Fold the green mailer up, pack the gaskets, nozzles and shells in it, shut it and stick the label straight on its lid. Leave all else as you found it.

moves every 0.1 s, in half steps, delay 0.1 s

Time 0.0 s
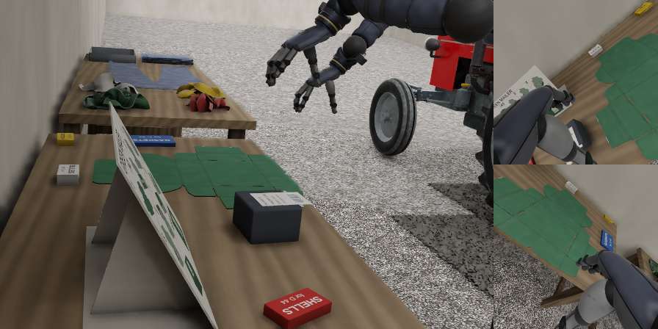C516 R560575672500600500403500478096t515488623i521606624m504606625r487607622l472604602e632473712 L530542572500600500597500523096t515512623i521394624m504394625r487393622l472396602e602498512

hold
Lm500502500
Li498500500m500519499r500511501l500502501
Li496500500m500544485r500542494l502524507
Li495500500m501555462r502564467l506554496
Lm502542456r503552448l507561468
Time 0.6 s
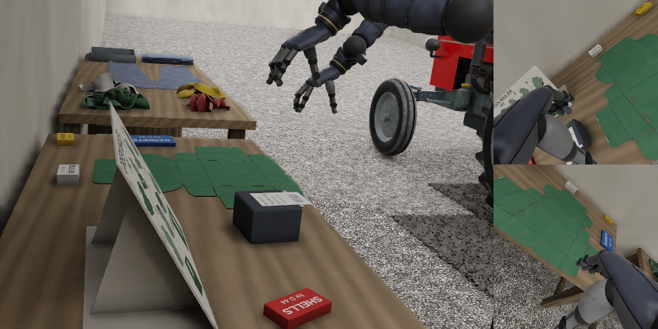C516 R560575672500600500403500478096t515488623i521606624m504606625r487607622l472604602e632473712 L530542572500600500597500523081t515512623i517394624m504438610r488436614l474422609e602498512

Li498500500m502518468r502524456l504538454
Ll502512463
Lm501501494r500500495l500500483
Lm500500496r500499495l501500494
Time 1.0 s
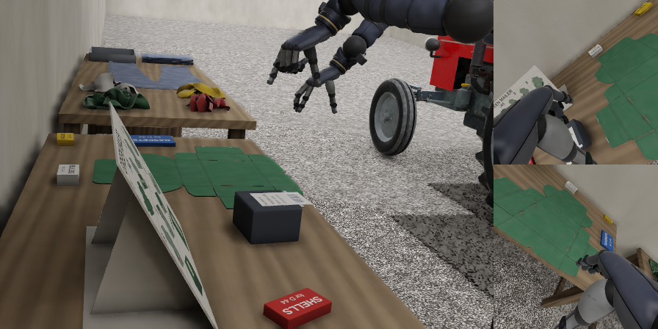C516 R560575672500600500403500478096t515488623i521606624m504606625r487607622l472604602e632473712 L530542572500600500597500523072t515512623i516395624m506456578r490460570l478461562e602498512

Rm500498500 Lr500499496
Ri498500500m500481499r500489501l500498501
Ri496500500m500456485r500458494l502476507
Ri495500500m502445462r502436467l506446496
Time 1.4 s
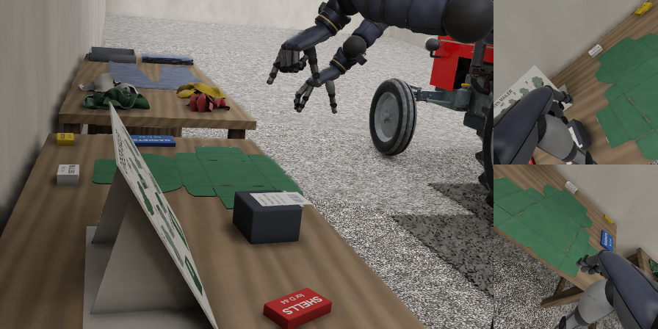C516 R560575672500600500403500478096t515488623i520606624m504595625r487600622l472602603e632473712 L530542572500600500597500523072t515512623i516395624m506456575r490460567l479461559e602498512

Rm502458456r503449447l507439468
Ri498500500m502482468r502476456l504462454
Rl502488463
Rm500499494l500500483
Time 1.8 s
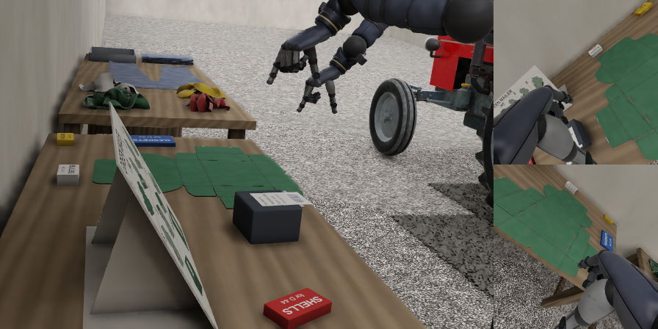C516 R560575672500600500403500478072t515488623i516605624m506544579r490540571l478539565e632473712 L530542572500600500597500522072t515512623i516395624m506456575r490460567l479461559e602498512

Rt500501500i500499500m500500496r500501495l501500494 Lt500499500i500501500
R494496487500494500500t500509501i500491501 L503502488500506500500t500491501i500509501
R483490467499486502500t500513501i500488501m500500498 L504504470501514503500t500488501i500512501
R474486445498478503500t500514499i499485495 L505508452502522504500t500486500i499516496
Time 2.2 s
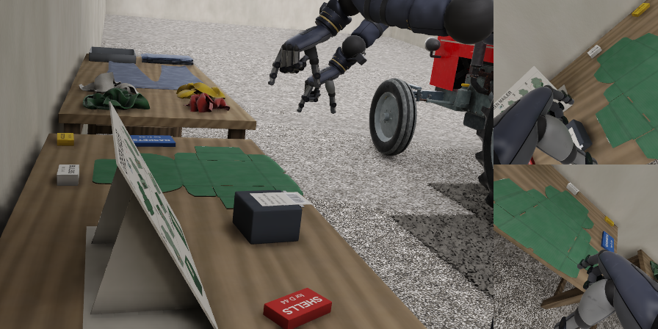C516 R558574669500600499404499473060t515496624i516597625m506544575r490540566l479539560e634477712 L530543570499600500598501518060t515505624i516403625m506456575r490460567l479461559e603499508

R467482430496472502500t500512493i500486489 L506508439502528504500t500488494i500514489
R461480421496468502500t500512486i500492492 L507510430502532504500t500487487i500509491
R455478415497464505500t500505493i500496492 L509512426502536504500t500494492i500504492
R453476410495460504500t500503494i500497494 L509512422501538505500t500497494i500502494e541494410
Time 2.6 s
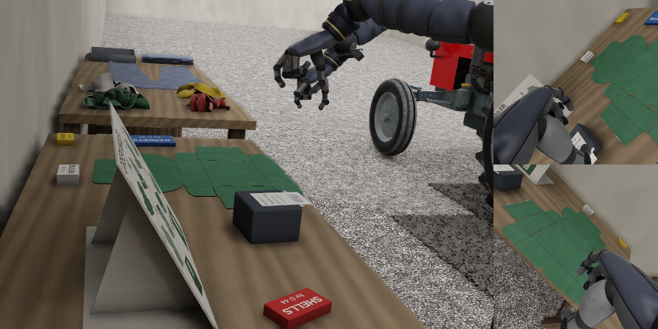C516 R550570652498600497413497452037t515511614i515583615m506544574r490540566l479539559e631490708 L531545555496600502600504494037t515489614i515418615m506456575r490460567l479461559e609501490

R451474406495460504500t500504496i500498499 L509512417503540506500t500497496i500501500
R449472401494458506500t500502496i500501501 L509512415504540505500t500494495i500503501m500500498r500500498l500500499
R449472398494456506500t500502499i500498500 L510514413504542505500t500499497i500500499m500500499r500500499l500499500
R448472400496458507500t500503500i501495497m500500498r500500498l500501499 L510514413503544506500t499499501i500504497
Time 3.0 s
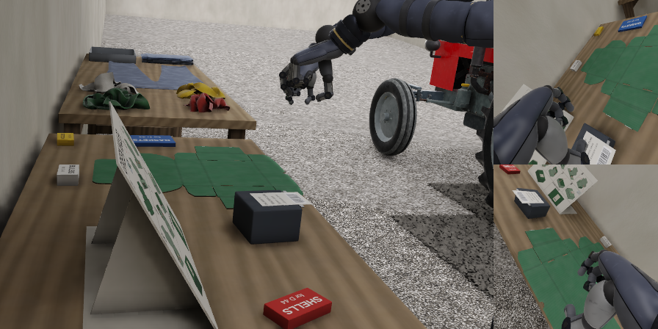C516 R539565631497600492432492427034t515513610i515581613m506544574r490540566l479539559e620505698 L533548537493600506593508464032t516485610i515421613m506456573r490460566l479461559e620499472

R448474402497458505500t500507500i501492497m500500497r500500497l500500497 L510516413501542505500t500497502i501506497m500500497r500500497l500499498
R450474403495458504500t500499500i500502499m501500500r500499500l500500499 L509514415501540505500t500501499i500499499m500500501r500500501l500500501
R451474406495460504500t500497499i499504500m500500502r500500501l500500501 L509512417501540505500r500500501l500501501
R454478413495462504500 L509512422502540504500l500500501
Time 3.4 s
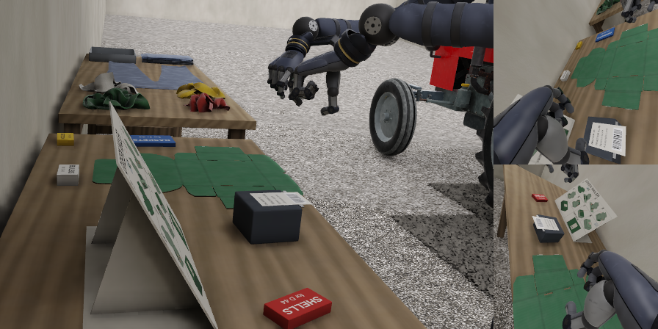C516 R529560612497599488455488412029t515516611i516577611m506544573r490540565l479539558e607512685 L535550521491599509580512441030t515485611i516423610m506456573r490460565l478460559e626497465

R458478417495466504500 L508512428502538504500l501500500
R461480424497468505500 L506510434504534505500
R463482432497470505500 L507510441502532504500
R471486443496476502500 L507508453500526504500
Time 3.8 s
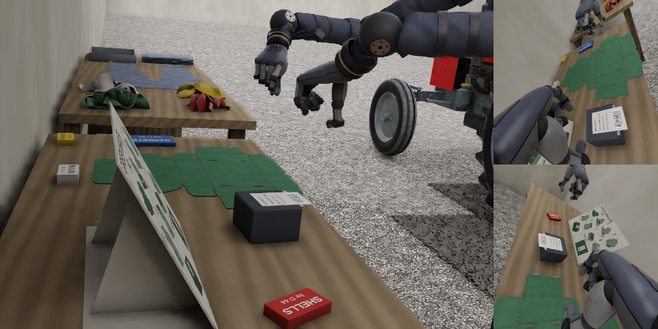C516 R519555594498599484480484403033t516514610i515580611m506544574r490540566l478539559e593513666 L536553505491599514561516423034t515487609i515420610m506456574r490460566l479461559e630499463

R485492470499488502500 L505504475501514503500
R497496494 L501500494
hold
hold
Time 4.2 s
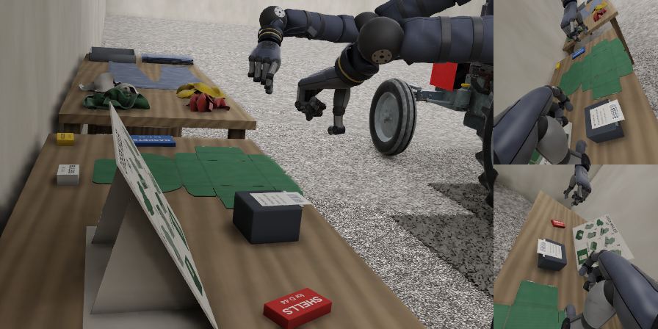C516 R516554588498599484488483402034t516513610i515580611m506544574r490540566l478539559e587511657 L537554500491598515553518417034t515487609i515420610m506456574r490460566l479461559e629500464

hold
hold
R498502499
R498502499
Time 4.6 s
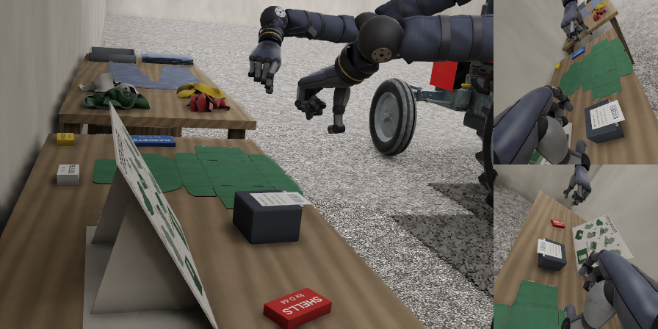C516 R516554589498599484488483402034t516513610i515580611m506544574r490540566l478539559e587511657 L536554500491598515554518417034t515487609i515420610m506456574r490460566l479461559e629500464

hold
hold
hold
hold
B500500497
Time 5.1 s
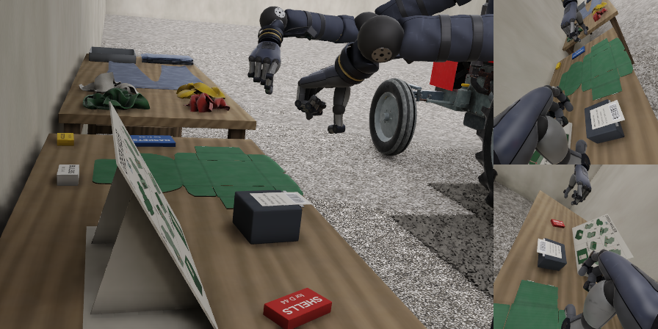C516 R516554589498599483488483402034t516513610i515580611m506544574r490540566l478539559e587511656 L537554501491598515554517417034t515487609i515420610m506456574r490460566l479461559e629500464

B499500490
B498500479
R500500504 B498500469
L501498505 B498500460
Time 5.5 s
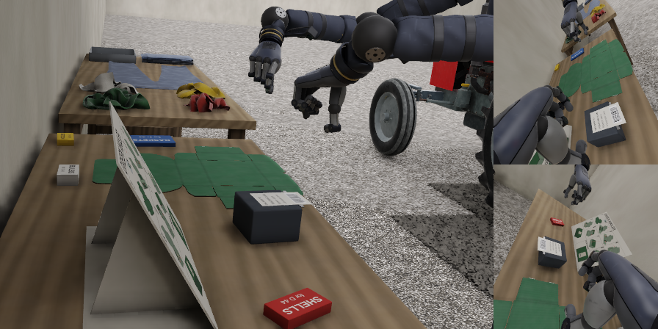C516 R517554595497599484484484403034t516513610i515580611m506544574r490540566l478539559e592511662 L534554506491598515550518415034t515487609i515420610m506456574r490460566l479461559e623500467

R500500504 B497500453
R501500503 L498500503 B496500445
B495500439
R503498502 B495500433
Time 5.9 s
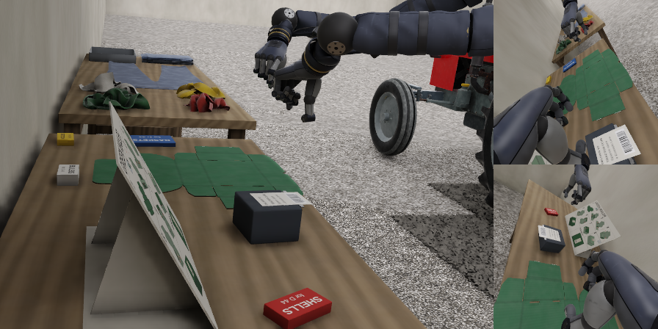C516 R521554617495599484471483406034t516513610i515580611m506544574r490540566l478539559e603511672 L527554527494598516539518410034t515487609i515420610m506456574r490460566l479461559e611500475

L503498502 B495500428
B495500423
L501500503 B494500421
B494500419
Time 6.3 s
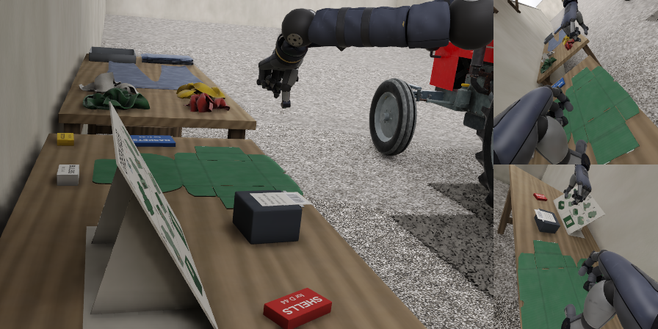C516 R535554651492599486452483414034t516513610i515580611m506544574r490540566l478539559e626511687 L521554562497598517519518403034t515487609i515420610m506456574r490460566l479461559e593500493

B494500419
B495500419
R502500501 B495500421
B494500424
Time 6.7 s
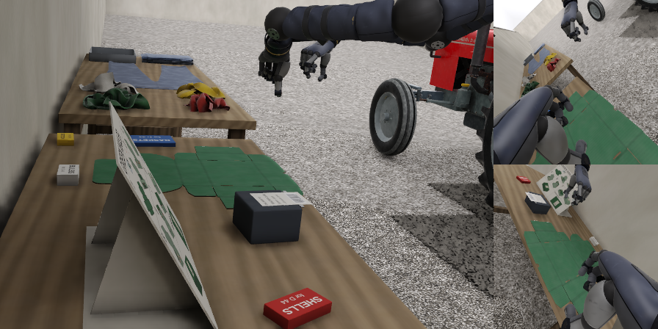C516 R563554689488599488430483430034t516513610i515580611m506544574r490540566l478539559e664511699 L525554607502598517492517402034t515487609i515420610m506456574r490460566l479461559e573500525

B494500429
B495500434
R500498496 B496500440
L499500497 B496500448
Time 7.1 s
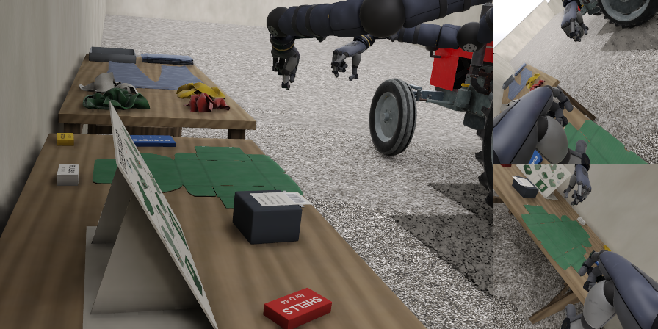C516 R591554712486599491417483447034t516513610i515580611m506544574r490540566l478539559e690511701 L536554640505598516471517406034t515487609i515420610m506456574r490460566l479461559e566500548

B497500456
R497498498 L498500496 B498500464
L498500496 B498500473
B498500483
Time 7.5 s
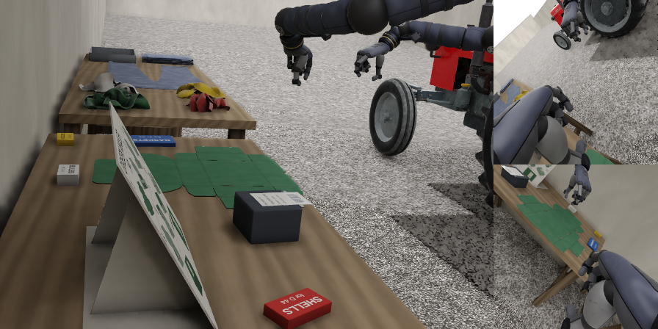C516 R609554723485599493411483458034t516513610i515580611m506544574r490540566l478539559e705511699 L546554658507598516459517410034t515487609i515420610m506456574r490460566l479461559e564500561

R498500496 L498500496 B499500492
B503500498
B510500500
B519500500
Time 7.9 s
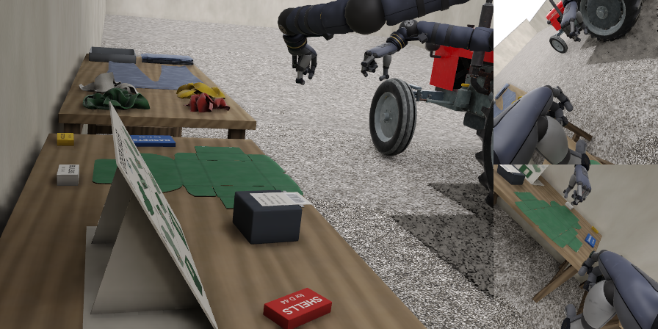C516 R612554724485599493410483460034t516513610i515580611m506544574r490540566l478539559e707511699 L548553661508598516457517411034t515487609i515420610m506456574r490460566l479461559e564500563

B528500500
B537500500
B544500499
B549500498
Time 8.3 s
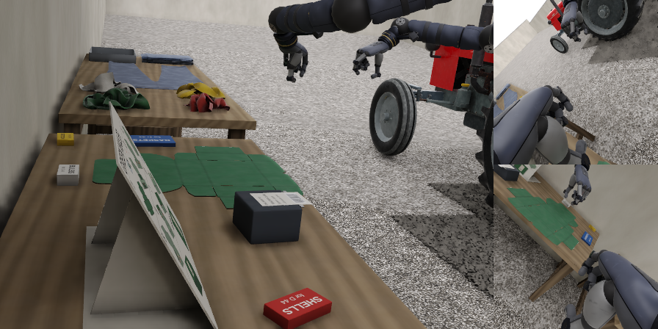C516 R605554732484599494410483460034t516513610i515580611m506544574r490540566l478539559e699511707 L540553670508598516457518412034t515487609i515420610m506456574r490460566l479461559e556500572

B554500497
B559500496
B562500496
B564500495
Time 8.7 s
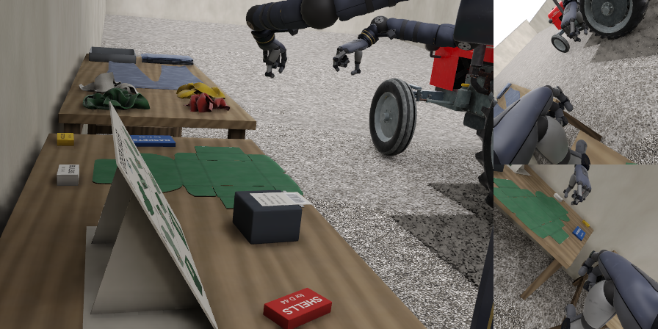C516 R588554753485599494409483461034t516513610i515580611m506544574r490540566l478539559e680511729 L522553690508598516456518412034t515487609i515420610m506456574r490460566l479461559e535500596

B565500495
B564500495
B562500496
B560500496
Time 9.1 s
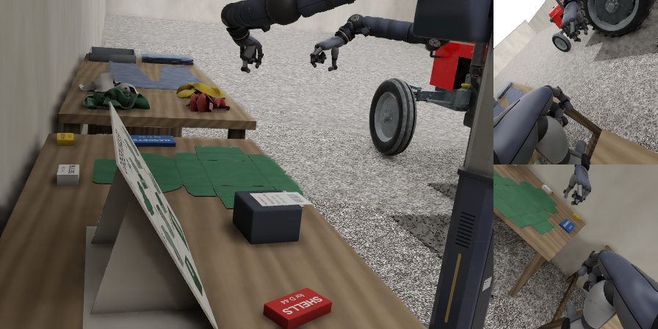C516 R572554772485599494409483462034t516513610i515580611m506544574r490540566l478539559e666511744 L506554711508598515455517412034t515487609i515420610m506456574r490460566l479461559e520500612

B556500496
B550500496
B544500496
B537500497
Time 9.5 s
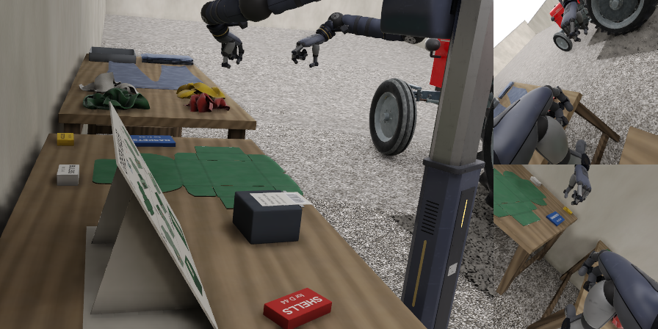C516 R556554793485599494409483463034t516513610i515580611m506544574r490540566l478539559e648511766 L488554732509598515454517413034t515487609i515420610m506456574r490460566l479461559e501500636

B529500498
B521500499
B513500499
B505500501
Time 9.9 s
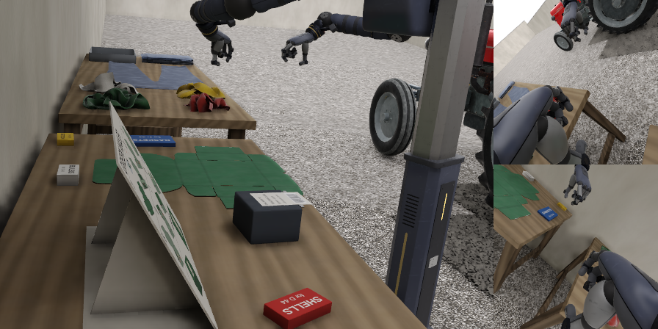C516 R549554802485599494408483464034t516513610i515580611m506544574r490540566l478539559e642511773 L481554742509598515453517413034t515487609i515420610m506456574r490460566l479461559e494500644

B500500506
B499500515
B499500525
R496500500 L497502498 B499500534
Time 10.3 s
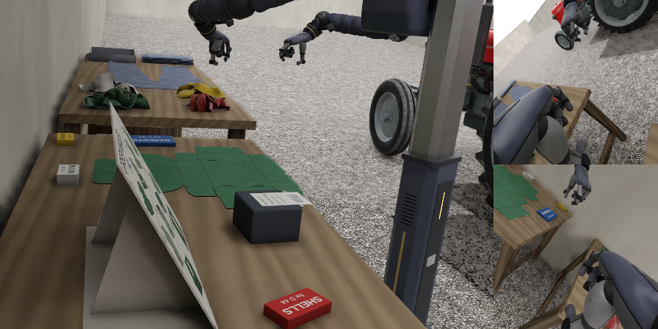C516 R545554800484599493409483461034t516513610i515580611m506544574r490540566l478539559e637511774 L479553738508598515456517412034t515487609i515420610m506456574r490460566l479461559e494500638

R494502499 L495502497 B499500543
R495500497 B499500551
B499500558
L500498496 B499500563
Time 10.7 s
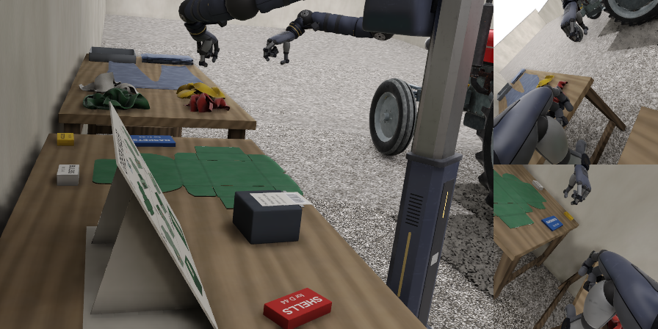C516 R525554788486599491416483449034t516513610i515580611m506544574r490540566l478539559e619511774 L469554717506598516468517407034t515487609i515420610m506456574r490460566l479461559e498500619

R501498498 B499500569
B499500574
R498500499 B498500577
B498500579
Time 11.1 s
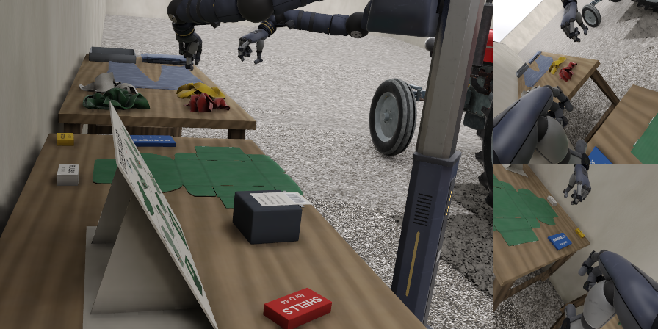C516 R502554767487599489426483434034t516513610i515580611m506544574r490540566l478539559e600511772 L460554687503598517486517403034t515487609i515420610m506456574r490460566l479461559e506500599

B498500581
L504498498 B499500581
B499500580
L500500500 B499500578
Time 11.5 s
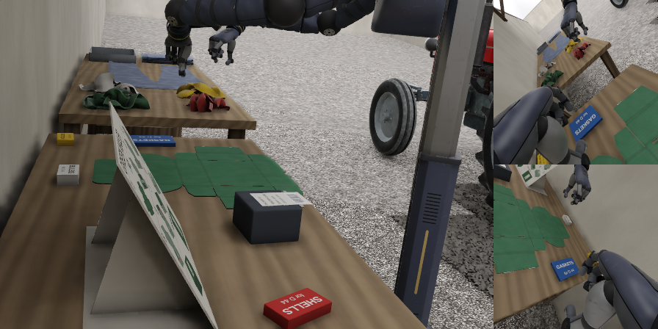C516 R476554730491599486447483417034t516513610i515580611m506544574r490540566l478539559e566511759 L457554641498598517513518402034t515487609i515420610m506456574r490460566l479461559e528500566

B498500575
B498500570
B499500565
B499500559
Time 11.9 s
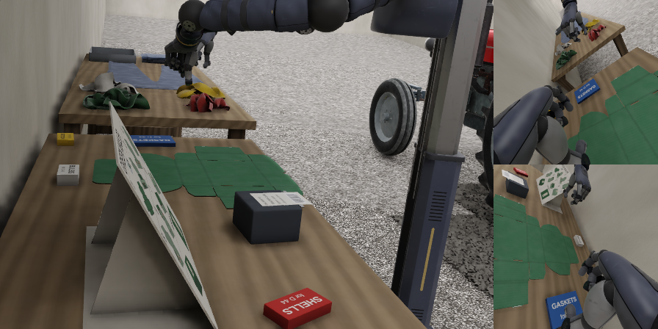C516 R464554699494599485464483408034t516513610i515580611m506544574r490540566l478539559e549511748 L463554608495598517532518407034t515487609i515420610m506456574r490460566l479461559e544500551

R501500503 L501500503 B499500551
L500500504 B499500543
B499500535
R501500503 B499500527
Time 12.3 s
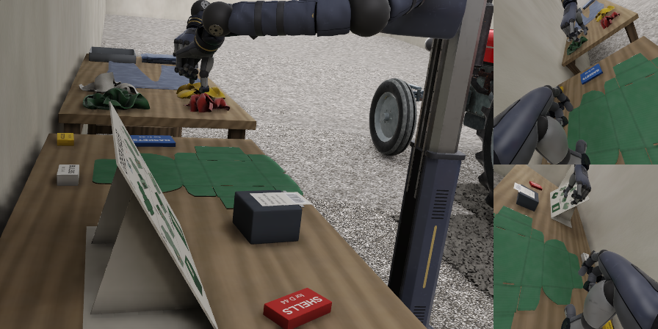C516 R459554673497599484480484403034t516513610i515580611m506544574r490540566l478539559e535511735 L473554583492598516547518413034t515487609i515420610m506456574r490460566l479461559e562500540

L499498502 B500500517
R501500505 L498500503 B500500508
hold
hold
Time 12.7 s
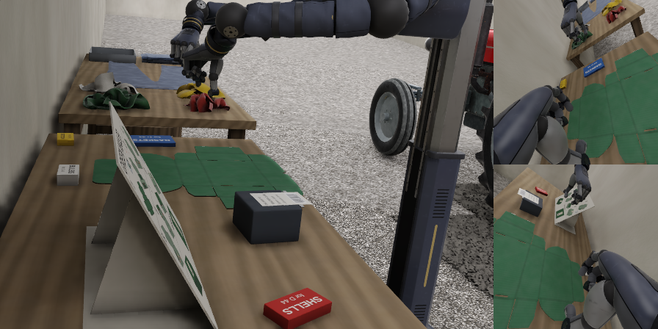C516 R459554664497599484485484402034t516513610i515580611m506544574r490540566l478539559e531511730 L477554575491598515551518416034t515487609i515420610m506456574r490460566l479461559e568500537

hold
hold
hold
hold
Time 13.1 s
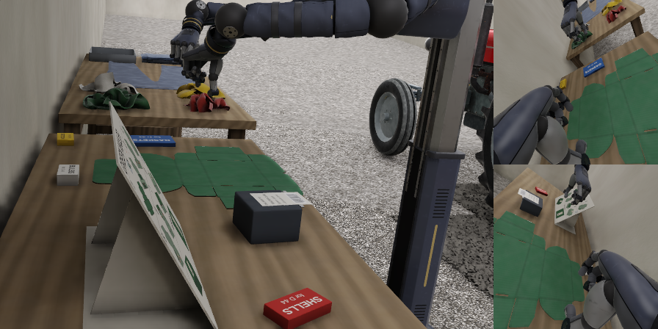C516 R459554664497599483485483403034t516513610i515580611m506544574r490540566l478539559e531511730 L477554575491598515551517416034t515487609i515420610m506456574r490460566l479461559e568500537

hold
hold
R500502500 L500502500
R500508500e500508500 L500508500e500508500
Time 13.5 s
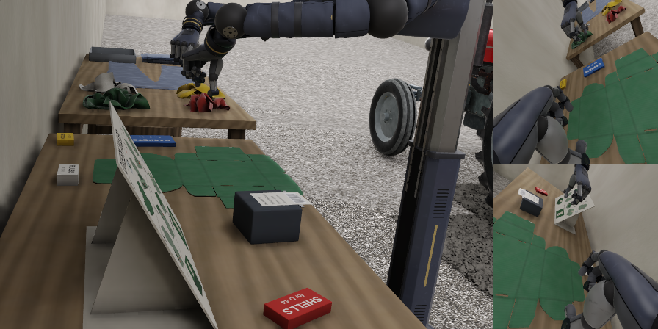C516 R459554664497599484485483403034t516513610i515580611m506544574r490540566l478539559e531511730 L477554575491598515551517416034t515487609i515420610m506456574r490460566l479461559e568500537

R500518500e500520500 L500520500e500520500
R500530500e500532500 L500530500e501532498
R500540500e500540500 L500540500e500540500
R500550500e501544498 L500550500e501546503
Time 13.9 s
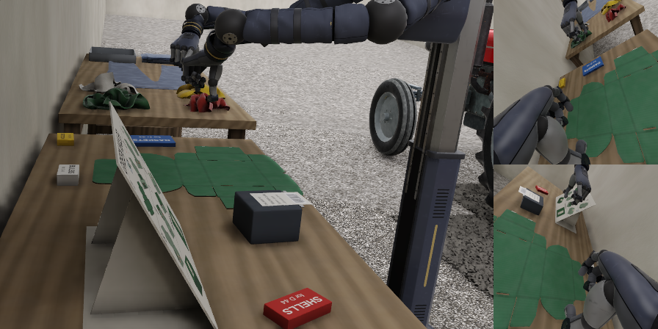C516 R459559664497599484485483403034t516513610i515580611m506544574r490540566l478539559e531517730 L477559575491598515551518416034t515487609i515420610m506456574r490460566l479461559e568507537

R500552500e501544498 L500552500e500546504
R500546500e501542498 L500544500e499542502
R500540500e500540500 L502540501e500540500
R502536501e499540502 L502536501e501538498
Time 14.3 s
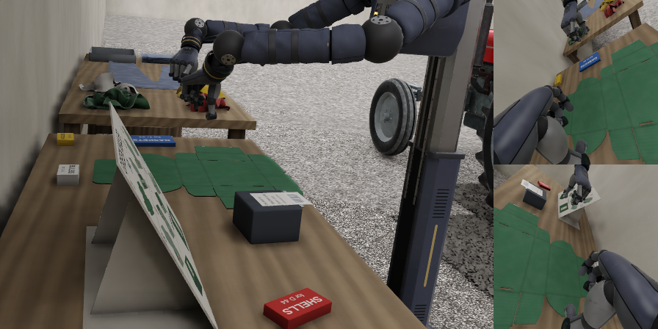C516 R459570664497599483485483403034t516513610i515580611m506544574r490540566l478539559e531527730 L477570575491598515551518416034t515487609i515420610m506456574r490460566l479461559e568516537

R502538501e501540503 L500538500e500540500
R499540502e500540500 L500540500e500540500
R500540500e500540500 L500540500e500540500
R500538500e500540500 L500538500e500540500
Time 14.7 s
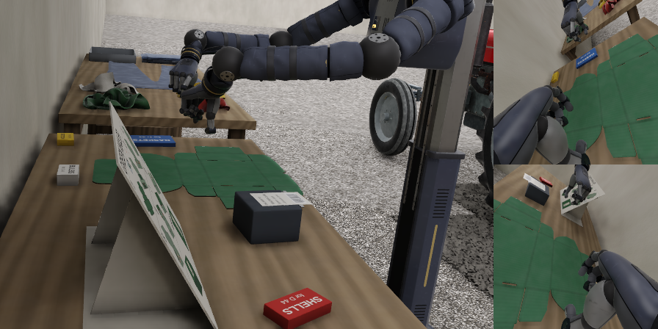C516 R459579664497599484485483403034t516513610i515580611m506544574r490540566l478539559e531536730 L477579575491598515551517416034t515487609i515420610m506456574r490460566l479461559e568525537

R500540500e500540500 L500538500e500540500
R500540500e500540500 L502540501e500540500
R500538500e500540500 L500540500e500540500
R500538500e500540500 L500540500e500540500
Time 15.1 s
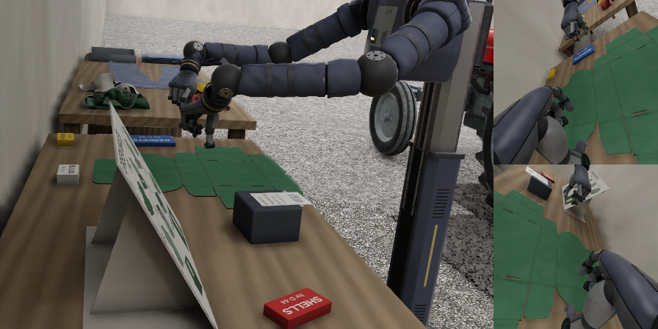C516 R459588664497599484485483403034t516513610i515580611m506544574r490540566l478539559e531544730 L477587575491598515551518416034t515487609i515420610m506456574r490460566l479461559e568534537

R500538500e500540500 L500538500e500540500
R500538500e500540500 L500538500e500540500
R500538500e500540500 L500538500e500540500
R500534500e499538502 L500534500e501536498
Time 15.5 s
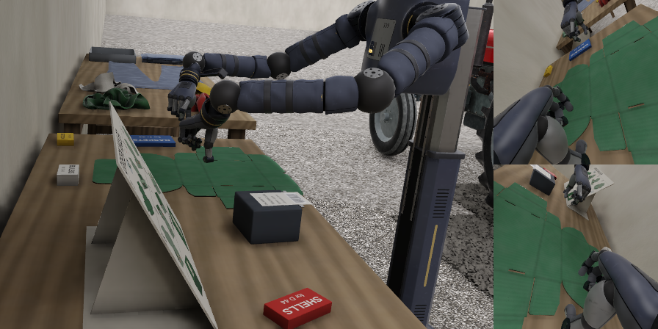C516 R459596664497599484485483403034t516513610i515580611m506544574r490540566l478539559e531553730 L477596575491598515551518416034t515487609i515420610m506456574r490460566l479461559e568543537

R500524500e500532504 L500524500e500530496
R502512501e500518504 Le502518497
L502502501
hold
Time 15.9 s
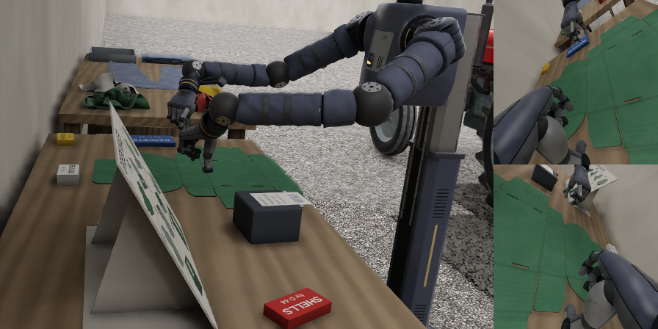C516 R459601664497599484485483403034t516513610i515580611m506544574r490540566l478539559e531558730 L477600575491598515551517416034t515487609i515420610m506456574r490460566l479461559e568547537

hold
hold
R498506499 L500506500
R496530500500498500500 L502530501500498500500
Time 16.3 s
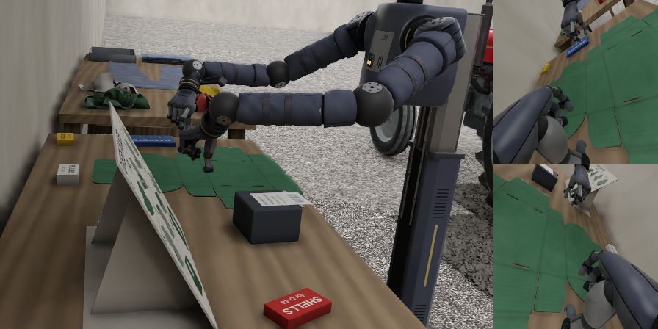C516 R459601664497599484485483403034t516513610i515580611m506544574r490540566l478539559e531558730 L477600575491598515551517416034t515487609i515420610m506456574r490460566l479461559e568547537

R496554500498496499500 L505556503500496500500
R497558501 L503560502
R498546499 L500548500
R500526500 L502526501
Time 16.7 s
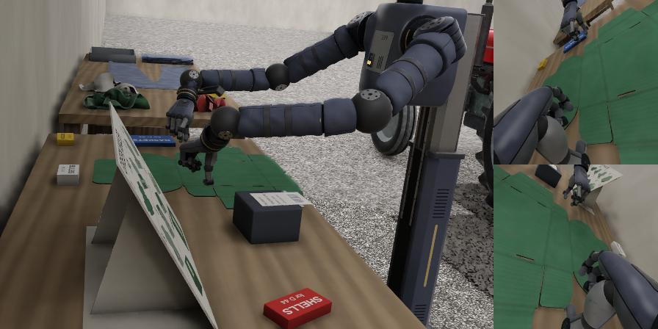C516 R458611664498598483487483402034t516513610i515580611m506544574r490540566l478539559e531560725 L477611576491598515553518417034t515487609i515420610m506456574r490460566l479461559e568552540

L502508501
L500500500499500502500
L500500500
hold
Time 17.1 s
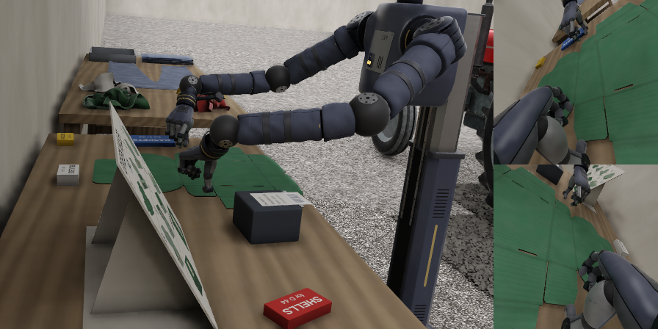C516 R458613664498598483487483402034t516513610i515580611m506544574r490540566l478539559e531561725 L477613576491598515553518417034t515487609i515420610m506456574r490460566l479461559e568553541

R500502500
R500506500 L500504500
R500508500 L500508500
R500510500 L500510500
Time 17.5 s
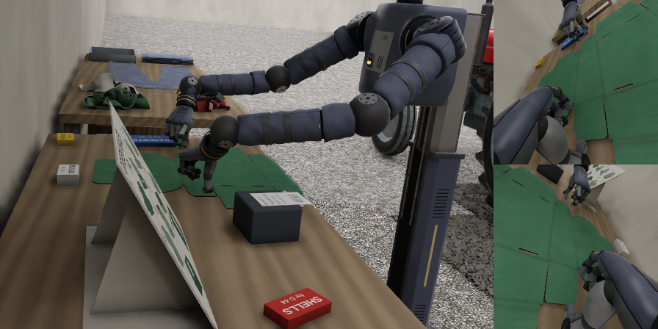C516 R458614664498598483487483402034t516513610i515580611m506544574r490540566l478539559e531561724 L477614576491598515553518417034t515487609i515420610m506456574r490460566l479461559e568553541

R500510500 L500510500
R500510500 L500510500
R500510500 L501510503
R501510498 L501510503
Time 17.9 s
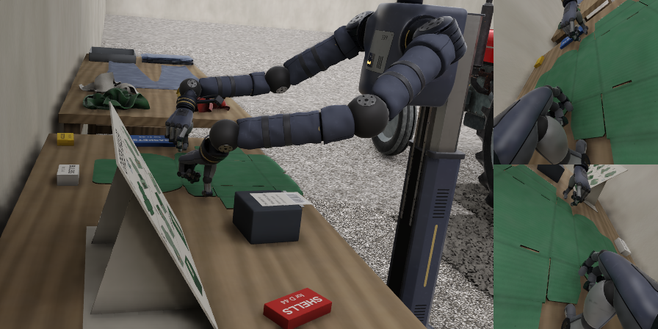C516 R458616664498598483487483402034t516513610i515580611m506544574r490540566l478539559e531561724 L477616576491598515553518417034t515487609i515420610m506456574r490460566l479461559e568554542

R501510498 L500510500
R500510500 L500510500
R500510500 L500510500
R500512500 L500512500
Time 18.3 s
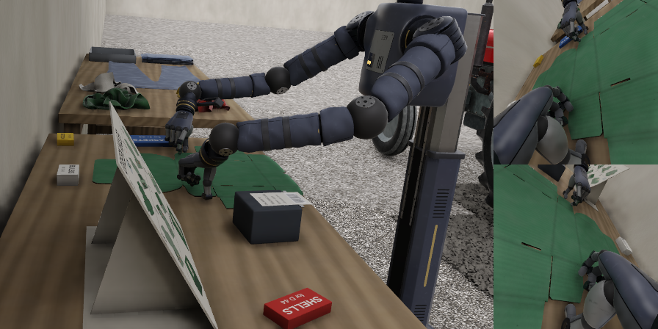C516 R458618664498598483487483402033t515514609i515580611m506544574r490540566l478539559e531562722 L477618576490598515553518417034t515486609i515420610m506456574r490460566l479461559e568555543

R500500500 L500500500
hold
hold
R500500500
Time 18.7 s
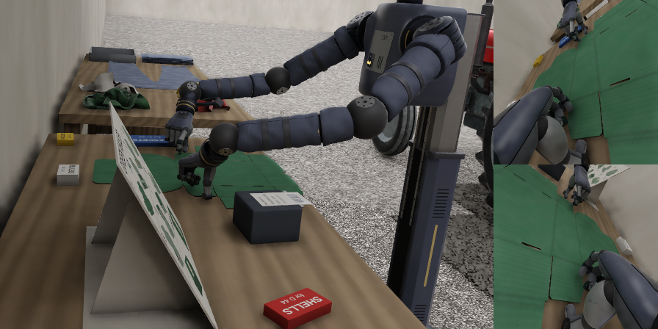C516 R458618664498599483487483402033t516514609i515580611m506544574r490540566l478539559e531562723 L477618576491598515553517417034t516487609i515420610m506456574r490460566l479461559e568555543

L500500500
hold
R500502496 L499502502
R503502490 L499502509
R506504485499498502500 L499504518
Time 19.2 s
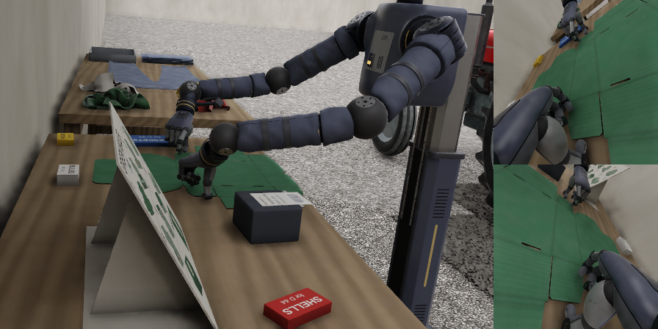C516 R458618664498598483487483402033t515514609i515580611m506544574r490540566l478539559e531562722 L477618576490598515553517417034t515487609i515420610m506456574r490460566l479461559e568555543

R507504481t500499500 L497504521t500500501
R504496481500502500500 L496496519501498498500t500500501
R502484485498506499500 L494484515501494498500
R498468487498510499500t502503499 L493470512502490501500
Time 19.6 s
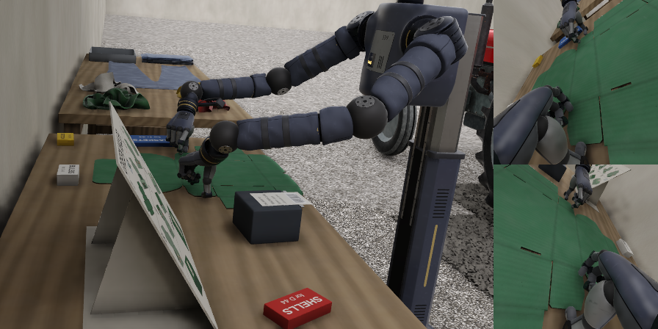C516 R459617661497599484486483402037t513510610i515580611m506544574r490540566l478539559e532562723 L477617579491599514554516417037t513490611i515420610m506456574r490460566l479461559e568555543

R500454484498516499500t503505499 L493454517503486502500t503496498
R503446472497520501500t503505498 L493446528502480501500t504495498
R507444457497524501500t504506498 L486444543502476501500t505494497
R508452440498526499500 L482452559503474499500t506494497
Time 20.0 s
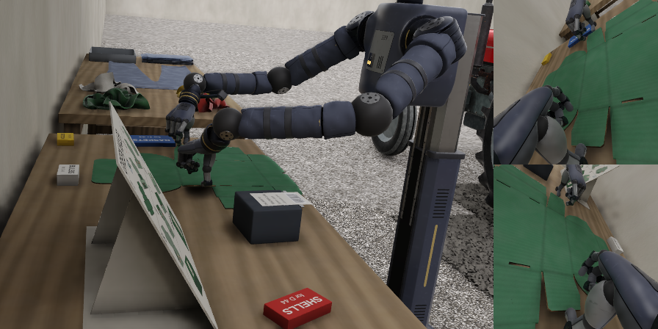C516 R458607659495599484474483405037t512510610i515580611m506544574r490540566l478539559e533561728 L475607581489599512564517425037t512490611i515420610m506456574r490460566l479461559e569550538

R509468426498530499500t506506498 L476468572503470499500t506494498e481476500
R508488419498532499500 L473490577503468499500
R509508422498530499500t505501501 L474508575501470498500t504499501
R507526437498524499500t502499502 L481528561500476500500t503501502
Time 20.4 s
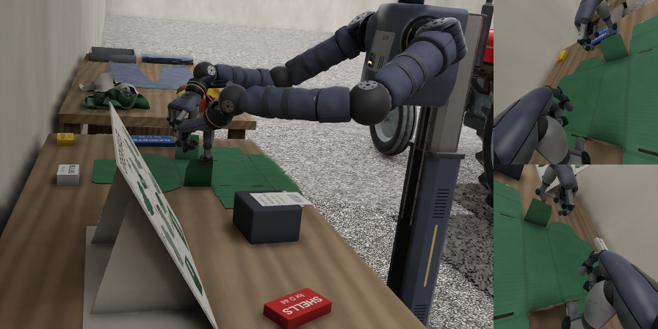C516 R460599646492599485457483411030t517517607i515580611m506544574r490540566l478539559e532562725 L471599593487599511577517438030t517483607i515420610m506456574r490460566l479461559e566547539

R503548463t500497502 L488548537t501503502
R503556483499504502500t499496502 L495556516t499503502
R503548495t498497501 L499548506t498503502
R500540500t498498501 L502540501t497502501
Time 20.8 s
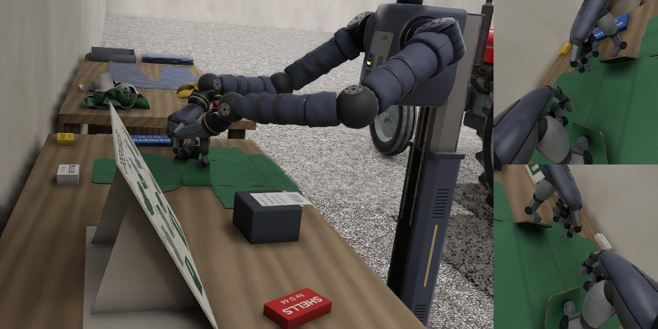C516 R461609637491598485447483417032t518515609i515580611m506544574r490540566l478539559e534567719 L468609602486599509583517447032t519485609i515420610m506456574r490460566l479461559e563552545

R500540500t497498501 L502538501t497502501
R500514500e500498500 L500516500t497502500
R499466502 L499468497t497502500
R499424506t499499500 L501424494
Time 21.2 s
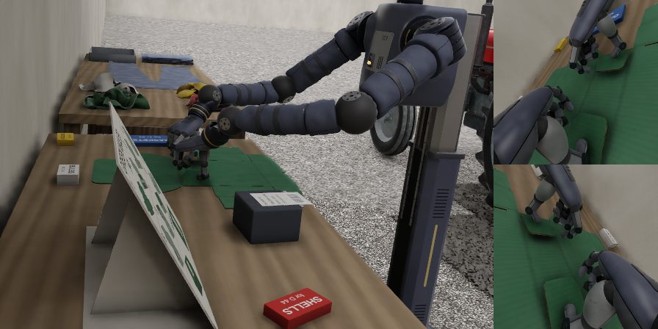C516 R461615637491598485447483417034t516513610i515580611m506544574r490540566l478539559e535568718 L469615602486599509583517447034t516487610i515420610m506456574r490460566l479461559e563554547

R500412512500494500500 L506412490500504500500t499500500
R515424525500488500500t500501500 L525424482500510500500t501499500e514460460
R544450547500482500500 L560452477500518500500
R569480564500478500500t500501500 L590478474500522500500
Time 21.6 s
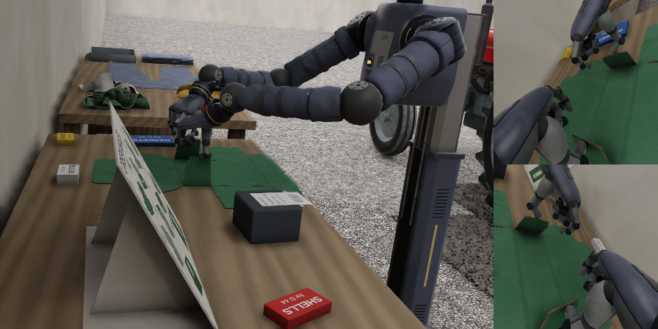C516 R462598640491598485451482415035t515512610i515580611m506544574r490540566l478539559e532563724 L471598600486599510581517444035t514488610i515420610m506456574r490460566l479461559e564546540

R580498568501478498500 L603496475503522499500
R583510568501480498500 L604510478501522498500
R583522565498480499500 L601522478501520498500
R582532562498480499500 L600530480501520498500
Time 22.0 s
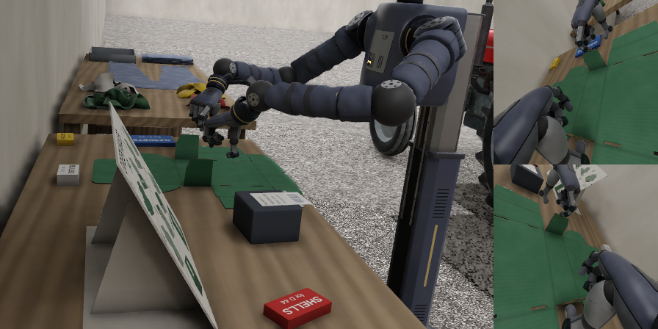C516 R478596654493598484465483408034t515513610i515580611m506544574r490540566l478539559e541563742 L491596594487598512571517432034t515487610i515420610m506456574r490460566l479461559e579544527

R580534561501482498500 L599532482500518500500e570488464
R582536558501484498500 L598534483500516500500
R582540553499484497500 L598542488501516498500
R578544548499486497500 L593544492501514498500
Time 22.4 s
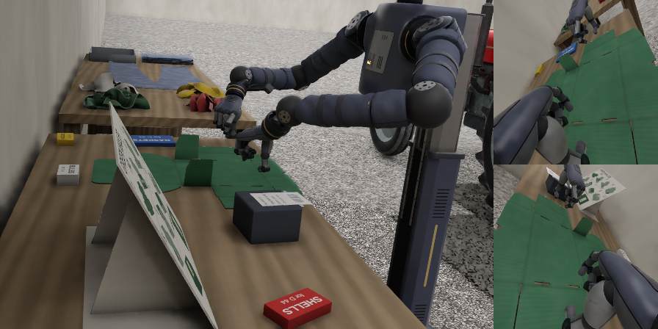C516 R499604668496598483479482404034t515513610i515580611m506544574r490540566l478539559e557560760 L516604590489598514560517422034t515487610i515420610m506456574r490460566l479461559e598542518

R574546544500488500500 L586544492501512498500
R563544535500490500500 L572542496501510498500
R543538521 L549538499500506500500
R524526510 L527528502
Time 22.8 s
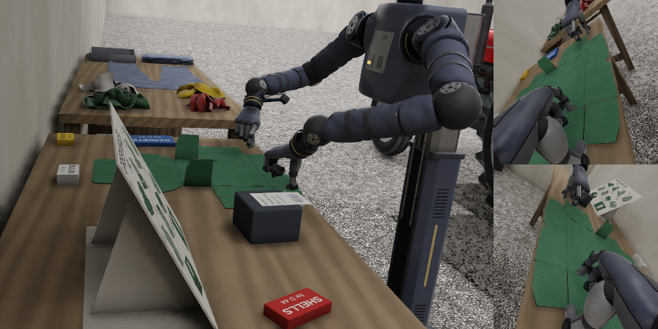C516 R514613676497598482487482402034t515513610i515580611m506544574r490540566l478539559e567558768 L533613589491598515553518417034t515487610i515420610m506456574r490460566l479461559e608541516

R510514503
L502504501
L500500500
hold
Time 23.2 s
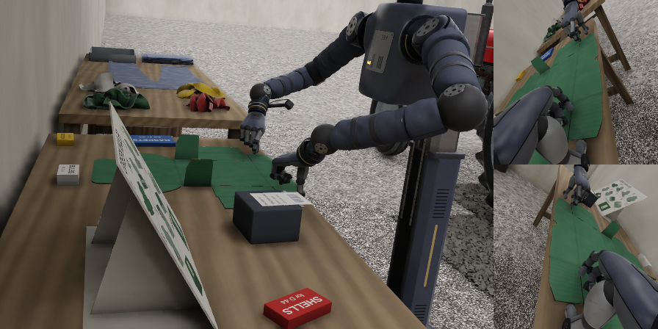C516 R516616677498598482487482402034t515513610i515580611m506544574r490540566l478539559e568558768 L535616589491598515553518417034t515487610i515420610m506456574r490460566l479461559e608541516

hold
hold
R500498500
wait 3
R499508497 L495506504
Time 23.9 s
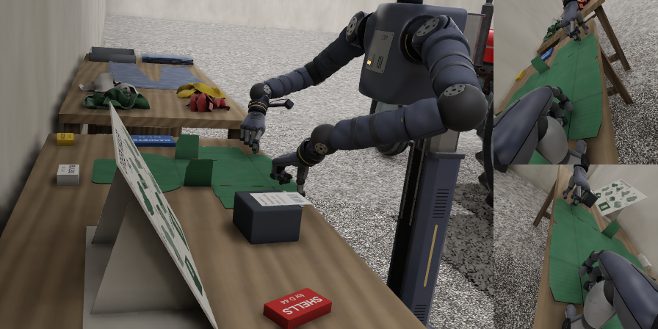C516 R516616677498598482487482402034t515513610i515580611m506544574r490540566l478539559e568558768 L535616589491598515553517417034t515487610i515420610m506456574r490460566l479461559e608541516

R498514492 L492514509
R499512490 L494512510
R502506489 L497506510
R504504486 L496504514
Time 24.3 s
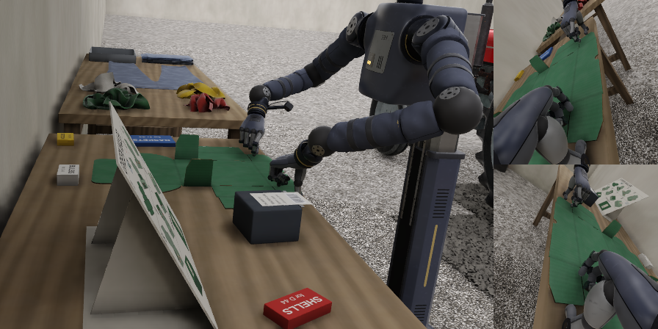C516 R515618675497598482487482402033t515514609i515580611m506544574r490540566l478539559e567559766 L534617590491598515553517417034t515487609i515420610m506456574r490460566l479461559e606543517

R505500480 L496500519
R503490483498504499500t502501500e493496500 L495488516501498498500t501499500
R503476488498508499500e496488507 L494474510503492499500
R501460487498514499500t504504498 L493460512503486502500t503495498
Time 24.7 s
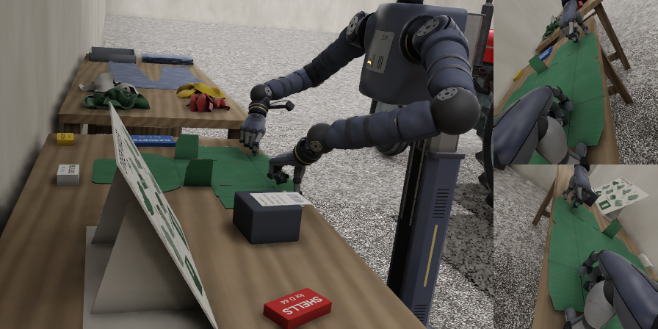C516 R515615674497599484484483403037t513510611i515580611m506544574r490540566l478539559e566558767 L533615592491599514555516418038t513490611i515420610m506456574r490460566l479461559e606543517

R503450479498518499500t504505498 L495450520502482501500t504495498
R507446465497522501500t504506497 L490444536502478501500t504494497
R509448450498526499500t505507497 L484446551502474501500t506493497
R511458430497530498500t506507497 L479458567503470499500
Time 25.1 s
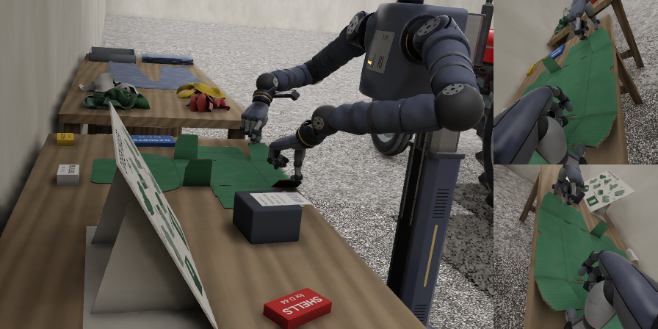C516 R516603669494599485470484406035t512512609i515580611m506544574r490540566l478539559e565558767 L531603597488599511567516427035t512488608i515420610m506456574r490460566l479461559e606543517

R510478420497532498500t507505499 L474478575504468500500t507495499
R509500422498532499500t506501501 L472500574503468499500t507499501e458576547
R507516430498530499500 L476518565502470501500t504501502e461576554
R507538453497518501500t501497502 L485538545501480503500t501503502
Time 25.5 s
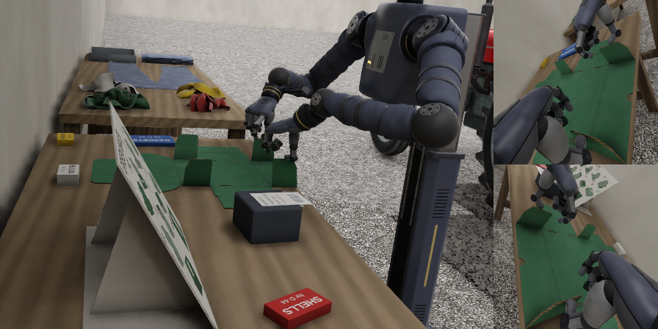C516 R517600654492599485452483414028t519519607i515580611m506544574r490540566l478539559e564568757 L527600610487599510580516442029t520481607i515420610m506456574r490460566l479461559e599553523

R504554477t499496502 L493552524t499504502
R503550490499502502500t499496502 L499550509t499503502
R502544497t498497502 L501542503t498503502
R500540500t497497501 L500538500t497502501
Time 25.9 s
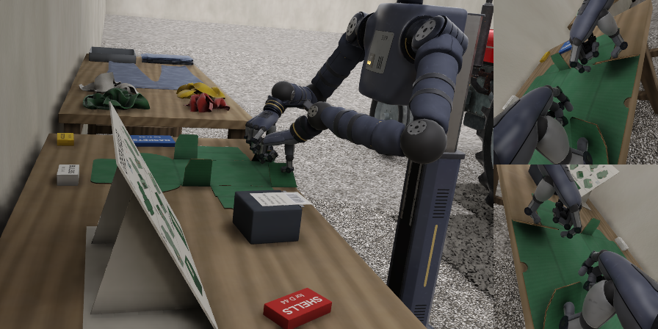C516 R518610650491598485447483417033t519514609i515580611m506544574r490540566l478539559e567577749 L525610615486599509583517447033t519486609i515420610m506456574r490460566l479461559e597563530

R500530500t497498501 L500530500t497502501
R499486502t497499500 L501488498t497501500
R500438504t498499500 L502438497
R499414509500496500500 L502414492500504500500
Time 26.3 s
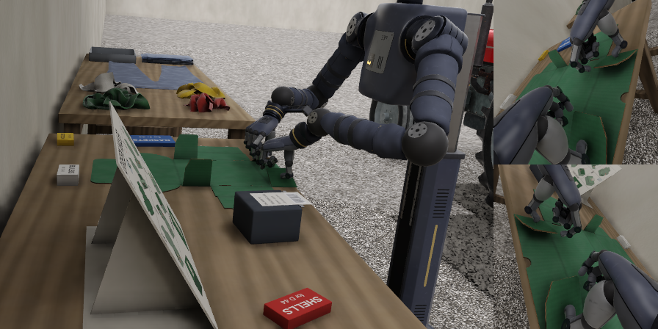C516 R518608650490598485447482417035t515512610i515580611m506544574r490540566l478539559e567577750 L525608614485598509583517447035t515487610i515420610m506456574r490460566l479461559e598563530

R494418518500490500500 L502418480500510500500
R470440543500482500500t500501500 L491440448500518500500
R444468567501476498500t501501500 L477468417501524498500t501499500
R427496573501476498500 L465496403501524498500
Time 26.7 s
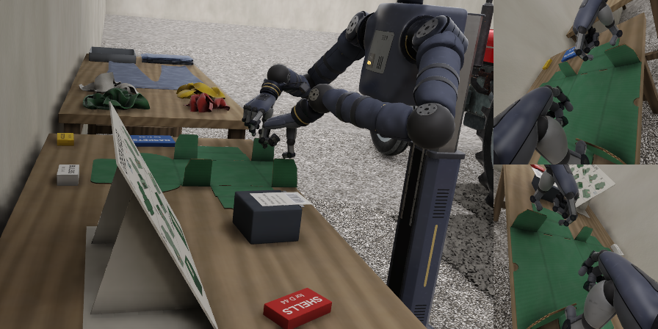C516 R512595659492599485458483411034t515513610i515580611m506544574r490540566l478539559e560565758 L524596604487599511576517437035t515487610i515420610m506456574r490460566l479461559e598548521

R418516568500478500500 L457516403500522500500
R416528564498482499500 L453528407500518500500
R419534563498482499500 L453534410502518501500
R425538565499482502500 L460538409502518501500
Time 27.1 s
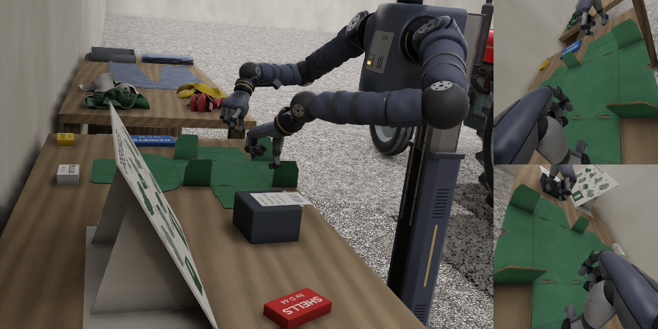C516 R496599672495598483469483406034t515513610i515580611m506544574r490540566l478539559e557558762 L515600586488599512567517428034t515487610i515420610m506456574r490460566l479461559e600541518

R434542568499482502500 L470542408500518500500
R449546575502480501500 L488546410500520500500
R463550575502482501500 L500548417500520500500
R479546555500488500500 L506546443500512500500
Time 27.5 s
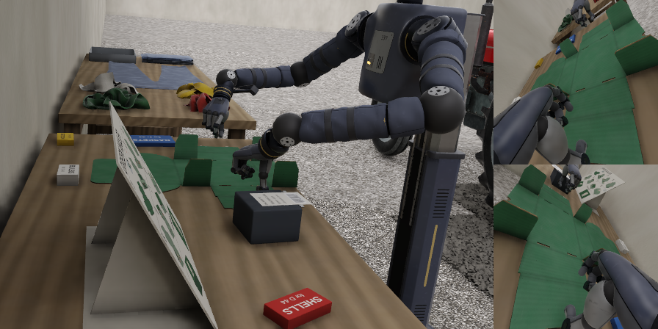C516 R483610689497598482484482403034t515513610i515580611m506544574r490540566l478539559e554559758 L510610564491598515555518418034t515487610i515420610m506456574r490460566l479461559e599545519

R491538527500494500500 L504540474499506502500
R498522508 L502522492
R501508503 L501506498
R502500501502500501500
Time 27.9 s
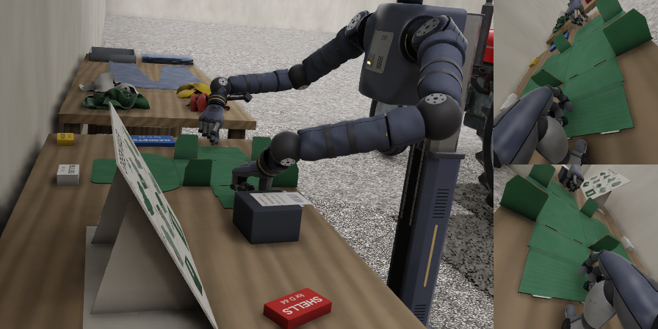C516 R482616693498598482487482403034t515513610i515580611m506544574r490540566l478539559e553561757 L510616560490598515553518417034t515487610i515420610m506456574r490460566l479461559e599548521

hold
R498500499 L500502500
R499508495 L497508505
R499514490 L497514510
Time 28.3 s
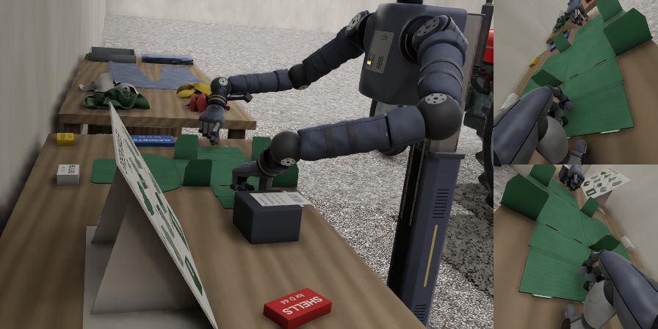C516 R482616692498598483487482402034t515513610i515580611m506544574r490540566l478539559e553561756 L510616561490598515553518417034t515487610i515420610m506456574r490460566l479461559e598548521

R501512491 L498512511
R502506489 L498506511
R504504486 L498504515
R504504481 L496504519e490498501
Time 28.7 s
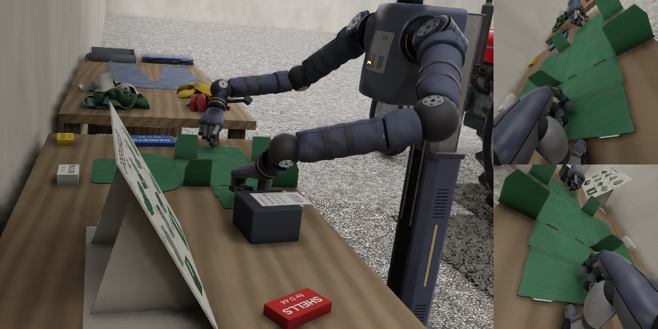C516 R482618690497598483487483402034t515513609i515580611m506544574r490540566l478539559e553562755 L510617563490598515553517417034t515486609i515420610m506456574r490460566l479461559e597549522

R505504480 L495504520t500501500
R505502480t500501500 L495502520501500498500
R504492481 L496492519
R503480483t502504499 L495480516t502497499
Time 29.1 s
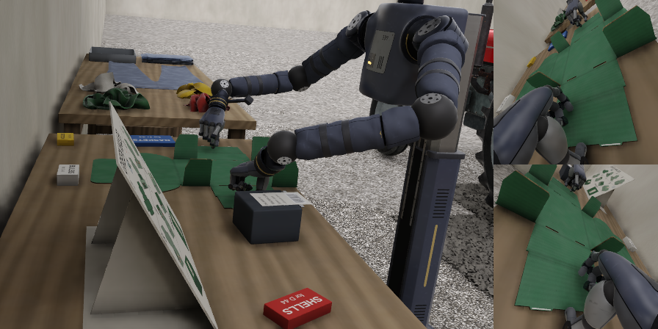C516 R482617688497599484487484402038t513509611i515580611m506544574r490540566l478539559e552562755 L509617565491599513553516417038t513491611i515420610m506456574r490460566l479461559e596548521

R503468483t503506498 L495468516t503495498
R507460481 L497460521t504493498
R511458474t504508497 L497456528t505492497
R511460465t505508497 L495458536t505491497
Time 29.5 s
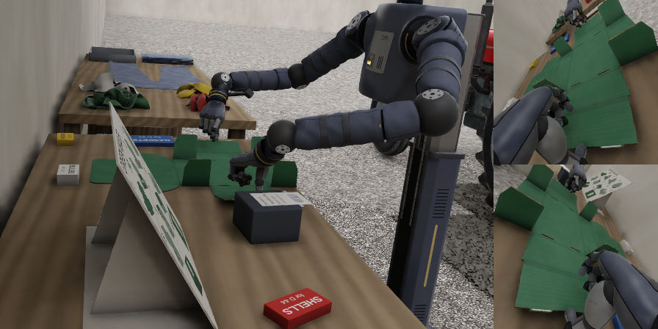C516 R482609687497599484487484402037t512510611i515580611m506544574r490540566l478539559e552560756 L509609566491599513553516417038t512491611i515420610m506456574r490460566l479461559e597545520

R512462452t506508496 L491462550t506491496
R515468446t506508496 L489466558
R510474471497498498500t506506498 L494472534504502500500t506493498
R499476509497496498500t506502500 L501476505503502499500
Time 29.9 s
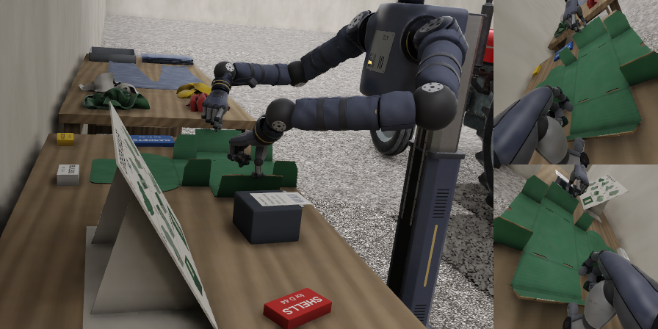C516 R484601679498599483488483402029t517518607i515580611m506544574r490540566l478539559e550558756 L507600574491599514552517416030t517482607i515420610m506456574r490460566l479461559e594543520

R495484536487492499500t500498502 L496480526498496499500t500502502e489486498
R496502546476486502500t497496503 L489490570493488496500t497505502
R495522553471484502500t496496502 L481498596492484493500
R491530550474486501500t498497501 L478502601492484493500
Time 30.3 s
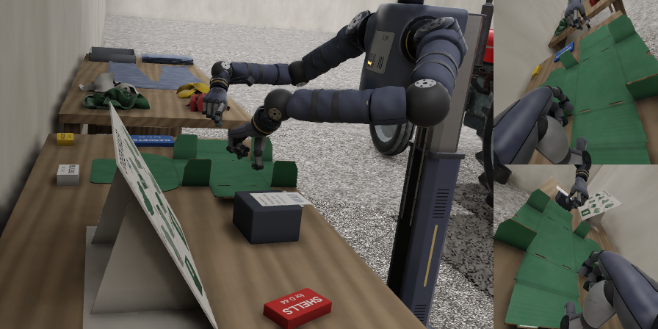C516 R483600688499595469497469405032t516515609i515580611m506544574r490540566l478539559e552559757 L505598586493599510558512420033t516485609i515420610m506456574r490460566l479461559e588542522

R494520529484490500500t499498500 L480504597491484495500t499501501
R499506509 L482506594493484496500
L486512591494484494500
L487522592494486494500
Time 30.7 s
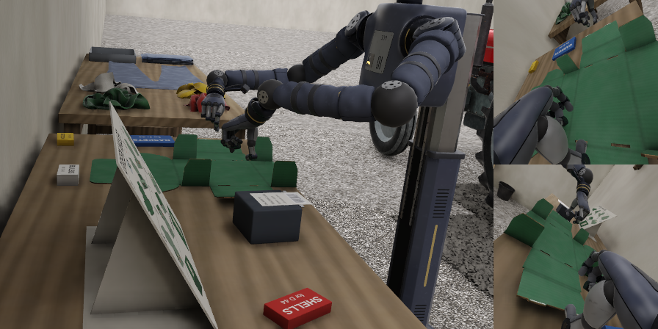C516 R483603691500592462501462408034t515513609i515580611m506544574r490540566l478539559e553561756 L502599604496600505566506425034t516486610i515420610m506456574r490460566l479461559e578544528

L487530592494486494500
L490532584494486494500
L494520550
L500506516
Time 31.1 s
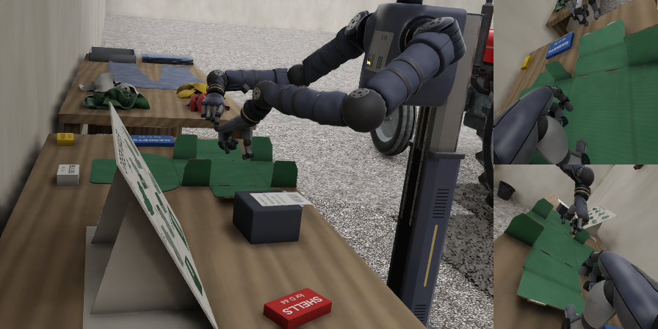C516 R483603692501593462501462407034t515513609i515580611m506544574r490540566l478539559e553561756 L499606623501600500573499432034t516486610i515420610m506456574r490460566l479461559e565552543

hold
hold
hold
hold
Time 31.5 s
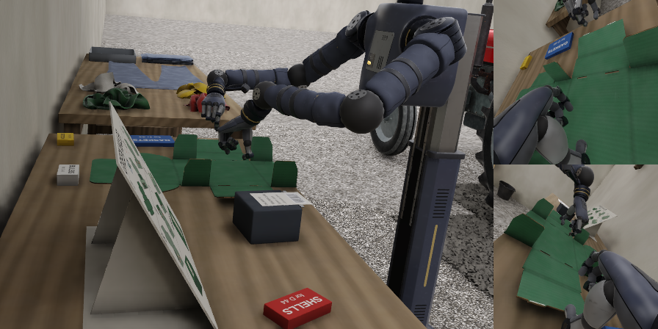C516 R483603691500593462501462407034t515513609i515580611m506544574r490540566l478539559e553561756 L500606623501600500574500432034t516486610i515420610m506456574r490460566l479461559e565552543

R500502500 L500500500
R500502500
hold
hold
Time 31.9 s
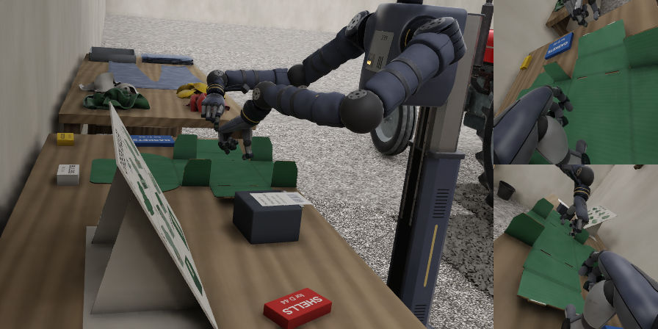C516 R483603691500593462501462407034t515513609i515580611m506544574r490540566l478539559e553561756 L499606623500600500574500432034t516486610i515420610m506456574r490460566l479461559e565552543

hold
R499512502t501506497i501495497 L498520499
R498526503 L497540498e503510506
R498532503498500499500 L497548498e503512506
R499530502497500501500t501505499i501496499 L497544498
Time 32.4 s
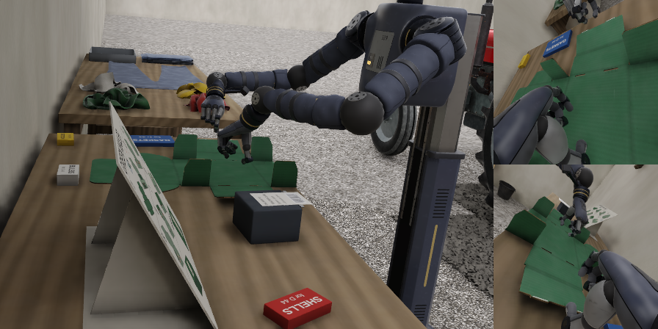C516 R482606692500593462501462407027t516518607i516576608m506544574r490540566l478539559e552563754 L499611623501600500574500432034t516486610i515420610m506456574r490460566l479461559e566554544

R499528502i500495500 L498540499
R499528502t500503500i500495500 L500532500
R500526500t500502500i501495500 L500518500
R502524497498500499500i501495500
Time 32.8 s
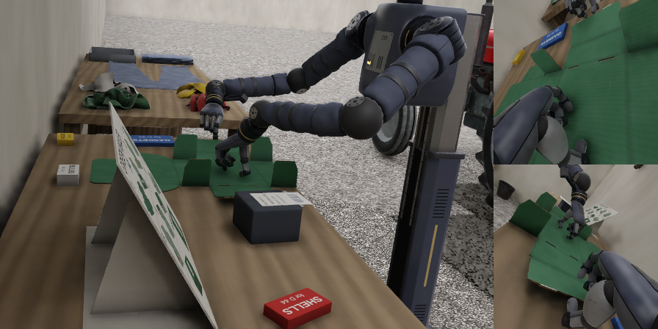C516 R482613692500592461501461408020t517522606i517571608m506544574r490540566l478539559e552565752 L498618623500600500574500432034t516487609i516420610m506456574r490460566l479461559e566556545

R501514491t500501500i500495500
R502504485t500503500i500495500
R504496481497500501500t500504500i500495500
R504494481t501504500i501495500
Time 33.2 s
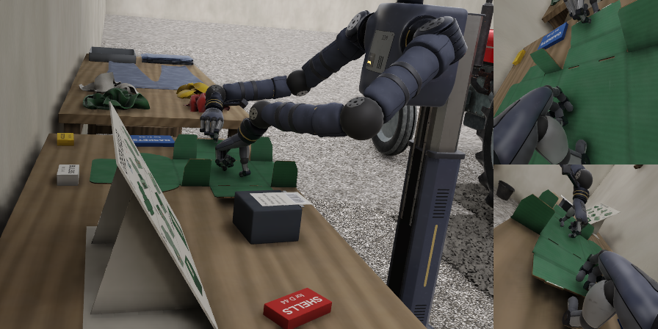C516 R483615690500592460501460408015t517525606i517565608m506544574r490540566l478539559e553566751 L498618623500600500574500432034t516487609i516420610m506456574r490460566l479461559e566556545

R503490483t501504500i501495500 Li499499501
R504486486t501504500i501495500
R504486486498500499500t500504500i500495500 Lt499500500
R502488485t500498500i500495500 Lt499500501
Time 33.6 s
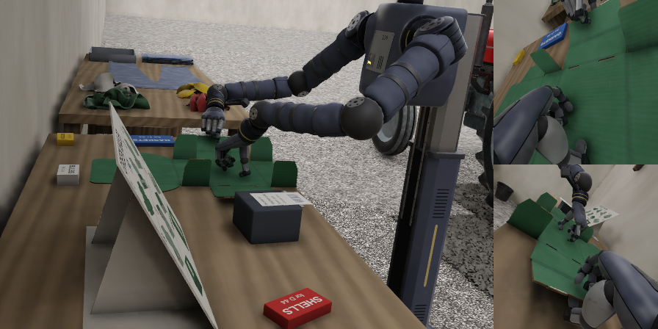C516 R484612686500591459501459409007t518529607i519559608m506544574r490540566l478539559e553567751 L498618623500600500573500432034t515487609i515420610m506456574r490460566l479461559e566556545

R502488480i501495500
R503488479497500501500i501495500
R501492487t500501499i500499499
R501494494501500498500t500505499i500499498m500500499r500500499 Li499498502
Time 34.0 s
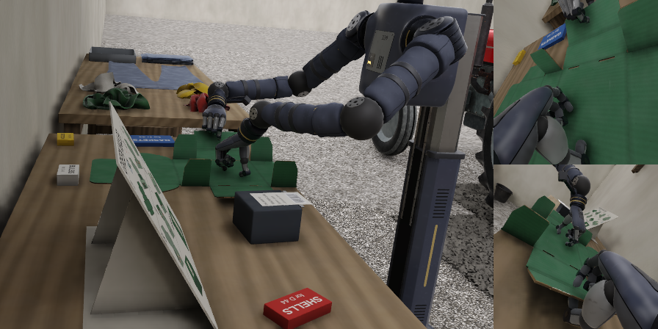C516 R485610683500591458501458409007t517527607i519554608m506544574r490540566l478539559e553567751 L498618623500600500574500432034t515487609i515420610m506456574r490460566l479461559e566556545

R503480490510502499500t500507498i500497497m500500497r500500497l501500497e495482513
R506466482519500500500t501507498i501496498e489470519
R505462475527500502500t501506498i501495499m500500497r500500497 Li499497501
R505466473530500501500t501506497m500500497r500500497l501500498
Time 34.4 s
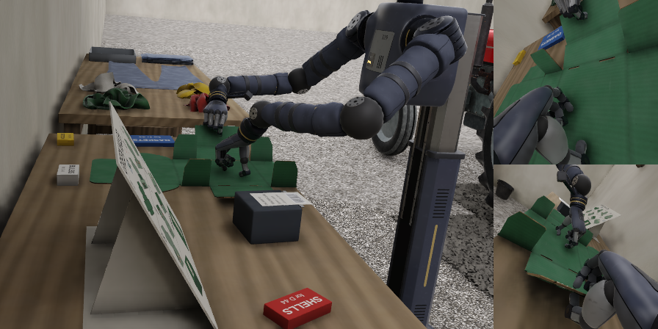C516 R486605681500594467501467406000t517532606i520551605m506544571r490541564l479539557e551562754 L498618623500600500574500432034t515487610i515421611m506456574r490460566l479461559e566556545

R505466473531500499500t501505497i500498499m500500497r500500497l501500498 Li499496501
R506468471533502499500m500500497r500500497l500500498
R506470462535502500500i500498499m500500497r500500497l500500498
R509470454535502500500m500500497r500500497l500500498 Li499496501
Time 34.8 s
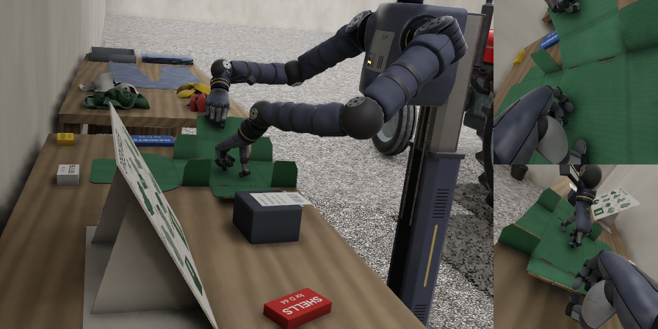C516 R487598676500600491501491400000t517533607i520550606m506544568r490542562l479540555e544556752 L498618623500600501574500432033t515487609i515421611m506456574r490460566l479461559e566556545

R509472450535502500500m500500497r500500497l500501498
R510476448536502498500m500500497r500500497l500501498 Li499496501
R509482445533502499500m500501498r500501498
R510490443531502499500m500501498r500501498l500501499 Lt501500500i499496501
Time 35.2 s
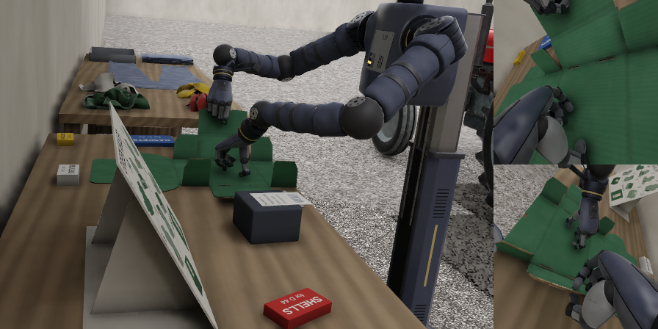C516 R489592667500598517501517402000t517533607i520550606m506544564r490543560l479541552e533552741 L498618623500600501574500432034t515486609i515420610m506456574r490460566l479461559e566556545

R511496442528502500500r500500498l500501499 Lt501501500
R511498446526502499500 Li499496501
R506500466516502500500
R501502487
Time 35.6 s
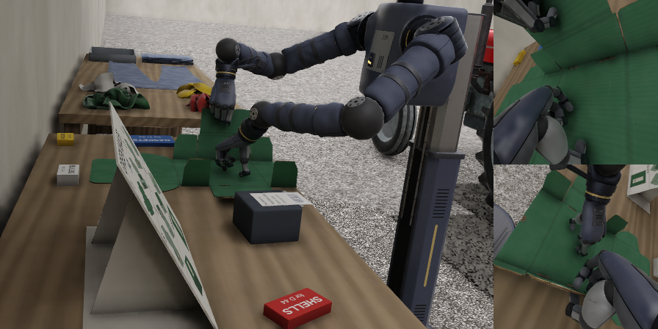C516 R492590656499593537501537407000t517533607i520550606m506545563r490544558l479542551e526550728 L498618623500600501573501432034t515487609i515420610m506456574r490460566l479461559e566556545

hold
R498500499 Li499496501
hold
Rt500503498 Lt501501501
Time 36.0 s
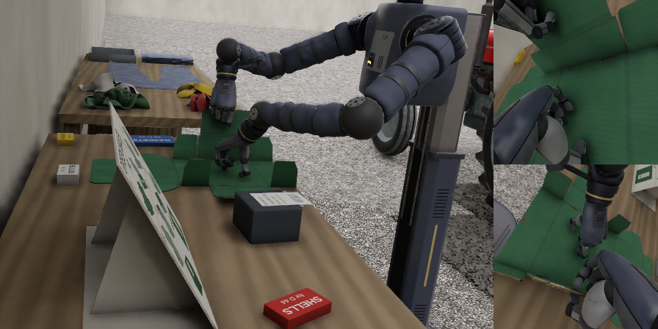C516 R492590656499593537501537407000t517533607i520550606m506545563r490544558l479542551e526550728 L498618623500600501573501432034t515487609i515420610m506456574r490460566l479461559e566556545

Rt500501499i500499500 Lt502501501
R498498499t500499500i500501500r500500501
Rt500498500i499502500r500500501 Li499496502
R498500499t500497500i499504500r500501500 Lt502501501
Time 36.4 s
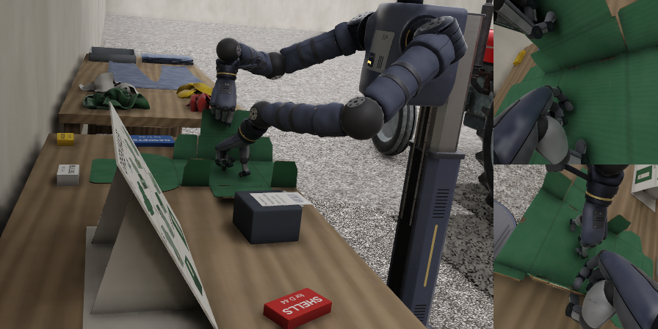C516 R492590656499593537501537407001t517531609i520550606m506545563r490545559l479542551e526550728 L498618623500600501573500432034t515487609i515419610m506456574r490460566l479461559e566556545

Rt500497499i499505500r500500499 Li499497502
Rt500491499i498515501m500500502r500497503l500498502 Lt502501501
Rt498483499i498518501m500499507r500498503l500498506
Rt499478505i497523504m500500507r500495506l500499504 Lt503500500
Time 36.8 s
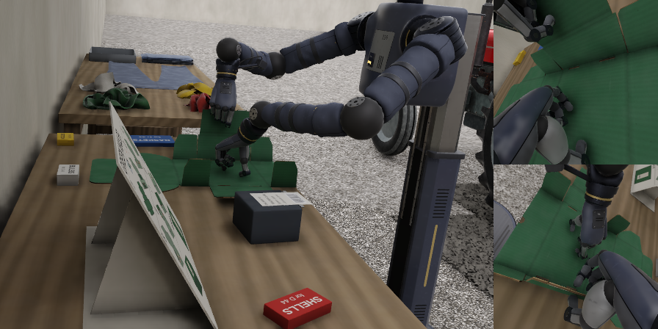C516 R492590656499593537500537407014t517523608i518561607m506545564r490543560l479541552e526550728 L498618623500600501573501432034t516487609i515419611m506456574r490460566l479461559e566556545

Rt496481506m500500506r500498504l500499502
Rt498488505m500500505r500498504l500500502
Rt496495502m500499504l500500503
R499500502t498500501 L504506498
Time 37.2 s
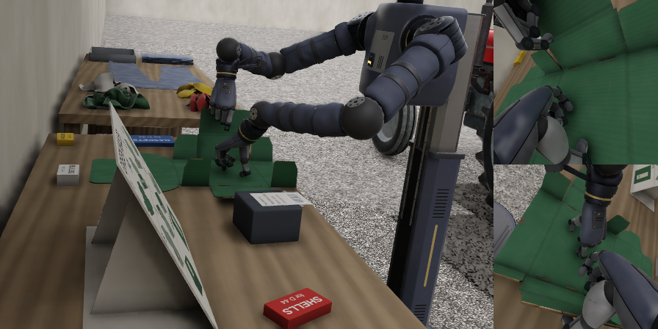C516 R492590656499593537500537407044t514502614i516579611m506544571r490540565l478539556e526550728 L498618623500600501573501432034t518487609i515419611m506456574r490460566l479461559e566556545

R497492510487500499500t498502501 L504474493498500499500t501501501
R494480518473500498500t501504501m500500501l500500501 L503436483500502500500t499500501
R495474525466500499500t503506500 L508428456504508505500t497500500i500502499
R496470526465498500500t503506500 L513446426508516507500i501503499
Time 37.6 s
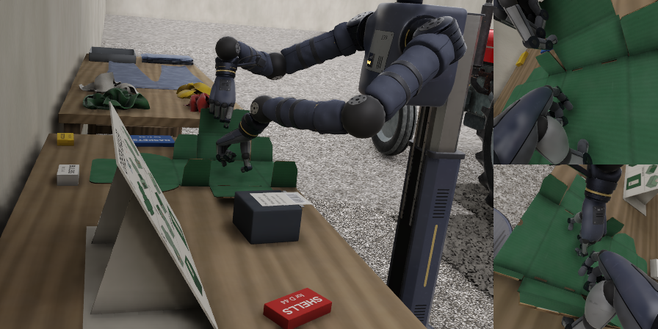C516 R491587658500597525500525403043t512504616i516580611m506543574r490540566l478540559e530551736 L499609620499600501572502431036t518487610i515416612m506456574r490460566l479461559e568551539

R495454527465500500500l501499501 L517464408509518508500i501503499
R496438523466502499500t501503500 L516470402511518509500
R504464486479512499500 L517474403512518507500
R513502438493524500500t501503497 L516476405514518508500
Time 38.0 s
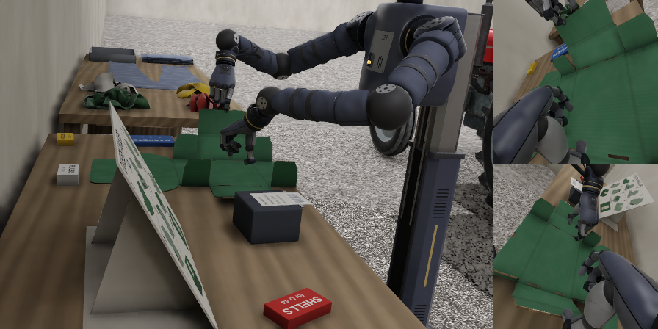C516 R490577662500600500499500400038t515509615i516580611m506543574r490540566l479539560e535552744 L502602601493599509562511423034t515487609i516419611m506456574r490460566l479461559e582544526

R521522410500530500500t501504494 L518484402514520511500
R521526406503532499500 L520494398516520512500
R520534412503530499500 L522500399519520511500
R518546422500528500500 L524506405522520510500
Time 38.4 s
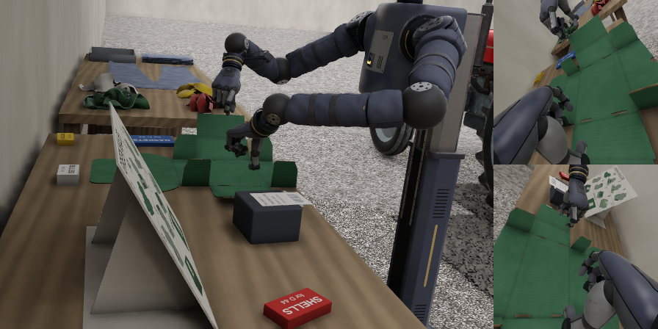C516 R494582643500600500477500403034t516513610i516580611m506543574r490540566l479539560e532557732 L506598579488597522550525417034t515487609i516419611m506456574r490460566l479461559e595544520

R515566446499520502500e509532466 L520526414517518510500e523516500
R509582468499512502500 L517544429512512507500
R507594483500508500500 L509534457505506503500
R507592488500506500500
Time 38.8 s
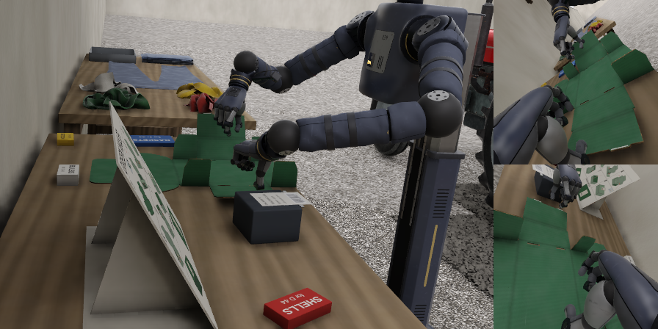C516 R496597632500600500464500407033t516513609i516580611m506543574r490540566l479539560e535565727 L510605562485593534539538416034t515487609i516419611m506456574r490460566l479461559e599548521

R506558494499504502500
R503520499499502502500 L501500503
hold
hold
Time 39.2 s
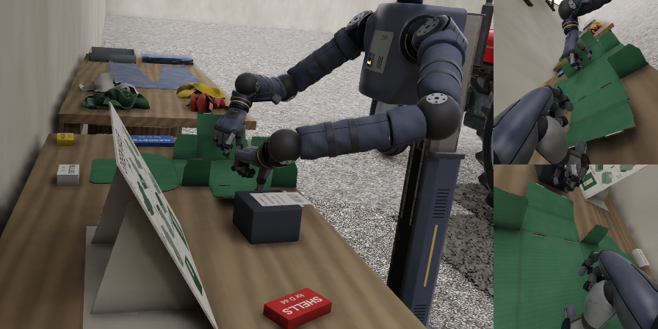C516 R497607631500600500462500408033t516513609i516580611m506543574r490540566l479539560e538568726 L510605562485593534538537416034t515487609i516419611m506456574r490460566l479461559e598548521

hold
hold
R500498500
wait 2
R500498500
hold
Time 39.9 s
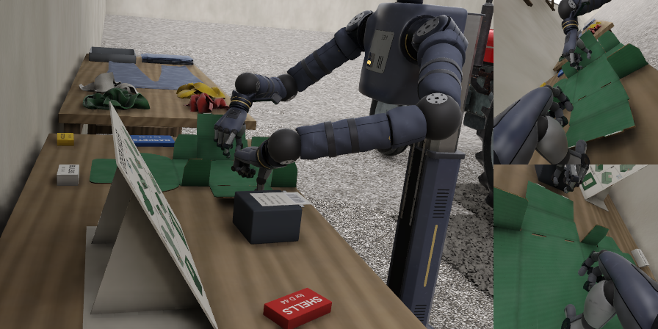C516 R497607631500600500462500408033t516513609i516580611m506543574r490540566l479539560e538568726 L510605562485593534538537416034t515487609i516419611m506456574r490460566l479461559e598548521

hold
R501534503 L500510500t501495497i501505497
R500566504 L500522500502500501500
R501562503 L502528501t501495497
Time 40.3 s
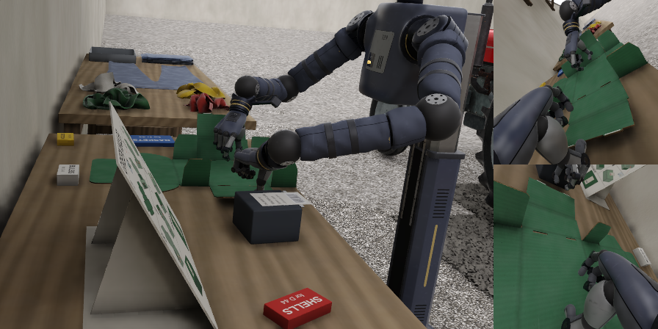C516 R497614632500600500462500408033t516513609i516580611m506543574r490540566l479539560e540570726 L510607562484593534538538416029t516483607i516423608m506456574r490460566l479461559e598549522

R500538500 L503526502502500501500t500495499i500503499
R500518500 L504526500t500495500i500505500
L504524500i500505500
L500518504502500501500t501498500i501505500
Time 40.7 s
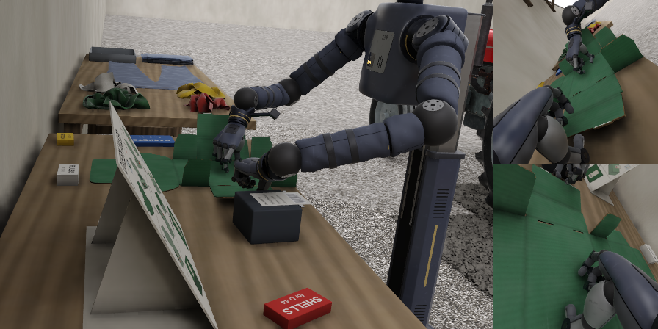C516 R497618632499600500462499408033t515513609i516580610m506543574r490540566l479539560e541571725 L511613562484592535538539416021t516478607i517428608m506456574r490460566l479461559e598552523

L497510510i501505500
L496504514t501499500i501505500
Ri499501501 L496500514502500501500t500497500i500505500
L496498514t500496500i500505500
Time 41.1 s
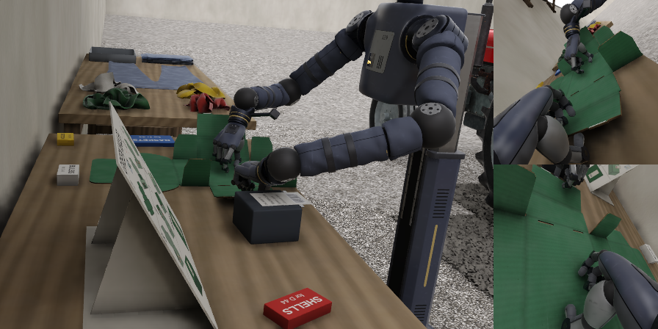C516 R497618631499600500462499408033t515513609i515580610m506543574r490540566l479539560e541571725 L510614565483592536538540417016t517476607i518434608m506456574r490460566l479461559e597553524

Rt500500501 L496494514t500496500i500505500
Rt500500501 L496490514t501496500i501505500
L497488512502500501500t501496500i501505500
Ri500502500 L497490512t500502500i501505500
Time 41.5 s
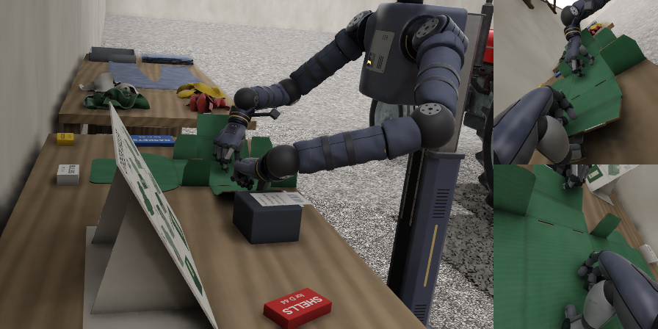C516 R497618631499600499462499408033t515513609i515580610m506543574r490540566l479539560e541571725 L510613567483591537538541417010t517472607i518439608m506456574r490460566l479461559e597553524

L496492514503500499500i500505500
L497492517i500505500
Ri499502501 L497492517502500501500i501505500
L497494510t500498499i500501499e498492496
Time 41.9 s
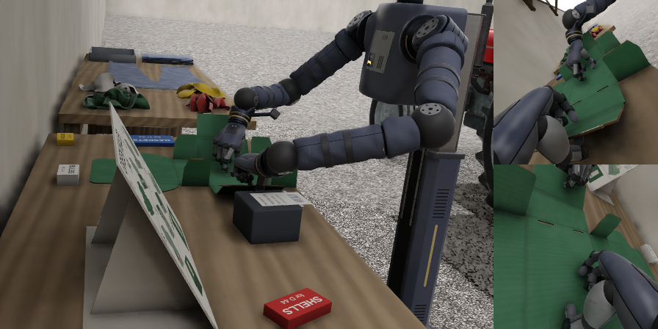C516 R497618631499600500462500408034t515513609i515581610m506543574r490540566l479539560e541571725 L509611571483591538538542417010t517475607i519445608m506456574r490460566l479461559e597553524

L497494505t500496499i500502498m500500499r500500499l500500499
R499508502 L497488505497500498500t500494498i500503497m500500497r500500497l500500497
L498480511491500495500t501494498i501504498
L497476512489500496500t501494498i501505498m500500497r500500497
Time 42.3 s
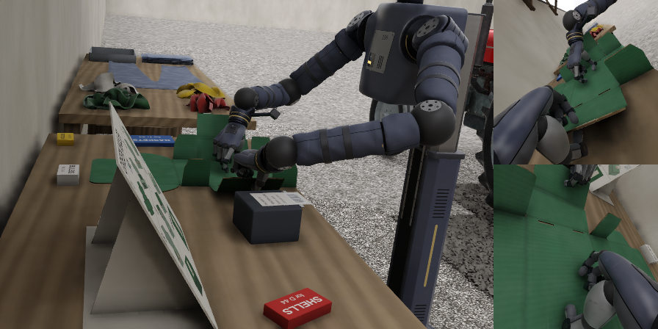C516 R497618631499600500462499408034t515513609i515580610m506543574r490540566l479539560e541571725 L509608572484592536538539416003t517470606i519449606m506456572r490460564l479461557e597550523

L497476512487500495500t501495498m500500497r500500497l501499498
L496474519483500490500m500500497r500500497l501499498
L494470526476500486500t501496498m500500497r500500497l501499498
L493466528471500485500m500500497r500500497l500500498
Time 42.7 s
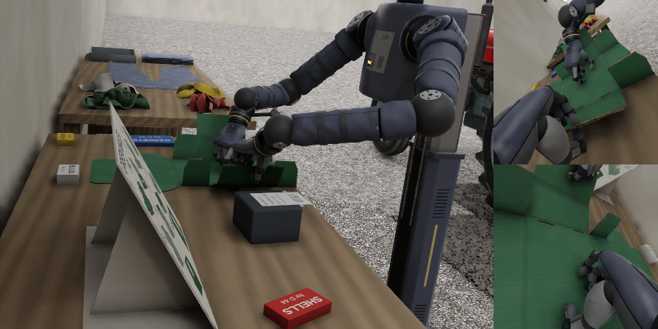C516 R497618631499600500462499408034t515513609i515580610m506543574r490540566l479539560e541571725 L509602575490597522540524411000t517468606i520452605m506456568r490458562l479459555e594544521

L492466530471498485500m500500497r500500497l500500498
L489468538470498484500m500500497r500500497l500500498
L487470546467500485500i500502499m500500497r500499497l500500498
L486472547467500485500
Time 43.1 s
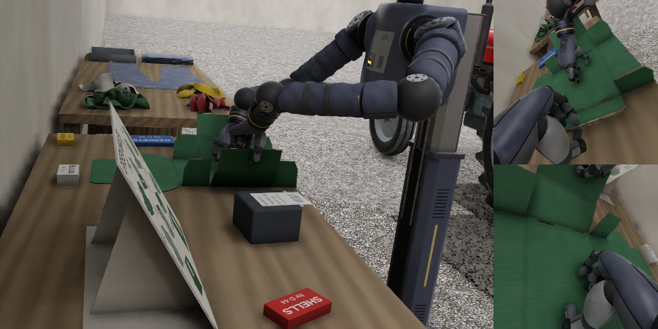C516 R497618631499600500462499408034t515513609i515580610m506543574r490540566l479539560e541571725 L508596580499600502541502409000t517468607i520451605m507456565r490457560l479459553e587539521

L487474550468498483500m500499498r500499498l500499498e428472532
L485482554470498484500r500500498e426474540
L484488555472498488500e426480547
L484492555474498489500r499501498
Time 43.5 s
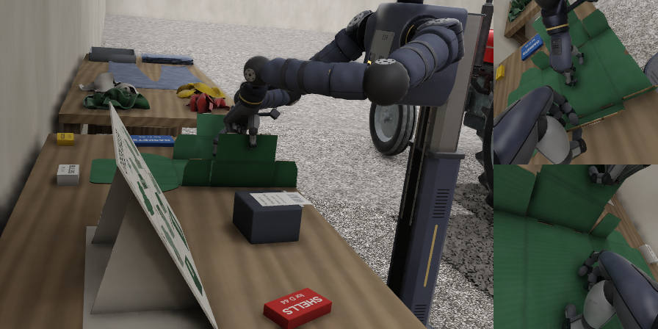C516 R497618631499600500462499408034t515513609i515580610m506543574r490540566l479539560e541571725 L506591590510597479539477411000t518468607i520451606m507455563r490456558l479458551e572534528

Rt501499500 L485494554477498489500
L490496533486498492500
Rt502499500i500501500 L495498513
Lt500496496
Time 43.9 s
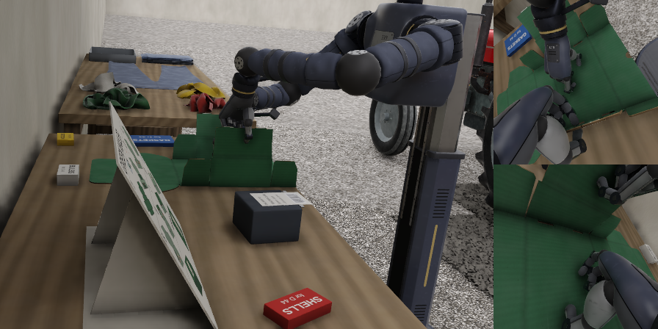C516 R497618632499600499462499408034t515513609i515580610m506543574r490540566l479539560e541572725 L504590598516592465538462416000t518468607i520451605m507455563r489456557l479458551e559531538

hold
Rt502500501
R502494501501498498500 Lt500498499i500501500
R503470502i499501501 Lt500499500i500501500r500500501
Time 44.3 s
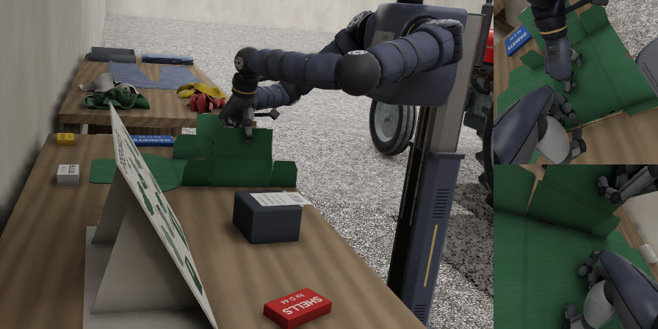C516 R497618632500600500462500407034t516513609i515581610m506543574r490540566l479539560e541571725 L504590598516593466538462416000t517468607i520451605m507455563r489456557l478458551e559531538

R502448504501494503500i500500501 L500492496507498504500t500502500i500499500r500499500
R507444509500482504500t499500500i500499500 L504484486518500508500t500503500i500498500r500499500
R509450512501474505500t498500500 L507476476528500512500t500504499i499496500
R509458512501472505500 L508474475531500514500t500506500i499489501m500500502r500501501l500501501
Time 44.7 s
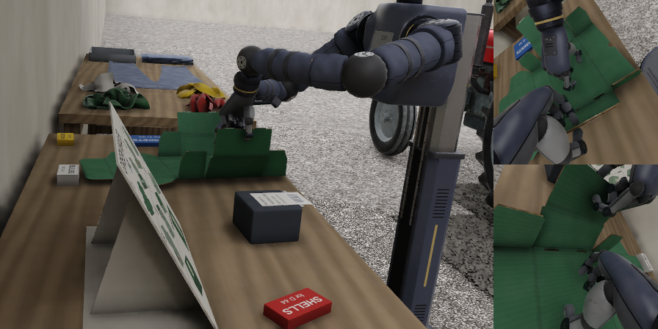C516 R498607633497600500473499404034t516513610i515581611m506543574r490540566l479539560e537567729 L504587597510597477540475412004t517471608i519448606m507455563r489456557l478458551e565532533

R509464512501472505500 L507466472531500514500t499512499i497480501m500501506r500503505l500501503
R508466514501472505500 L507444469533500515500t497515507i497479504m500501504r500502504l501502507
R506474513501478503500 L488446477526506515500t497513506i497481504m500500506r501503504l501501506
R503486506502488501500 L447484495511516513500t499506502m500500506r501502503l500500503
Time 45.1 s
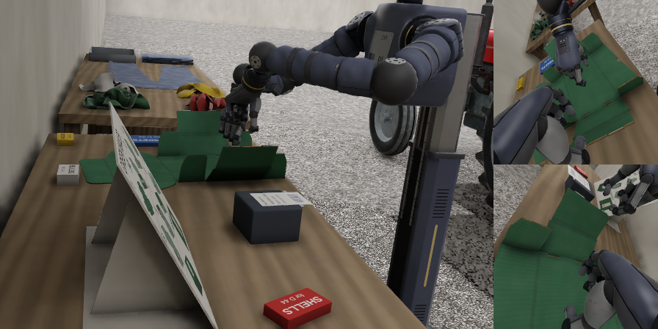C516 R500600636493600500493499400034t515513610i515581611m506543574r490540566l479539560e535562731 L504577591499600500540500408030t515486613i516425610m507456568r490458562l479461557e576533525

L413518509498524511500t500501497r500502503l500500502e435508548
L402534512494526510500m500501504r500500502l500500502
L411544501494520510500r500500502
R503500499 L430560484496512507500
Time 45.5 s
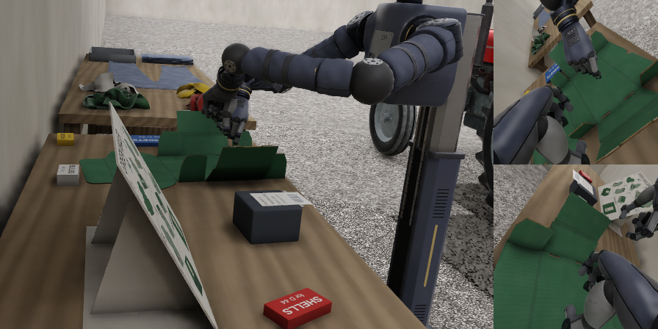C516 R499600637493600501494500400034t515513610i515581611m506543574r490540566l479539560e535562731 L484583593491600499523501403034t515487610i515420611m507457574r490460565l479460559e563535536

L453558477r500500501
L479534485
hold
hold
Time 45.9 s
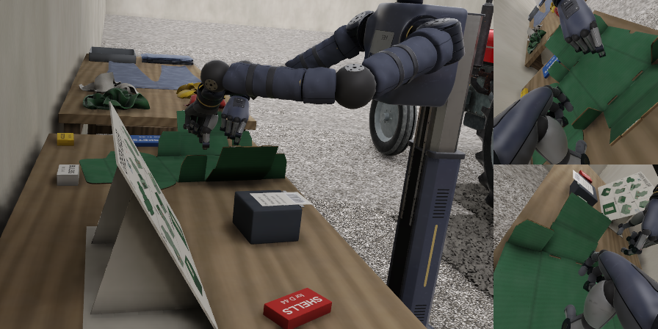C516 R500599636493600501494500400034t515513610i515581611m506543574r490540566l479539560e535562731 L478591590490599498522501402033t515487610i515420611m507457574r490460566l479460559e559539542

hold
hold
hold
L500500500e500512504
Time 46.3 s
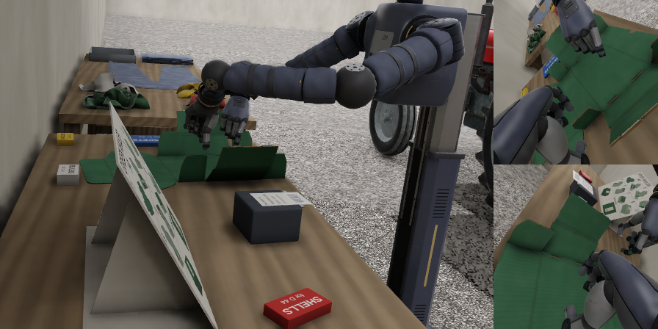C516 R500599636493600501494500400034t515513610i515581611m506543574r490540566l479539560e535562731 L478591590490599498522500402033t515487610i515420611m507457574r490460566l479460559e559539542

Le503528511
Le502538517
Le502540520
L500500500e502542524
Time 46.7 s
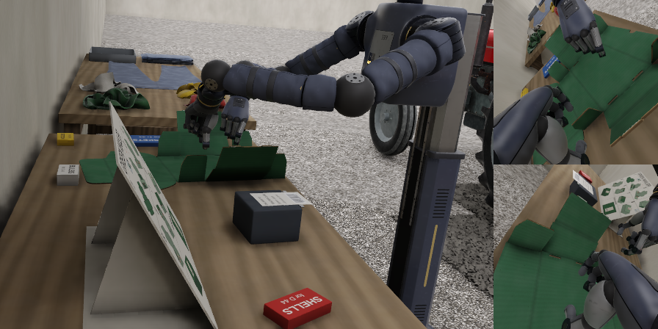C516 R500599636493600501494500400034t515513610i515581611m506543574r490540566l479539560e535562731 L478591590490599498522500402033t515487610i515420611m507457574r490460566l479460559e560546545

Le501540526
Le500536528
Le500536532
Le499534534
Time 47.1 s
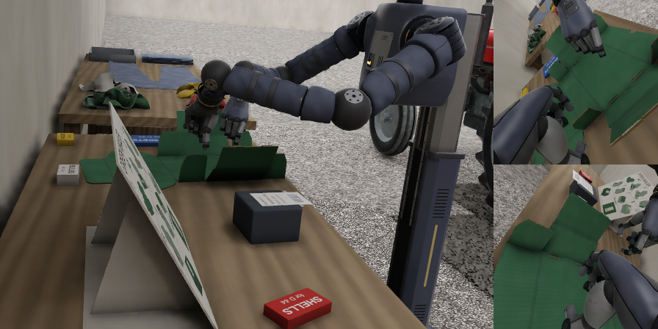C516 R500599636493600501494500400034t515513610i515581611m506543574r490540566l479539560e535562731 L478591590490599498522501402033t515487610i515420611m507457574r490460566l479460559e560554551

Le498528531
hold
hold
hold
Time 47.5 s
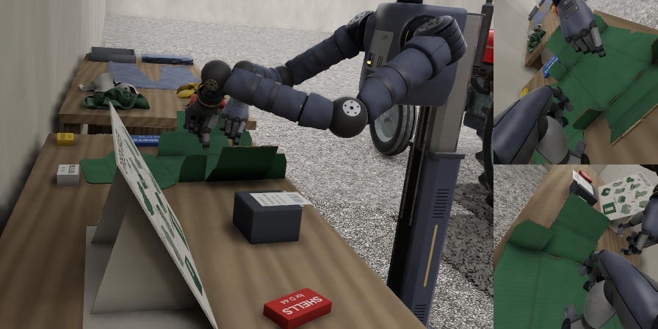C516 R500599636493600501494500400034t515513610i515581611m506543574r490540566l479539560e535562731 L478591590490599498522500402033t515487610i515420611m507457574r490460566l479460559e560558555

Lt501501502i500497503m500500502r500500501
Lt503506509i501490511m499497518r500501509l500500502
Lt503515513i502481513m498478540r498493535l502503519
Lt499522511i504480509m498455545r497462553l498483544
Li505486503m499446532r497435544l493448544
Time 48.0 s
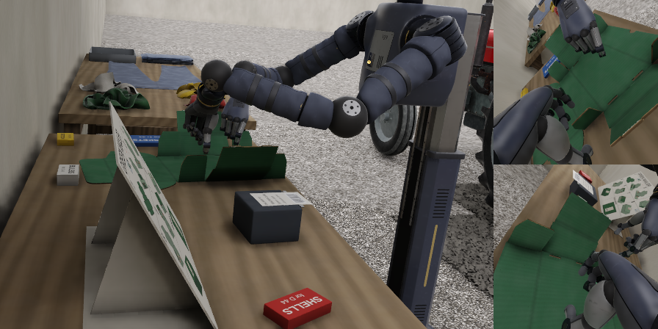C516 R500599636493600501494500400034t515513610i515581611m506543574r490540566l479539560e535562731 L478591590490599498522500402067t517501623i517400624m504438614r489454602l480463581e560558555

Lt499510501m500458512r496442520l490437524
Lt499504499m500477501r501472502l494453500
Lm500490499r501489498l500482494
Ll501493496
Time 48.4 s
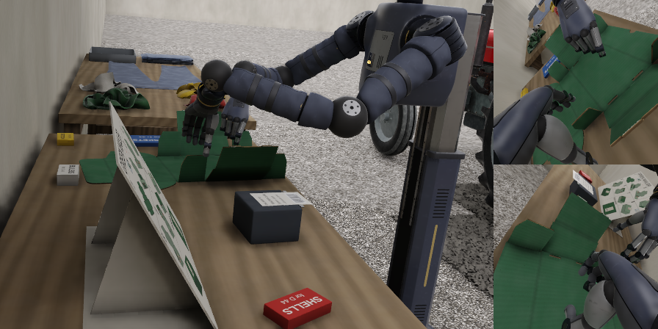C516 R500599636493600501494500400034t515513610i515581611m506543574r490540566l479539560e535562731 L478591590490599498522500402096t516512623i521394624m504396625r486398622l471401605e560558555

Ri500500501
Rt501497505i500505507m500500508r500500503 Lr500498500
Rt502490512i502514513m499506527r500498517l501497509
Rt499482513i503521512m498532546r497518545l499505533
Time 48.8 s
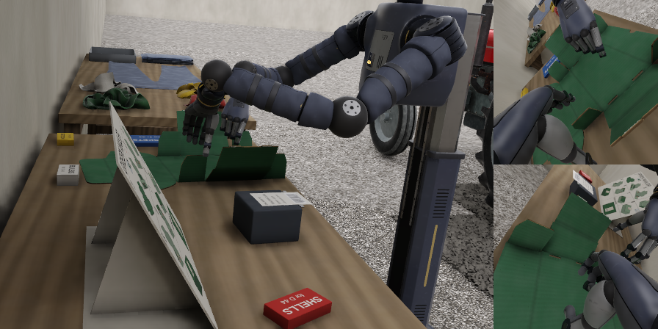C516 R500599636493600501494500400037t516511613i515584615m506543579r490540568l479539560e535562731 L478591590490599498522500402096t515512623i521394624m504394625r487393622l472399604e560558555

Rt499480508i505518506m499554541r496555552l495535547 Ll500497498
Rt499485502i504509501m500551524r496562537l490562533
Rm499529505r500549510l492556511
Rm499516499l498534495
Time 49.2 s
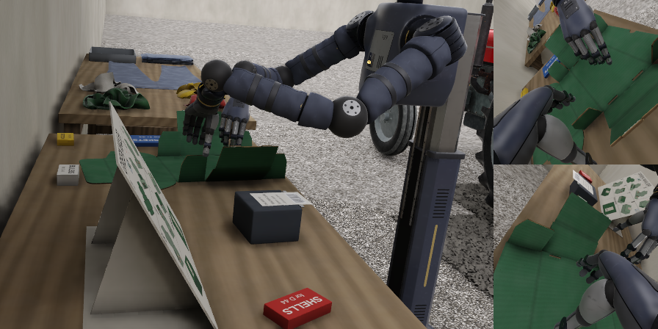C516 R500599636493600501494500400096t515489623i521606624m505598626r486598624l471591608e535562731 L478591590490599498522500402096t515512623i521394624m504394625r487393622l473399604e560558555

Rr501509498l501513495
Rl501506497
Rt500505501i500499500m500498500r500499500l501500500 Lt500495501i500501500m500502500r500502500l499502501
R499502502t500514501i500490501m500488500r500489500l501493504 L498502503500498500500t500490501i500505501m500505500r500505500l499505503
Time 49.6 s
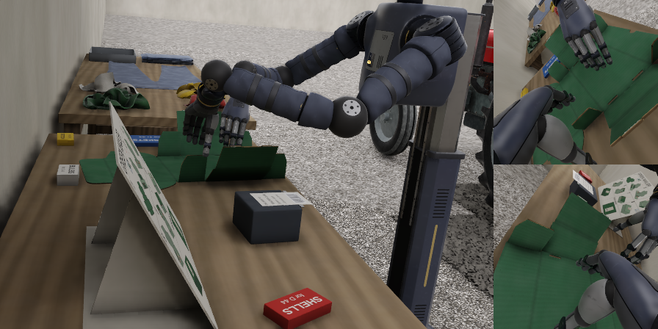C516 R500599636493600501494500400096t515488623i521606624m504606625r487606622l472604603e535562731 L478591590490599498522500402096t515512623i521394624m504394625r487393622l473399604e560558555

R495506504500498500500t500515501i500487501m500487500l501491504 L498502508500496500500t500491501i500505501l500505503
R493508508t499513500i500486500m500488500r500489500l500491504 L497504512500494500500t500493501i500507501m500505500r500504500l500505502
R493508508500498500500t499505500i500489500r500489500l500493503 L497504512500494500500t500494500i500506500m500505500r500504500l500504502
R493508508500498500500t500505500i500495500m500495500r500496500l500493502 L496504511500494500500t500494500m500505500r500504500l500505502
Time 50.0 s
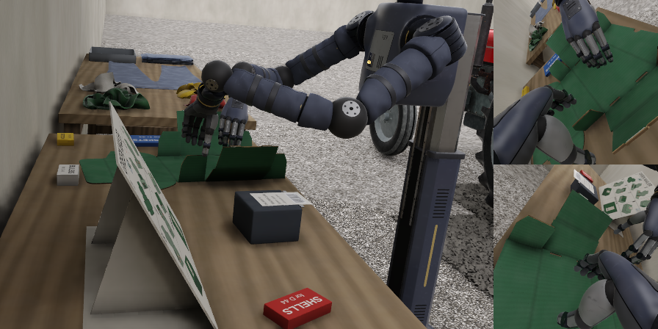C516 R499601637493600501495500400069t515505624i521589625m504591625r487591622l472593608e535562732 L477592592490599498526500403084t515501625i521403626m504401625r488399622l473409608e560559556

R493508508500496500500t500503500i500497500m500495500r500496500 L496504511500494500500i500504500m500505500r500504500l500505501
R493508508t500506500m500499500r500497500 L496504511500494500500t500495500i500505500m500505500r500504500l500505501
R494508506500498500500t500501500m500499500r500500499 L496504511500494500500t500495500i500505500m500505500r500505500l500504500
R494508506500498500500m500499500r500498500 L496504511500494500500t500495500i500505500m500505500r500505500l500504500
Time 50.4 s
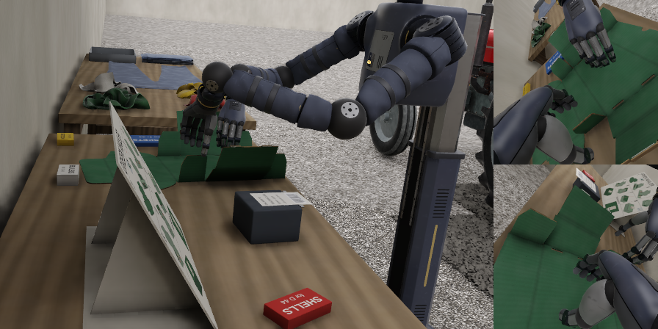C516 R497603639493600500497500400062t515510624i521586625m504588625r488587622l472588609e535562732 L476593594490599497530500405072t515494624i521409625m504407625r488405622l473414610e560560557

R494508506499496502500m500498500r500499500 L496504511500494500500t500495500i500505500m500505500r500505500
R493508508 L497504510500496500500t500496500i500505500m500505500r500505500l500504500
R493508508500498500500 L498506508t500496500i500505500m500505500r500505500l500503500
R494508506 L500508504501498498500t500496500i500505500m500505500r500505500l500503500
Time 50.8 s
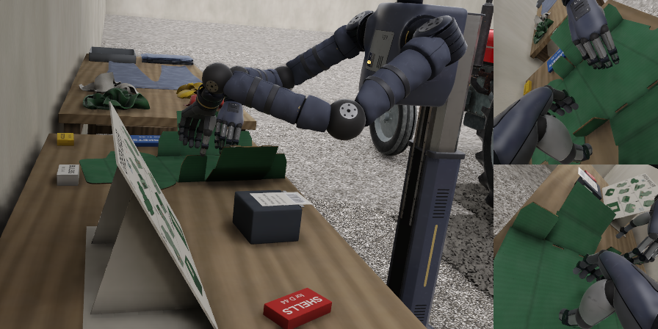C516 R496605641493600500499500400062t515509624i521586625m504586625r488586622l472588609e536562733 L475594596491600497533500406061t515489624i520415625m504413625r488411622l473419610e560560558

R494508506500496500500 L500510504t500496500i501505500m500505500r500505500l500503500
R494508506 L498510503500498500500t500496500i501505500m500505500r500505500l500503500
R493508508500498500500 L498508503498498499500t500496500i500505500m500505500r500505500l500503500
R493508508500498500500 L498508503499498497500t500496500i500505500m500505500r500505500l500503500
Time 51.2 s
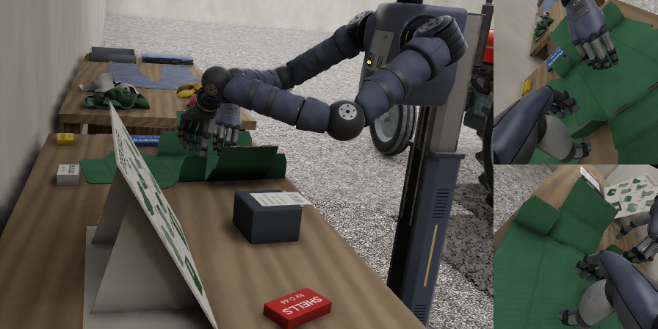C516 R495606642493600500501500400062t515509624i521586625m504586625r488586622l472588609e536562733 L475596597491600497534500406051t515485624i521420625m504418625r488416622l473422610e560561559

R494508506500498500500 L498508503501498498500t500496500i500505500m500505500r500505500l500504500
R494508506500498500500 L498508503t500496500i500505500m500505500r500505500
R494508506500496500500 L501508503500498500500t500496500i500505500m500505500r500505500l500504500
R494508506 L501508503501498498500t500496500i500505500m500505500r500505500l500504500
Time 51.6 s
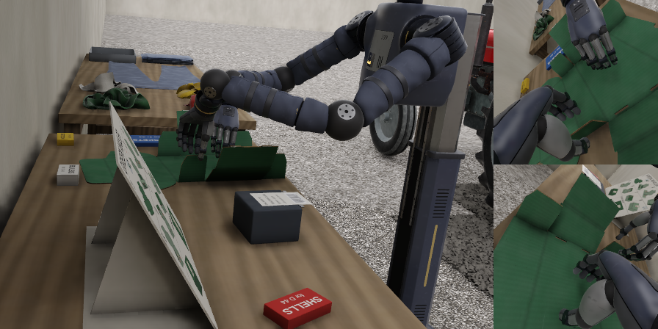C516 R493608643493600500504500400062t515509624i521586625m504586625r488586622l472588609e536562733 L475598598493600497536500407039t515480624i521427625m504425625r488423622l472427610e559561560

R493508508500498500500 L499508502t500496500i500505500m500505500r500505500l500504500
R493508508500498500500 L499508502t500496500i500505500m499505500r500505500l500505500
R493508508500498500500 L500510500t500496500i500505500m499505500r500505500l500505500
R494508506500498500500 L500510500501500498500t500496500i500505500m500505500r500505500l500506500
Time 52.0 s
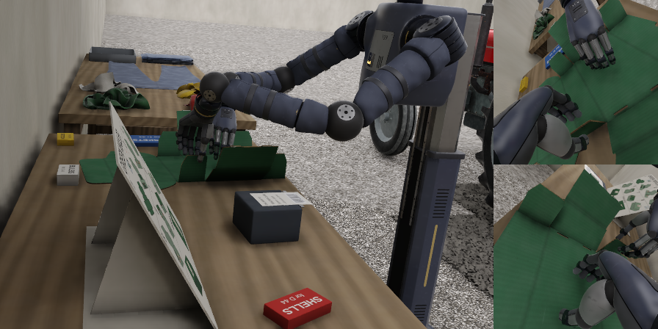C516 R491610645493600499505500400062t515509624i521586625m504586625r488586622l472588609e536562733 L474600598493600497536500407028t515475624i521434625m504432625r488430622l472433610e559562561

R494508506500496500500 L500508500t500496500i500505500m500505500r500505500l500506500
R494508506 L500506500t500496500i500505500m500505500r500505500l500506500
R494508506500498500500 L500508500t500495500i500505500m500505500r500505500l500506500
R493508508500498500500 L500510500501500498500t500495500i500505500m500505500r500505500l500506500
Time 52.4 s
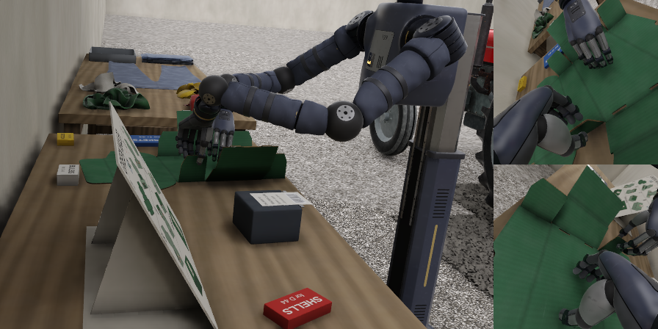C516 R490612646493600499507500400062t515509624i521586625m504586625r488586622l472588609e536562733 L474601598494600498536500407019t515472624i521439626m504437625r488435622l472439610e559562561

R493508508500496500500 L500510500t500495500i500505500m500505500r500505500l500506500
R495510504 L499504502t500495500i500506500m500505500r500505500l501505500
R499514502 L500502504t500495500i500506500m500505500r500505500
R500516500 Lt500495500i500505500m500505500r500505500
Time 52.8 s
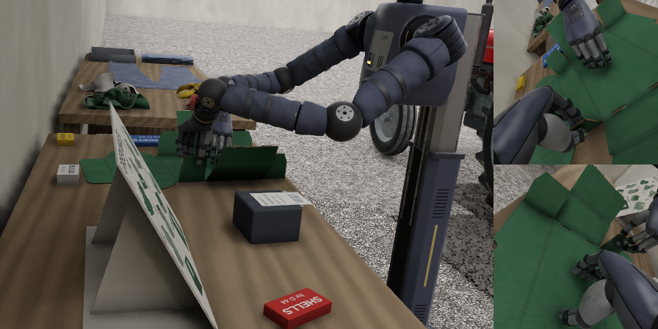C516 R489614647493600499509500400062t515509624i521586625m504586625r488586622l472588609e536563733 L474603599495600498536500407005t515465625i521446626m504444625r488442622l473447610e559562562

R500512500 L501500503t500495500m500505500r500506500
R502514501 L498500503t500497499i500503499m500501500r500508500l500503500
Lt502484494i499510496m500503498r500507500
Ri501501501 L502500504496500507500t504471486i498517492m501506496
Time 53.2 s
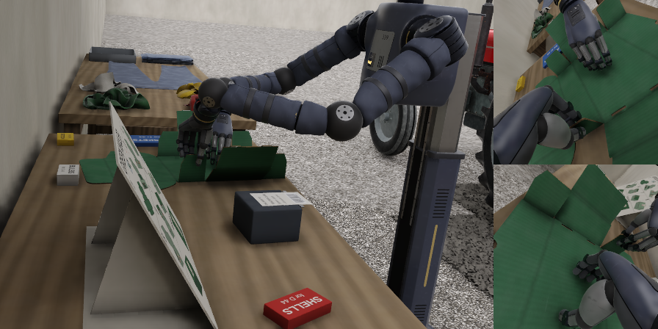C516 R489614647493600499509499400063t515507624i521585625m504586625r488586622l472588609e536563732 L474603599495600498536500407000t515463625i521449626m504447625r487449623l473449610e559562563

L509500505493500517500t505465481i498519490m501508495r501506497
R501514503 L515498506491500523500r501508496
L517498507490500524500t505466482i496520490m500508496l500501499
L517498507489500526500
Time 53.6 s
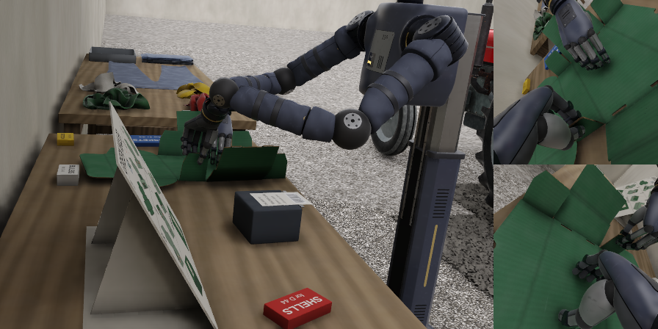C516 R489614647493600498509499400063t515507624i522585626m504586625r488586622l472588609e536563733 L476602600482598493536500407000t515461624i521449625m504448624r487449623l473450610e564566560

Rt500502500 L515498506489500526500i498521490l500501500
L515502506490500524500r503509496
Ri499502500 L516504509490500524500
L516504509490500524500
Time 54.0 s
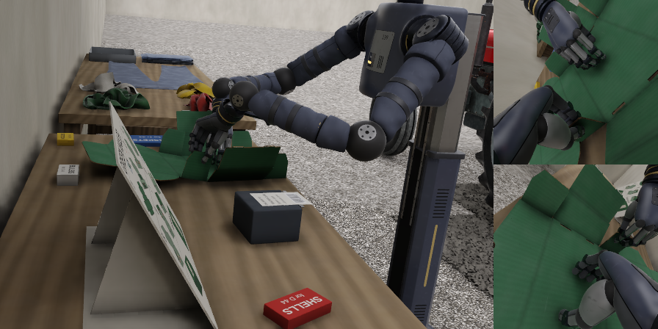C516 R489614647493600498509499400063t515508624i522585626m504586625r488586622l472588609e536563733 L479602601463592486536500407000t515461624i521449626m503449625r487449623l472451609e572571556

L516506509490500524500
L516508509490500524500
Ri498501499 L516508509490500524500
L517510510490498524500
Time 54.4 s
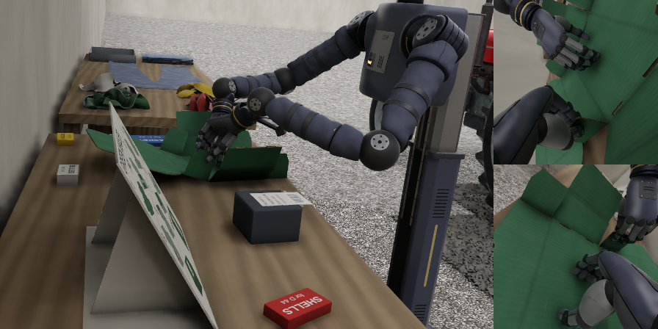C516 R489614647493600498509499400063t515508624i521586625m504586625r488586622l472588609e536563732 L482602603445581479536500407000t514461624i520449625m503449625r488449623l473451609e582576553

L520514509490498524500
Ri499500500 L522516510490500524500
Rt499502501 L522518510490500524500e551530512
L515518506493500517500e540524512
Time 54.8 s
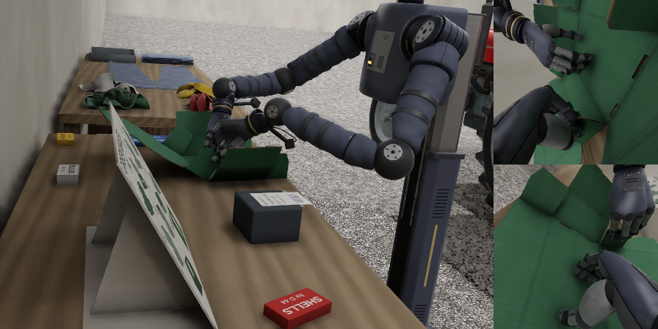C516 R489614647493600499509500400063t515508624i520586625m504586625r488586622l472588609e536563732 L486602605431567473536500407000t514461624i520449625m503449625r488449623l473451609e592582554

hold
Rt499501500i501499501 L500512500500500500500
hold
Lt507467483i499519491m501507497r501509495
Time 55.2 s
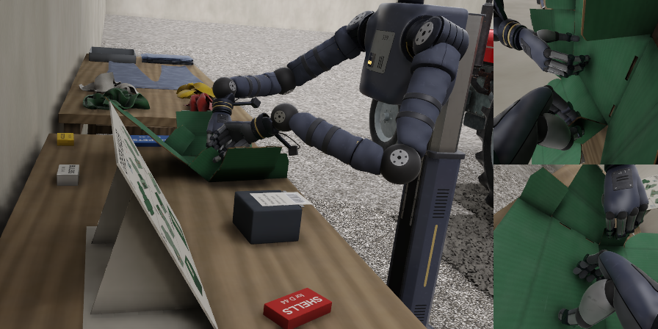C516 R489614647493600499509500400063t516508625i520586625m504586625r488586622l472588609e536563732 L487602605428564473536500407000t514461624i520449625m503449625r488449623l473451609e594583555

L505514503501498498500t506472487i499516492m501505497r501508495
Rt498501500i501499500 L513518505502496497500t506476490i499514494m501504498
L518520508500494496500t506479492i500513495m501503499r501507496
L520522509t506480492i500511495m500502499r501505497
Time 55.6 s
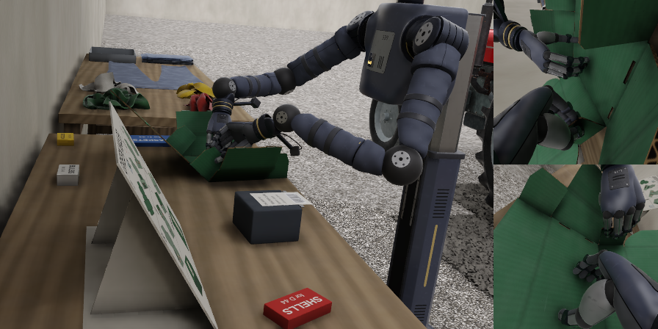C516 R489614647493600499509499400063t516508625i521586625m504586625r488586622l472588609e536563732 L489603606429564471538500407000t513462624i519449625m504449625r487450622l473451609e596584556

Ri501498500 L522530510501496494500t507481493i501510496
Rt497501500 L523538511t507481493m500501499r501503498
L523546511504500493500t508482494i499509497m500501500l501501499
L518550506502500492500r500502499
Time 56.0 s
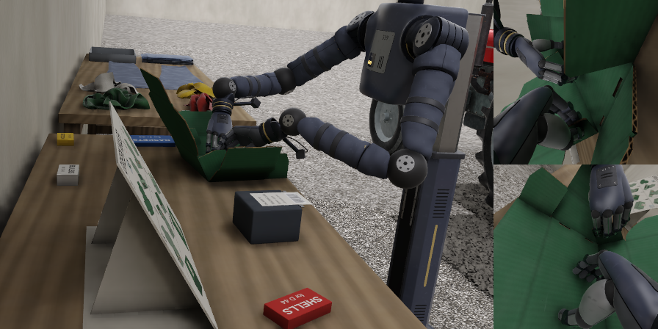C516 R489614647493600499509500400063t516508625i521586625m504586625r488586622l472588609e536563732 L493607608430565470539500408000t513463624i522450625m504449624r488450621l472450610e599586558

L509542501t507482494
L501526498t506483494
Ll500501500
Rt497501499
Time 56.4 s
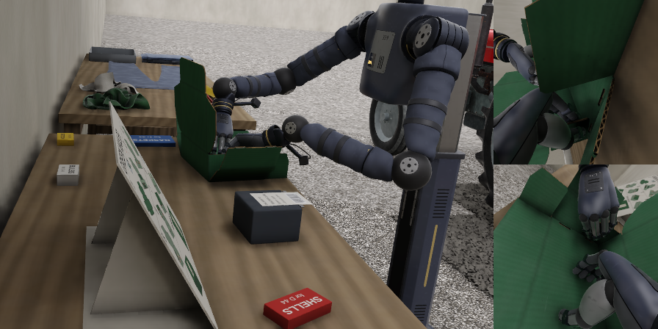C516 R489614647493600499509499400063t515508625i521586625m504586625r488586622l472588609e536563732 L495611609431566471538500408000t515462625i521450626m504449625r487450621l473451609e602587558

hold
hold
R498486503t500503500i500497500m500498500r500499500l500498500 L496514495503500490500
R499456506502498501500t501511500i500489500m500490500r500490500l500489500 L497512494505504487500t505485495i499508497m500500499r501501500
R500438519498492511500t502513501i500488500m500488500r500488500l500487500 L497510494505504484500l499501499
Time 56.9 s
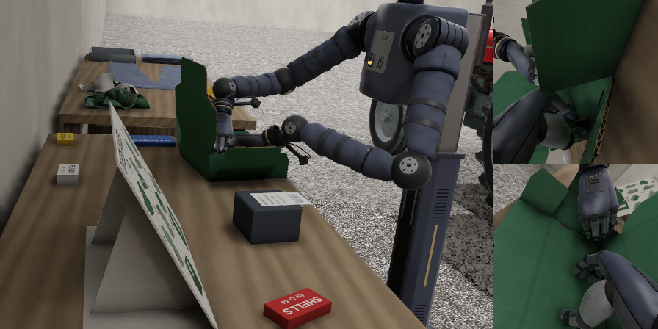C516 R489612647493600499509499400059t513510624i521583625m504585625r488585622l472586609e536562734 L495612609433569472538500407000t515462625i521449626m504449625r487450621l473451609e601586557

R507440539497486521500t502511500i500488500m500488500r500488500l500488500e509470556 L498510492505504484500t505486495i499508497
R508442549495482525500t501501500i500499500m500500499r500494500l500496500 L499508495505504484500t504487495i500507497m500500501
R509444552495480525500t501506499i500497499m500499499r500496500l500498500 L499508495505504484500
R514454555495482525500t500502500i500498500m500497500l500499500 L499510495505506484500t504487496m500502500
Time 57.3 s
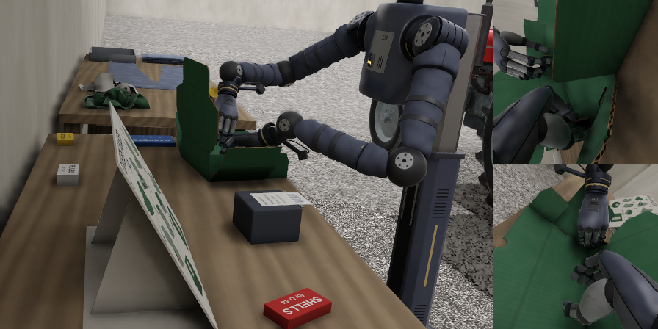C516 R490598656478597494520499402038t515521624i521573625m504574625r488572622l472573609e539556747 L495612609439576477535499406000t516463624i521450625m504448625r488450621l472451609e597583554

R521464559495482525500m500496500 L500510496505506484500
R535482567493484524500m500497501 L500508496505506484500i499505498l501500500
R546498576491486523500t500503500i500499500m500501500 L499506497505504484500
R551510579491486523500t500500501m500499500 L499506497505504484500r499500500
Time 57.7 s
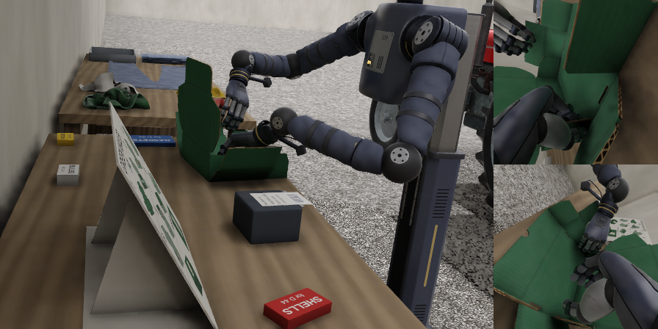C516 R496592669461591486532499405032t515523624i521570625m504571625r488571622l472573609e552549764 L496612608446582482530499405000t516463625i521450625m504450625r488450621l472451609e593580552

R550514573492488521500t500503500i500498500 L501506498505506484500l500499500
R530510543495494513500t500499500i500501500 L500506496505506484500
R511504513i500501500 L500506496505506484500
L499508495505506484500
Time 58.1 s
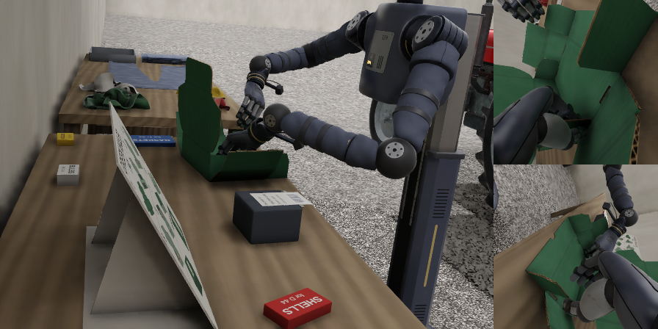C516 R504593681451585479538500408029t515525624i521569625m504570625r488571622l472572609e563542774 L496612608453587486527500404000t516463625i521450625m504450625r487451621l473451609e590578551

L499508497505504484500
Lt502487495r501501500
L501508498
hold
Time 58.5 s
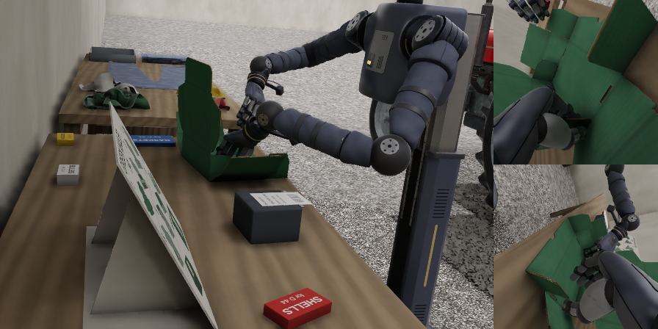C516 R504593681451585479539499408031t515524624i521570625m504570625r488571622l472572609e563542774 L496612608460591490525500403000t516463625i521450625m504450625r488451621l473450609e586577550

hold
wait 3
R498502499
hold
hold
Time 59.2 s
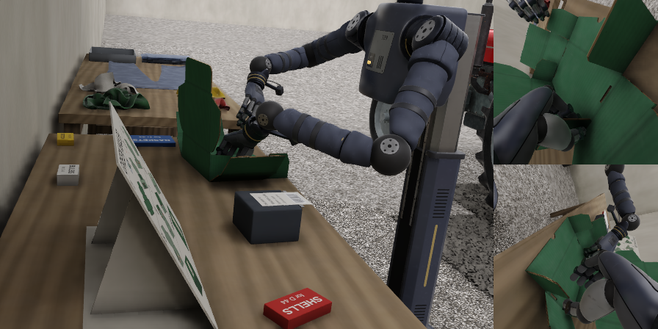C516 R504594681451585479539499408031t515524624i521570625m504570625r488571622l472572609e563542774 L496612608460591490525500403000t516463624i521450625m504450625r488451621l473450609e586577550

hold
R502518501499500506500t500505500i500495500m500496500r500494500l500495500
R503536502496498511500
R503544502494498515500i500495500m500496500r500494500l500495500 Lt501487496i500504498
R502544504494500515500t500504500i500495500m500496500r500494500l500495500
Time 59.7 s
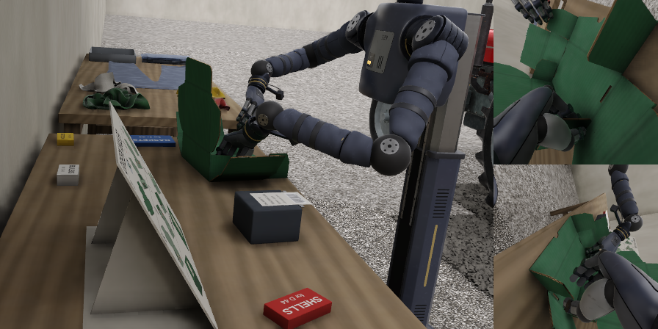C516 R504599681447581477539500408023t515528624i521566625m504567625r488566622l472568609e565543775 L496612608460591490525500403000t516463624i521450625m504450625r488451621l473450609e586577550

R502544504494500515500t500504500i500495500m500496500r500494500l500495500
R502540501495500513500i500495500m500496500r500494500l500495500
R501524498496500507500t500504500i500495500m500496500r500494500l500495500
R501508498t500504500i500495500m500496500r500494500l500495500
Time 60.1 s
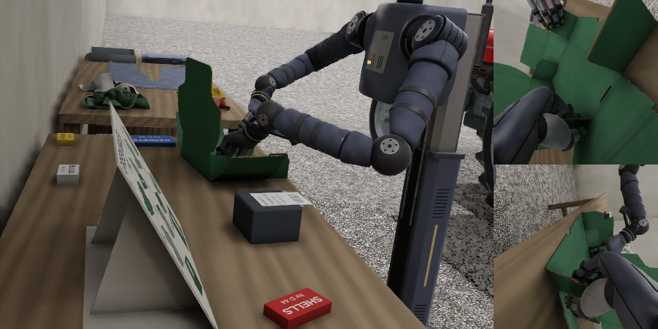C516 R504606681439575474539500408015t515532624i521561625m504563625r488560622l472563609e568546775 L496612608460591490525500403000t516464624i521450625m504450625r488451621l473450609e586577550

R499500497t500504500i500495500m500496500r500494500l501495500
R500500496t500504500i500494500m500496500r500495499l501495500
Rt500504500i500494500m500496500l500495500
R502500497t500504500m500495500l500496500
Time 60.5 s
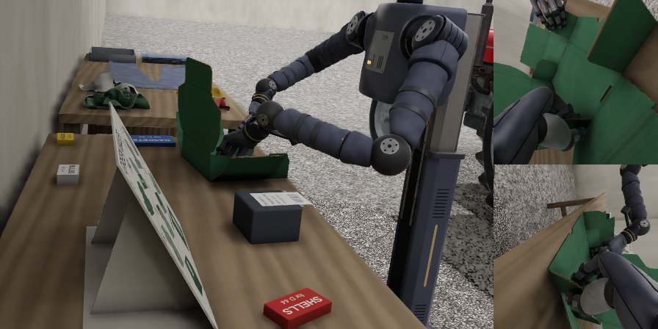C516 R504607681439574473539499408005t515536624i521554626m504557625r488552622l473556609e568547774 L496612608460591490525500403000t516463624i521450625m504450625r488451621l473450609e586577550

Rt499500500i500499499m500495500
R500500496501500498500m500495500
R494498494505500487500t501515495i499490497m500499499r500496500l500496500
R491494492512500475500t503528488i498483494m500496497
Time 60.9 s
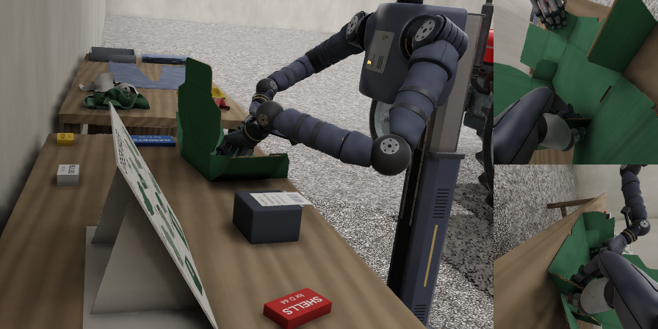C516 R505607680440575474539499408002t515536625i521553626m504551625r488551621l472553609e567547773 L496612608460591490525500403000t516464624i521450625m504450625r488451621l473450609e586577550

R487492490514500469500t505537481i498478490m500493495
R487492490514500469500r501494497
R486494492513500470500i499479490r502493497
R486494492512500472500
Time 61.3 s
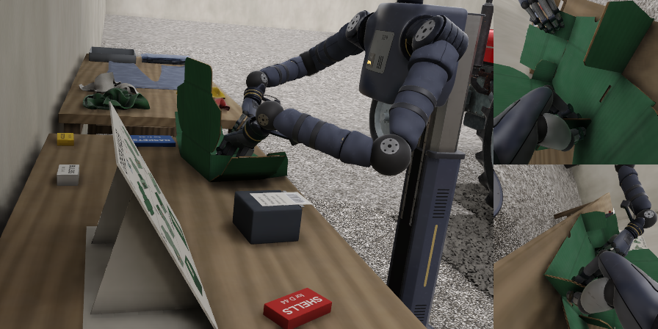C516 R503606679458589482540500408000t515539624i520551626m503551624r487550622l472549609e559550768 L496612608460591490525500403000t516464624i521450625m504450625r488451621l473450609e586577550

R486496492511500474500
R484498491511500474500r501494497
R483500493511502474500
R484500491512502472500
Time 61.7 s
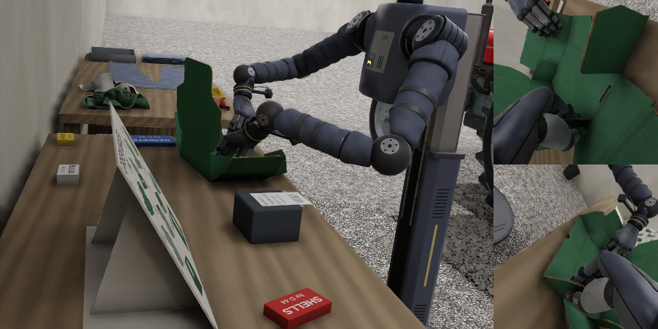C516 R501605678476596489540500408000t515538624i521550626m503550623r488549622l472549609e551552761 L496612608460591490525500403000t516464624i521450625m504450625r488451621l473450609e586577550

R484502491512500475500m501495498
R483502490511500474500
R483504490511502474500
R483506490511502474500
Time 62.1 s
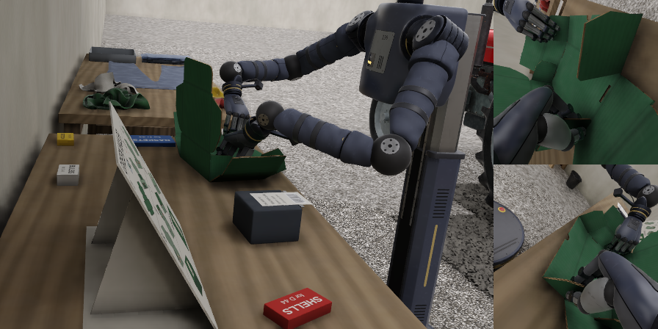C516 R499604677492600496540500408000t515538624i521550626m504550623r488549621l472549609e544553755 L496612608460591490525500403000t516464624i521450625m504450625r488451621l473450609e586577550

R482508492511502474500e463498457
R484510491511500477500
R490510494506500485500
hold
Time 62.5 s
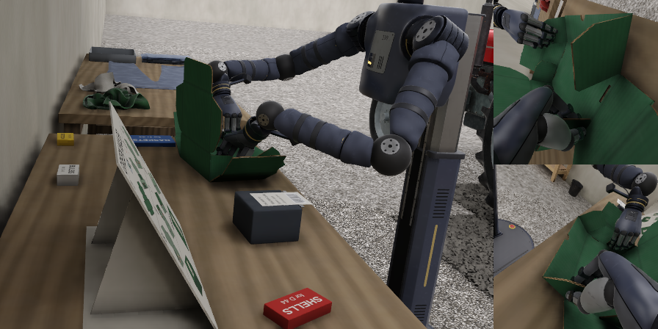C516 R496604676511599505540500409000t515538624i521550626m504550623r488549621l472549609e536553745 L496612608460591490525500403000t516464624i521450625m504450625r488451621l473450609e586577550

R498512499501502498500m501496499
hold
hold
R484516491502500497500t503530486i498484493m500498499r501495497
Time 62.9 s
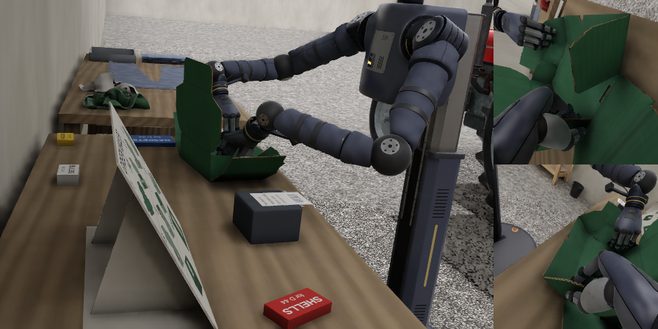C516 R496604676512599505540500408000t516538624i521550626m504551624r488549621l472549609e536553745 L496612608460591490525500403000t516464624i521450625m504450625r488451621l473450609e586577550

R470520484502498497500t502525489i498487494m500499499 L500508500
R464528483502498497500t501522491i498488495m500499500 L499508502501498498500
R465534484t500519493i499490496m500500501r501496498l501499500 L499508502
R471540485502500497500t500518494i501491497m500501501 L501508503499498497500
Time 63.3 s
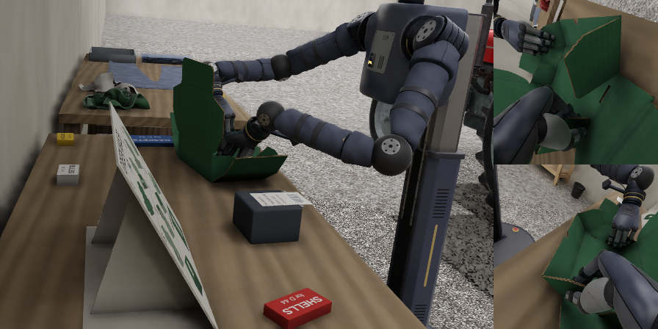C516 R491605674514599506542500409000t516538624i519550625m504551624r488550621l472550609e532553739 L496612608460591490526500403000t516464625i521450625m504450624r488451621l473450609e587577550

R477540489t499517494i501492497r500498499 L501506503498498499500
R485536494t498515495 L502508504497500512500
R492528498t498513495m500498499r500501500 L505510503494500526500
R497522501500500500500r500501501 L505510503490500533500
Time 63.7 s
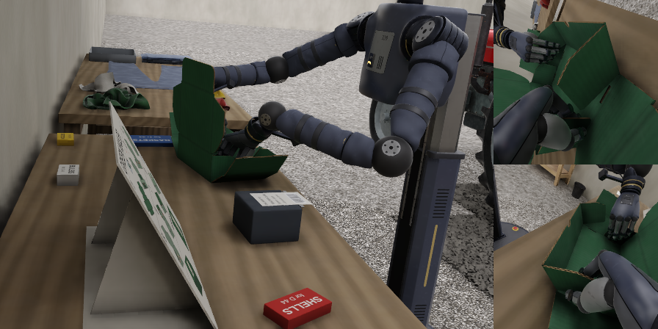C516 R487611671516599507542500409000t517539624i522552626m504553625r488548620l473549609e529554732 L497613608454588487527500404000t516464625i521450625m504450624r488451621l473450609e591579550

Rt498512496m500499499r500501501 L504510505490500533500
Ri498492497 L501512503492498525500t500486496i499503499
L498514503495494516500
hold
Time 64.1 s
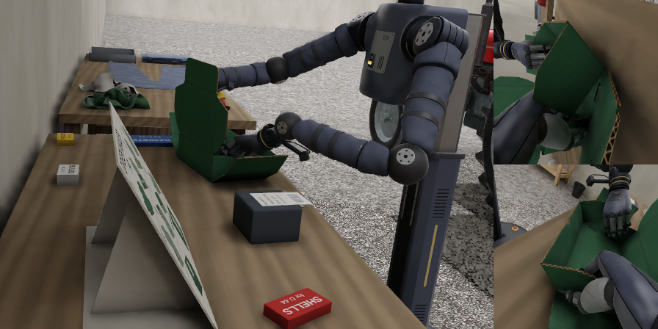C516 R487611671516598507542500409000t516539624i522551626m504551624r488549621l473549609e529554731 L497613608437576482528500404000t516464625i521450625m504450624r488451621l473450609e598582551

L497510501499498502500
hold
hold
L497512501496500507500
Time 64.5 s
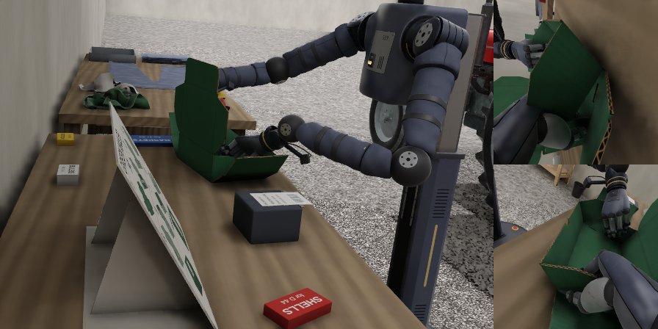C516 R487611671516598507542500409000t515539624i521551626m504551624r488549621l473549609e529554731 L497613608435574480530501405000t516463625i521449626m504450625r488451621l473450609e599583552

L497516501494500510500
L499516502
Lt499487496i500505498
hold
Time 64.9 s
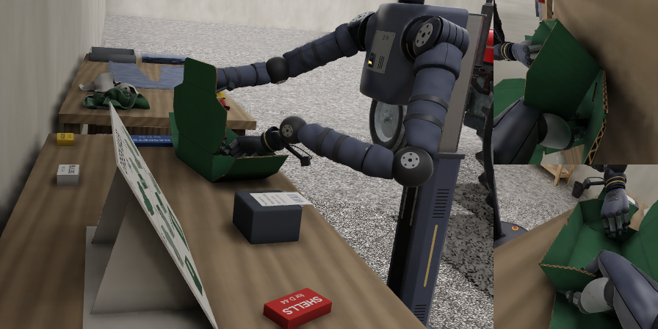C516 R487611671516598507542500409000t515539624i521551626m504551624r488549621l473549609e529554731 L497613608433571480529500404000t516463625i521449626m504450625r488451621l473450609e600583552

hold
hold
R498510503t500510497i500494498 L497514501499498497500
Rt500504499i500498500 L497512501503498488500
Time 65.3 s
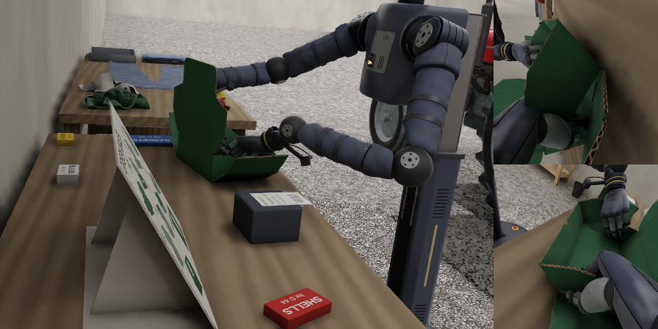C516 R487611671516598507542500409000t515539624i521551626m504551624r488549621l473549609e529554731 L497613608433572480529500404000t516464625i521450626m504450625r488451621l473450609e599583552

R495508504t500499500i500501500m500501500r500501500l500501500 L496508500505496484500
R495504504t500498500i499502500m500502500r500502500l500502500 L497506498506498482500
R499498502t500490501i500511501m500509501r500511500l499514501 L498504496505498480500
R499496502t500483500i500519500m500512500r500520500l499524501 L499502495505498480500
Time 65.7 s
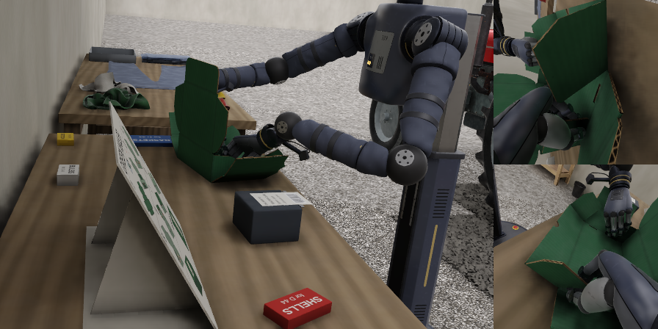C516 R486612672516598507542500409000t515539624i521552626m504552624r488550621l473549609e529555731 L497613608441579481531500405000t514463625i521449626m504450625r488451621l473450609e597582551

R499496502t500483500m500513501r500518501l500519500 L498502496507500481500
R500496504498500503500t500485499i500510499m500511501r500510500l500510499 L498502496508500479500
R508490507491500516500t500489499r500504500l500503499 L498502496508500479500
R514482511484498530500 L498502496507498481500
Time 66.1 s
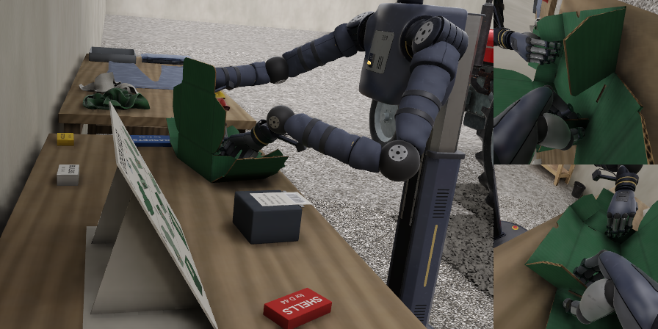C516 R486611672513599506542500409033t515521624i521570626m504568625r488569621l472571610e531555736 L497613607455588485531500405000t513463625i521449626m504449625r488451621l473450609e590579551

R521476512480498537500t500499500 L499502497504498486500t503487495
R521476512479498539500t500506501e551494579
R519478511479496539500 Le500504507
R519478511479496539500
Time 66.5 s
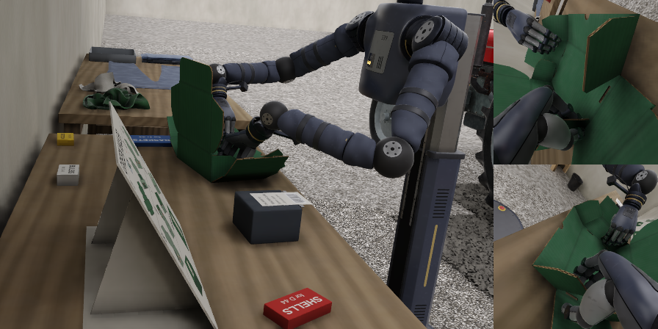C516 R489606674489599494543499410037t515518624i521570625m504570625r488570621l472572609e540554748 L497613607461591487532500405000t514463624i521449626m504449625r488451621l473450609e588578551

R520480509479496539500
R517480510483496536500t500501500
R510488506490498522500 Lt504487496m501501499
R503496502496500507500
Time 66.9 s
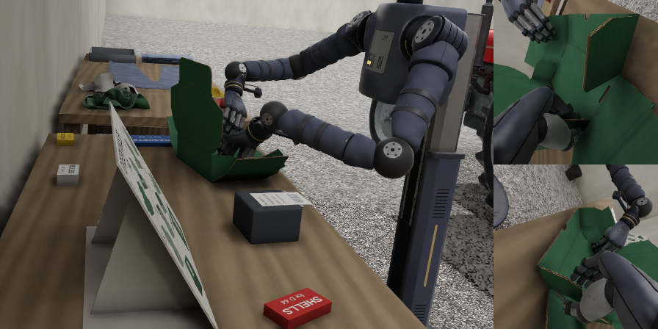C516 R492601676461590480546500411032t515523624i521570625m504570625r488570621l472572609e551552762 L497613607461591487532500405000t514463624i521449626m504449625r488451621l473450609e589579551

hold
hold
hold
R502504504495500509500t500504500i500496500m500495500r500496500l500496500
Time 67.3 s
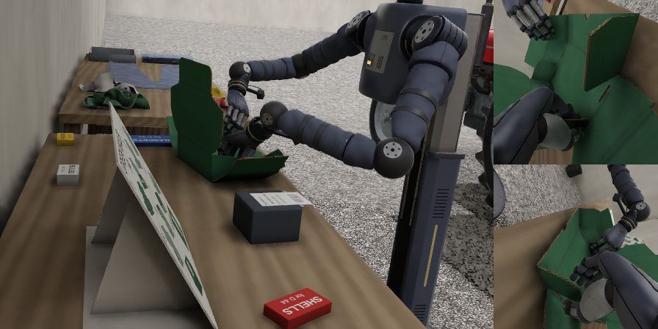C516 R492601676458588478546500411032t515523624i521570625m504570625r488570621l472572609e553552763 L497612607461591487532500405000t514463624i521449626m505449624r488451621l473450609e589579551

R508508507490500517500t500505500i500495500l500495500
R511508509489500519500t500505500i500495500m500495500r500496500l500495500
R509508508491500520500t500505500i500495500m500495500r500496500l500494500
R508508507491500520500t500504500i500495500m500495500r500496500l500494500 Lt505487496
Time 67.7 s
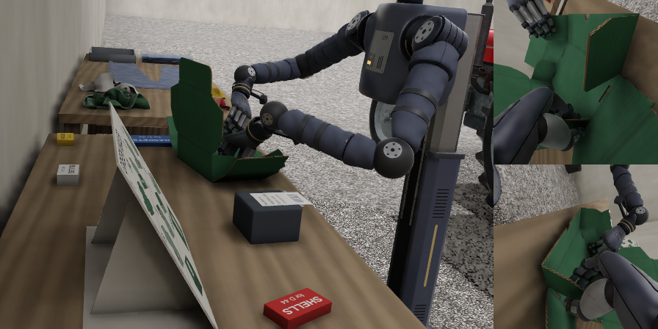C516 R494602677448581473546500411022t515528624i521565625m504565626r488566621l472567609e559552767 L497612607461591487532500405000t514463624i521449626m505449624r488451621l473450609e589579551

R508508507491498516500t500504500i500495500m500494500r500496500l500494500
R505504503495498509500t500504500i500495500m500494500r500495500l500494500
R501502498498500503500t500504500i500495500m500494500r500496500l500494500
Rt500504500i500494500m500494500r500495500l500494500
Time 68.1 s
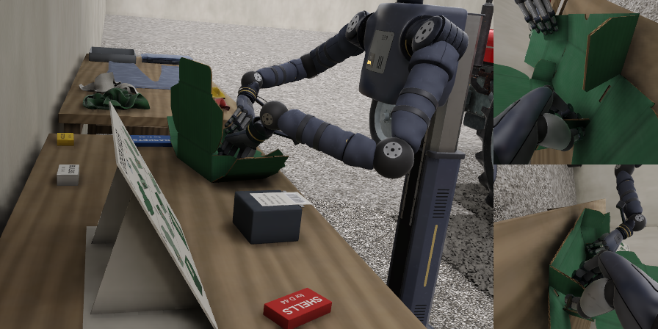C516 R495602678441574468547500412010t515533624i521559626m504557626r488561621l472559609e563551769 L497612607461591487532500405000t515463624i521449626m505449624r488451621l473450609e589579551

R501500498t500505500i500494500m500494500r500495500l500494500
R501500498t500505500i500494500r500495500
R501500498t500505500r500495500
R501500498t500507497i499496498m500498498r500491500l500496500
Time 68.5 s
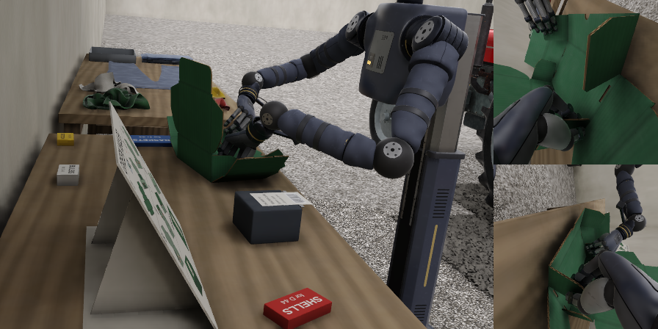C516 R495603678441574468546499411001t515537625i521553626m504552626r488555622l472553610e563552769 L497612607461591487532500405000t515463624i521449626m505449624r488451621l473450609e589579551

R499502497501500498500t502521491i499489494m500494496
R495500492507500488500t504532483i498483491m501491494
R490496489513500478500t505534482i498482491m501490495r501495497 Lt505487496i500504498r500502499
R487498487515500471500r501494497
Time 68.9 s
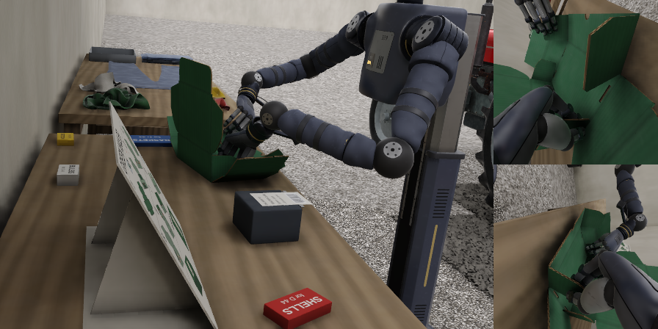C516 R495603677443577470546500411000t516539624i523552625m504551625r487549622l472550610e561552768 L497612607461591487532500405000t515463624i521449626m505449624r488451621l473450609e589579551

R486500489516500470500m500491496
R487500490515500471500
R487504490513500473500
R487504490512500475500
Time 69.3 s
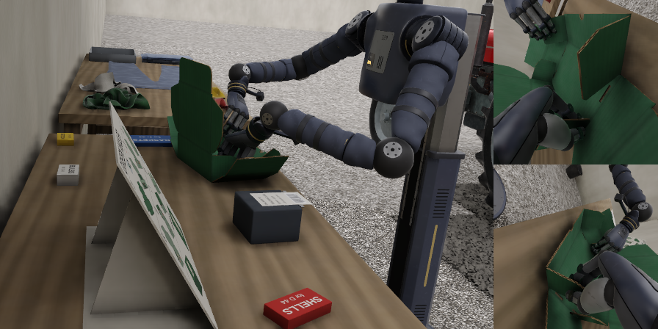C516 R492602675463590480547500412000t516539624i524551625m504550625r487548622l472549610e549554759 L497612607461591487532500405000t515463624i522449626m505449624r488451621l473450609e589579551

R487506490513500473500
R487508490515500474500
R487508490515500474500
R487510490513502473500t503534482i495482491m501492496r502494497
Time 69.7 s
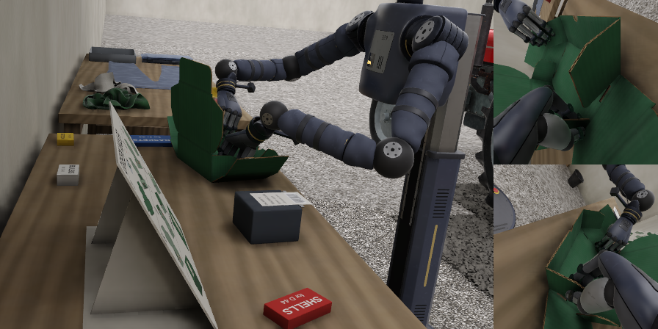C516 R490602674477597488547500412000t516539624i524551625m504550625r487548622l472549610e543554753 L497612607461591487532500405000t515463624i522449626m505449624r488451621l473450609e589579551

R489512491513502473500
R489514491513500473500
R487516490513500473500 Lt506487496
R487516490515500474500
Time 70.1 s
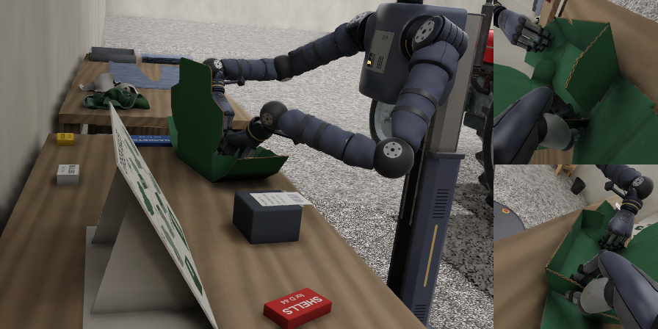C516 R487603673496600497547499412000t516539624i523551625m505550624r488548621l472549610e535553743 L497612607461591487532500405000t515463624i522449626m505449624r488451621l473450609e589579551

R491516492514500476500
R496514495509500484500
hold
hold
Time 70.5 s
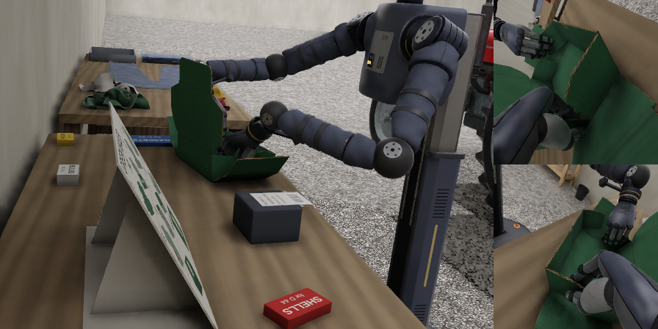C516 R485604671511599506547500412000t516539624i523551625m505550624r488548621l472549610e529552733 L497612607461591487532500405000t516463624i522449626m505449624r488451621l473450609e589579551

hold
R502512497500502496500t503532484i497483492m500494497r501495497 L502508497503508499500t506485495i499505498r501503498
R500514496501502494500t502528486i497485493m500495498 L503508495505514499500t506480492i499508497m500503498
R500514493503502495500t502526488i498487494 L504508493505514499500t506479492
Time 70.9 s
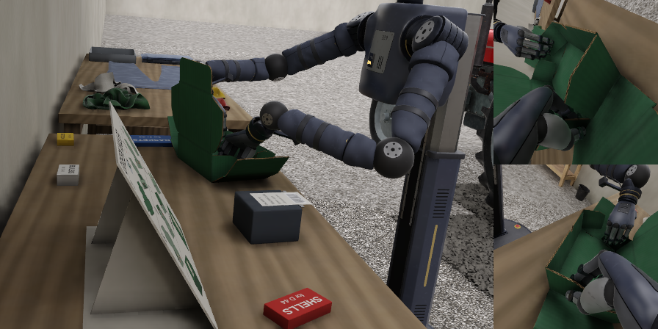C516 R485604671512599506547499412000t516539624i520551625m505550625r487548621l472549610e528552731 L497612607460591490528501404000t516463624i522449626m505449624r488451621l473450609e589578550

R500516493t502524489i501489495m500496498r501495498 L506508494505514499500r500502499
R499516495502500497500t502523490i502491496 L505508496507516500500m500502499
R498518496502500497500t502522490i500491496m500496498 L505506496506516501500
R498518496t501521491 L504508498503510506500
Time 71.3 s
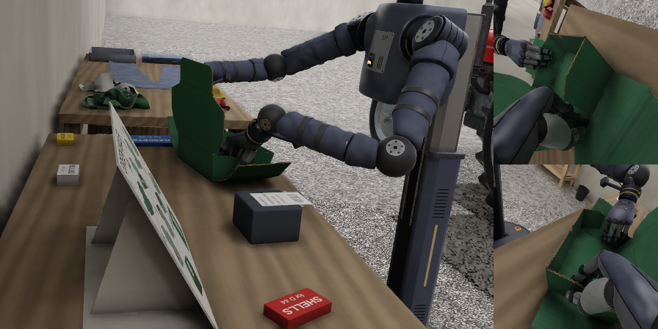C516 R484605670515599508547500412000t516539624i521551625m504551625r487550622l472549610e527552728 L498612606459591498518506402000t516463624i522449626m504450624r488452620l473450609e589577548

R499518497501500498500m500496499 L503508499500502512500
R498518499502500497500t501520492i499492497r502493496 L502508501499500513500
R497518498 L502508501497500512500
L502508501498500508500
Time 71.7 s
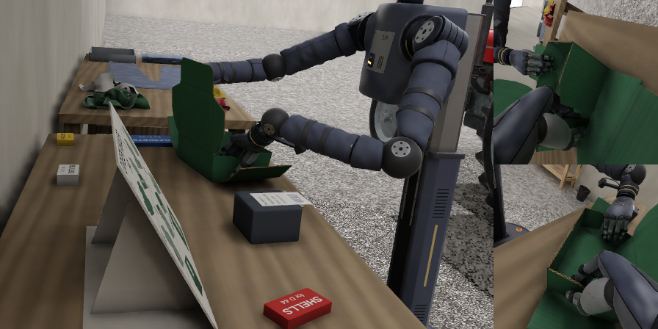C516 R483606669516598509547500412000t516538624i521551625m504551626r488550622l472549610e526551726 L498612606450587498515507401000t517463624i522449626m504450624r488452620l473450609e593578547

Rr501494497
hold
Rt501519493
R502514501 Lt503479492i498509496m500501500
R502516501498502499500 L501508503500500504500
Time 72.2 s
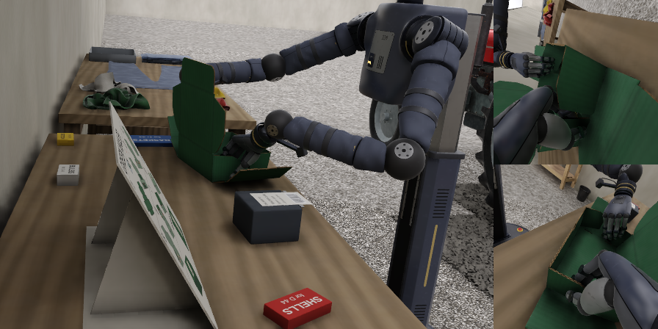C516 R483606669517598509547500412000t516538624i521551625m504551626r488550622l472549610e526551725 L498613606448585497515506401000t517463624i522449626m504450624r488452620l473450609e594578547

R501518503 L501508505498496511500
Rt501518493i499493497 L499506506497490510500
R501516503 L499506506495484504500
R501516503 L498506508493480500500
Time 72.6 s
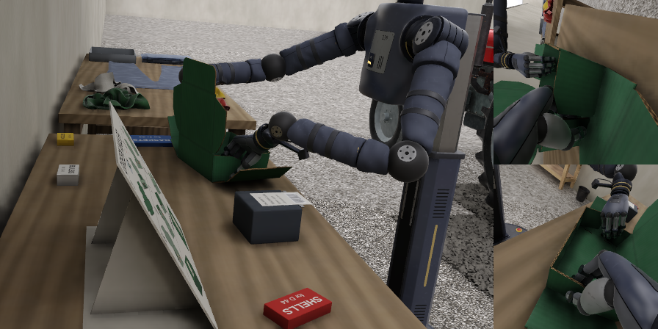C516 R483607669517598508546500411000t516538624i521551625m504551626r488549622l472549610e526552725 L498613607444582494519506402000t517463624i521450626m504450624r488452620l473450609e596579548

R502516501 L497506510493478500500t503480492i499507497
R500516500 L498504508495480501500
R500518500 L498504508496482500500
R502518501 L497504505497484501500
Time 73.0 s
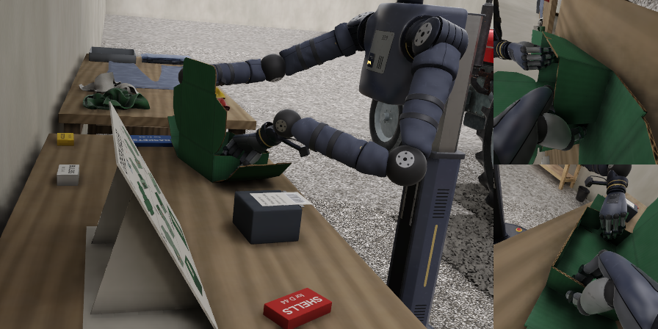C516 R482608669517598508546499411000t516538624i521551625m504551626r488549622l472549610e525552724 L498613608445581480535501406000t517463624i520450625m504450624r488451621l473450609e598584555

R502518501 L496504502496488502500
R502518501 L499506502496494507500
R503520502 L500506500496498507500t502481493i500507497r501503498
L500508500496502507500
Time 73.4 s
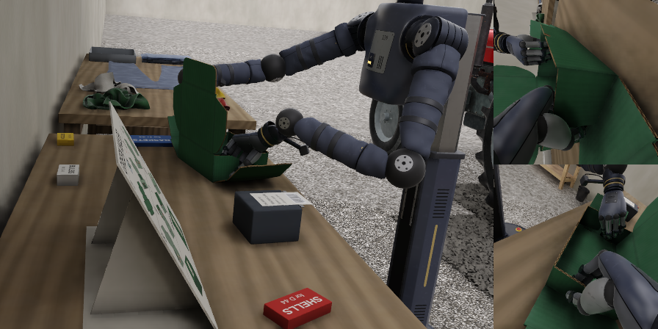C516 R482609669517598508546499411000t516538624i521551625m504551625r488549622l472549610e525552724 L498613608444579475541500409000t516463624i520450625m504449624r488451621l473450609e600586558

R503518502t500518493i500494498l501499499 L500510500495504509500
R503518502 L501510498495502509500
L498512499496500507500r500502499
L498510499498500503500
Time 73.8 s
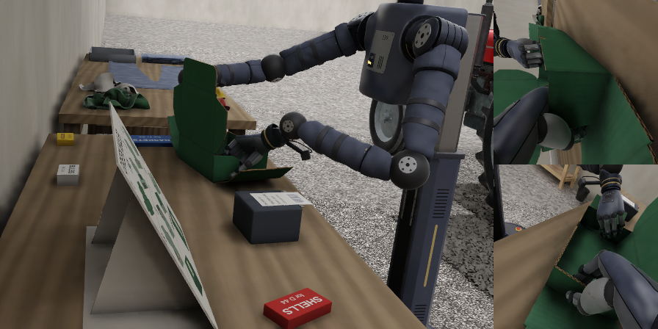C516 R482609669517598508546499411000t515538624i521551625m504551625r488549622l473549609e525552724 L498613608438574473540500408000t516463624i521450625m504449624r488451620l473450609e602587558

hold
Rl499500500
hold
hold
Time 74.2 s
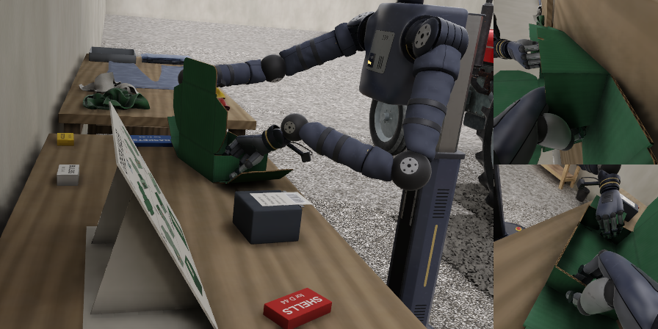C516 R482609669517598508546500411000t515538624i521551625m504551625r488549622l472549609e525552724 L498613609438573473540500408000t516463624i521450625m504449624r488451620l473450609e602587558

L498512499498500503500t501482494i500505498
L498512499495500509500t501483494i500504498m500501499
L499514497492500509500t501484494
L499516497492500509500
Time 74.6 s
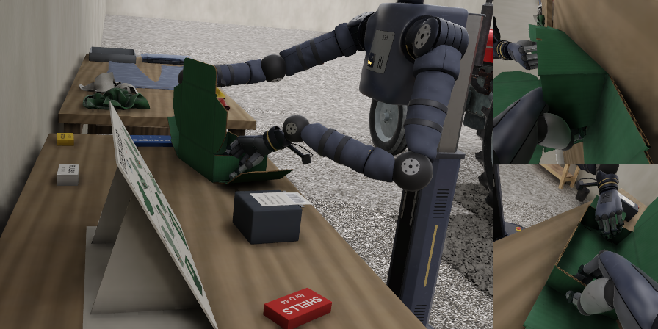C516 R482609669516598508546500411000t515538624i521551625m504551625r488549622l472549609e526552724 L498613609434570471540500408000t517463625i521450625m504449624r488451620l473450609e604588559

L501516498t500485495i500503499
hold
hold
R510516503500504500500t502521492i499492497m500496498l501499500e506502517 L501518498497504505500t501479492i499507497m500502499
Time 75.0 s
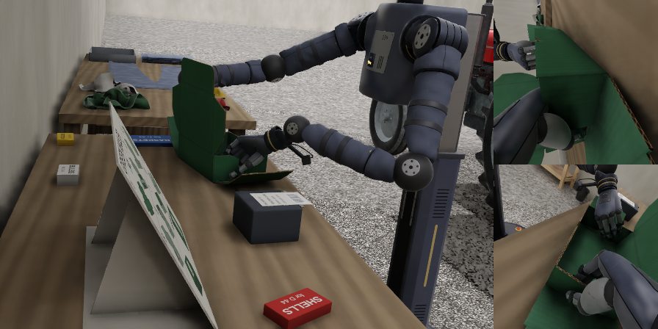C516 R482609669517598508546500411000t515538624i521551625m504551625r488549622l472549609e526552724 L498613609434569470540499408000t516463624i522449626m504449624r488451620l473450609e604588560

R517516507500508500500t502522491i499492496m500495497e511506529 L499518497497508505500t501477490i499509496m500503498
R523516509501510498500r501495497 L501518498497510505500t501476490
R527516509501512498500 L498518499497514505500
R531514511500516500500i499492497 L498518499498516503500m500502499
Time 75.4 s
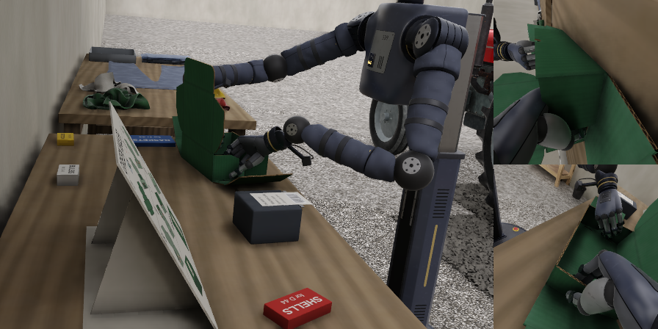C516 R485609670517598508542500409000t515538624i521551625m504550625r488549621l473548609e527552728 L498613609432569474535500407000t517463624i522450625m504450624r488451620l473450609e603587557

R535514511498516499500 L498518499497516505500
R536514510499516497500 L497516501497518505500
R534514509501516498500 L498518499498518503500
R534514506500516500500 L498518499500516504500
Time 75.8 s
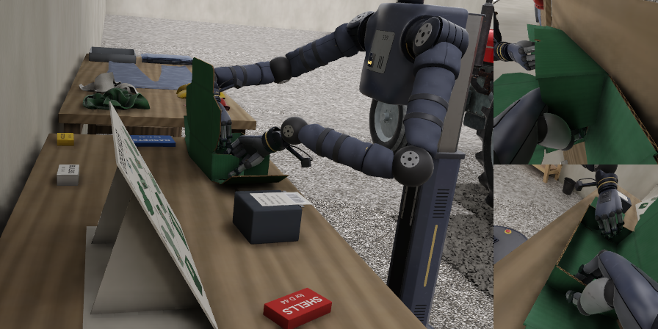C516 R492609672518598506531500405000t515538624i521551625m504550625r488549621l473548609e533555738 L497613610430569482524499403000t517463624i522450625m504450624r488451620l473450609e600583551

R532514505498514499500 L499518497497514505500
R526514504499512497500 L498516496497512505500
R520514502501510498500 L498518496500510504500
R512514500 L498518496500506504500
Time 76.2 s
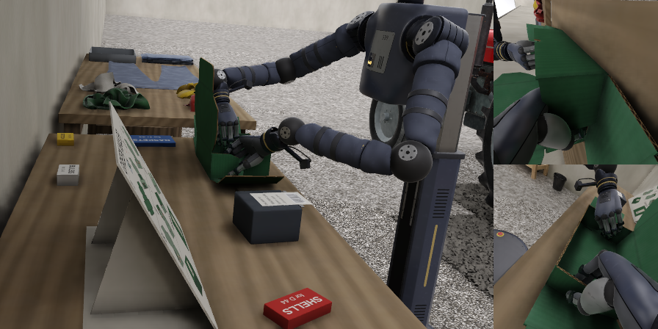C516 R498609673518598504521500402000t515538624i521551625m504551625r488549621l473548609e538555746 L497613611428569489515500401000t517463624i522450625m504450624r488451620l473450609e597578546

L499518495
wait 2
R504512500t501511496i500496498m501498499r500498499 L499516495499502506500t499479492i498507497m500501500
Rt500499500i500499500m500499500r500499500 Lt499480492
R504510500t500498500i500501500m500501500r500502500l500502500 L499514495498502508500t499481493i499506498
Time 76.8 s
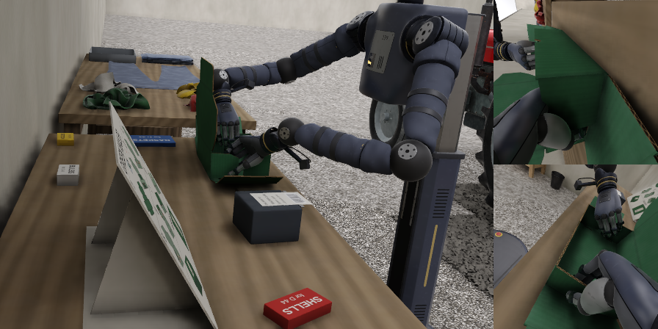C516 R498609673518598504521500402000t515537624i521552625m504551625r488550621l473548609e539556746 L497613611428569489515500401000t516463624i521450625m504449624r488451620l473450609e597578546

Rt500498500i500503500m499503500r500503500l500503500 Lt499482494
Rt500497500i500504500m500505500r500505500l499504500 Lt499483494m500501500
R498496499t500493500i500511501m500511500r500507499l499512500 L499514495498502508500
R498472499t500485500i500516500m500514499r500518501l500518501 Lt498484494
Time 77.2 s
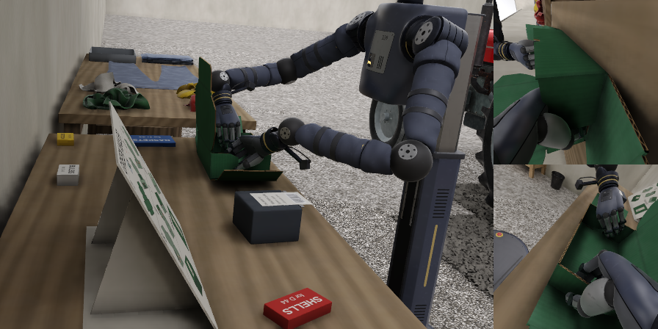C516 R499610674519598504520500402009t515533624i521557625m504556625r488554621l472554609e539556747 L497612611427567489515499401000t516462624i522449626m504449625r488451621l473450609e597578546

R497450498498500503500t500478500i500519500m500522500r500520501l501523501 L499516495499502506500t498485494
R489444498492500521500t500478500i500522500m500524501r500523501l501523501
R481446500487500541500t500486500i500517500m501517501l500517500
R478448501484500551500m501509500r499512499l500509499 Lt498485495
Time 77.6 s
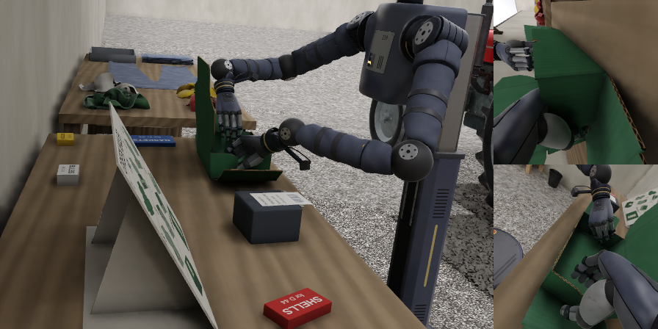C516 R497600673507600500520499402053t515511624i521579626m503580626r488577622l473579611e540553750 L497612611427567489514499401000t516462624i522449626m504449625r488451620l473450609e598578546

R477448503483500553500l500506499
R474450513479502551500e542474555
R474454529476502544500
R474468559471502529500
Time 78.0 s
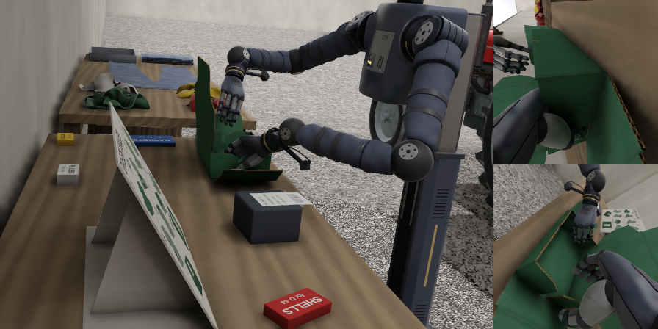C516 R491588675469594487521493402063t515508624i521585625m504585625r487586621l473588609e548548761 L497612611427567489514499401000t516462624i522449626m504449625r488451620l473450609e597578545

R475484585469502514500
R473496598469502505500
R474504599469502501500
R474516596473502498500
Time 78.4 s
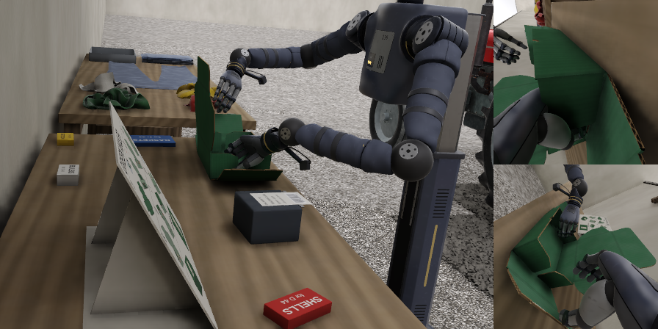C516 R485584695459584465521471407063t515508624i521586625m504585625r487586621l473588609e564543774 L497612611427567489514499401000t516462624i522449626m504449625r488451620l473450609e597578545

R471526592476502497500 Lr500501500
R471536589479500497500
R475538583482500499500e495528485
R485526549489500498500
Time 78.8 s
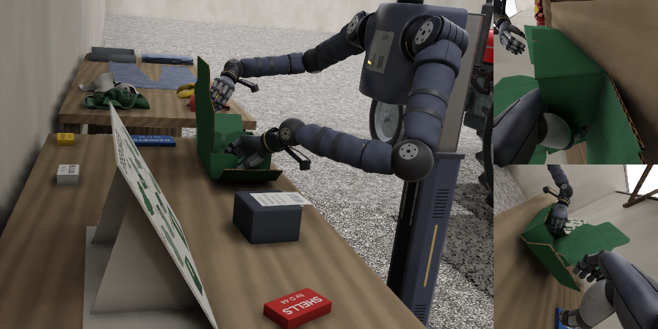C516 R480590713459578452520457412063t515508624i521586625m504585625r487586621l473588609e566547773 L497612611426567489514499401000t516462624i522449626m504449625r488451621l473450609e598578545

R494510515
L499516495
hold
hold
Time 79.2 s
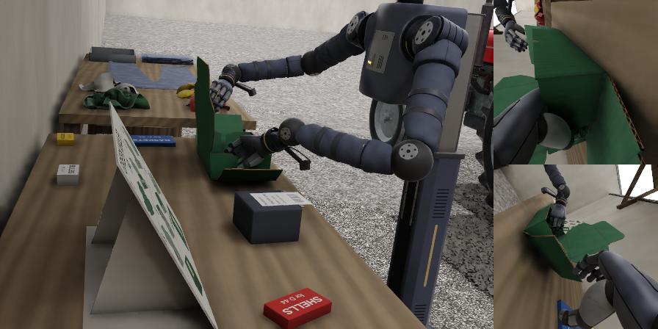C516 R479591717460577450519454413063t515508624i521586625m504585625r487586621l473588609e565549772 L497612611426567489514499401000t516462624i522449626m504449625r488451621l473450609e598578546

hold
R497502498
R495502497
hold
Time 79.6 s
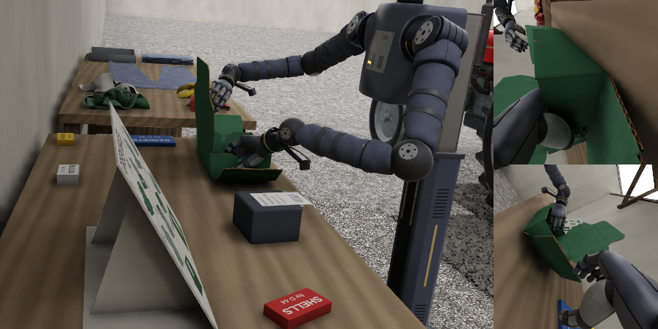C516 R479592717460577450519454413063t515508624i521586625m504585625r487586621l473588609e565549772 L497612611426567489514499401000t516462624i522449626m504449625r488451621l473450609e598578546

hold
hold
R504524493
R508546486
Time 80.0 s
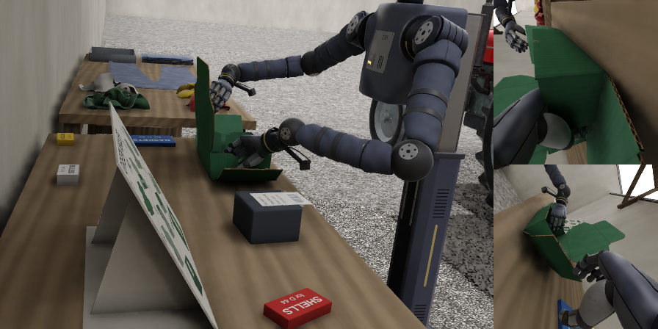C516 R479593716460577450519454413063t515508624i521586625m504585625r487586621l473588609e565550771 L497612611426567489514499401000t516462624i522449626m504449625r488451621l473450609e598578546

R509558484502500501500
R510552483
R510526467
R511496451e504496505
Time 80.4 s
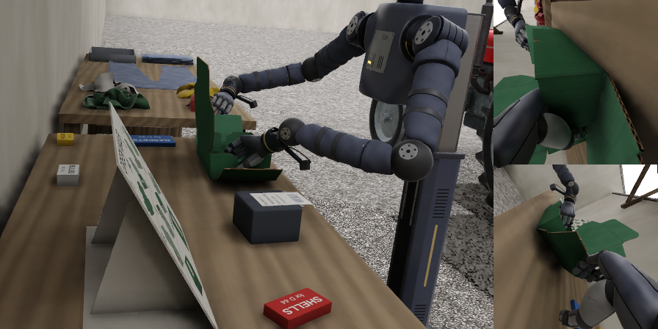C516 R481603713459577451520455413063t515508624i521585625m504585625r487586621l473588609e566554769 L497612611426567489514499401000t516462624i522449626m504449625r488451621l473450609e598578546

R511484442
R512482440
R513480443 Lt497486494m501502498r501502499
R512476444
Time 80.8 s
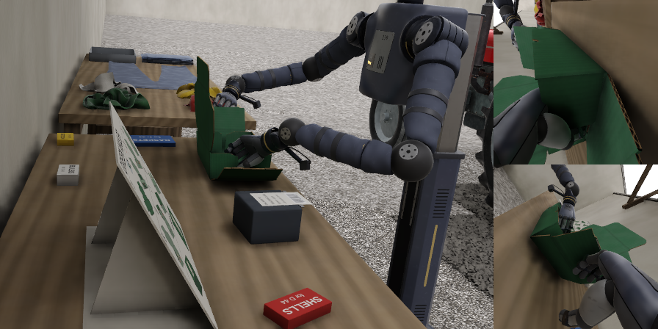C516 R484600700459577451520455413063t515508624i521586625m504585625r487586621l473588609e567554770 L497612611426567489514499401000t516462624i522449626m504449625r488451621l473450609e598578546

R512474444
R510474443
R509482445m499501500e489494498 Lt498485495r499500500
R511490446
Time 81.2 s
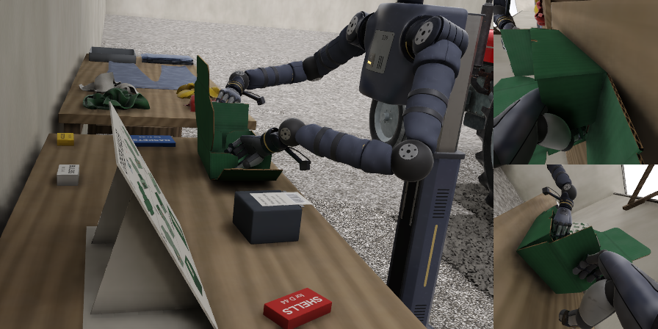C516 R487594687459577451520455413063t515508624i521585625m504585625r487586621l473588609e565553770 L497612611426567489514500401000t515462624i522449626m505449624r488451621l473450609e598578545

R511494446
R512498444 Lr501502499
R510504443 Lt500485495r501500500
R513516438i501507500m501500500
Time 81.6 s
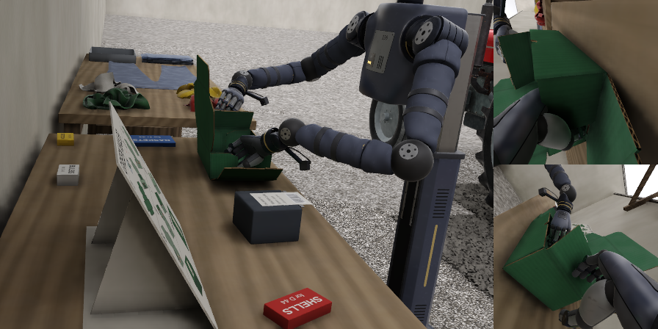C516 R489593676459577451520455413060t515508624i520579625m503586625r487586621l473588609e563555767 L497612611426567489514499401000t515463624i522449626m505449624r488451621l473450609e598578545

R512532444i501509501
R509542457i501508500
R504532477501500498500i501505500
hold
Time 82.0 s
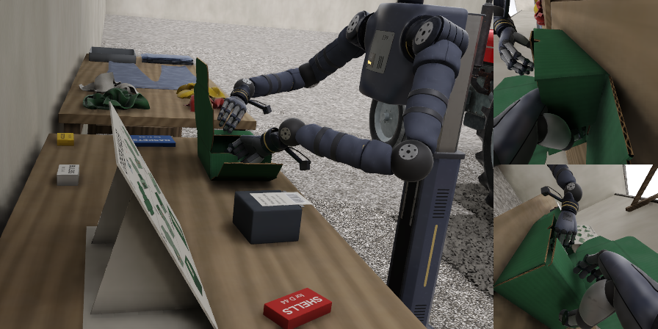C516 R492599667460577451520455413065t515508624i521589625m504586625r487586621l473588609e561560763 L497612611426567489514499401000t515462624i522449626m505449624r488451621l473450609e598578546

Ri501500500
Ri501498501
R498506499502500501500t500505500i501495500m500496500r500495500l500497500
R499516497511500502500i500494500m500495500l500496500
R500526496521498501500t500505500i500501500m500495500r500495500l499496500
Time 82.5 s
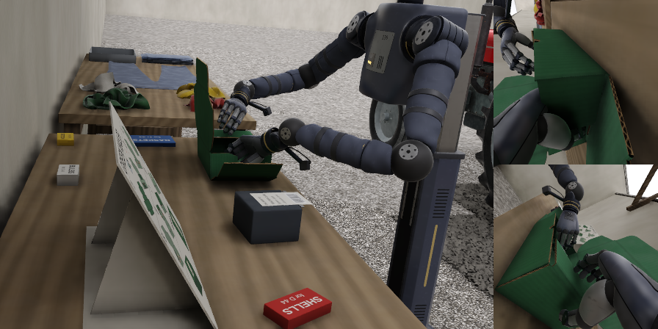C516 R492600667459577451520455413064t515508624i521589625m504585625r487585621l473587610e561560763 L497612611426567489514499401000t515462624i522449626m505449624r488451621l473450609e598578546

R500528496523498500500t500504500i500502500m500495500r500495500l499497500e472476500
R501528494523498500500t500504500m500495500r500495500l500496500
R498524496524498498500t500504500m499500500r500495500l500496500 Lt500485495m500501500r500501499
R497522498523498497500t500504500m500501500r500495500l500496500
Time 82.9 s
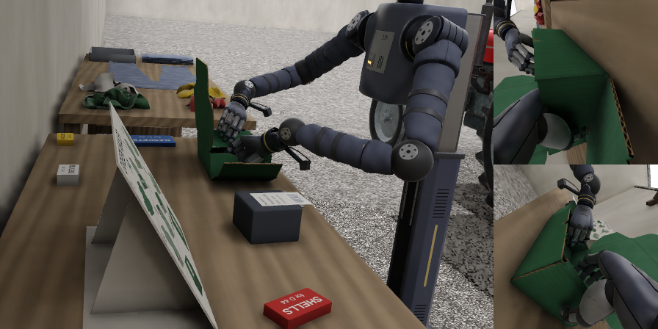C516 R492606666460585465521471407054t515515624i521589625m504579625r487577621l473581610e555556762 L497612611426567489514499401000t515462624i522449626m505449624r488451621l473450609e598578546

R497520498523498497500t500504500m500502500r500495500l500496500
R497520498524498495500r500495500l500496500
R496516500520498493500t500504500i500496501m500498500r500506500l500504500
R496514502516500493500t501518496i500488500m500494499
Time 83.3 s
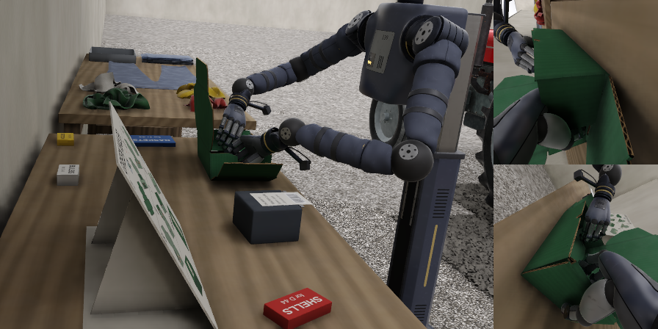C516 R492610667463590479522487403052t515518624i521589625m504581625r487572621l473576610e550554759 L497612611426567489514499401000t515462624i522449626m505449624r488451620l473450609e598578546

R496512502513500494500t503530491i500481499m500491498
R496510502513500494500t503531489i500482498m500490498
R497504498509500496500t504529490i499483497m500488498r501495500l500499500
R499502495507498500500t503524491i499484496m500489498r501495500l500492500 Lt501485495i498508497r499499501
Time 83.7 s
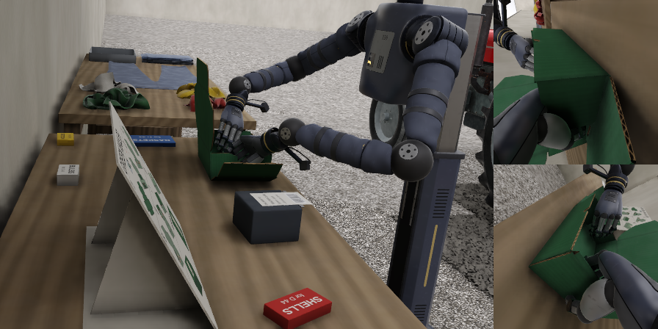C516 R491612669467593488521495402026t515534621i521575625m504574624r487579621l473582610e548554758 L497612611426567489514499401000t516462624i522448626m505449624r488451620l473450609e598578546

R500500496506498501500m501490499l500491500
R500500496504500500500t504523491i500486497m501490498r500496499l500491500
R499500497t504523491m500491498r500496499l500495500
R500500500t503523491i500487497m500490497r500496500l500496500 Lr500501500
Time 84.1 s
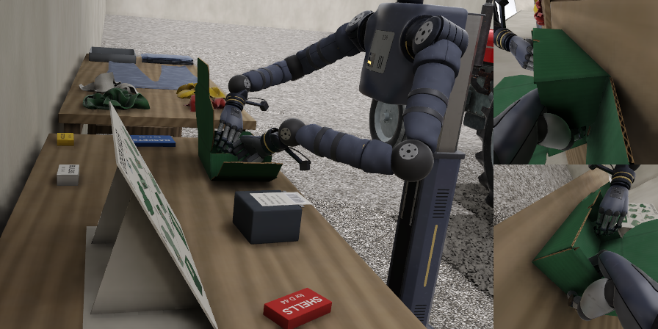C516 R491613670467594493521500402014t515539621i521568624m504567624r488573621l473572610e547553757 L497613611426567489514499401000t516463624i520449626m505449624r487450621l473450609e598578546

R500500500i500487496m500489496l500497500
R500500500i500486496m500488496r500497500l500497500
R498500499t504521491i499485496m500487496r500497500l500497500
R497500501r500497500
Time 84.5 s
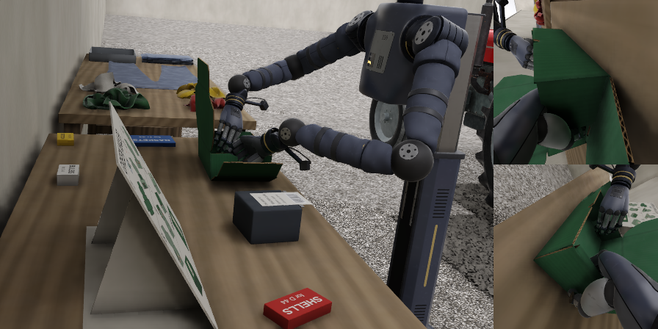C516 R491613671467594493521500402010t515542620i521567624m504567625r488570621l473568610e547553757 L497613611426567489514499401000t516462624i520449626m505449624r487451621l473450609e598578546

Rt503517493i499487496
Rt504520491i500486495m501487495r500497500
Rt504518491
Rt504520491i500486495m501486494r500497499l500498500
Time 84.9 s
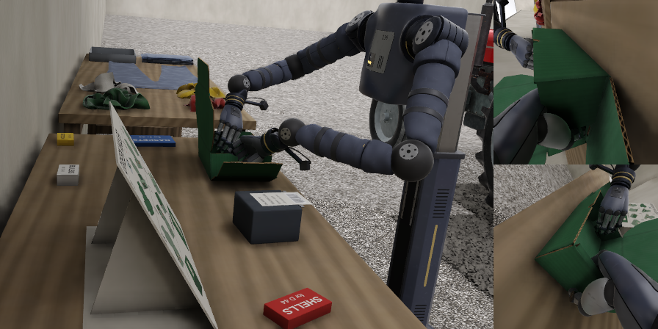C516 R491613671467594493522500402007t515544621i520565624m504565625r488567621l473567610e547553758 L497613611426567489514499401000t516463624i520449626m505449624r487451621l473450609e598578546

Rr500497499
R498500499
R498498503498500503500
R498496508493502508500
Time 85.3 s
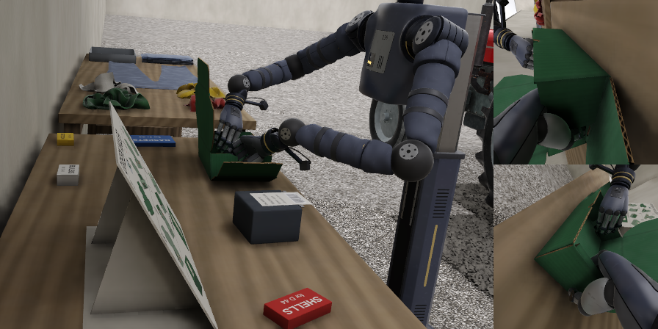C516 R491613671467594493522500402006t515544621i521564624m504564625r488565621l473565610e547553758 L497613611426567489514499401000t516463624i520449626m505449624r487451621l473450609e598578546

R496494511490504508500i499486495m500486493l500499500
R494494515491504507500m500485493r500497499l500497499
Rt503517492r500496499l500496499
R491500507499502506500 Lr501502499
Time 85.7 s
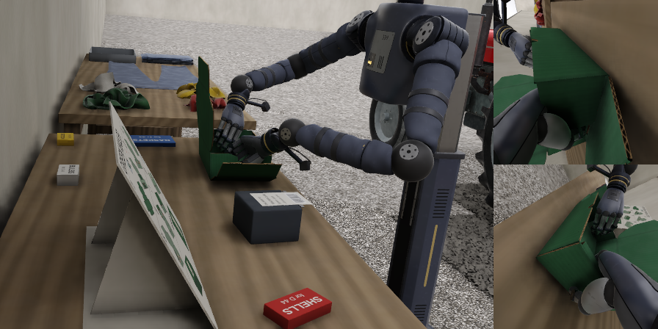C516 R491611673462592488521495402003t515546620i521564624m503564625r488566621l472566610e550552761 L497612611426567489514499401000t515462624i520449626m505449624r487451621l473450609e598578546

R494506503499504518500
R499512502498508531500
R500514500498508538500t503517493i500487496m502484493l502496499
R501512498498506538500
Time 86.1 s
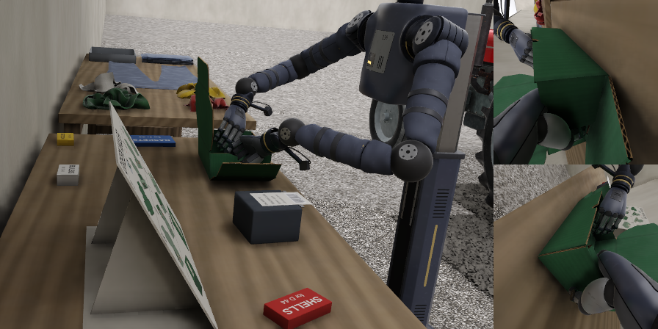C516 R491613672449585489519498402004t515544621i520563624m503563625r488565621l472564609e554553763 L497612611426567488515499401000t515462624i520449626m505449624r488451621l473450609e597578546

R500516500499504525500t502520491m501485493
R499526502t501523489l499499500
R497534505t503528484i499489496m499491496
R497538505
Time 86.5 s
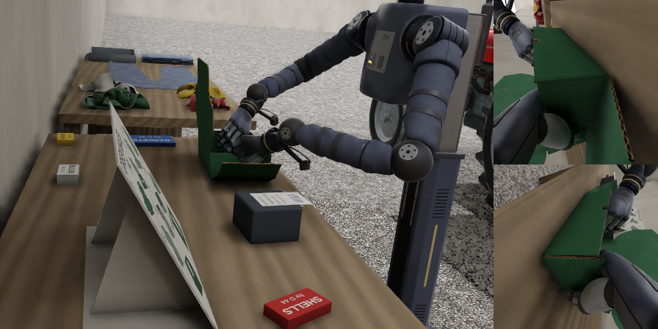C516 R491612672439578490516500401004t516542623i521560623m504561624r488562620l473562609e557555763 L497612611426567488515499401000t515462624i520449626m505449624r488451621l473450609e597578546

R497538505 Lr500501500
hold
hold
hold
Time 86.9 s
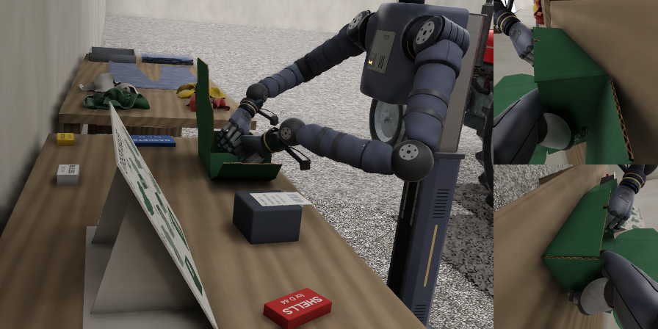C516 R491613672439579491516500401004t515542622i520560623m503561624r488563620l472562609e556555763 L497612611426567488515499401000t515462624i520449626m505449624r488451622l473450609e597578546

R495540504t503523489i500492497m501492497r500499500l500499500
R495542504t502519492i500495499m501493498r500500501
R497544505t502516493i500496499m501494498
R495546504t502514494i500497499m500495498
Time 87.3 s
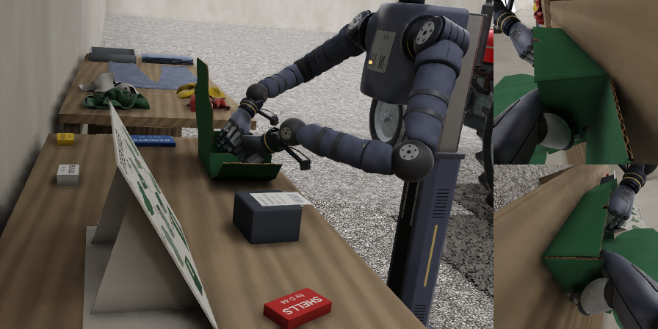C516 R491613672439579491515500401004t515541622i520560623m504561625r488563621l472562609e556555763 L497612611426567488515499401000t515462624i520449626m505449624r488451622l473450609e597578546

Rt502513495i500498499r500499500
R496544507t502512496i500499500m500496499
hold
Rt503512496r500499500
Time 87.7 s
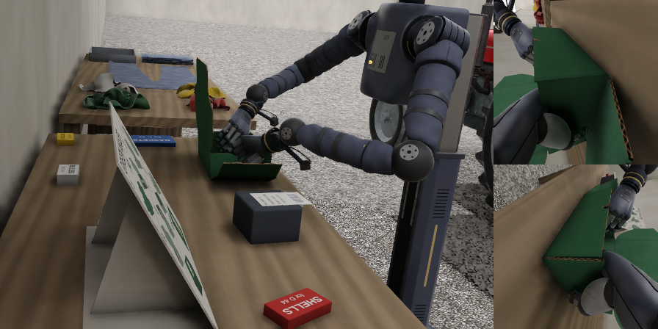C516 R491613671439579491515500401006t514540623i521561624m504561625r488562621l473562609e556556763 L497612611426566488515499401000t515462624i520449626m505449624r488451622l473450609e597578546

Rt503511496i500499500
Ri500500499
Li500507497r500502499
hold
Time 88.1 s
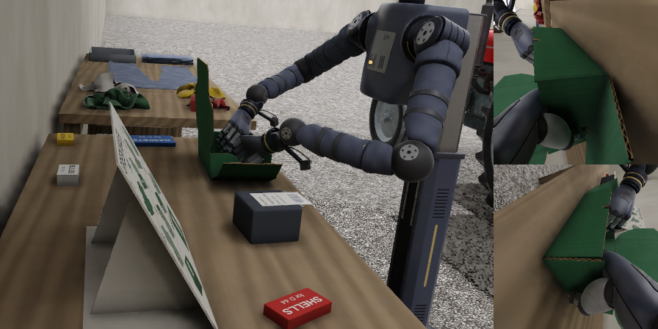C516 R491613671439579491515500401006t514540623i521561623m504561625r488562621l473562609e556556763 L497612611426567488515499401000t515462624i520449626m505449624r488451622l473450609e597578546

R496540507t502510497i500500501 Lt501489496i500505498
R496536507 L498514496t500496499i500501500m499500500r500501500
R496532507 Lt500501500i499499501m500499500r500499500l500499500
R496528507 L498512496t500501500i500497501m500497500r500497500l500498500
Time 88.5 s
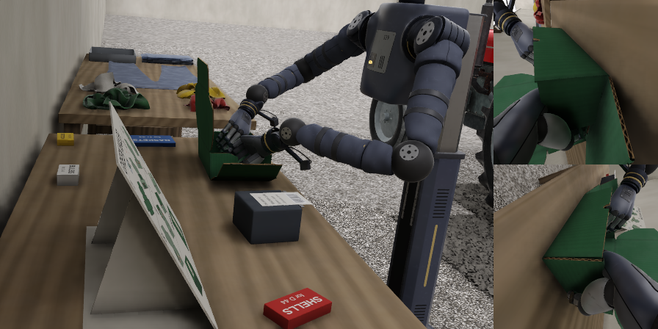C516 R491613671439579491516500401006t514540623i521561624m504561625r488562621l473562609e556556763 L497612611426567488515499401000t515464625i521449626m504449624r488451622l473450609e598579546

R496522507 Lt500503499i500494501m501496500r500496500l500496500
R496518507 L498510496t500503499i500494500m500495500r500495500l500495500
R496514507t502511496i500499499 L498506496t500512500i499489499m500488501r500484501l499486500
L499484495t500519500i500477500m500485500r500481501l499481501
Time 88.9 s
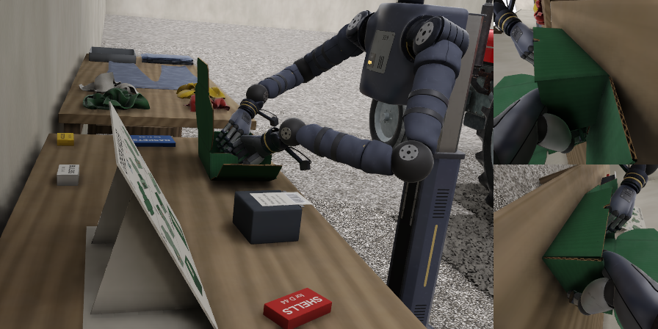C516 R491613671439579491516501401006t514540623i521561624m504561625r488562621l473562609e557555763 L497612611426566488515499401007t515467624i520447626m505444624r488446622l473445609e598578546

L500456496502502501500t500524500i500472499m500476501r500473500l499474501
R497514505 L509430496509498480500r500480499l500477500e478478482
Ri500498500 L520416493515494458500t500509500i501488499m500485501r500486499e461468479
Rm500495498 L528414480519494451500l501494499e462458470
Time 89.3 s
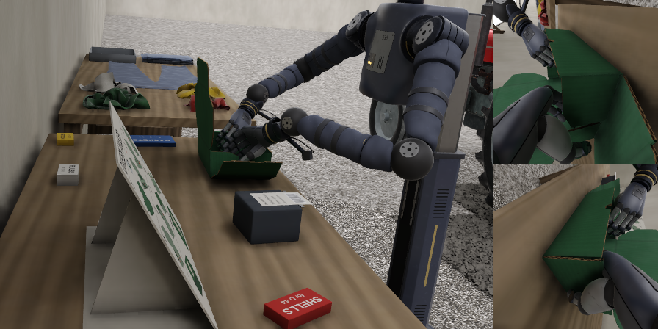C516 R491613672438578490516501401006t515541623i521562624m504561625r488562621l473562609e557555764 L500601610433574491516502401057t515491624i520418626m504420625r488418622l472416610e593574542

L530424462522494455500l501498500
Rr500499500 L531452432522496474500
L527478407521498496500l500499500
L525494394519498507500
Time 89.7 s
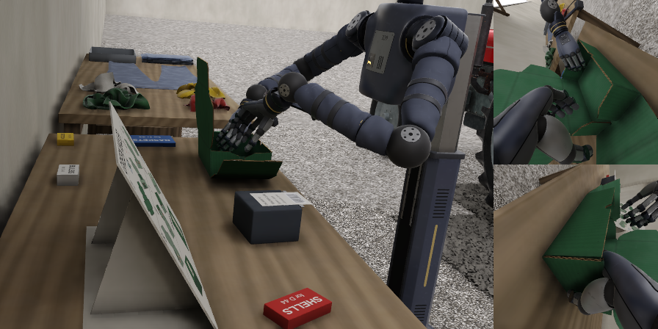C516 R491613672438578490516500401006t515541623i521561624m504561625r488562621l473562609e557555764 L507588600453588502520512403063t515492624i521415626m505415626r488414622l473412609e598565531

Rr500498499 L522502392518498508500
L520514396518498508500
Rt500510496 L516522398517498507500e568488487
Rr500499500 L515528400515500506500
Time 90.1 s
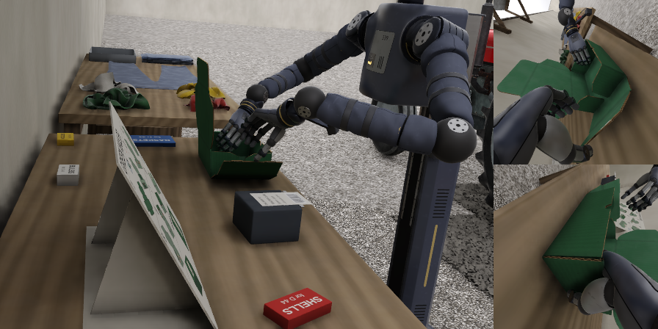C516 R491613672438578490516500401006t515541623i521561624m504561625r488562621l473562609e557555764 L512589577448584513520527406063t515492624i521415626m505415626r488414622l473412609e616559524

L513532408513500505500
L507522444510500503500
L501508482
hold
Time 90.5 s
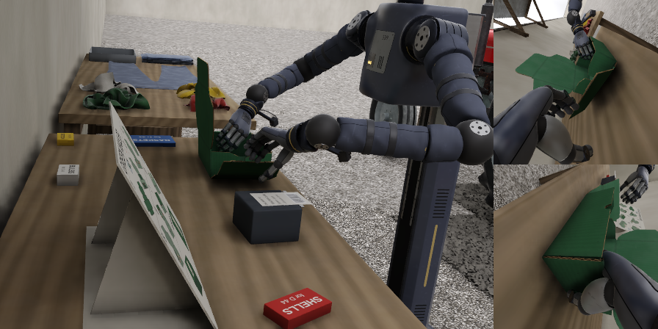C516 R491613672438578490516500401006t515540623i521561624m504561625r488562622l473562609e557555764 L514594561445581520519536409063t515492624i521415626m505415626r488414622l473412609e621560525

hold
Rr500498499
hold
L496502502
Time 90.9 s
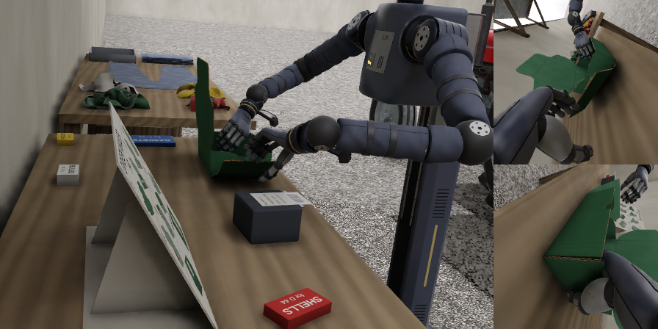C516 R491613672438578490516500401006t515540623i521561624m504561625r488562621l473562609e557555764 L514594561445581520519536409063t515492624i521415626m505415626r488414622l473412609e620560525

Rr500499500
L496502502
L497502501
hold
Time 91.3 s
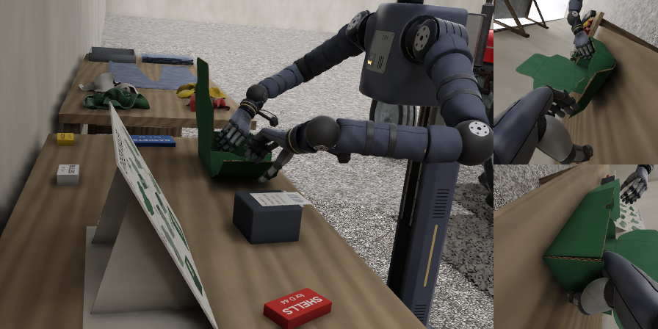C516 R491613672438578490516500401006t515540623i521561624m504561625r488562622l473562609e557555764 L514594562445581520519536409063t515492624i521415626m505415626r488414622l473412609e620561525

Rr500498499 L497504501
Rt499510496 L496524507
L494544515502500501500
L493552517504500500500
L492548521504500500500
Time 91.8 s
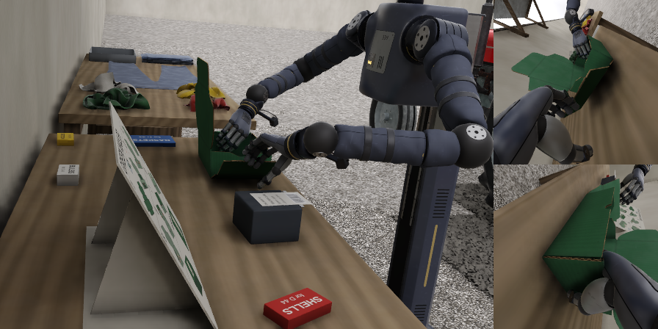C516 R491613672438578490516500401006t514540623i521561624m504561625r488562621l473562609e557555764 L513600563444580521519537409063t515492624i521415626m505415626r488414622l473412609e619565529

Rr500499500 L490526536506502501500
L488500551508500502500
L484486558509500501500m499499499
L485484561509500501500e487510511
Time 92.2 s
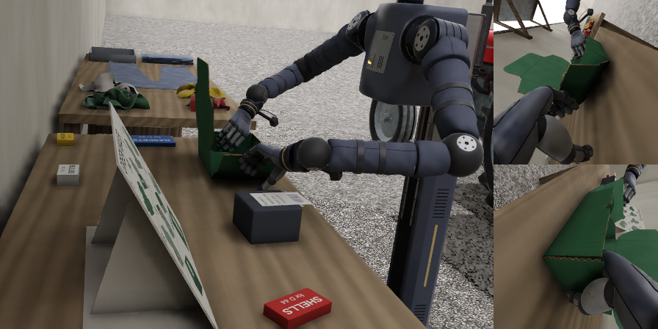C516 R491613672438578490516500401006t514540623i521561624m504561625r487562621l473562609e557555764 L512604570444579525518541411063t515492624i521415626m505415626r488414622l473412609e618569532

Rr500498499 L483476564506500501500e485504505
Rt499510497 L485468565
L485462568
L484464567m501500501
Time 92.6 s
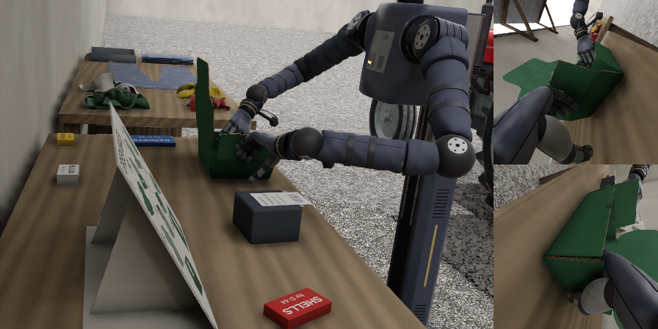C516 R491613672438578490516500401006t514540623i521561624m504561625r487561621l473562609e557555764 L508598586443577528518545413063t515492624i521415626m504414625r488414622l473412609e613570534

L485476561
L486488555
L487494553i500499500
L486496555
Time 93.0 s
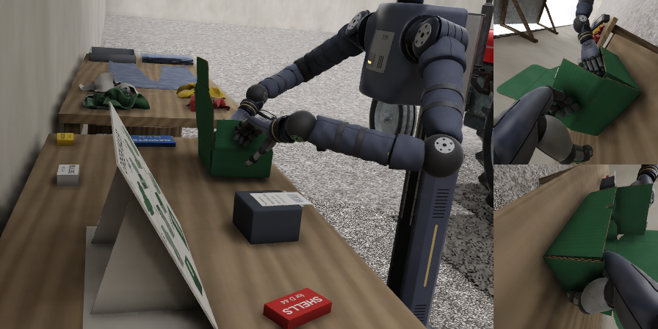C516 R491613672438578490516500401006t514541623i521561624m504561625r487561621l473562609e557555764 L506593599444578528518545413062t515492624i521416626m504414626r488414622l473412609e607572536

L487502557
Rm501495498r501499500 L487514562i500492500
Rt500511496 L488534556i501490500
L489544542i501492500
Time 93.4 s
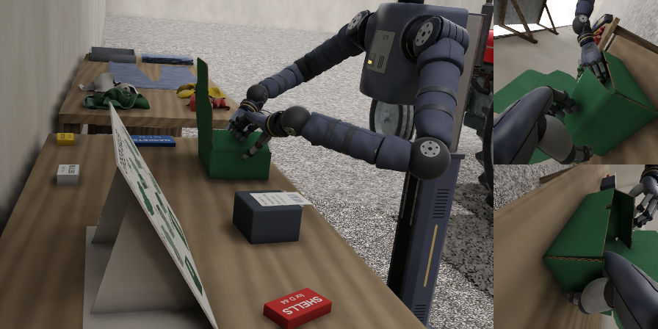C516 R491613672438578491516501401006t514540624i521561624m504560625r488561621l473562609e557555764 L504593609443577529518546413061t515492624i520418625m504414626r488414622l473412609e603575540

L493534524
hold
Li501501500
Li501502500
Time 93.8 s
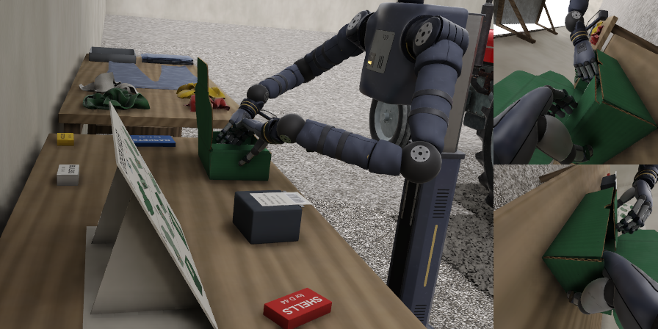C516 R491613672438578491515501401006t514540624i521561624m504560625r488561621l473562609e557555763 L503599615443577529518546413065t515492624i521410625m504414626r488414622l473412609e602578544

Li501503500
L499508502494500499500t500495500i500506500m500505499r500505500l500506500
L498518503487500495500
L497526505482502492500t500495500i500501501m500505500r500505500
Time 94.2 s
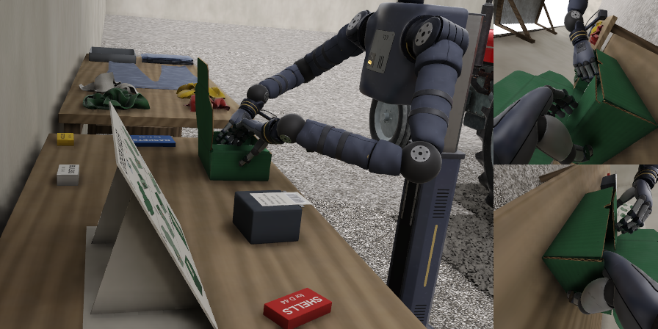C516 R491613672438578491515501401006t514540624i521561624m505561625r488561621l473562609e557556763 L503600615444578528518544412064t515492624i521411625m504415626r488415622l473413609e601578544

L497530505478502490500t500496500i500499500m499505500r500505500l500505500
L497528505478502490500t500496500m499505500r500505500l500505500
Ri500499500 L495524504479502488500t500496500m500499500r500505500l500505500
L496522502480502486500t500495500i500503501m501501500r500499500l500499500
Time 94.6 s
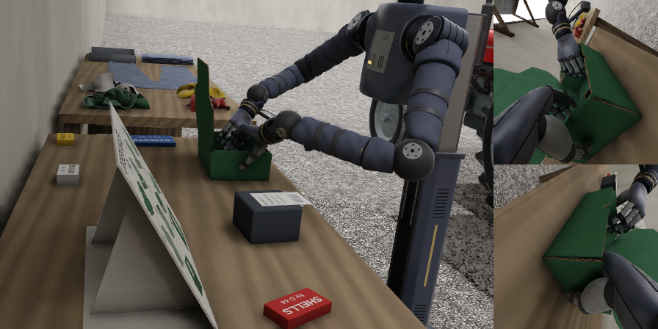C516 R491613672438578491515501401006t514540624i521561624m504561625r488561621l473562609e557556763 L503605615449584516519530407055t515486624i521412625m504421625r488422622l473421609e597577545

L497522501480502486500t500494500i500504501r500498500
L497518501482502487500i500505500m500505499r500499500l500498500
L496514500487502487500t501496499m500505499r500501500l500501500
L497512498491502488500t501494499i500504499m500506499r500503500l500502500
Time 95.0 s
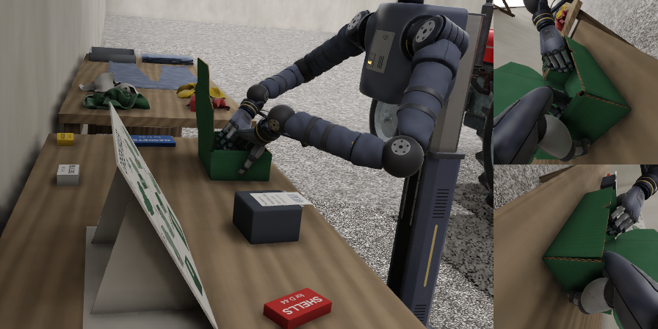C516 R491613672438578491516501401006t514540624i521561624m504561625r488561621l473562609e557555763 L503610615459591503520513403048t515482625i521416626m504422625r488422622l473420609e590576547

Rt500512496 L497510498491500488500t501492499i500504500m500505500r500503500l500503500
L497508498490500489500t501492499i500505500m500505500r500503500
Rt500512495 L497506498491500495500t501491499i500505500m500505500r500503500l500503500
L499506497494500499500t501491499i500505500m500505500r500503500l500503500
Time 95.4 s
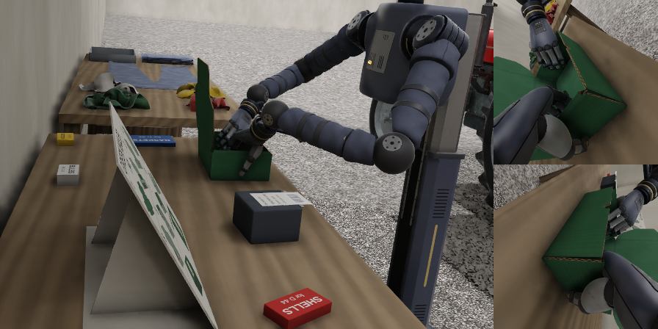C516 R491613672438578491516501401006t514540624i521561624m504561625r488561621l473562609e557555763 L503612614466594497520504402038t515477624i521422625m504427624r488425622l473423609e586574548

L499504497494500499500t501490498i500505499m500506499r500504500l500504500
L498504496495500497500t501489498i500506499m500506499r500504500l500504500
L498502496t501489498i500506499m500507499r500504500l500504500
L499502495t501489497i500506499m500508498
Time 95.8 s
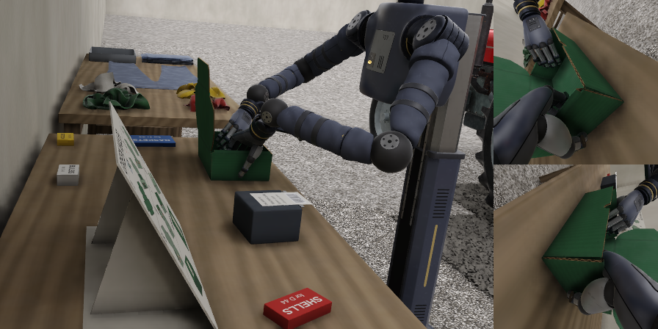C516 R491613672438578491516501401006t514540623i521561624m504561625r488562621l473562609e557555763 L503612613467594493520500402029t515472623i521426625m504430625r488429622l473427609e586574547

L499502495t501488497i500506499m500509498r500502500l499503500
L499502495t502488497i500507499m500510498r500502500
L499502495t502488497i500508499m500511497r500502500l500502500
L499502495t502487496i500508498m501511496r500502500l500502500
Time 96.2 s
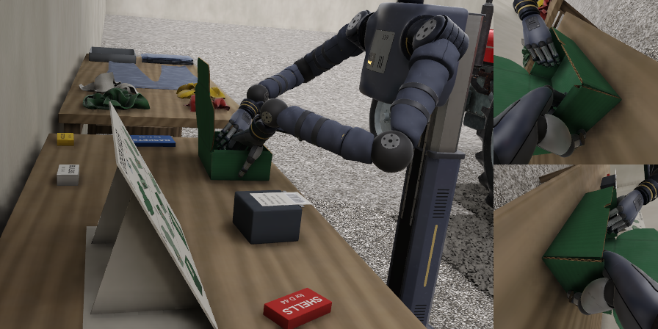C516 R491613672438578491516501401006t514540623i521561624m504561625r488562621l473562609e557555763 L504612612467594493520500402021t515467622i521430624m504432625r488433622l472431609e586574547

Lt502486496i500509498m501512496r500503500l500502500
Lt502485496i499510498m501513496r500503500l500502500
Lt503485495i499510498r500504499
Lt503483494i499510498m500513495r500505498l500502500
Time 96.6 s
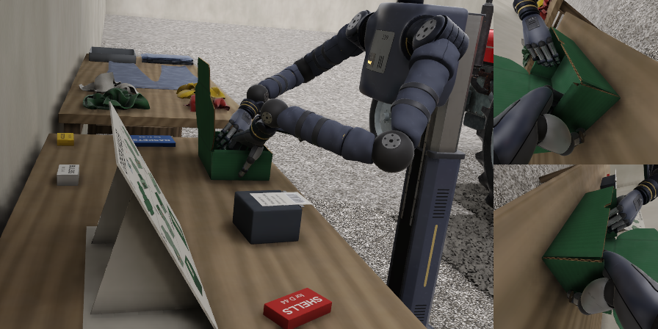C516 R491613672438578491516501401006t514540623i521561624m504561625r488562621l473562609e557555763 L504612611467594493520500402017t515465622i521432624m504433625r488434622l472433609e586574546

Lt503482493i500511497m500514494l500502500
L497500498501500503500t503481493i500511497l500502500
L500496493503498506500t503480492i500511497m500514495l500502500
L500494488504496509500
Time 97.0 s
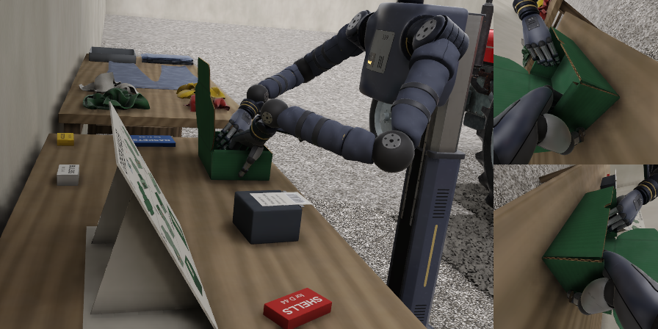C516 R491613672438578491516501401006t514540623i521561624m504561625r488562621l473562609e557555763 L504612611466594493520500402013t515463622i521435624m504436625r487437621l473435609e586574546

L501494487506496510500t503480492i499512496m501515494
L498496487504496509500t504481492i499513496m501516493r501505499l500501500
L497498489501498505500
L497502494498498508500t505481491i500514495m501517492r501506498l501503499
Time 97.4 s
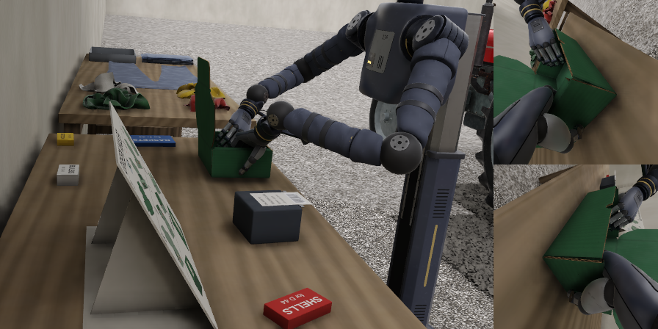C516 R491613672438578490516500401006t514541623i521562624m504561625r488562621l473562609e557555764 L504611610460592496521505402007t515458621i521436624m504436626r488435622l472435609e591574544

L499508497492494521500
L502514501488492532500t505480491i499514495m501517492r500507498
L502514504485494538500
L500512504486496531500
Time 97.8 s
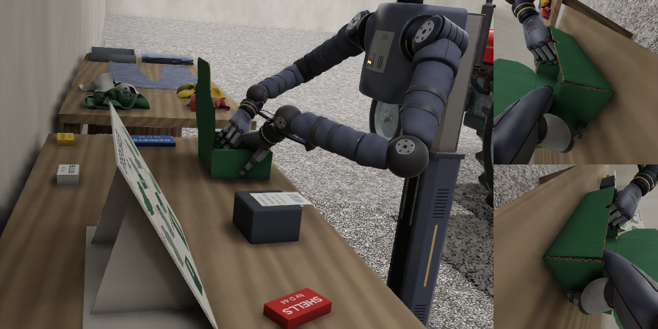C516 R491613671438578490516500401006t514541623i521561624m504561625r488562621l472562609e557555763 L504612609449586490523502403006t516458621i522438624m504438625r488437621l473437609e595576544

Rt500511496 L498516503t503478490m501516492
L497526501498498508500t501476489m501515493r500504499l499500500
L498532499
L498536499t502472486i500509497m501509497
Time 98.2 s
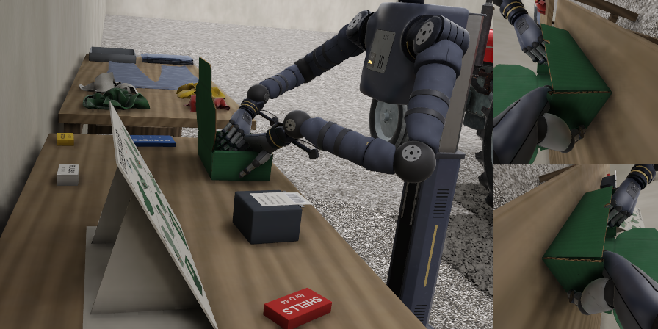C516 R491613671437577491516501401006t514541623i521561624m504561625r488562622l472562609e557556763 L504612610440578484526500403004t517461622i520442623m503442624r488440621l473438608e599579546

hold
hold
hold
hold
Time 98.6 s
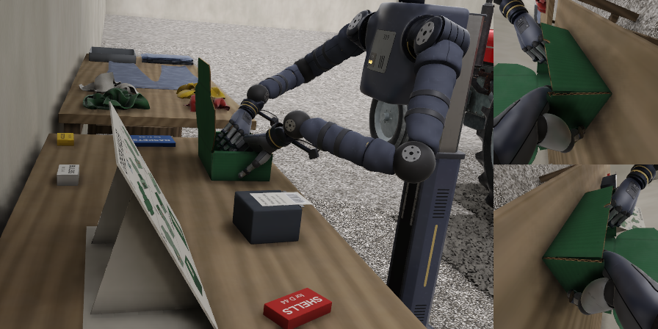C516 R491613671438578491515501401006t514541623i521561624m504561625r488562622l472562609e557556763 L504613610441579484526500404004t517461622i520442623m503441625r487440621l472438609e599579547

L498538499t502477490i500506498m501508497
L498540499t501481492i500504499m501507497r500502500
L498544499t501484493i500502499m501506497r500501500
L498546499t501486495i500501500m500505498
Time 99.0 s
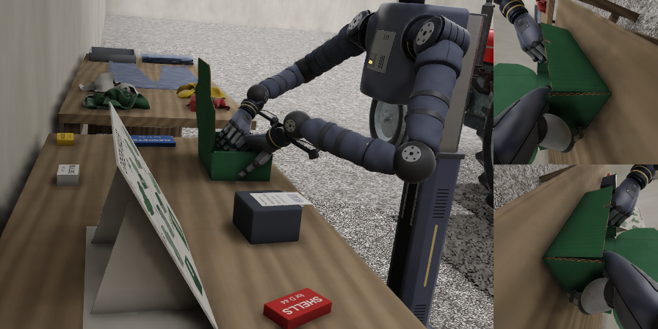C516 R491613671438578491515501401006t514541623i521561624m504561625r488562622l472562609e557556763 L504613610441579484526500404005t516461622i521442623m504442625r487440621l472438609e599579547

Lt501487495
L499542497t502488496i500499500m500504498
Lt502488496
Lt502489497
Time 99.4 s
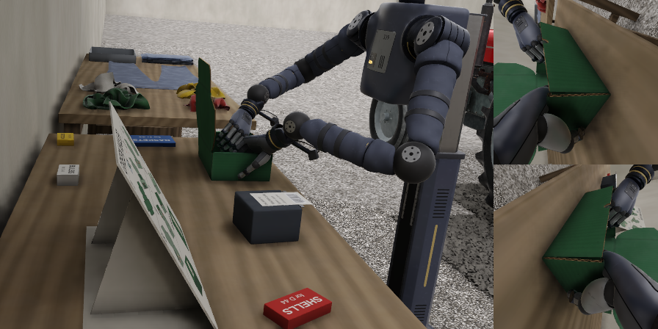C516 R491613671438578491515501401006t514541623i521561624m504561625r488562622l472562609e557556763 L504614610441579484527501404006t515462623i521442623m504442625r487440621l472438609e599579547

hold
Lm500503499
hold
Lt502489496
Rt501508497m500496498r500499500l501499500 L499536497t501492497m500502499
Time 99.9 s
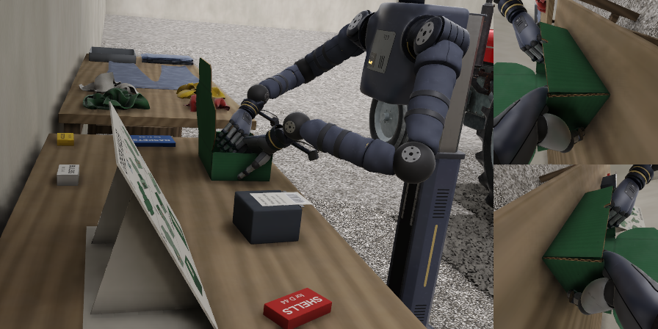C516 R491613671438578491515501401006t514541623i521561624m504561625r488562622l472562609e557556763 L504614610441579484527501404006t515463623i521441623m504442625r487441621l472438609e599579547

R496506507t500503499i500499500m500499500l501500500 L499520497t500497499m500501500
R496496507t500499500i500501500m500501500r500501500l500501500 L498502496t500501500i500499500m500499500r500499500l500499500
R494488506t500498500i500502500m500502500r500502500l499502500 L498488496t500502500i500498500m500498500r500498500l500498500
R497484505t500496500i500503500m500503500r500504500l499503500 L498478499t500504500i500496500m500497499r500496500l500496500
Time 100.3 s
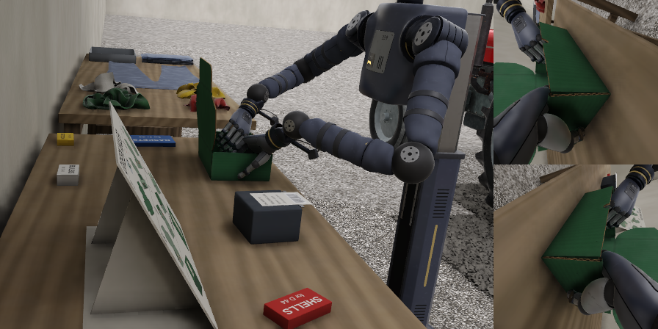C516 R490612672438578491516501401009t514539623i521563625m504564626r488564622l473563609e557555764 L503613610440579483526499403009t515464623i521440623m503439626r487439621l473437609e599579546

R501488503t500495500i500504500m500503499r500504500l500503500 L501480505t500505500i500496500m500497499r500496500l500495500
R501490498t500485501i500512500m500510499r500510500l500510500 L500486512t500512501i500488502m500490500r500489500l500490500
R502484497t500486501i500510501r500507500l500510500 L498484511t500511501m501489500l500491501
R501474498t500488501i500505501m500505501 L497474505t500509501i500493502
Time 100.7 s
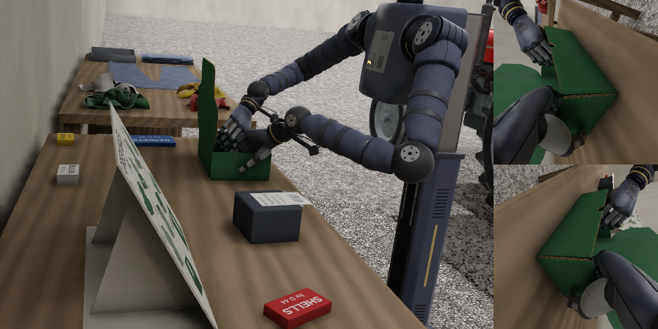C516 R491609672437577490516501401030t514527624i521573625m504572625r488573622l473572609e557554765 L503608612438577484525500403029t514474624i521429625m504430625r487429621l473428609e598579547

R500468500i500499500 L499466502i500499500m500497500
R500462500499500497500m500499500 L501462498501500498500t501503500
R501448503502504485500t501499500r499500500 L501448498505498484500
R502434504503506472500 L500434496508496470500
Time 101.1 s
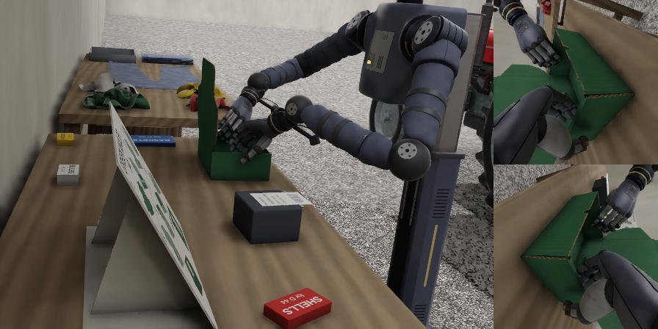C516 R491599672440580491515500401036t514522624i521572625m504572625r488573622l473575609e555550766 L504599611442580484526500403036t515479624i521428625m504427625r487427621l473425610e594576545

R503436511504510465500 L504434489510492467500
R504444521504516465500 L510444483512486468500
R506456529503520467500 L516456477511482469500
R507466532499522469500 L519464472512478472500
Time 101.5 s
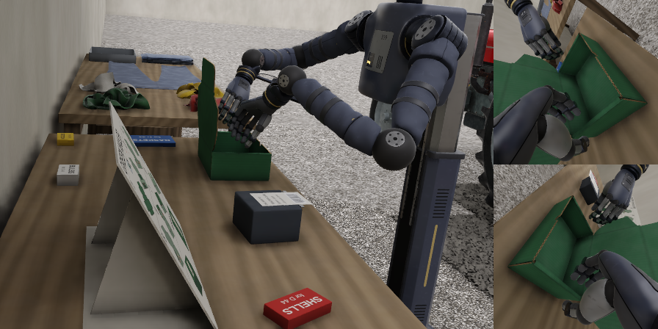C516 R492589675459591497506500400036t515522624i521572625m504573625r487573622l473575609e552545766 L506588609461591487533501406037t515479624i521428625m504427625r487427621l473425610e587572544

R505470535500524472500 L520472470511476474500
R505474535502524473500 L519476472510476476500
R504484521501514482500 L511486481507486483500
R500496507
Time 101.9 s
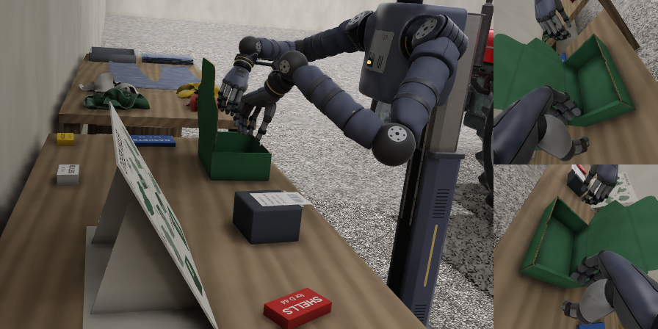C516 R494582683478598503490500401036t515522624i521572625m504573625r487573622l472575609e552540768 L510582603481598490549500413037t515479624i521428625m504427625r487427621l473425610e585569541

hold
hold
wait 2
R503500499 L503500499
hold
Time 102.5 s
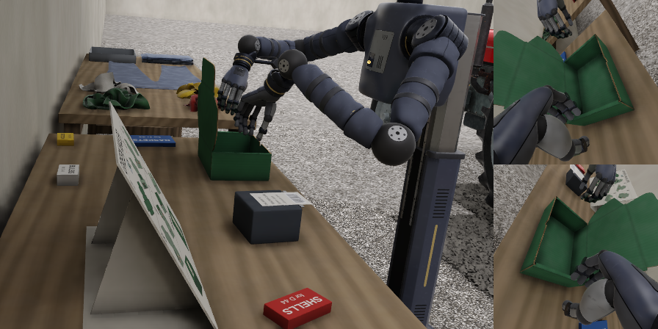C516 R494582683479598503489501401036t515522624i521572625m504573625r487573622l473575609e552539769 L511582603482598490549500413037t515479624i521428625m504427625r487427621l473425610e585568541

hold
hold
Rt500498500i500504500m500501500
Rt500485501i500519499m499510500r500504500l500501500
Rt500464497i500539493m499527498r500517500l499511499
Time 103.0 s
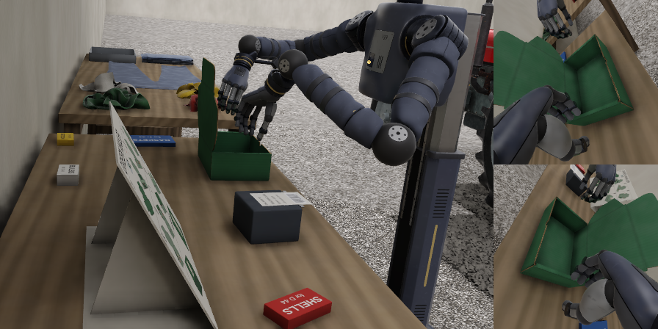C516 R494582683479598503489501401038t515520624i521574625m504573625r487573622l473575609e552539769 L511582602482598490549500413037t515479624i521428625m504427625r487427621l473425610e585568541

Rt500451487i500546486m500543491r500538494l497529492
Rt499458482i500538483m500546484r500547486l495540482
Rt498476485r500540483l497536477
Rt500491492i500509494m500515491l500521483
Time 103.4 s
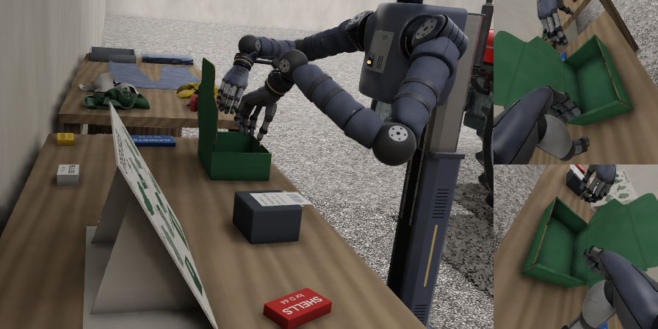C516 R494582683479598503489501401096t515469612i521625611m504621615r487616614l469610598e552539769 L511582602482598490549500413037t515479624i521428625m504427625r487427621l473425610e585568541

Rt501497496m500505496l501510490
hold
L500498500t500502501i500496501
Lt500515502i500481500m500490501r500496501l500499500
Lt500535497i500461493m500473498r500485501l499489499
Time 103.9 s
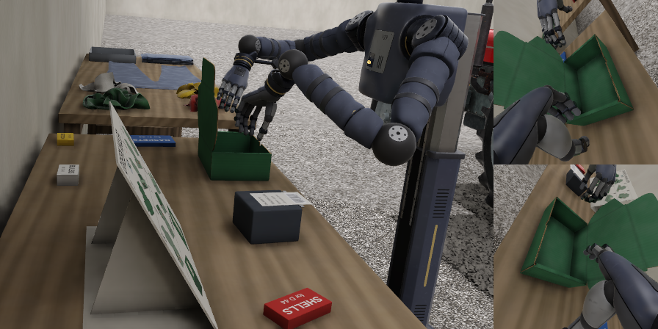C516 R494582683479598503489501401096t515464606i521630607m504630608r487631605l469624584e552539769 L511582602482598490549500413039t515480625i521426625m504427625r487427621l473425610e585568541

Lt500548486i500454485m500456490r500464495l498476495
Lt499541482i500462483m500454484r500455487l497459481
Li500478487r500459483l498465479
Lt500509492m501485491l500478483
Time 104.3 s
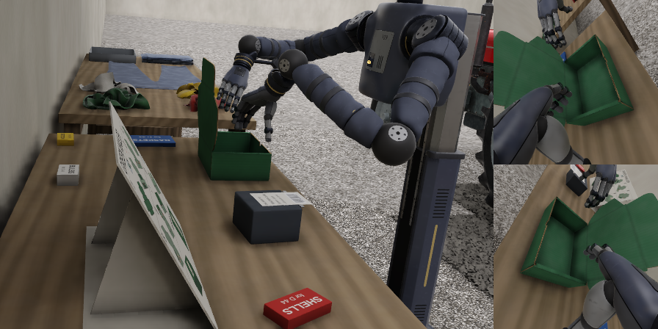C516 R494583683479598503489501401096t515464606i521630607m504630608r487631605l469624584e552539769 L511582602482598490549500413096t515530612i521375611m503379614r487386615l470392599e585568541

Lt501504496r500489493l500491491
Ll500495495
R495502513t500506506i500491507m500492507r501490508l502492508 L510502476500490500500t500493506i500509507m500510508r501510508l502506506
R486504536500496500500t500512510i500487510m500488510r501487510l503490510 L525506429505476499500t500488509i500512510m500512510r501513510l502508509e565500464
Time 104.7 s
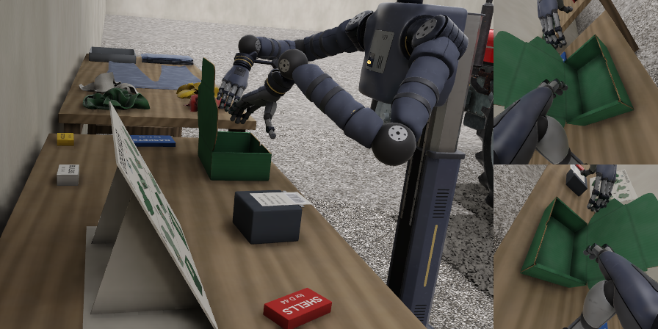C516 R494583683479598503489501401096t515464606i521630607m504630608r487631605l469624584e552539769 L511582602482598490549500413096t515536607i521370607m504370609r487369605l470377586e585568541

R479506551500494500500m500489509r500491507l502495505 L538508397510468499500t500489509i500512510e597494450
R478504552500494500500i500495504m500495504r500495504l500498502 L543508388510464499500t500493505i500505504
R476504553500494500500t500500501i500501500m500500499 L542508390509464501500t500500501i500501500m500501500
R475508555498494499500t500498499i500498501m500499500r500498501 L539510391509464501500t500501499i500502501m500502501
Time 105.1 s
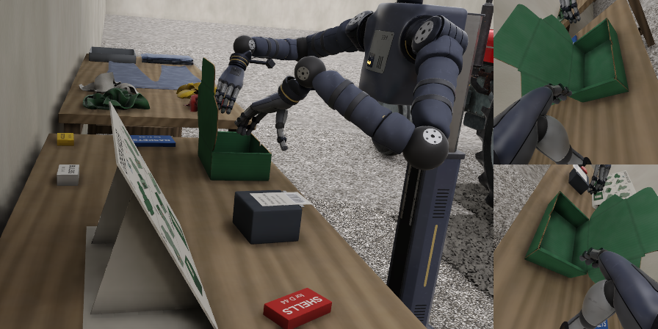C516 R490584694479598502493500400096t515476616i521618617m504619618r488619614l472614595e556537772 L519584580485599493569505428096t515524617i521382617m504382618r488382615l472385594e609564529

R474510556498494499500i500499501m500499501 L539510391508464498500i500501500m500501500
R475508555500494500500t500501500m500498502 L541508392508464498500t500499500i500501501e596458475
R475506555502494501500i500499501m500499500 L541508392508466498500t500498501i500502501m500501500e589464487
R477506554500494500500t500507503i500496502m500498501 L540510389510466499500t500500501i500500501m500499500e580472498
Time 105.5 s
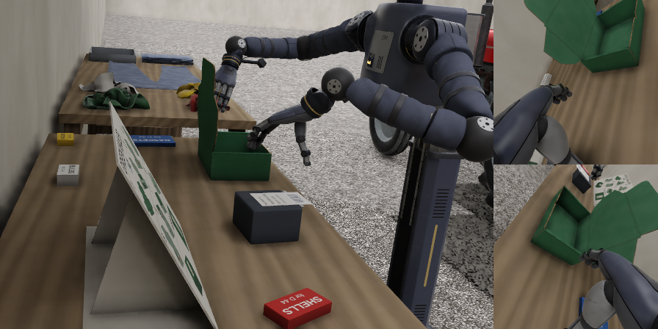C516 R484586706479598500498500400096t515475616i521617618m504618619r488618615l472615595e557536773 L527586557487599496586510450096t515524616i521383617m504383619r488382615l472385594e630555523

R475506555500492500500t500501501i500500499m501500500 L540510389510464499500t500500501e571488509
R473508554500492500500i500501499m500500501 L540510389508464498500e561504519
R471510550500490500500m500501500 L540510389508464498500t500499500i500500499
R467514543500488500500 L542510390508464498500
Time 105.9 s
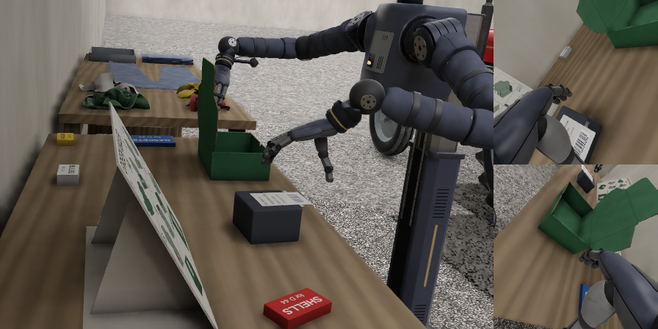C516 R479587718480598498504499400096t515477617i521616618m504617619r488618615l472615595e556536772 L536587532488599500596512475096t515524617i521383618m504382619r488382615l472385594e644555526

R461518531500484500500 L542510390508464498500
R455522518500480500500 L540510389508464498500
R455526501500478500500 L540512389508464498500
R461524487500478500500 L539512391508464498500
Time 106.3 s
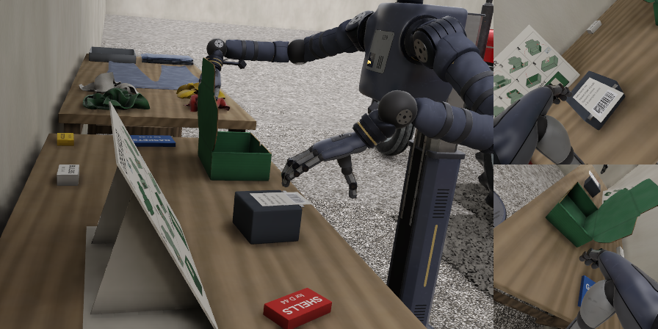C516 R470591724480598494517498402096t515477617i521617617m504618619r488618615l472615595e547542764 L545589508488599504599512503096t515523617i521383617m504382619r488382615l472385594e649557530

R470520473500480500500 L541510392508464498500
R475518464500482500500 L542508390510464499500
R482514468502488501500 L542508390510464499500
R491506483502494501500 L540510389508464498500
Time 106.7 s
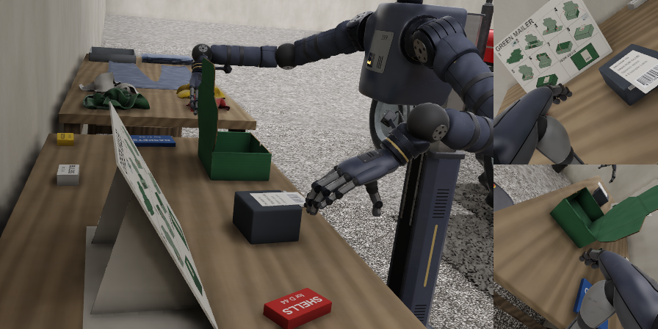C516 R464595719481598491531497405096t515477617i521617617m504618619r488618615l472615595e539544755 L552591487487599508596510527096t515523617i521383617m504382619r488382615l472385594e648557530

L541510392508464498500
L541508392507464500500e479476476
Re501494505 L541508392507464500500
L539508391508464498500
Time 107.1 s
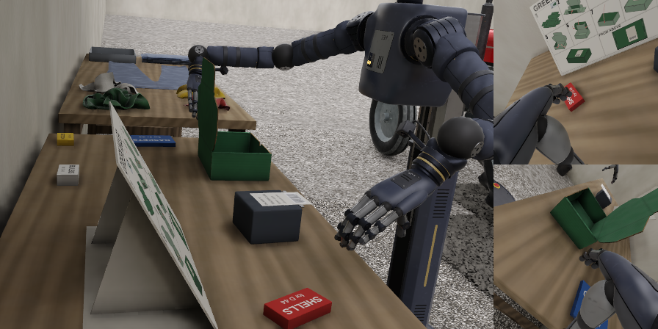C516 R463596716481598491533498406096t515477617i521617617m504618619r488618615l472615595e537544754 L562593460485598512583506555096t515523617i521383617m504382619r488382615l472385594e643552524

L531506416505472499500
L514502460
L503500490
hold
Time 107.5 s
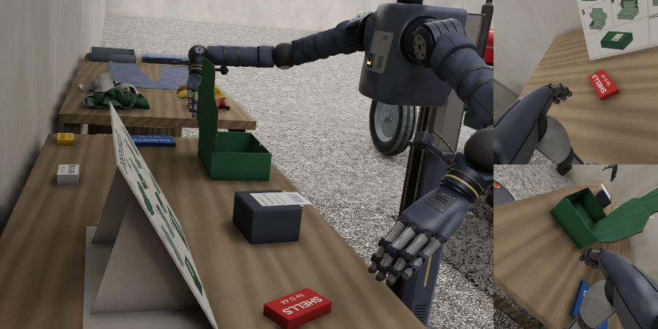C516 R463596716481598491533498406096t515477617i521617617m504618619r488618615l472615595e537543754 L567594446483598513573503568096t515523617i521383617m504382619r488382615l472385594e638549521

hold
hold
hold
L499502502
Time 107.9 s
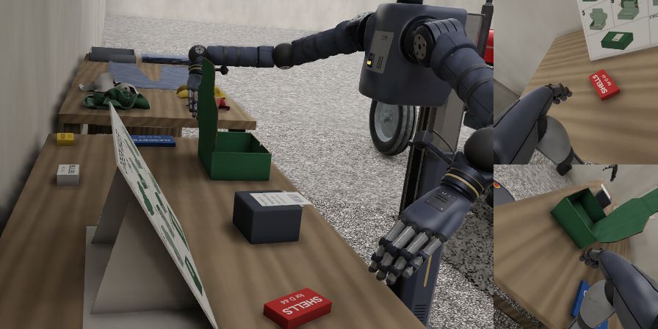C516 R463596716481598491533498406096t515477617i521617617m504618619r488618615l472615595e537543754 L567594446484598513573504568096t515523617i521383617m504382619r488382615l472385594e638549521

hold
hold
hold
B504500499
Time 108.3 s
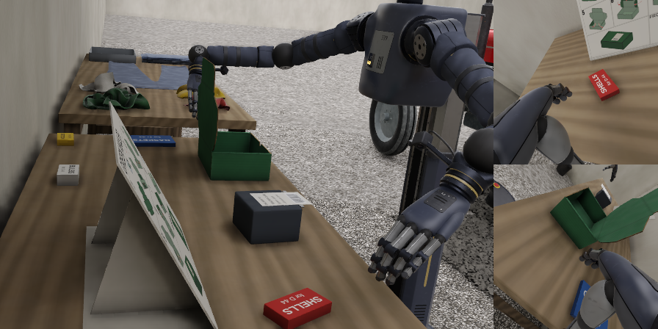C516 R463596716481598491533498406096t515477617i521617617m504618619r488618615l472615595e537543754 L567594446484598513573504568096t515523617i521383617m504382619r488382615l472385594e638549521

B516500498
B531500495
L489504498501500498500 B544500493
B551500491
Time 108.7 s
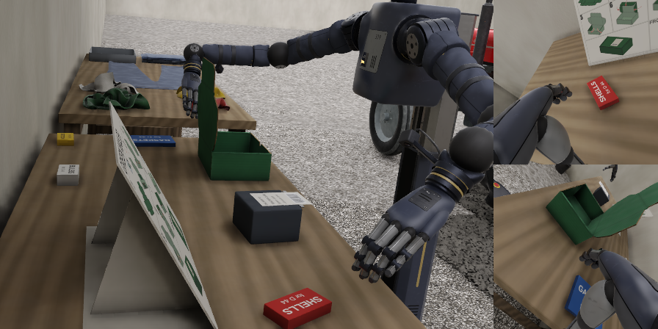C516 R453596716481598491532498405096t515477617i521617617m504618619r488618615l472615595e527543753 L554594445483598513574504567096t515523617i521383617m504382619r488382615l472385594e624549519

B552500491
R502500501 L502498501 B545500492
B533500494
B518500497
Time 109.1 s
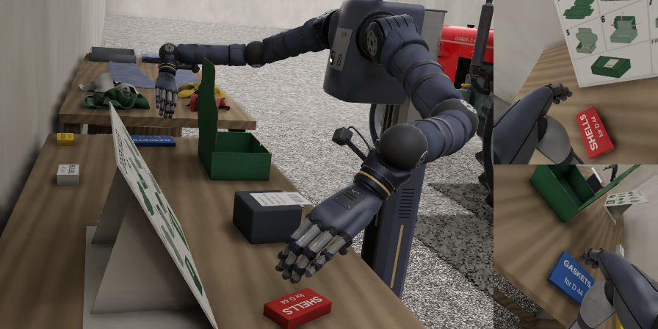C516 R434597716481598492530498405096t515477617i521617617m504618619r488618615l472615595e510543751 L528595442485598514576503565096t515523617i521383617m504382619r488382615l472385594e602549515

hold
hold
hold
hold
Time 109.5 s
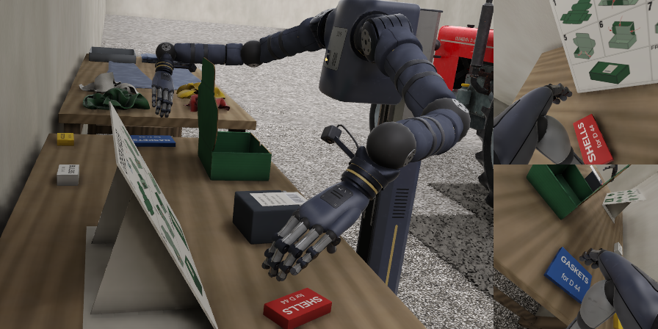C516 R434596716481598492530498405096t515477617i521617617m504618619r488618615l472615595e509543751 L528594443484598514576503565096t515523617i521383617m504382619r488382615l472385594e601549515

hold
hold
hold
R500500496 L502504501
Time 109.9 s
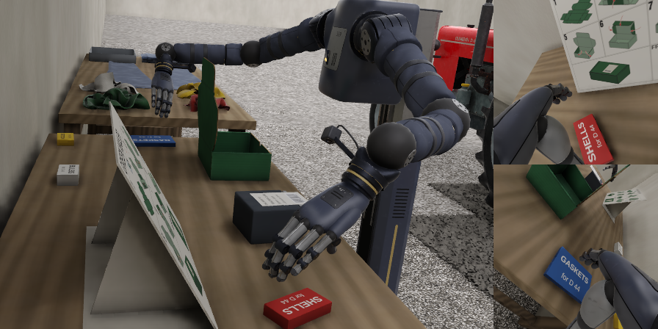C516 R433596716481598492530498405096t515477617i521617617m504618619r488618615l472615595e509543751 L527595442484598514576503565096t515523617i521383617m504382619r488382615l472385594e601549515

R495508469 L500534500
R489516440 L499566497
R488520426 L499576497
R489522424 L499568497
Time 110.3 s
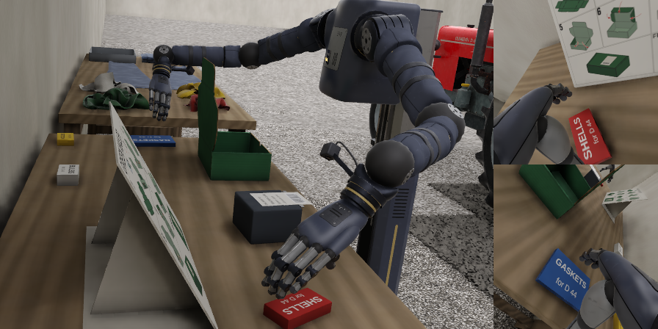C516 R431599705481598492530498405096t515477617i521617617m504618619r488618615l472615595e506546746 L528606442484598514576503565096t515523617i521383617m504382619r488382615l472385594e598553516

R490528434 L500552500499502502500
R492536447497500501500 L501536503
R495546469 L502518501
R499550490
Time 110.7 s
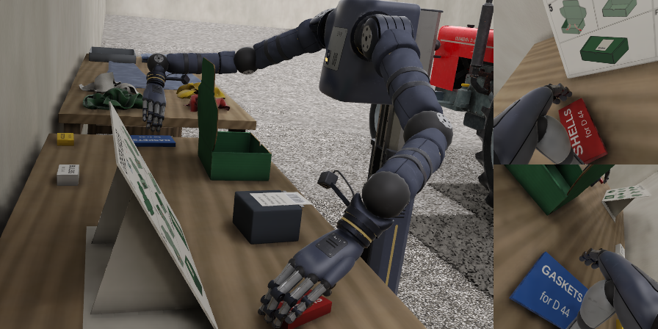C516 R430607694481598491530497405096t515477617i521617617m504618619r488618615l472615595e503550738 L528614442484598514576504564096t515523617i521383617m504382619r488382615l472385594e594557517

R500546500
R500536500
R500520500
L500500500
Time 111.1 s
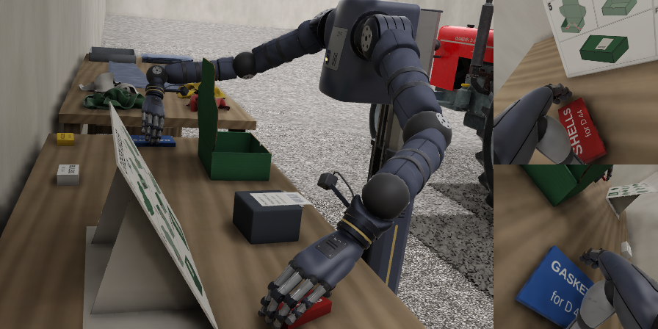C516 R430615694481598491530497405096t515477617i521617617m504618619r488618615l472615595e503553735 L528614442484598514576504564096t515523617i521383617m504382619r488382615l472385594e594557517

hold
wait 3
R501498503 L500498500
hold
hold
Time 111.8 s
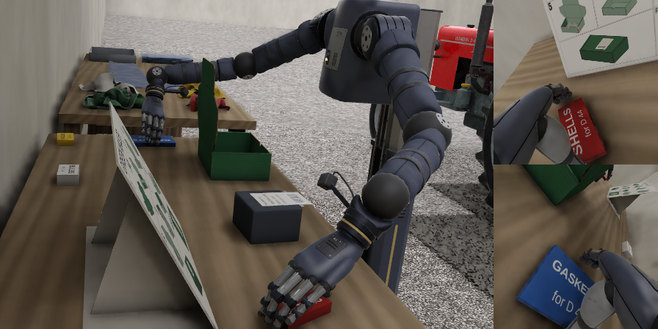C516 R430615694481598491530497405096t515477617i521617617m504618619r488618615l472615595e503553736 L528614442484598514576504564096t515523617i521383617m504382619r488382615l472385594e594556517

hold
Rt500505503i500496503m500494503r500495503l500495504 Lt500495503i500503503m500505504r500504503l500505504
hold
Ri500495503m500495503r500495503l500495504 Li500504503m500506503r499505503
Ri500494504m500496503r500496503l500496503 Li500507504m500507503r499505503l500505503
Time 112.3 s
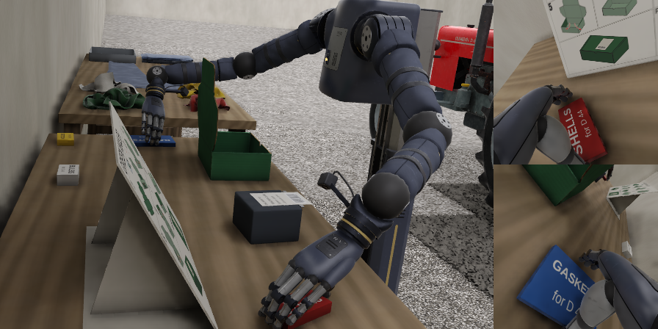C516 R430615694481598491530497405096t515481619i521613620m504612621r488613618l472610598e503553736 L528614442484598514576504564096t515519619i521386620m504386622r488386617l472390598e594556517

Rt500501500i500494503m500496502r500496503l500493505 Li500507504m500506503r500505503l500504503
Rt500506503i500493503m500495503r500495503l500493504 Lt500498501i500507504m500505503r500505503l500505503
Ri500492503m500495502r500494502l500495503 Lt500495503i500507503m500505501r500505502l500504503
Rm500496501r500494501 Li500505502m500506500r500506501l500504502
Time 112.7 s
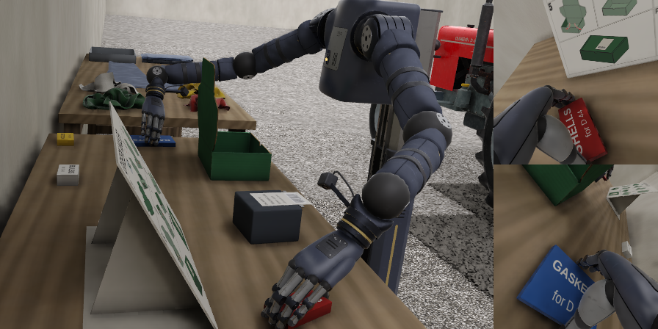C516 R430615694481598491530497405096t515484621i521603625m504608625r488608621l472602603e503553736 L528614442484598514576504564096t515517620i521394624m504393625r487392621l472395602e594556517

R500500500t500506502i500501500m500495500r500495500l500501500 Lt500495502r500505500l500502501
Rt500501500m500495500r500495500l501500500 Lt500494502i500503501m500505500r500505500l500501501
Rm500495500r500495500l500499500 Lt500499500i501500500m500505500r500505500l500499500
Rm500494500r500495500l500496502 Lt500499500m500501500r500505500l500501501
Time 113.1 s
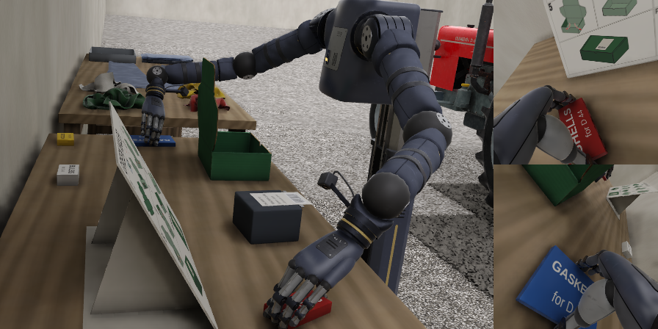C516 R430615694481598491530497405096t515488623i521603625m504602625r488602622l472602603e503553736 L528614442484598514576504564096t515513623i521396625m504398625r487398621l472397603e594556517

Rt500507502m500499500l500496502 Lt500491502i500504501m500502500l500505503
Rt500516504i500497501m500499501 Lt500481504i499507502m500503500r500502500
Rt500524505i500493502m500497501 Lt500476505i499509503m500505501r500503501
Rt500526504i500489503m500493501
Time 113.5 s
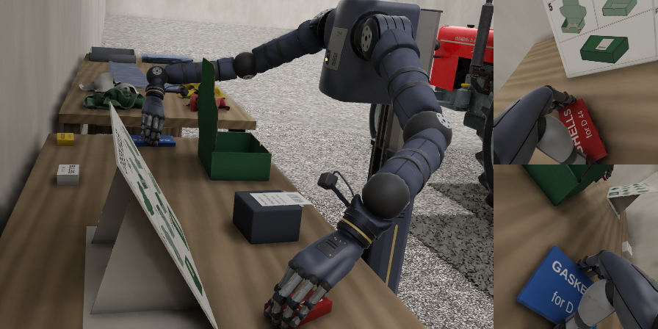C516 R430615694481598491530497405096t515490624i521603625m504602625r488597622l473596606e503553736 L528614442483598514576504564096t515512623i521398626m504400625r487400621l472401605e594556517

R500494500m500491500 L500492500t500475505i500514502m500510500l500504502
R500480500t501522503i500488503m500490500 L500478500t499477504m500511500
R504452505e504478528 L499450506500502500500r501504501
R511420516500502500500 L499418521500506500500i500512502
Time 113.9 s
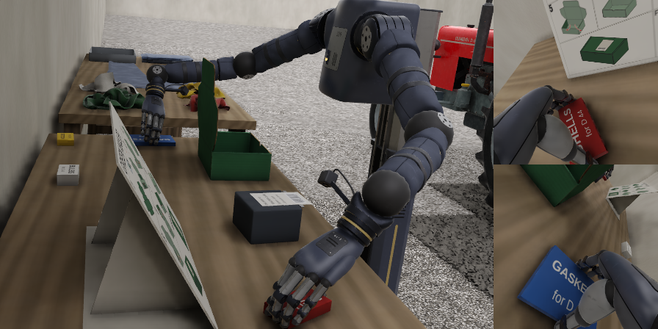C516 R430612694481598491530497405094t515493624i521602625m504602625r488597622l473596606e503551739 L528611442484598514576503564096t516512623i521399625m504400625r487400622l472405607e597555517

R529418541500506500500 L498412547500514500500
R550446569500510500500 L494438585500526500500
R565472587500514500500 L492464609500536500500
R569480592498514499500 L490474615500538500500e546514525
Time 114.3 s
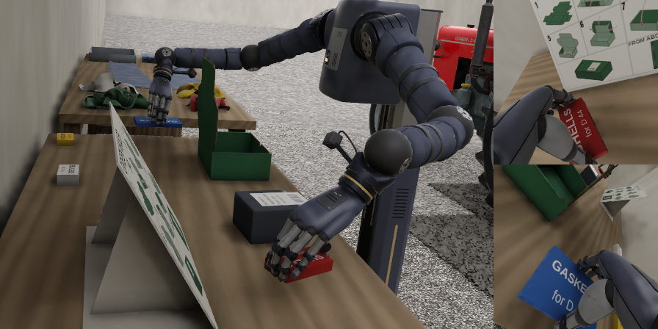C516 R438598705480598493524498403094t515493624i521602625m504601625r488597622l473596606e515545756 L527596456486598516585503553096t515511623i521399625m504400625r488400622l472406607e608554519

R574482583498516499500 L489476614502538501500e538510522
R586480567500516500500 L489478614502538501500e530510520
R597478548500516500500 L490478615502540501500e525508517
R605478534499518497500 L490476615502540501500
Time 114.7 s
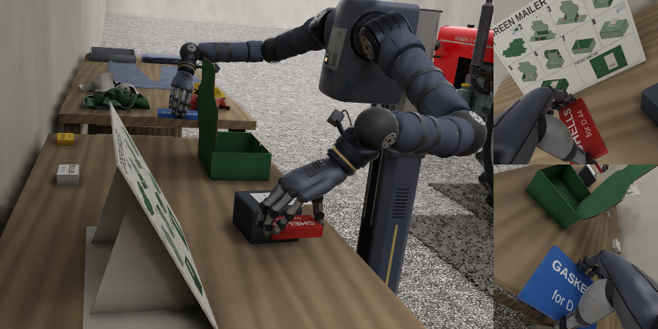C516 R453594720479598495514498401094t515493624i521602625m504601625r488597622l473596606e530538769 L525592478491598518595504530096t515511623i521399625m504400625r488400622l472406607e614556523

R610478523499518497500 L489476614502538501500
R611476512500518500500 L488478616502538501500
R598480483500514500500 L488482616503538499500
R574488441500510500500t500521503i500488503 L488486616503538499500
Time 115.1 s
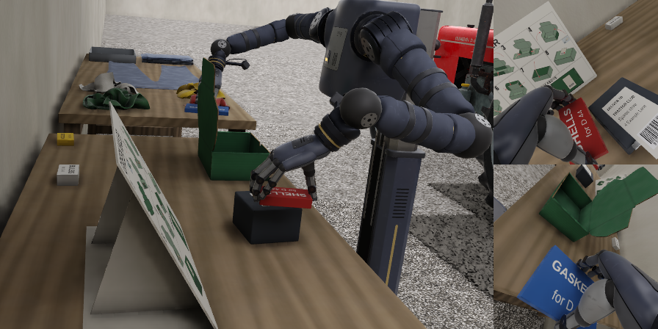C516 R476589725479598498500498400094t515493624i521602625m504601625r488597622l473596606e549512780 L523587503496598520600504502096t515511623i521399625m504400625r488400622l472406607e618557526

R552494408 L486494615502540501500
R540498396499502497500 L485498616502540501500e493494491
R533500392 L485500616502538501500
R528500389498498499500 L487502617502538501500
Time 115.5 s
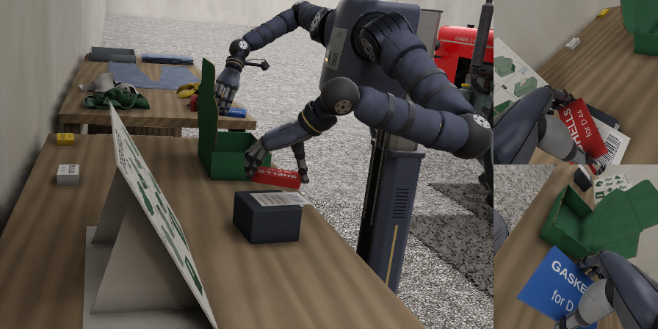C516 R490588705480598499495498400094t515492624i521602626m504601625r488597622l473596606e549511780 L521585531503598520595503469096t515511623i521399625m504400625r488400622l472406607e617556524

R522500388499496502500e458616485 L488502618502538501500
R518502387499494502500e448628467 L487502617500538500500
R518502387500494500500 L487502617500538500500
R518504387500494500500 L487502617502538501500
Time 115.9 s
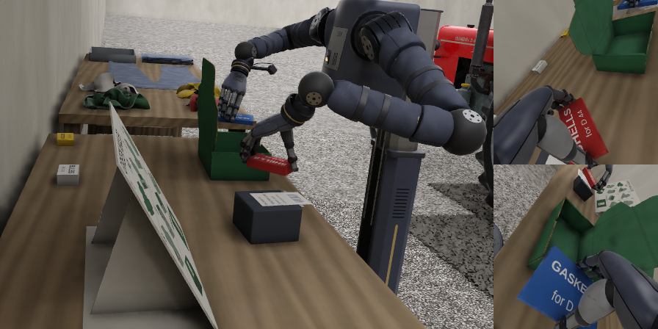C516 R495588680479598498499498400094t515492624i521602626m504601625r488597622l473596606e538538773 L519586557509598518582503443096t515511623i521399625m504400625r488400622l472406607e608553519

R515502395500506500500 L487502617502538501500e416508481
R514502409500528500500 L485502616502538501500e404538501
R510502427500548500500 L488500591502530501500t498476504r500503500
R506500446499558502500 L494498545502514501500
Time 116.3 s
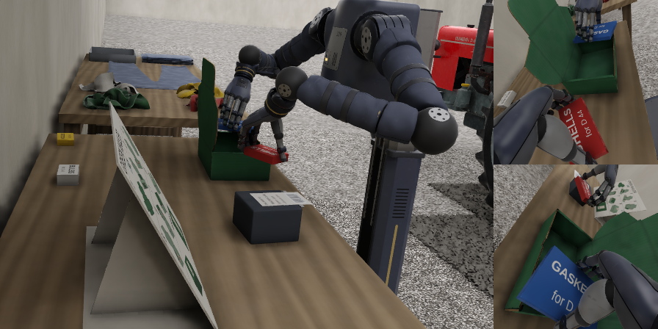C516 R498589659479598502487499401094t515492624i521602626m504601625r488597622l473596606e527561755 L517587582514598515563503422096t515511623i521399625m504400625r488400622l472406607e590558518

R504498458499562502500
R504498465499562502500t500520503i499488503m500492501 L500498500502500501500
R502500469499562502500
R498502471499562502500
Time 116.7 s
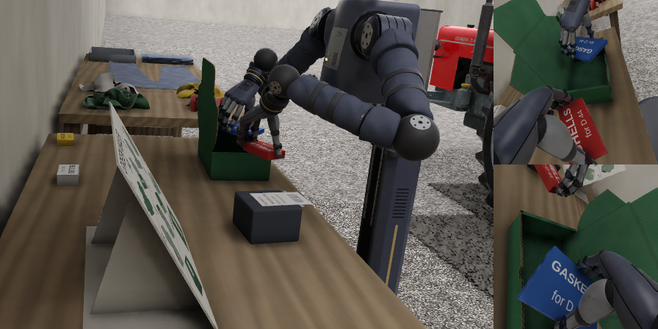C516 R499589650481598510444498417094t515492624i521602626m504601625r488597622l473596606e526576736 L517587585514598515560503420096t514511623i521399625m504400625r487399621l472406607e589559518

R497506473500560500500
R499508474502560501500 L500498500
R500514472502560501500
R499524469500560500500e552548396
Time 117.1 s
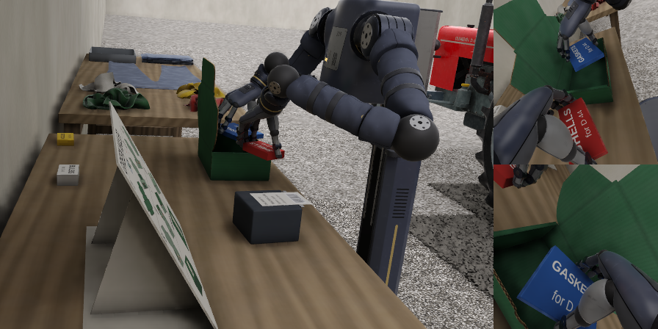C516 R498590644487598517413497451094t515492624i520602626m504601626r488597622l473596606e527585715 L516587585514598515560503420096t514511623i521399625m504400625r487399621l472406607e589559518

R500540477500548500500e591552412
R503558490503528499500e580534463
R502568501502512501500 Lt500477504i499512502r501504501
R498572503
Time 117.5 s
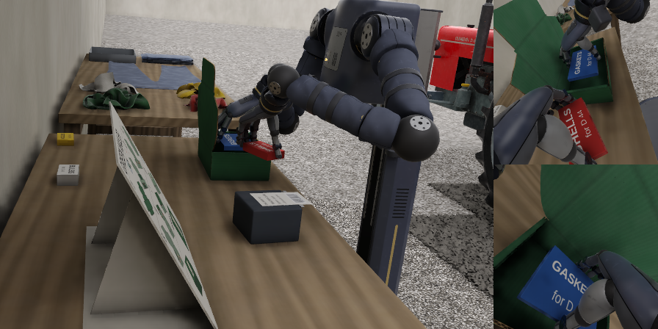C516 R499598640494598520402498478094t515492624i520602626m504601626r488597622l473596606e540593703 L517587585514598515560504420096t514511623i521399625m504400625r487399621l472406607e589559518

R499562502
R500542500
R500526500
R502522501
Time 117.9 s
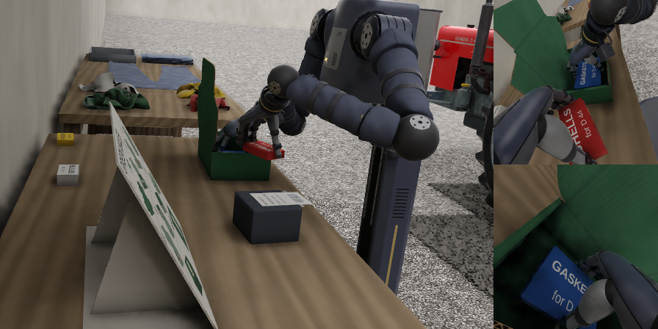C516 R498611640493598520402497480094t515492624i520602626m504601626r488597622l473596606e546594708 L516587585514598515560503420096t515512623i520400625m504400625r488400622l472406607e589559518

R502518501
hold
hold
hold
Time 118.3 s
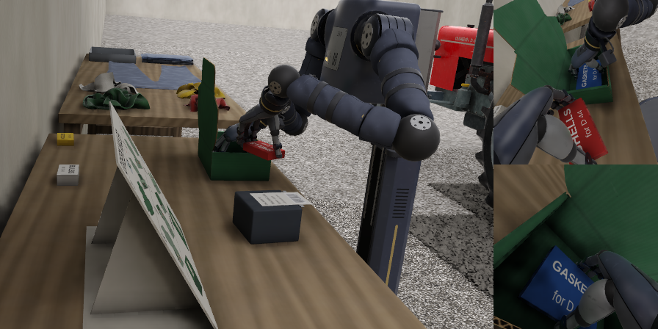C516 R499614640493598520402497480094t515492624i520602626m504601626r488597622l473596606e547594709 L517587585514598515560503420096t515512623i520400625m504400625r488400622l472406607e589559518

hold
R500500500
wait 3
R500500500
hold
Lt501477504r500503501
hold
Rt500519503
hold
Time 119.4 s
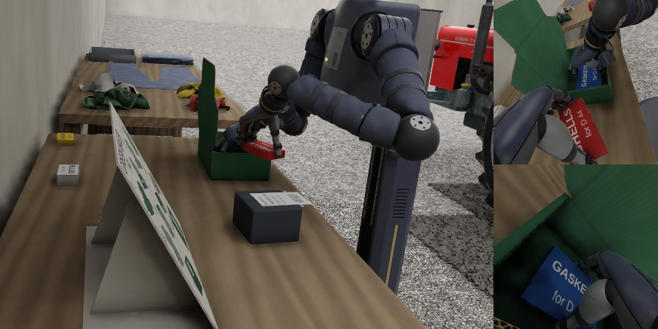C516 R499614640493598520402497480094t515492624i520602626m504601626r488597622l473596606e547594709 L517587585514598515560503420096t516511623i520399625m504400625r487400622l472406607e589559518

Lt499477504r500502500
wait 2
Rt500510502i500493502m500495500
R499504502t500501500i500499500m500499500l500501500
Rt500499500i500501500m500501500r500502500
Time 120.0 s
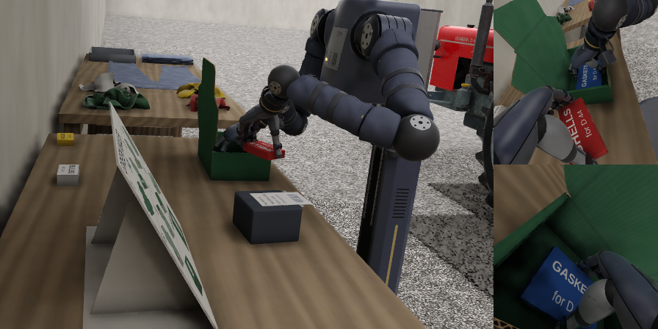C516 R499614640493598520402497480095t514491624i520601626m504601626r488597622l473596606e547594709 L517587585514598515560503420096t515511623i520399625m504400625r487400622l472406607e589559518

R501504503t500499500i500503499m500503500r500503500l500502499
Rt500499500i500505498m500504500r500505500l500503498 Lt498478504i500512502m501510501
Rt500496498i500510495m500508498r500509499l500508496
Rt501492496i500508495m500508497r500512497l500508495
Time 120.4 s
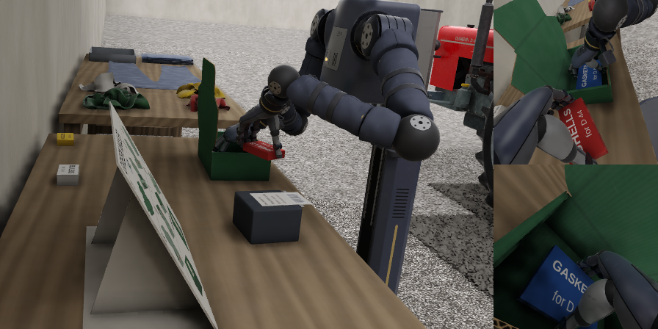C516 R499614640493598520402497479096t514487623i520604625m504604626r488601622l473599605e547594709 L517587585514598515560503420096t515512623i520400625m504400625r487400622l472406607e589559518

Rt501493496i501509494l499509495
Rt500497498i501504497l499506496
Ri501501500m500501499
Rt500501501
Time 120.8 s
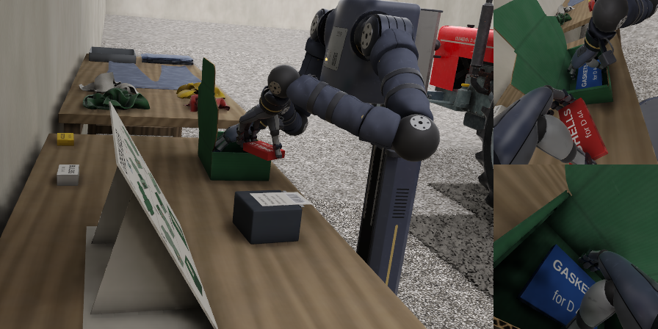C516 R499614640493598520402497479096t515481619i521613620m504611623r488612619l472608600e547594710 L517587585514598515560503420096t514512623i521400625m505400625r487400622l472406607e589559518

Rl499503498
R500492500
R500480500l499502498
R500454500
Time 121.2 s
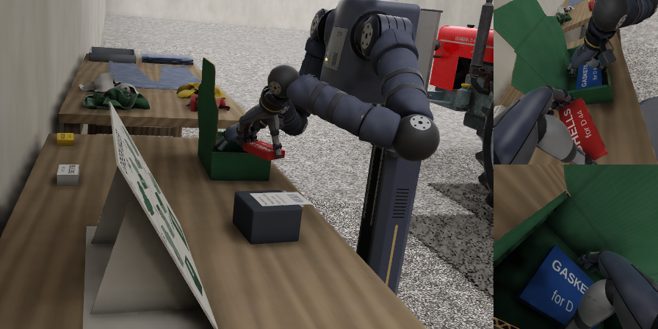C516 R499612640493598520402497479096t515482620i521612621m504612622r488612619l472610598e547594709 L517587585514598515560503420096t514512623i521400625m505400625r487400622l472406607e589559518

R502420501l500499500
R501404514499492497500 Lt501477504i500511502
R496414542496476495500e463486527 L500498500
R491440574492460493500l500500501
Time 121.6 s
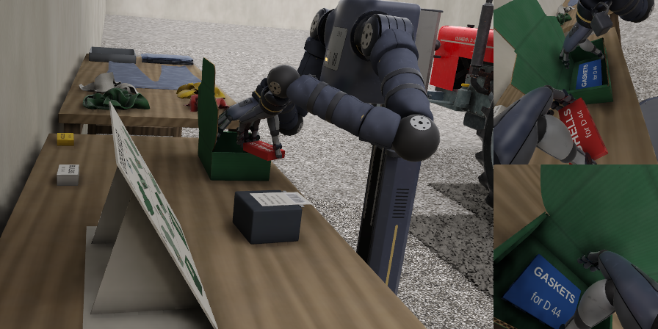C516 R498594644493598518404498472096t515482620i521612621m504612622r488612619l472609598e541592708 L517587584514598515560504420096t515512623i521400625m505400625r487400622l472406607e589559518

R487470597491448492500
R485490607492442490500 L493498524500496500500
R484496609493440491500 L483502564500490500500
R484496609494442494500 L472504595500484500500
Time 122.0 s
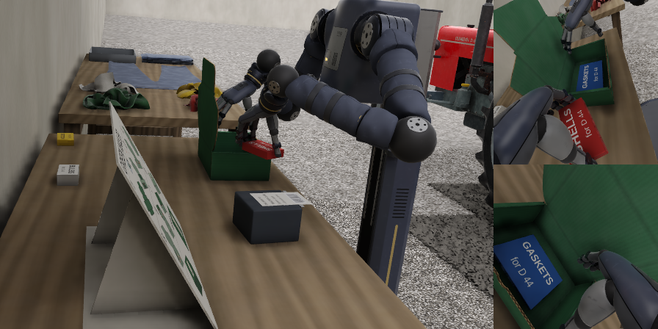C516 R495590666494599509424501435096t515482620i521612621m504612622r488612619l472609599e544582741 L515587591514598516563504423096t515511623i521400625m505400625r487400622l472406607e585563521

R481496612496442495500 L467502608500482500500
R480498613498444496500e544366630 L469502605500474500500e431572578
R480496613498446496500e542370599 L474504591499460502500e450568584
R485496612498450499500e543388569 L478502573499448502500e469560584
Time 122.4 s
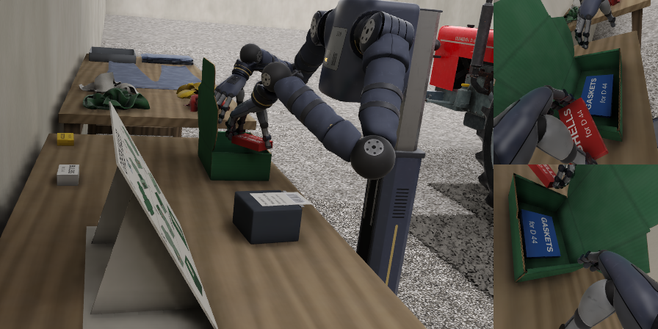C516 R491590691493600505458501409096t515482620i521612621m504612622r488612619l472609599e553554770 L508588613511598518578503437096t515511623i521400625m505400625r487400622l472406607e570578537

R492494612500460504500e555428541 L481500556502442501500
R501494612499470509500e570478516 L484500544502440501500
R508496612501478510500e575514498 L488502537499440502500
R512498614503482511500 L489506535499440502500
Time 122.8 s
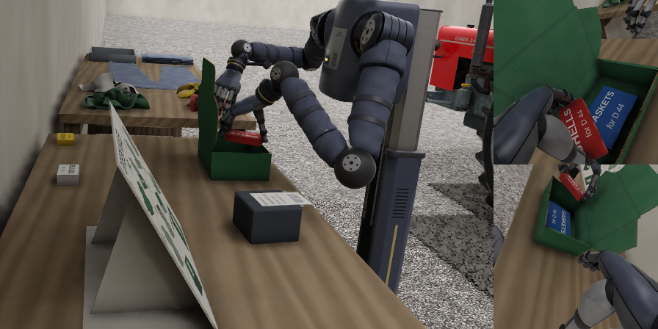C516 R490588712488599502479499402096t515482620i521612621m504612622r488612619l472609599e563545775 L504589623503598521596504471096t515511623i521400625m505400625r487400622l472406607e568586551

R514498615504484509500 L487512534500440500500
R523498611504488509500 L487524530498446499500
R541498603506494510500 L490544524498458499500
R560496596505502512500 L495560516500474500500
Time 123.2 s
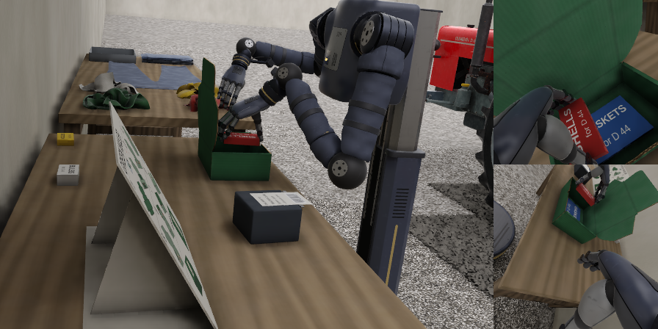C516 R494587736479598501490499401096t515482620i521612621m504612622r488612619l472609599e577551772 L501593630494598520599503513096t515511623i521400625m505400625r487400622l472406607e568593570

R574496588503508511500 L500568504499488502500
R580496584504512509500e589516455 L502560497
R581498583504514509500e582510455 L500542496
R579498583503514511500e573510455 L498528499
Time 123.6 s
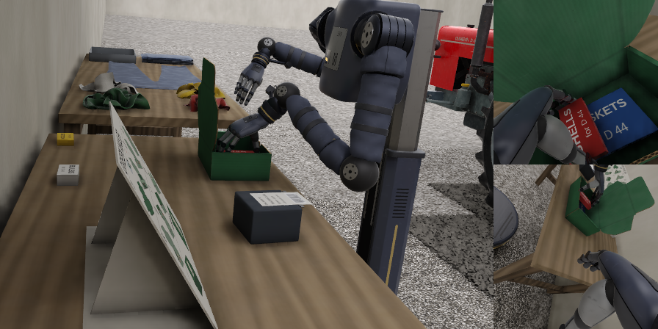C516 R509585756470595505483500401096t515482620i521612621m504612622r488612619l472609599e596556764 L501606632492598519598504521096t515511623i521400625m505400625r487400622l472406607e576595572

R580498584503514511500 L500522500
R567500567503512506500 L500516500
R536502533
L501504498
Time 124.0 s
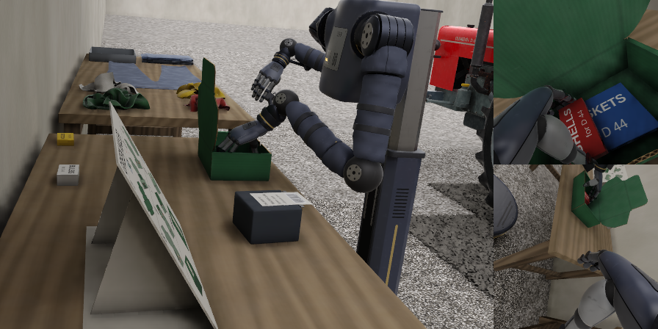C516 R524584772463592510475500403096t515482620i521612621m504612622r488612619l472609599e609557755 L501610632492598519598504521096t516511623i521400625m505400625r487400622l472406607e578595570

hold
Lt498478504i499512502m499510500r501503500
hold
hold
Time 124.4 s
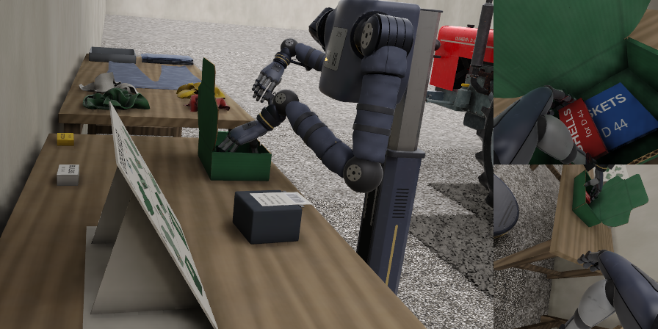C516 R524585772464593510475501403096t515482620i521612621m504612622r488612619l472609599e609557755 L501610632492598520598504521096t516512623i521400625m504400625r488400622l472406607e578595570

R500502496
hold
hold
hold
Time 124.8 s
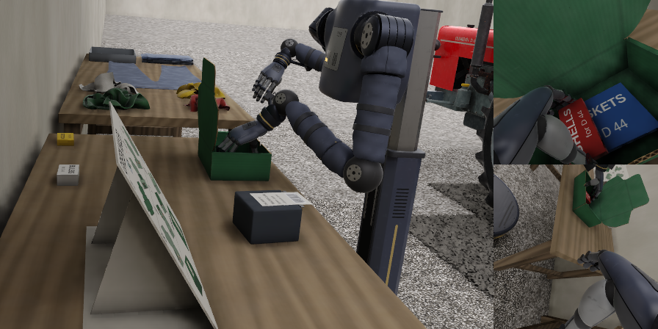C516 R524585771464593510475501403096t515482620i521612621m504612622r488612619l472609599e609557754 L501610632492598520598504521096t515512623i520400625m504401625r488400621l472406607e578595570

L500498500
hold
hold
R500498500499500502500
L501502498t499486503i500507501m501506500
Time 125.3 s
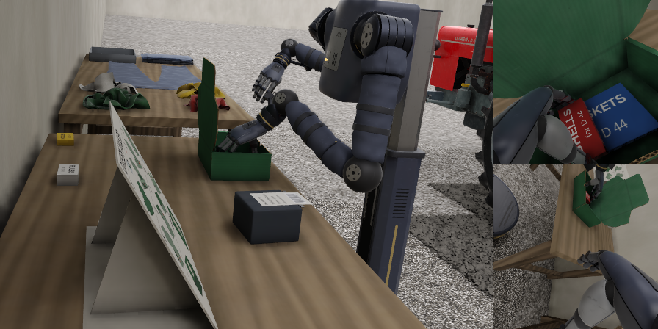C516 R524585771464593510475501403096t515482620i521612621m504612622r488612619l472609599e609557754 L501610632492598519598504521096t515512623i520400625m504401625r488400621l472406607e578595571

R500500500 L501504498t500497501i500502500m500501500r500501500
L500504500t500501499i500499500m500499500r500499500l500499500
L500504500t500502499m500498500r500497500l500498499
Lt499503498i500497500m500496500r500497500l500496498
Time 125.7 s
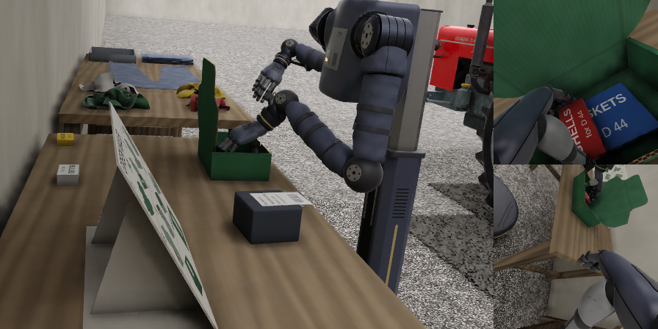C516 R524585771463593510475500403096t515482620i521612621m504612622r488612619l472609599e609557754 L501610632492598519598504521096t516514622i520399625m504399625r488400621l472406607e578595571

Lt499506497i500495499m500493500r500493500l500493497
Lt500506496i500490495m500490497r500490497l499486492
Lt500502498i500493496
Lt503500500i501495497
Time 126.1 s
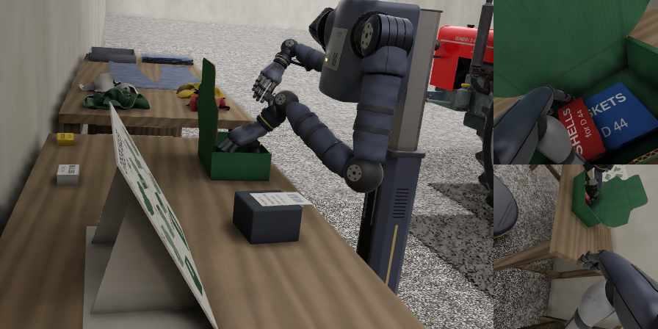C516 R524585771464593510475500403096t515482620i521612621m504612622r488612619l472609599e609557754 L501610632492598519598504521096t515518620i520393624m504393625r488392621l473400605e578595570

Lt500500501i501495497
Lt502500501l499495497
Lt502500500
L500496500t499500499l500497498
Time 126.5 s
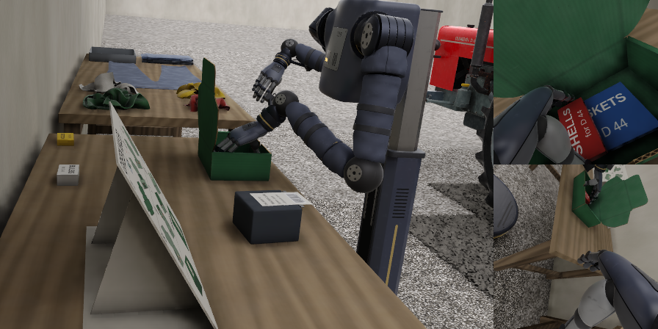C516 R524585771463593510475500403096t515482620i521612621m504612622r488612619l472609599e609557754 L501610632492598519598504521096t516518620i521391623m504388622r488388618l472393600e578595570

L500482500l500499499
L501460498
L501424498500502500500t499500501l500499499
L505406491498512499500l499497498
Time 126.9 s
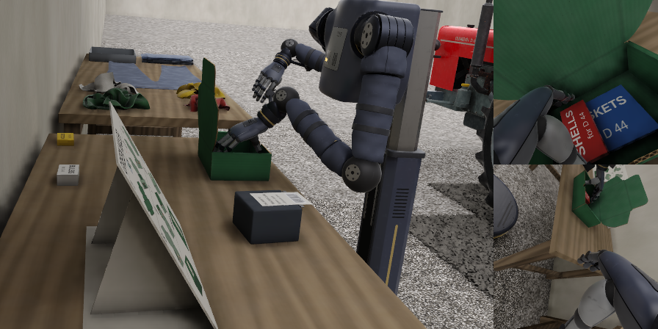C516 R524585771463593510475500403096t515482620i521612621m504612622r488612619l472609599e609557754 L501604631492598519598504521096t515518619i521391623m504388622r488388618l472393600e575595573

L512422472491534499500e450484471
L517448455485552498500e458476429
L521470445483558497500l500500499e476470411
L522484443482558499500
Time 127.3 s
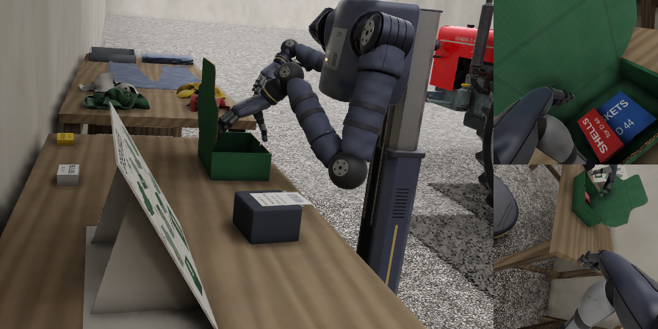C516 R524585771464593510475500403096t515482620i521612621m504612622r488612619l472609599e609558754 L504589625497599513600504493096t515518620i521390623m504388622r488388618l472390598e566591561

L523490441486560501500
L523490437487560502500
L526488427491560504500
L529488419494560506500l499498498
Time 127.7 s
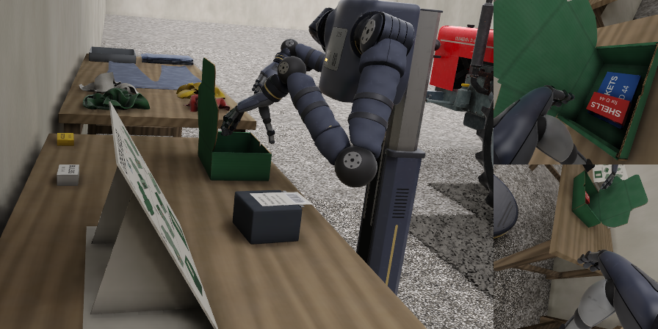C516 R524585771463593510475500403096t515482620i521612621m504612622r488612619l472609599e609557754 L508587613500600503589502455096t515518620i521390623m504388622r488388618l473393601e568583544

L534488415497560505500
L534486415497562505500
L533486417496562507500l500498498e570388421
L526488427499552506500e558404446
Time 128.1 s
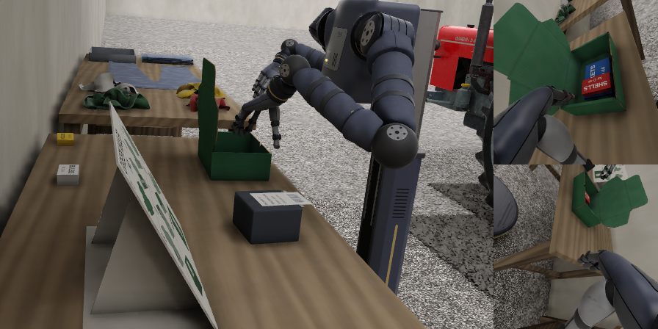C516 R524585771463593510475500403096t515482620i521612621m504612622r488612619l472609599e609557754 L515584594495600500559503420096t515518620i521390623m504388622r488388618l473394601e582562520

L515494458500530504500
Ll499498499
hold
hold
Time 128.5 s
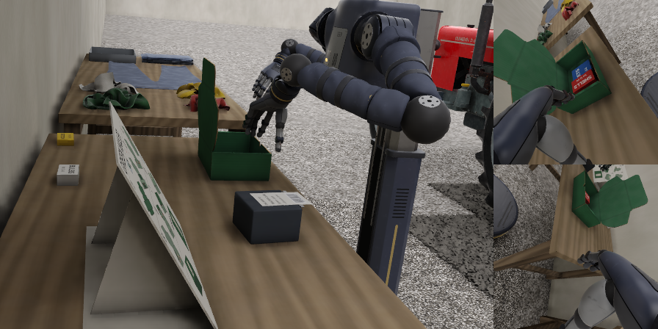C516 R524585771463593510475500403096t515482620i521612621m504612622r488612619l472609599e609557754 L518582584491600501538504407096t515518620i521390623m504388622r488388618l473394601e590548513

Ll499497498 B501500502
B505500511
B512500526
R495500497 Ll500499499 B520501542
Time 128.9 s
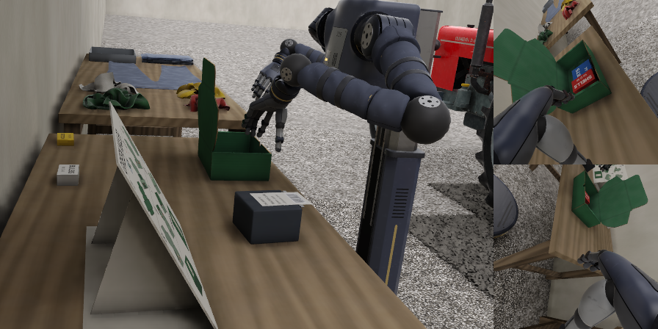C516 R522585770463593509476500403096t515482620i521612621m504612622r488612619l472609599e607557754 L518582584491600501539504408096t515518620i521390623m504388622r488388618l472391599e590548512

L495502497 B526501554
L496502495l500499499 B531502562
Ll499497498 B533502567
B533502568
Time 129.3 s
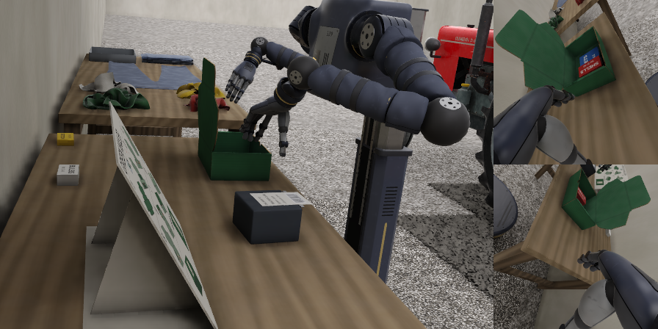C516 R492585755462593503491500400096t515482620i521612621m504612622r488612619l472609599e580558753 L518582570492600499553504415096t515518620i521390623m504388622r488388618l473393600e601548511

B531502564
R500500500 Ll500500499 B528502558
Ll500501500 B522501546
B516501531
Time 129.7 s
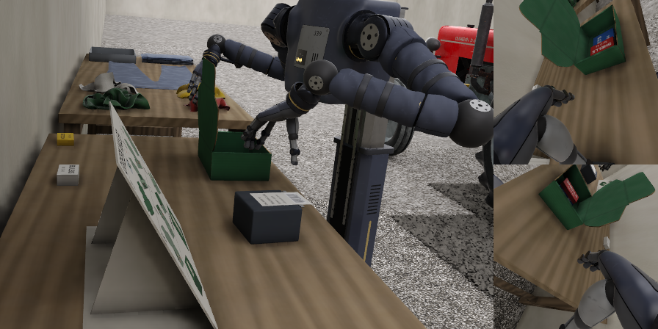C516 R459585729463593496511500401096t515482620i521612621m504612622r488612619l472609599e546557745 L521582553492600498568504427096t515518620i521390623m504388622r488388618l472390598e614548512

R507498504500500500500 B508500516
R506498506 L502498504l500500501
R504500505
hold
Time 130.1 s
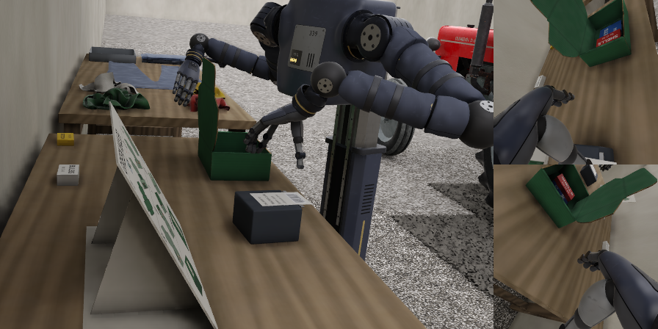C516 R451585721463593494517501401096t515482620i521612621m504612622r488612619l472609599e536557741 L523582548492600497573504431096t515518620i521390623m504388622r488388618l472390598e618548513

hold
hold
hold
hold
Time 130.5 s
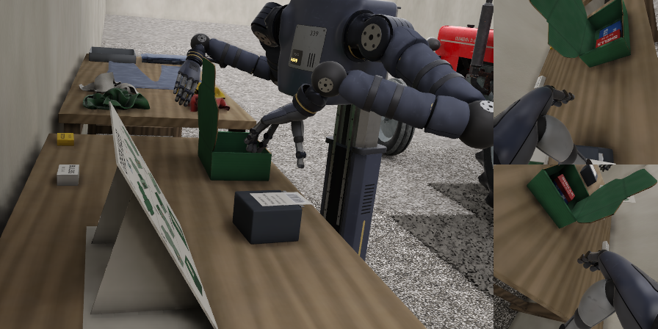C516 R451585721463593494517500401096t515482620i521612621m504612622r488612619l472609599e536557741 L523582548492600497573504431096t515518620i521390623m504388622r488388618l472391599e618548513

hold
hold
R493500496
R461506479499498502500
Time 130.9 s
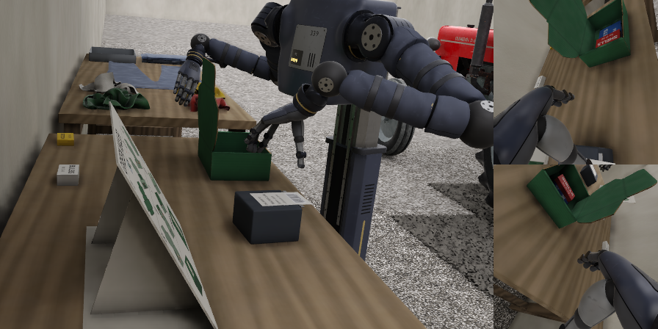C516 R451585721463593494517500401096t515482620i521612621m504612622r488612619l472609599e536557741 L523582549492600497573504431096t515518620i521390622m504388622r488388618l472391599e618548513

R426514464499498506500
R408516455498498508500
R406516451499498506500
R407514452499498506500
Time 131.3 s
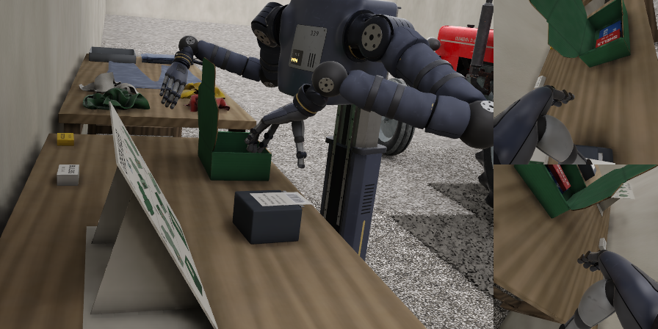C516 R435588713460591492518500402096t515482620i521612621m504612622r488612619l472609599e520559742 L523582549492600497573504431096t515518620i521390622m504388622r488388618l472391599e618548513

R409514453498496508500e420494497
R409514453498496508500
R409514453498498508500
R407516452498498508500
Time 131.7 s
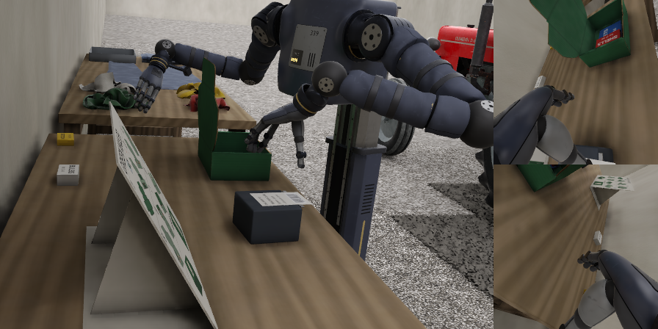C516 R415591703456589490521500402096t515482620i521612621m504612622r488612619l472609599e501558740 L523582549492600497573504431096t515518620i521390622m504388622r488388618l472391599e618548513

R408516451498496508500
R410514452498496508500
R409514453497498510500
R407516452497498510500
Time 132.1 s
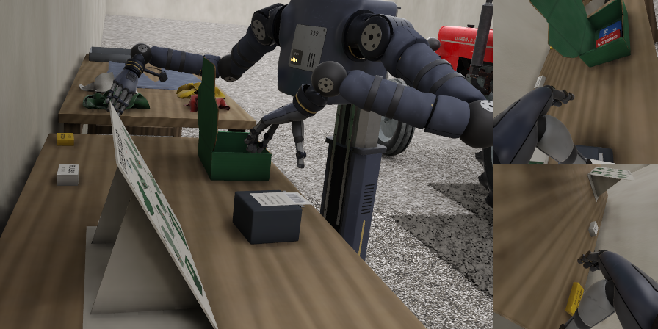C516 R394595693452587488523499403096t515482620i521612621m504612622r488612619l472609599e483556734 L523582549492600497573504431096t515518620i521390622m504388622r488388618l472391599e618548513

R407516452498498508500
R407516452498498508500
R415514455498496508500
R447508469
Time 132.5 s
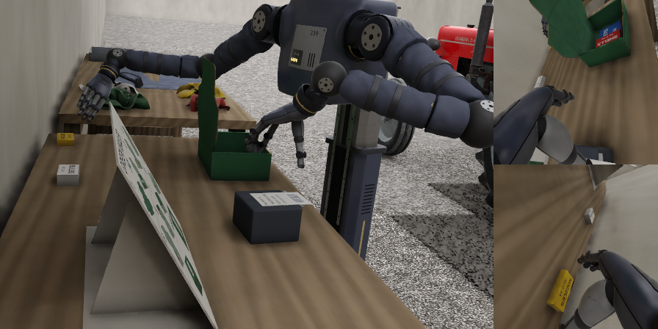C516 R374598683447584486524499403096t515482620i521612621m504612622r488612619l472609599e466556719 L523582549492600497573504431096t515518620i521390622m504388622r488388618l472391599e618548513

hold
hold
hold
hold
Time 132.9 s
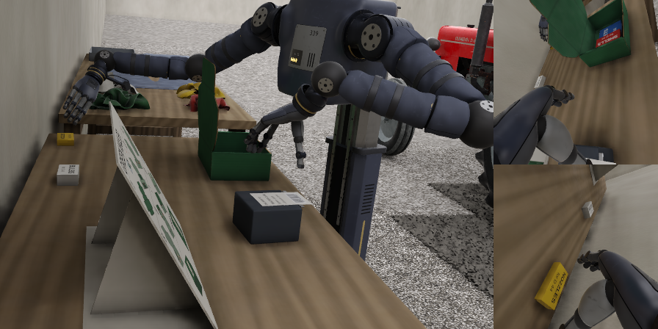C516 R370599680446583485525499403096t515482620i521612621m504612622r488612619l472609599e464556717 L523582549492600497573504431096t515518620i521390622m504388622r488388618l472391599e618548513

hold
R498500499
R498498499
hold
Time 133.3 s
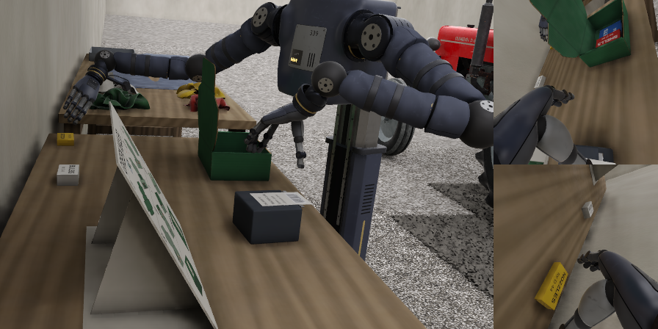C516 R369599680446583485525499403096t515482620i521612621m504612622r488612619l472609599e463556716 L523582548492600497573504431096t515518620i521390622m504388622r488388618l472391599e618548513

hold
hold
R491524481500500496500
R482548464501498491500
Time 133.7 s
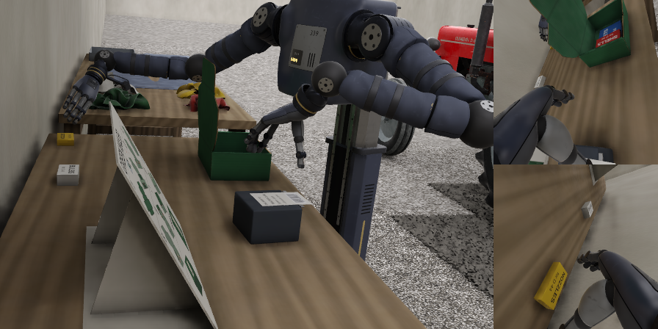C516 R369601679447584485525499403096t515482620i521612621m504612622r488612619l472609599e462557714 L523582549492600497573504431096t515518620i521390622m504388622r488388618l472391599e618548513

R478558466502498492500
R482554483
R491538495
R499522502
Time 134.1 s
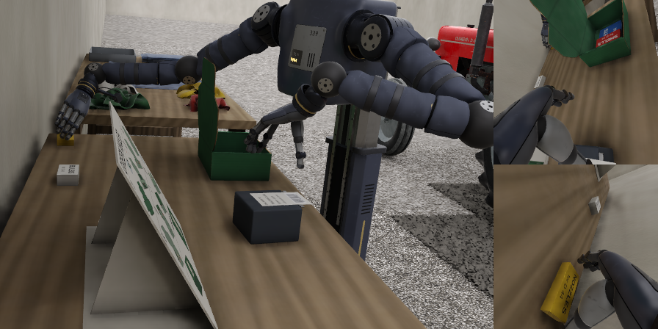C516 R365612674451586486526499404096t515482620i521612621m504612622r488612619l472609599e456557704 L523582548492600497573504431096t515518620i521390622m504388622r488388618l472391599e618548513

R502516501
R500516500
R498510499
hold
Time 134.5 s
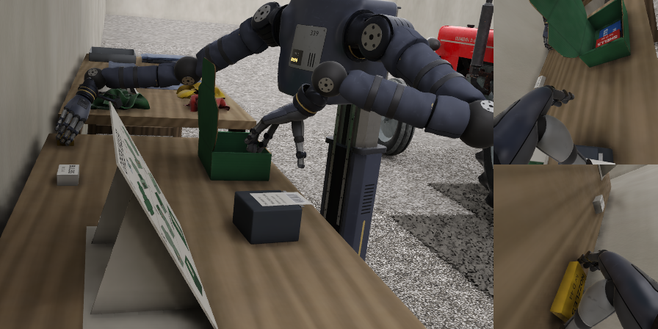C516 R365615674450586486526499403096t515482620i521612621m504612622r488612619l472609599e456558702 L523582548492600497573504431096t515518620i521389622m504388622r488388618l472391599e618548513

hold
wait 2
Li500497498
R501498503
hold
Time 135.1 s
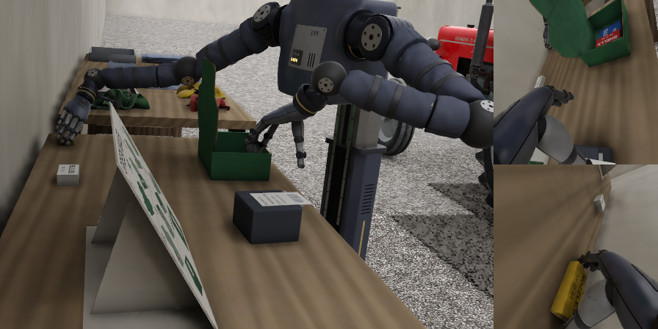C516 R365615674450586486526499403096t515482620i521612621m504612622r488612619l472609599e456558702 L523582548492600497573504431096t515518620i521389622m504388622r488388618l472391599e618548513

hold
hold
Rt500506503i500494503m500496503r500495503l500492505
hold
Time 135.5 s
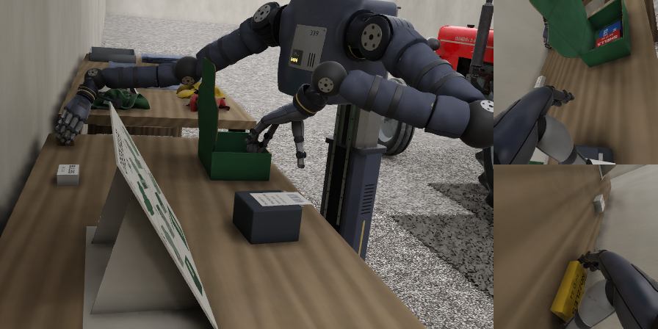C516 R365615675450586486526499403096t515483621i521611622m504611623r488611619l472608600e456558703 L523582548492600497573504431096t515518620i521390623m504388622r488388618l472391599e618548513

Rt500506503i500494503m500495503r500495502
Rt500506502i500496502m500494501r500494501
Ri500496501m500494500
Ri500501500m500495500r500495500l500502499
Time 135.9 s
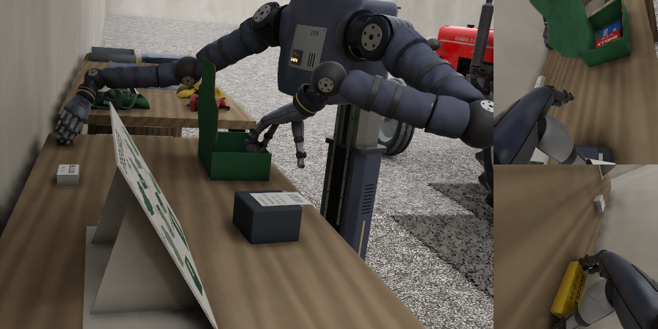C516 R365615675450586486526499403096t515490624i521604625m504604625r488604622l472602604e456558703 L523582548492600497573504431096t515518620i521390623m504388622r488388618l472391599e618548513

Rt500506501m500495500r500495500l500504498
Rm500495500
Rt500505500m500495500r500495500
Rt499502500i500498500m500499500r500499500l500499500
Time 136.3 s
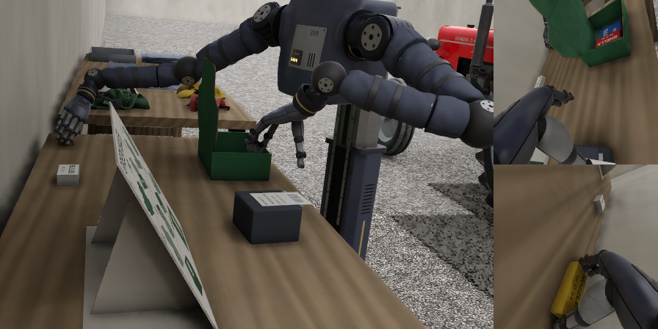C516 R365615675450586486526499403093t516495625i521606624m504600625r488599622l472605602e456558703 L523582549492600497573504431096t515518620i521390623m504388622r488388618l472391599e618548513

Rt499510502i500494502m500497501
Rt499518503i500491503m500495501l500499501
R502492501t500519502i500491502m500493500l500498501
R502480501t501519501i499489503m501490500r500498500
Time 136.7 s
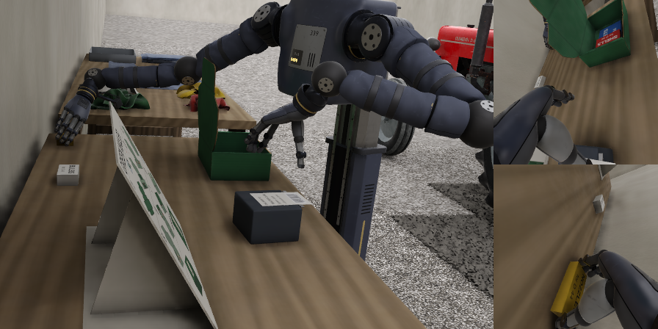C516 R365615675450586486526499403089t515498626i521604625m504600626r488598622l472602604e456557703 L523582549492600497573504431096t515518620i521390623m504388622r488388618l472391599e618548513

R508456502l500501500
R523432504t500517501m500490500l499504498
R540422507500504500500m500491500e540492574
R552426510500508500500m500492500l500499501e551488583
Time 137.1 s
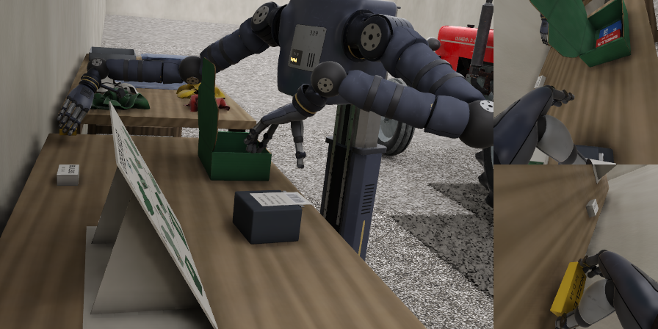C516 R370602676450586487525499403087t516498625i521603625m504598626r488596622l472604603e462557714 L523582548492600497573504431096t515518620i521390623m504388622r488388618l472391599e618548513

R562436509498510499500l500499501e556484582
R568442507498512499500
R555456505500508500500
R528478500500504500500l500499501
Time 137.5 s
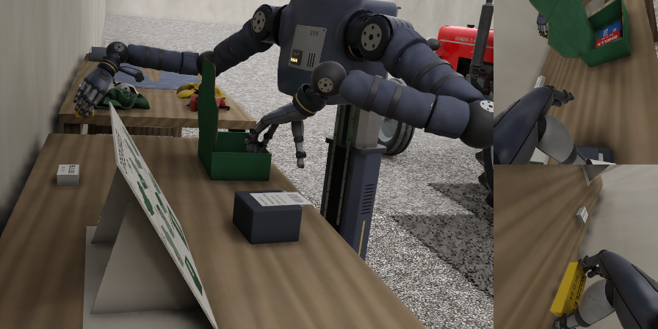C516 R382590677449586490517499402087t516498625i521603625m504598626r488596622l472601604e472554727 L523582549492600497573504431096t515518620i521390623m504388622r488388618l472391599e618548513

hold
R498502499
hold
B497500498
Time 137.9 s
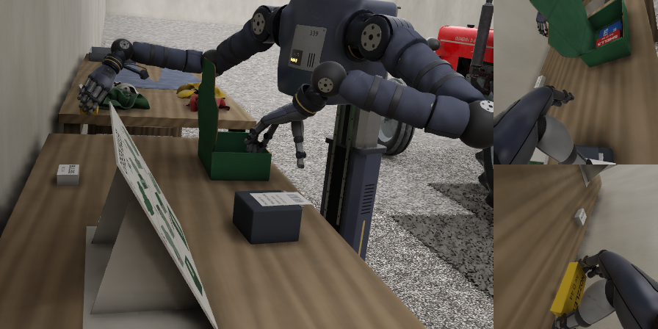C516 R383589677449586491516499401088t516498625i521603625m504598626r488596622l472601604e475553730 L523582548492600497573504431096t515518620i521390623m504388622r488388618l472391599e618548513

Ri500490502m500493500l500504498 B489500491
B476500480
R506496506 B464501469
R508494510i500493502m500492500l500499500 B454502460
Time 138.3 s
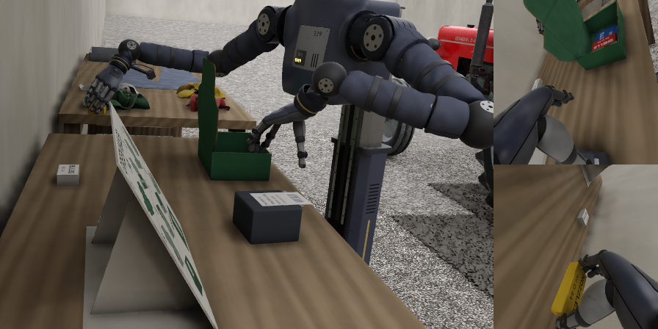C516 R390590687450586493513499401086t516498625i521601625m504598625r488596622l472604602e481553735 L525583553493600498570504429096t515518620i521390622m504388622r488388618l472391599e619548514

L506496506 B446502455
Rl500501500 B440503452
Rl500504498 L501500498 B437503449
R503496499 B436503449
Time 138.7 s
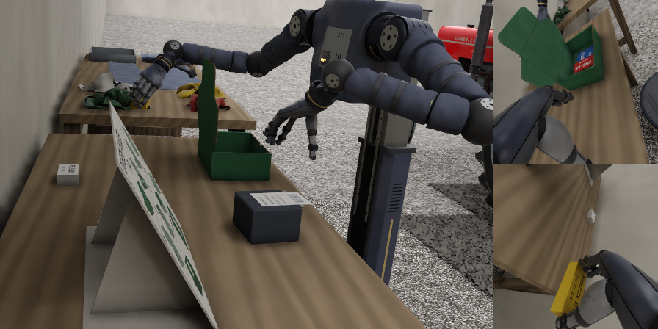C516 R426589729449586501497499400087t516498625i521603625m504598625r488596622l472605602e525553763 L537582575492600499558504419096t515518620i521390622m504388622r488388618l472391599e623549521

Rl500501500 B438503452
Rl500498501 B443503454
B450502460
B459502469
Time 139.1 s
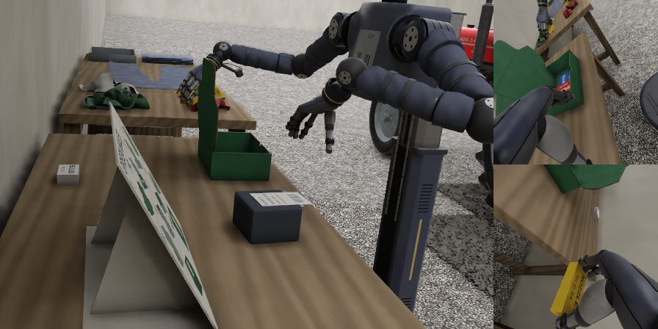C516 R463589761449586508483499401087t516498625i521603625m504598625r488596622l472604602e565553780 L551582592491600500546504411096t515518620i521390622m504388622r488388618l472391599e628549527

Rt499518501l500502499 B470501477
R495502497 B483501486
R493502496 L497502498
Rl500498501
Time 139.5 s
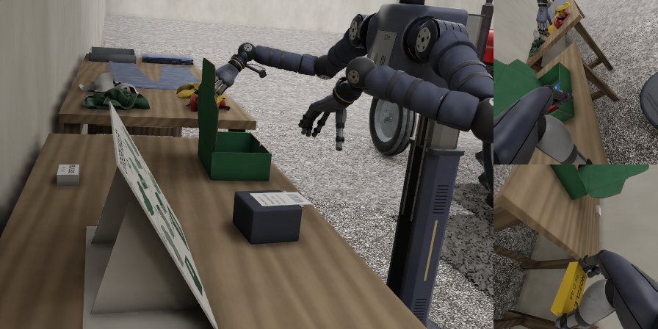C516 R476589770449586510478499402087t515498625i521603625m504599625r488596622l472606601e580553784 L557582598491600500542504409096t515518620i521390622m504388622r488388618l472391599e630548529

hold
hold
Rt500518501l500501499 L504498500
hold
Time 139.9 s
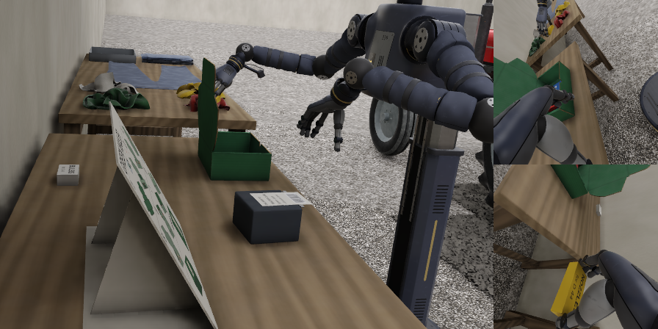C516 R475589769450586510478499402087t515498625i521603625m504599625r488596622l472604602e579553784 L556582597492600500542504409096t515518620i521390622m504388622r488388618l472391599e630548528

hold
hold
hold
hold
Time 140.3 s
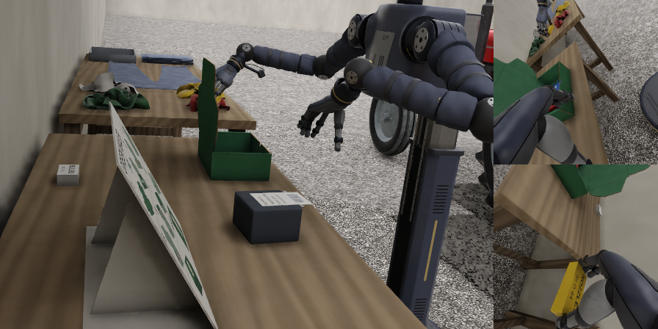C516 R475589769450586510478499402087t515499625i521603625m504599625r488596622l472605601e579553784 L556582597492600500542504409096t515518620i521390622m504388622r488388618l472391599e630548528

R510496455500502500500 B500500500
R517494408500506500500
R522494388500508500500
R521492389499506502500
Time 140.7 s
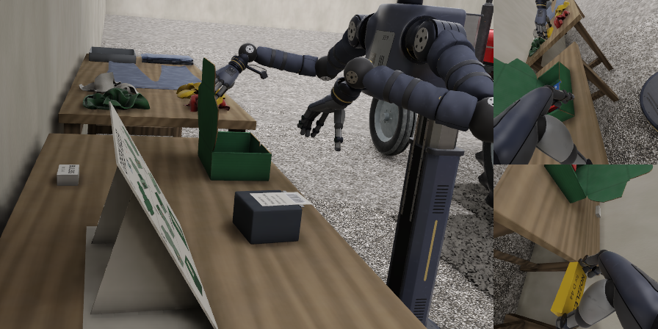C516 R478589754450586513475499403087t515499625i521603625m504599625r488596622l472605601e582554784 L556582597492600500542504409096t515518620i521390622m504388622r488388618l472391599e630548528

R522492392499506502500
R522494392500506500500
R522494392498506499500
R520494391497508501500
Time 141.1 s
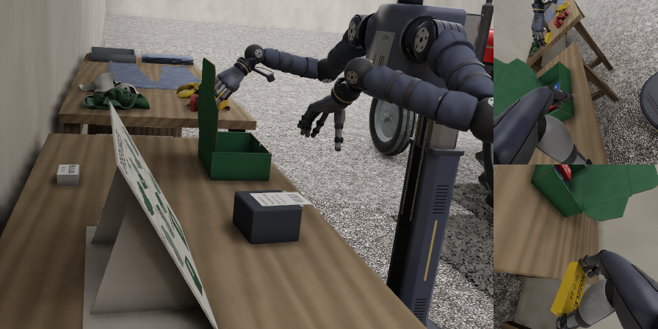C516 R482588733451586515471500404087t515499625i521603625m504599625r488596622l472605601e581556783 L556582597492600500542504409096t515518620i521390622m504388622r488388618l472391599e630548528

R523494390498512499500e473550456
R524494391500520500500e468564440
R527496391500534500500e467576418
R529496392499548502500e463584393
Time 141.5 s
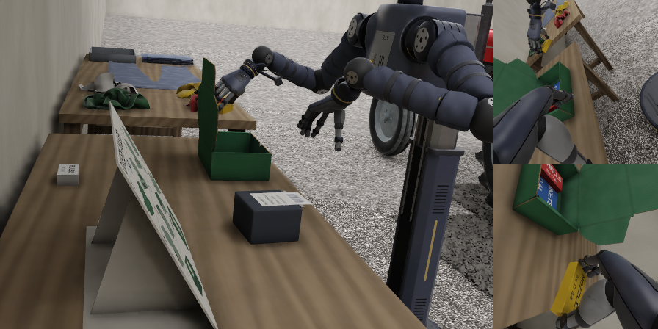C516 R488587706454586523455500411087t515499625i521603625m504599625r488596622l472605601e573570769 L556582597492600500542504409096t515518620i521390622m504388622r488388618l472391599e630548528

R528496393499556502500e459582369
R524496391500558500500e456568351
R518498390500556500500e457550340
R512502389500556500500t501518501l500501500e462532340
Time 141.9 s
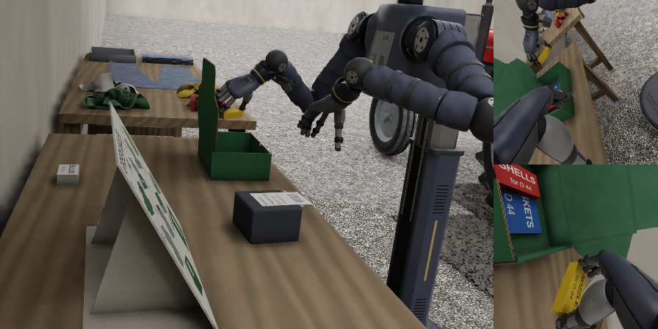C516 R493586683467586539422499437087t515499625i521603625m504599625r488596622l472605601e564585737 L556582597492600500542504409096t515518620i521389622m504388622r488388618l472391599e630548528

R509506389500554500500
R507506390502550501500
R505516396502540501500i499491502l500498501
R503530409499530502500
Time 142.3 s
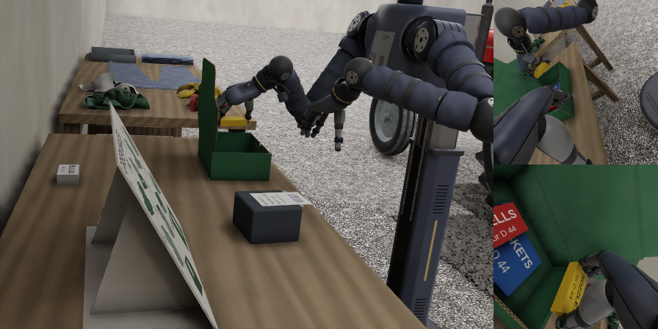C516 R495588662482586548406499467087t516499625i521603625m504598625r488596622l472606601e559586712 L556582597492600500542504409096t515518620i521389622m504388622r488388618l472391599e630548528

R500548444499518502500
R500558477500508500500i500493502l499501499e503500495
R498566496e496502523
R496564502e503506523
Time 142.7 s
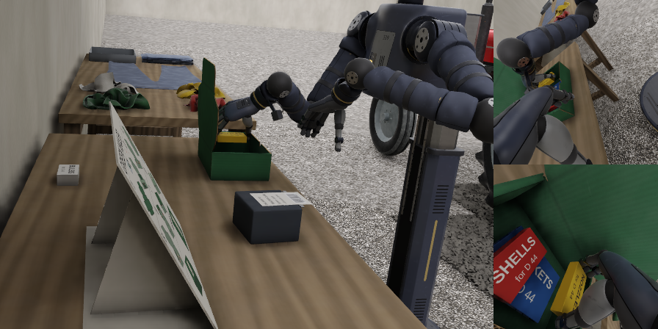C516 R495601652488586550402499478087t516499625i521603625m504599625r488596622l472605601e559585701 L556582597492600500542504409096t515518620i521389622m504388622r488388618l472391599e630548528

R499550502e511508513
R501530498e508506507
R500522500
R501520503
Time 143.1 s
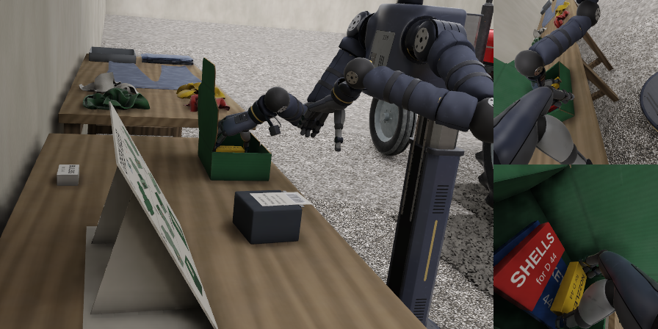C516 R495609652488586550402499478087t516499625i521603625m504599625r488596622l472606601e560586702 L556582597492600500542504409096t515518620i521389622m504388622r488388618l472391599e630548528

R499512502t499518501i500491502l500501500
hold
hold
Rm501491500l501498501
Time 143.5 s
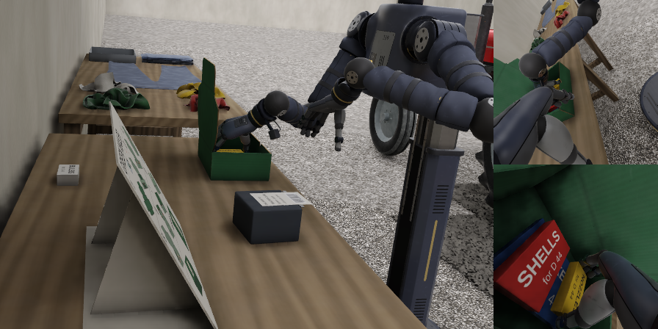C516 R495611652488586550402499478086t515499625i521601625m503599625r488596622l471607601e561587703 L556582597492600500542504409096t515518620i521389622m504388622r488388618l472391599e630548528

R500502500t499514501i500495501m501493500l500498501 Lt500496502i500509503m500504502r500503502l500507505
Rt500505500i500498500m500498500l499500500 Lt500487504i500517503m500512503r500511503l500513507
Rt500499500i500501500m500501500r500501500l499503498 Lt500486504r500511503
Rt500498500i500502500m500502500r500503500l500504497 Lt500488502i500510500m500510501r500510501l500506503
Rt500497500i500502500m500503500r500504500l500504497 Lt500495500i500510499m500512500r500512500l500500501
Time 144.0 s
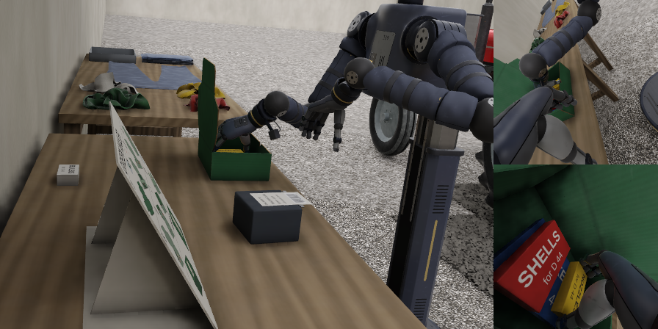C516 R495611652488586550402499478090t515497624i521603625m503600625r488596622l471607600e561587703 L556582597492600500542504409089t515506624i521406626m504399625r488398621l472403606e630548528

Rt501497500i500503499m500504500r500505500l500505497 Lt500499500i500512500m500512500r500512500l501505502
Rt501493498i500504498m500505500r500507500l500503498 Lt500498500i500512500m500512500r500513500l501509503
Rt500494499i501503498r500507500l501499501 Lt500489500i500512500m500512500r500513500l500512503
Ri501503498l501495503 Lt500488500i500512500m500512500r500512500l499511500
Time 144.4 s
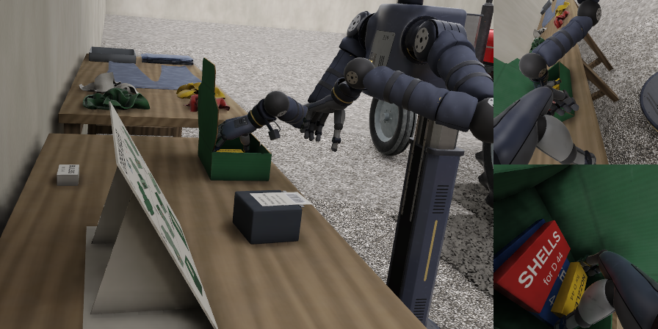C516 R495611652488586550402499478096t516491624i520607624m503605625r488604622l471612597e561587703 L556582597492600500542504409071t515502624i521419625m504413625r488413621l473412609e630548528

Ri501503498l500495504 Lt500489500i500505500m500512500r500512500l499507499
Ri501504498l500495503 Lt500489500i500505500m500511500r500510500
Ri501504497l500497502 Lt500489500m500505500r500505500l500506499
Ri501504497 Lt500489500m500504500r500503500l500504500
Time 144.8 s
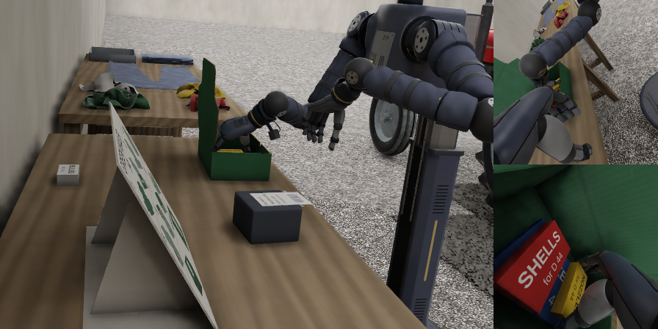C516 R495611652488586550402499478096t515488623i521607624m503606625r488607622l472606601e561587703 L556582597492600500542504409044t515487625i521429625m504428625r488427621l473422609e630548528

Ri501505496l500498501 Lt500499500i500502500m500501500l500505500
Ri501507495l500499501 Lt500494499i500504499m500504500
Ri500502499 Lt500499500i501500500m500499500
Ri500496503 Lt500491499i500503500m500501500
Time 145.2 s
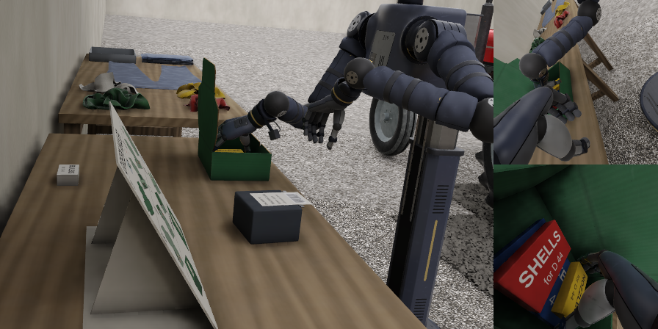C516 R495611652488586550402499478096t515488623i522611621m503606625r488607622l472604602e561587703 L556582597492600500542504409035t515481624i521432625m504430625r488429621l473427609e630548528

Ri499493504l500501500 Lt500498500i500498500m500499500
Lt500496500i500501500m500501500
Lt500501500i500497500m500499500
R500496500
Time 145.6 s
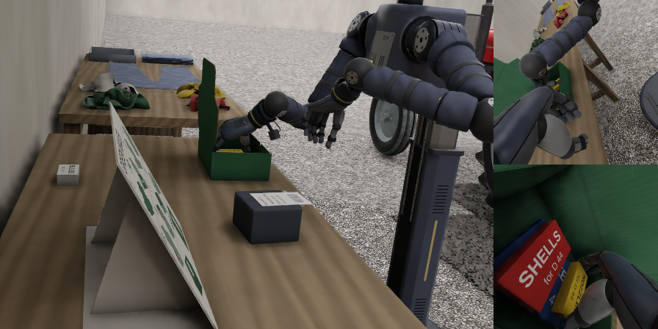C516 R495611652488586550402499478096t515488623i521606624m503606625r488607622l472603603e561587703 L556582597492600500542504409029t515475624i521432625m504431625r488429621l473427609e630548528

R500484500
R500466500
R502434501
R505406503 L495500501
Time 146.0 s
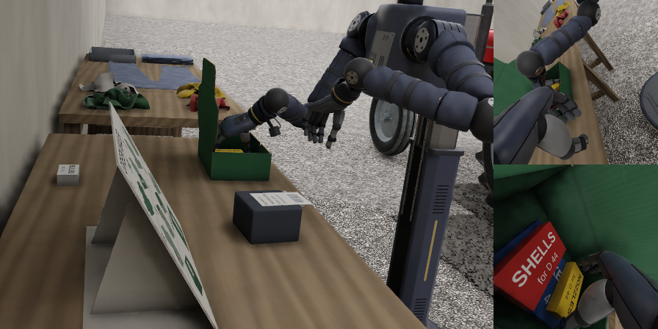C516 R495606652488586550402499478096t515488623i521606624m503606625r488607622l472603603e559586702 L556582597492600500542504409031t515476624i521430625m504430625r488429621l473427609e630548528

R509392505495498501500 L471506511497504505500
R510390511486494501500 L444510520494508510500
R510392522473488503500e480490514 L431510527495510513500
R512394530460484504500e489496526 L428512527495508513500
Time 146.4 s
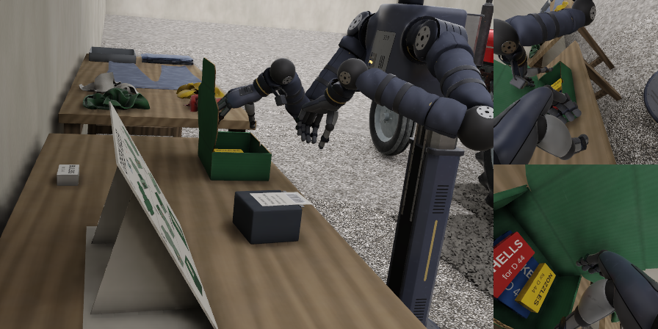C516 R497585653486588545403497476096t515488623i521606624m503606625r488607622l472603603e555583700 L550584599488599499539503408032t515476624i521430625m504430625r488429621l473427609e624555531

R515394537453482505500e497500521 L430512528495508513500
R516396535453482505500e486494524 L431512527494510515500
R510396527456482507500e463478536 L432512525494510515500
R499396513460484509500e444462544 L430512524493508512500m500501500
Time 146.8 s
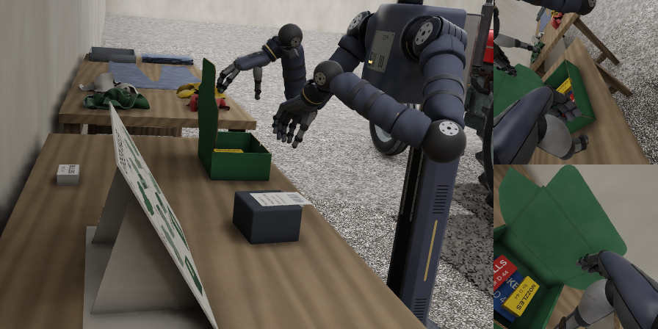C516 R499562659478597511407483466096t515488623i521606624m503606625r488607622l472603603e553582706 L534586605478597496532503405032t515476624i521430625m504430625r488429621l473427609e609565539

R479406488471488511500e431446538 L430514524493508512500
R459420464483494513500e426432531 L435518524495508513500
R434444454491498516500e439434529 L441524521496508511500
R419470457494500515500e462456517 L449532516497508510500
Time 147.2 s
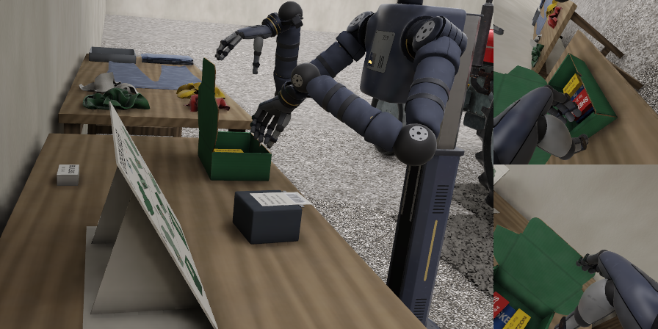C516 R495542656470595488413467463096t515488623i521606624m503606625r488607622l472603603e539571714 L518589610469595493526501403031t515476624i521430625m504430625r488429621l473427609e597569547

R409502465494500510500e487484506 L465540512498504508500
R410530475495500509500 L484550507
R439558485 L496554502499500502500
R470570492 L500552500
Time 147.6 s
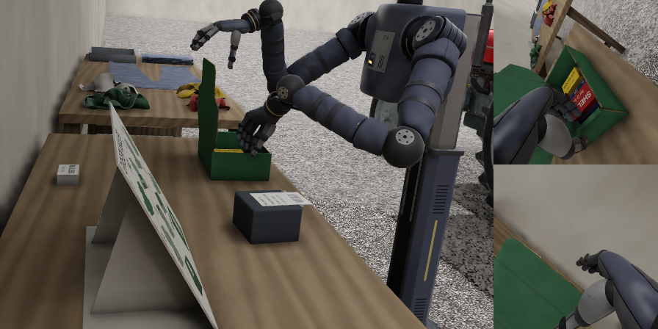C516 R474542648462591484416459465096t515488623i521606624m503606625r488607622l472603603e535566717 L510600613464593492522500402031t515476624i521430625m504430625r488429621l473427609e595573552

R489548498 L502532501
R497518501
hold
hold
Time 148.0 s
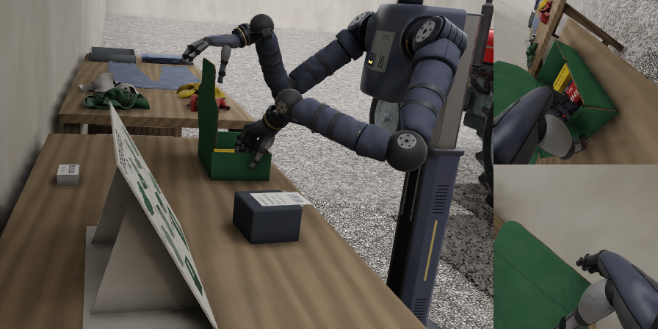C516 R472550647461591483416458465096t515488623i521606624m503606625r488607622l472603603e538569718 L510605613464593492522500402031t515476624i521430625m504430625r488429621l473427609e596574553

R501510498 L501500498t500497500i500503500m500504500r500504500l500504500
R501518498 Li500504500m500505500r500505500l500505500
R503522499499502502500 L501500498500502500500t500497500i500504500l500505500
R503522499 L504500498t500497500i500504500m500505500r500505500l500505500
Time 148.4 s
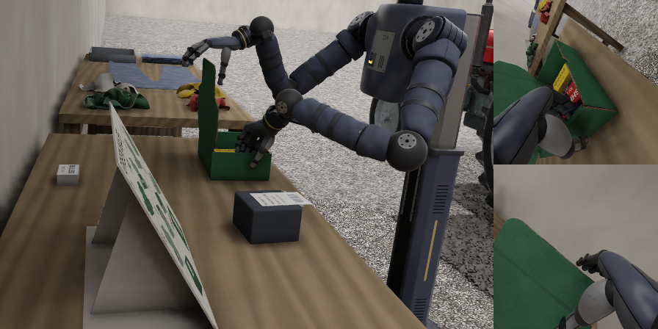C516 R472552647461591484416458465096t515488623i521606624m503606625r488607622l472603603e539571718 L510605613464593492522500402025t515474624i521433625m504434625r488433621l473431609e596574552

R501520498 L504502498i500504500m500505500r500505500l500505500
R501520498 Lt500497500i500504500m500505500r500505500l500505500
R501522498 Lt500497500i500504500m500505500r500505500l500505500
R504520500 L501500498t500497500i500504500m500505500r500505500l500505500
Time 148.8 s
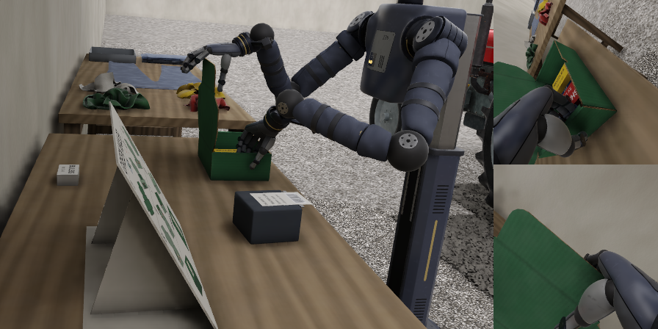C516 R472556647460590484416457466096t515488623i521606624m503606625r488607622l472603603e541573719 L511606613464593492521500402018t515471624i521437625m504439625r488438621l473437609e597574552

R519512504501500503500 Lt500497500i500505500m500505500r500505500l500505500
R535504507500500504500 Lt500497500i500505500m500503500r500505500l500505500
R543502509498500503500 Lt500496500i500505500m500500499r500505500l500505500
R542504508497500505500 Lt500496500i500505500m500499499r499500500l500504500
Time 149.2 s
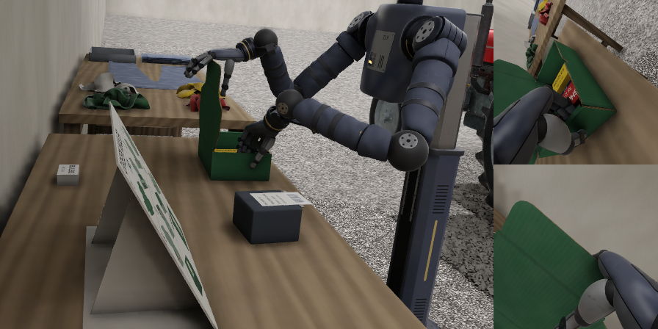C516 R477559648459590483417455466096t515488623i521606624m503606625r488607622l472603603e546577722 L511606613464593492521500402009t515467624i521443625m504443626r488444622l473443609e597574552

R532520505493500517500 Lt499500500i500501499m500501499r500501499l500503500
R522534502488500528500e560538540 Lt500493498i500504498m500504499r500503499l500501500
R514534499490500529500i500499500e561534538 Lt501485495i499508497m500506499r501503499l500502499
R504540498490500524500e558530527 Lt502480493i499511496m500507498r501504499l501503499
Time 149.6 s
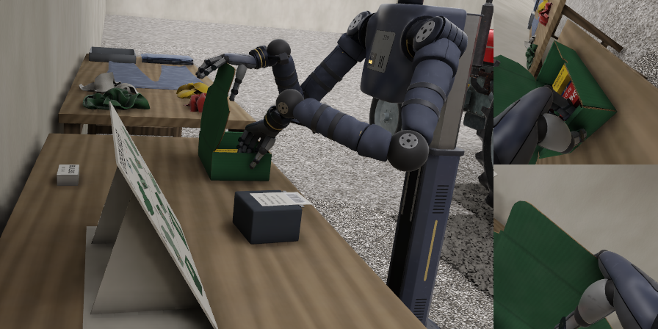C516 R484561649445581478425441469096t515488623i521606624m503606625r488607622l472603603e556583728 L511605613463593492521500402007t515466624i521444625m504444625r487444622l472445610e596574552

R496544495489500523500t500499500 Lr501504498
R491548495487500522500i501500500l499503499 Lt503480493i500512496m501507497
R490540494486500524500 Lt503480492l502502499
R491532495487500527500 Li499511496
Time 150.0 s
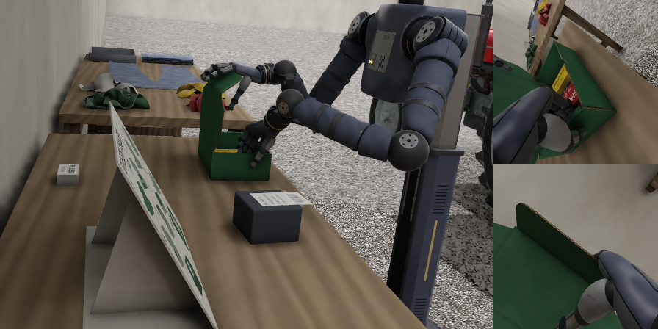C516 R484566648433569474436428474096t515487623i521605624m503606625r488607622l472604603e565588731 L511605613464593492521500402005t515465624i521446625m504445625r488445622l472446609e596574552

R491528495485498529500i500501500l501500500 Lr500502499
R491526495487498527500l501500500
R491524495489500523500i499500500e556520468
R490520497491500520500e542514469
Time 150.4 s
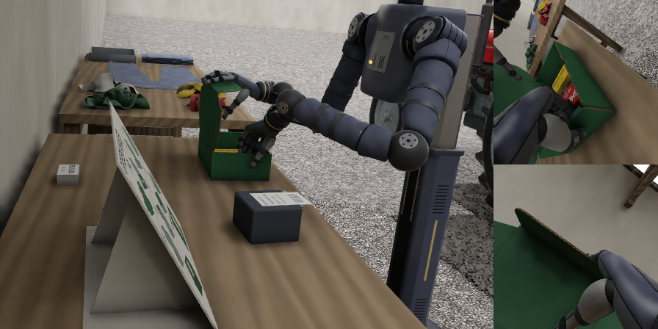C516 R482570647420551468452414480096t515488623i522606624m503606625r488607622l472605602e579593727 L511605613464593492521500402005t515465624i521446626m505445625r488445622l473446609e596574552

R490518497491500520500l500499501e536510466
R489518496492500518500e527508470
R487520495491500520500i500497501e500500493
R487520495490500522500l500500499e465490524
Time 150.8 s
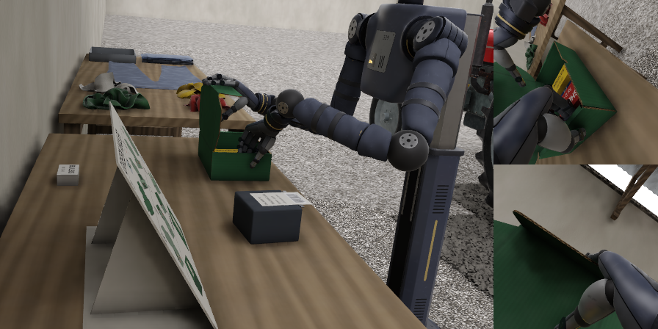C516 R481572647413537466466407486096t515487623i521609623m503606625r488607622l472605602e586596721 L511605613464593492521500402004t515465624i521446626m505445625r488445622l473446609e596574552

R491514495492498518500i500494502e457488533
Ri499493503
R495510497i499492503
hold
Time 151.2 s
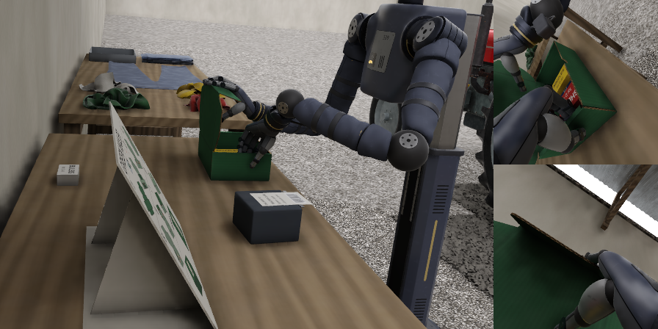C516 R479573646410523464479403490096t515487623i521610623m503606625r488607622l472604602e581594725 L511605613464593492521500402005t515465624i521446626m505445625r488445622l473446609e596574552

Ri500491503 Lt502481493l501501500
Ri500490503 Lt501491497i500505498m500503498r500501500l500501500
Ri500489503 Lt500501500i500499500m500499500r500499500l500500499
Ri499489503 L498500499t500502500i500498500m500498500r500498500l500498500
Ri499488503 Lt500503500i500497500m500497500r500497500l500498500
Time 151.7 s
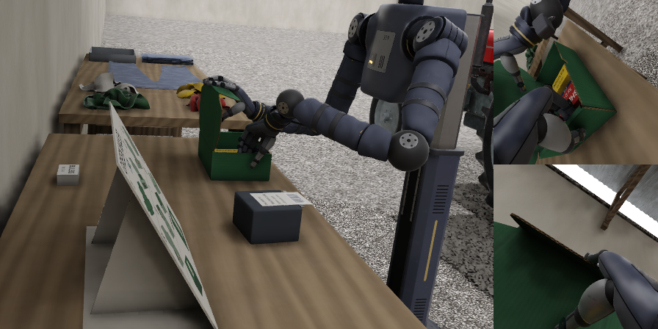C516 R479572646410523464479403491096t515487623i521607623m503606625r488607622l472604602e580594725 L511605613464593492521500402008t515467624i521444626m504444626r488444622l472445609e596574552

Ri499487504 Lt500503500i500497500m500496500r500496500l501497500
Ri500486504 Lt500508500i500489500m500490500r500491500l500488500
Ri500485504l499502499 Lt500515501i500483500m500487500r500483500l499482500
Lt500522501i500478500m500483500r500479500l499477501
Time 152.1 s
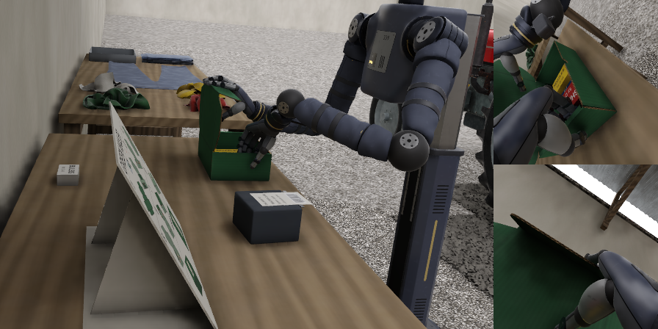C516 R479572646410523464479403491096t515487623i521607624m503606625r488607622l472604603e580594725 L511605613463593492521500402020t515472624i521437626m504437625r488437622l473437609e597574552

Lt500526500i500475500m500474500r500475500l500477500
Lt500527499i500474499m500477501r500480501l500475495
Lt500524497i500476498m500474500r500475500l501482494
Lt500514498m500482499r500482499l501488495
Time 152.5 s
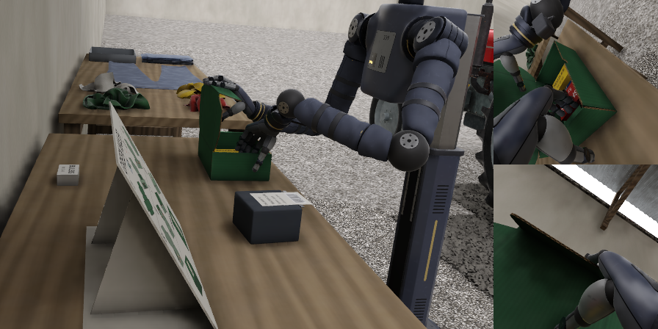C516 R479572646410523464479403491096t515487623i521606624m503606625r488607622l471606601e580594725 L511605613463593492521500402089t515506624i521401625m504405627r487405623l472403606e597574552

Ll500492496
Rl500499500
hold
Rl501499500
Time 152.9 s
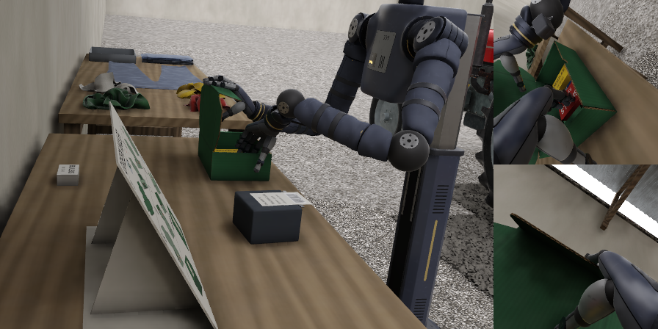C516 R479572646410523464479403491096t515487623i521606624m503606625r488607622l471604602e580594725 L511605613463593492521500402096t515513623i521394624m504394625r487393621l472396602e597574552

Rl501499501 L498474496
Rl501500500 L500432493502500501500
Rl500499501 L507410476503500502500
Rl500499500 L516414456506500501500
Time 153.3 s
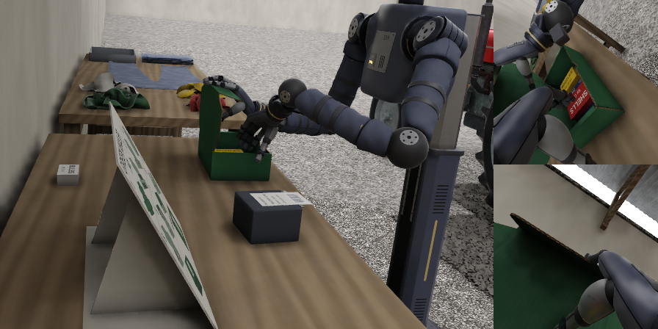C516 R479572646410523464479403491096t515487623i521606624m503606625r488607622l473603603e580594725 L512593611462592493521501402096t515512623i521394624m504394625r487393621l472396602e595570548

L523420441509500501500
L526424436512500500500
Rl499502499 L517420443512504503500
L506414455511510504500e507468476
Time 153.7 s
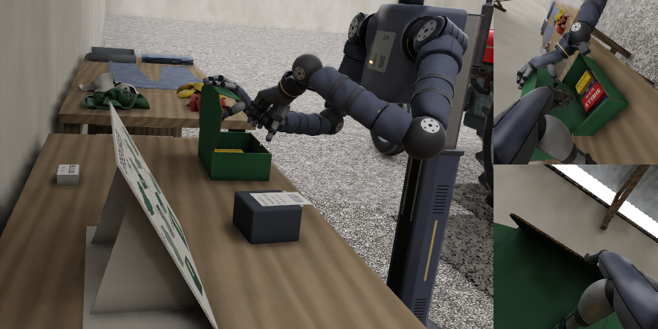C516 R479572646410523464479403491096t515487623i521605624m503606625r488607622l472603603e580594725 L517575598461592501520509402096t515512623i521394624m504394625r487393621l472396602e601561538

Rl499503499 L490408473510514506500
L478404490510518506500
L463412504510524506500
L444426516509528508500
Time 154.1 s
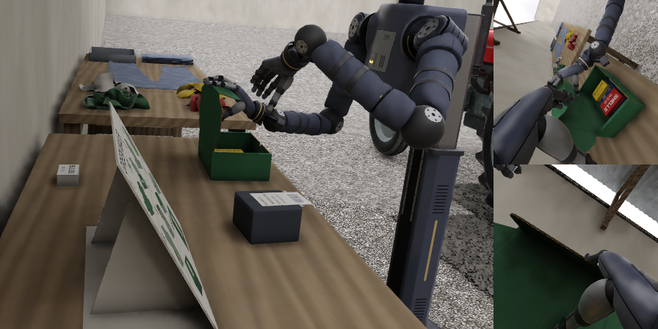C516 R479572646410523464479403491096t515487623i521606624m503606625r488607622l472604602e580594725 L515557595457590512508517402096t515512623i521394624m504394625r487393621l472396602e597557537

L427452529508530507500
L414482540507530504500
Rl500502499 L409504544505528503500
L413518546502526504500
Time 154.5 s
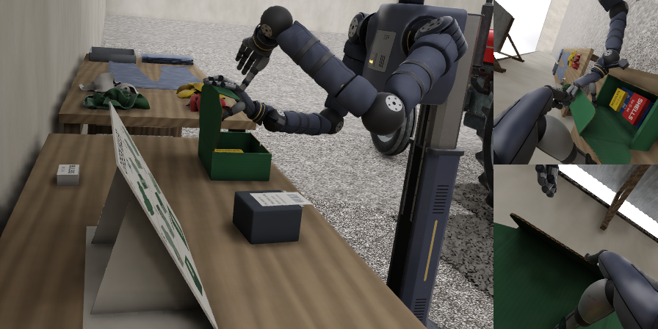C516 R479572646410523464479403491096t515487623i521606624m503606625r488607622l472604602e580594725 L497548604459587529483523404096t515512623i521394624m504394625r487393621l472396602e572552549

L437534537501520503500
L467552525
L488552512
L497538505502500501500
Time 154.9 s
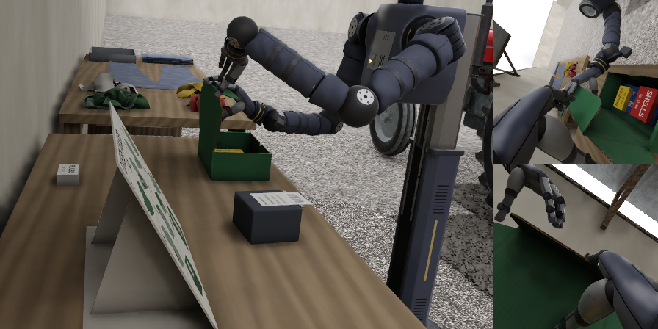C516 R479572646410523464479403491096t515487623i521606624m503606625r488607622l472606601e580594725 L488557610461586533474523406096t515512623i521394624m504394625r487393621l472396602e566553557

Rl500499500 L499526502
Rl500499501 L498524503500500500500
R497512501501500494500 L499518502
R502506504504498489500l500499501 L499510502
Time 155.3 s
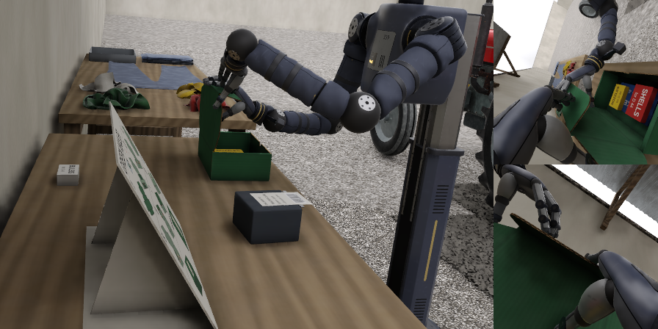C516 R479572646410523464478403491096t515487623i521606624m503606625r488607622l472605602e580594725 L489562611461586533473524407096t515513623i521394624m504394625r487393621l472396602e567555557

R505502508507498483500
R508498510507498483500e551514465
R509494512505498487500e534508481
R508492514505498487500l500501500e515502502 L496502500i500503501
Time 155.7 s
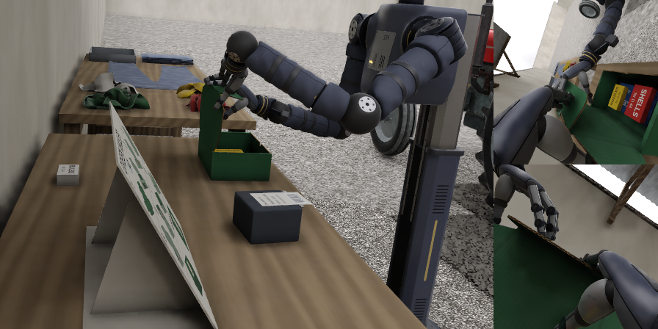C516 R482570647414535463468406486096t515487623i522601625m503606625r488607622l472604603e590596719 L489562611461586534473524407096t515512623i521392623m504393625r487393621l472396602e567556557

R506488513505500487500i498490502e490496529
R509488512508498486500e466490554
R513482517512494479500e429472593 Li500505502
R515474525517492471500e399448617
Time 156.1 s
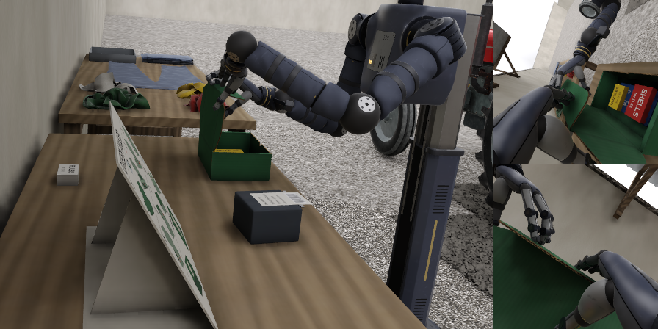C516 R485567650419547464458412480096t515487623i520595627m503606625r488607622l472603603e582593731 L489562611461585534473524407096t515512623i521392623m504393625r487393621l472396602e567556557

R517470533523488465500e392426613 Li499506502
R516466540528484461500i500506499e391408603 Li500506502
R515464541531478460500i501512497
R509464540534474462500i501512497
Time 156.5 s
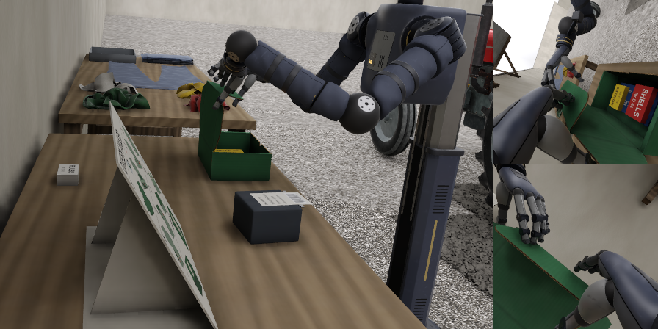C516 R489561659439573468440432458096t515487623i520598626m503606625r488607622l472603603e559574754 L489562611461585534473524407096t515512623i520394624m504394625r487393621l472396602e567556557

R504466537537470464500i501508498
R496468530539466469500 Li501505501
R491470523537460477500
R486472515535456484500
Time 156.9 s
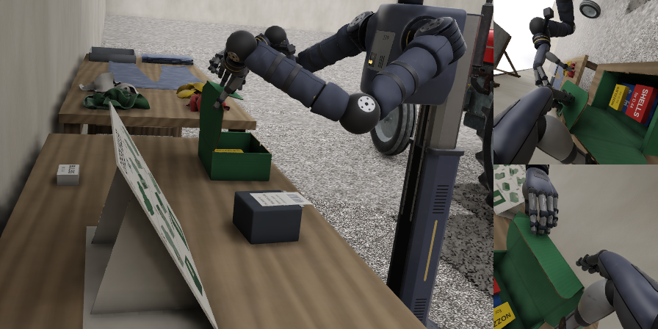C516 R490555666464591481442462428096t515487623i521606624m503606625r488607622l472603603e544550764 L488562611461585534473524407096t515512623i520394624m504394625r487393621l472396602e567556557

R484476511535454488500
R482480508530452492500 Li501507502
R479482504524448498500 Li501508502
R480486502517444503500 Li501510503
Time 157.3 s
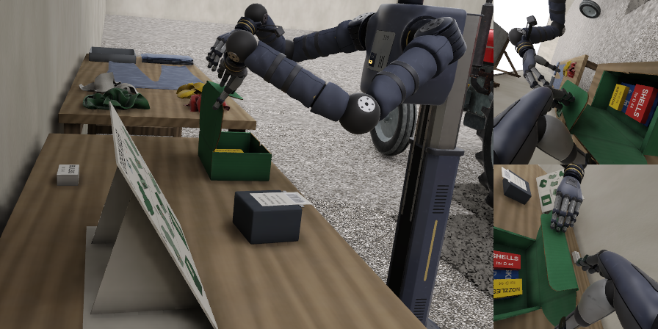C516 R486550669474596491472484405096t515487623i521606624m504606625r488607622l472603603e536539761 L488562611461585534473524407096t515512623i520395624m504394625r487393621l472396602e567556557

R479492499509442508500 Li501511503
R478496498500444512500 Li501512503
R477500496493444512500 Li501513503
R477504496487444513500 Li501511503
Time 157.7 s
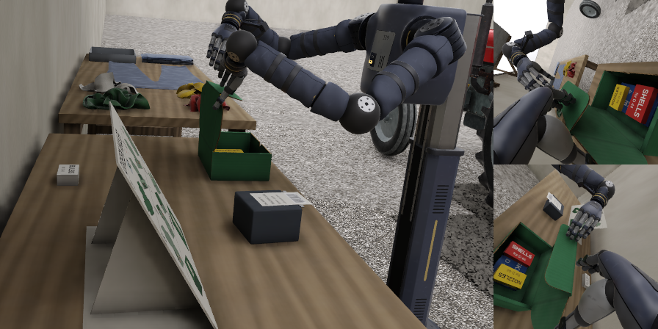C516 R482549669472595484509486401096t515487623i521606624m504606625r488607622l472603603e533538758 L488562611461585534473525407096t515512623i520399625m504394625r487393621l472396602e567556557

R478506494485444514500
R476510493484446516500
R477518491485448514500
R484536488489460510500 Li501507501
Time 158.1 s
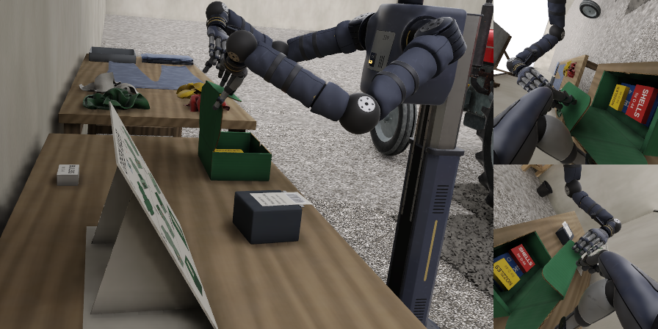C516 R477551667475588459554478419096t515487623i521606624m503606625r488607622l472603603e530542748 L489562611461585534473524407096t515512623i521401626m504394625r487393621l472396602e567556557

R492550486493476508500
R499546490 Li501506501
R503532495500498500500
R502524497500500500500 Li501507501
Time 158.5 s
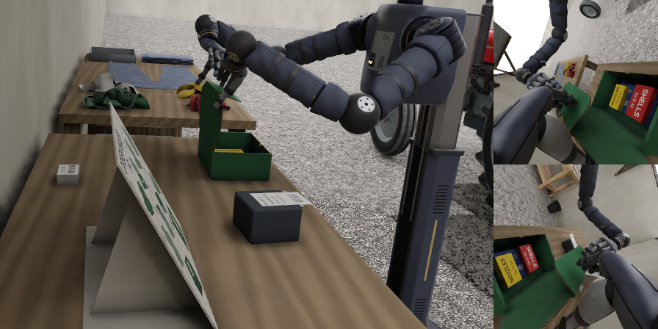C516 R476560665477586454563477426096t515487623i521606624m503606625r488607622l472603603e530546745 L488562611461585534473524407096t515512623i521402626m504394625r487393621l472396602e567556557

R502522497
R501514498 Li501507502
Li501509502
Li500508502
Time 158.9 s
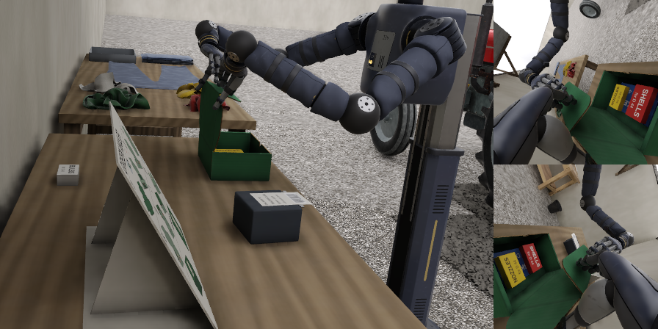C516 R476563664477586454563477426096t515487623i521606624m503606625r488607622l472603603e530548745 L488562611461585534473524407096t515512623i521402626m504394625r487393621l472396602e567556557

Li500506501
Li500505501
hold
R499502497 Li500504500
hold
Rt501501500 Li500503500
Li500506502
Li500507502
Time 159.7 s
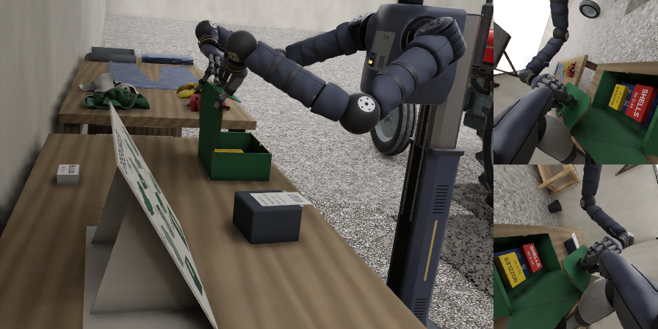C516 R476563664477586454563477426096t515488623i521606624m503606625r488607622l472603603e530548745 L488562611461586534473524407096t515512623i521402626m504394625r487393621l472396602e567556557

hold
R498500499 Li500504500
hold
Li500503500
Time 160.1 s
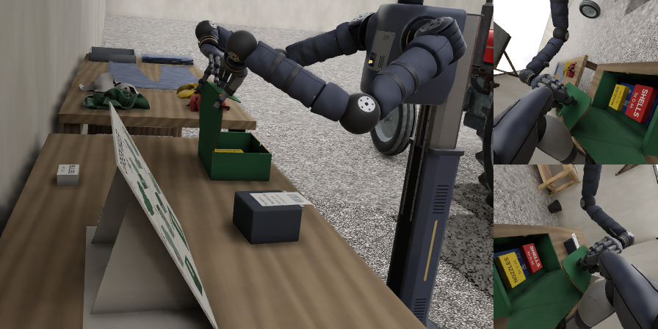C516 R476563664477586454563477426096t515488623i521606624m503606625r488607622l472603603e530548745 L489562611461586534473524407096t515513623i521403626m504394625r487393621l472396602e567556557

Rt500499500i500499500
Lt501500500
Li501505501
Lt501499500
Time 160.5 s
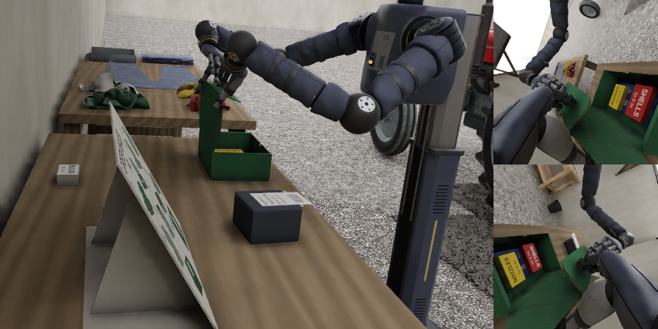C516 R476563664477586454563477426096t515487623i521606624m503606625r488607622l472603603e530548745 L488562611461586534473524407096t515512623i521402626m504394625r487393621l472396602e567556557

Li501506501
Li500506502
Lt501500500
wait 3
Lt501499499i501504500
Lt501497500i501503500
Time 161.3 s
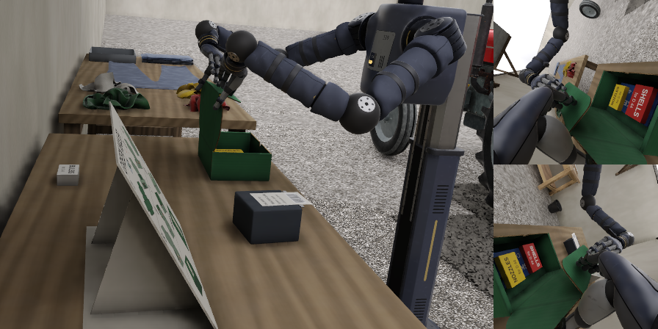C516 R476563664477586454563477426096t515487623i521606624m503606625r488607622l472603603e530548745 L489562611461585534473524407096t515512623i521403627m504394625r487393621l472396602e567556557

Ri499498500 Lt501496500i501502500
Ri499498501m501499500r500499500l500499501 Lt500500501r500501500l500501500
R503500499497510498500t500509502i500493502m501491500r500491500l500492504 L503502499503490499500t499497502i500509500m500509500r500510500l500507504
R508500502494524494500t500511502i500491502m500488500r500488500l500491505 L509502501508474498500t499495502i500511500m500512500r500512500l500507504
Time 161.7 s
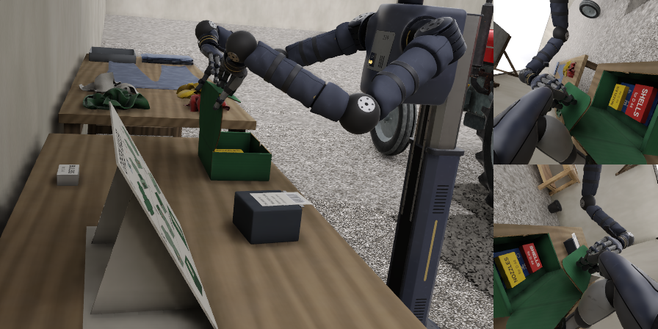C516 R476563664476585453561476424096t515488623i521605624m504604625r488604622l472601604e531549746 L489562611460585534475525406096t515510623i521403626m504396625r487396622l472398603e568557557

R514500504492534493500t500511501i500491501m500488500r500489500l500492504 L514502504510464499500t500493501m500512500r500512500
R518502501491538495500t501513500i500488500m500488500r500489500l500491503 L518502506510462499500t502492501i500510500m500512500r500512500l501506503
R516502500490540497500t502512500i500489500m500487500r500489500l500495502 L515502506510462499500t502486501i500504500m500512501r500511500l501510503
R515504497490540497500t502513501i500489500m499487501r500496500l500495501 L513504510510460499500t503486501i500504500m500505500r500505500l501510503
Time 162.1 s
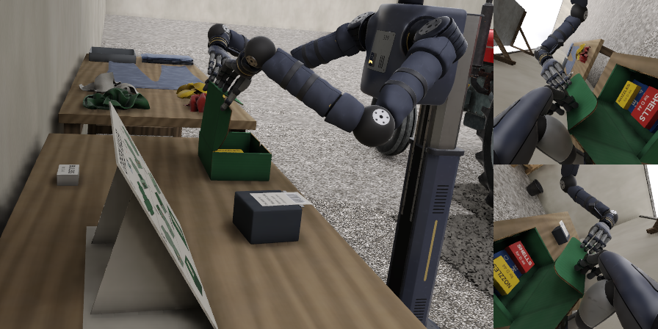C516 R480562665467583455538468413077t512501624i521591625m505594625r488589622l472589609e539553755 L492562612452583528501532405078t512504624i521413626m505410625r487413622l473407608e578563553

R515506495490538497500t503508501i500498500m499497500r500498500l500499500 L512504512509460501500t503487501i500504500m499505500r500503500
R513508494490538497500t504515501i500495501m500496500 L511506513511464502500t503501501m499505500
R511506493490534497500t504522499i500492500m500495499 L508504514511470502500t503503500m500505500
R511506490490526497500t505521499m500495500 L506504513511474502500t504495500m500501500r500503500l500503500
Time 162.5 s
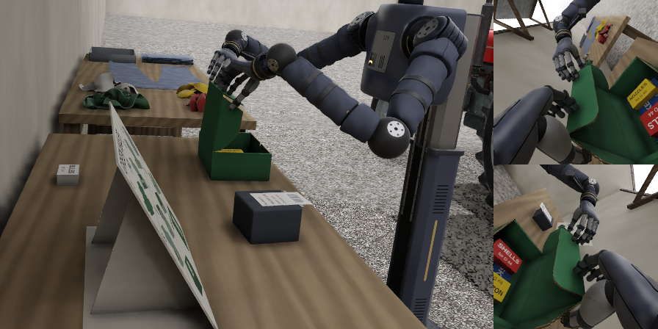C516 R482562664459581458517462409066t511508625i521587626m504591625r488587622l472588609e545555760 L493562614446581522522539411069t511499624i522416626m504413625r488415622l473414609e585567552

R510506487490522497500t504520497i499489499m500492499r500496500l500497500e517504515 L505504512511478502500t505483500i499505499m500501499r500503500
R510506487491520499500t504517497i499488499m500491500r500492500l500492500 L505504512510480503500t505475499i499509499m500503499
R507506488491518499500t503510498m500492500r500490500l500491500 L505502515510482503500t505477499i499509499
R506506490489516498500t502504500i500493500r500491500l500492500 L503502515511484504500t504479498i500512499m500507500r500504500l499503500
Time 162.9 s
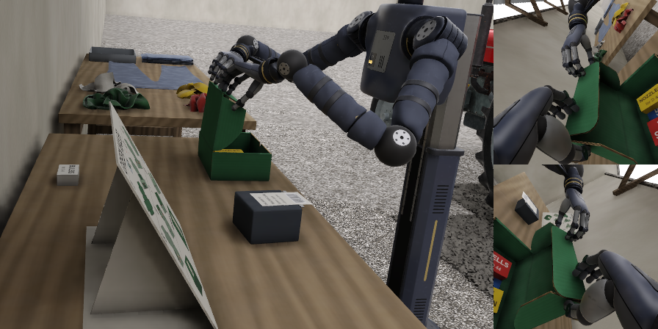C516 R484562662453578459502454411042t514524623i520579625m504582624r488582622l472582609e549556764 L494562616441578518535545418054t513487624i521420625m504416624r488418622l473416609e590572554

R504506489489514498500t502501500m500496500r500494500l500495500 L501502514510486503500t503488498m500508500r500509500l500509500
R505506487491512499500t503500500i500498500m500498500 L499502513507488504500t502496499i500506500r500511500l500510500
R504506486496508500500t503499500 L498504511505492503500t502497499i500503500
Rt503500500i500502500 L499504509t503498500i500501500
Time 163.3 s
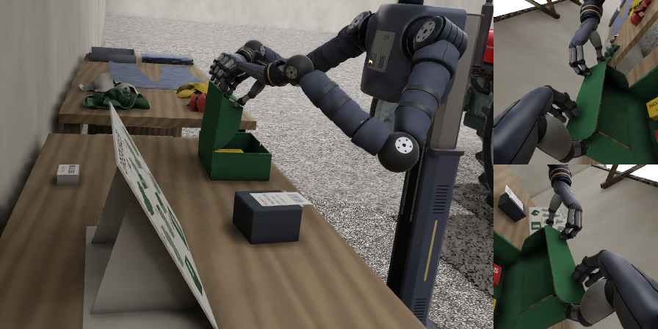C516 R485562660449575458494448415043t512518624i520575625m504578625r488574622l472576609e552560764 L495562618436575517541552425041t512483624i520429625m504425624r488429622l473426609e594577558

Rm500501500 Lt503498501i500499501m500500501
Rt504502501i501502501 L497504505501500498500t503499501i501498501m500499501l500501500
R499506497t503502501 Lt503499501
Rt503501500 Lt503499500i500499500
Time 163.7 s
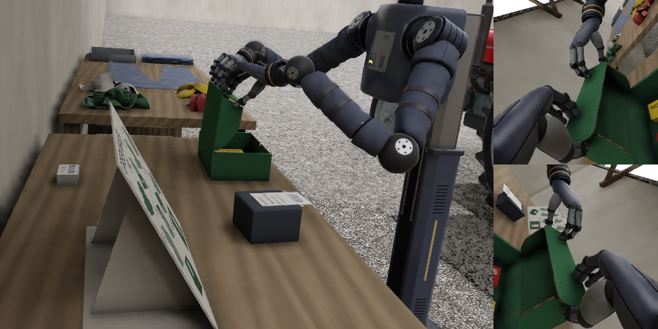C516 R485562660449575458493448415047t512516624i521578625m504578625r488574622l472576609e552560764 L495562618436575517541552426044t512485624i521428625m504424625r488430622l473427609e594577558

Lt503499500i500499500
L499506502
R508506502491498499500 L509506501509502505500t503499500
R518508508477496500500 L522508499522504510500
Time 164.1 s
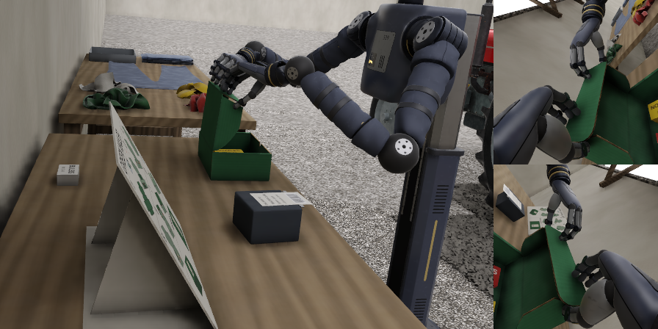C516 R485563660449574455494445417049t513515624i521579626m504578625r488574622l472576609e553560765 L495562618435574520540555427046t513486624i521426625m504424625r488430622l473428609e595578558

R530514516469492501500 L533512499527506513500
R537518520469488501500 L540516498527512513500
R537526520475484499500i500499499 L544524500523518511500
R536532517478478498500 L542532499521522508500i500501500
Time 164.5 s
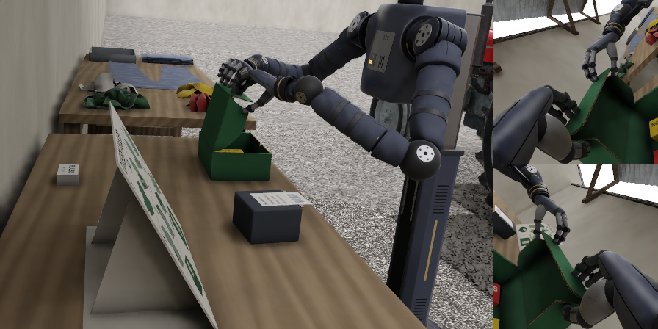C516 R493566663453562437501429429048t513516624i521580626m504578625r488574622l472576609e565564769 L503565619432562538528571436047t514487624i521425626m504424625r488430622l473428609e609580554

R536538514482472499500 L539538500518526506500t501499500
R534542513487470499500 L537540501512530503500
R531546511492468498500r500499500e511526477 L530544504506532501500r500501500
R523548509498466499500r500499500 L521548503503534499500r500501500
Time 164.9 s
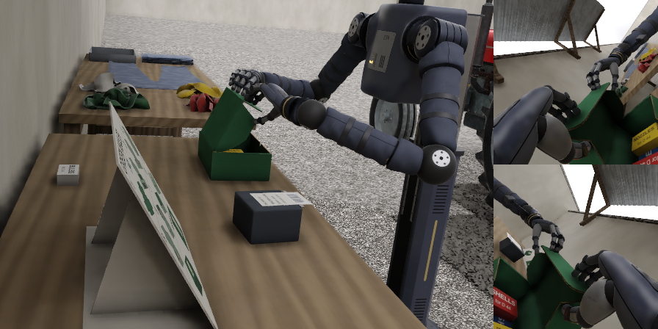C516 R501572666466555423513422439048t514516624i521579625m504579625r488578622l472576609e573574764 L512571619438555556514578439047t514486624i521426626m504424625r487426622l473428609e615582556

R516550505501466498500r500499499 L517550503499534497500r500501500
R513550501504466498500r500499499 L514548504498534496500r500501500
R509536501504476498500r500499500 L508536502498524496500
R503514502t500493501i500505501m500505501r500505500l499510500 L503516499t501502500i500493500m500495500r500495500l500493500
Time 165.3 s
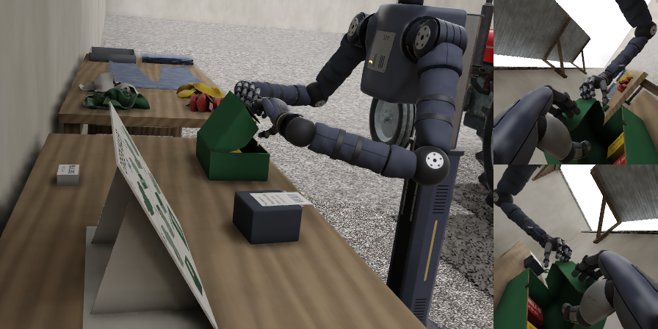C516 R506581667486555418528422444047t515517624i521579625m504579625r488579621l472577609e570576759 L517581620454555570498578437046t514486624i521426626m504424625r487425622l473427609e612584559

Rl499511500 Lt501504500i500491500m500493500r500493500l499488500
R503500499503498499500t500494500i500504500r500504500l500510499 Lr501492499l499487499
Rm500501500l501502500 Lr500492499l500493499
Rl501499500 Lt500501500r500494499
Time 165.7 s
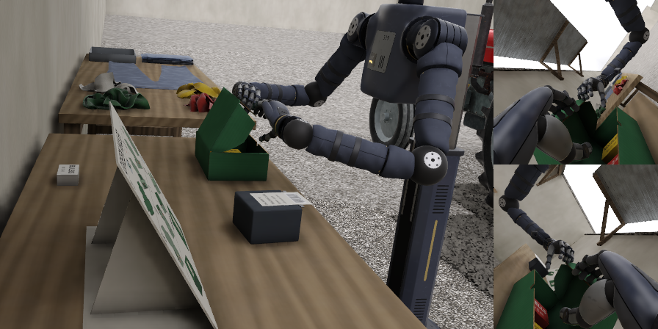C516 R506582667488556418529423443058t514510624i521583625m504583626r488586622l472588609e569576759 L517581621455555570498578437057t515489624i521417626m504417625r488415621l472414609e612583559

L500500500500500500500r500499500
R500500500 L500500500r500503500
R499500502r500498500 L498500499
R499500502499500497500r500497500 L496502500
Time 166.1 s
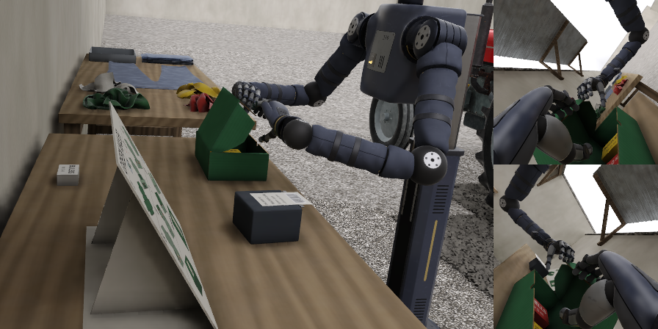C516 R506582667488556418529423443058t515510624i521583625m504583626r488586622l473586609e569576759 L517581620454555570498578437058t515490624i521417626m504417625r488415621l473414609e612584559

L496502500499500497500
R498500499
L500500500500500500500r500502501
hold
R500500500r499498500
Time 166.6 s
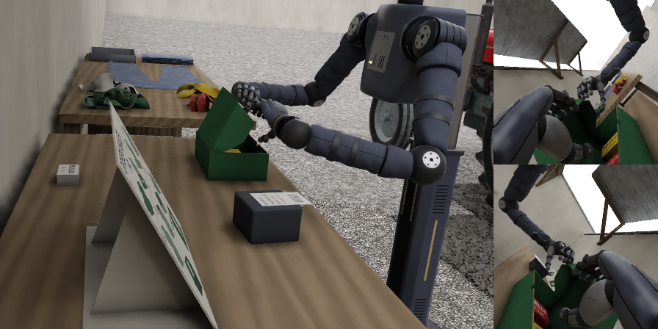C516 R506581668488556418528422443058t515510624i521583625m504583626r488584622l473586609e569576759 L516581620455556570499577437058t515490624i521417626m504417625r488415621l473414609e611583559

R501496505t500498500i500502500m500502500r499500500l500501500 Lr500502500
R505484515r499501500
R512474523r500502500l500501500
R514472527l500501500 Lr500503500
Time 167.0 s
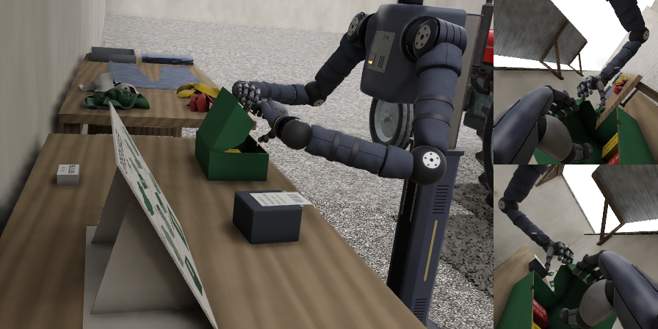C516 R507580669488556418528422443061t515509624i521585625m504585626r487584622l473587609e569575761 L516581620455556570498578437058t515490624i521417626m504417625r488415622l473414609e611583559

R508468521507506500500
R497458505526520499500
R489450491540532498500 Lr499503499
R486448485543538498500
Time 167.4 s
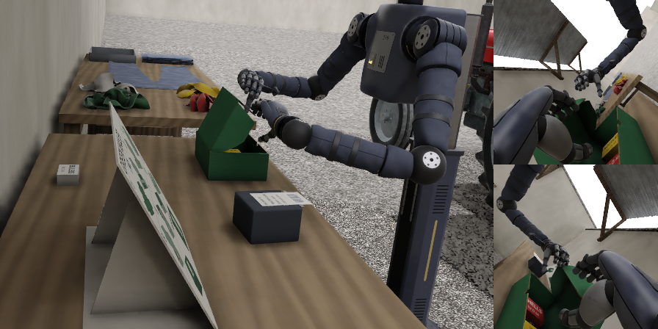C516 R507572673481566427521431431062t515508624i521585625m504585626r487585622l473588609e569564772 L517581620455556570498578437058t515490624i521417626m504417625r488416622l473414609e611583559

R486452485540538498500
R488454486536536498500 Lr500503500
R488456486534534497500
R484462479532536493500
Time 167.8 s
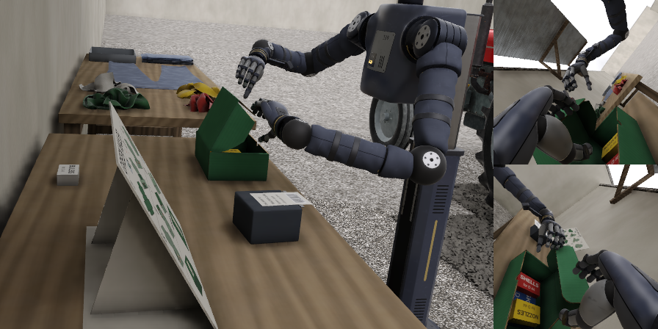C516 R504562671467584458498454411062t515508624i521585625m504585626r487585622l473588609e558547778 L517581621455556570498578437058t515490624i521417626m504417625r487416621l473414609e611583559

R479466469532544489500
R478472459528550484500 Lr501503500
R477480452521554480500
R478488447516556477500
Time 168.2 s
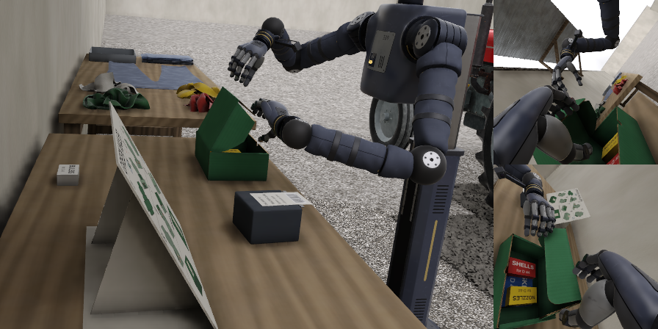C516 R500556665467594489465477409062t515508624i521585625m504585626r487585622l473588609e540548760 L517581621455556570498578437058t515490624i521417626m504417625r487416621l473414609e611583559

R479494446514556476500
R480498444511554477500
R478500443511554477500
R481506442511552477500 Lr500504500
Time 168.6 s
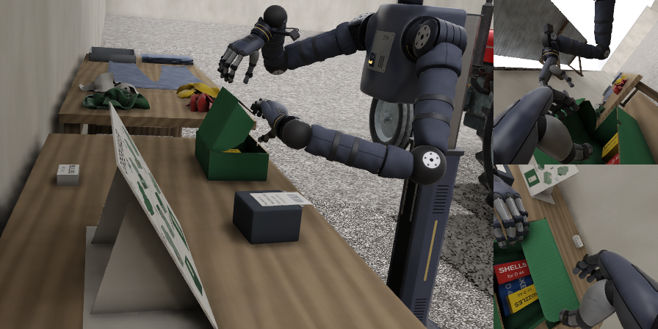C516 R496555655482598506432492427062t515508624i521585625m504585626r487585622l473588609e528547741 L516581620455556570498578437058t515490624i521417626m504417625r488416621l473414609e611583559

R482516443510548478500e474480399
R489536452507534483500e485482435
R497552466502516492500e497498470
R501550482501506498500e504514493
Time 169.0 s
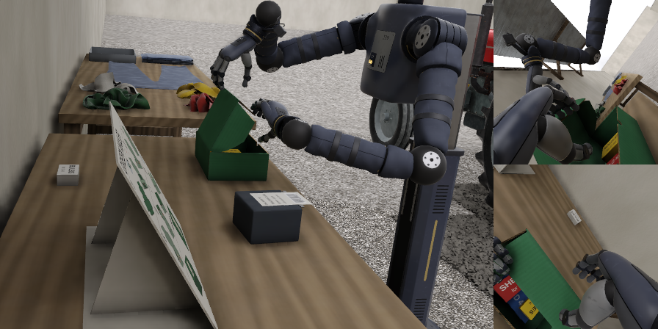C516 R493560643503598517411510456062t515508624i521585625m504585626r487585622l473588609e522543719 L517581620455556570498578437058t515490624i521417626m504417625r488416621l473414609e611583559

R506536494
R505524499
R504518500
R503514502
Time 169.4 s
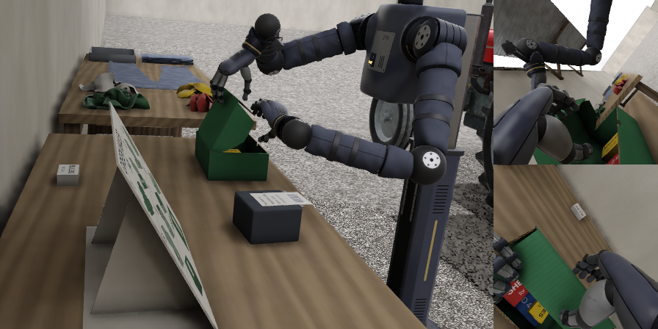C516 R494567641503598517410510457062t515508624i521585625m504585626r487585622l473588609e523546719 L517581620455556570498578437058t515490624i521417626m504417625r488417621l473414609e611584559

hold
R502502501
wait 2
Lr499502500
Ri499498500 L501498498t500505500i500495500m500495500r499497501l500495500
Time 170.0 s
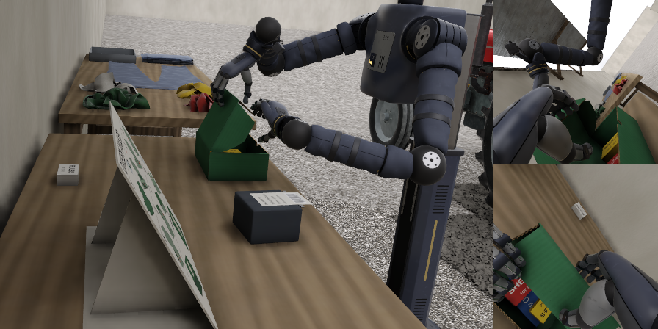C516 R495569642503598517410510457062t515508624i521587625m504585626r487585622l473588609e523547719 L517581620455556570498578437058t515490624i521417626m504417625r488417621l473414609e611584559

L512488491t500512500i500487500m500487500r499491500l500489497
L522478483r500489500
R501500498i500498501 L526474480r500488500
R501502498 L522472474497500498500r500494500
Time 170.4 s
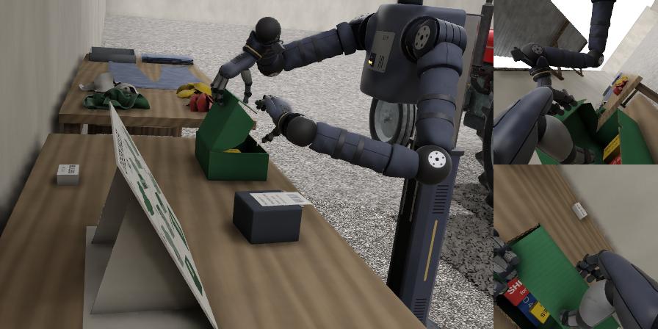C516 R495569641503598517410510457063t514507624i520586625m504585626r487585622l473588609e523547719 L520577617455556570499578437082t515501625i521405626m504405625r487405622l473406607e615582556

R507508500497498505500 L507468444485494494500r500498500
R513514501495498509500t501501501i501497500 L489464417476488490500
R518518501494500510500 L469464410470484487500
R522522502494500510500t502502501 L452472420470482484500r500501500e463434441
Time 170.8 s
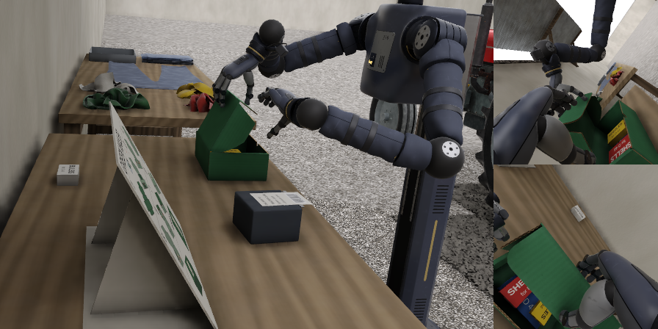C516 R497570641497599514410504456065t514507625i520588626m504585626r487585622l473588609e524549721 L518571602454569556509566426083t515502624i521404626m504404625r487403622l473406607e614572545

R523528504495500513500t501505500i501498500m500499500r501496500l500496500 L423492450471482483500
R522530506495500513500t501509499i500496500m500497499 L400508481472484484500
R522534506494500510500t501507500 L390514498476486486500
R523538504494500510500t501505500i500492501m500494500r500499500 L390520505477484484500
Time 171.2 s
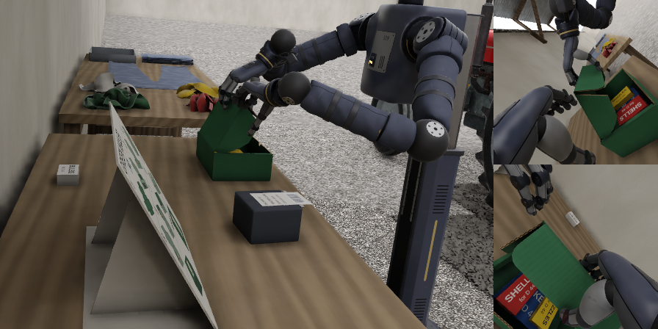C516 R500574642486599509410491457062t514512624i520591625m504587625r488583622l473584609e527553725 L499572594458584535525548416083t515502624i521404626m504404625r487404622l473406607e596563542

R523536504494500510500i500494501m500496500 L402534521477482480500
R521534503494500510500 L417550542478480478500
R516530505496502511500r500499500 L436564562481480477500
R514528504495500509500t500502500i501496500r500500499 L452572569484480476500
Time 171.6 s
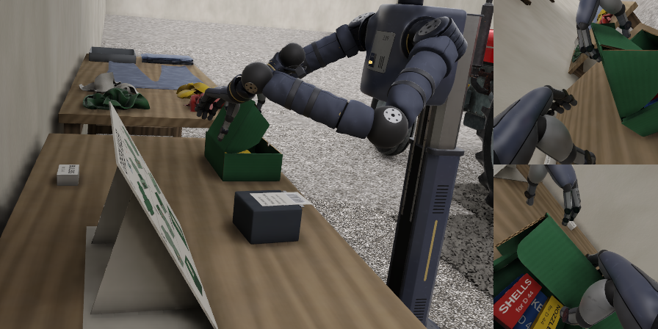C516 R503579642476597504411480458061t515512625i520590625m504587625r488583622l473584609e530558728 L481582601470594516544528415083t515502624i521404626m504404625r487404622l473406607e578560551

R510520503498500503500t499500500i501497500 L470576563488484481500
Rr500501500 L485576549491488488500
L501574533497494494500
R506512501t499502500i500493501 L512564523
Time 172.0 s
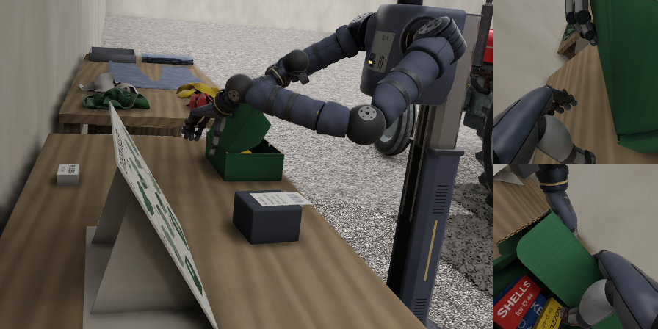C516 R504580642473596503412477459065t515511624i521592625m503589625r487586621l473584609e531559729 L478598611479598507554517418083t515502624i521404626m504404625r487404622l473406607e572563559

Rt499505500i500491501m501493501 L518542517
Rt499506500i500490501m501492501 L518520513
Rt500507500i500489501m501491500 L512506507
Rt500507499
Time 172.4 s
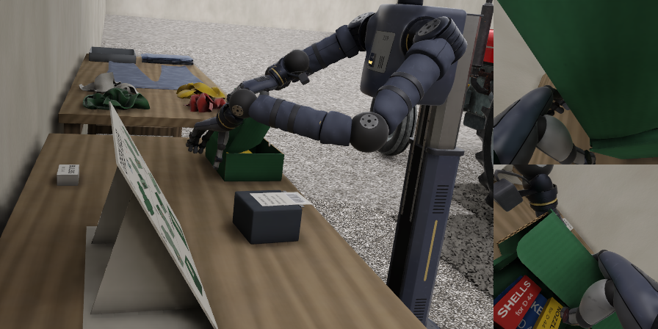C516 R504580642473596503412476459064t514512625i520592625m504589625r487586621l473584609e531559729 L481604613479598507554518418083t515502624i521404626m504404625r487404622l473406607e574567560

hold
Ri500491501m501493500r500498500
Rt499503500i501493500 L505492496503498499500t500495500i500504500m500505500r500504500l499506502
Rt499501500m501494500r500499500 L518460473515490495500t500488500i500511500m500512500r500511500
Rt499500500i500494500 L530430453528484488500i500511500r500511500l499506501
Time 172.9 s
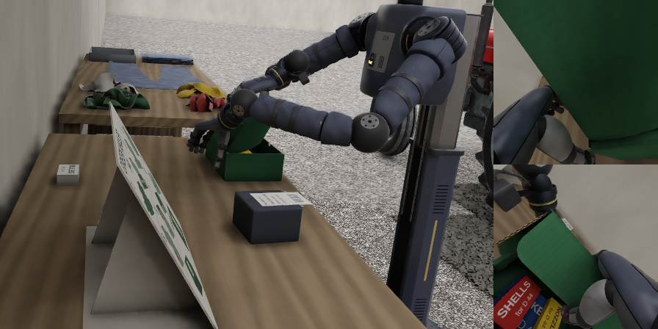C516 R504580642473596503412476459062t514514624i520592625m504589625r487586621l473584609e531559729 L481603613479597508554518418081t515501624i521405626m504405625r487404622l473408608e575567560

Rt499499500 L540416447533482487500t500497500i500501500m500501500r500506500l499498499
Ri500495501m501495500 L546414457535482488500t500490500i500504500m500502500r500503500l499498499e551486449
Rt499500500r501500500 L555418481537484489500t500498500i500501500l499497498e554490455
L561420506537486492500t500490500i500507500m500505500l499498499
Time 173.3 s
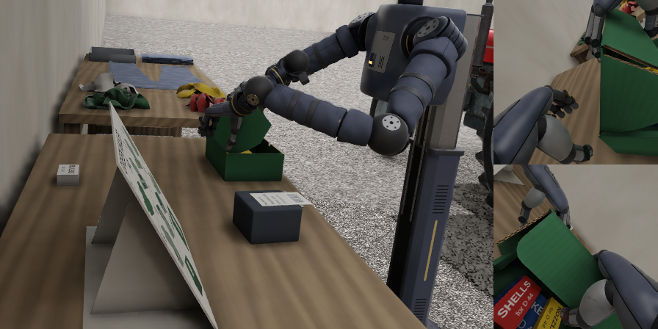C516 R504580642473596503412477459065t514511624i520592625m504589625r487586621l473584609e531559729 L491584603485594530568532434060t515489625i521414626m504414625r487415622l473417611e587564547

Rt500503501i500491501m501493500 L567426521535488493500t500503500i500501500m500502500l499497498
Rt500506500i500489500m501491499r500499500 L564438529532490493500t500503500
Rt500508500i500488501r500498500 L551472535521494496500
R503506502503498495500t500511499i500487500m500490499r500497500 L536504537511498497500
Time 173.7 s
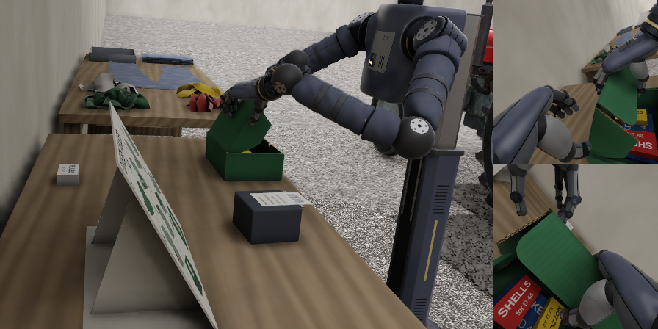C516 R504580642473596503412477459064t514511624i520591625m504588625r488587621l473584609e531559729 L505569609486585551575543449057t515489625i521417626m504417625r487416622l473417611e599565542

R501490503506496485500t500508500i500491501m500493501 L519512530
R498472503511496477500t500505500i500493501m500495501e477468484 L509508519
R497462501513496473500t500502500i500495500 L505506512
R497456501513494473500t500499500i500498500m500498500 L506506510
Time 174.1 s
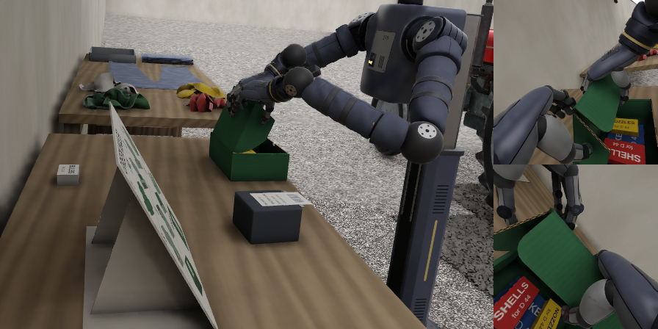C516 R504578643481598506411486456058t514514624i520588626m504586625r488584621l473584609e529556728 L509571614487583554575544451058t515490625i521417626m504417625r487416622l473417611e601567543

R498452499513494473500t500499500
R496448502510494478500t500501500i500499500 L504502505500500500500
R487432511496488491500 Li501502500
R478422522480482502500t501511500i500496500m500496499 Lt500499500i502503500
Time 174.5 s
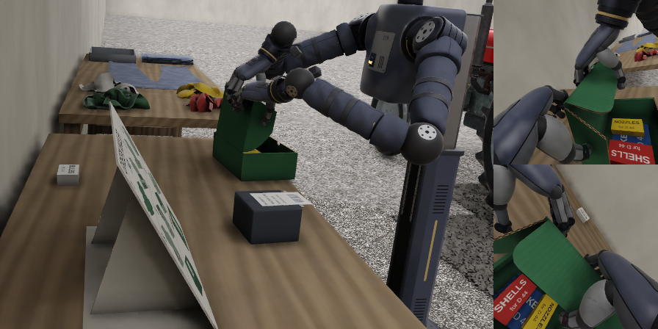C516 R504567643500599515413507451069t514504624i520590625m504587626r488585621l473584609e524548724 L509571615486583554576544451060t515490625i520414625m504417625r487416622l473417611e601567543

R471430541467474504500t500517500i500493500m500495499r500498500 Lt500498500i501501500r500504500l499496498
R465450559461468503500t499517499i501493500m500495499 L501502505t500494500i501503500m500501500r500501500l499497498
R463476571460464502500t500509500i501497500m500498500 Lt501491500i500505500m500502500l499497498
R464498576458460501500t499490501i501502500m500503501r499503500l500501501 Lr500498500l499497498
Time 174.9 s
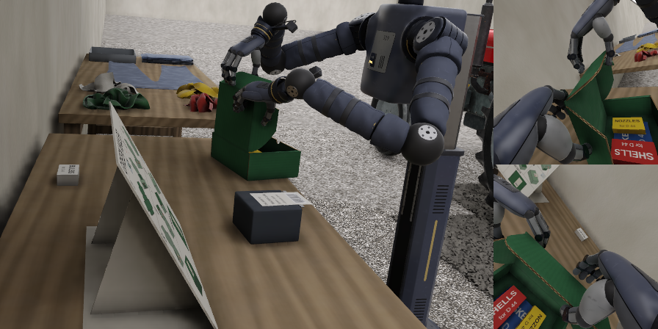C516 R498553652497599490425491434048t515519624i521582625m504582625r488583621l473584609e531549745 L510572615486583554575544451058t514488625i521414625m504417625r487418622l474417611e601567543

R469510572461462500500t499484501 Lt501497500m500501500l499497498
R481508544475478499500t499485500m500503500l500502500 Lt500497500i500502500m500503500r500507500l499504498
R494504515t500495500r500501500l500503499 Lt500505500m500499500r500501500l499501499
Rt500501500 Lt500507500i500498500m500498500r500499500l499496498
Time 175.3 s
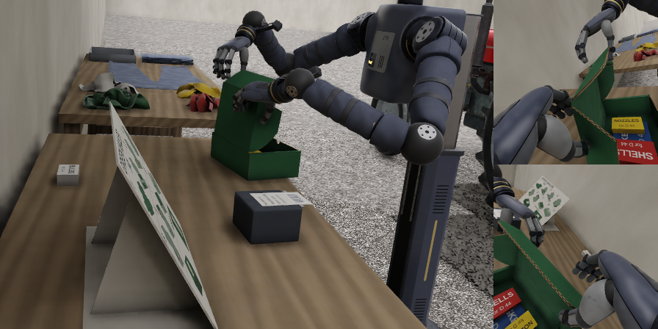C516 R494554663502595468441475423065t514505625i521585625m504585625r487586621l473586610e541552758 L510572616487583554575544451050t515484625i521418625m504420625r487420622l473420611e601567543

R499500497t500504500 Lt500508500m500497500
Rt501504500 Lt500503500
Rt501504500
hold
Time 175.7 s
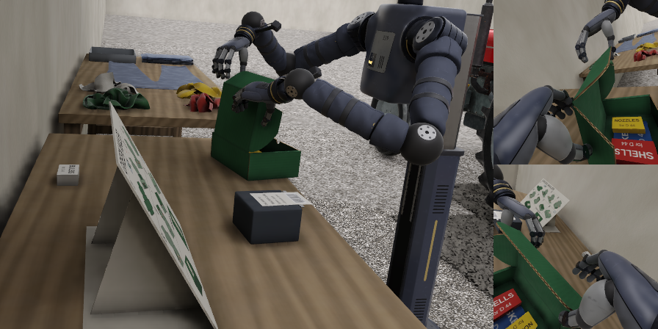C516 R493554663502595468441475423063t514507624i521585625m504585625r487586621l473589609e541552758 L510572616487583554575544451059t515491625i521417625m504417625r487417622l472414609e601567543

R499502506496496500500
R492504521488490500500 L502498501t501499500
R488516537481482500500
R485538545476474497500t500499500 Lt500499500
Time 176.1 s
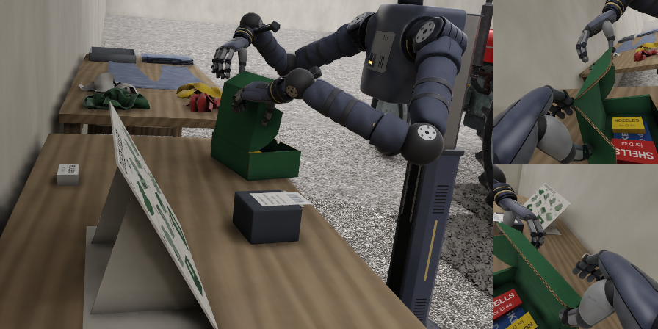C516 R493555664503593464443472422061t515509625i521585625m504585625r487586621l473589609e543553760 L510572615487583554575544451059t515491625i521416625m504417625r487417622l472414609e601567543

R485556542473472495500
R487566534474476496500
R493558519482482499500
R498530508 L501500498
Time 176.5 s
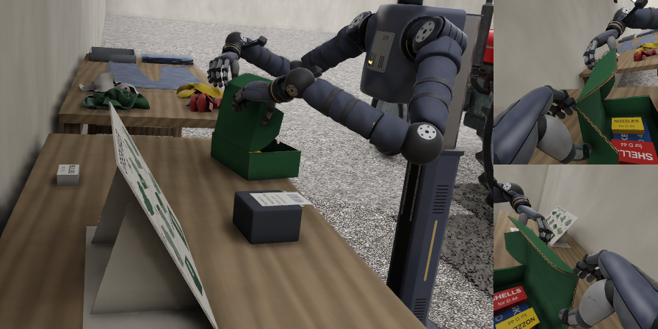C516 R490567673514584448459457420062t515508625i521585625m504585625r487586621l473589609e552562762 L510571616487583554575544451058t515490625i521416625m504417625r487417622l472414609e601567543

R502508501498498499500
hold
hold
Ri499500500
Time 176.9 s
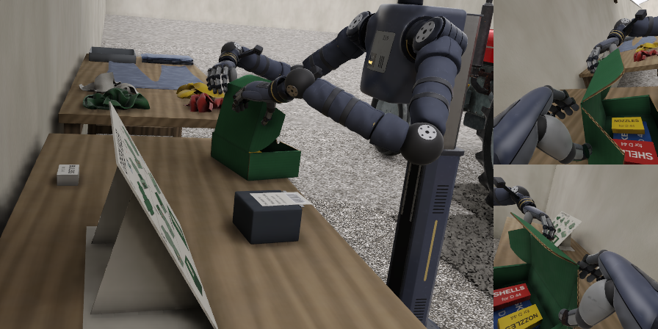C516 R490569673516583446460455420062t515508625i521585625m504585625r487586621l473589609e552562762 L510571616487583554575544451058t515490625i521416625m504417625r487417622l472414609e601567543

R500498500t500503500i499497500m500497500r500497500l500496500 Lt500498500i500502500m500501500r500501500l500501500
R502480504t500507500m500498500 L501498498503496495500t500496500
R505460508t501515499i500492500m500496500r500497500 L502496497505494487500t500499500l500501500
R506452510t501522497i500488499m500494499 L505496496505492484500
R504452509501498498500t501515497i500490499m500494499 L505496496507492483500
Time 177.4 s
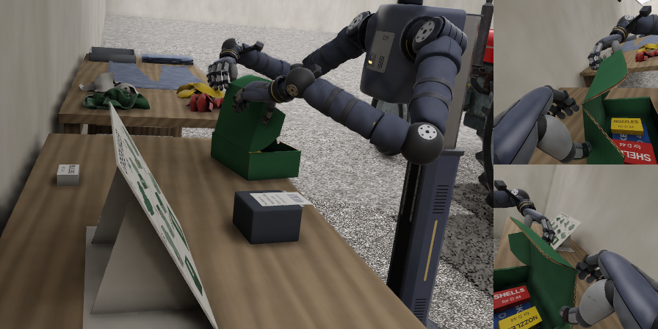C516 R491565674516583446460455420053t515515624i520582625m504583625r487583621l473585609e552561763 L510571615489583555578541454055t515487625i521418625m504418625r487417622l473415609e601567543

R490468501506498490500t500503500i500497500m500497500 L502496497507492483500
R471486490512498479500t499483502i501508501m500504501 L501496494506492482500
R461494484515496471500 L501496494506492482500
R474498489509498480500
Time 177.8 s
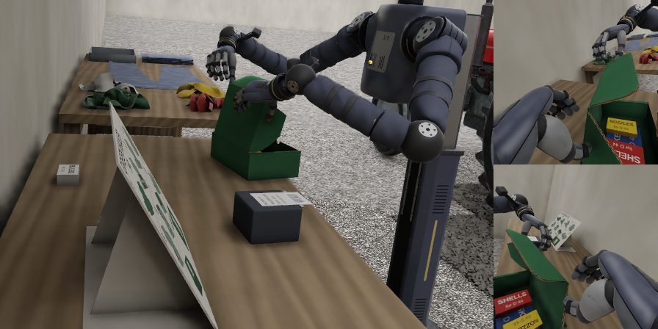C516 R488558674525584451457465417044t516520624i521578626m504580625r487583621l473585609e542555758 L511570615497581559587531461055t515488625i521418625m504418625r487417622l473415609e600565542

R491498495m500501500
R502498501500500500500 L503498502500500500500
hold
hold
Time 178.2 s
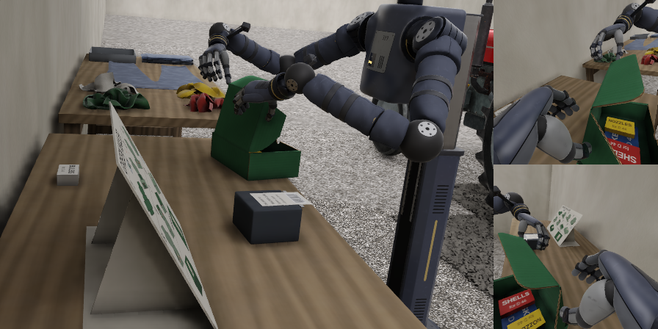C516 R486557673531583454456470416055t515512624i521581626m504582625r487583621l473585609e541554757 L512570614499580560588529463055t515488625i521418625m504418625r487417622l473415609e600565542

hold
R491500495503500495500 L499500497502498497500
R483500490507498488500 L500500496504496493500
R473502487509496480500 L501498494504494489500
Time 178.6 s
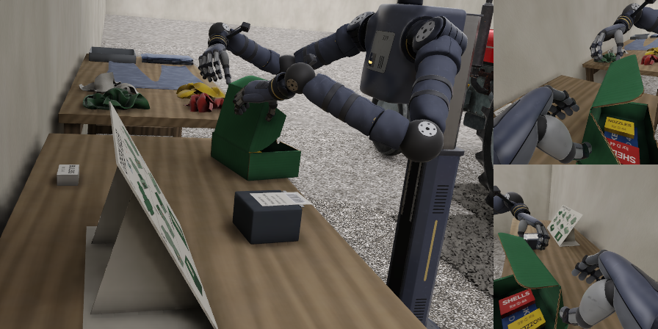C516 R485557673532583455455471415055t515512624i521581626m504582625r487583621l473585609e540554756 L511570614499580560589529463055t515488625i521418625m504418625r487417622l473415609e600565542

R465506484512496475500 L501498494506494485500
R465518484512498475500 L503498495507494483500
R473530487509498477500 L505496496506492482500
R486544492503498483500 L504494498506492482500
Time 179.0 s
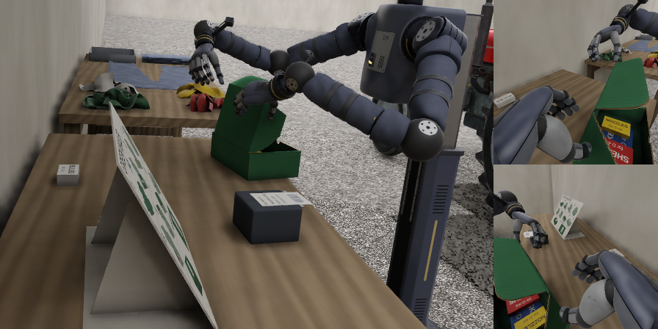C516 R479559670547579462454486412055t515512624i521581626m504582625r487583621l473585609e531549746 L512570613504577564593521468055t515488625i521418625m504418625r487417622l473415609e600564541

R498548496499498490500 L503496499506492485500
R517534503495498497500 L504500505505494491500
R532514505493496500500 L505502508505496496500
R535504504494496499500 L505502512505498499500
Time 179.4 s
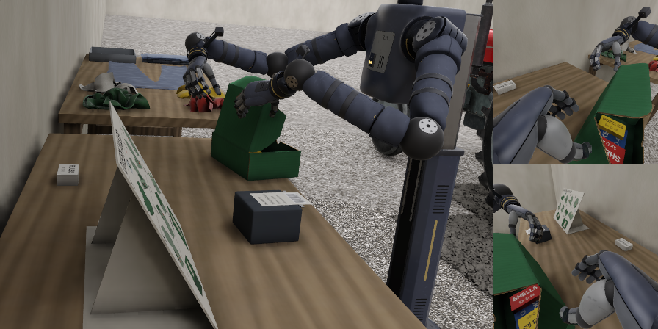C516 R479568669555574462455489411055t515512624i521581626m504582625r487583621l473585609e532553743 L513569613509573567596512475055t515488625i521418625m504418625r487417622l473415609e600564541

R530504497497496494500 L504500514507498500500
R524504491496496491500 L502502513507498500500
R522504487496494491500 L499502513508496498500
R519502488498494492500 L500502516508496498500
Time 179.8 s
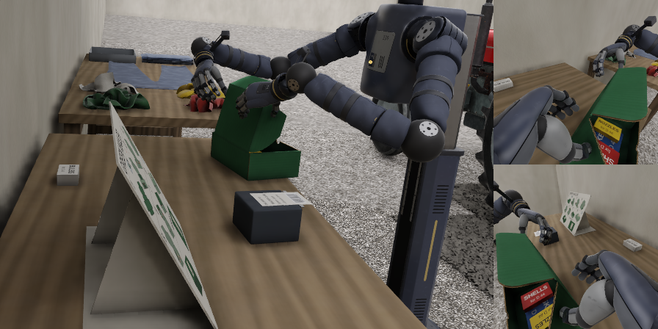C516 R486569668560570462457488410056t515511624i521581626m504582625r487583621l473585609e534556744 L513569616508570571597512477056t514489625i521418625m504418625r487417622l473415609e601566542

R517502487498496492500 L499502518507498500500
R515502486495496492500t501501500 L497502517507496500500t502498500
R513502487495494492500 L496500514507492500500
R508500491t502502500
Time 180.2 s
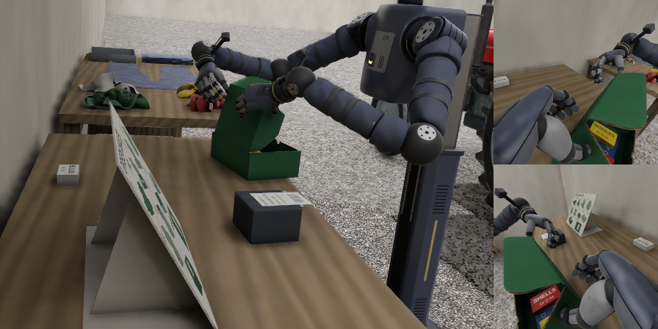C516 R489569666565566462460488409057t514510624i521581626m504582625r487583621l473585609e534557742 L513569620506565575597512481058t513490625i521418625m504418625r487417622l473415609e601568544

Rt502503500 Lt503496500
R503500499 Lt504496499
Rt503504500 L501500503
hold
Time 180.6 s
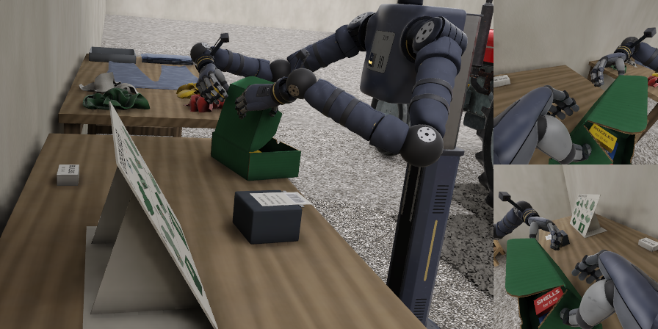C516 R490569665567565463461488409056t513510624i521581626m504582625r487583621l473585609e534557741 L513569620505565576598513482057t513490624i521418625m504418625r487417622l473415609e601568544

Lt504496500
Rt504503501
R502500501498504499500t502501501i500492500m500491500r500492500l500490500 L502498501506498501500t502498501i500508500m500508500r500509500l500509500
R505500503496510500500t501500500i500488500m500488500r500488500l500487500 L503500502512494503500t501499501i500512500m500512500r500512500l500512500
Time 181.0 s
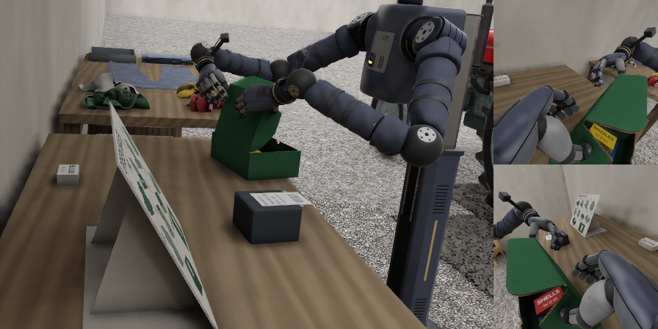C516 R490569665567565463461488409055t514511624i521581626m504582625r487582621l473584609e534557742 L513569620505564576598513483056t514489624i521418625m504418625r487418622l473416609e602569544

R507502504491516499500i500488500m500488500r500488500l500487500 L505502503518492506500i500512500m500512500r500513499l500512500
R509502505489516498500i500497500m500498500r500494500l500496500 L509502505519490507500t501498500i500508500m500508500r500505499l500507500
R507502504491516499500t502507500i500501499m500503499 L507502504519490507500t502493500i500499500m500497500l500502500
R506502501491518499500t502509500i500501499e527514530 L504504505520492505500t503490499i500498499m500496499
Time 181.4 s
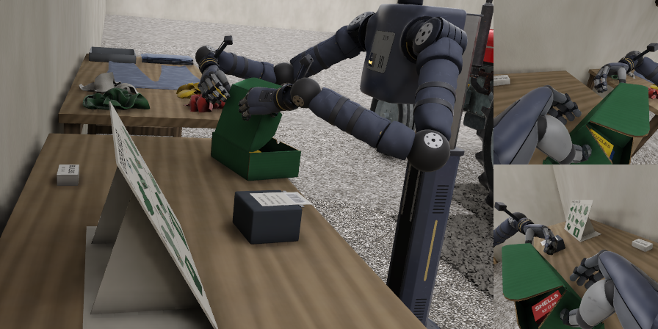C516 R491569665563562453452483414046t513510624i521570626m504571625r487570622l473571609e539561746 L514569621498554584598518490044t512491624i521432626m504431625r487430621l473429609e609573546

R509502501492518498500t503511499i500497499m500499499r500498500l500499500 L504504505522492506500t503491500l500499500
R509502501489516498500t502509500m500497500r500497500l500497500 L503504506521490508500t503490500i500503500m500503500r500504500l500503500
R507502500489516498500r500497500 L503504506519490507500i500503500m500503500
R507502500491516499500t502506500i500497500m500497500r500496500l500496500 L501504505520490505500t502493500i500503500m500503500r500504500l500504500
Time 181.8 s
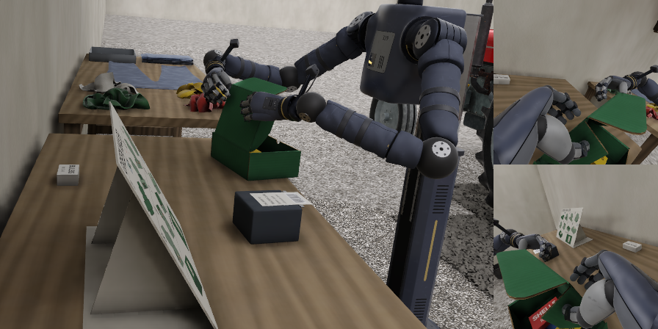C516 R492570665557558441442478422036t514519624i521568625m504571625r487568622l473570609e545565752 L514570622490540591597524500038t514482624i521431625m504428625r487432621l473430609e615578551

R507502500491516499500t502505500i500496500m500497500r500496500l500496500 L501506503520490505500t501494500i500504500m500503500r500504500l500504500
R506504497491518499500t502505499m500497500 L501506505519490507500m500503500
R505502499494514499500t501505499i500496499m500497500r500497500l500497500 L501504505516492505500t501494499i500504500m500504500r500503500l500503500
R503502499496506500500t501505499m500497500r500497500l500497500 L501502503t501494499i500504499m500504500r500503500l500503500
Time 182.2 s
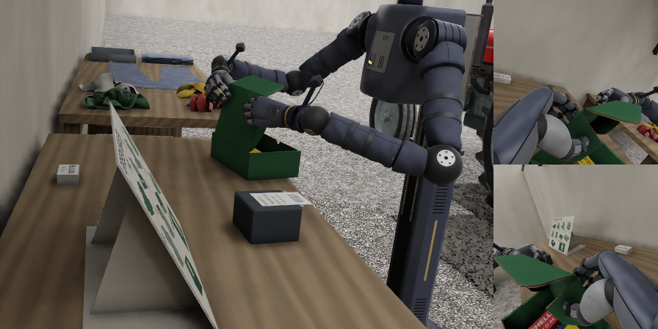C516 R493570665550553432433474431029t514522624i521566625m504568625r487564622l473566609e551568755 L514570623483527595596526510030t514478624i521434625m504432625r487436621l473434609e620583557

Ri499496500 Lt501494499i500504499r500503500l500503500
Li500505499m500502500r500503500
Rt501504500m500499500r500499500l500499500 Lt501494499m500502499l500502500
Rt501505500i500496499m500498500r500499500l500498500 Lr500501500
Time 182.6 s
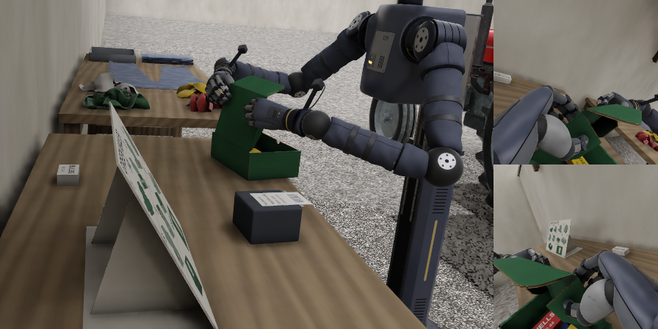C516 R493570665549552430432473432027t514523623i521564625m504565625r487561621l473563609e552568755 L514570623482525595596527511026t514477624i521436625m504436625r487439621l473438609e620583557

Rt501506500r500498500 Lt501493499m500502500
R501500498t501506499i500495499m500498500r500498500l500498500 Ll500501500
Rt500507499i500495499m500498500r500498500l500498500 Li500504499
Rt500505499r500498500 Lt501493499i500505499m500502500l500501500
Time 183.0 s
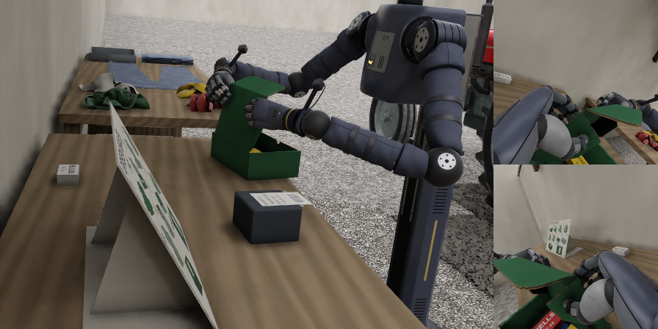C516 R493570665549552430432473432024t514524624i521564625m504563625r487559622l473561609e552568755 L514570623482525595596527511024t514476624i521436625m504437625r487439621l473439609e620583557

Rt500505499 Lt501492499i500506499r501501500l500501500
Rt500506499i500495499m500499500l500499500 Lt501490498i500507499m500503499l500501500
Rr500499500 Lt501490498i500508498m500504499l500502500
Lt501490498i500508498m500504499r500501500
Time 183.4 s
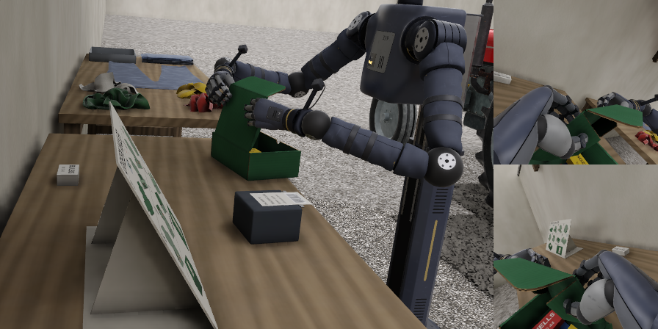C516 R493570665549552430432473432022t514524624i521562625m504562625r487557622l473560609e552568755 L514570623482525595596527511020t515473624i521438625m504438625r488440622l473440609e620583557

Lt501493499i500506499l500502500
Rt500505499r500499500l499499500 Lt500497499i499504499
Lt500501500i499502499m500501500
Rt500504500i500497500
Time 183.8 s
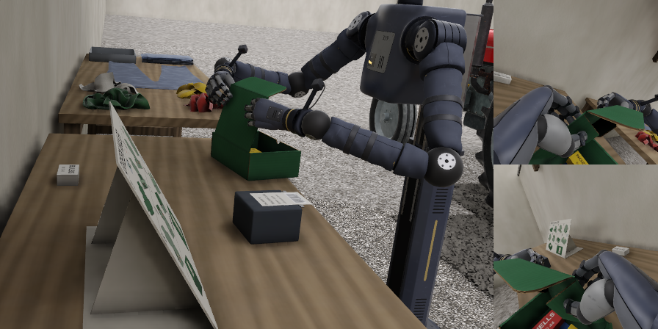C516 R493570665549552430432473432022t514525624i521562625m504561625r487557622l473559609e552568755 L514570623482525595596527511016t515471624i521440625m504440625r488441621l473442609e620583557

R505502503497500505500 L505502503496500507500i500502500
R514504508495500513500 L512506507495500513500t500499500i500502500m500501500
R522510510492500518500 L519508511492500518500t500499500m499500500
R525512512488500521500 L524512514489500523500t500499500i500501500
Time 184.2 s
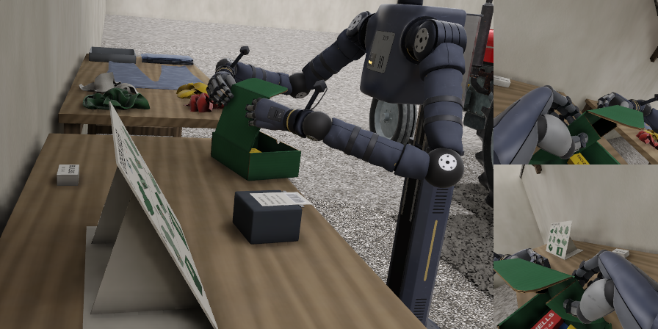C516 R495571666545554429434466433022t514524625i521562626m504561625r487557622l472558609e555570756 L516571624480526594594533510020t515474624i521439625m504440625r488441621l473442609e623585560

R527516513486500524500t500503499i500498499 L524514514487500527500t500499500
R527518513485500529500t500502499 L524518514485500526500m501500500
R527520513485500529500 L524520514484500528500
R525524512484500528500t501501500 L524522514485500529500
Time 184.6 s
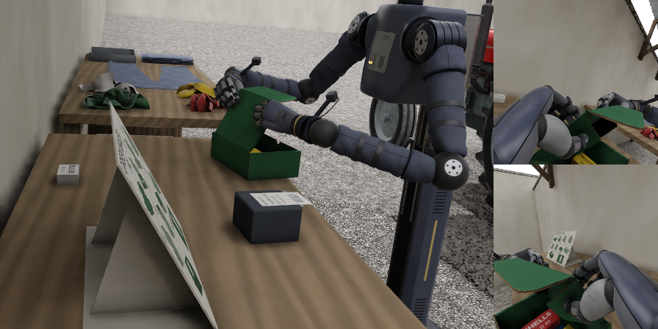C516 R500574668534554423442448437023t514524624i521562626m504561625r487557622l472558609e565576757 L521574626474532591585552506021t515475624i521438626m504439625r488441621l473442609e630589568

R523524509485500526500t501504499 L521522512487502527500
R518524508488500525500t501506499i500497499 L514522511488502525500t500499500
R514524504489502523500t500507499 L506522506489504523500
R509522501490504522500t500507499i499495499m500499500 L498522499490506522500
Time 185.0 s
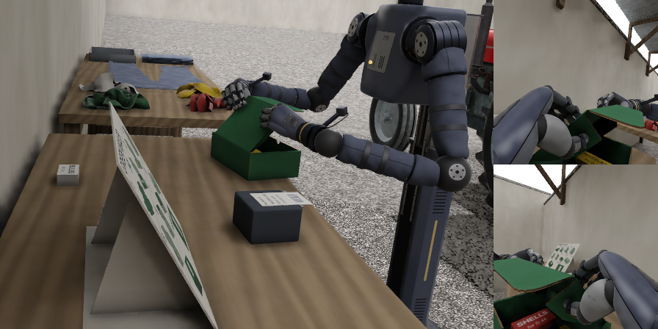C516 R504579671523552418454431444022t515525624i522562625m504561625r487557622l472558609e574582754 L525579629469535588573568499022t515475625i521438626m504439625r488441622l473442609e634592577

R502520497493508517500 L486518492492508518500
R495518492495510513500i499494499r500499500l500499500 L478514487494510515500
R488514488496510507500t499502500i500495499 L469508482495510509500
R485508486498512503500t499501500e505506491 L461502479498512503500
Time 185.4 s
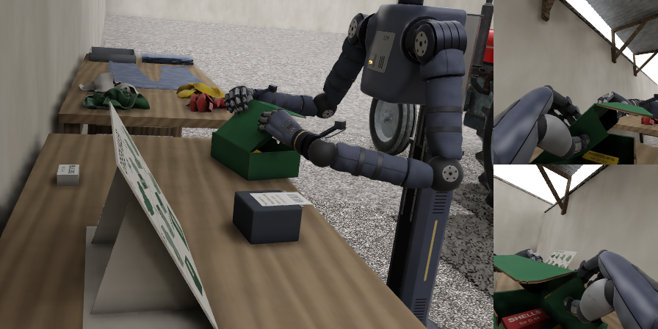C516 R504582670512549413460422451019t515527624i521563626m504561625r487556622l472558609e579586750 L522583627470536588564577491023t516477625i521439626m504439625r488441621l473442609e627593578

R483504485500512500500t499500500i500496499 L458500480500512500500
R481502484501512498500 L458500480498512499500
R482502483501512498500i500497499 L459500478498512499500
R482502483500512500500t500501500 L459502478500512500500
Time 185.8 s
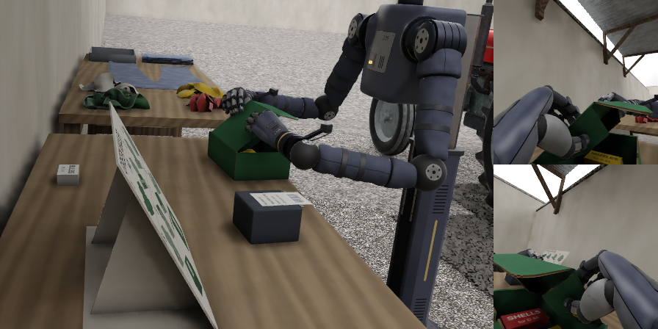C516 R501582668505548413457422455021t514526624i521563626m504560625r487556622l472557609e579586749 L515583623477536590562577485023t516477625i521439626m504439625r488441621l473442609e617592576

R484502484500512500500t500501500m500501500 L463502480500512500500
R486502485500512500500 L467500485500510500500
R492502490t500501500m500501501 L478500490500506500500
hold
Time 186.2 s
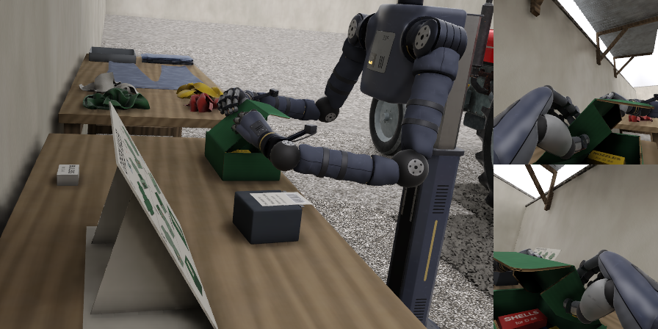C516 R497582664496548413453422459022t514525624i521563626m504561625r487556622l472557609e580588747 L507583619485536592560577479023t516477625i521439626m504439625r488441621l473442609e604589573

hold
R499502497
hold
hold
L499502502
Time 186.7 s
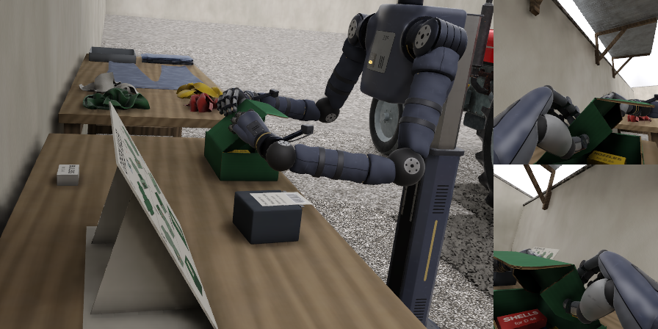C516 R497582664496548413453422459023t514524624i521563626m504562626r487556622l472557609e580588747 L507583618486536592560577479023t516477625i521439626m504439625r488441621l473442609e604589573

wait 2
R497500505505498499500t500501500i500498500
R495500513513494498500i500499500
R492498518515492497500t500499500i500500499
R491496520514494496500t500499500i500501499m500502500r500502500l500502500
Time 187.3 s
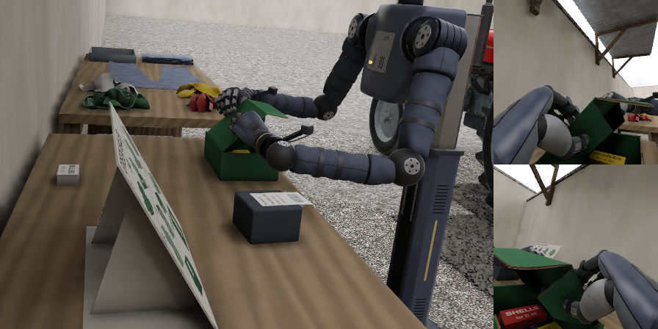C516 R496582667500555416453426452025t514523625i522565626m504562626r487556622l472557609e576585751 L507583618486536592560577479023t516476625i521438626m504439625r488441621l473442609e604589573

R492496518513494498500t500497500i500502500m500504500r500504500l500504500 L499502502
R494496518513492498500t500497500i500503500m500505500r500505500l500505500
R493498519513492498500t501491500i500511500m500513500r500513500l500516500
R492498518514494499500t501485500i500518500m500518500r500526500l500521501
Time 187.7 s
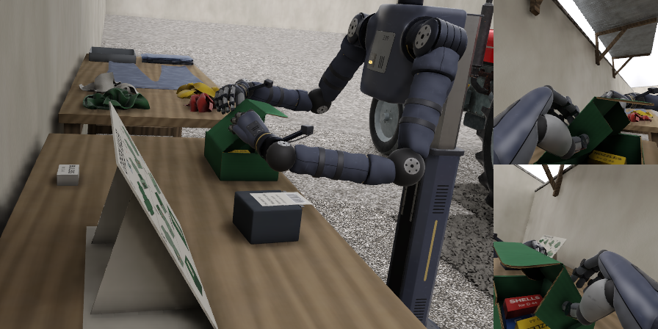C516 R495582671505562422455432443035t514519625i522569626m504568626r487562622l472565609e572580755 L507583618486536592560577479023t516476625i521438626m504439625r488441621l473442609e604589573

R492498518515494497500t501488500i499517500m500518500l498522501
R494490518515496497500t500494499l501514500
R507460516526510499500r500505499l501507499
R523428511538524502500r500502500
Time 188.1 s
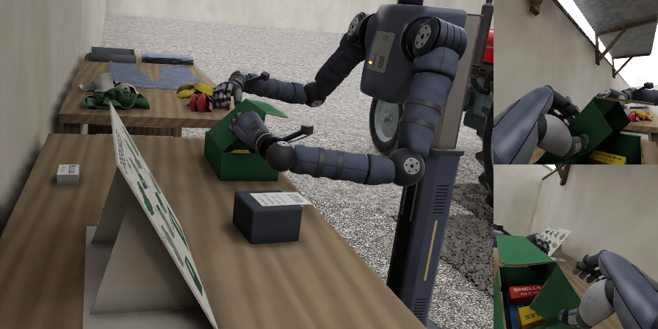C516 R494579675506573432453442433063t515508624i521586626m504586626r487585622l472587610e568573763 L506583618486536592560577479023t516476625i521438626m504439625r488441621l473442609e604589573

R533420503543530502500
R533428491542530499500
R530448473542530495500
R526468455545534491500
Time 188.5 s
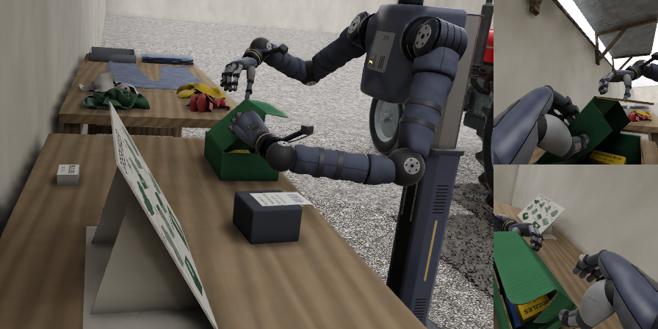C516 R501565674494591460438465429063t515508624i521586626m504586626r487586622l473588609e560557773 L507583618486536592560577479023t516476625i521437626m504439625r488441621l473442609e604589573

R523484441544536489500
R522492434544536489500
R523496430545534487500
R525498429545532487500
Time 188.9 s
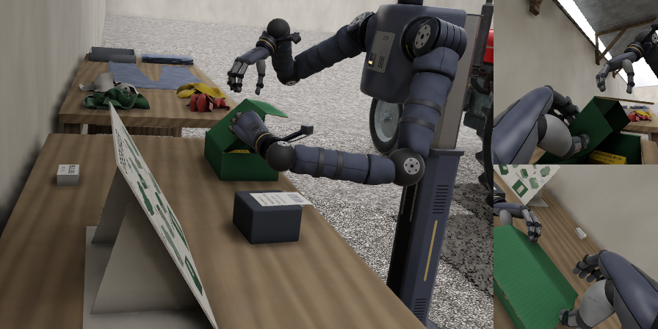C516 R506563661497600493419493442063t515508624i521586626m504586626r487586622l473588609e537557748 L506583618486536592560577479023t516476625i521437626m504439625r488441621l473442609e604589573

R524508431541528489500e422454368
R524518435533522491500e442442398
R520528447519514495500e462450434
R516536456508506498500e479466464
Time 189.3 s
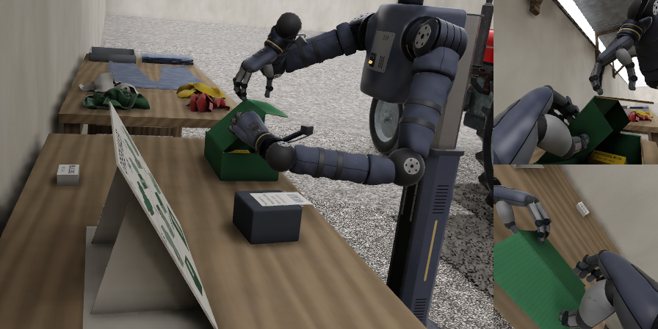C516 R512566648504598517411511457063t515508624i521586626m504586626r487586622l473588609e524547725 L507583618486536592560577479023t516476625i521437626m504439625r488441621l473442609e604589573

R509538477e489476491
R502532492e498492508
R499518502
Rt500501501
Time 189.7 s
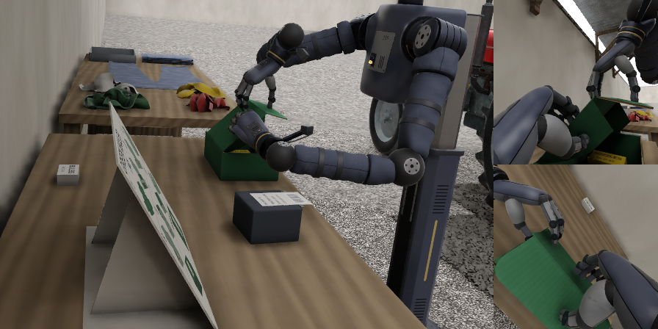C516 R513572645504598518410512458063t515508624i521586626m504586626r487586622l473588609e523544724 L507583618486536592560577479023t516476625i521437626m504439625r488441621l473442609e604589573

R500502500
Ri500499500
hold
Rt500503500m500499500 Li500503499
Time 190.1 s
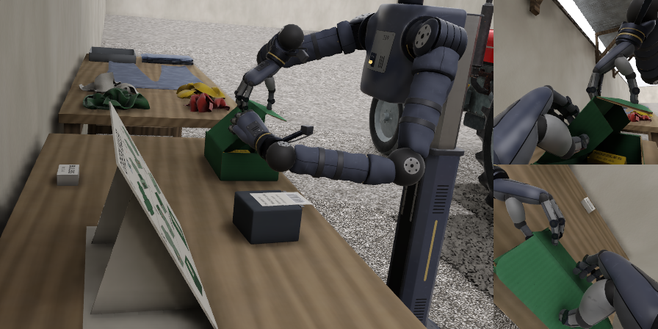C516 R512573645505598518410512457063t515508625i521586626m504586626r487586622l473588609e523544724 L507583618486536592560577479023t516476625i521437626m504439625r488441621l473442609e604589573

R502502501499500502500t501507500i500498500m500498500r500495500l500495500 L501498494495500501500t500499500i500501500
R503504502498500503500 L503498483491500504500t500501500i500499500
R506506501497500505500t500506500i500497500m500498500l500496500 L504496474488500505500t500502500i500498500m500498500r500498500l500498500
R506508501497500505500t500505499i500496499m500497499r500497500l500497500 L504496474488502505500t500503500i500497500m500496500r500496500l500496500
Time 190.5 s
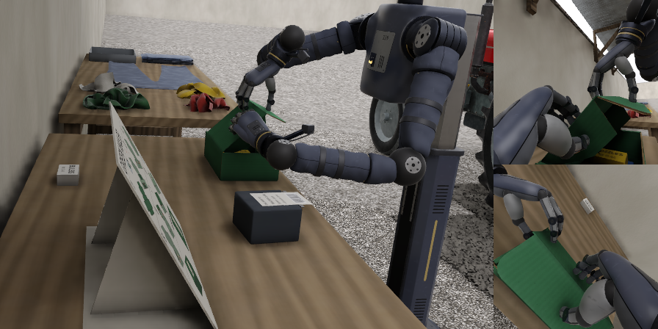C516 R513573645503599517410510457058t515512625i521586626m504584626r487582622l473583609e523545725 L507583616485540590559577476025t516478625i521436626m504439625r488441622l473442609e604589572

R506508501497500505500t500503499r500497500 L505496475485502505500t500503500i500496500m500495500r500495500l500495500
R505508503497500505500m500497500r500496500l500497500 L505496475485500505500t500508499i500488499m500488500r500487500l500486500
R505508503i500496500r500496500l500497500 L505494475487500506500t500514499i500482499m500482500r500481500l499481501
R508508502500500504500t500500501i500497500 L505496475488500505500t500520499i500477499m500477500r500476500l497472499e503486472
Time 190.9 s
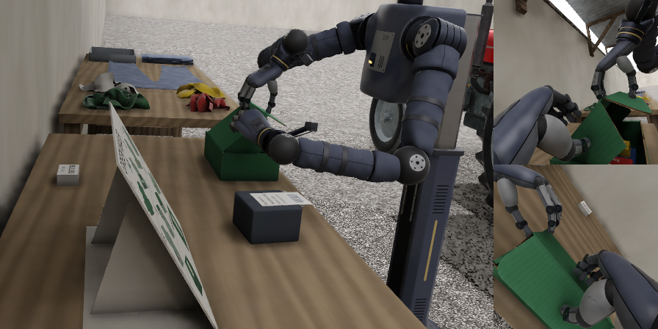C516 R514575645499599514410505457053t515515624i521584625m504581625r487577622l473580609e524546726 L508582610484550585555576466046t516486624i521424626m504426625r488427622l473428610e604586566

R506508501499500506500t500499500 L488490472475500506500t499519500i500480500m500481501r500482501l499478498
R506506501497500505500 L467482469457502510500t499510500m500485500r500484500l501487497
R503504502t500499500i500499501 L455482474446502510500l502493497
L451488481444500509500t500499500
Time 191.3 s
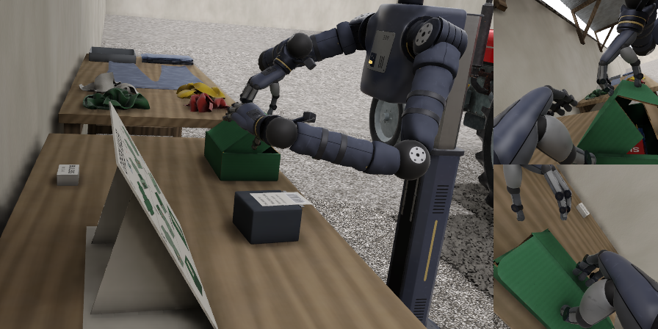C516 R515576645495599513410501457053t515514624i520583625m504581625r487576622l473579609e524547727 L502580603481571568551567445083t515503624i521404626m504405626r488405622l472406607e598578557

Rt500499500 L448502497443498506500
L446518517443496501500
L443534534443494499500
Rt500495500i501502500m500505500r500510500l500507500 L443546545444492497500
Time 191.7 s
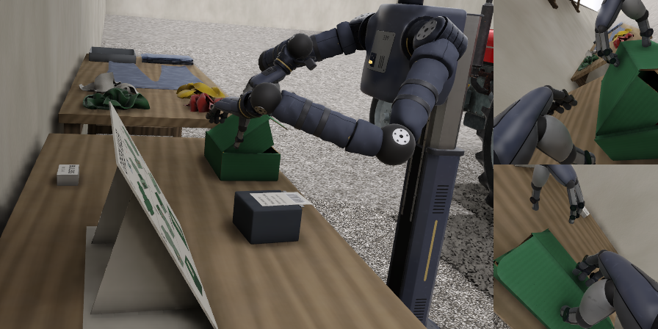C516 R515576645495599513410501457054t515513624i520584626m504581625r487576622l473579609e524547727 L490585604478592532551539423083t515502624i521404626m504404625r488404622l473404607e585569554

L455552545454492499500
Ri501503499 L474556540468494500500
Rl500503500 L493560531484498500500
Rl500503500 L508562526496500500500
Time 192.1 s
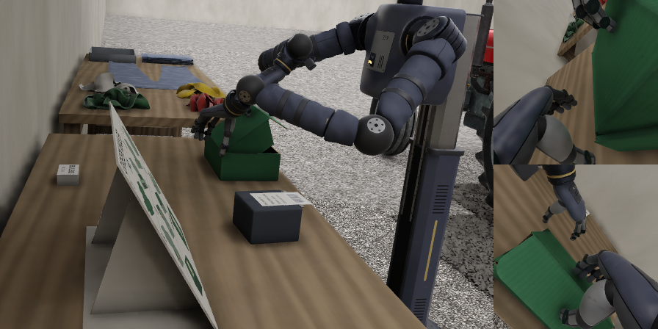C516 R515576646495599513410501457062t515509624i521586625m504585625r487586622l473586609e525547727 L484595611479597508554518418083t515502624i521404626m504404625r488404622l473404607e577568559

Rl500502500 L517548519
Ri500499500 L520526514
Rl499501500 L514508508
Ri500498501l499502499 L507502504
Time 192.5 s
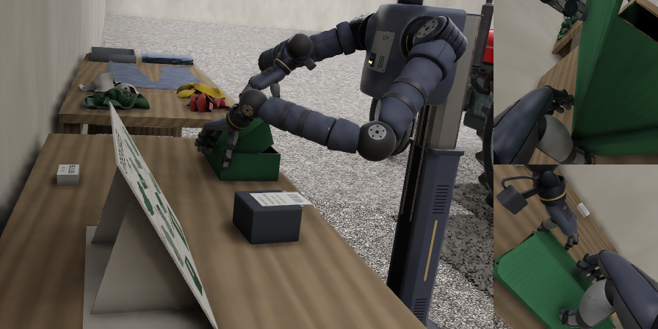C516 R515576645495599513410501457063t515508624i521587625m504585625r487586622l473589609e525547727 L487604615479597507554518418084t515503624i521404626m504404625r488404622l473404607e580572561

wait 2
Ri500498500l500502499
Ri500498500l500502499
Rl500502499
Ri500498500l499503499 Lt501499501
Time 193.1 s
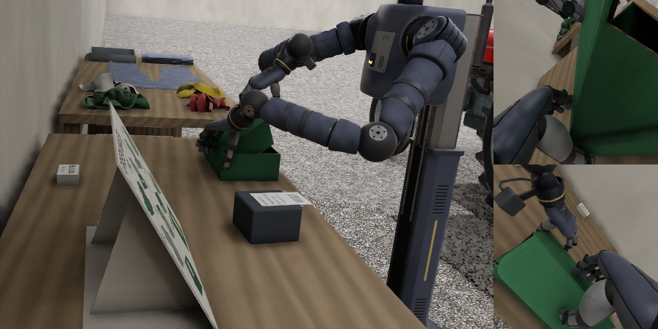C516 R515576645495599513410501457063t515508624i521586625m504585625r487586622l474586610e524547727 L487604615479597507554518418084t514503624i521404626m504404625r488404622l473404607e581572561

Rl499503499
Ri500497500
Lt501498500
hold
R502502501498500503500 Lt501498500
R502508501496498511500
R503512499493498517500 Lt501498500
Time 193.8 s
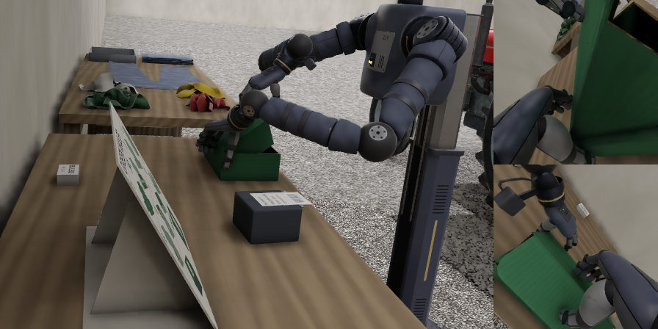C516 R515576645493599512410499457062t515508624i521585625m504585625r487586622l473586610e525548728 L487604615479597507554518418084t515503624i521404626m504404625r488404622l473404607e581572561

R501514498491500520500
R497516498489500519500
R488520497490500517500
R481522496495500513500
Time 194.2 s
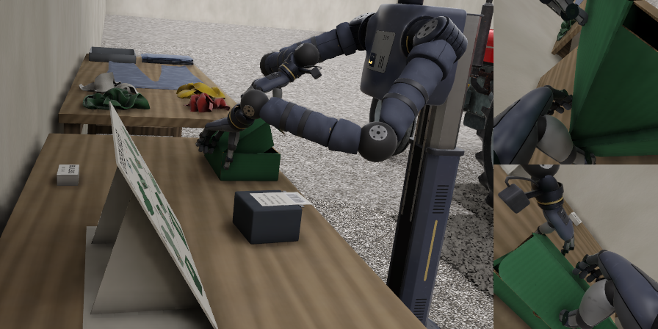C516 R514579645480598506411485457062t514507624i521584625m504585625r487586622l473586610e526550730 L487604615479597507554518418084t515503624i521404626m504404625r488404622l473404607e581572561

R475520495498500503500i500501500
R477520496502500497500t502502501i500502500
R486526496504500493500e498500499
R497528498502500492500t501504501e501502498
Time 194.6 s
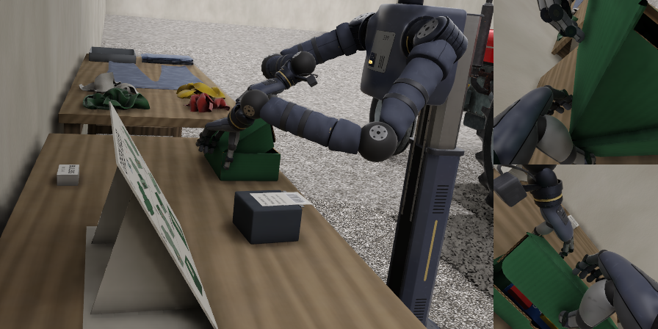C516 R510583644477597505412481457065t515505624i521584625m504585625r487586622l473586610e528552731 L487604615479597507554518418084t515503624i521404626m504404625r488404622l473404607e581572561

R499518502t501506500 Lt501497501
R499508502
Rt501508500
Rt501508500i500497500
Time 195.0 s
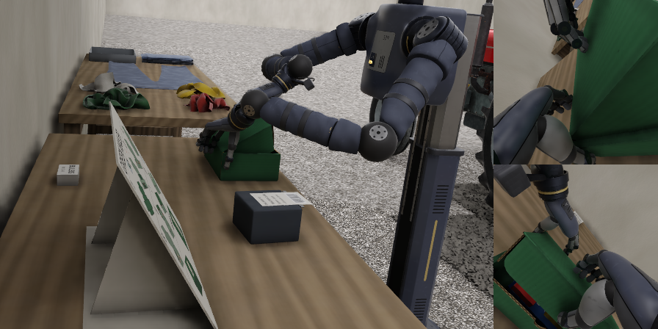C516 R510586644480598505411484457067t515504624i521587625m504586625r487586622l473586610e528552731 L487604615479597507554518418084t515503624i521404626m504404625r488404622l473404607e581572561

R500508500t500509500
R506516501502500501500
R512524503501500503500t500509500i501497501
R519526504500500500500t500509500i501496501
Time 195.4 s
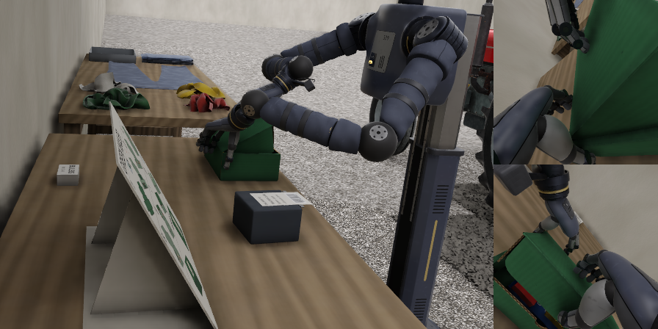C516 R511588644478598505411483457066t516506624i520588625m504586625r487586622l473586610e529554732 L487604615479597507554518418083t515502625i521404626m504404625r488404622l473404607e581572561

R520526505502500492500i501495501 Lt501498500
R520524502509500480500m500498500
R518522501515500471500i501492500m500496499
R511518502515500471500i501491500
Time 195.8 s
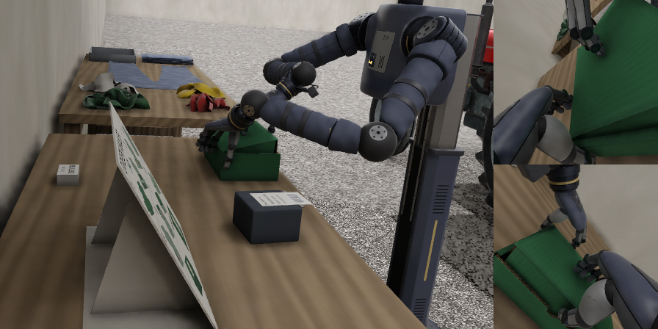C516 R515592645486599509410491457063t516510625i521590626m504586625r487586622l473586610e529555730 L487604615479597507554518418083t515502624i521404626m504404625r488404622l473404607e581572561

R504516500511500477500t499503499i500492500m500499500
R502514501509500480500t499496500i500495500m500501501
R502514501507500483500t499494500e494494490
R503514502506498490500i500498500
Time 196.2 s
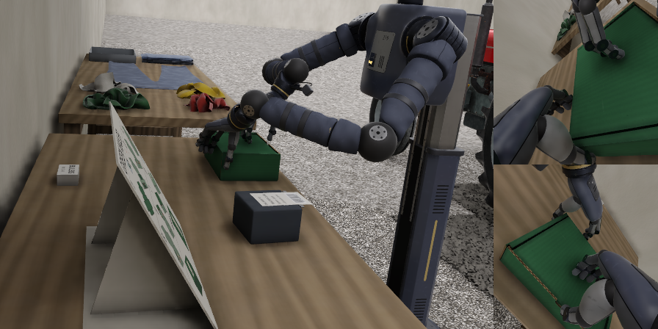C516 R516595645501599516410508457055t515514624i521583625m504585625r487586622l473586610e529555728 L487604615479597507554518418083t515502624i521404626m504404625r488404622l473404607e581572561

Rt500497500 L499500502
Ri501499500
hold
Rl499503499
R502514504i502500501
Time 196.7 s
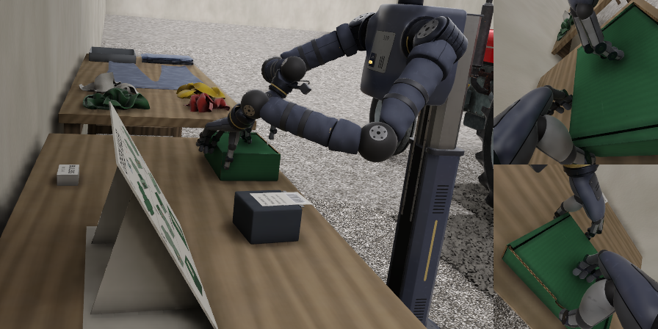C516 R516595644504599517411511457061t515508624i520584625m504586626r487586622l473586610e528554727 L487604615479597507554518418083t515502624i521404626m504404625r488404622l473404607e581572561

R502508504t500506500i501492501m500494500r500494500l499499499 L494490494i500504500m500506500r500505500l500505502
R502486504t500512500i501487501m500488500r500488500l499493499 L476458477t500499500i500511500m500512500r500511500l500511503
R497466510501494498500t500512500i500488500m500488499r500488500 L472432458499496502500m500512500r500511500l500512502
R478456529492476502500t500511500i500488500m500487500r500488500 L499432446504488509500i500510500m500512500r500511500l499511500
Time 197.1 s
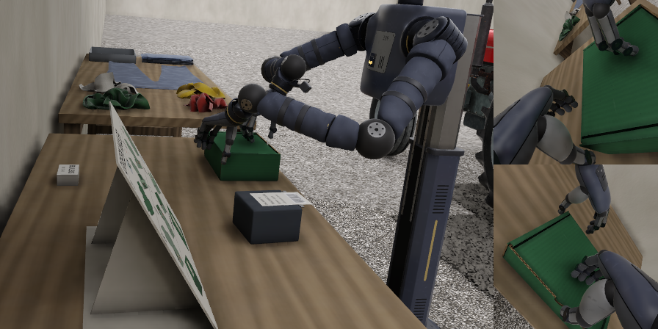C516 R517593645505598518411512456045t515516624i521575626m504578626r487578622l473580611e528554727 L484598612478597507554518418074t515501624i521412626m504412625r488411622l473413610e579570560

R466462550484458507500t500510500i500494500m500488500r500488500l500493499 L536450440509478517500i500511500m500512500r500512500
R460464560482452510500t500510500i500495500m500495500r500494500l500489500 L563476433510470522500i500511500m500512500r500512500l499508499
R460466560482450510500t500503500i500495500m500495500r500495500l500488500 L576494426511466525500i500511500m500505500r500510500l500505500
R457472558486448508500t500504500l500495500 L579504421513466526500m500505500l500506500
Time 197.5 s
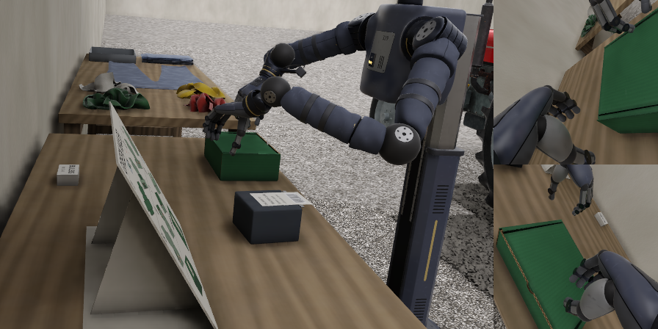C516 R508584657494600505431500427023t515528625i521566626m504566625r487566622l472569609e533545752 L494589596462592508566533433060t515501624i521426626m504427626r488427622l472425609e599571548

R456480555490448506500t500502499i500497499m500497499l500497500 L579506421514466527500t500495500i500502499m500501499l500503500
R456488555496446502500t500501500i500499500m500499500 L581506422514466527500t500498500i500501500m500501500l500501500e649504491
R456494555503446499500t500501500 L580504424513466526500t500491500i500501500m500501500
R455496553505446499500 L580504424511464525500t500487500
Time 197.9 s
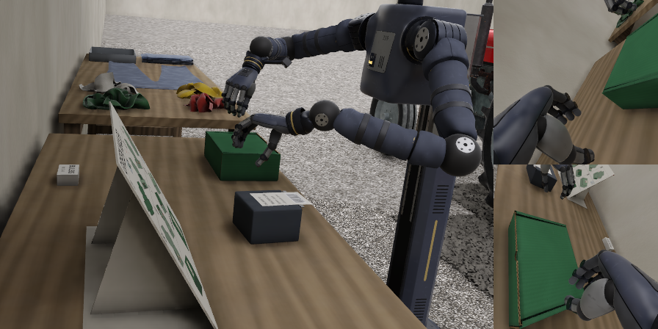C516 R498581669491600499465496406019t515530624i521563626m504563626r487564622l472566609e539536766 L510589579443582505572553455054t515497624i521429626m504429625r488429622l472427609e631572544

R456500551506446497500 L578506423512464528500t500487500
R458500552508446498500 L578508423512464528500t500486500l500501500
R465498544507452500500 L579508421513464526500t500496500i500502500m500501500
R481500524503472499500e488492488 L579508421513464526500t500498500i500500499
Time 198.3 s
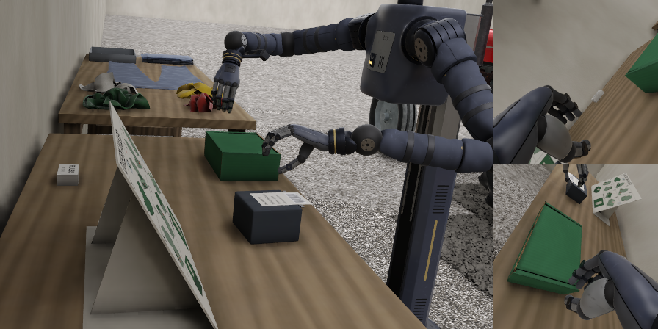C516 R489580680493600501503501400018t515530624i521563626m504563626r487564622l472566609e538534765 L526589562427569495568571480037t515482624i521431626m504430625r488429622l473428609e657571554

L579508421513464526500t500498500
L579508421511464525500t500492499i500502499m500501499
L579508421511464525500t500494500i500499501m500499500
R500500500 L578508423513464526500t500495500i500501501m500501500e546492548
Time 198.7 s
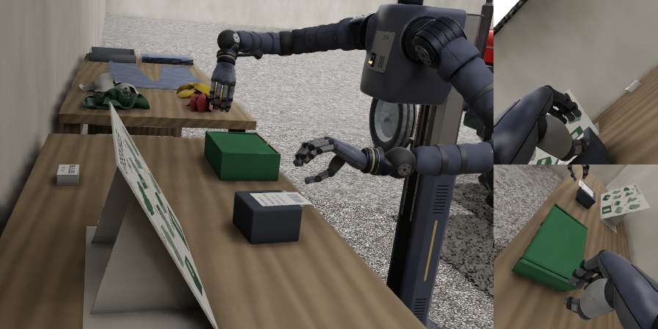C516 R489580681493600501507501400018t515530624i521563626m504563626r487564622l472566609e537533765 L541589547419556483557582500032t515478624i521432625m504431625r488429622l473428609e669568561

L567508433512468523500t500501500i500498500m500499500e531496542
L539506461506480513500t500501500i500499500e515502525
Lt500501500i500499500e505504512
L502504497
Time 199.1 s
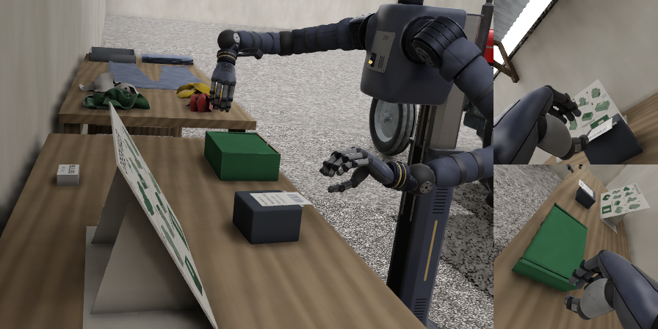C516 R489580681493600501506502400018t515530624i521563626m504563626r487564622l472566609e537533765 L552589535416547471544588515032t515477624i521430625m504430625r488429622l473428609e677566569

Lt500499500
L497506498
L481522496
L467534490500498500500
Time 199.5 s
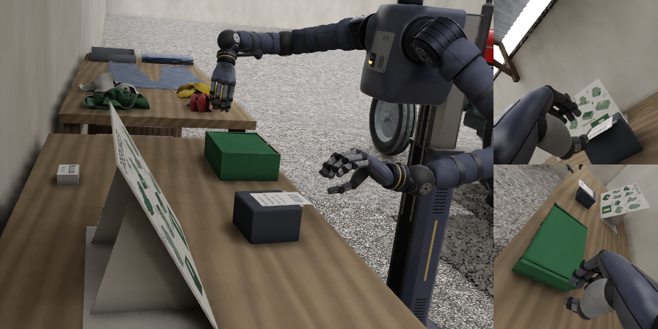C516 R489580681493600501506502400018t515530624i521563626m504563626r487564622l472566609e537533765 L551591535417547471544588515031t515476624i521430625m504430625r488429622l473428609e676567569

L460536488
L462530489
L465520489
L468510488
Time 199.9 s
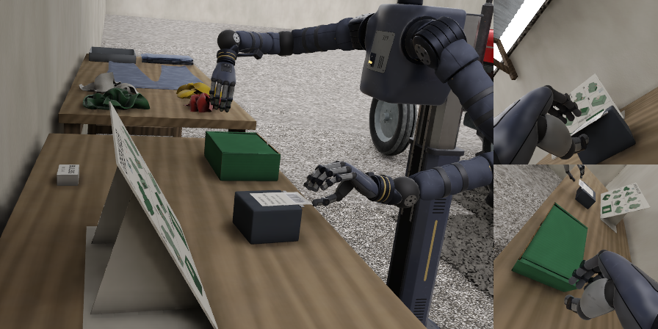C516 R489580681493600501506502400018t515530624i521563626m504563626r487564622l472566609e537533765 L542598532417547470544588515031t515476624i521430625m504430625r488429622l473428609e666574567

L469502489
L474500489
L485500494
hold
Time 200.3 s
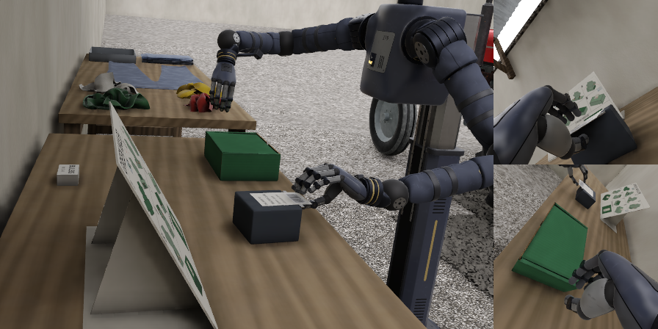C516 R489580681493600501506502400018t515530624i521563626m504563626r487564622l472566609e537533765 L536598530417547470544588515031t515476624i521430625m504430625r488429622l473428609e662576565

hold
hold
L500500500t500496500i500505500m500504500r500506500l500505500
hold
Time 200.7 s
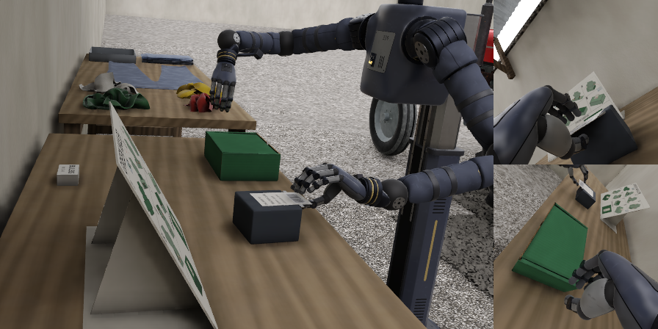C516 R489580681493600501506502400018t515530624i521563626m504563626r487564622l472566609e537533765 L536598530417547470544588516030t515475624i521431625m504431625r488430622l473429609e661577565

Lt500496500i500505500m500504500r500506500l500505500
Lt500496500i500505500m500504500r500506500l500505500
Lt500496500i500505500m500504500r500506500l500505500
Lt500496500i500505500m500504500r500506500l500505500
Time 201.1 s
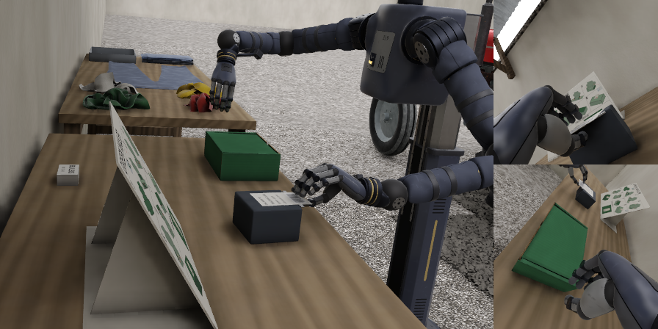C516 R489580681493600501506502400018t515530624i521563626m504563626r487564622l472566609e537533765 L536598530417547470544588516018t515470624i521438626m504436625r488439622l473436609e661577565

Lt500496500i500506500m500504500r500506500l500505500
Lt500496500i500506500m500504500r500506500l500505500
Lt500496500i500506500m500504500r500506500l500505500
Lt500496500i500506499m500504500r500505499l500505500
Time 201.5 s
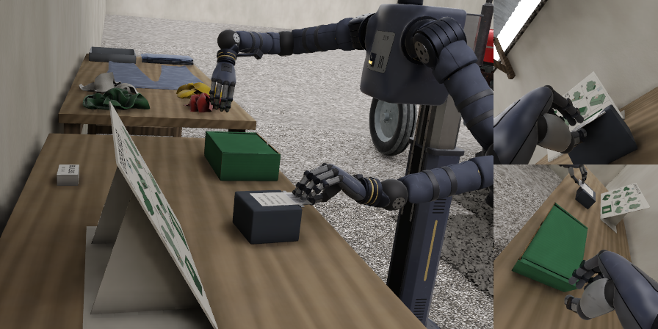C516 R489580681493600501506502400018t515530624i521563626m504563626r487564622l472566609e537533765 L536598530417547470544588516008t515465624i521445626m505441625r488446622l473442609e661577565

Lt500496500i500505499m499504500l500505500
Lt499496500i500503500m499504500
Lt499500500i501500500m500504500
Li500500499m500505501
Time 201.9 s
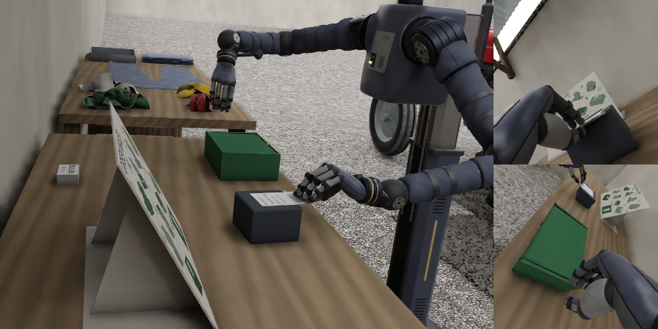C516 R489580681493600501506502400018t515530624i521563626m504563626r487564622l472566609e537533765 L536598530417547470544588515002t515463625i521447626m504445625r488449621l473447609e661577565

Lt500495499i500504499m501500500r500503500l500504500
Lt501487496i499507498m500500499
Lt502481493i499510496m500501497
Li499510496m500503498r500503499
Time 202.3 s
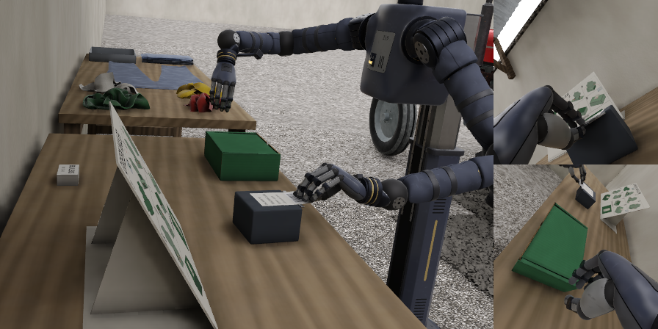C516 R489580681493600501506502400018t515530624i521563626m504563626r487564622l472566609e537533765 L536598530417547470544588515000t515461624i521448626m504447625r487450622l472450609e661577565

Li499511496r501504498e499498495
Lr501505498e502486478
Le500472461
Li498511495r501504498e497464450
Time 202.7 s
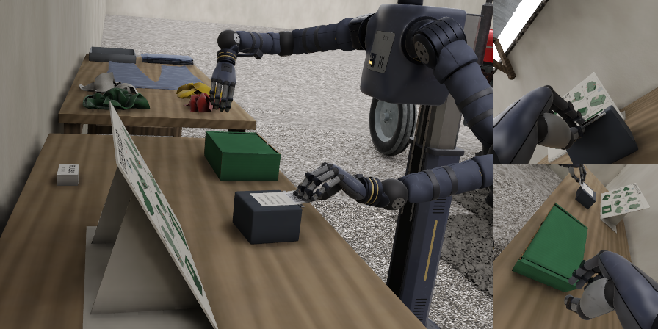C516 R489580681493600501506502400018t515530624i521563626m504563626r487564622l472566609e537533765 L536598530417546470544589515000t515460624i522449626m504448624r487450622l473451609e661574561

Le493460445
Le488456442
Le482454440
Le477452440
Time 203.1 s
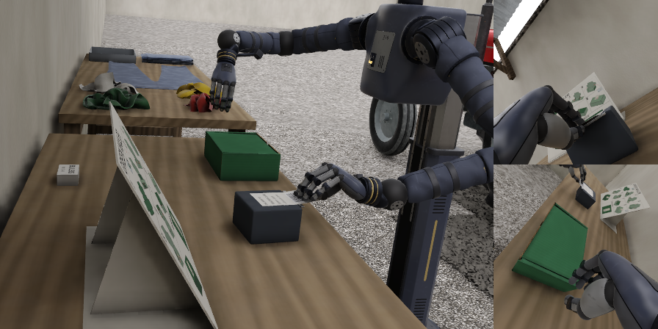C516 R489580681493600501506502400018t515530624i521563626m504563626r487564622l472566609e537533765 L536598530417546470544589515000t515460624i520449625m504448624r488450622l473451609e659564549

L500498500e481460454
L500490500
L500482500
L502476501
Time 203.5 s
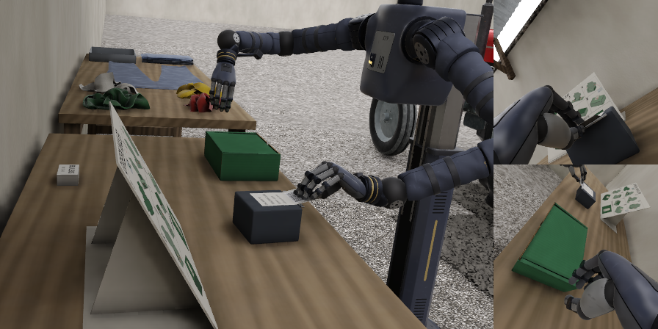C516 R488580680493600501506502400018t515530624i521563626m504563626r487564622l472566609e537533765 L536596530417547470544588515000t515460624i520449625m504448624r488451621l473451609e657558542

L500470500
L498462499
L496456500t502487495r500499500
L494454499
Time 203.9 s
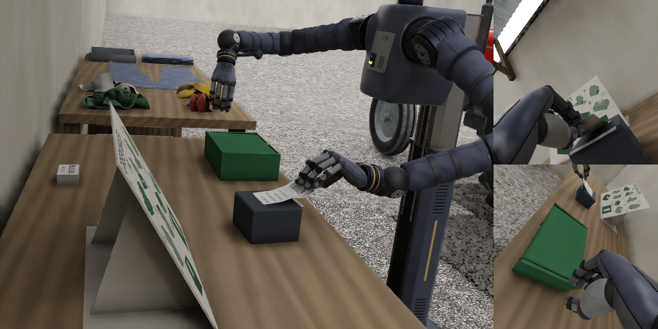C516 R489580680493600501506502400018t515530624i521563626m504563626r487564622l472566609e537533765 L536588530417547470544588516000t515459623i520449625m504447624r488453620l473451609e659555541

L499442502
L511420509
L510416531
L490438564e499494497
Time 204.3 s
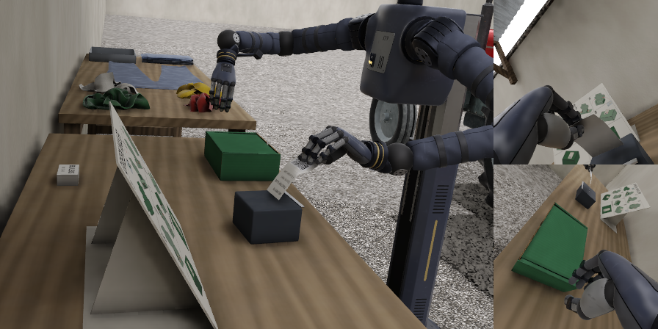C516 R489580680493600501506502400018t515530624i521563626m504563626r487564622l472566609e537533765 L537573533417547471545588516000t515459623i520449625m504447624r488452620l473451609e664549540

L470462587499502502500e470518492
L458478596
L455488596500504500500
L457490597
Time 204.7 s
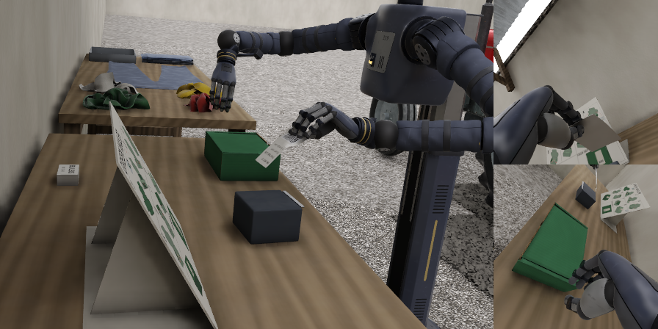C516 R488581680493600501506502400018t515530624i521563626m504563626r487564622l472566609e537533765 L529567553416547472544588515000t515459623i520449625m504447624r488452620l473451609e654556540

L458490598
L457488600500504500500
L456490599
L456490599500504500500
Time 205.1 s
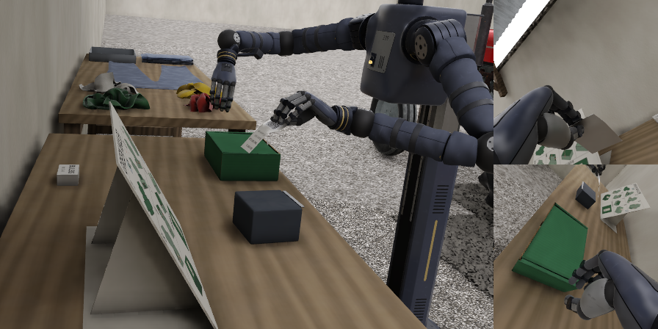C516 R489580681493600501506502400018t515530624i521563626m504563626r487564622l472566609e537533765 L520565574416547473545588514000t515459623i520449625m504447624r488452620l473451609e640573548

L460492599500504500500t503488496i499512495r500499500
L466498601500506500500
L474508603e452554581
L483518604500504500500
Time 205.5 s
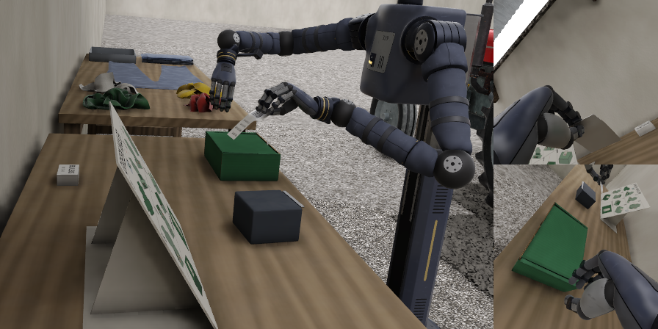C516 R489580681493600501506502400018t515530624i521563626m504563626r487564622l472566609e537533765 L512565597415547475545588513000t514459623i519449625m504447624r488451620l473451609e626587564

L489524605500504500500
L492526604500504500500
L490526603502504501500
L490524603502504501500
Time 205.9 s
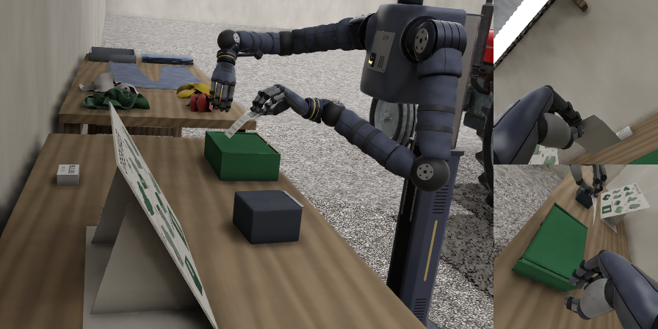C516 R489580681493600501506502400018t515530624i521563626m504563626r487564622l472566609e537533765 L510570617415547477545588512000t514459624i519449625m504447624r488451620l473451609e621593578

L490526603500504500500e466512561
L490526603500504500500e463508559
L492520584500504500500
L496510542
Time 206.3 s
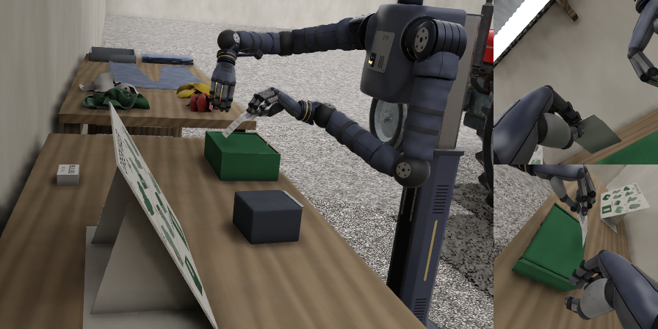C516 R488581681493600501506502400018t515530624i521563626m504563626r487564622l472566609e537533765 L508575641414546479545589511000t514459624i519449625m504447624r488451620l473451609e614596596

L499502509
L501500498
hold
hold
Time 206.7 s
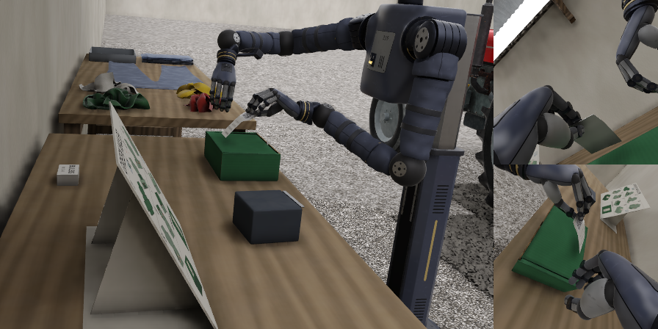C516 R489580680493600501506502400018t515530624i521563626m504563626r487564622l472566609e537533765 L508576643414547480545589511000t514459624i519449625m504447624r488451620l473451609e613596597

R500508468 L498520499506498501500
R502514434 L498538499512496503500
R503518416 L507540500
R502516422502502501500 L518536501
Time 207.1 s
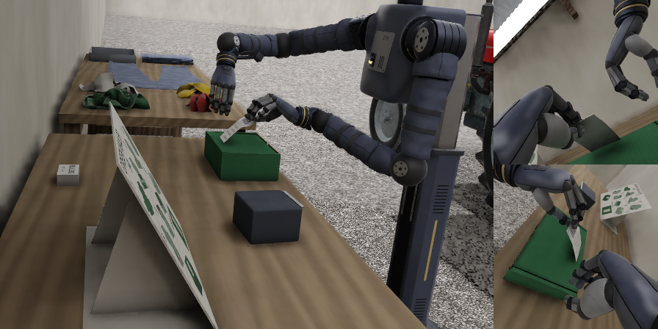C516 R489582672493600501506502400018t515530624i521563626m504563626r487564622l472566609e534535760 L508581643414547481544588516000t514459624i519449625m504447624r488451620l473451609e614597597

R502508453 L523534504
L522534506
R502500501 L518532506
L511528504
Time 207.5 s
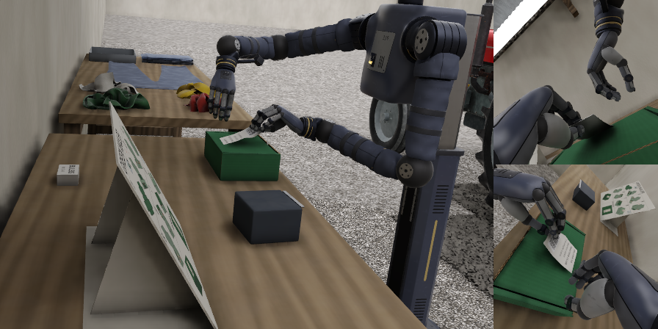C516 R489584663493600502505502400018t515530624i521563626m504563626r487564622l472566609e530536753 L512588644414547481544588516000t514459624i519449625m504447624r488451620l473451609e618597596

L506520501
L503514499
hold
L500502500
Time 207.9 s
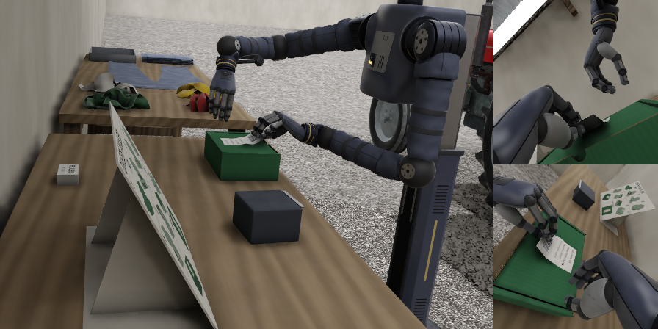C516 R489584663493600502505502400018t515530624i521563626m504563626r487564622l472566609e530537753 L514592644414547481544588516000t514459624i519449625m504447624r488451620l473451609e619597596

hold
L500500500
R501502494
R504508461
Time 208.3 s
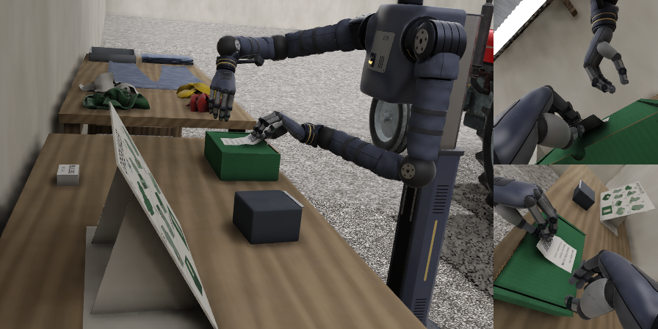C516 R489584663493600502505502400018t515530624i521563626m504563626r487564622l472566609e530537753 L514593644414547481544588516000t514459624i519449625m504447624r488451620l473451609e619597596

R509518426e476508446 Lt502489496i500513495r500499500
R512522409e474510434
R512524412e478514431
R511530430e485516442
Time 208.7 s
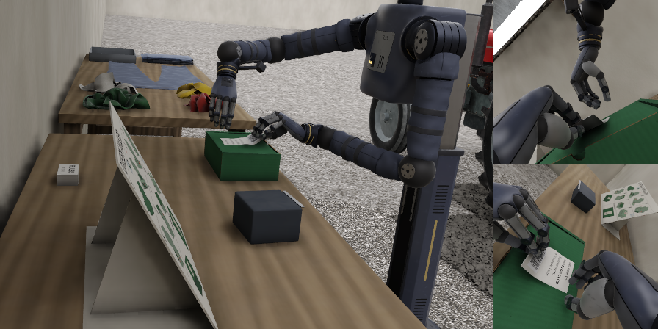C516 R491588647493600502506502400018t515530624i521563626m504563626r487564622l472566609e526538743 L514592644414547481544588516000t514460624i519450625m504447624r488450620l473451609e619597596

R509532450
R506528474
R502522492
R502518501
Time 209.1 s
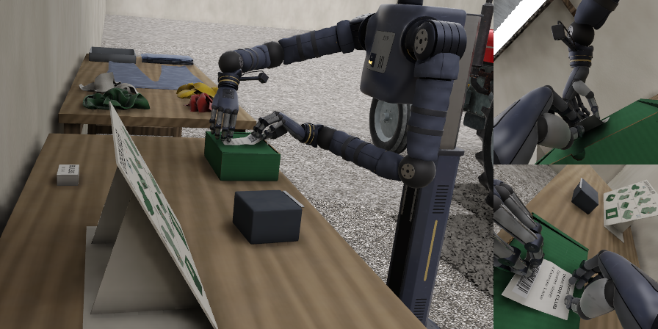C516 R492595638493600502505503400018t515530624i521563626m504563626r487564622l472566609e524542733 L514593644414547481544588516000t514460624i519450625m504447624r488450620l473451609e619597596

R501518503
hold
R500516504
Ri500503501
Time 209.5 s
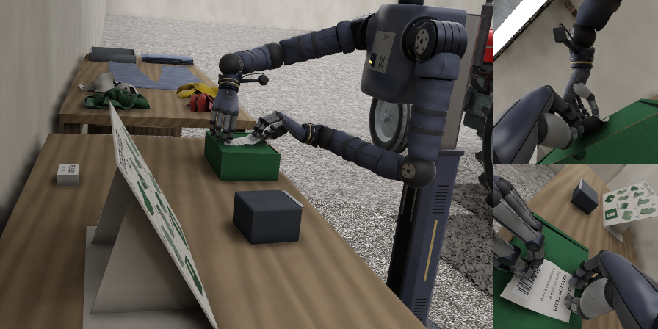C516 R492595638492600501505501400017t515530624i521561625m504563626r487564622l472566609e524543733 L514592644414547481544588516000t514460624i519450625m504447624r488450620l473451609e619597596

Ri500504501
Lt502491497i501509496m500501499
Ri500505501m500500499 Lt501497499i501503499m500501500
Ri500505501 Lt500501500i500499500m500499500r500499500l500499500
Ri500506501 Lt500502500i499498500m500498500r500497500l500497500
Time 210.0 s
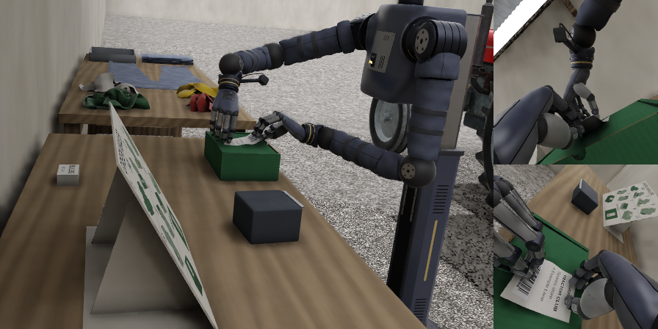C516 R492595638493600501505501400017t515531624i521561625m504563625r487564622l472566609e524543733 L514592644414547481544588516000t514460624i520449626m504447625r488450620l473451609e619597596

Lt500503500i499497500m500496500r500496500l500496500
Ri500506502m500500501 Lt500504500i499496500m500495500r500495500l500495500
Lt501511501i500485501m500491501r500491500l499485500
R498516503501500498500i501506502 Lt502513500i501488500r500490501l500487500
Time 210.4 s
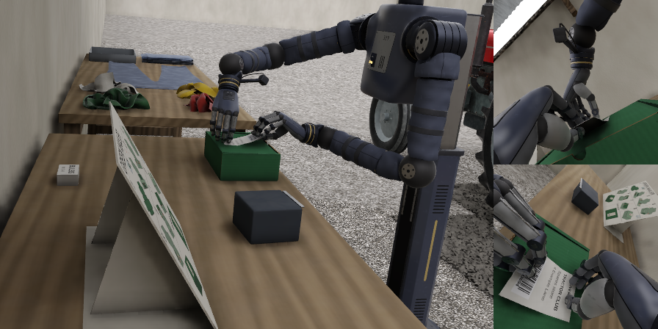C516 R492595638493600501505501400016t515531624i521562624m504563625r487564622l472566609e524543733 L514592644414547481544588516003t513463624i519446625m504443624r488446620l473447609e619597596

Lt502512500i502492500m500494501r499491501
Ri501507502 Ll500496500
Lt502505500
hold
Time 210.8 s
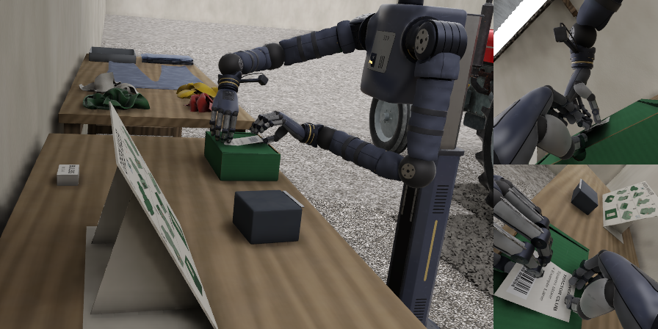C516 R492595638493600500505501400016t515531624i521562625m504563625r487564622l472566609e524543733 L514592644414546480544588516024t514474624i520435626m504435626r487435621l472433609e619597596

R500514504i500508503m500501500 Lt503504501
Rt500499501 Lt503503501
hold
Ri500509502 L499502502
Rt500500499 L501502503t502502501
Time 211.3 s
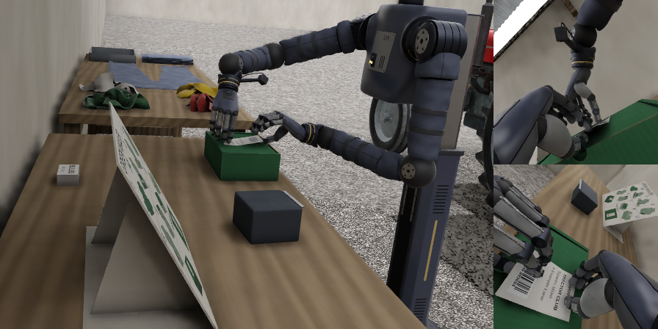C516 R492595638493600500505501400018t515530625i521562626m504564625r487564622l472566609e524543733 L514592644414546480544588516025t515475624i520435626m504435626r487435621l472433609e619597596

L511500504
Ri500510501 L524498507t502501501
L533496510e518500497
L533496508t500498500
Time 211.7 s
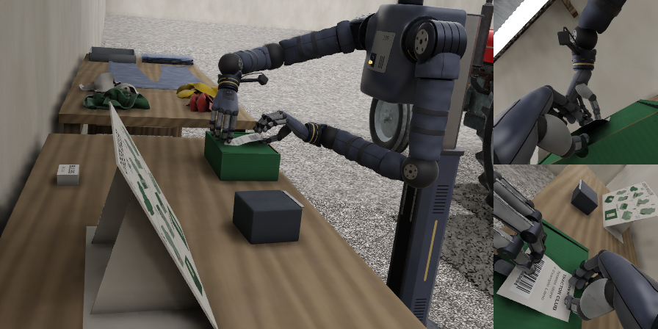C516 R492595638493600500505501400018t515530624i521563625m504564625r487564622l472566609e524543734 L519592645414547481544588516026t517476625i520435626m504435626r487435621l472433609e622597596

L529498506t499496500
Rt500503500i500502501m500499500 L529494498
Rt501507499i500498500m500498499 L523478465499506495500
Rt501509498i500496499m500497499 L516460426496514491500e530482413
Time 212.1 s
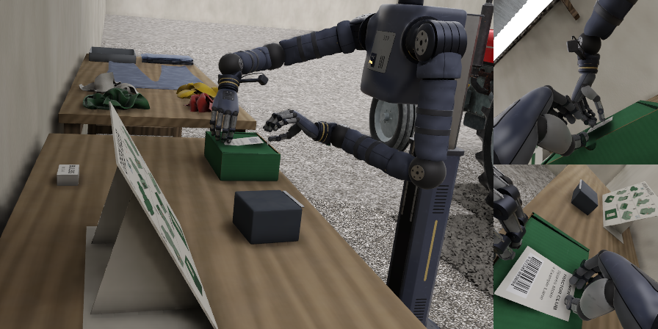C516 R492595638493600500506500400016t515532624i521563625m504563625r487564622l472566609e524543733 L525589643414548482546588515022t516472625i520435626m504435626r487435621l472433609e628596592

L513454403495516488500e527472391
Rt499495501i500501501m500501501 L512456400495516488500e526462385
R499514506m500502501 L511464402497516489500e523448381
Ri500504502 L511470402500514488500e519432377
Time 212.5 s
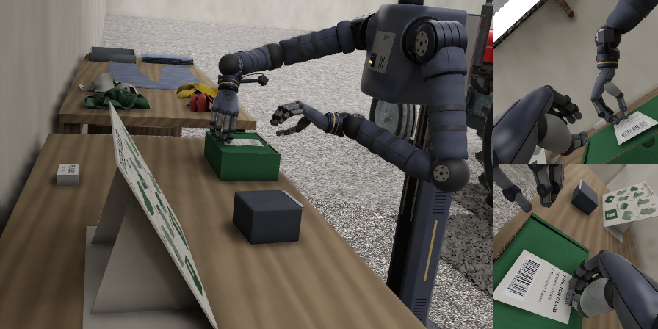C516 R492595637493600500506501400010t516535623i521560624m504561625r487564622l472566609e524543733 L528581625416554490554584507022t516472625i520435626m504435626r487435621l472433609e632591573

Rt500496501i501504502 L510472399501514487500e519414374
Rt500497501 L508476403500512488500
Ri501504502 L505486440500508493500
Ri500505502 L500496481
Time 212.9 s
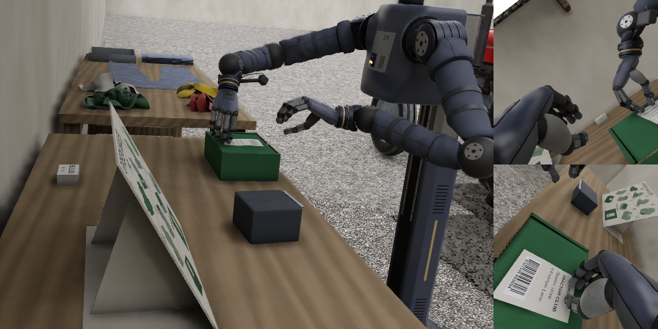C516 R492595638493600500505501400016t515531624i521560625m504563625r487564622l472566609e524543733 L530575604421561499561579501022t516472625i520435626m504435626r487435621l472433609e636570544

Rt499498500i500506501
Ri500507501
Rt499500500
Rt500501500i500506501
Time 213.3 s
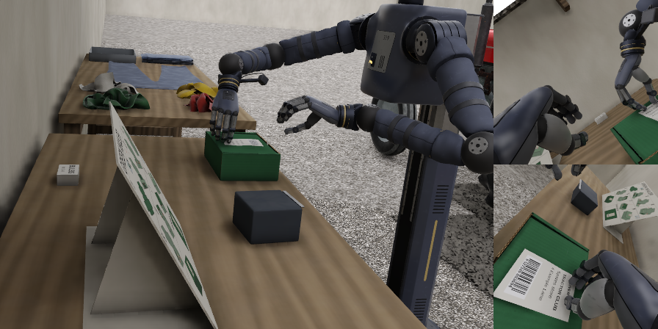C516 R492595638493600500505501400018t515530624i521562625m504563625r487564622l472566609e524543733 L530575604421561499561579501022t516472625i520435626m504435626r487435621l472433609e636570544

L497502498
L495502497
hold
Ri501506502
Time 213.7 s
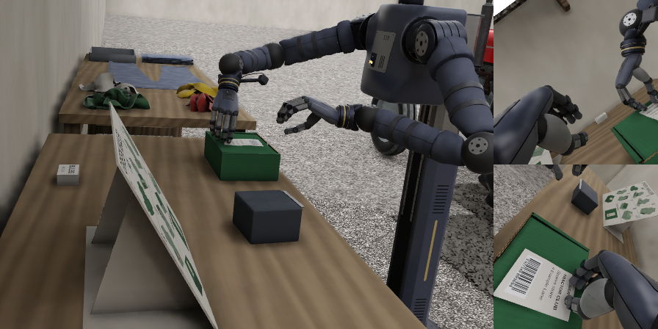C516 R492595638493600501505501400018t515530624i521563625m504563625r487564622l472566609e524543733 L530575604421561499561579501022t516472625i520435626m504435626r487435621l472433609e636570543

hold
hold
R517516507
R533516510
R544516512
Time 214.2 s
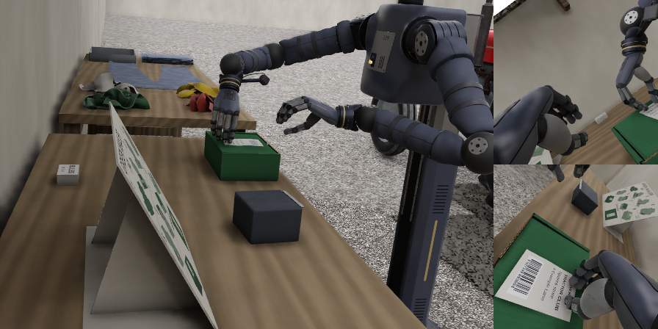C516 R494595638493600500505501400018t515530624i521563625m504563625r487564622l472566609e524543734 L530575604421561498561579501022t516472625i520435626m504435626r487435621l472433609e636570543

R546516516
R546518516
R545518515
R546518513i501503501
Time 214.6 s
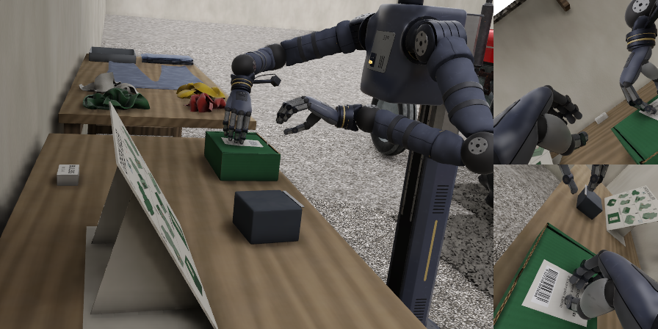C516 R504595641492600500505500400019t515531624i521566626m504563625r487564622l472566609e527544740 L530575604421561499561579501022t516472625i520435626m504435626r487435621l472433609e636570543

R545518515i501502501
R546516516e506498517
R545516515i501501500e505500515
R528516512i501501500
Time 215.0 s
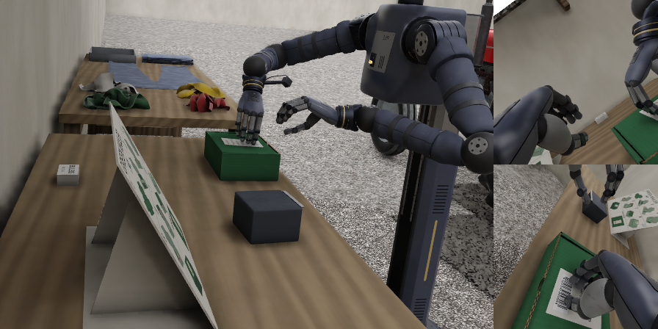C516 R511595642493600500505500400019t515531624i521566626m504563625r487564622l472566609e528544743 L530575604421561499561579501022t516472625i520435626m504435626r487435621l472433609e636570543

Ri501500500
hold
hold
R504488505t500492500i501509500m500509500r500508500l500508500 Lt499507500i501493500m500493500r500493500l500492500
R501462510503502499500t500483500i502520500m500517500r500516500l500513500 Lt499515500i501485500m500486500r500485500l500485500
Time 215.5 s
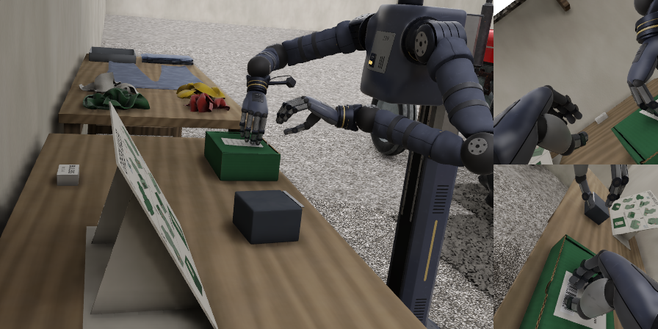C516 R514596643493600500505501400019t515530624i521565626m504563626r487564622l472566609e528544745 L530575604421561498561579501022t516472625i520435626m504435626r487435621l472433609e636570543

R487450539497512501500i500517499m500514500l500513500 Lm500486500r500486500l500486500
R476456569491522499500i499508500m500509500r500510499l500510500
R471460585487528499500i499500500
R470462587486528501500i499498500r500501500
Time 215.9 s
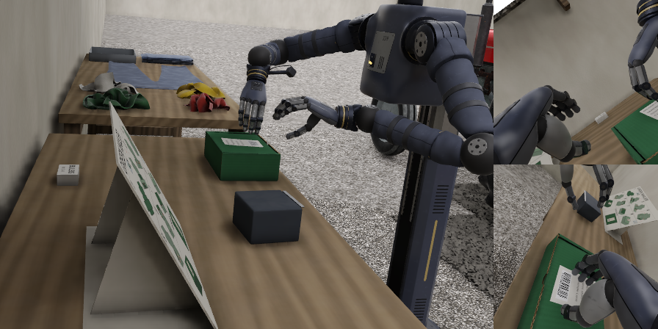C516 R510586653493600497494497400051t515514624i521582626m504579626r487580622l472581610e534539758 L530575604421561499561579501051t515486625i522421626m504420626r487420621l472418609e636570543

R471466585488528500500
R472470583490530501500e556466575
R473476586493534500500
R475482590496536502500
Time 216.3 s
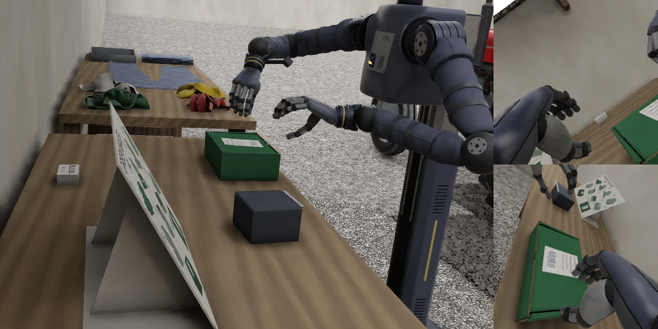C516 R504579672491599490471488405052t515513624i521581625m504580626r487581622l472583610e547532775 L530575604421561499561579501052t515487625i522420626m504420626r487420621l472417609e636570543

R477488591501538503500
R479492590501540503500
R478492589501540503500
R479492583503536502500
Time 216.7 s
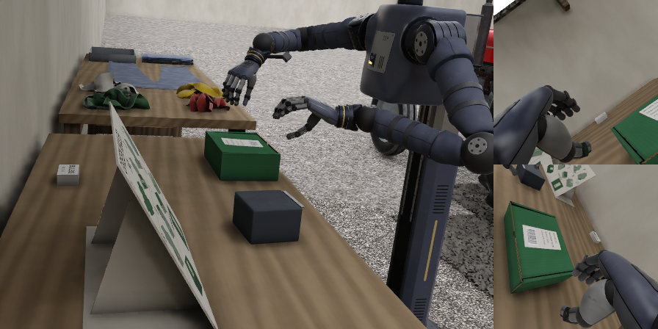C516 R500576689487599492448486415052t515513624i521581625m504580626r487581622l472583610e557528783 L530575604421561499561579501052t515487625i522420626m504420626r487420621l472417609e636570543

R488496551502522501500
R496500519
R499502502502502501500
hold
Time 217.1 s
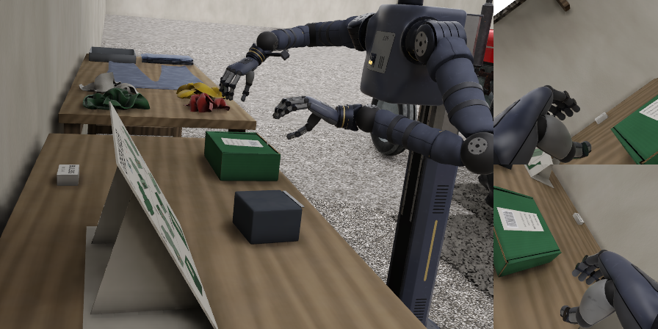C516 R497575701485599495435486426052t515513624i521581625m504580626r487581622l472583610e564524788 L530575604421561498561579501052t515487625i522420626m504420626r487420621l472417609e636570543

hold
hold
hold
L502500501
R500498500 L503498502
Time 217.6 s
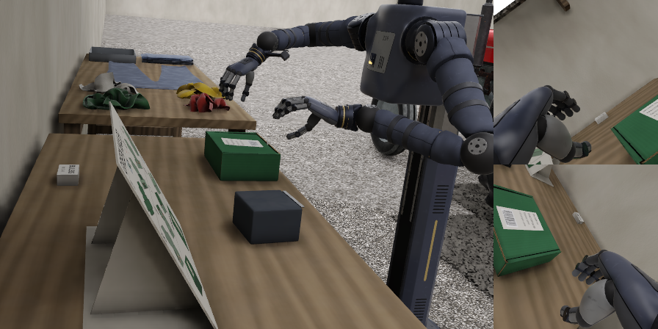C516 R497575701484599496434486426052t515513624i521581625m504580626r487581622l472583610e564524788 L530575604421561498561579501052t515487625i522420626m504420626r487420621l472417609e636570543

hold
hold
hold
hold
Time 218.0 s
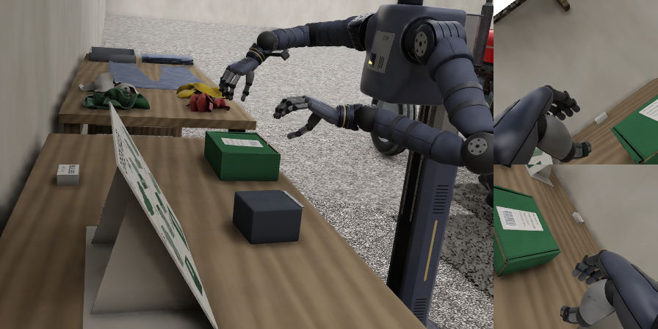C516 R497575701484599496434486426052t515513624i521581625m504580626r487581622l472583610e564524788 L530575604421561498561579501052t515487625i522420626m504420626r487420621l472417609e636570543

hold
hold
L500500500
hold
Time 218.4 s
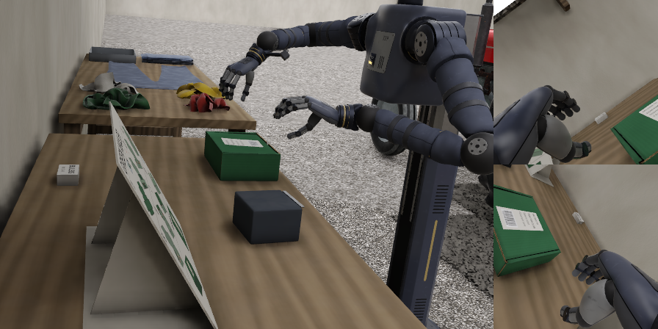C516 R497575701484599496434486426052t515513624i521581625m504580626r487581622l472583610e564524788 L530575604421561499561579501052t515487625i522420626m504420626r487420621l472417609e636570543

hold
hold
hold
hold
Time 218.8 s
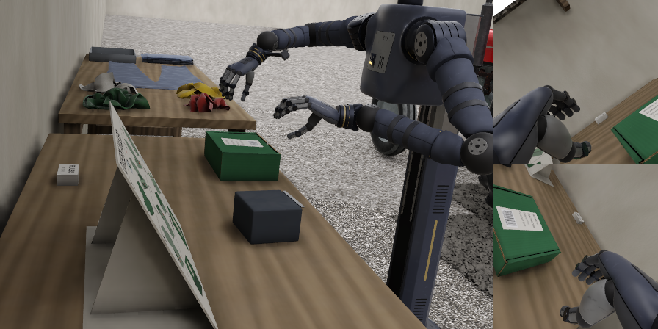C516 R497575701484599496434486426052t515513624i521581625m504580626r487581622l472583610e564524788 L530575604421561498561579501052t515487625i522420626m504420626r487420621l472417609e636570543

done
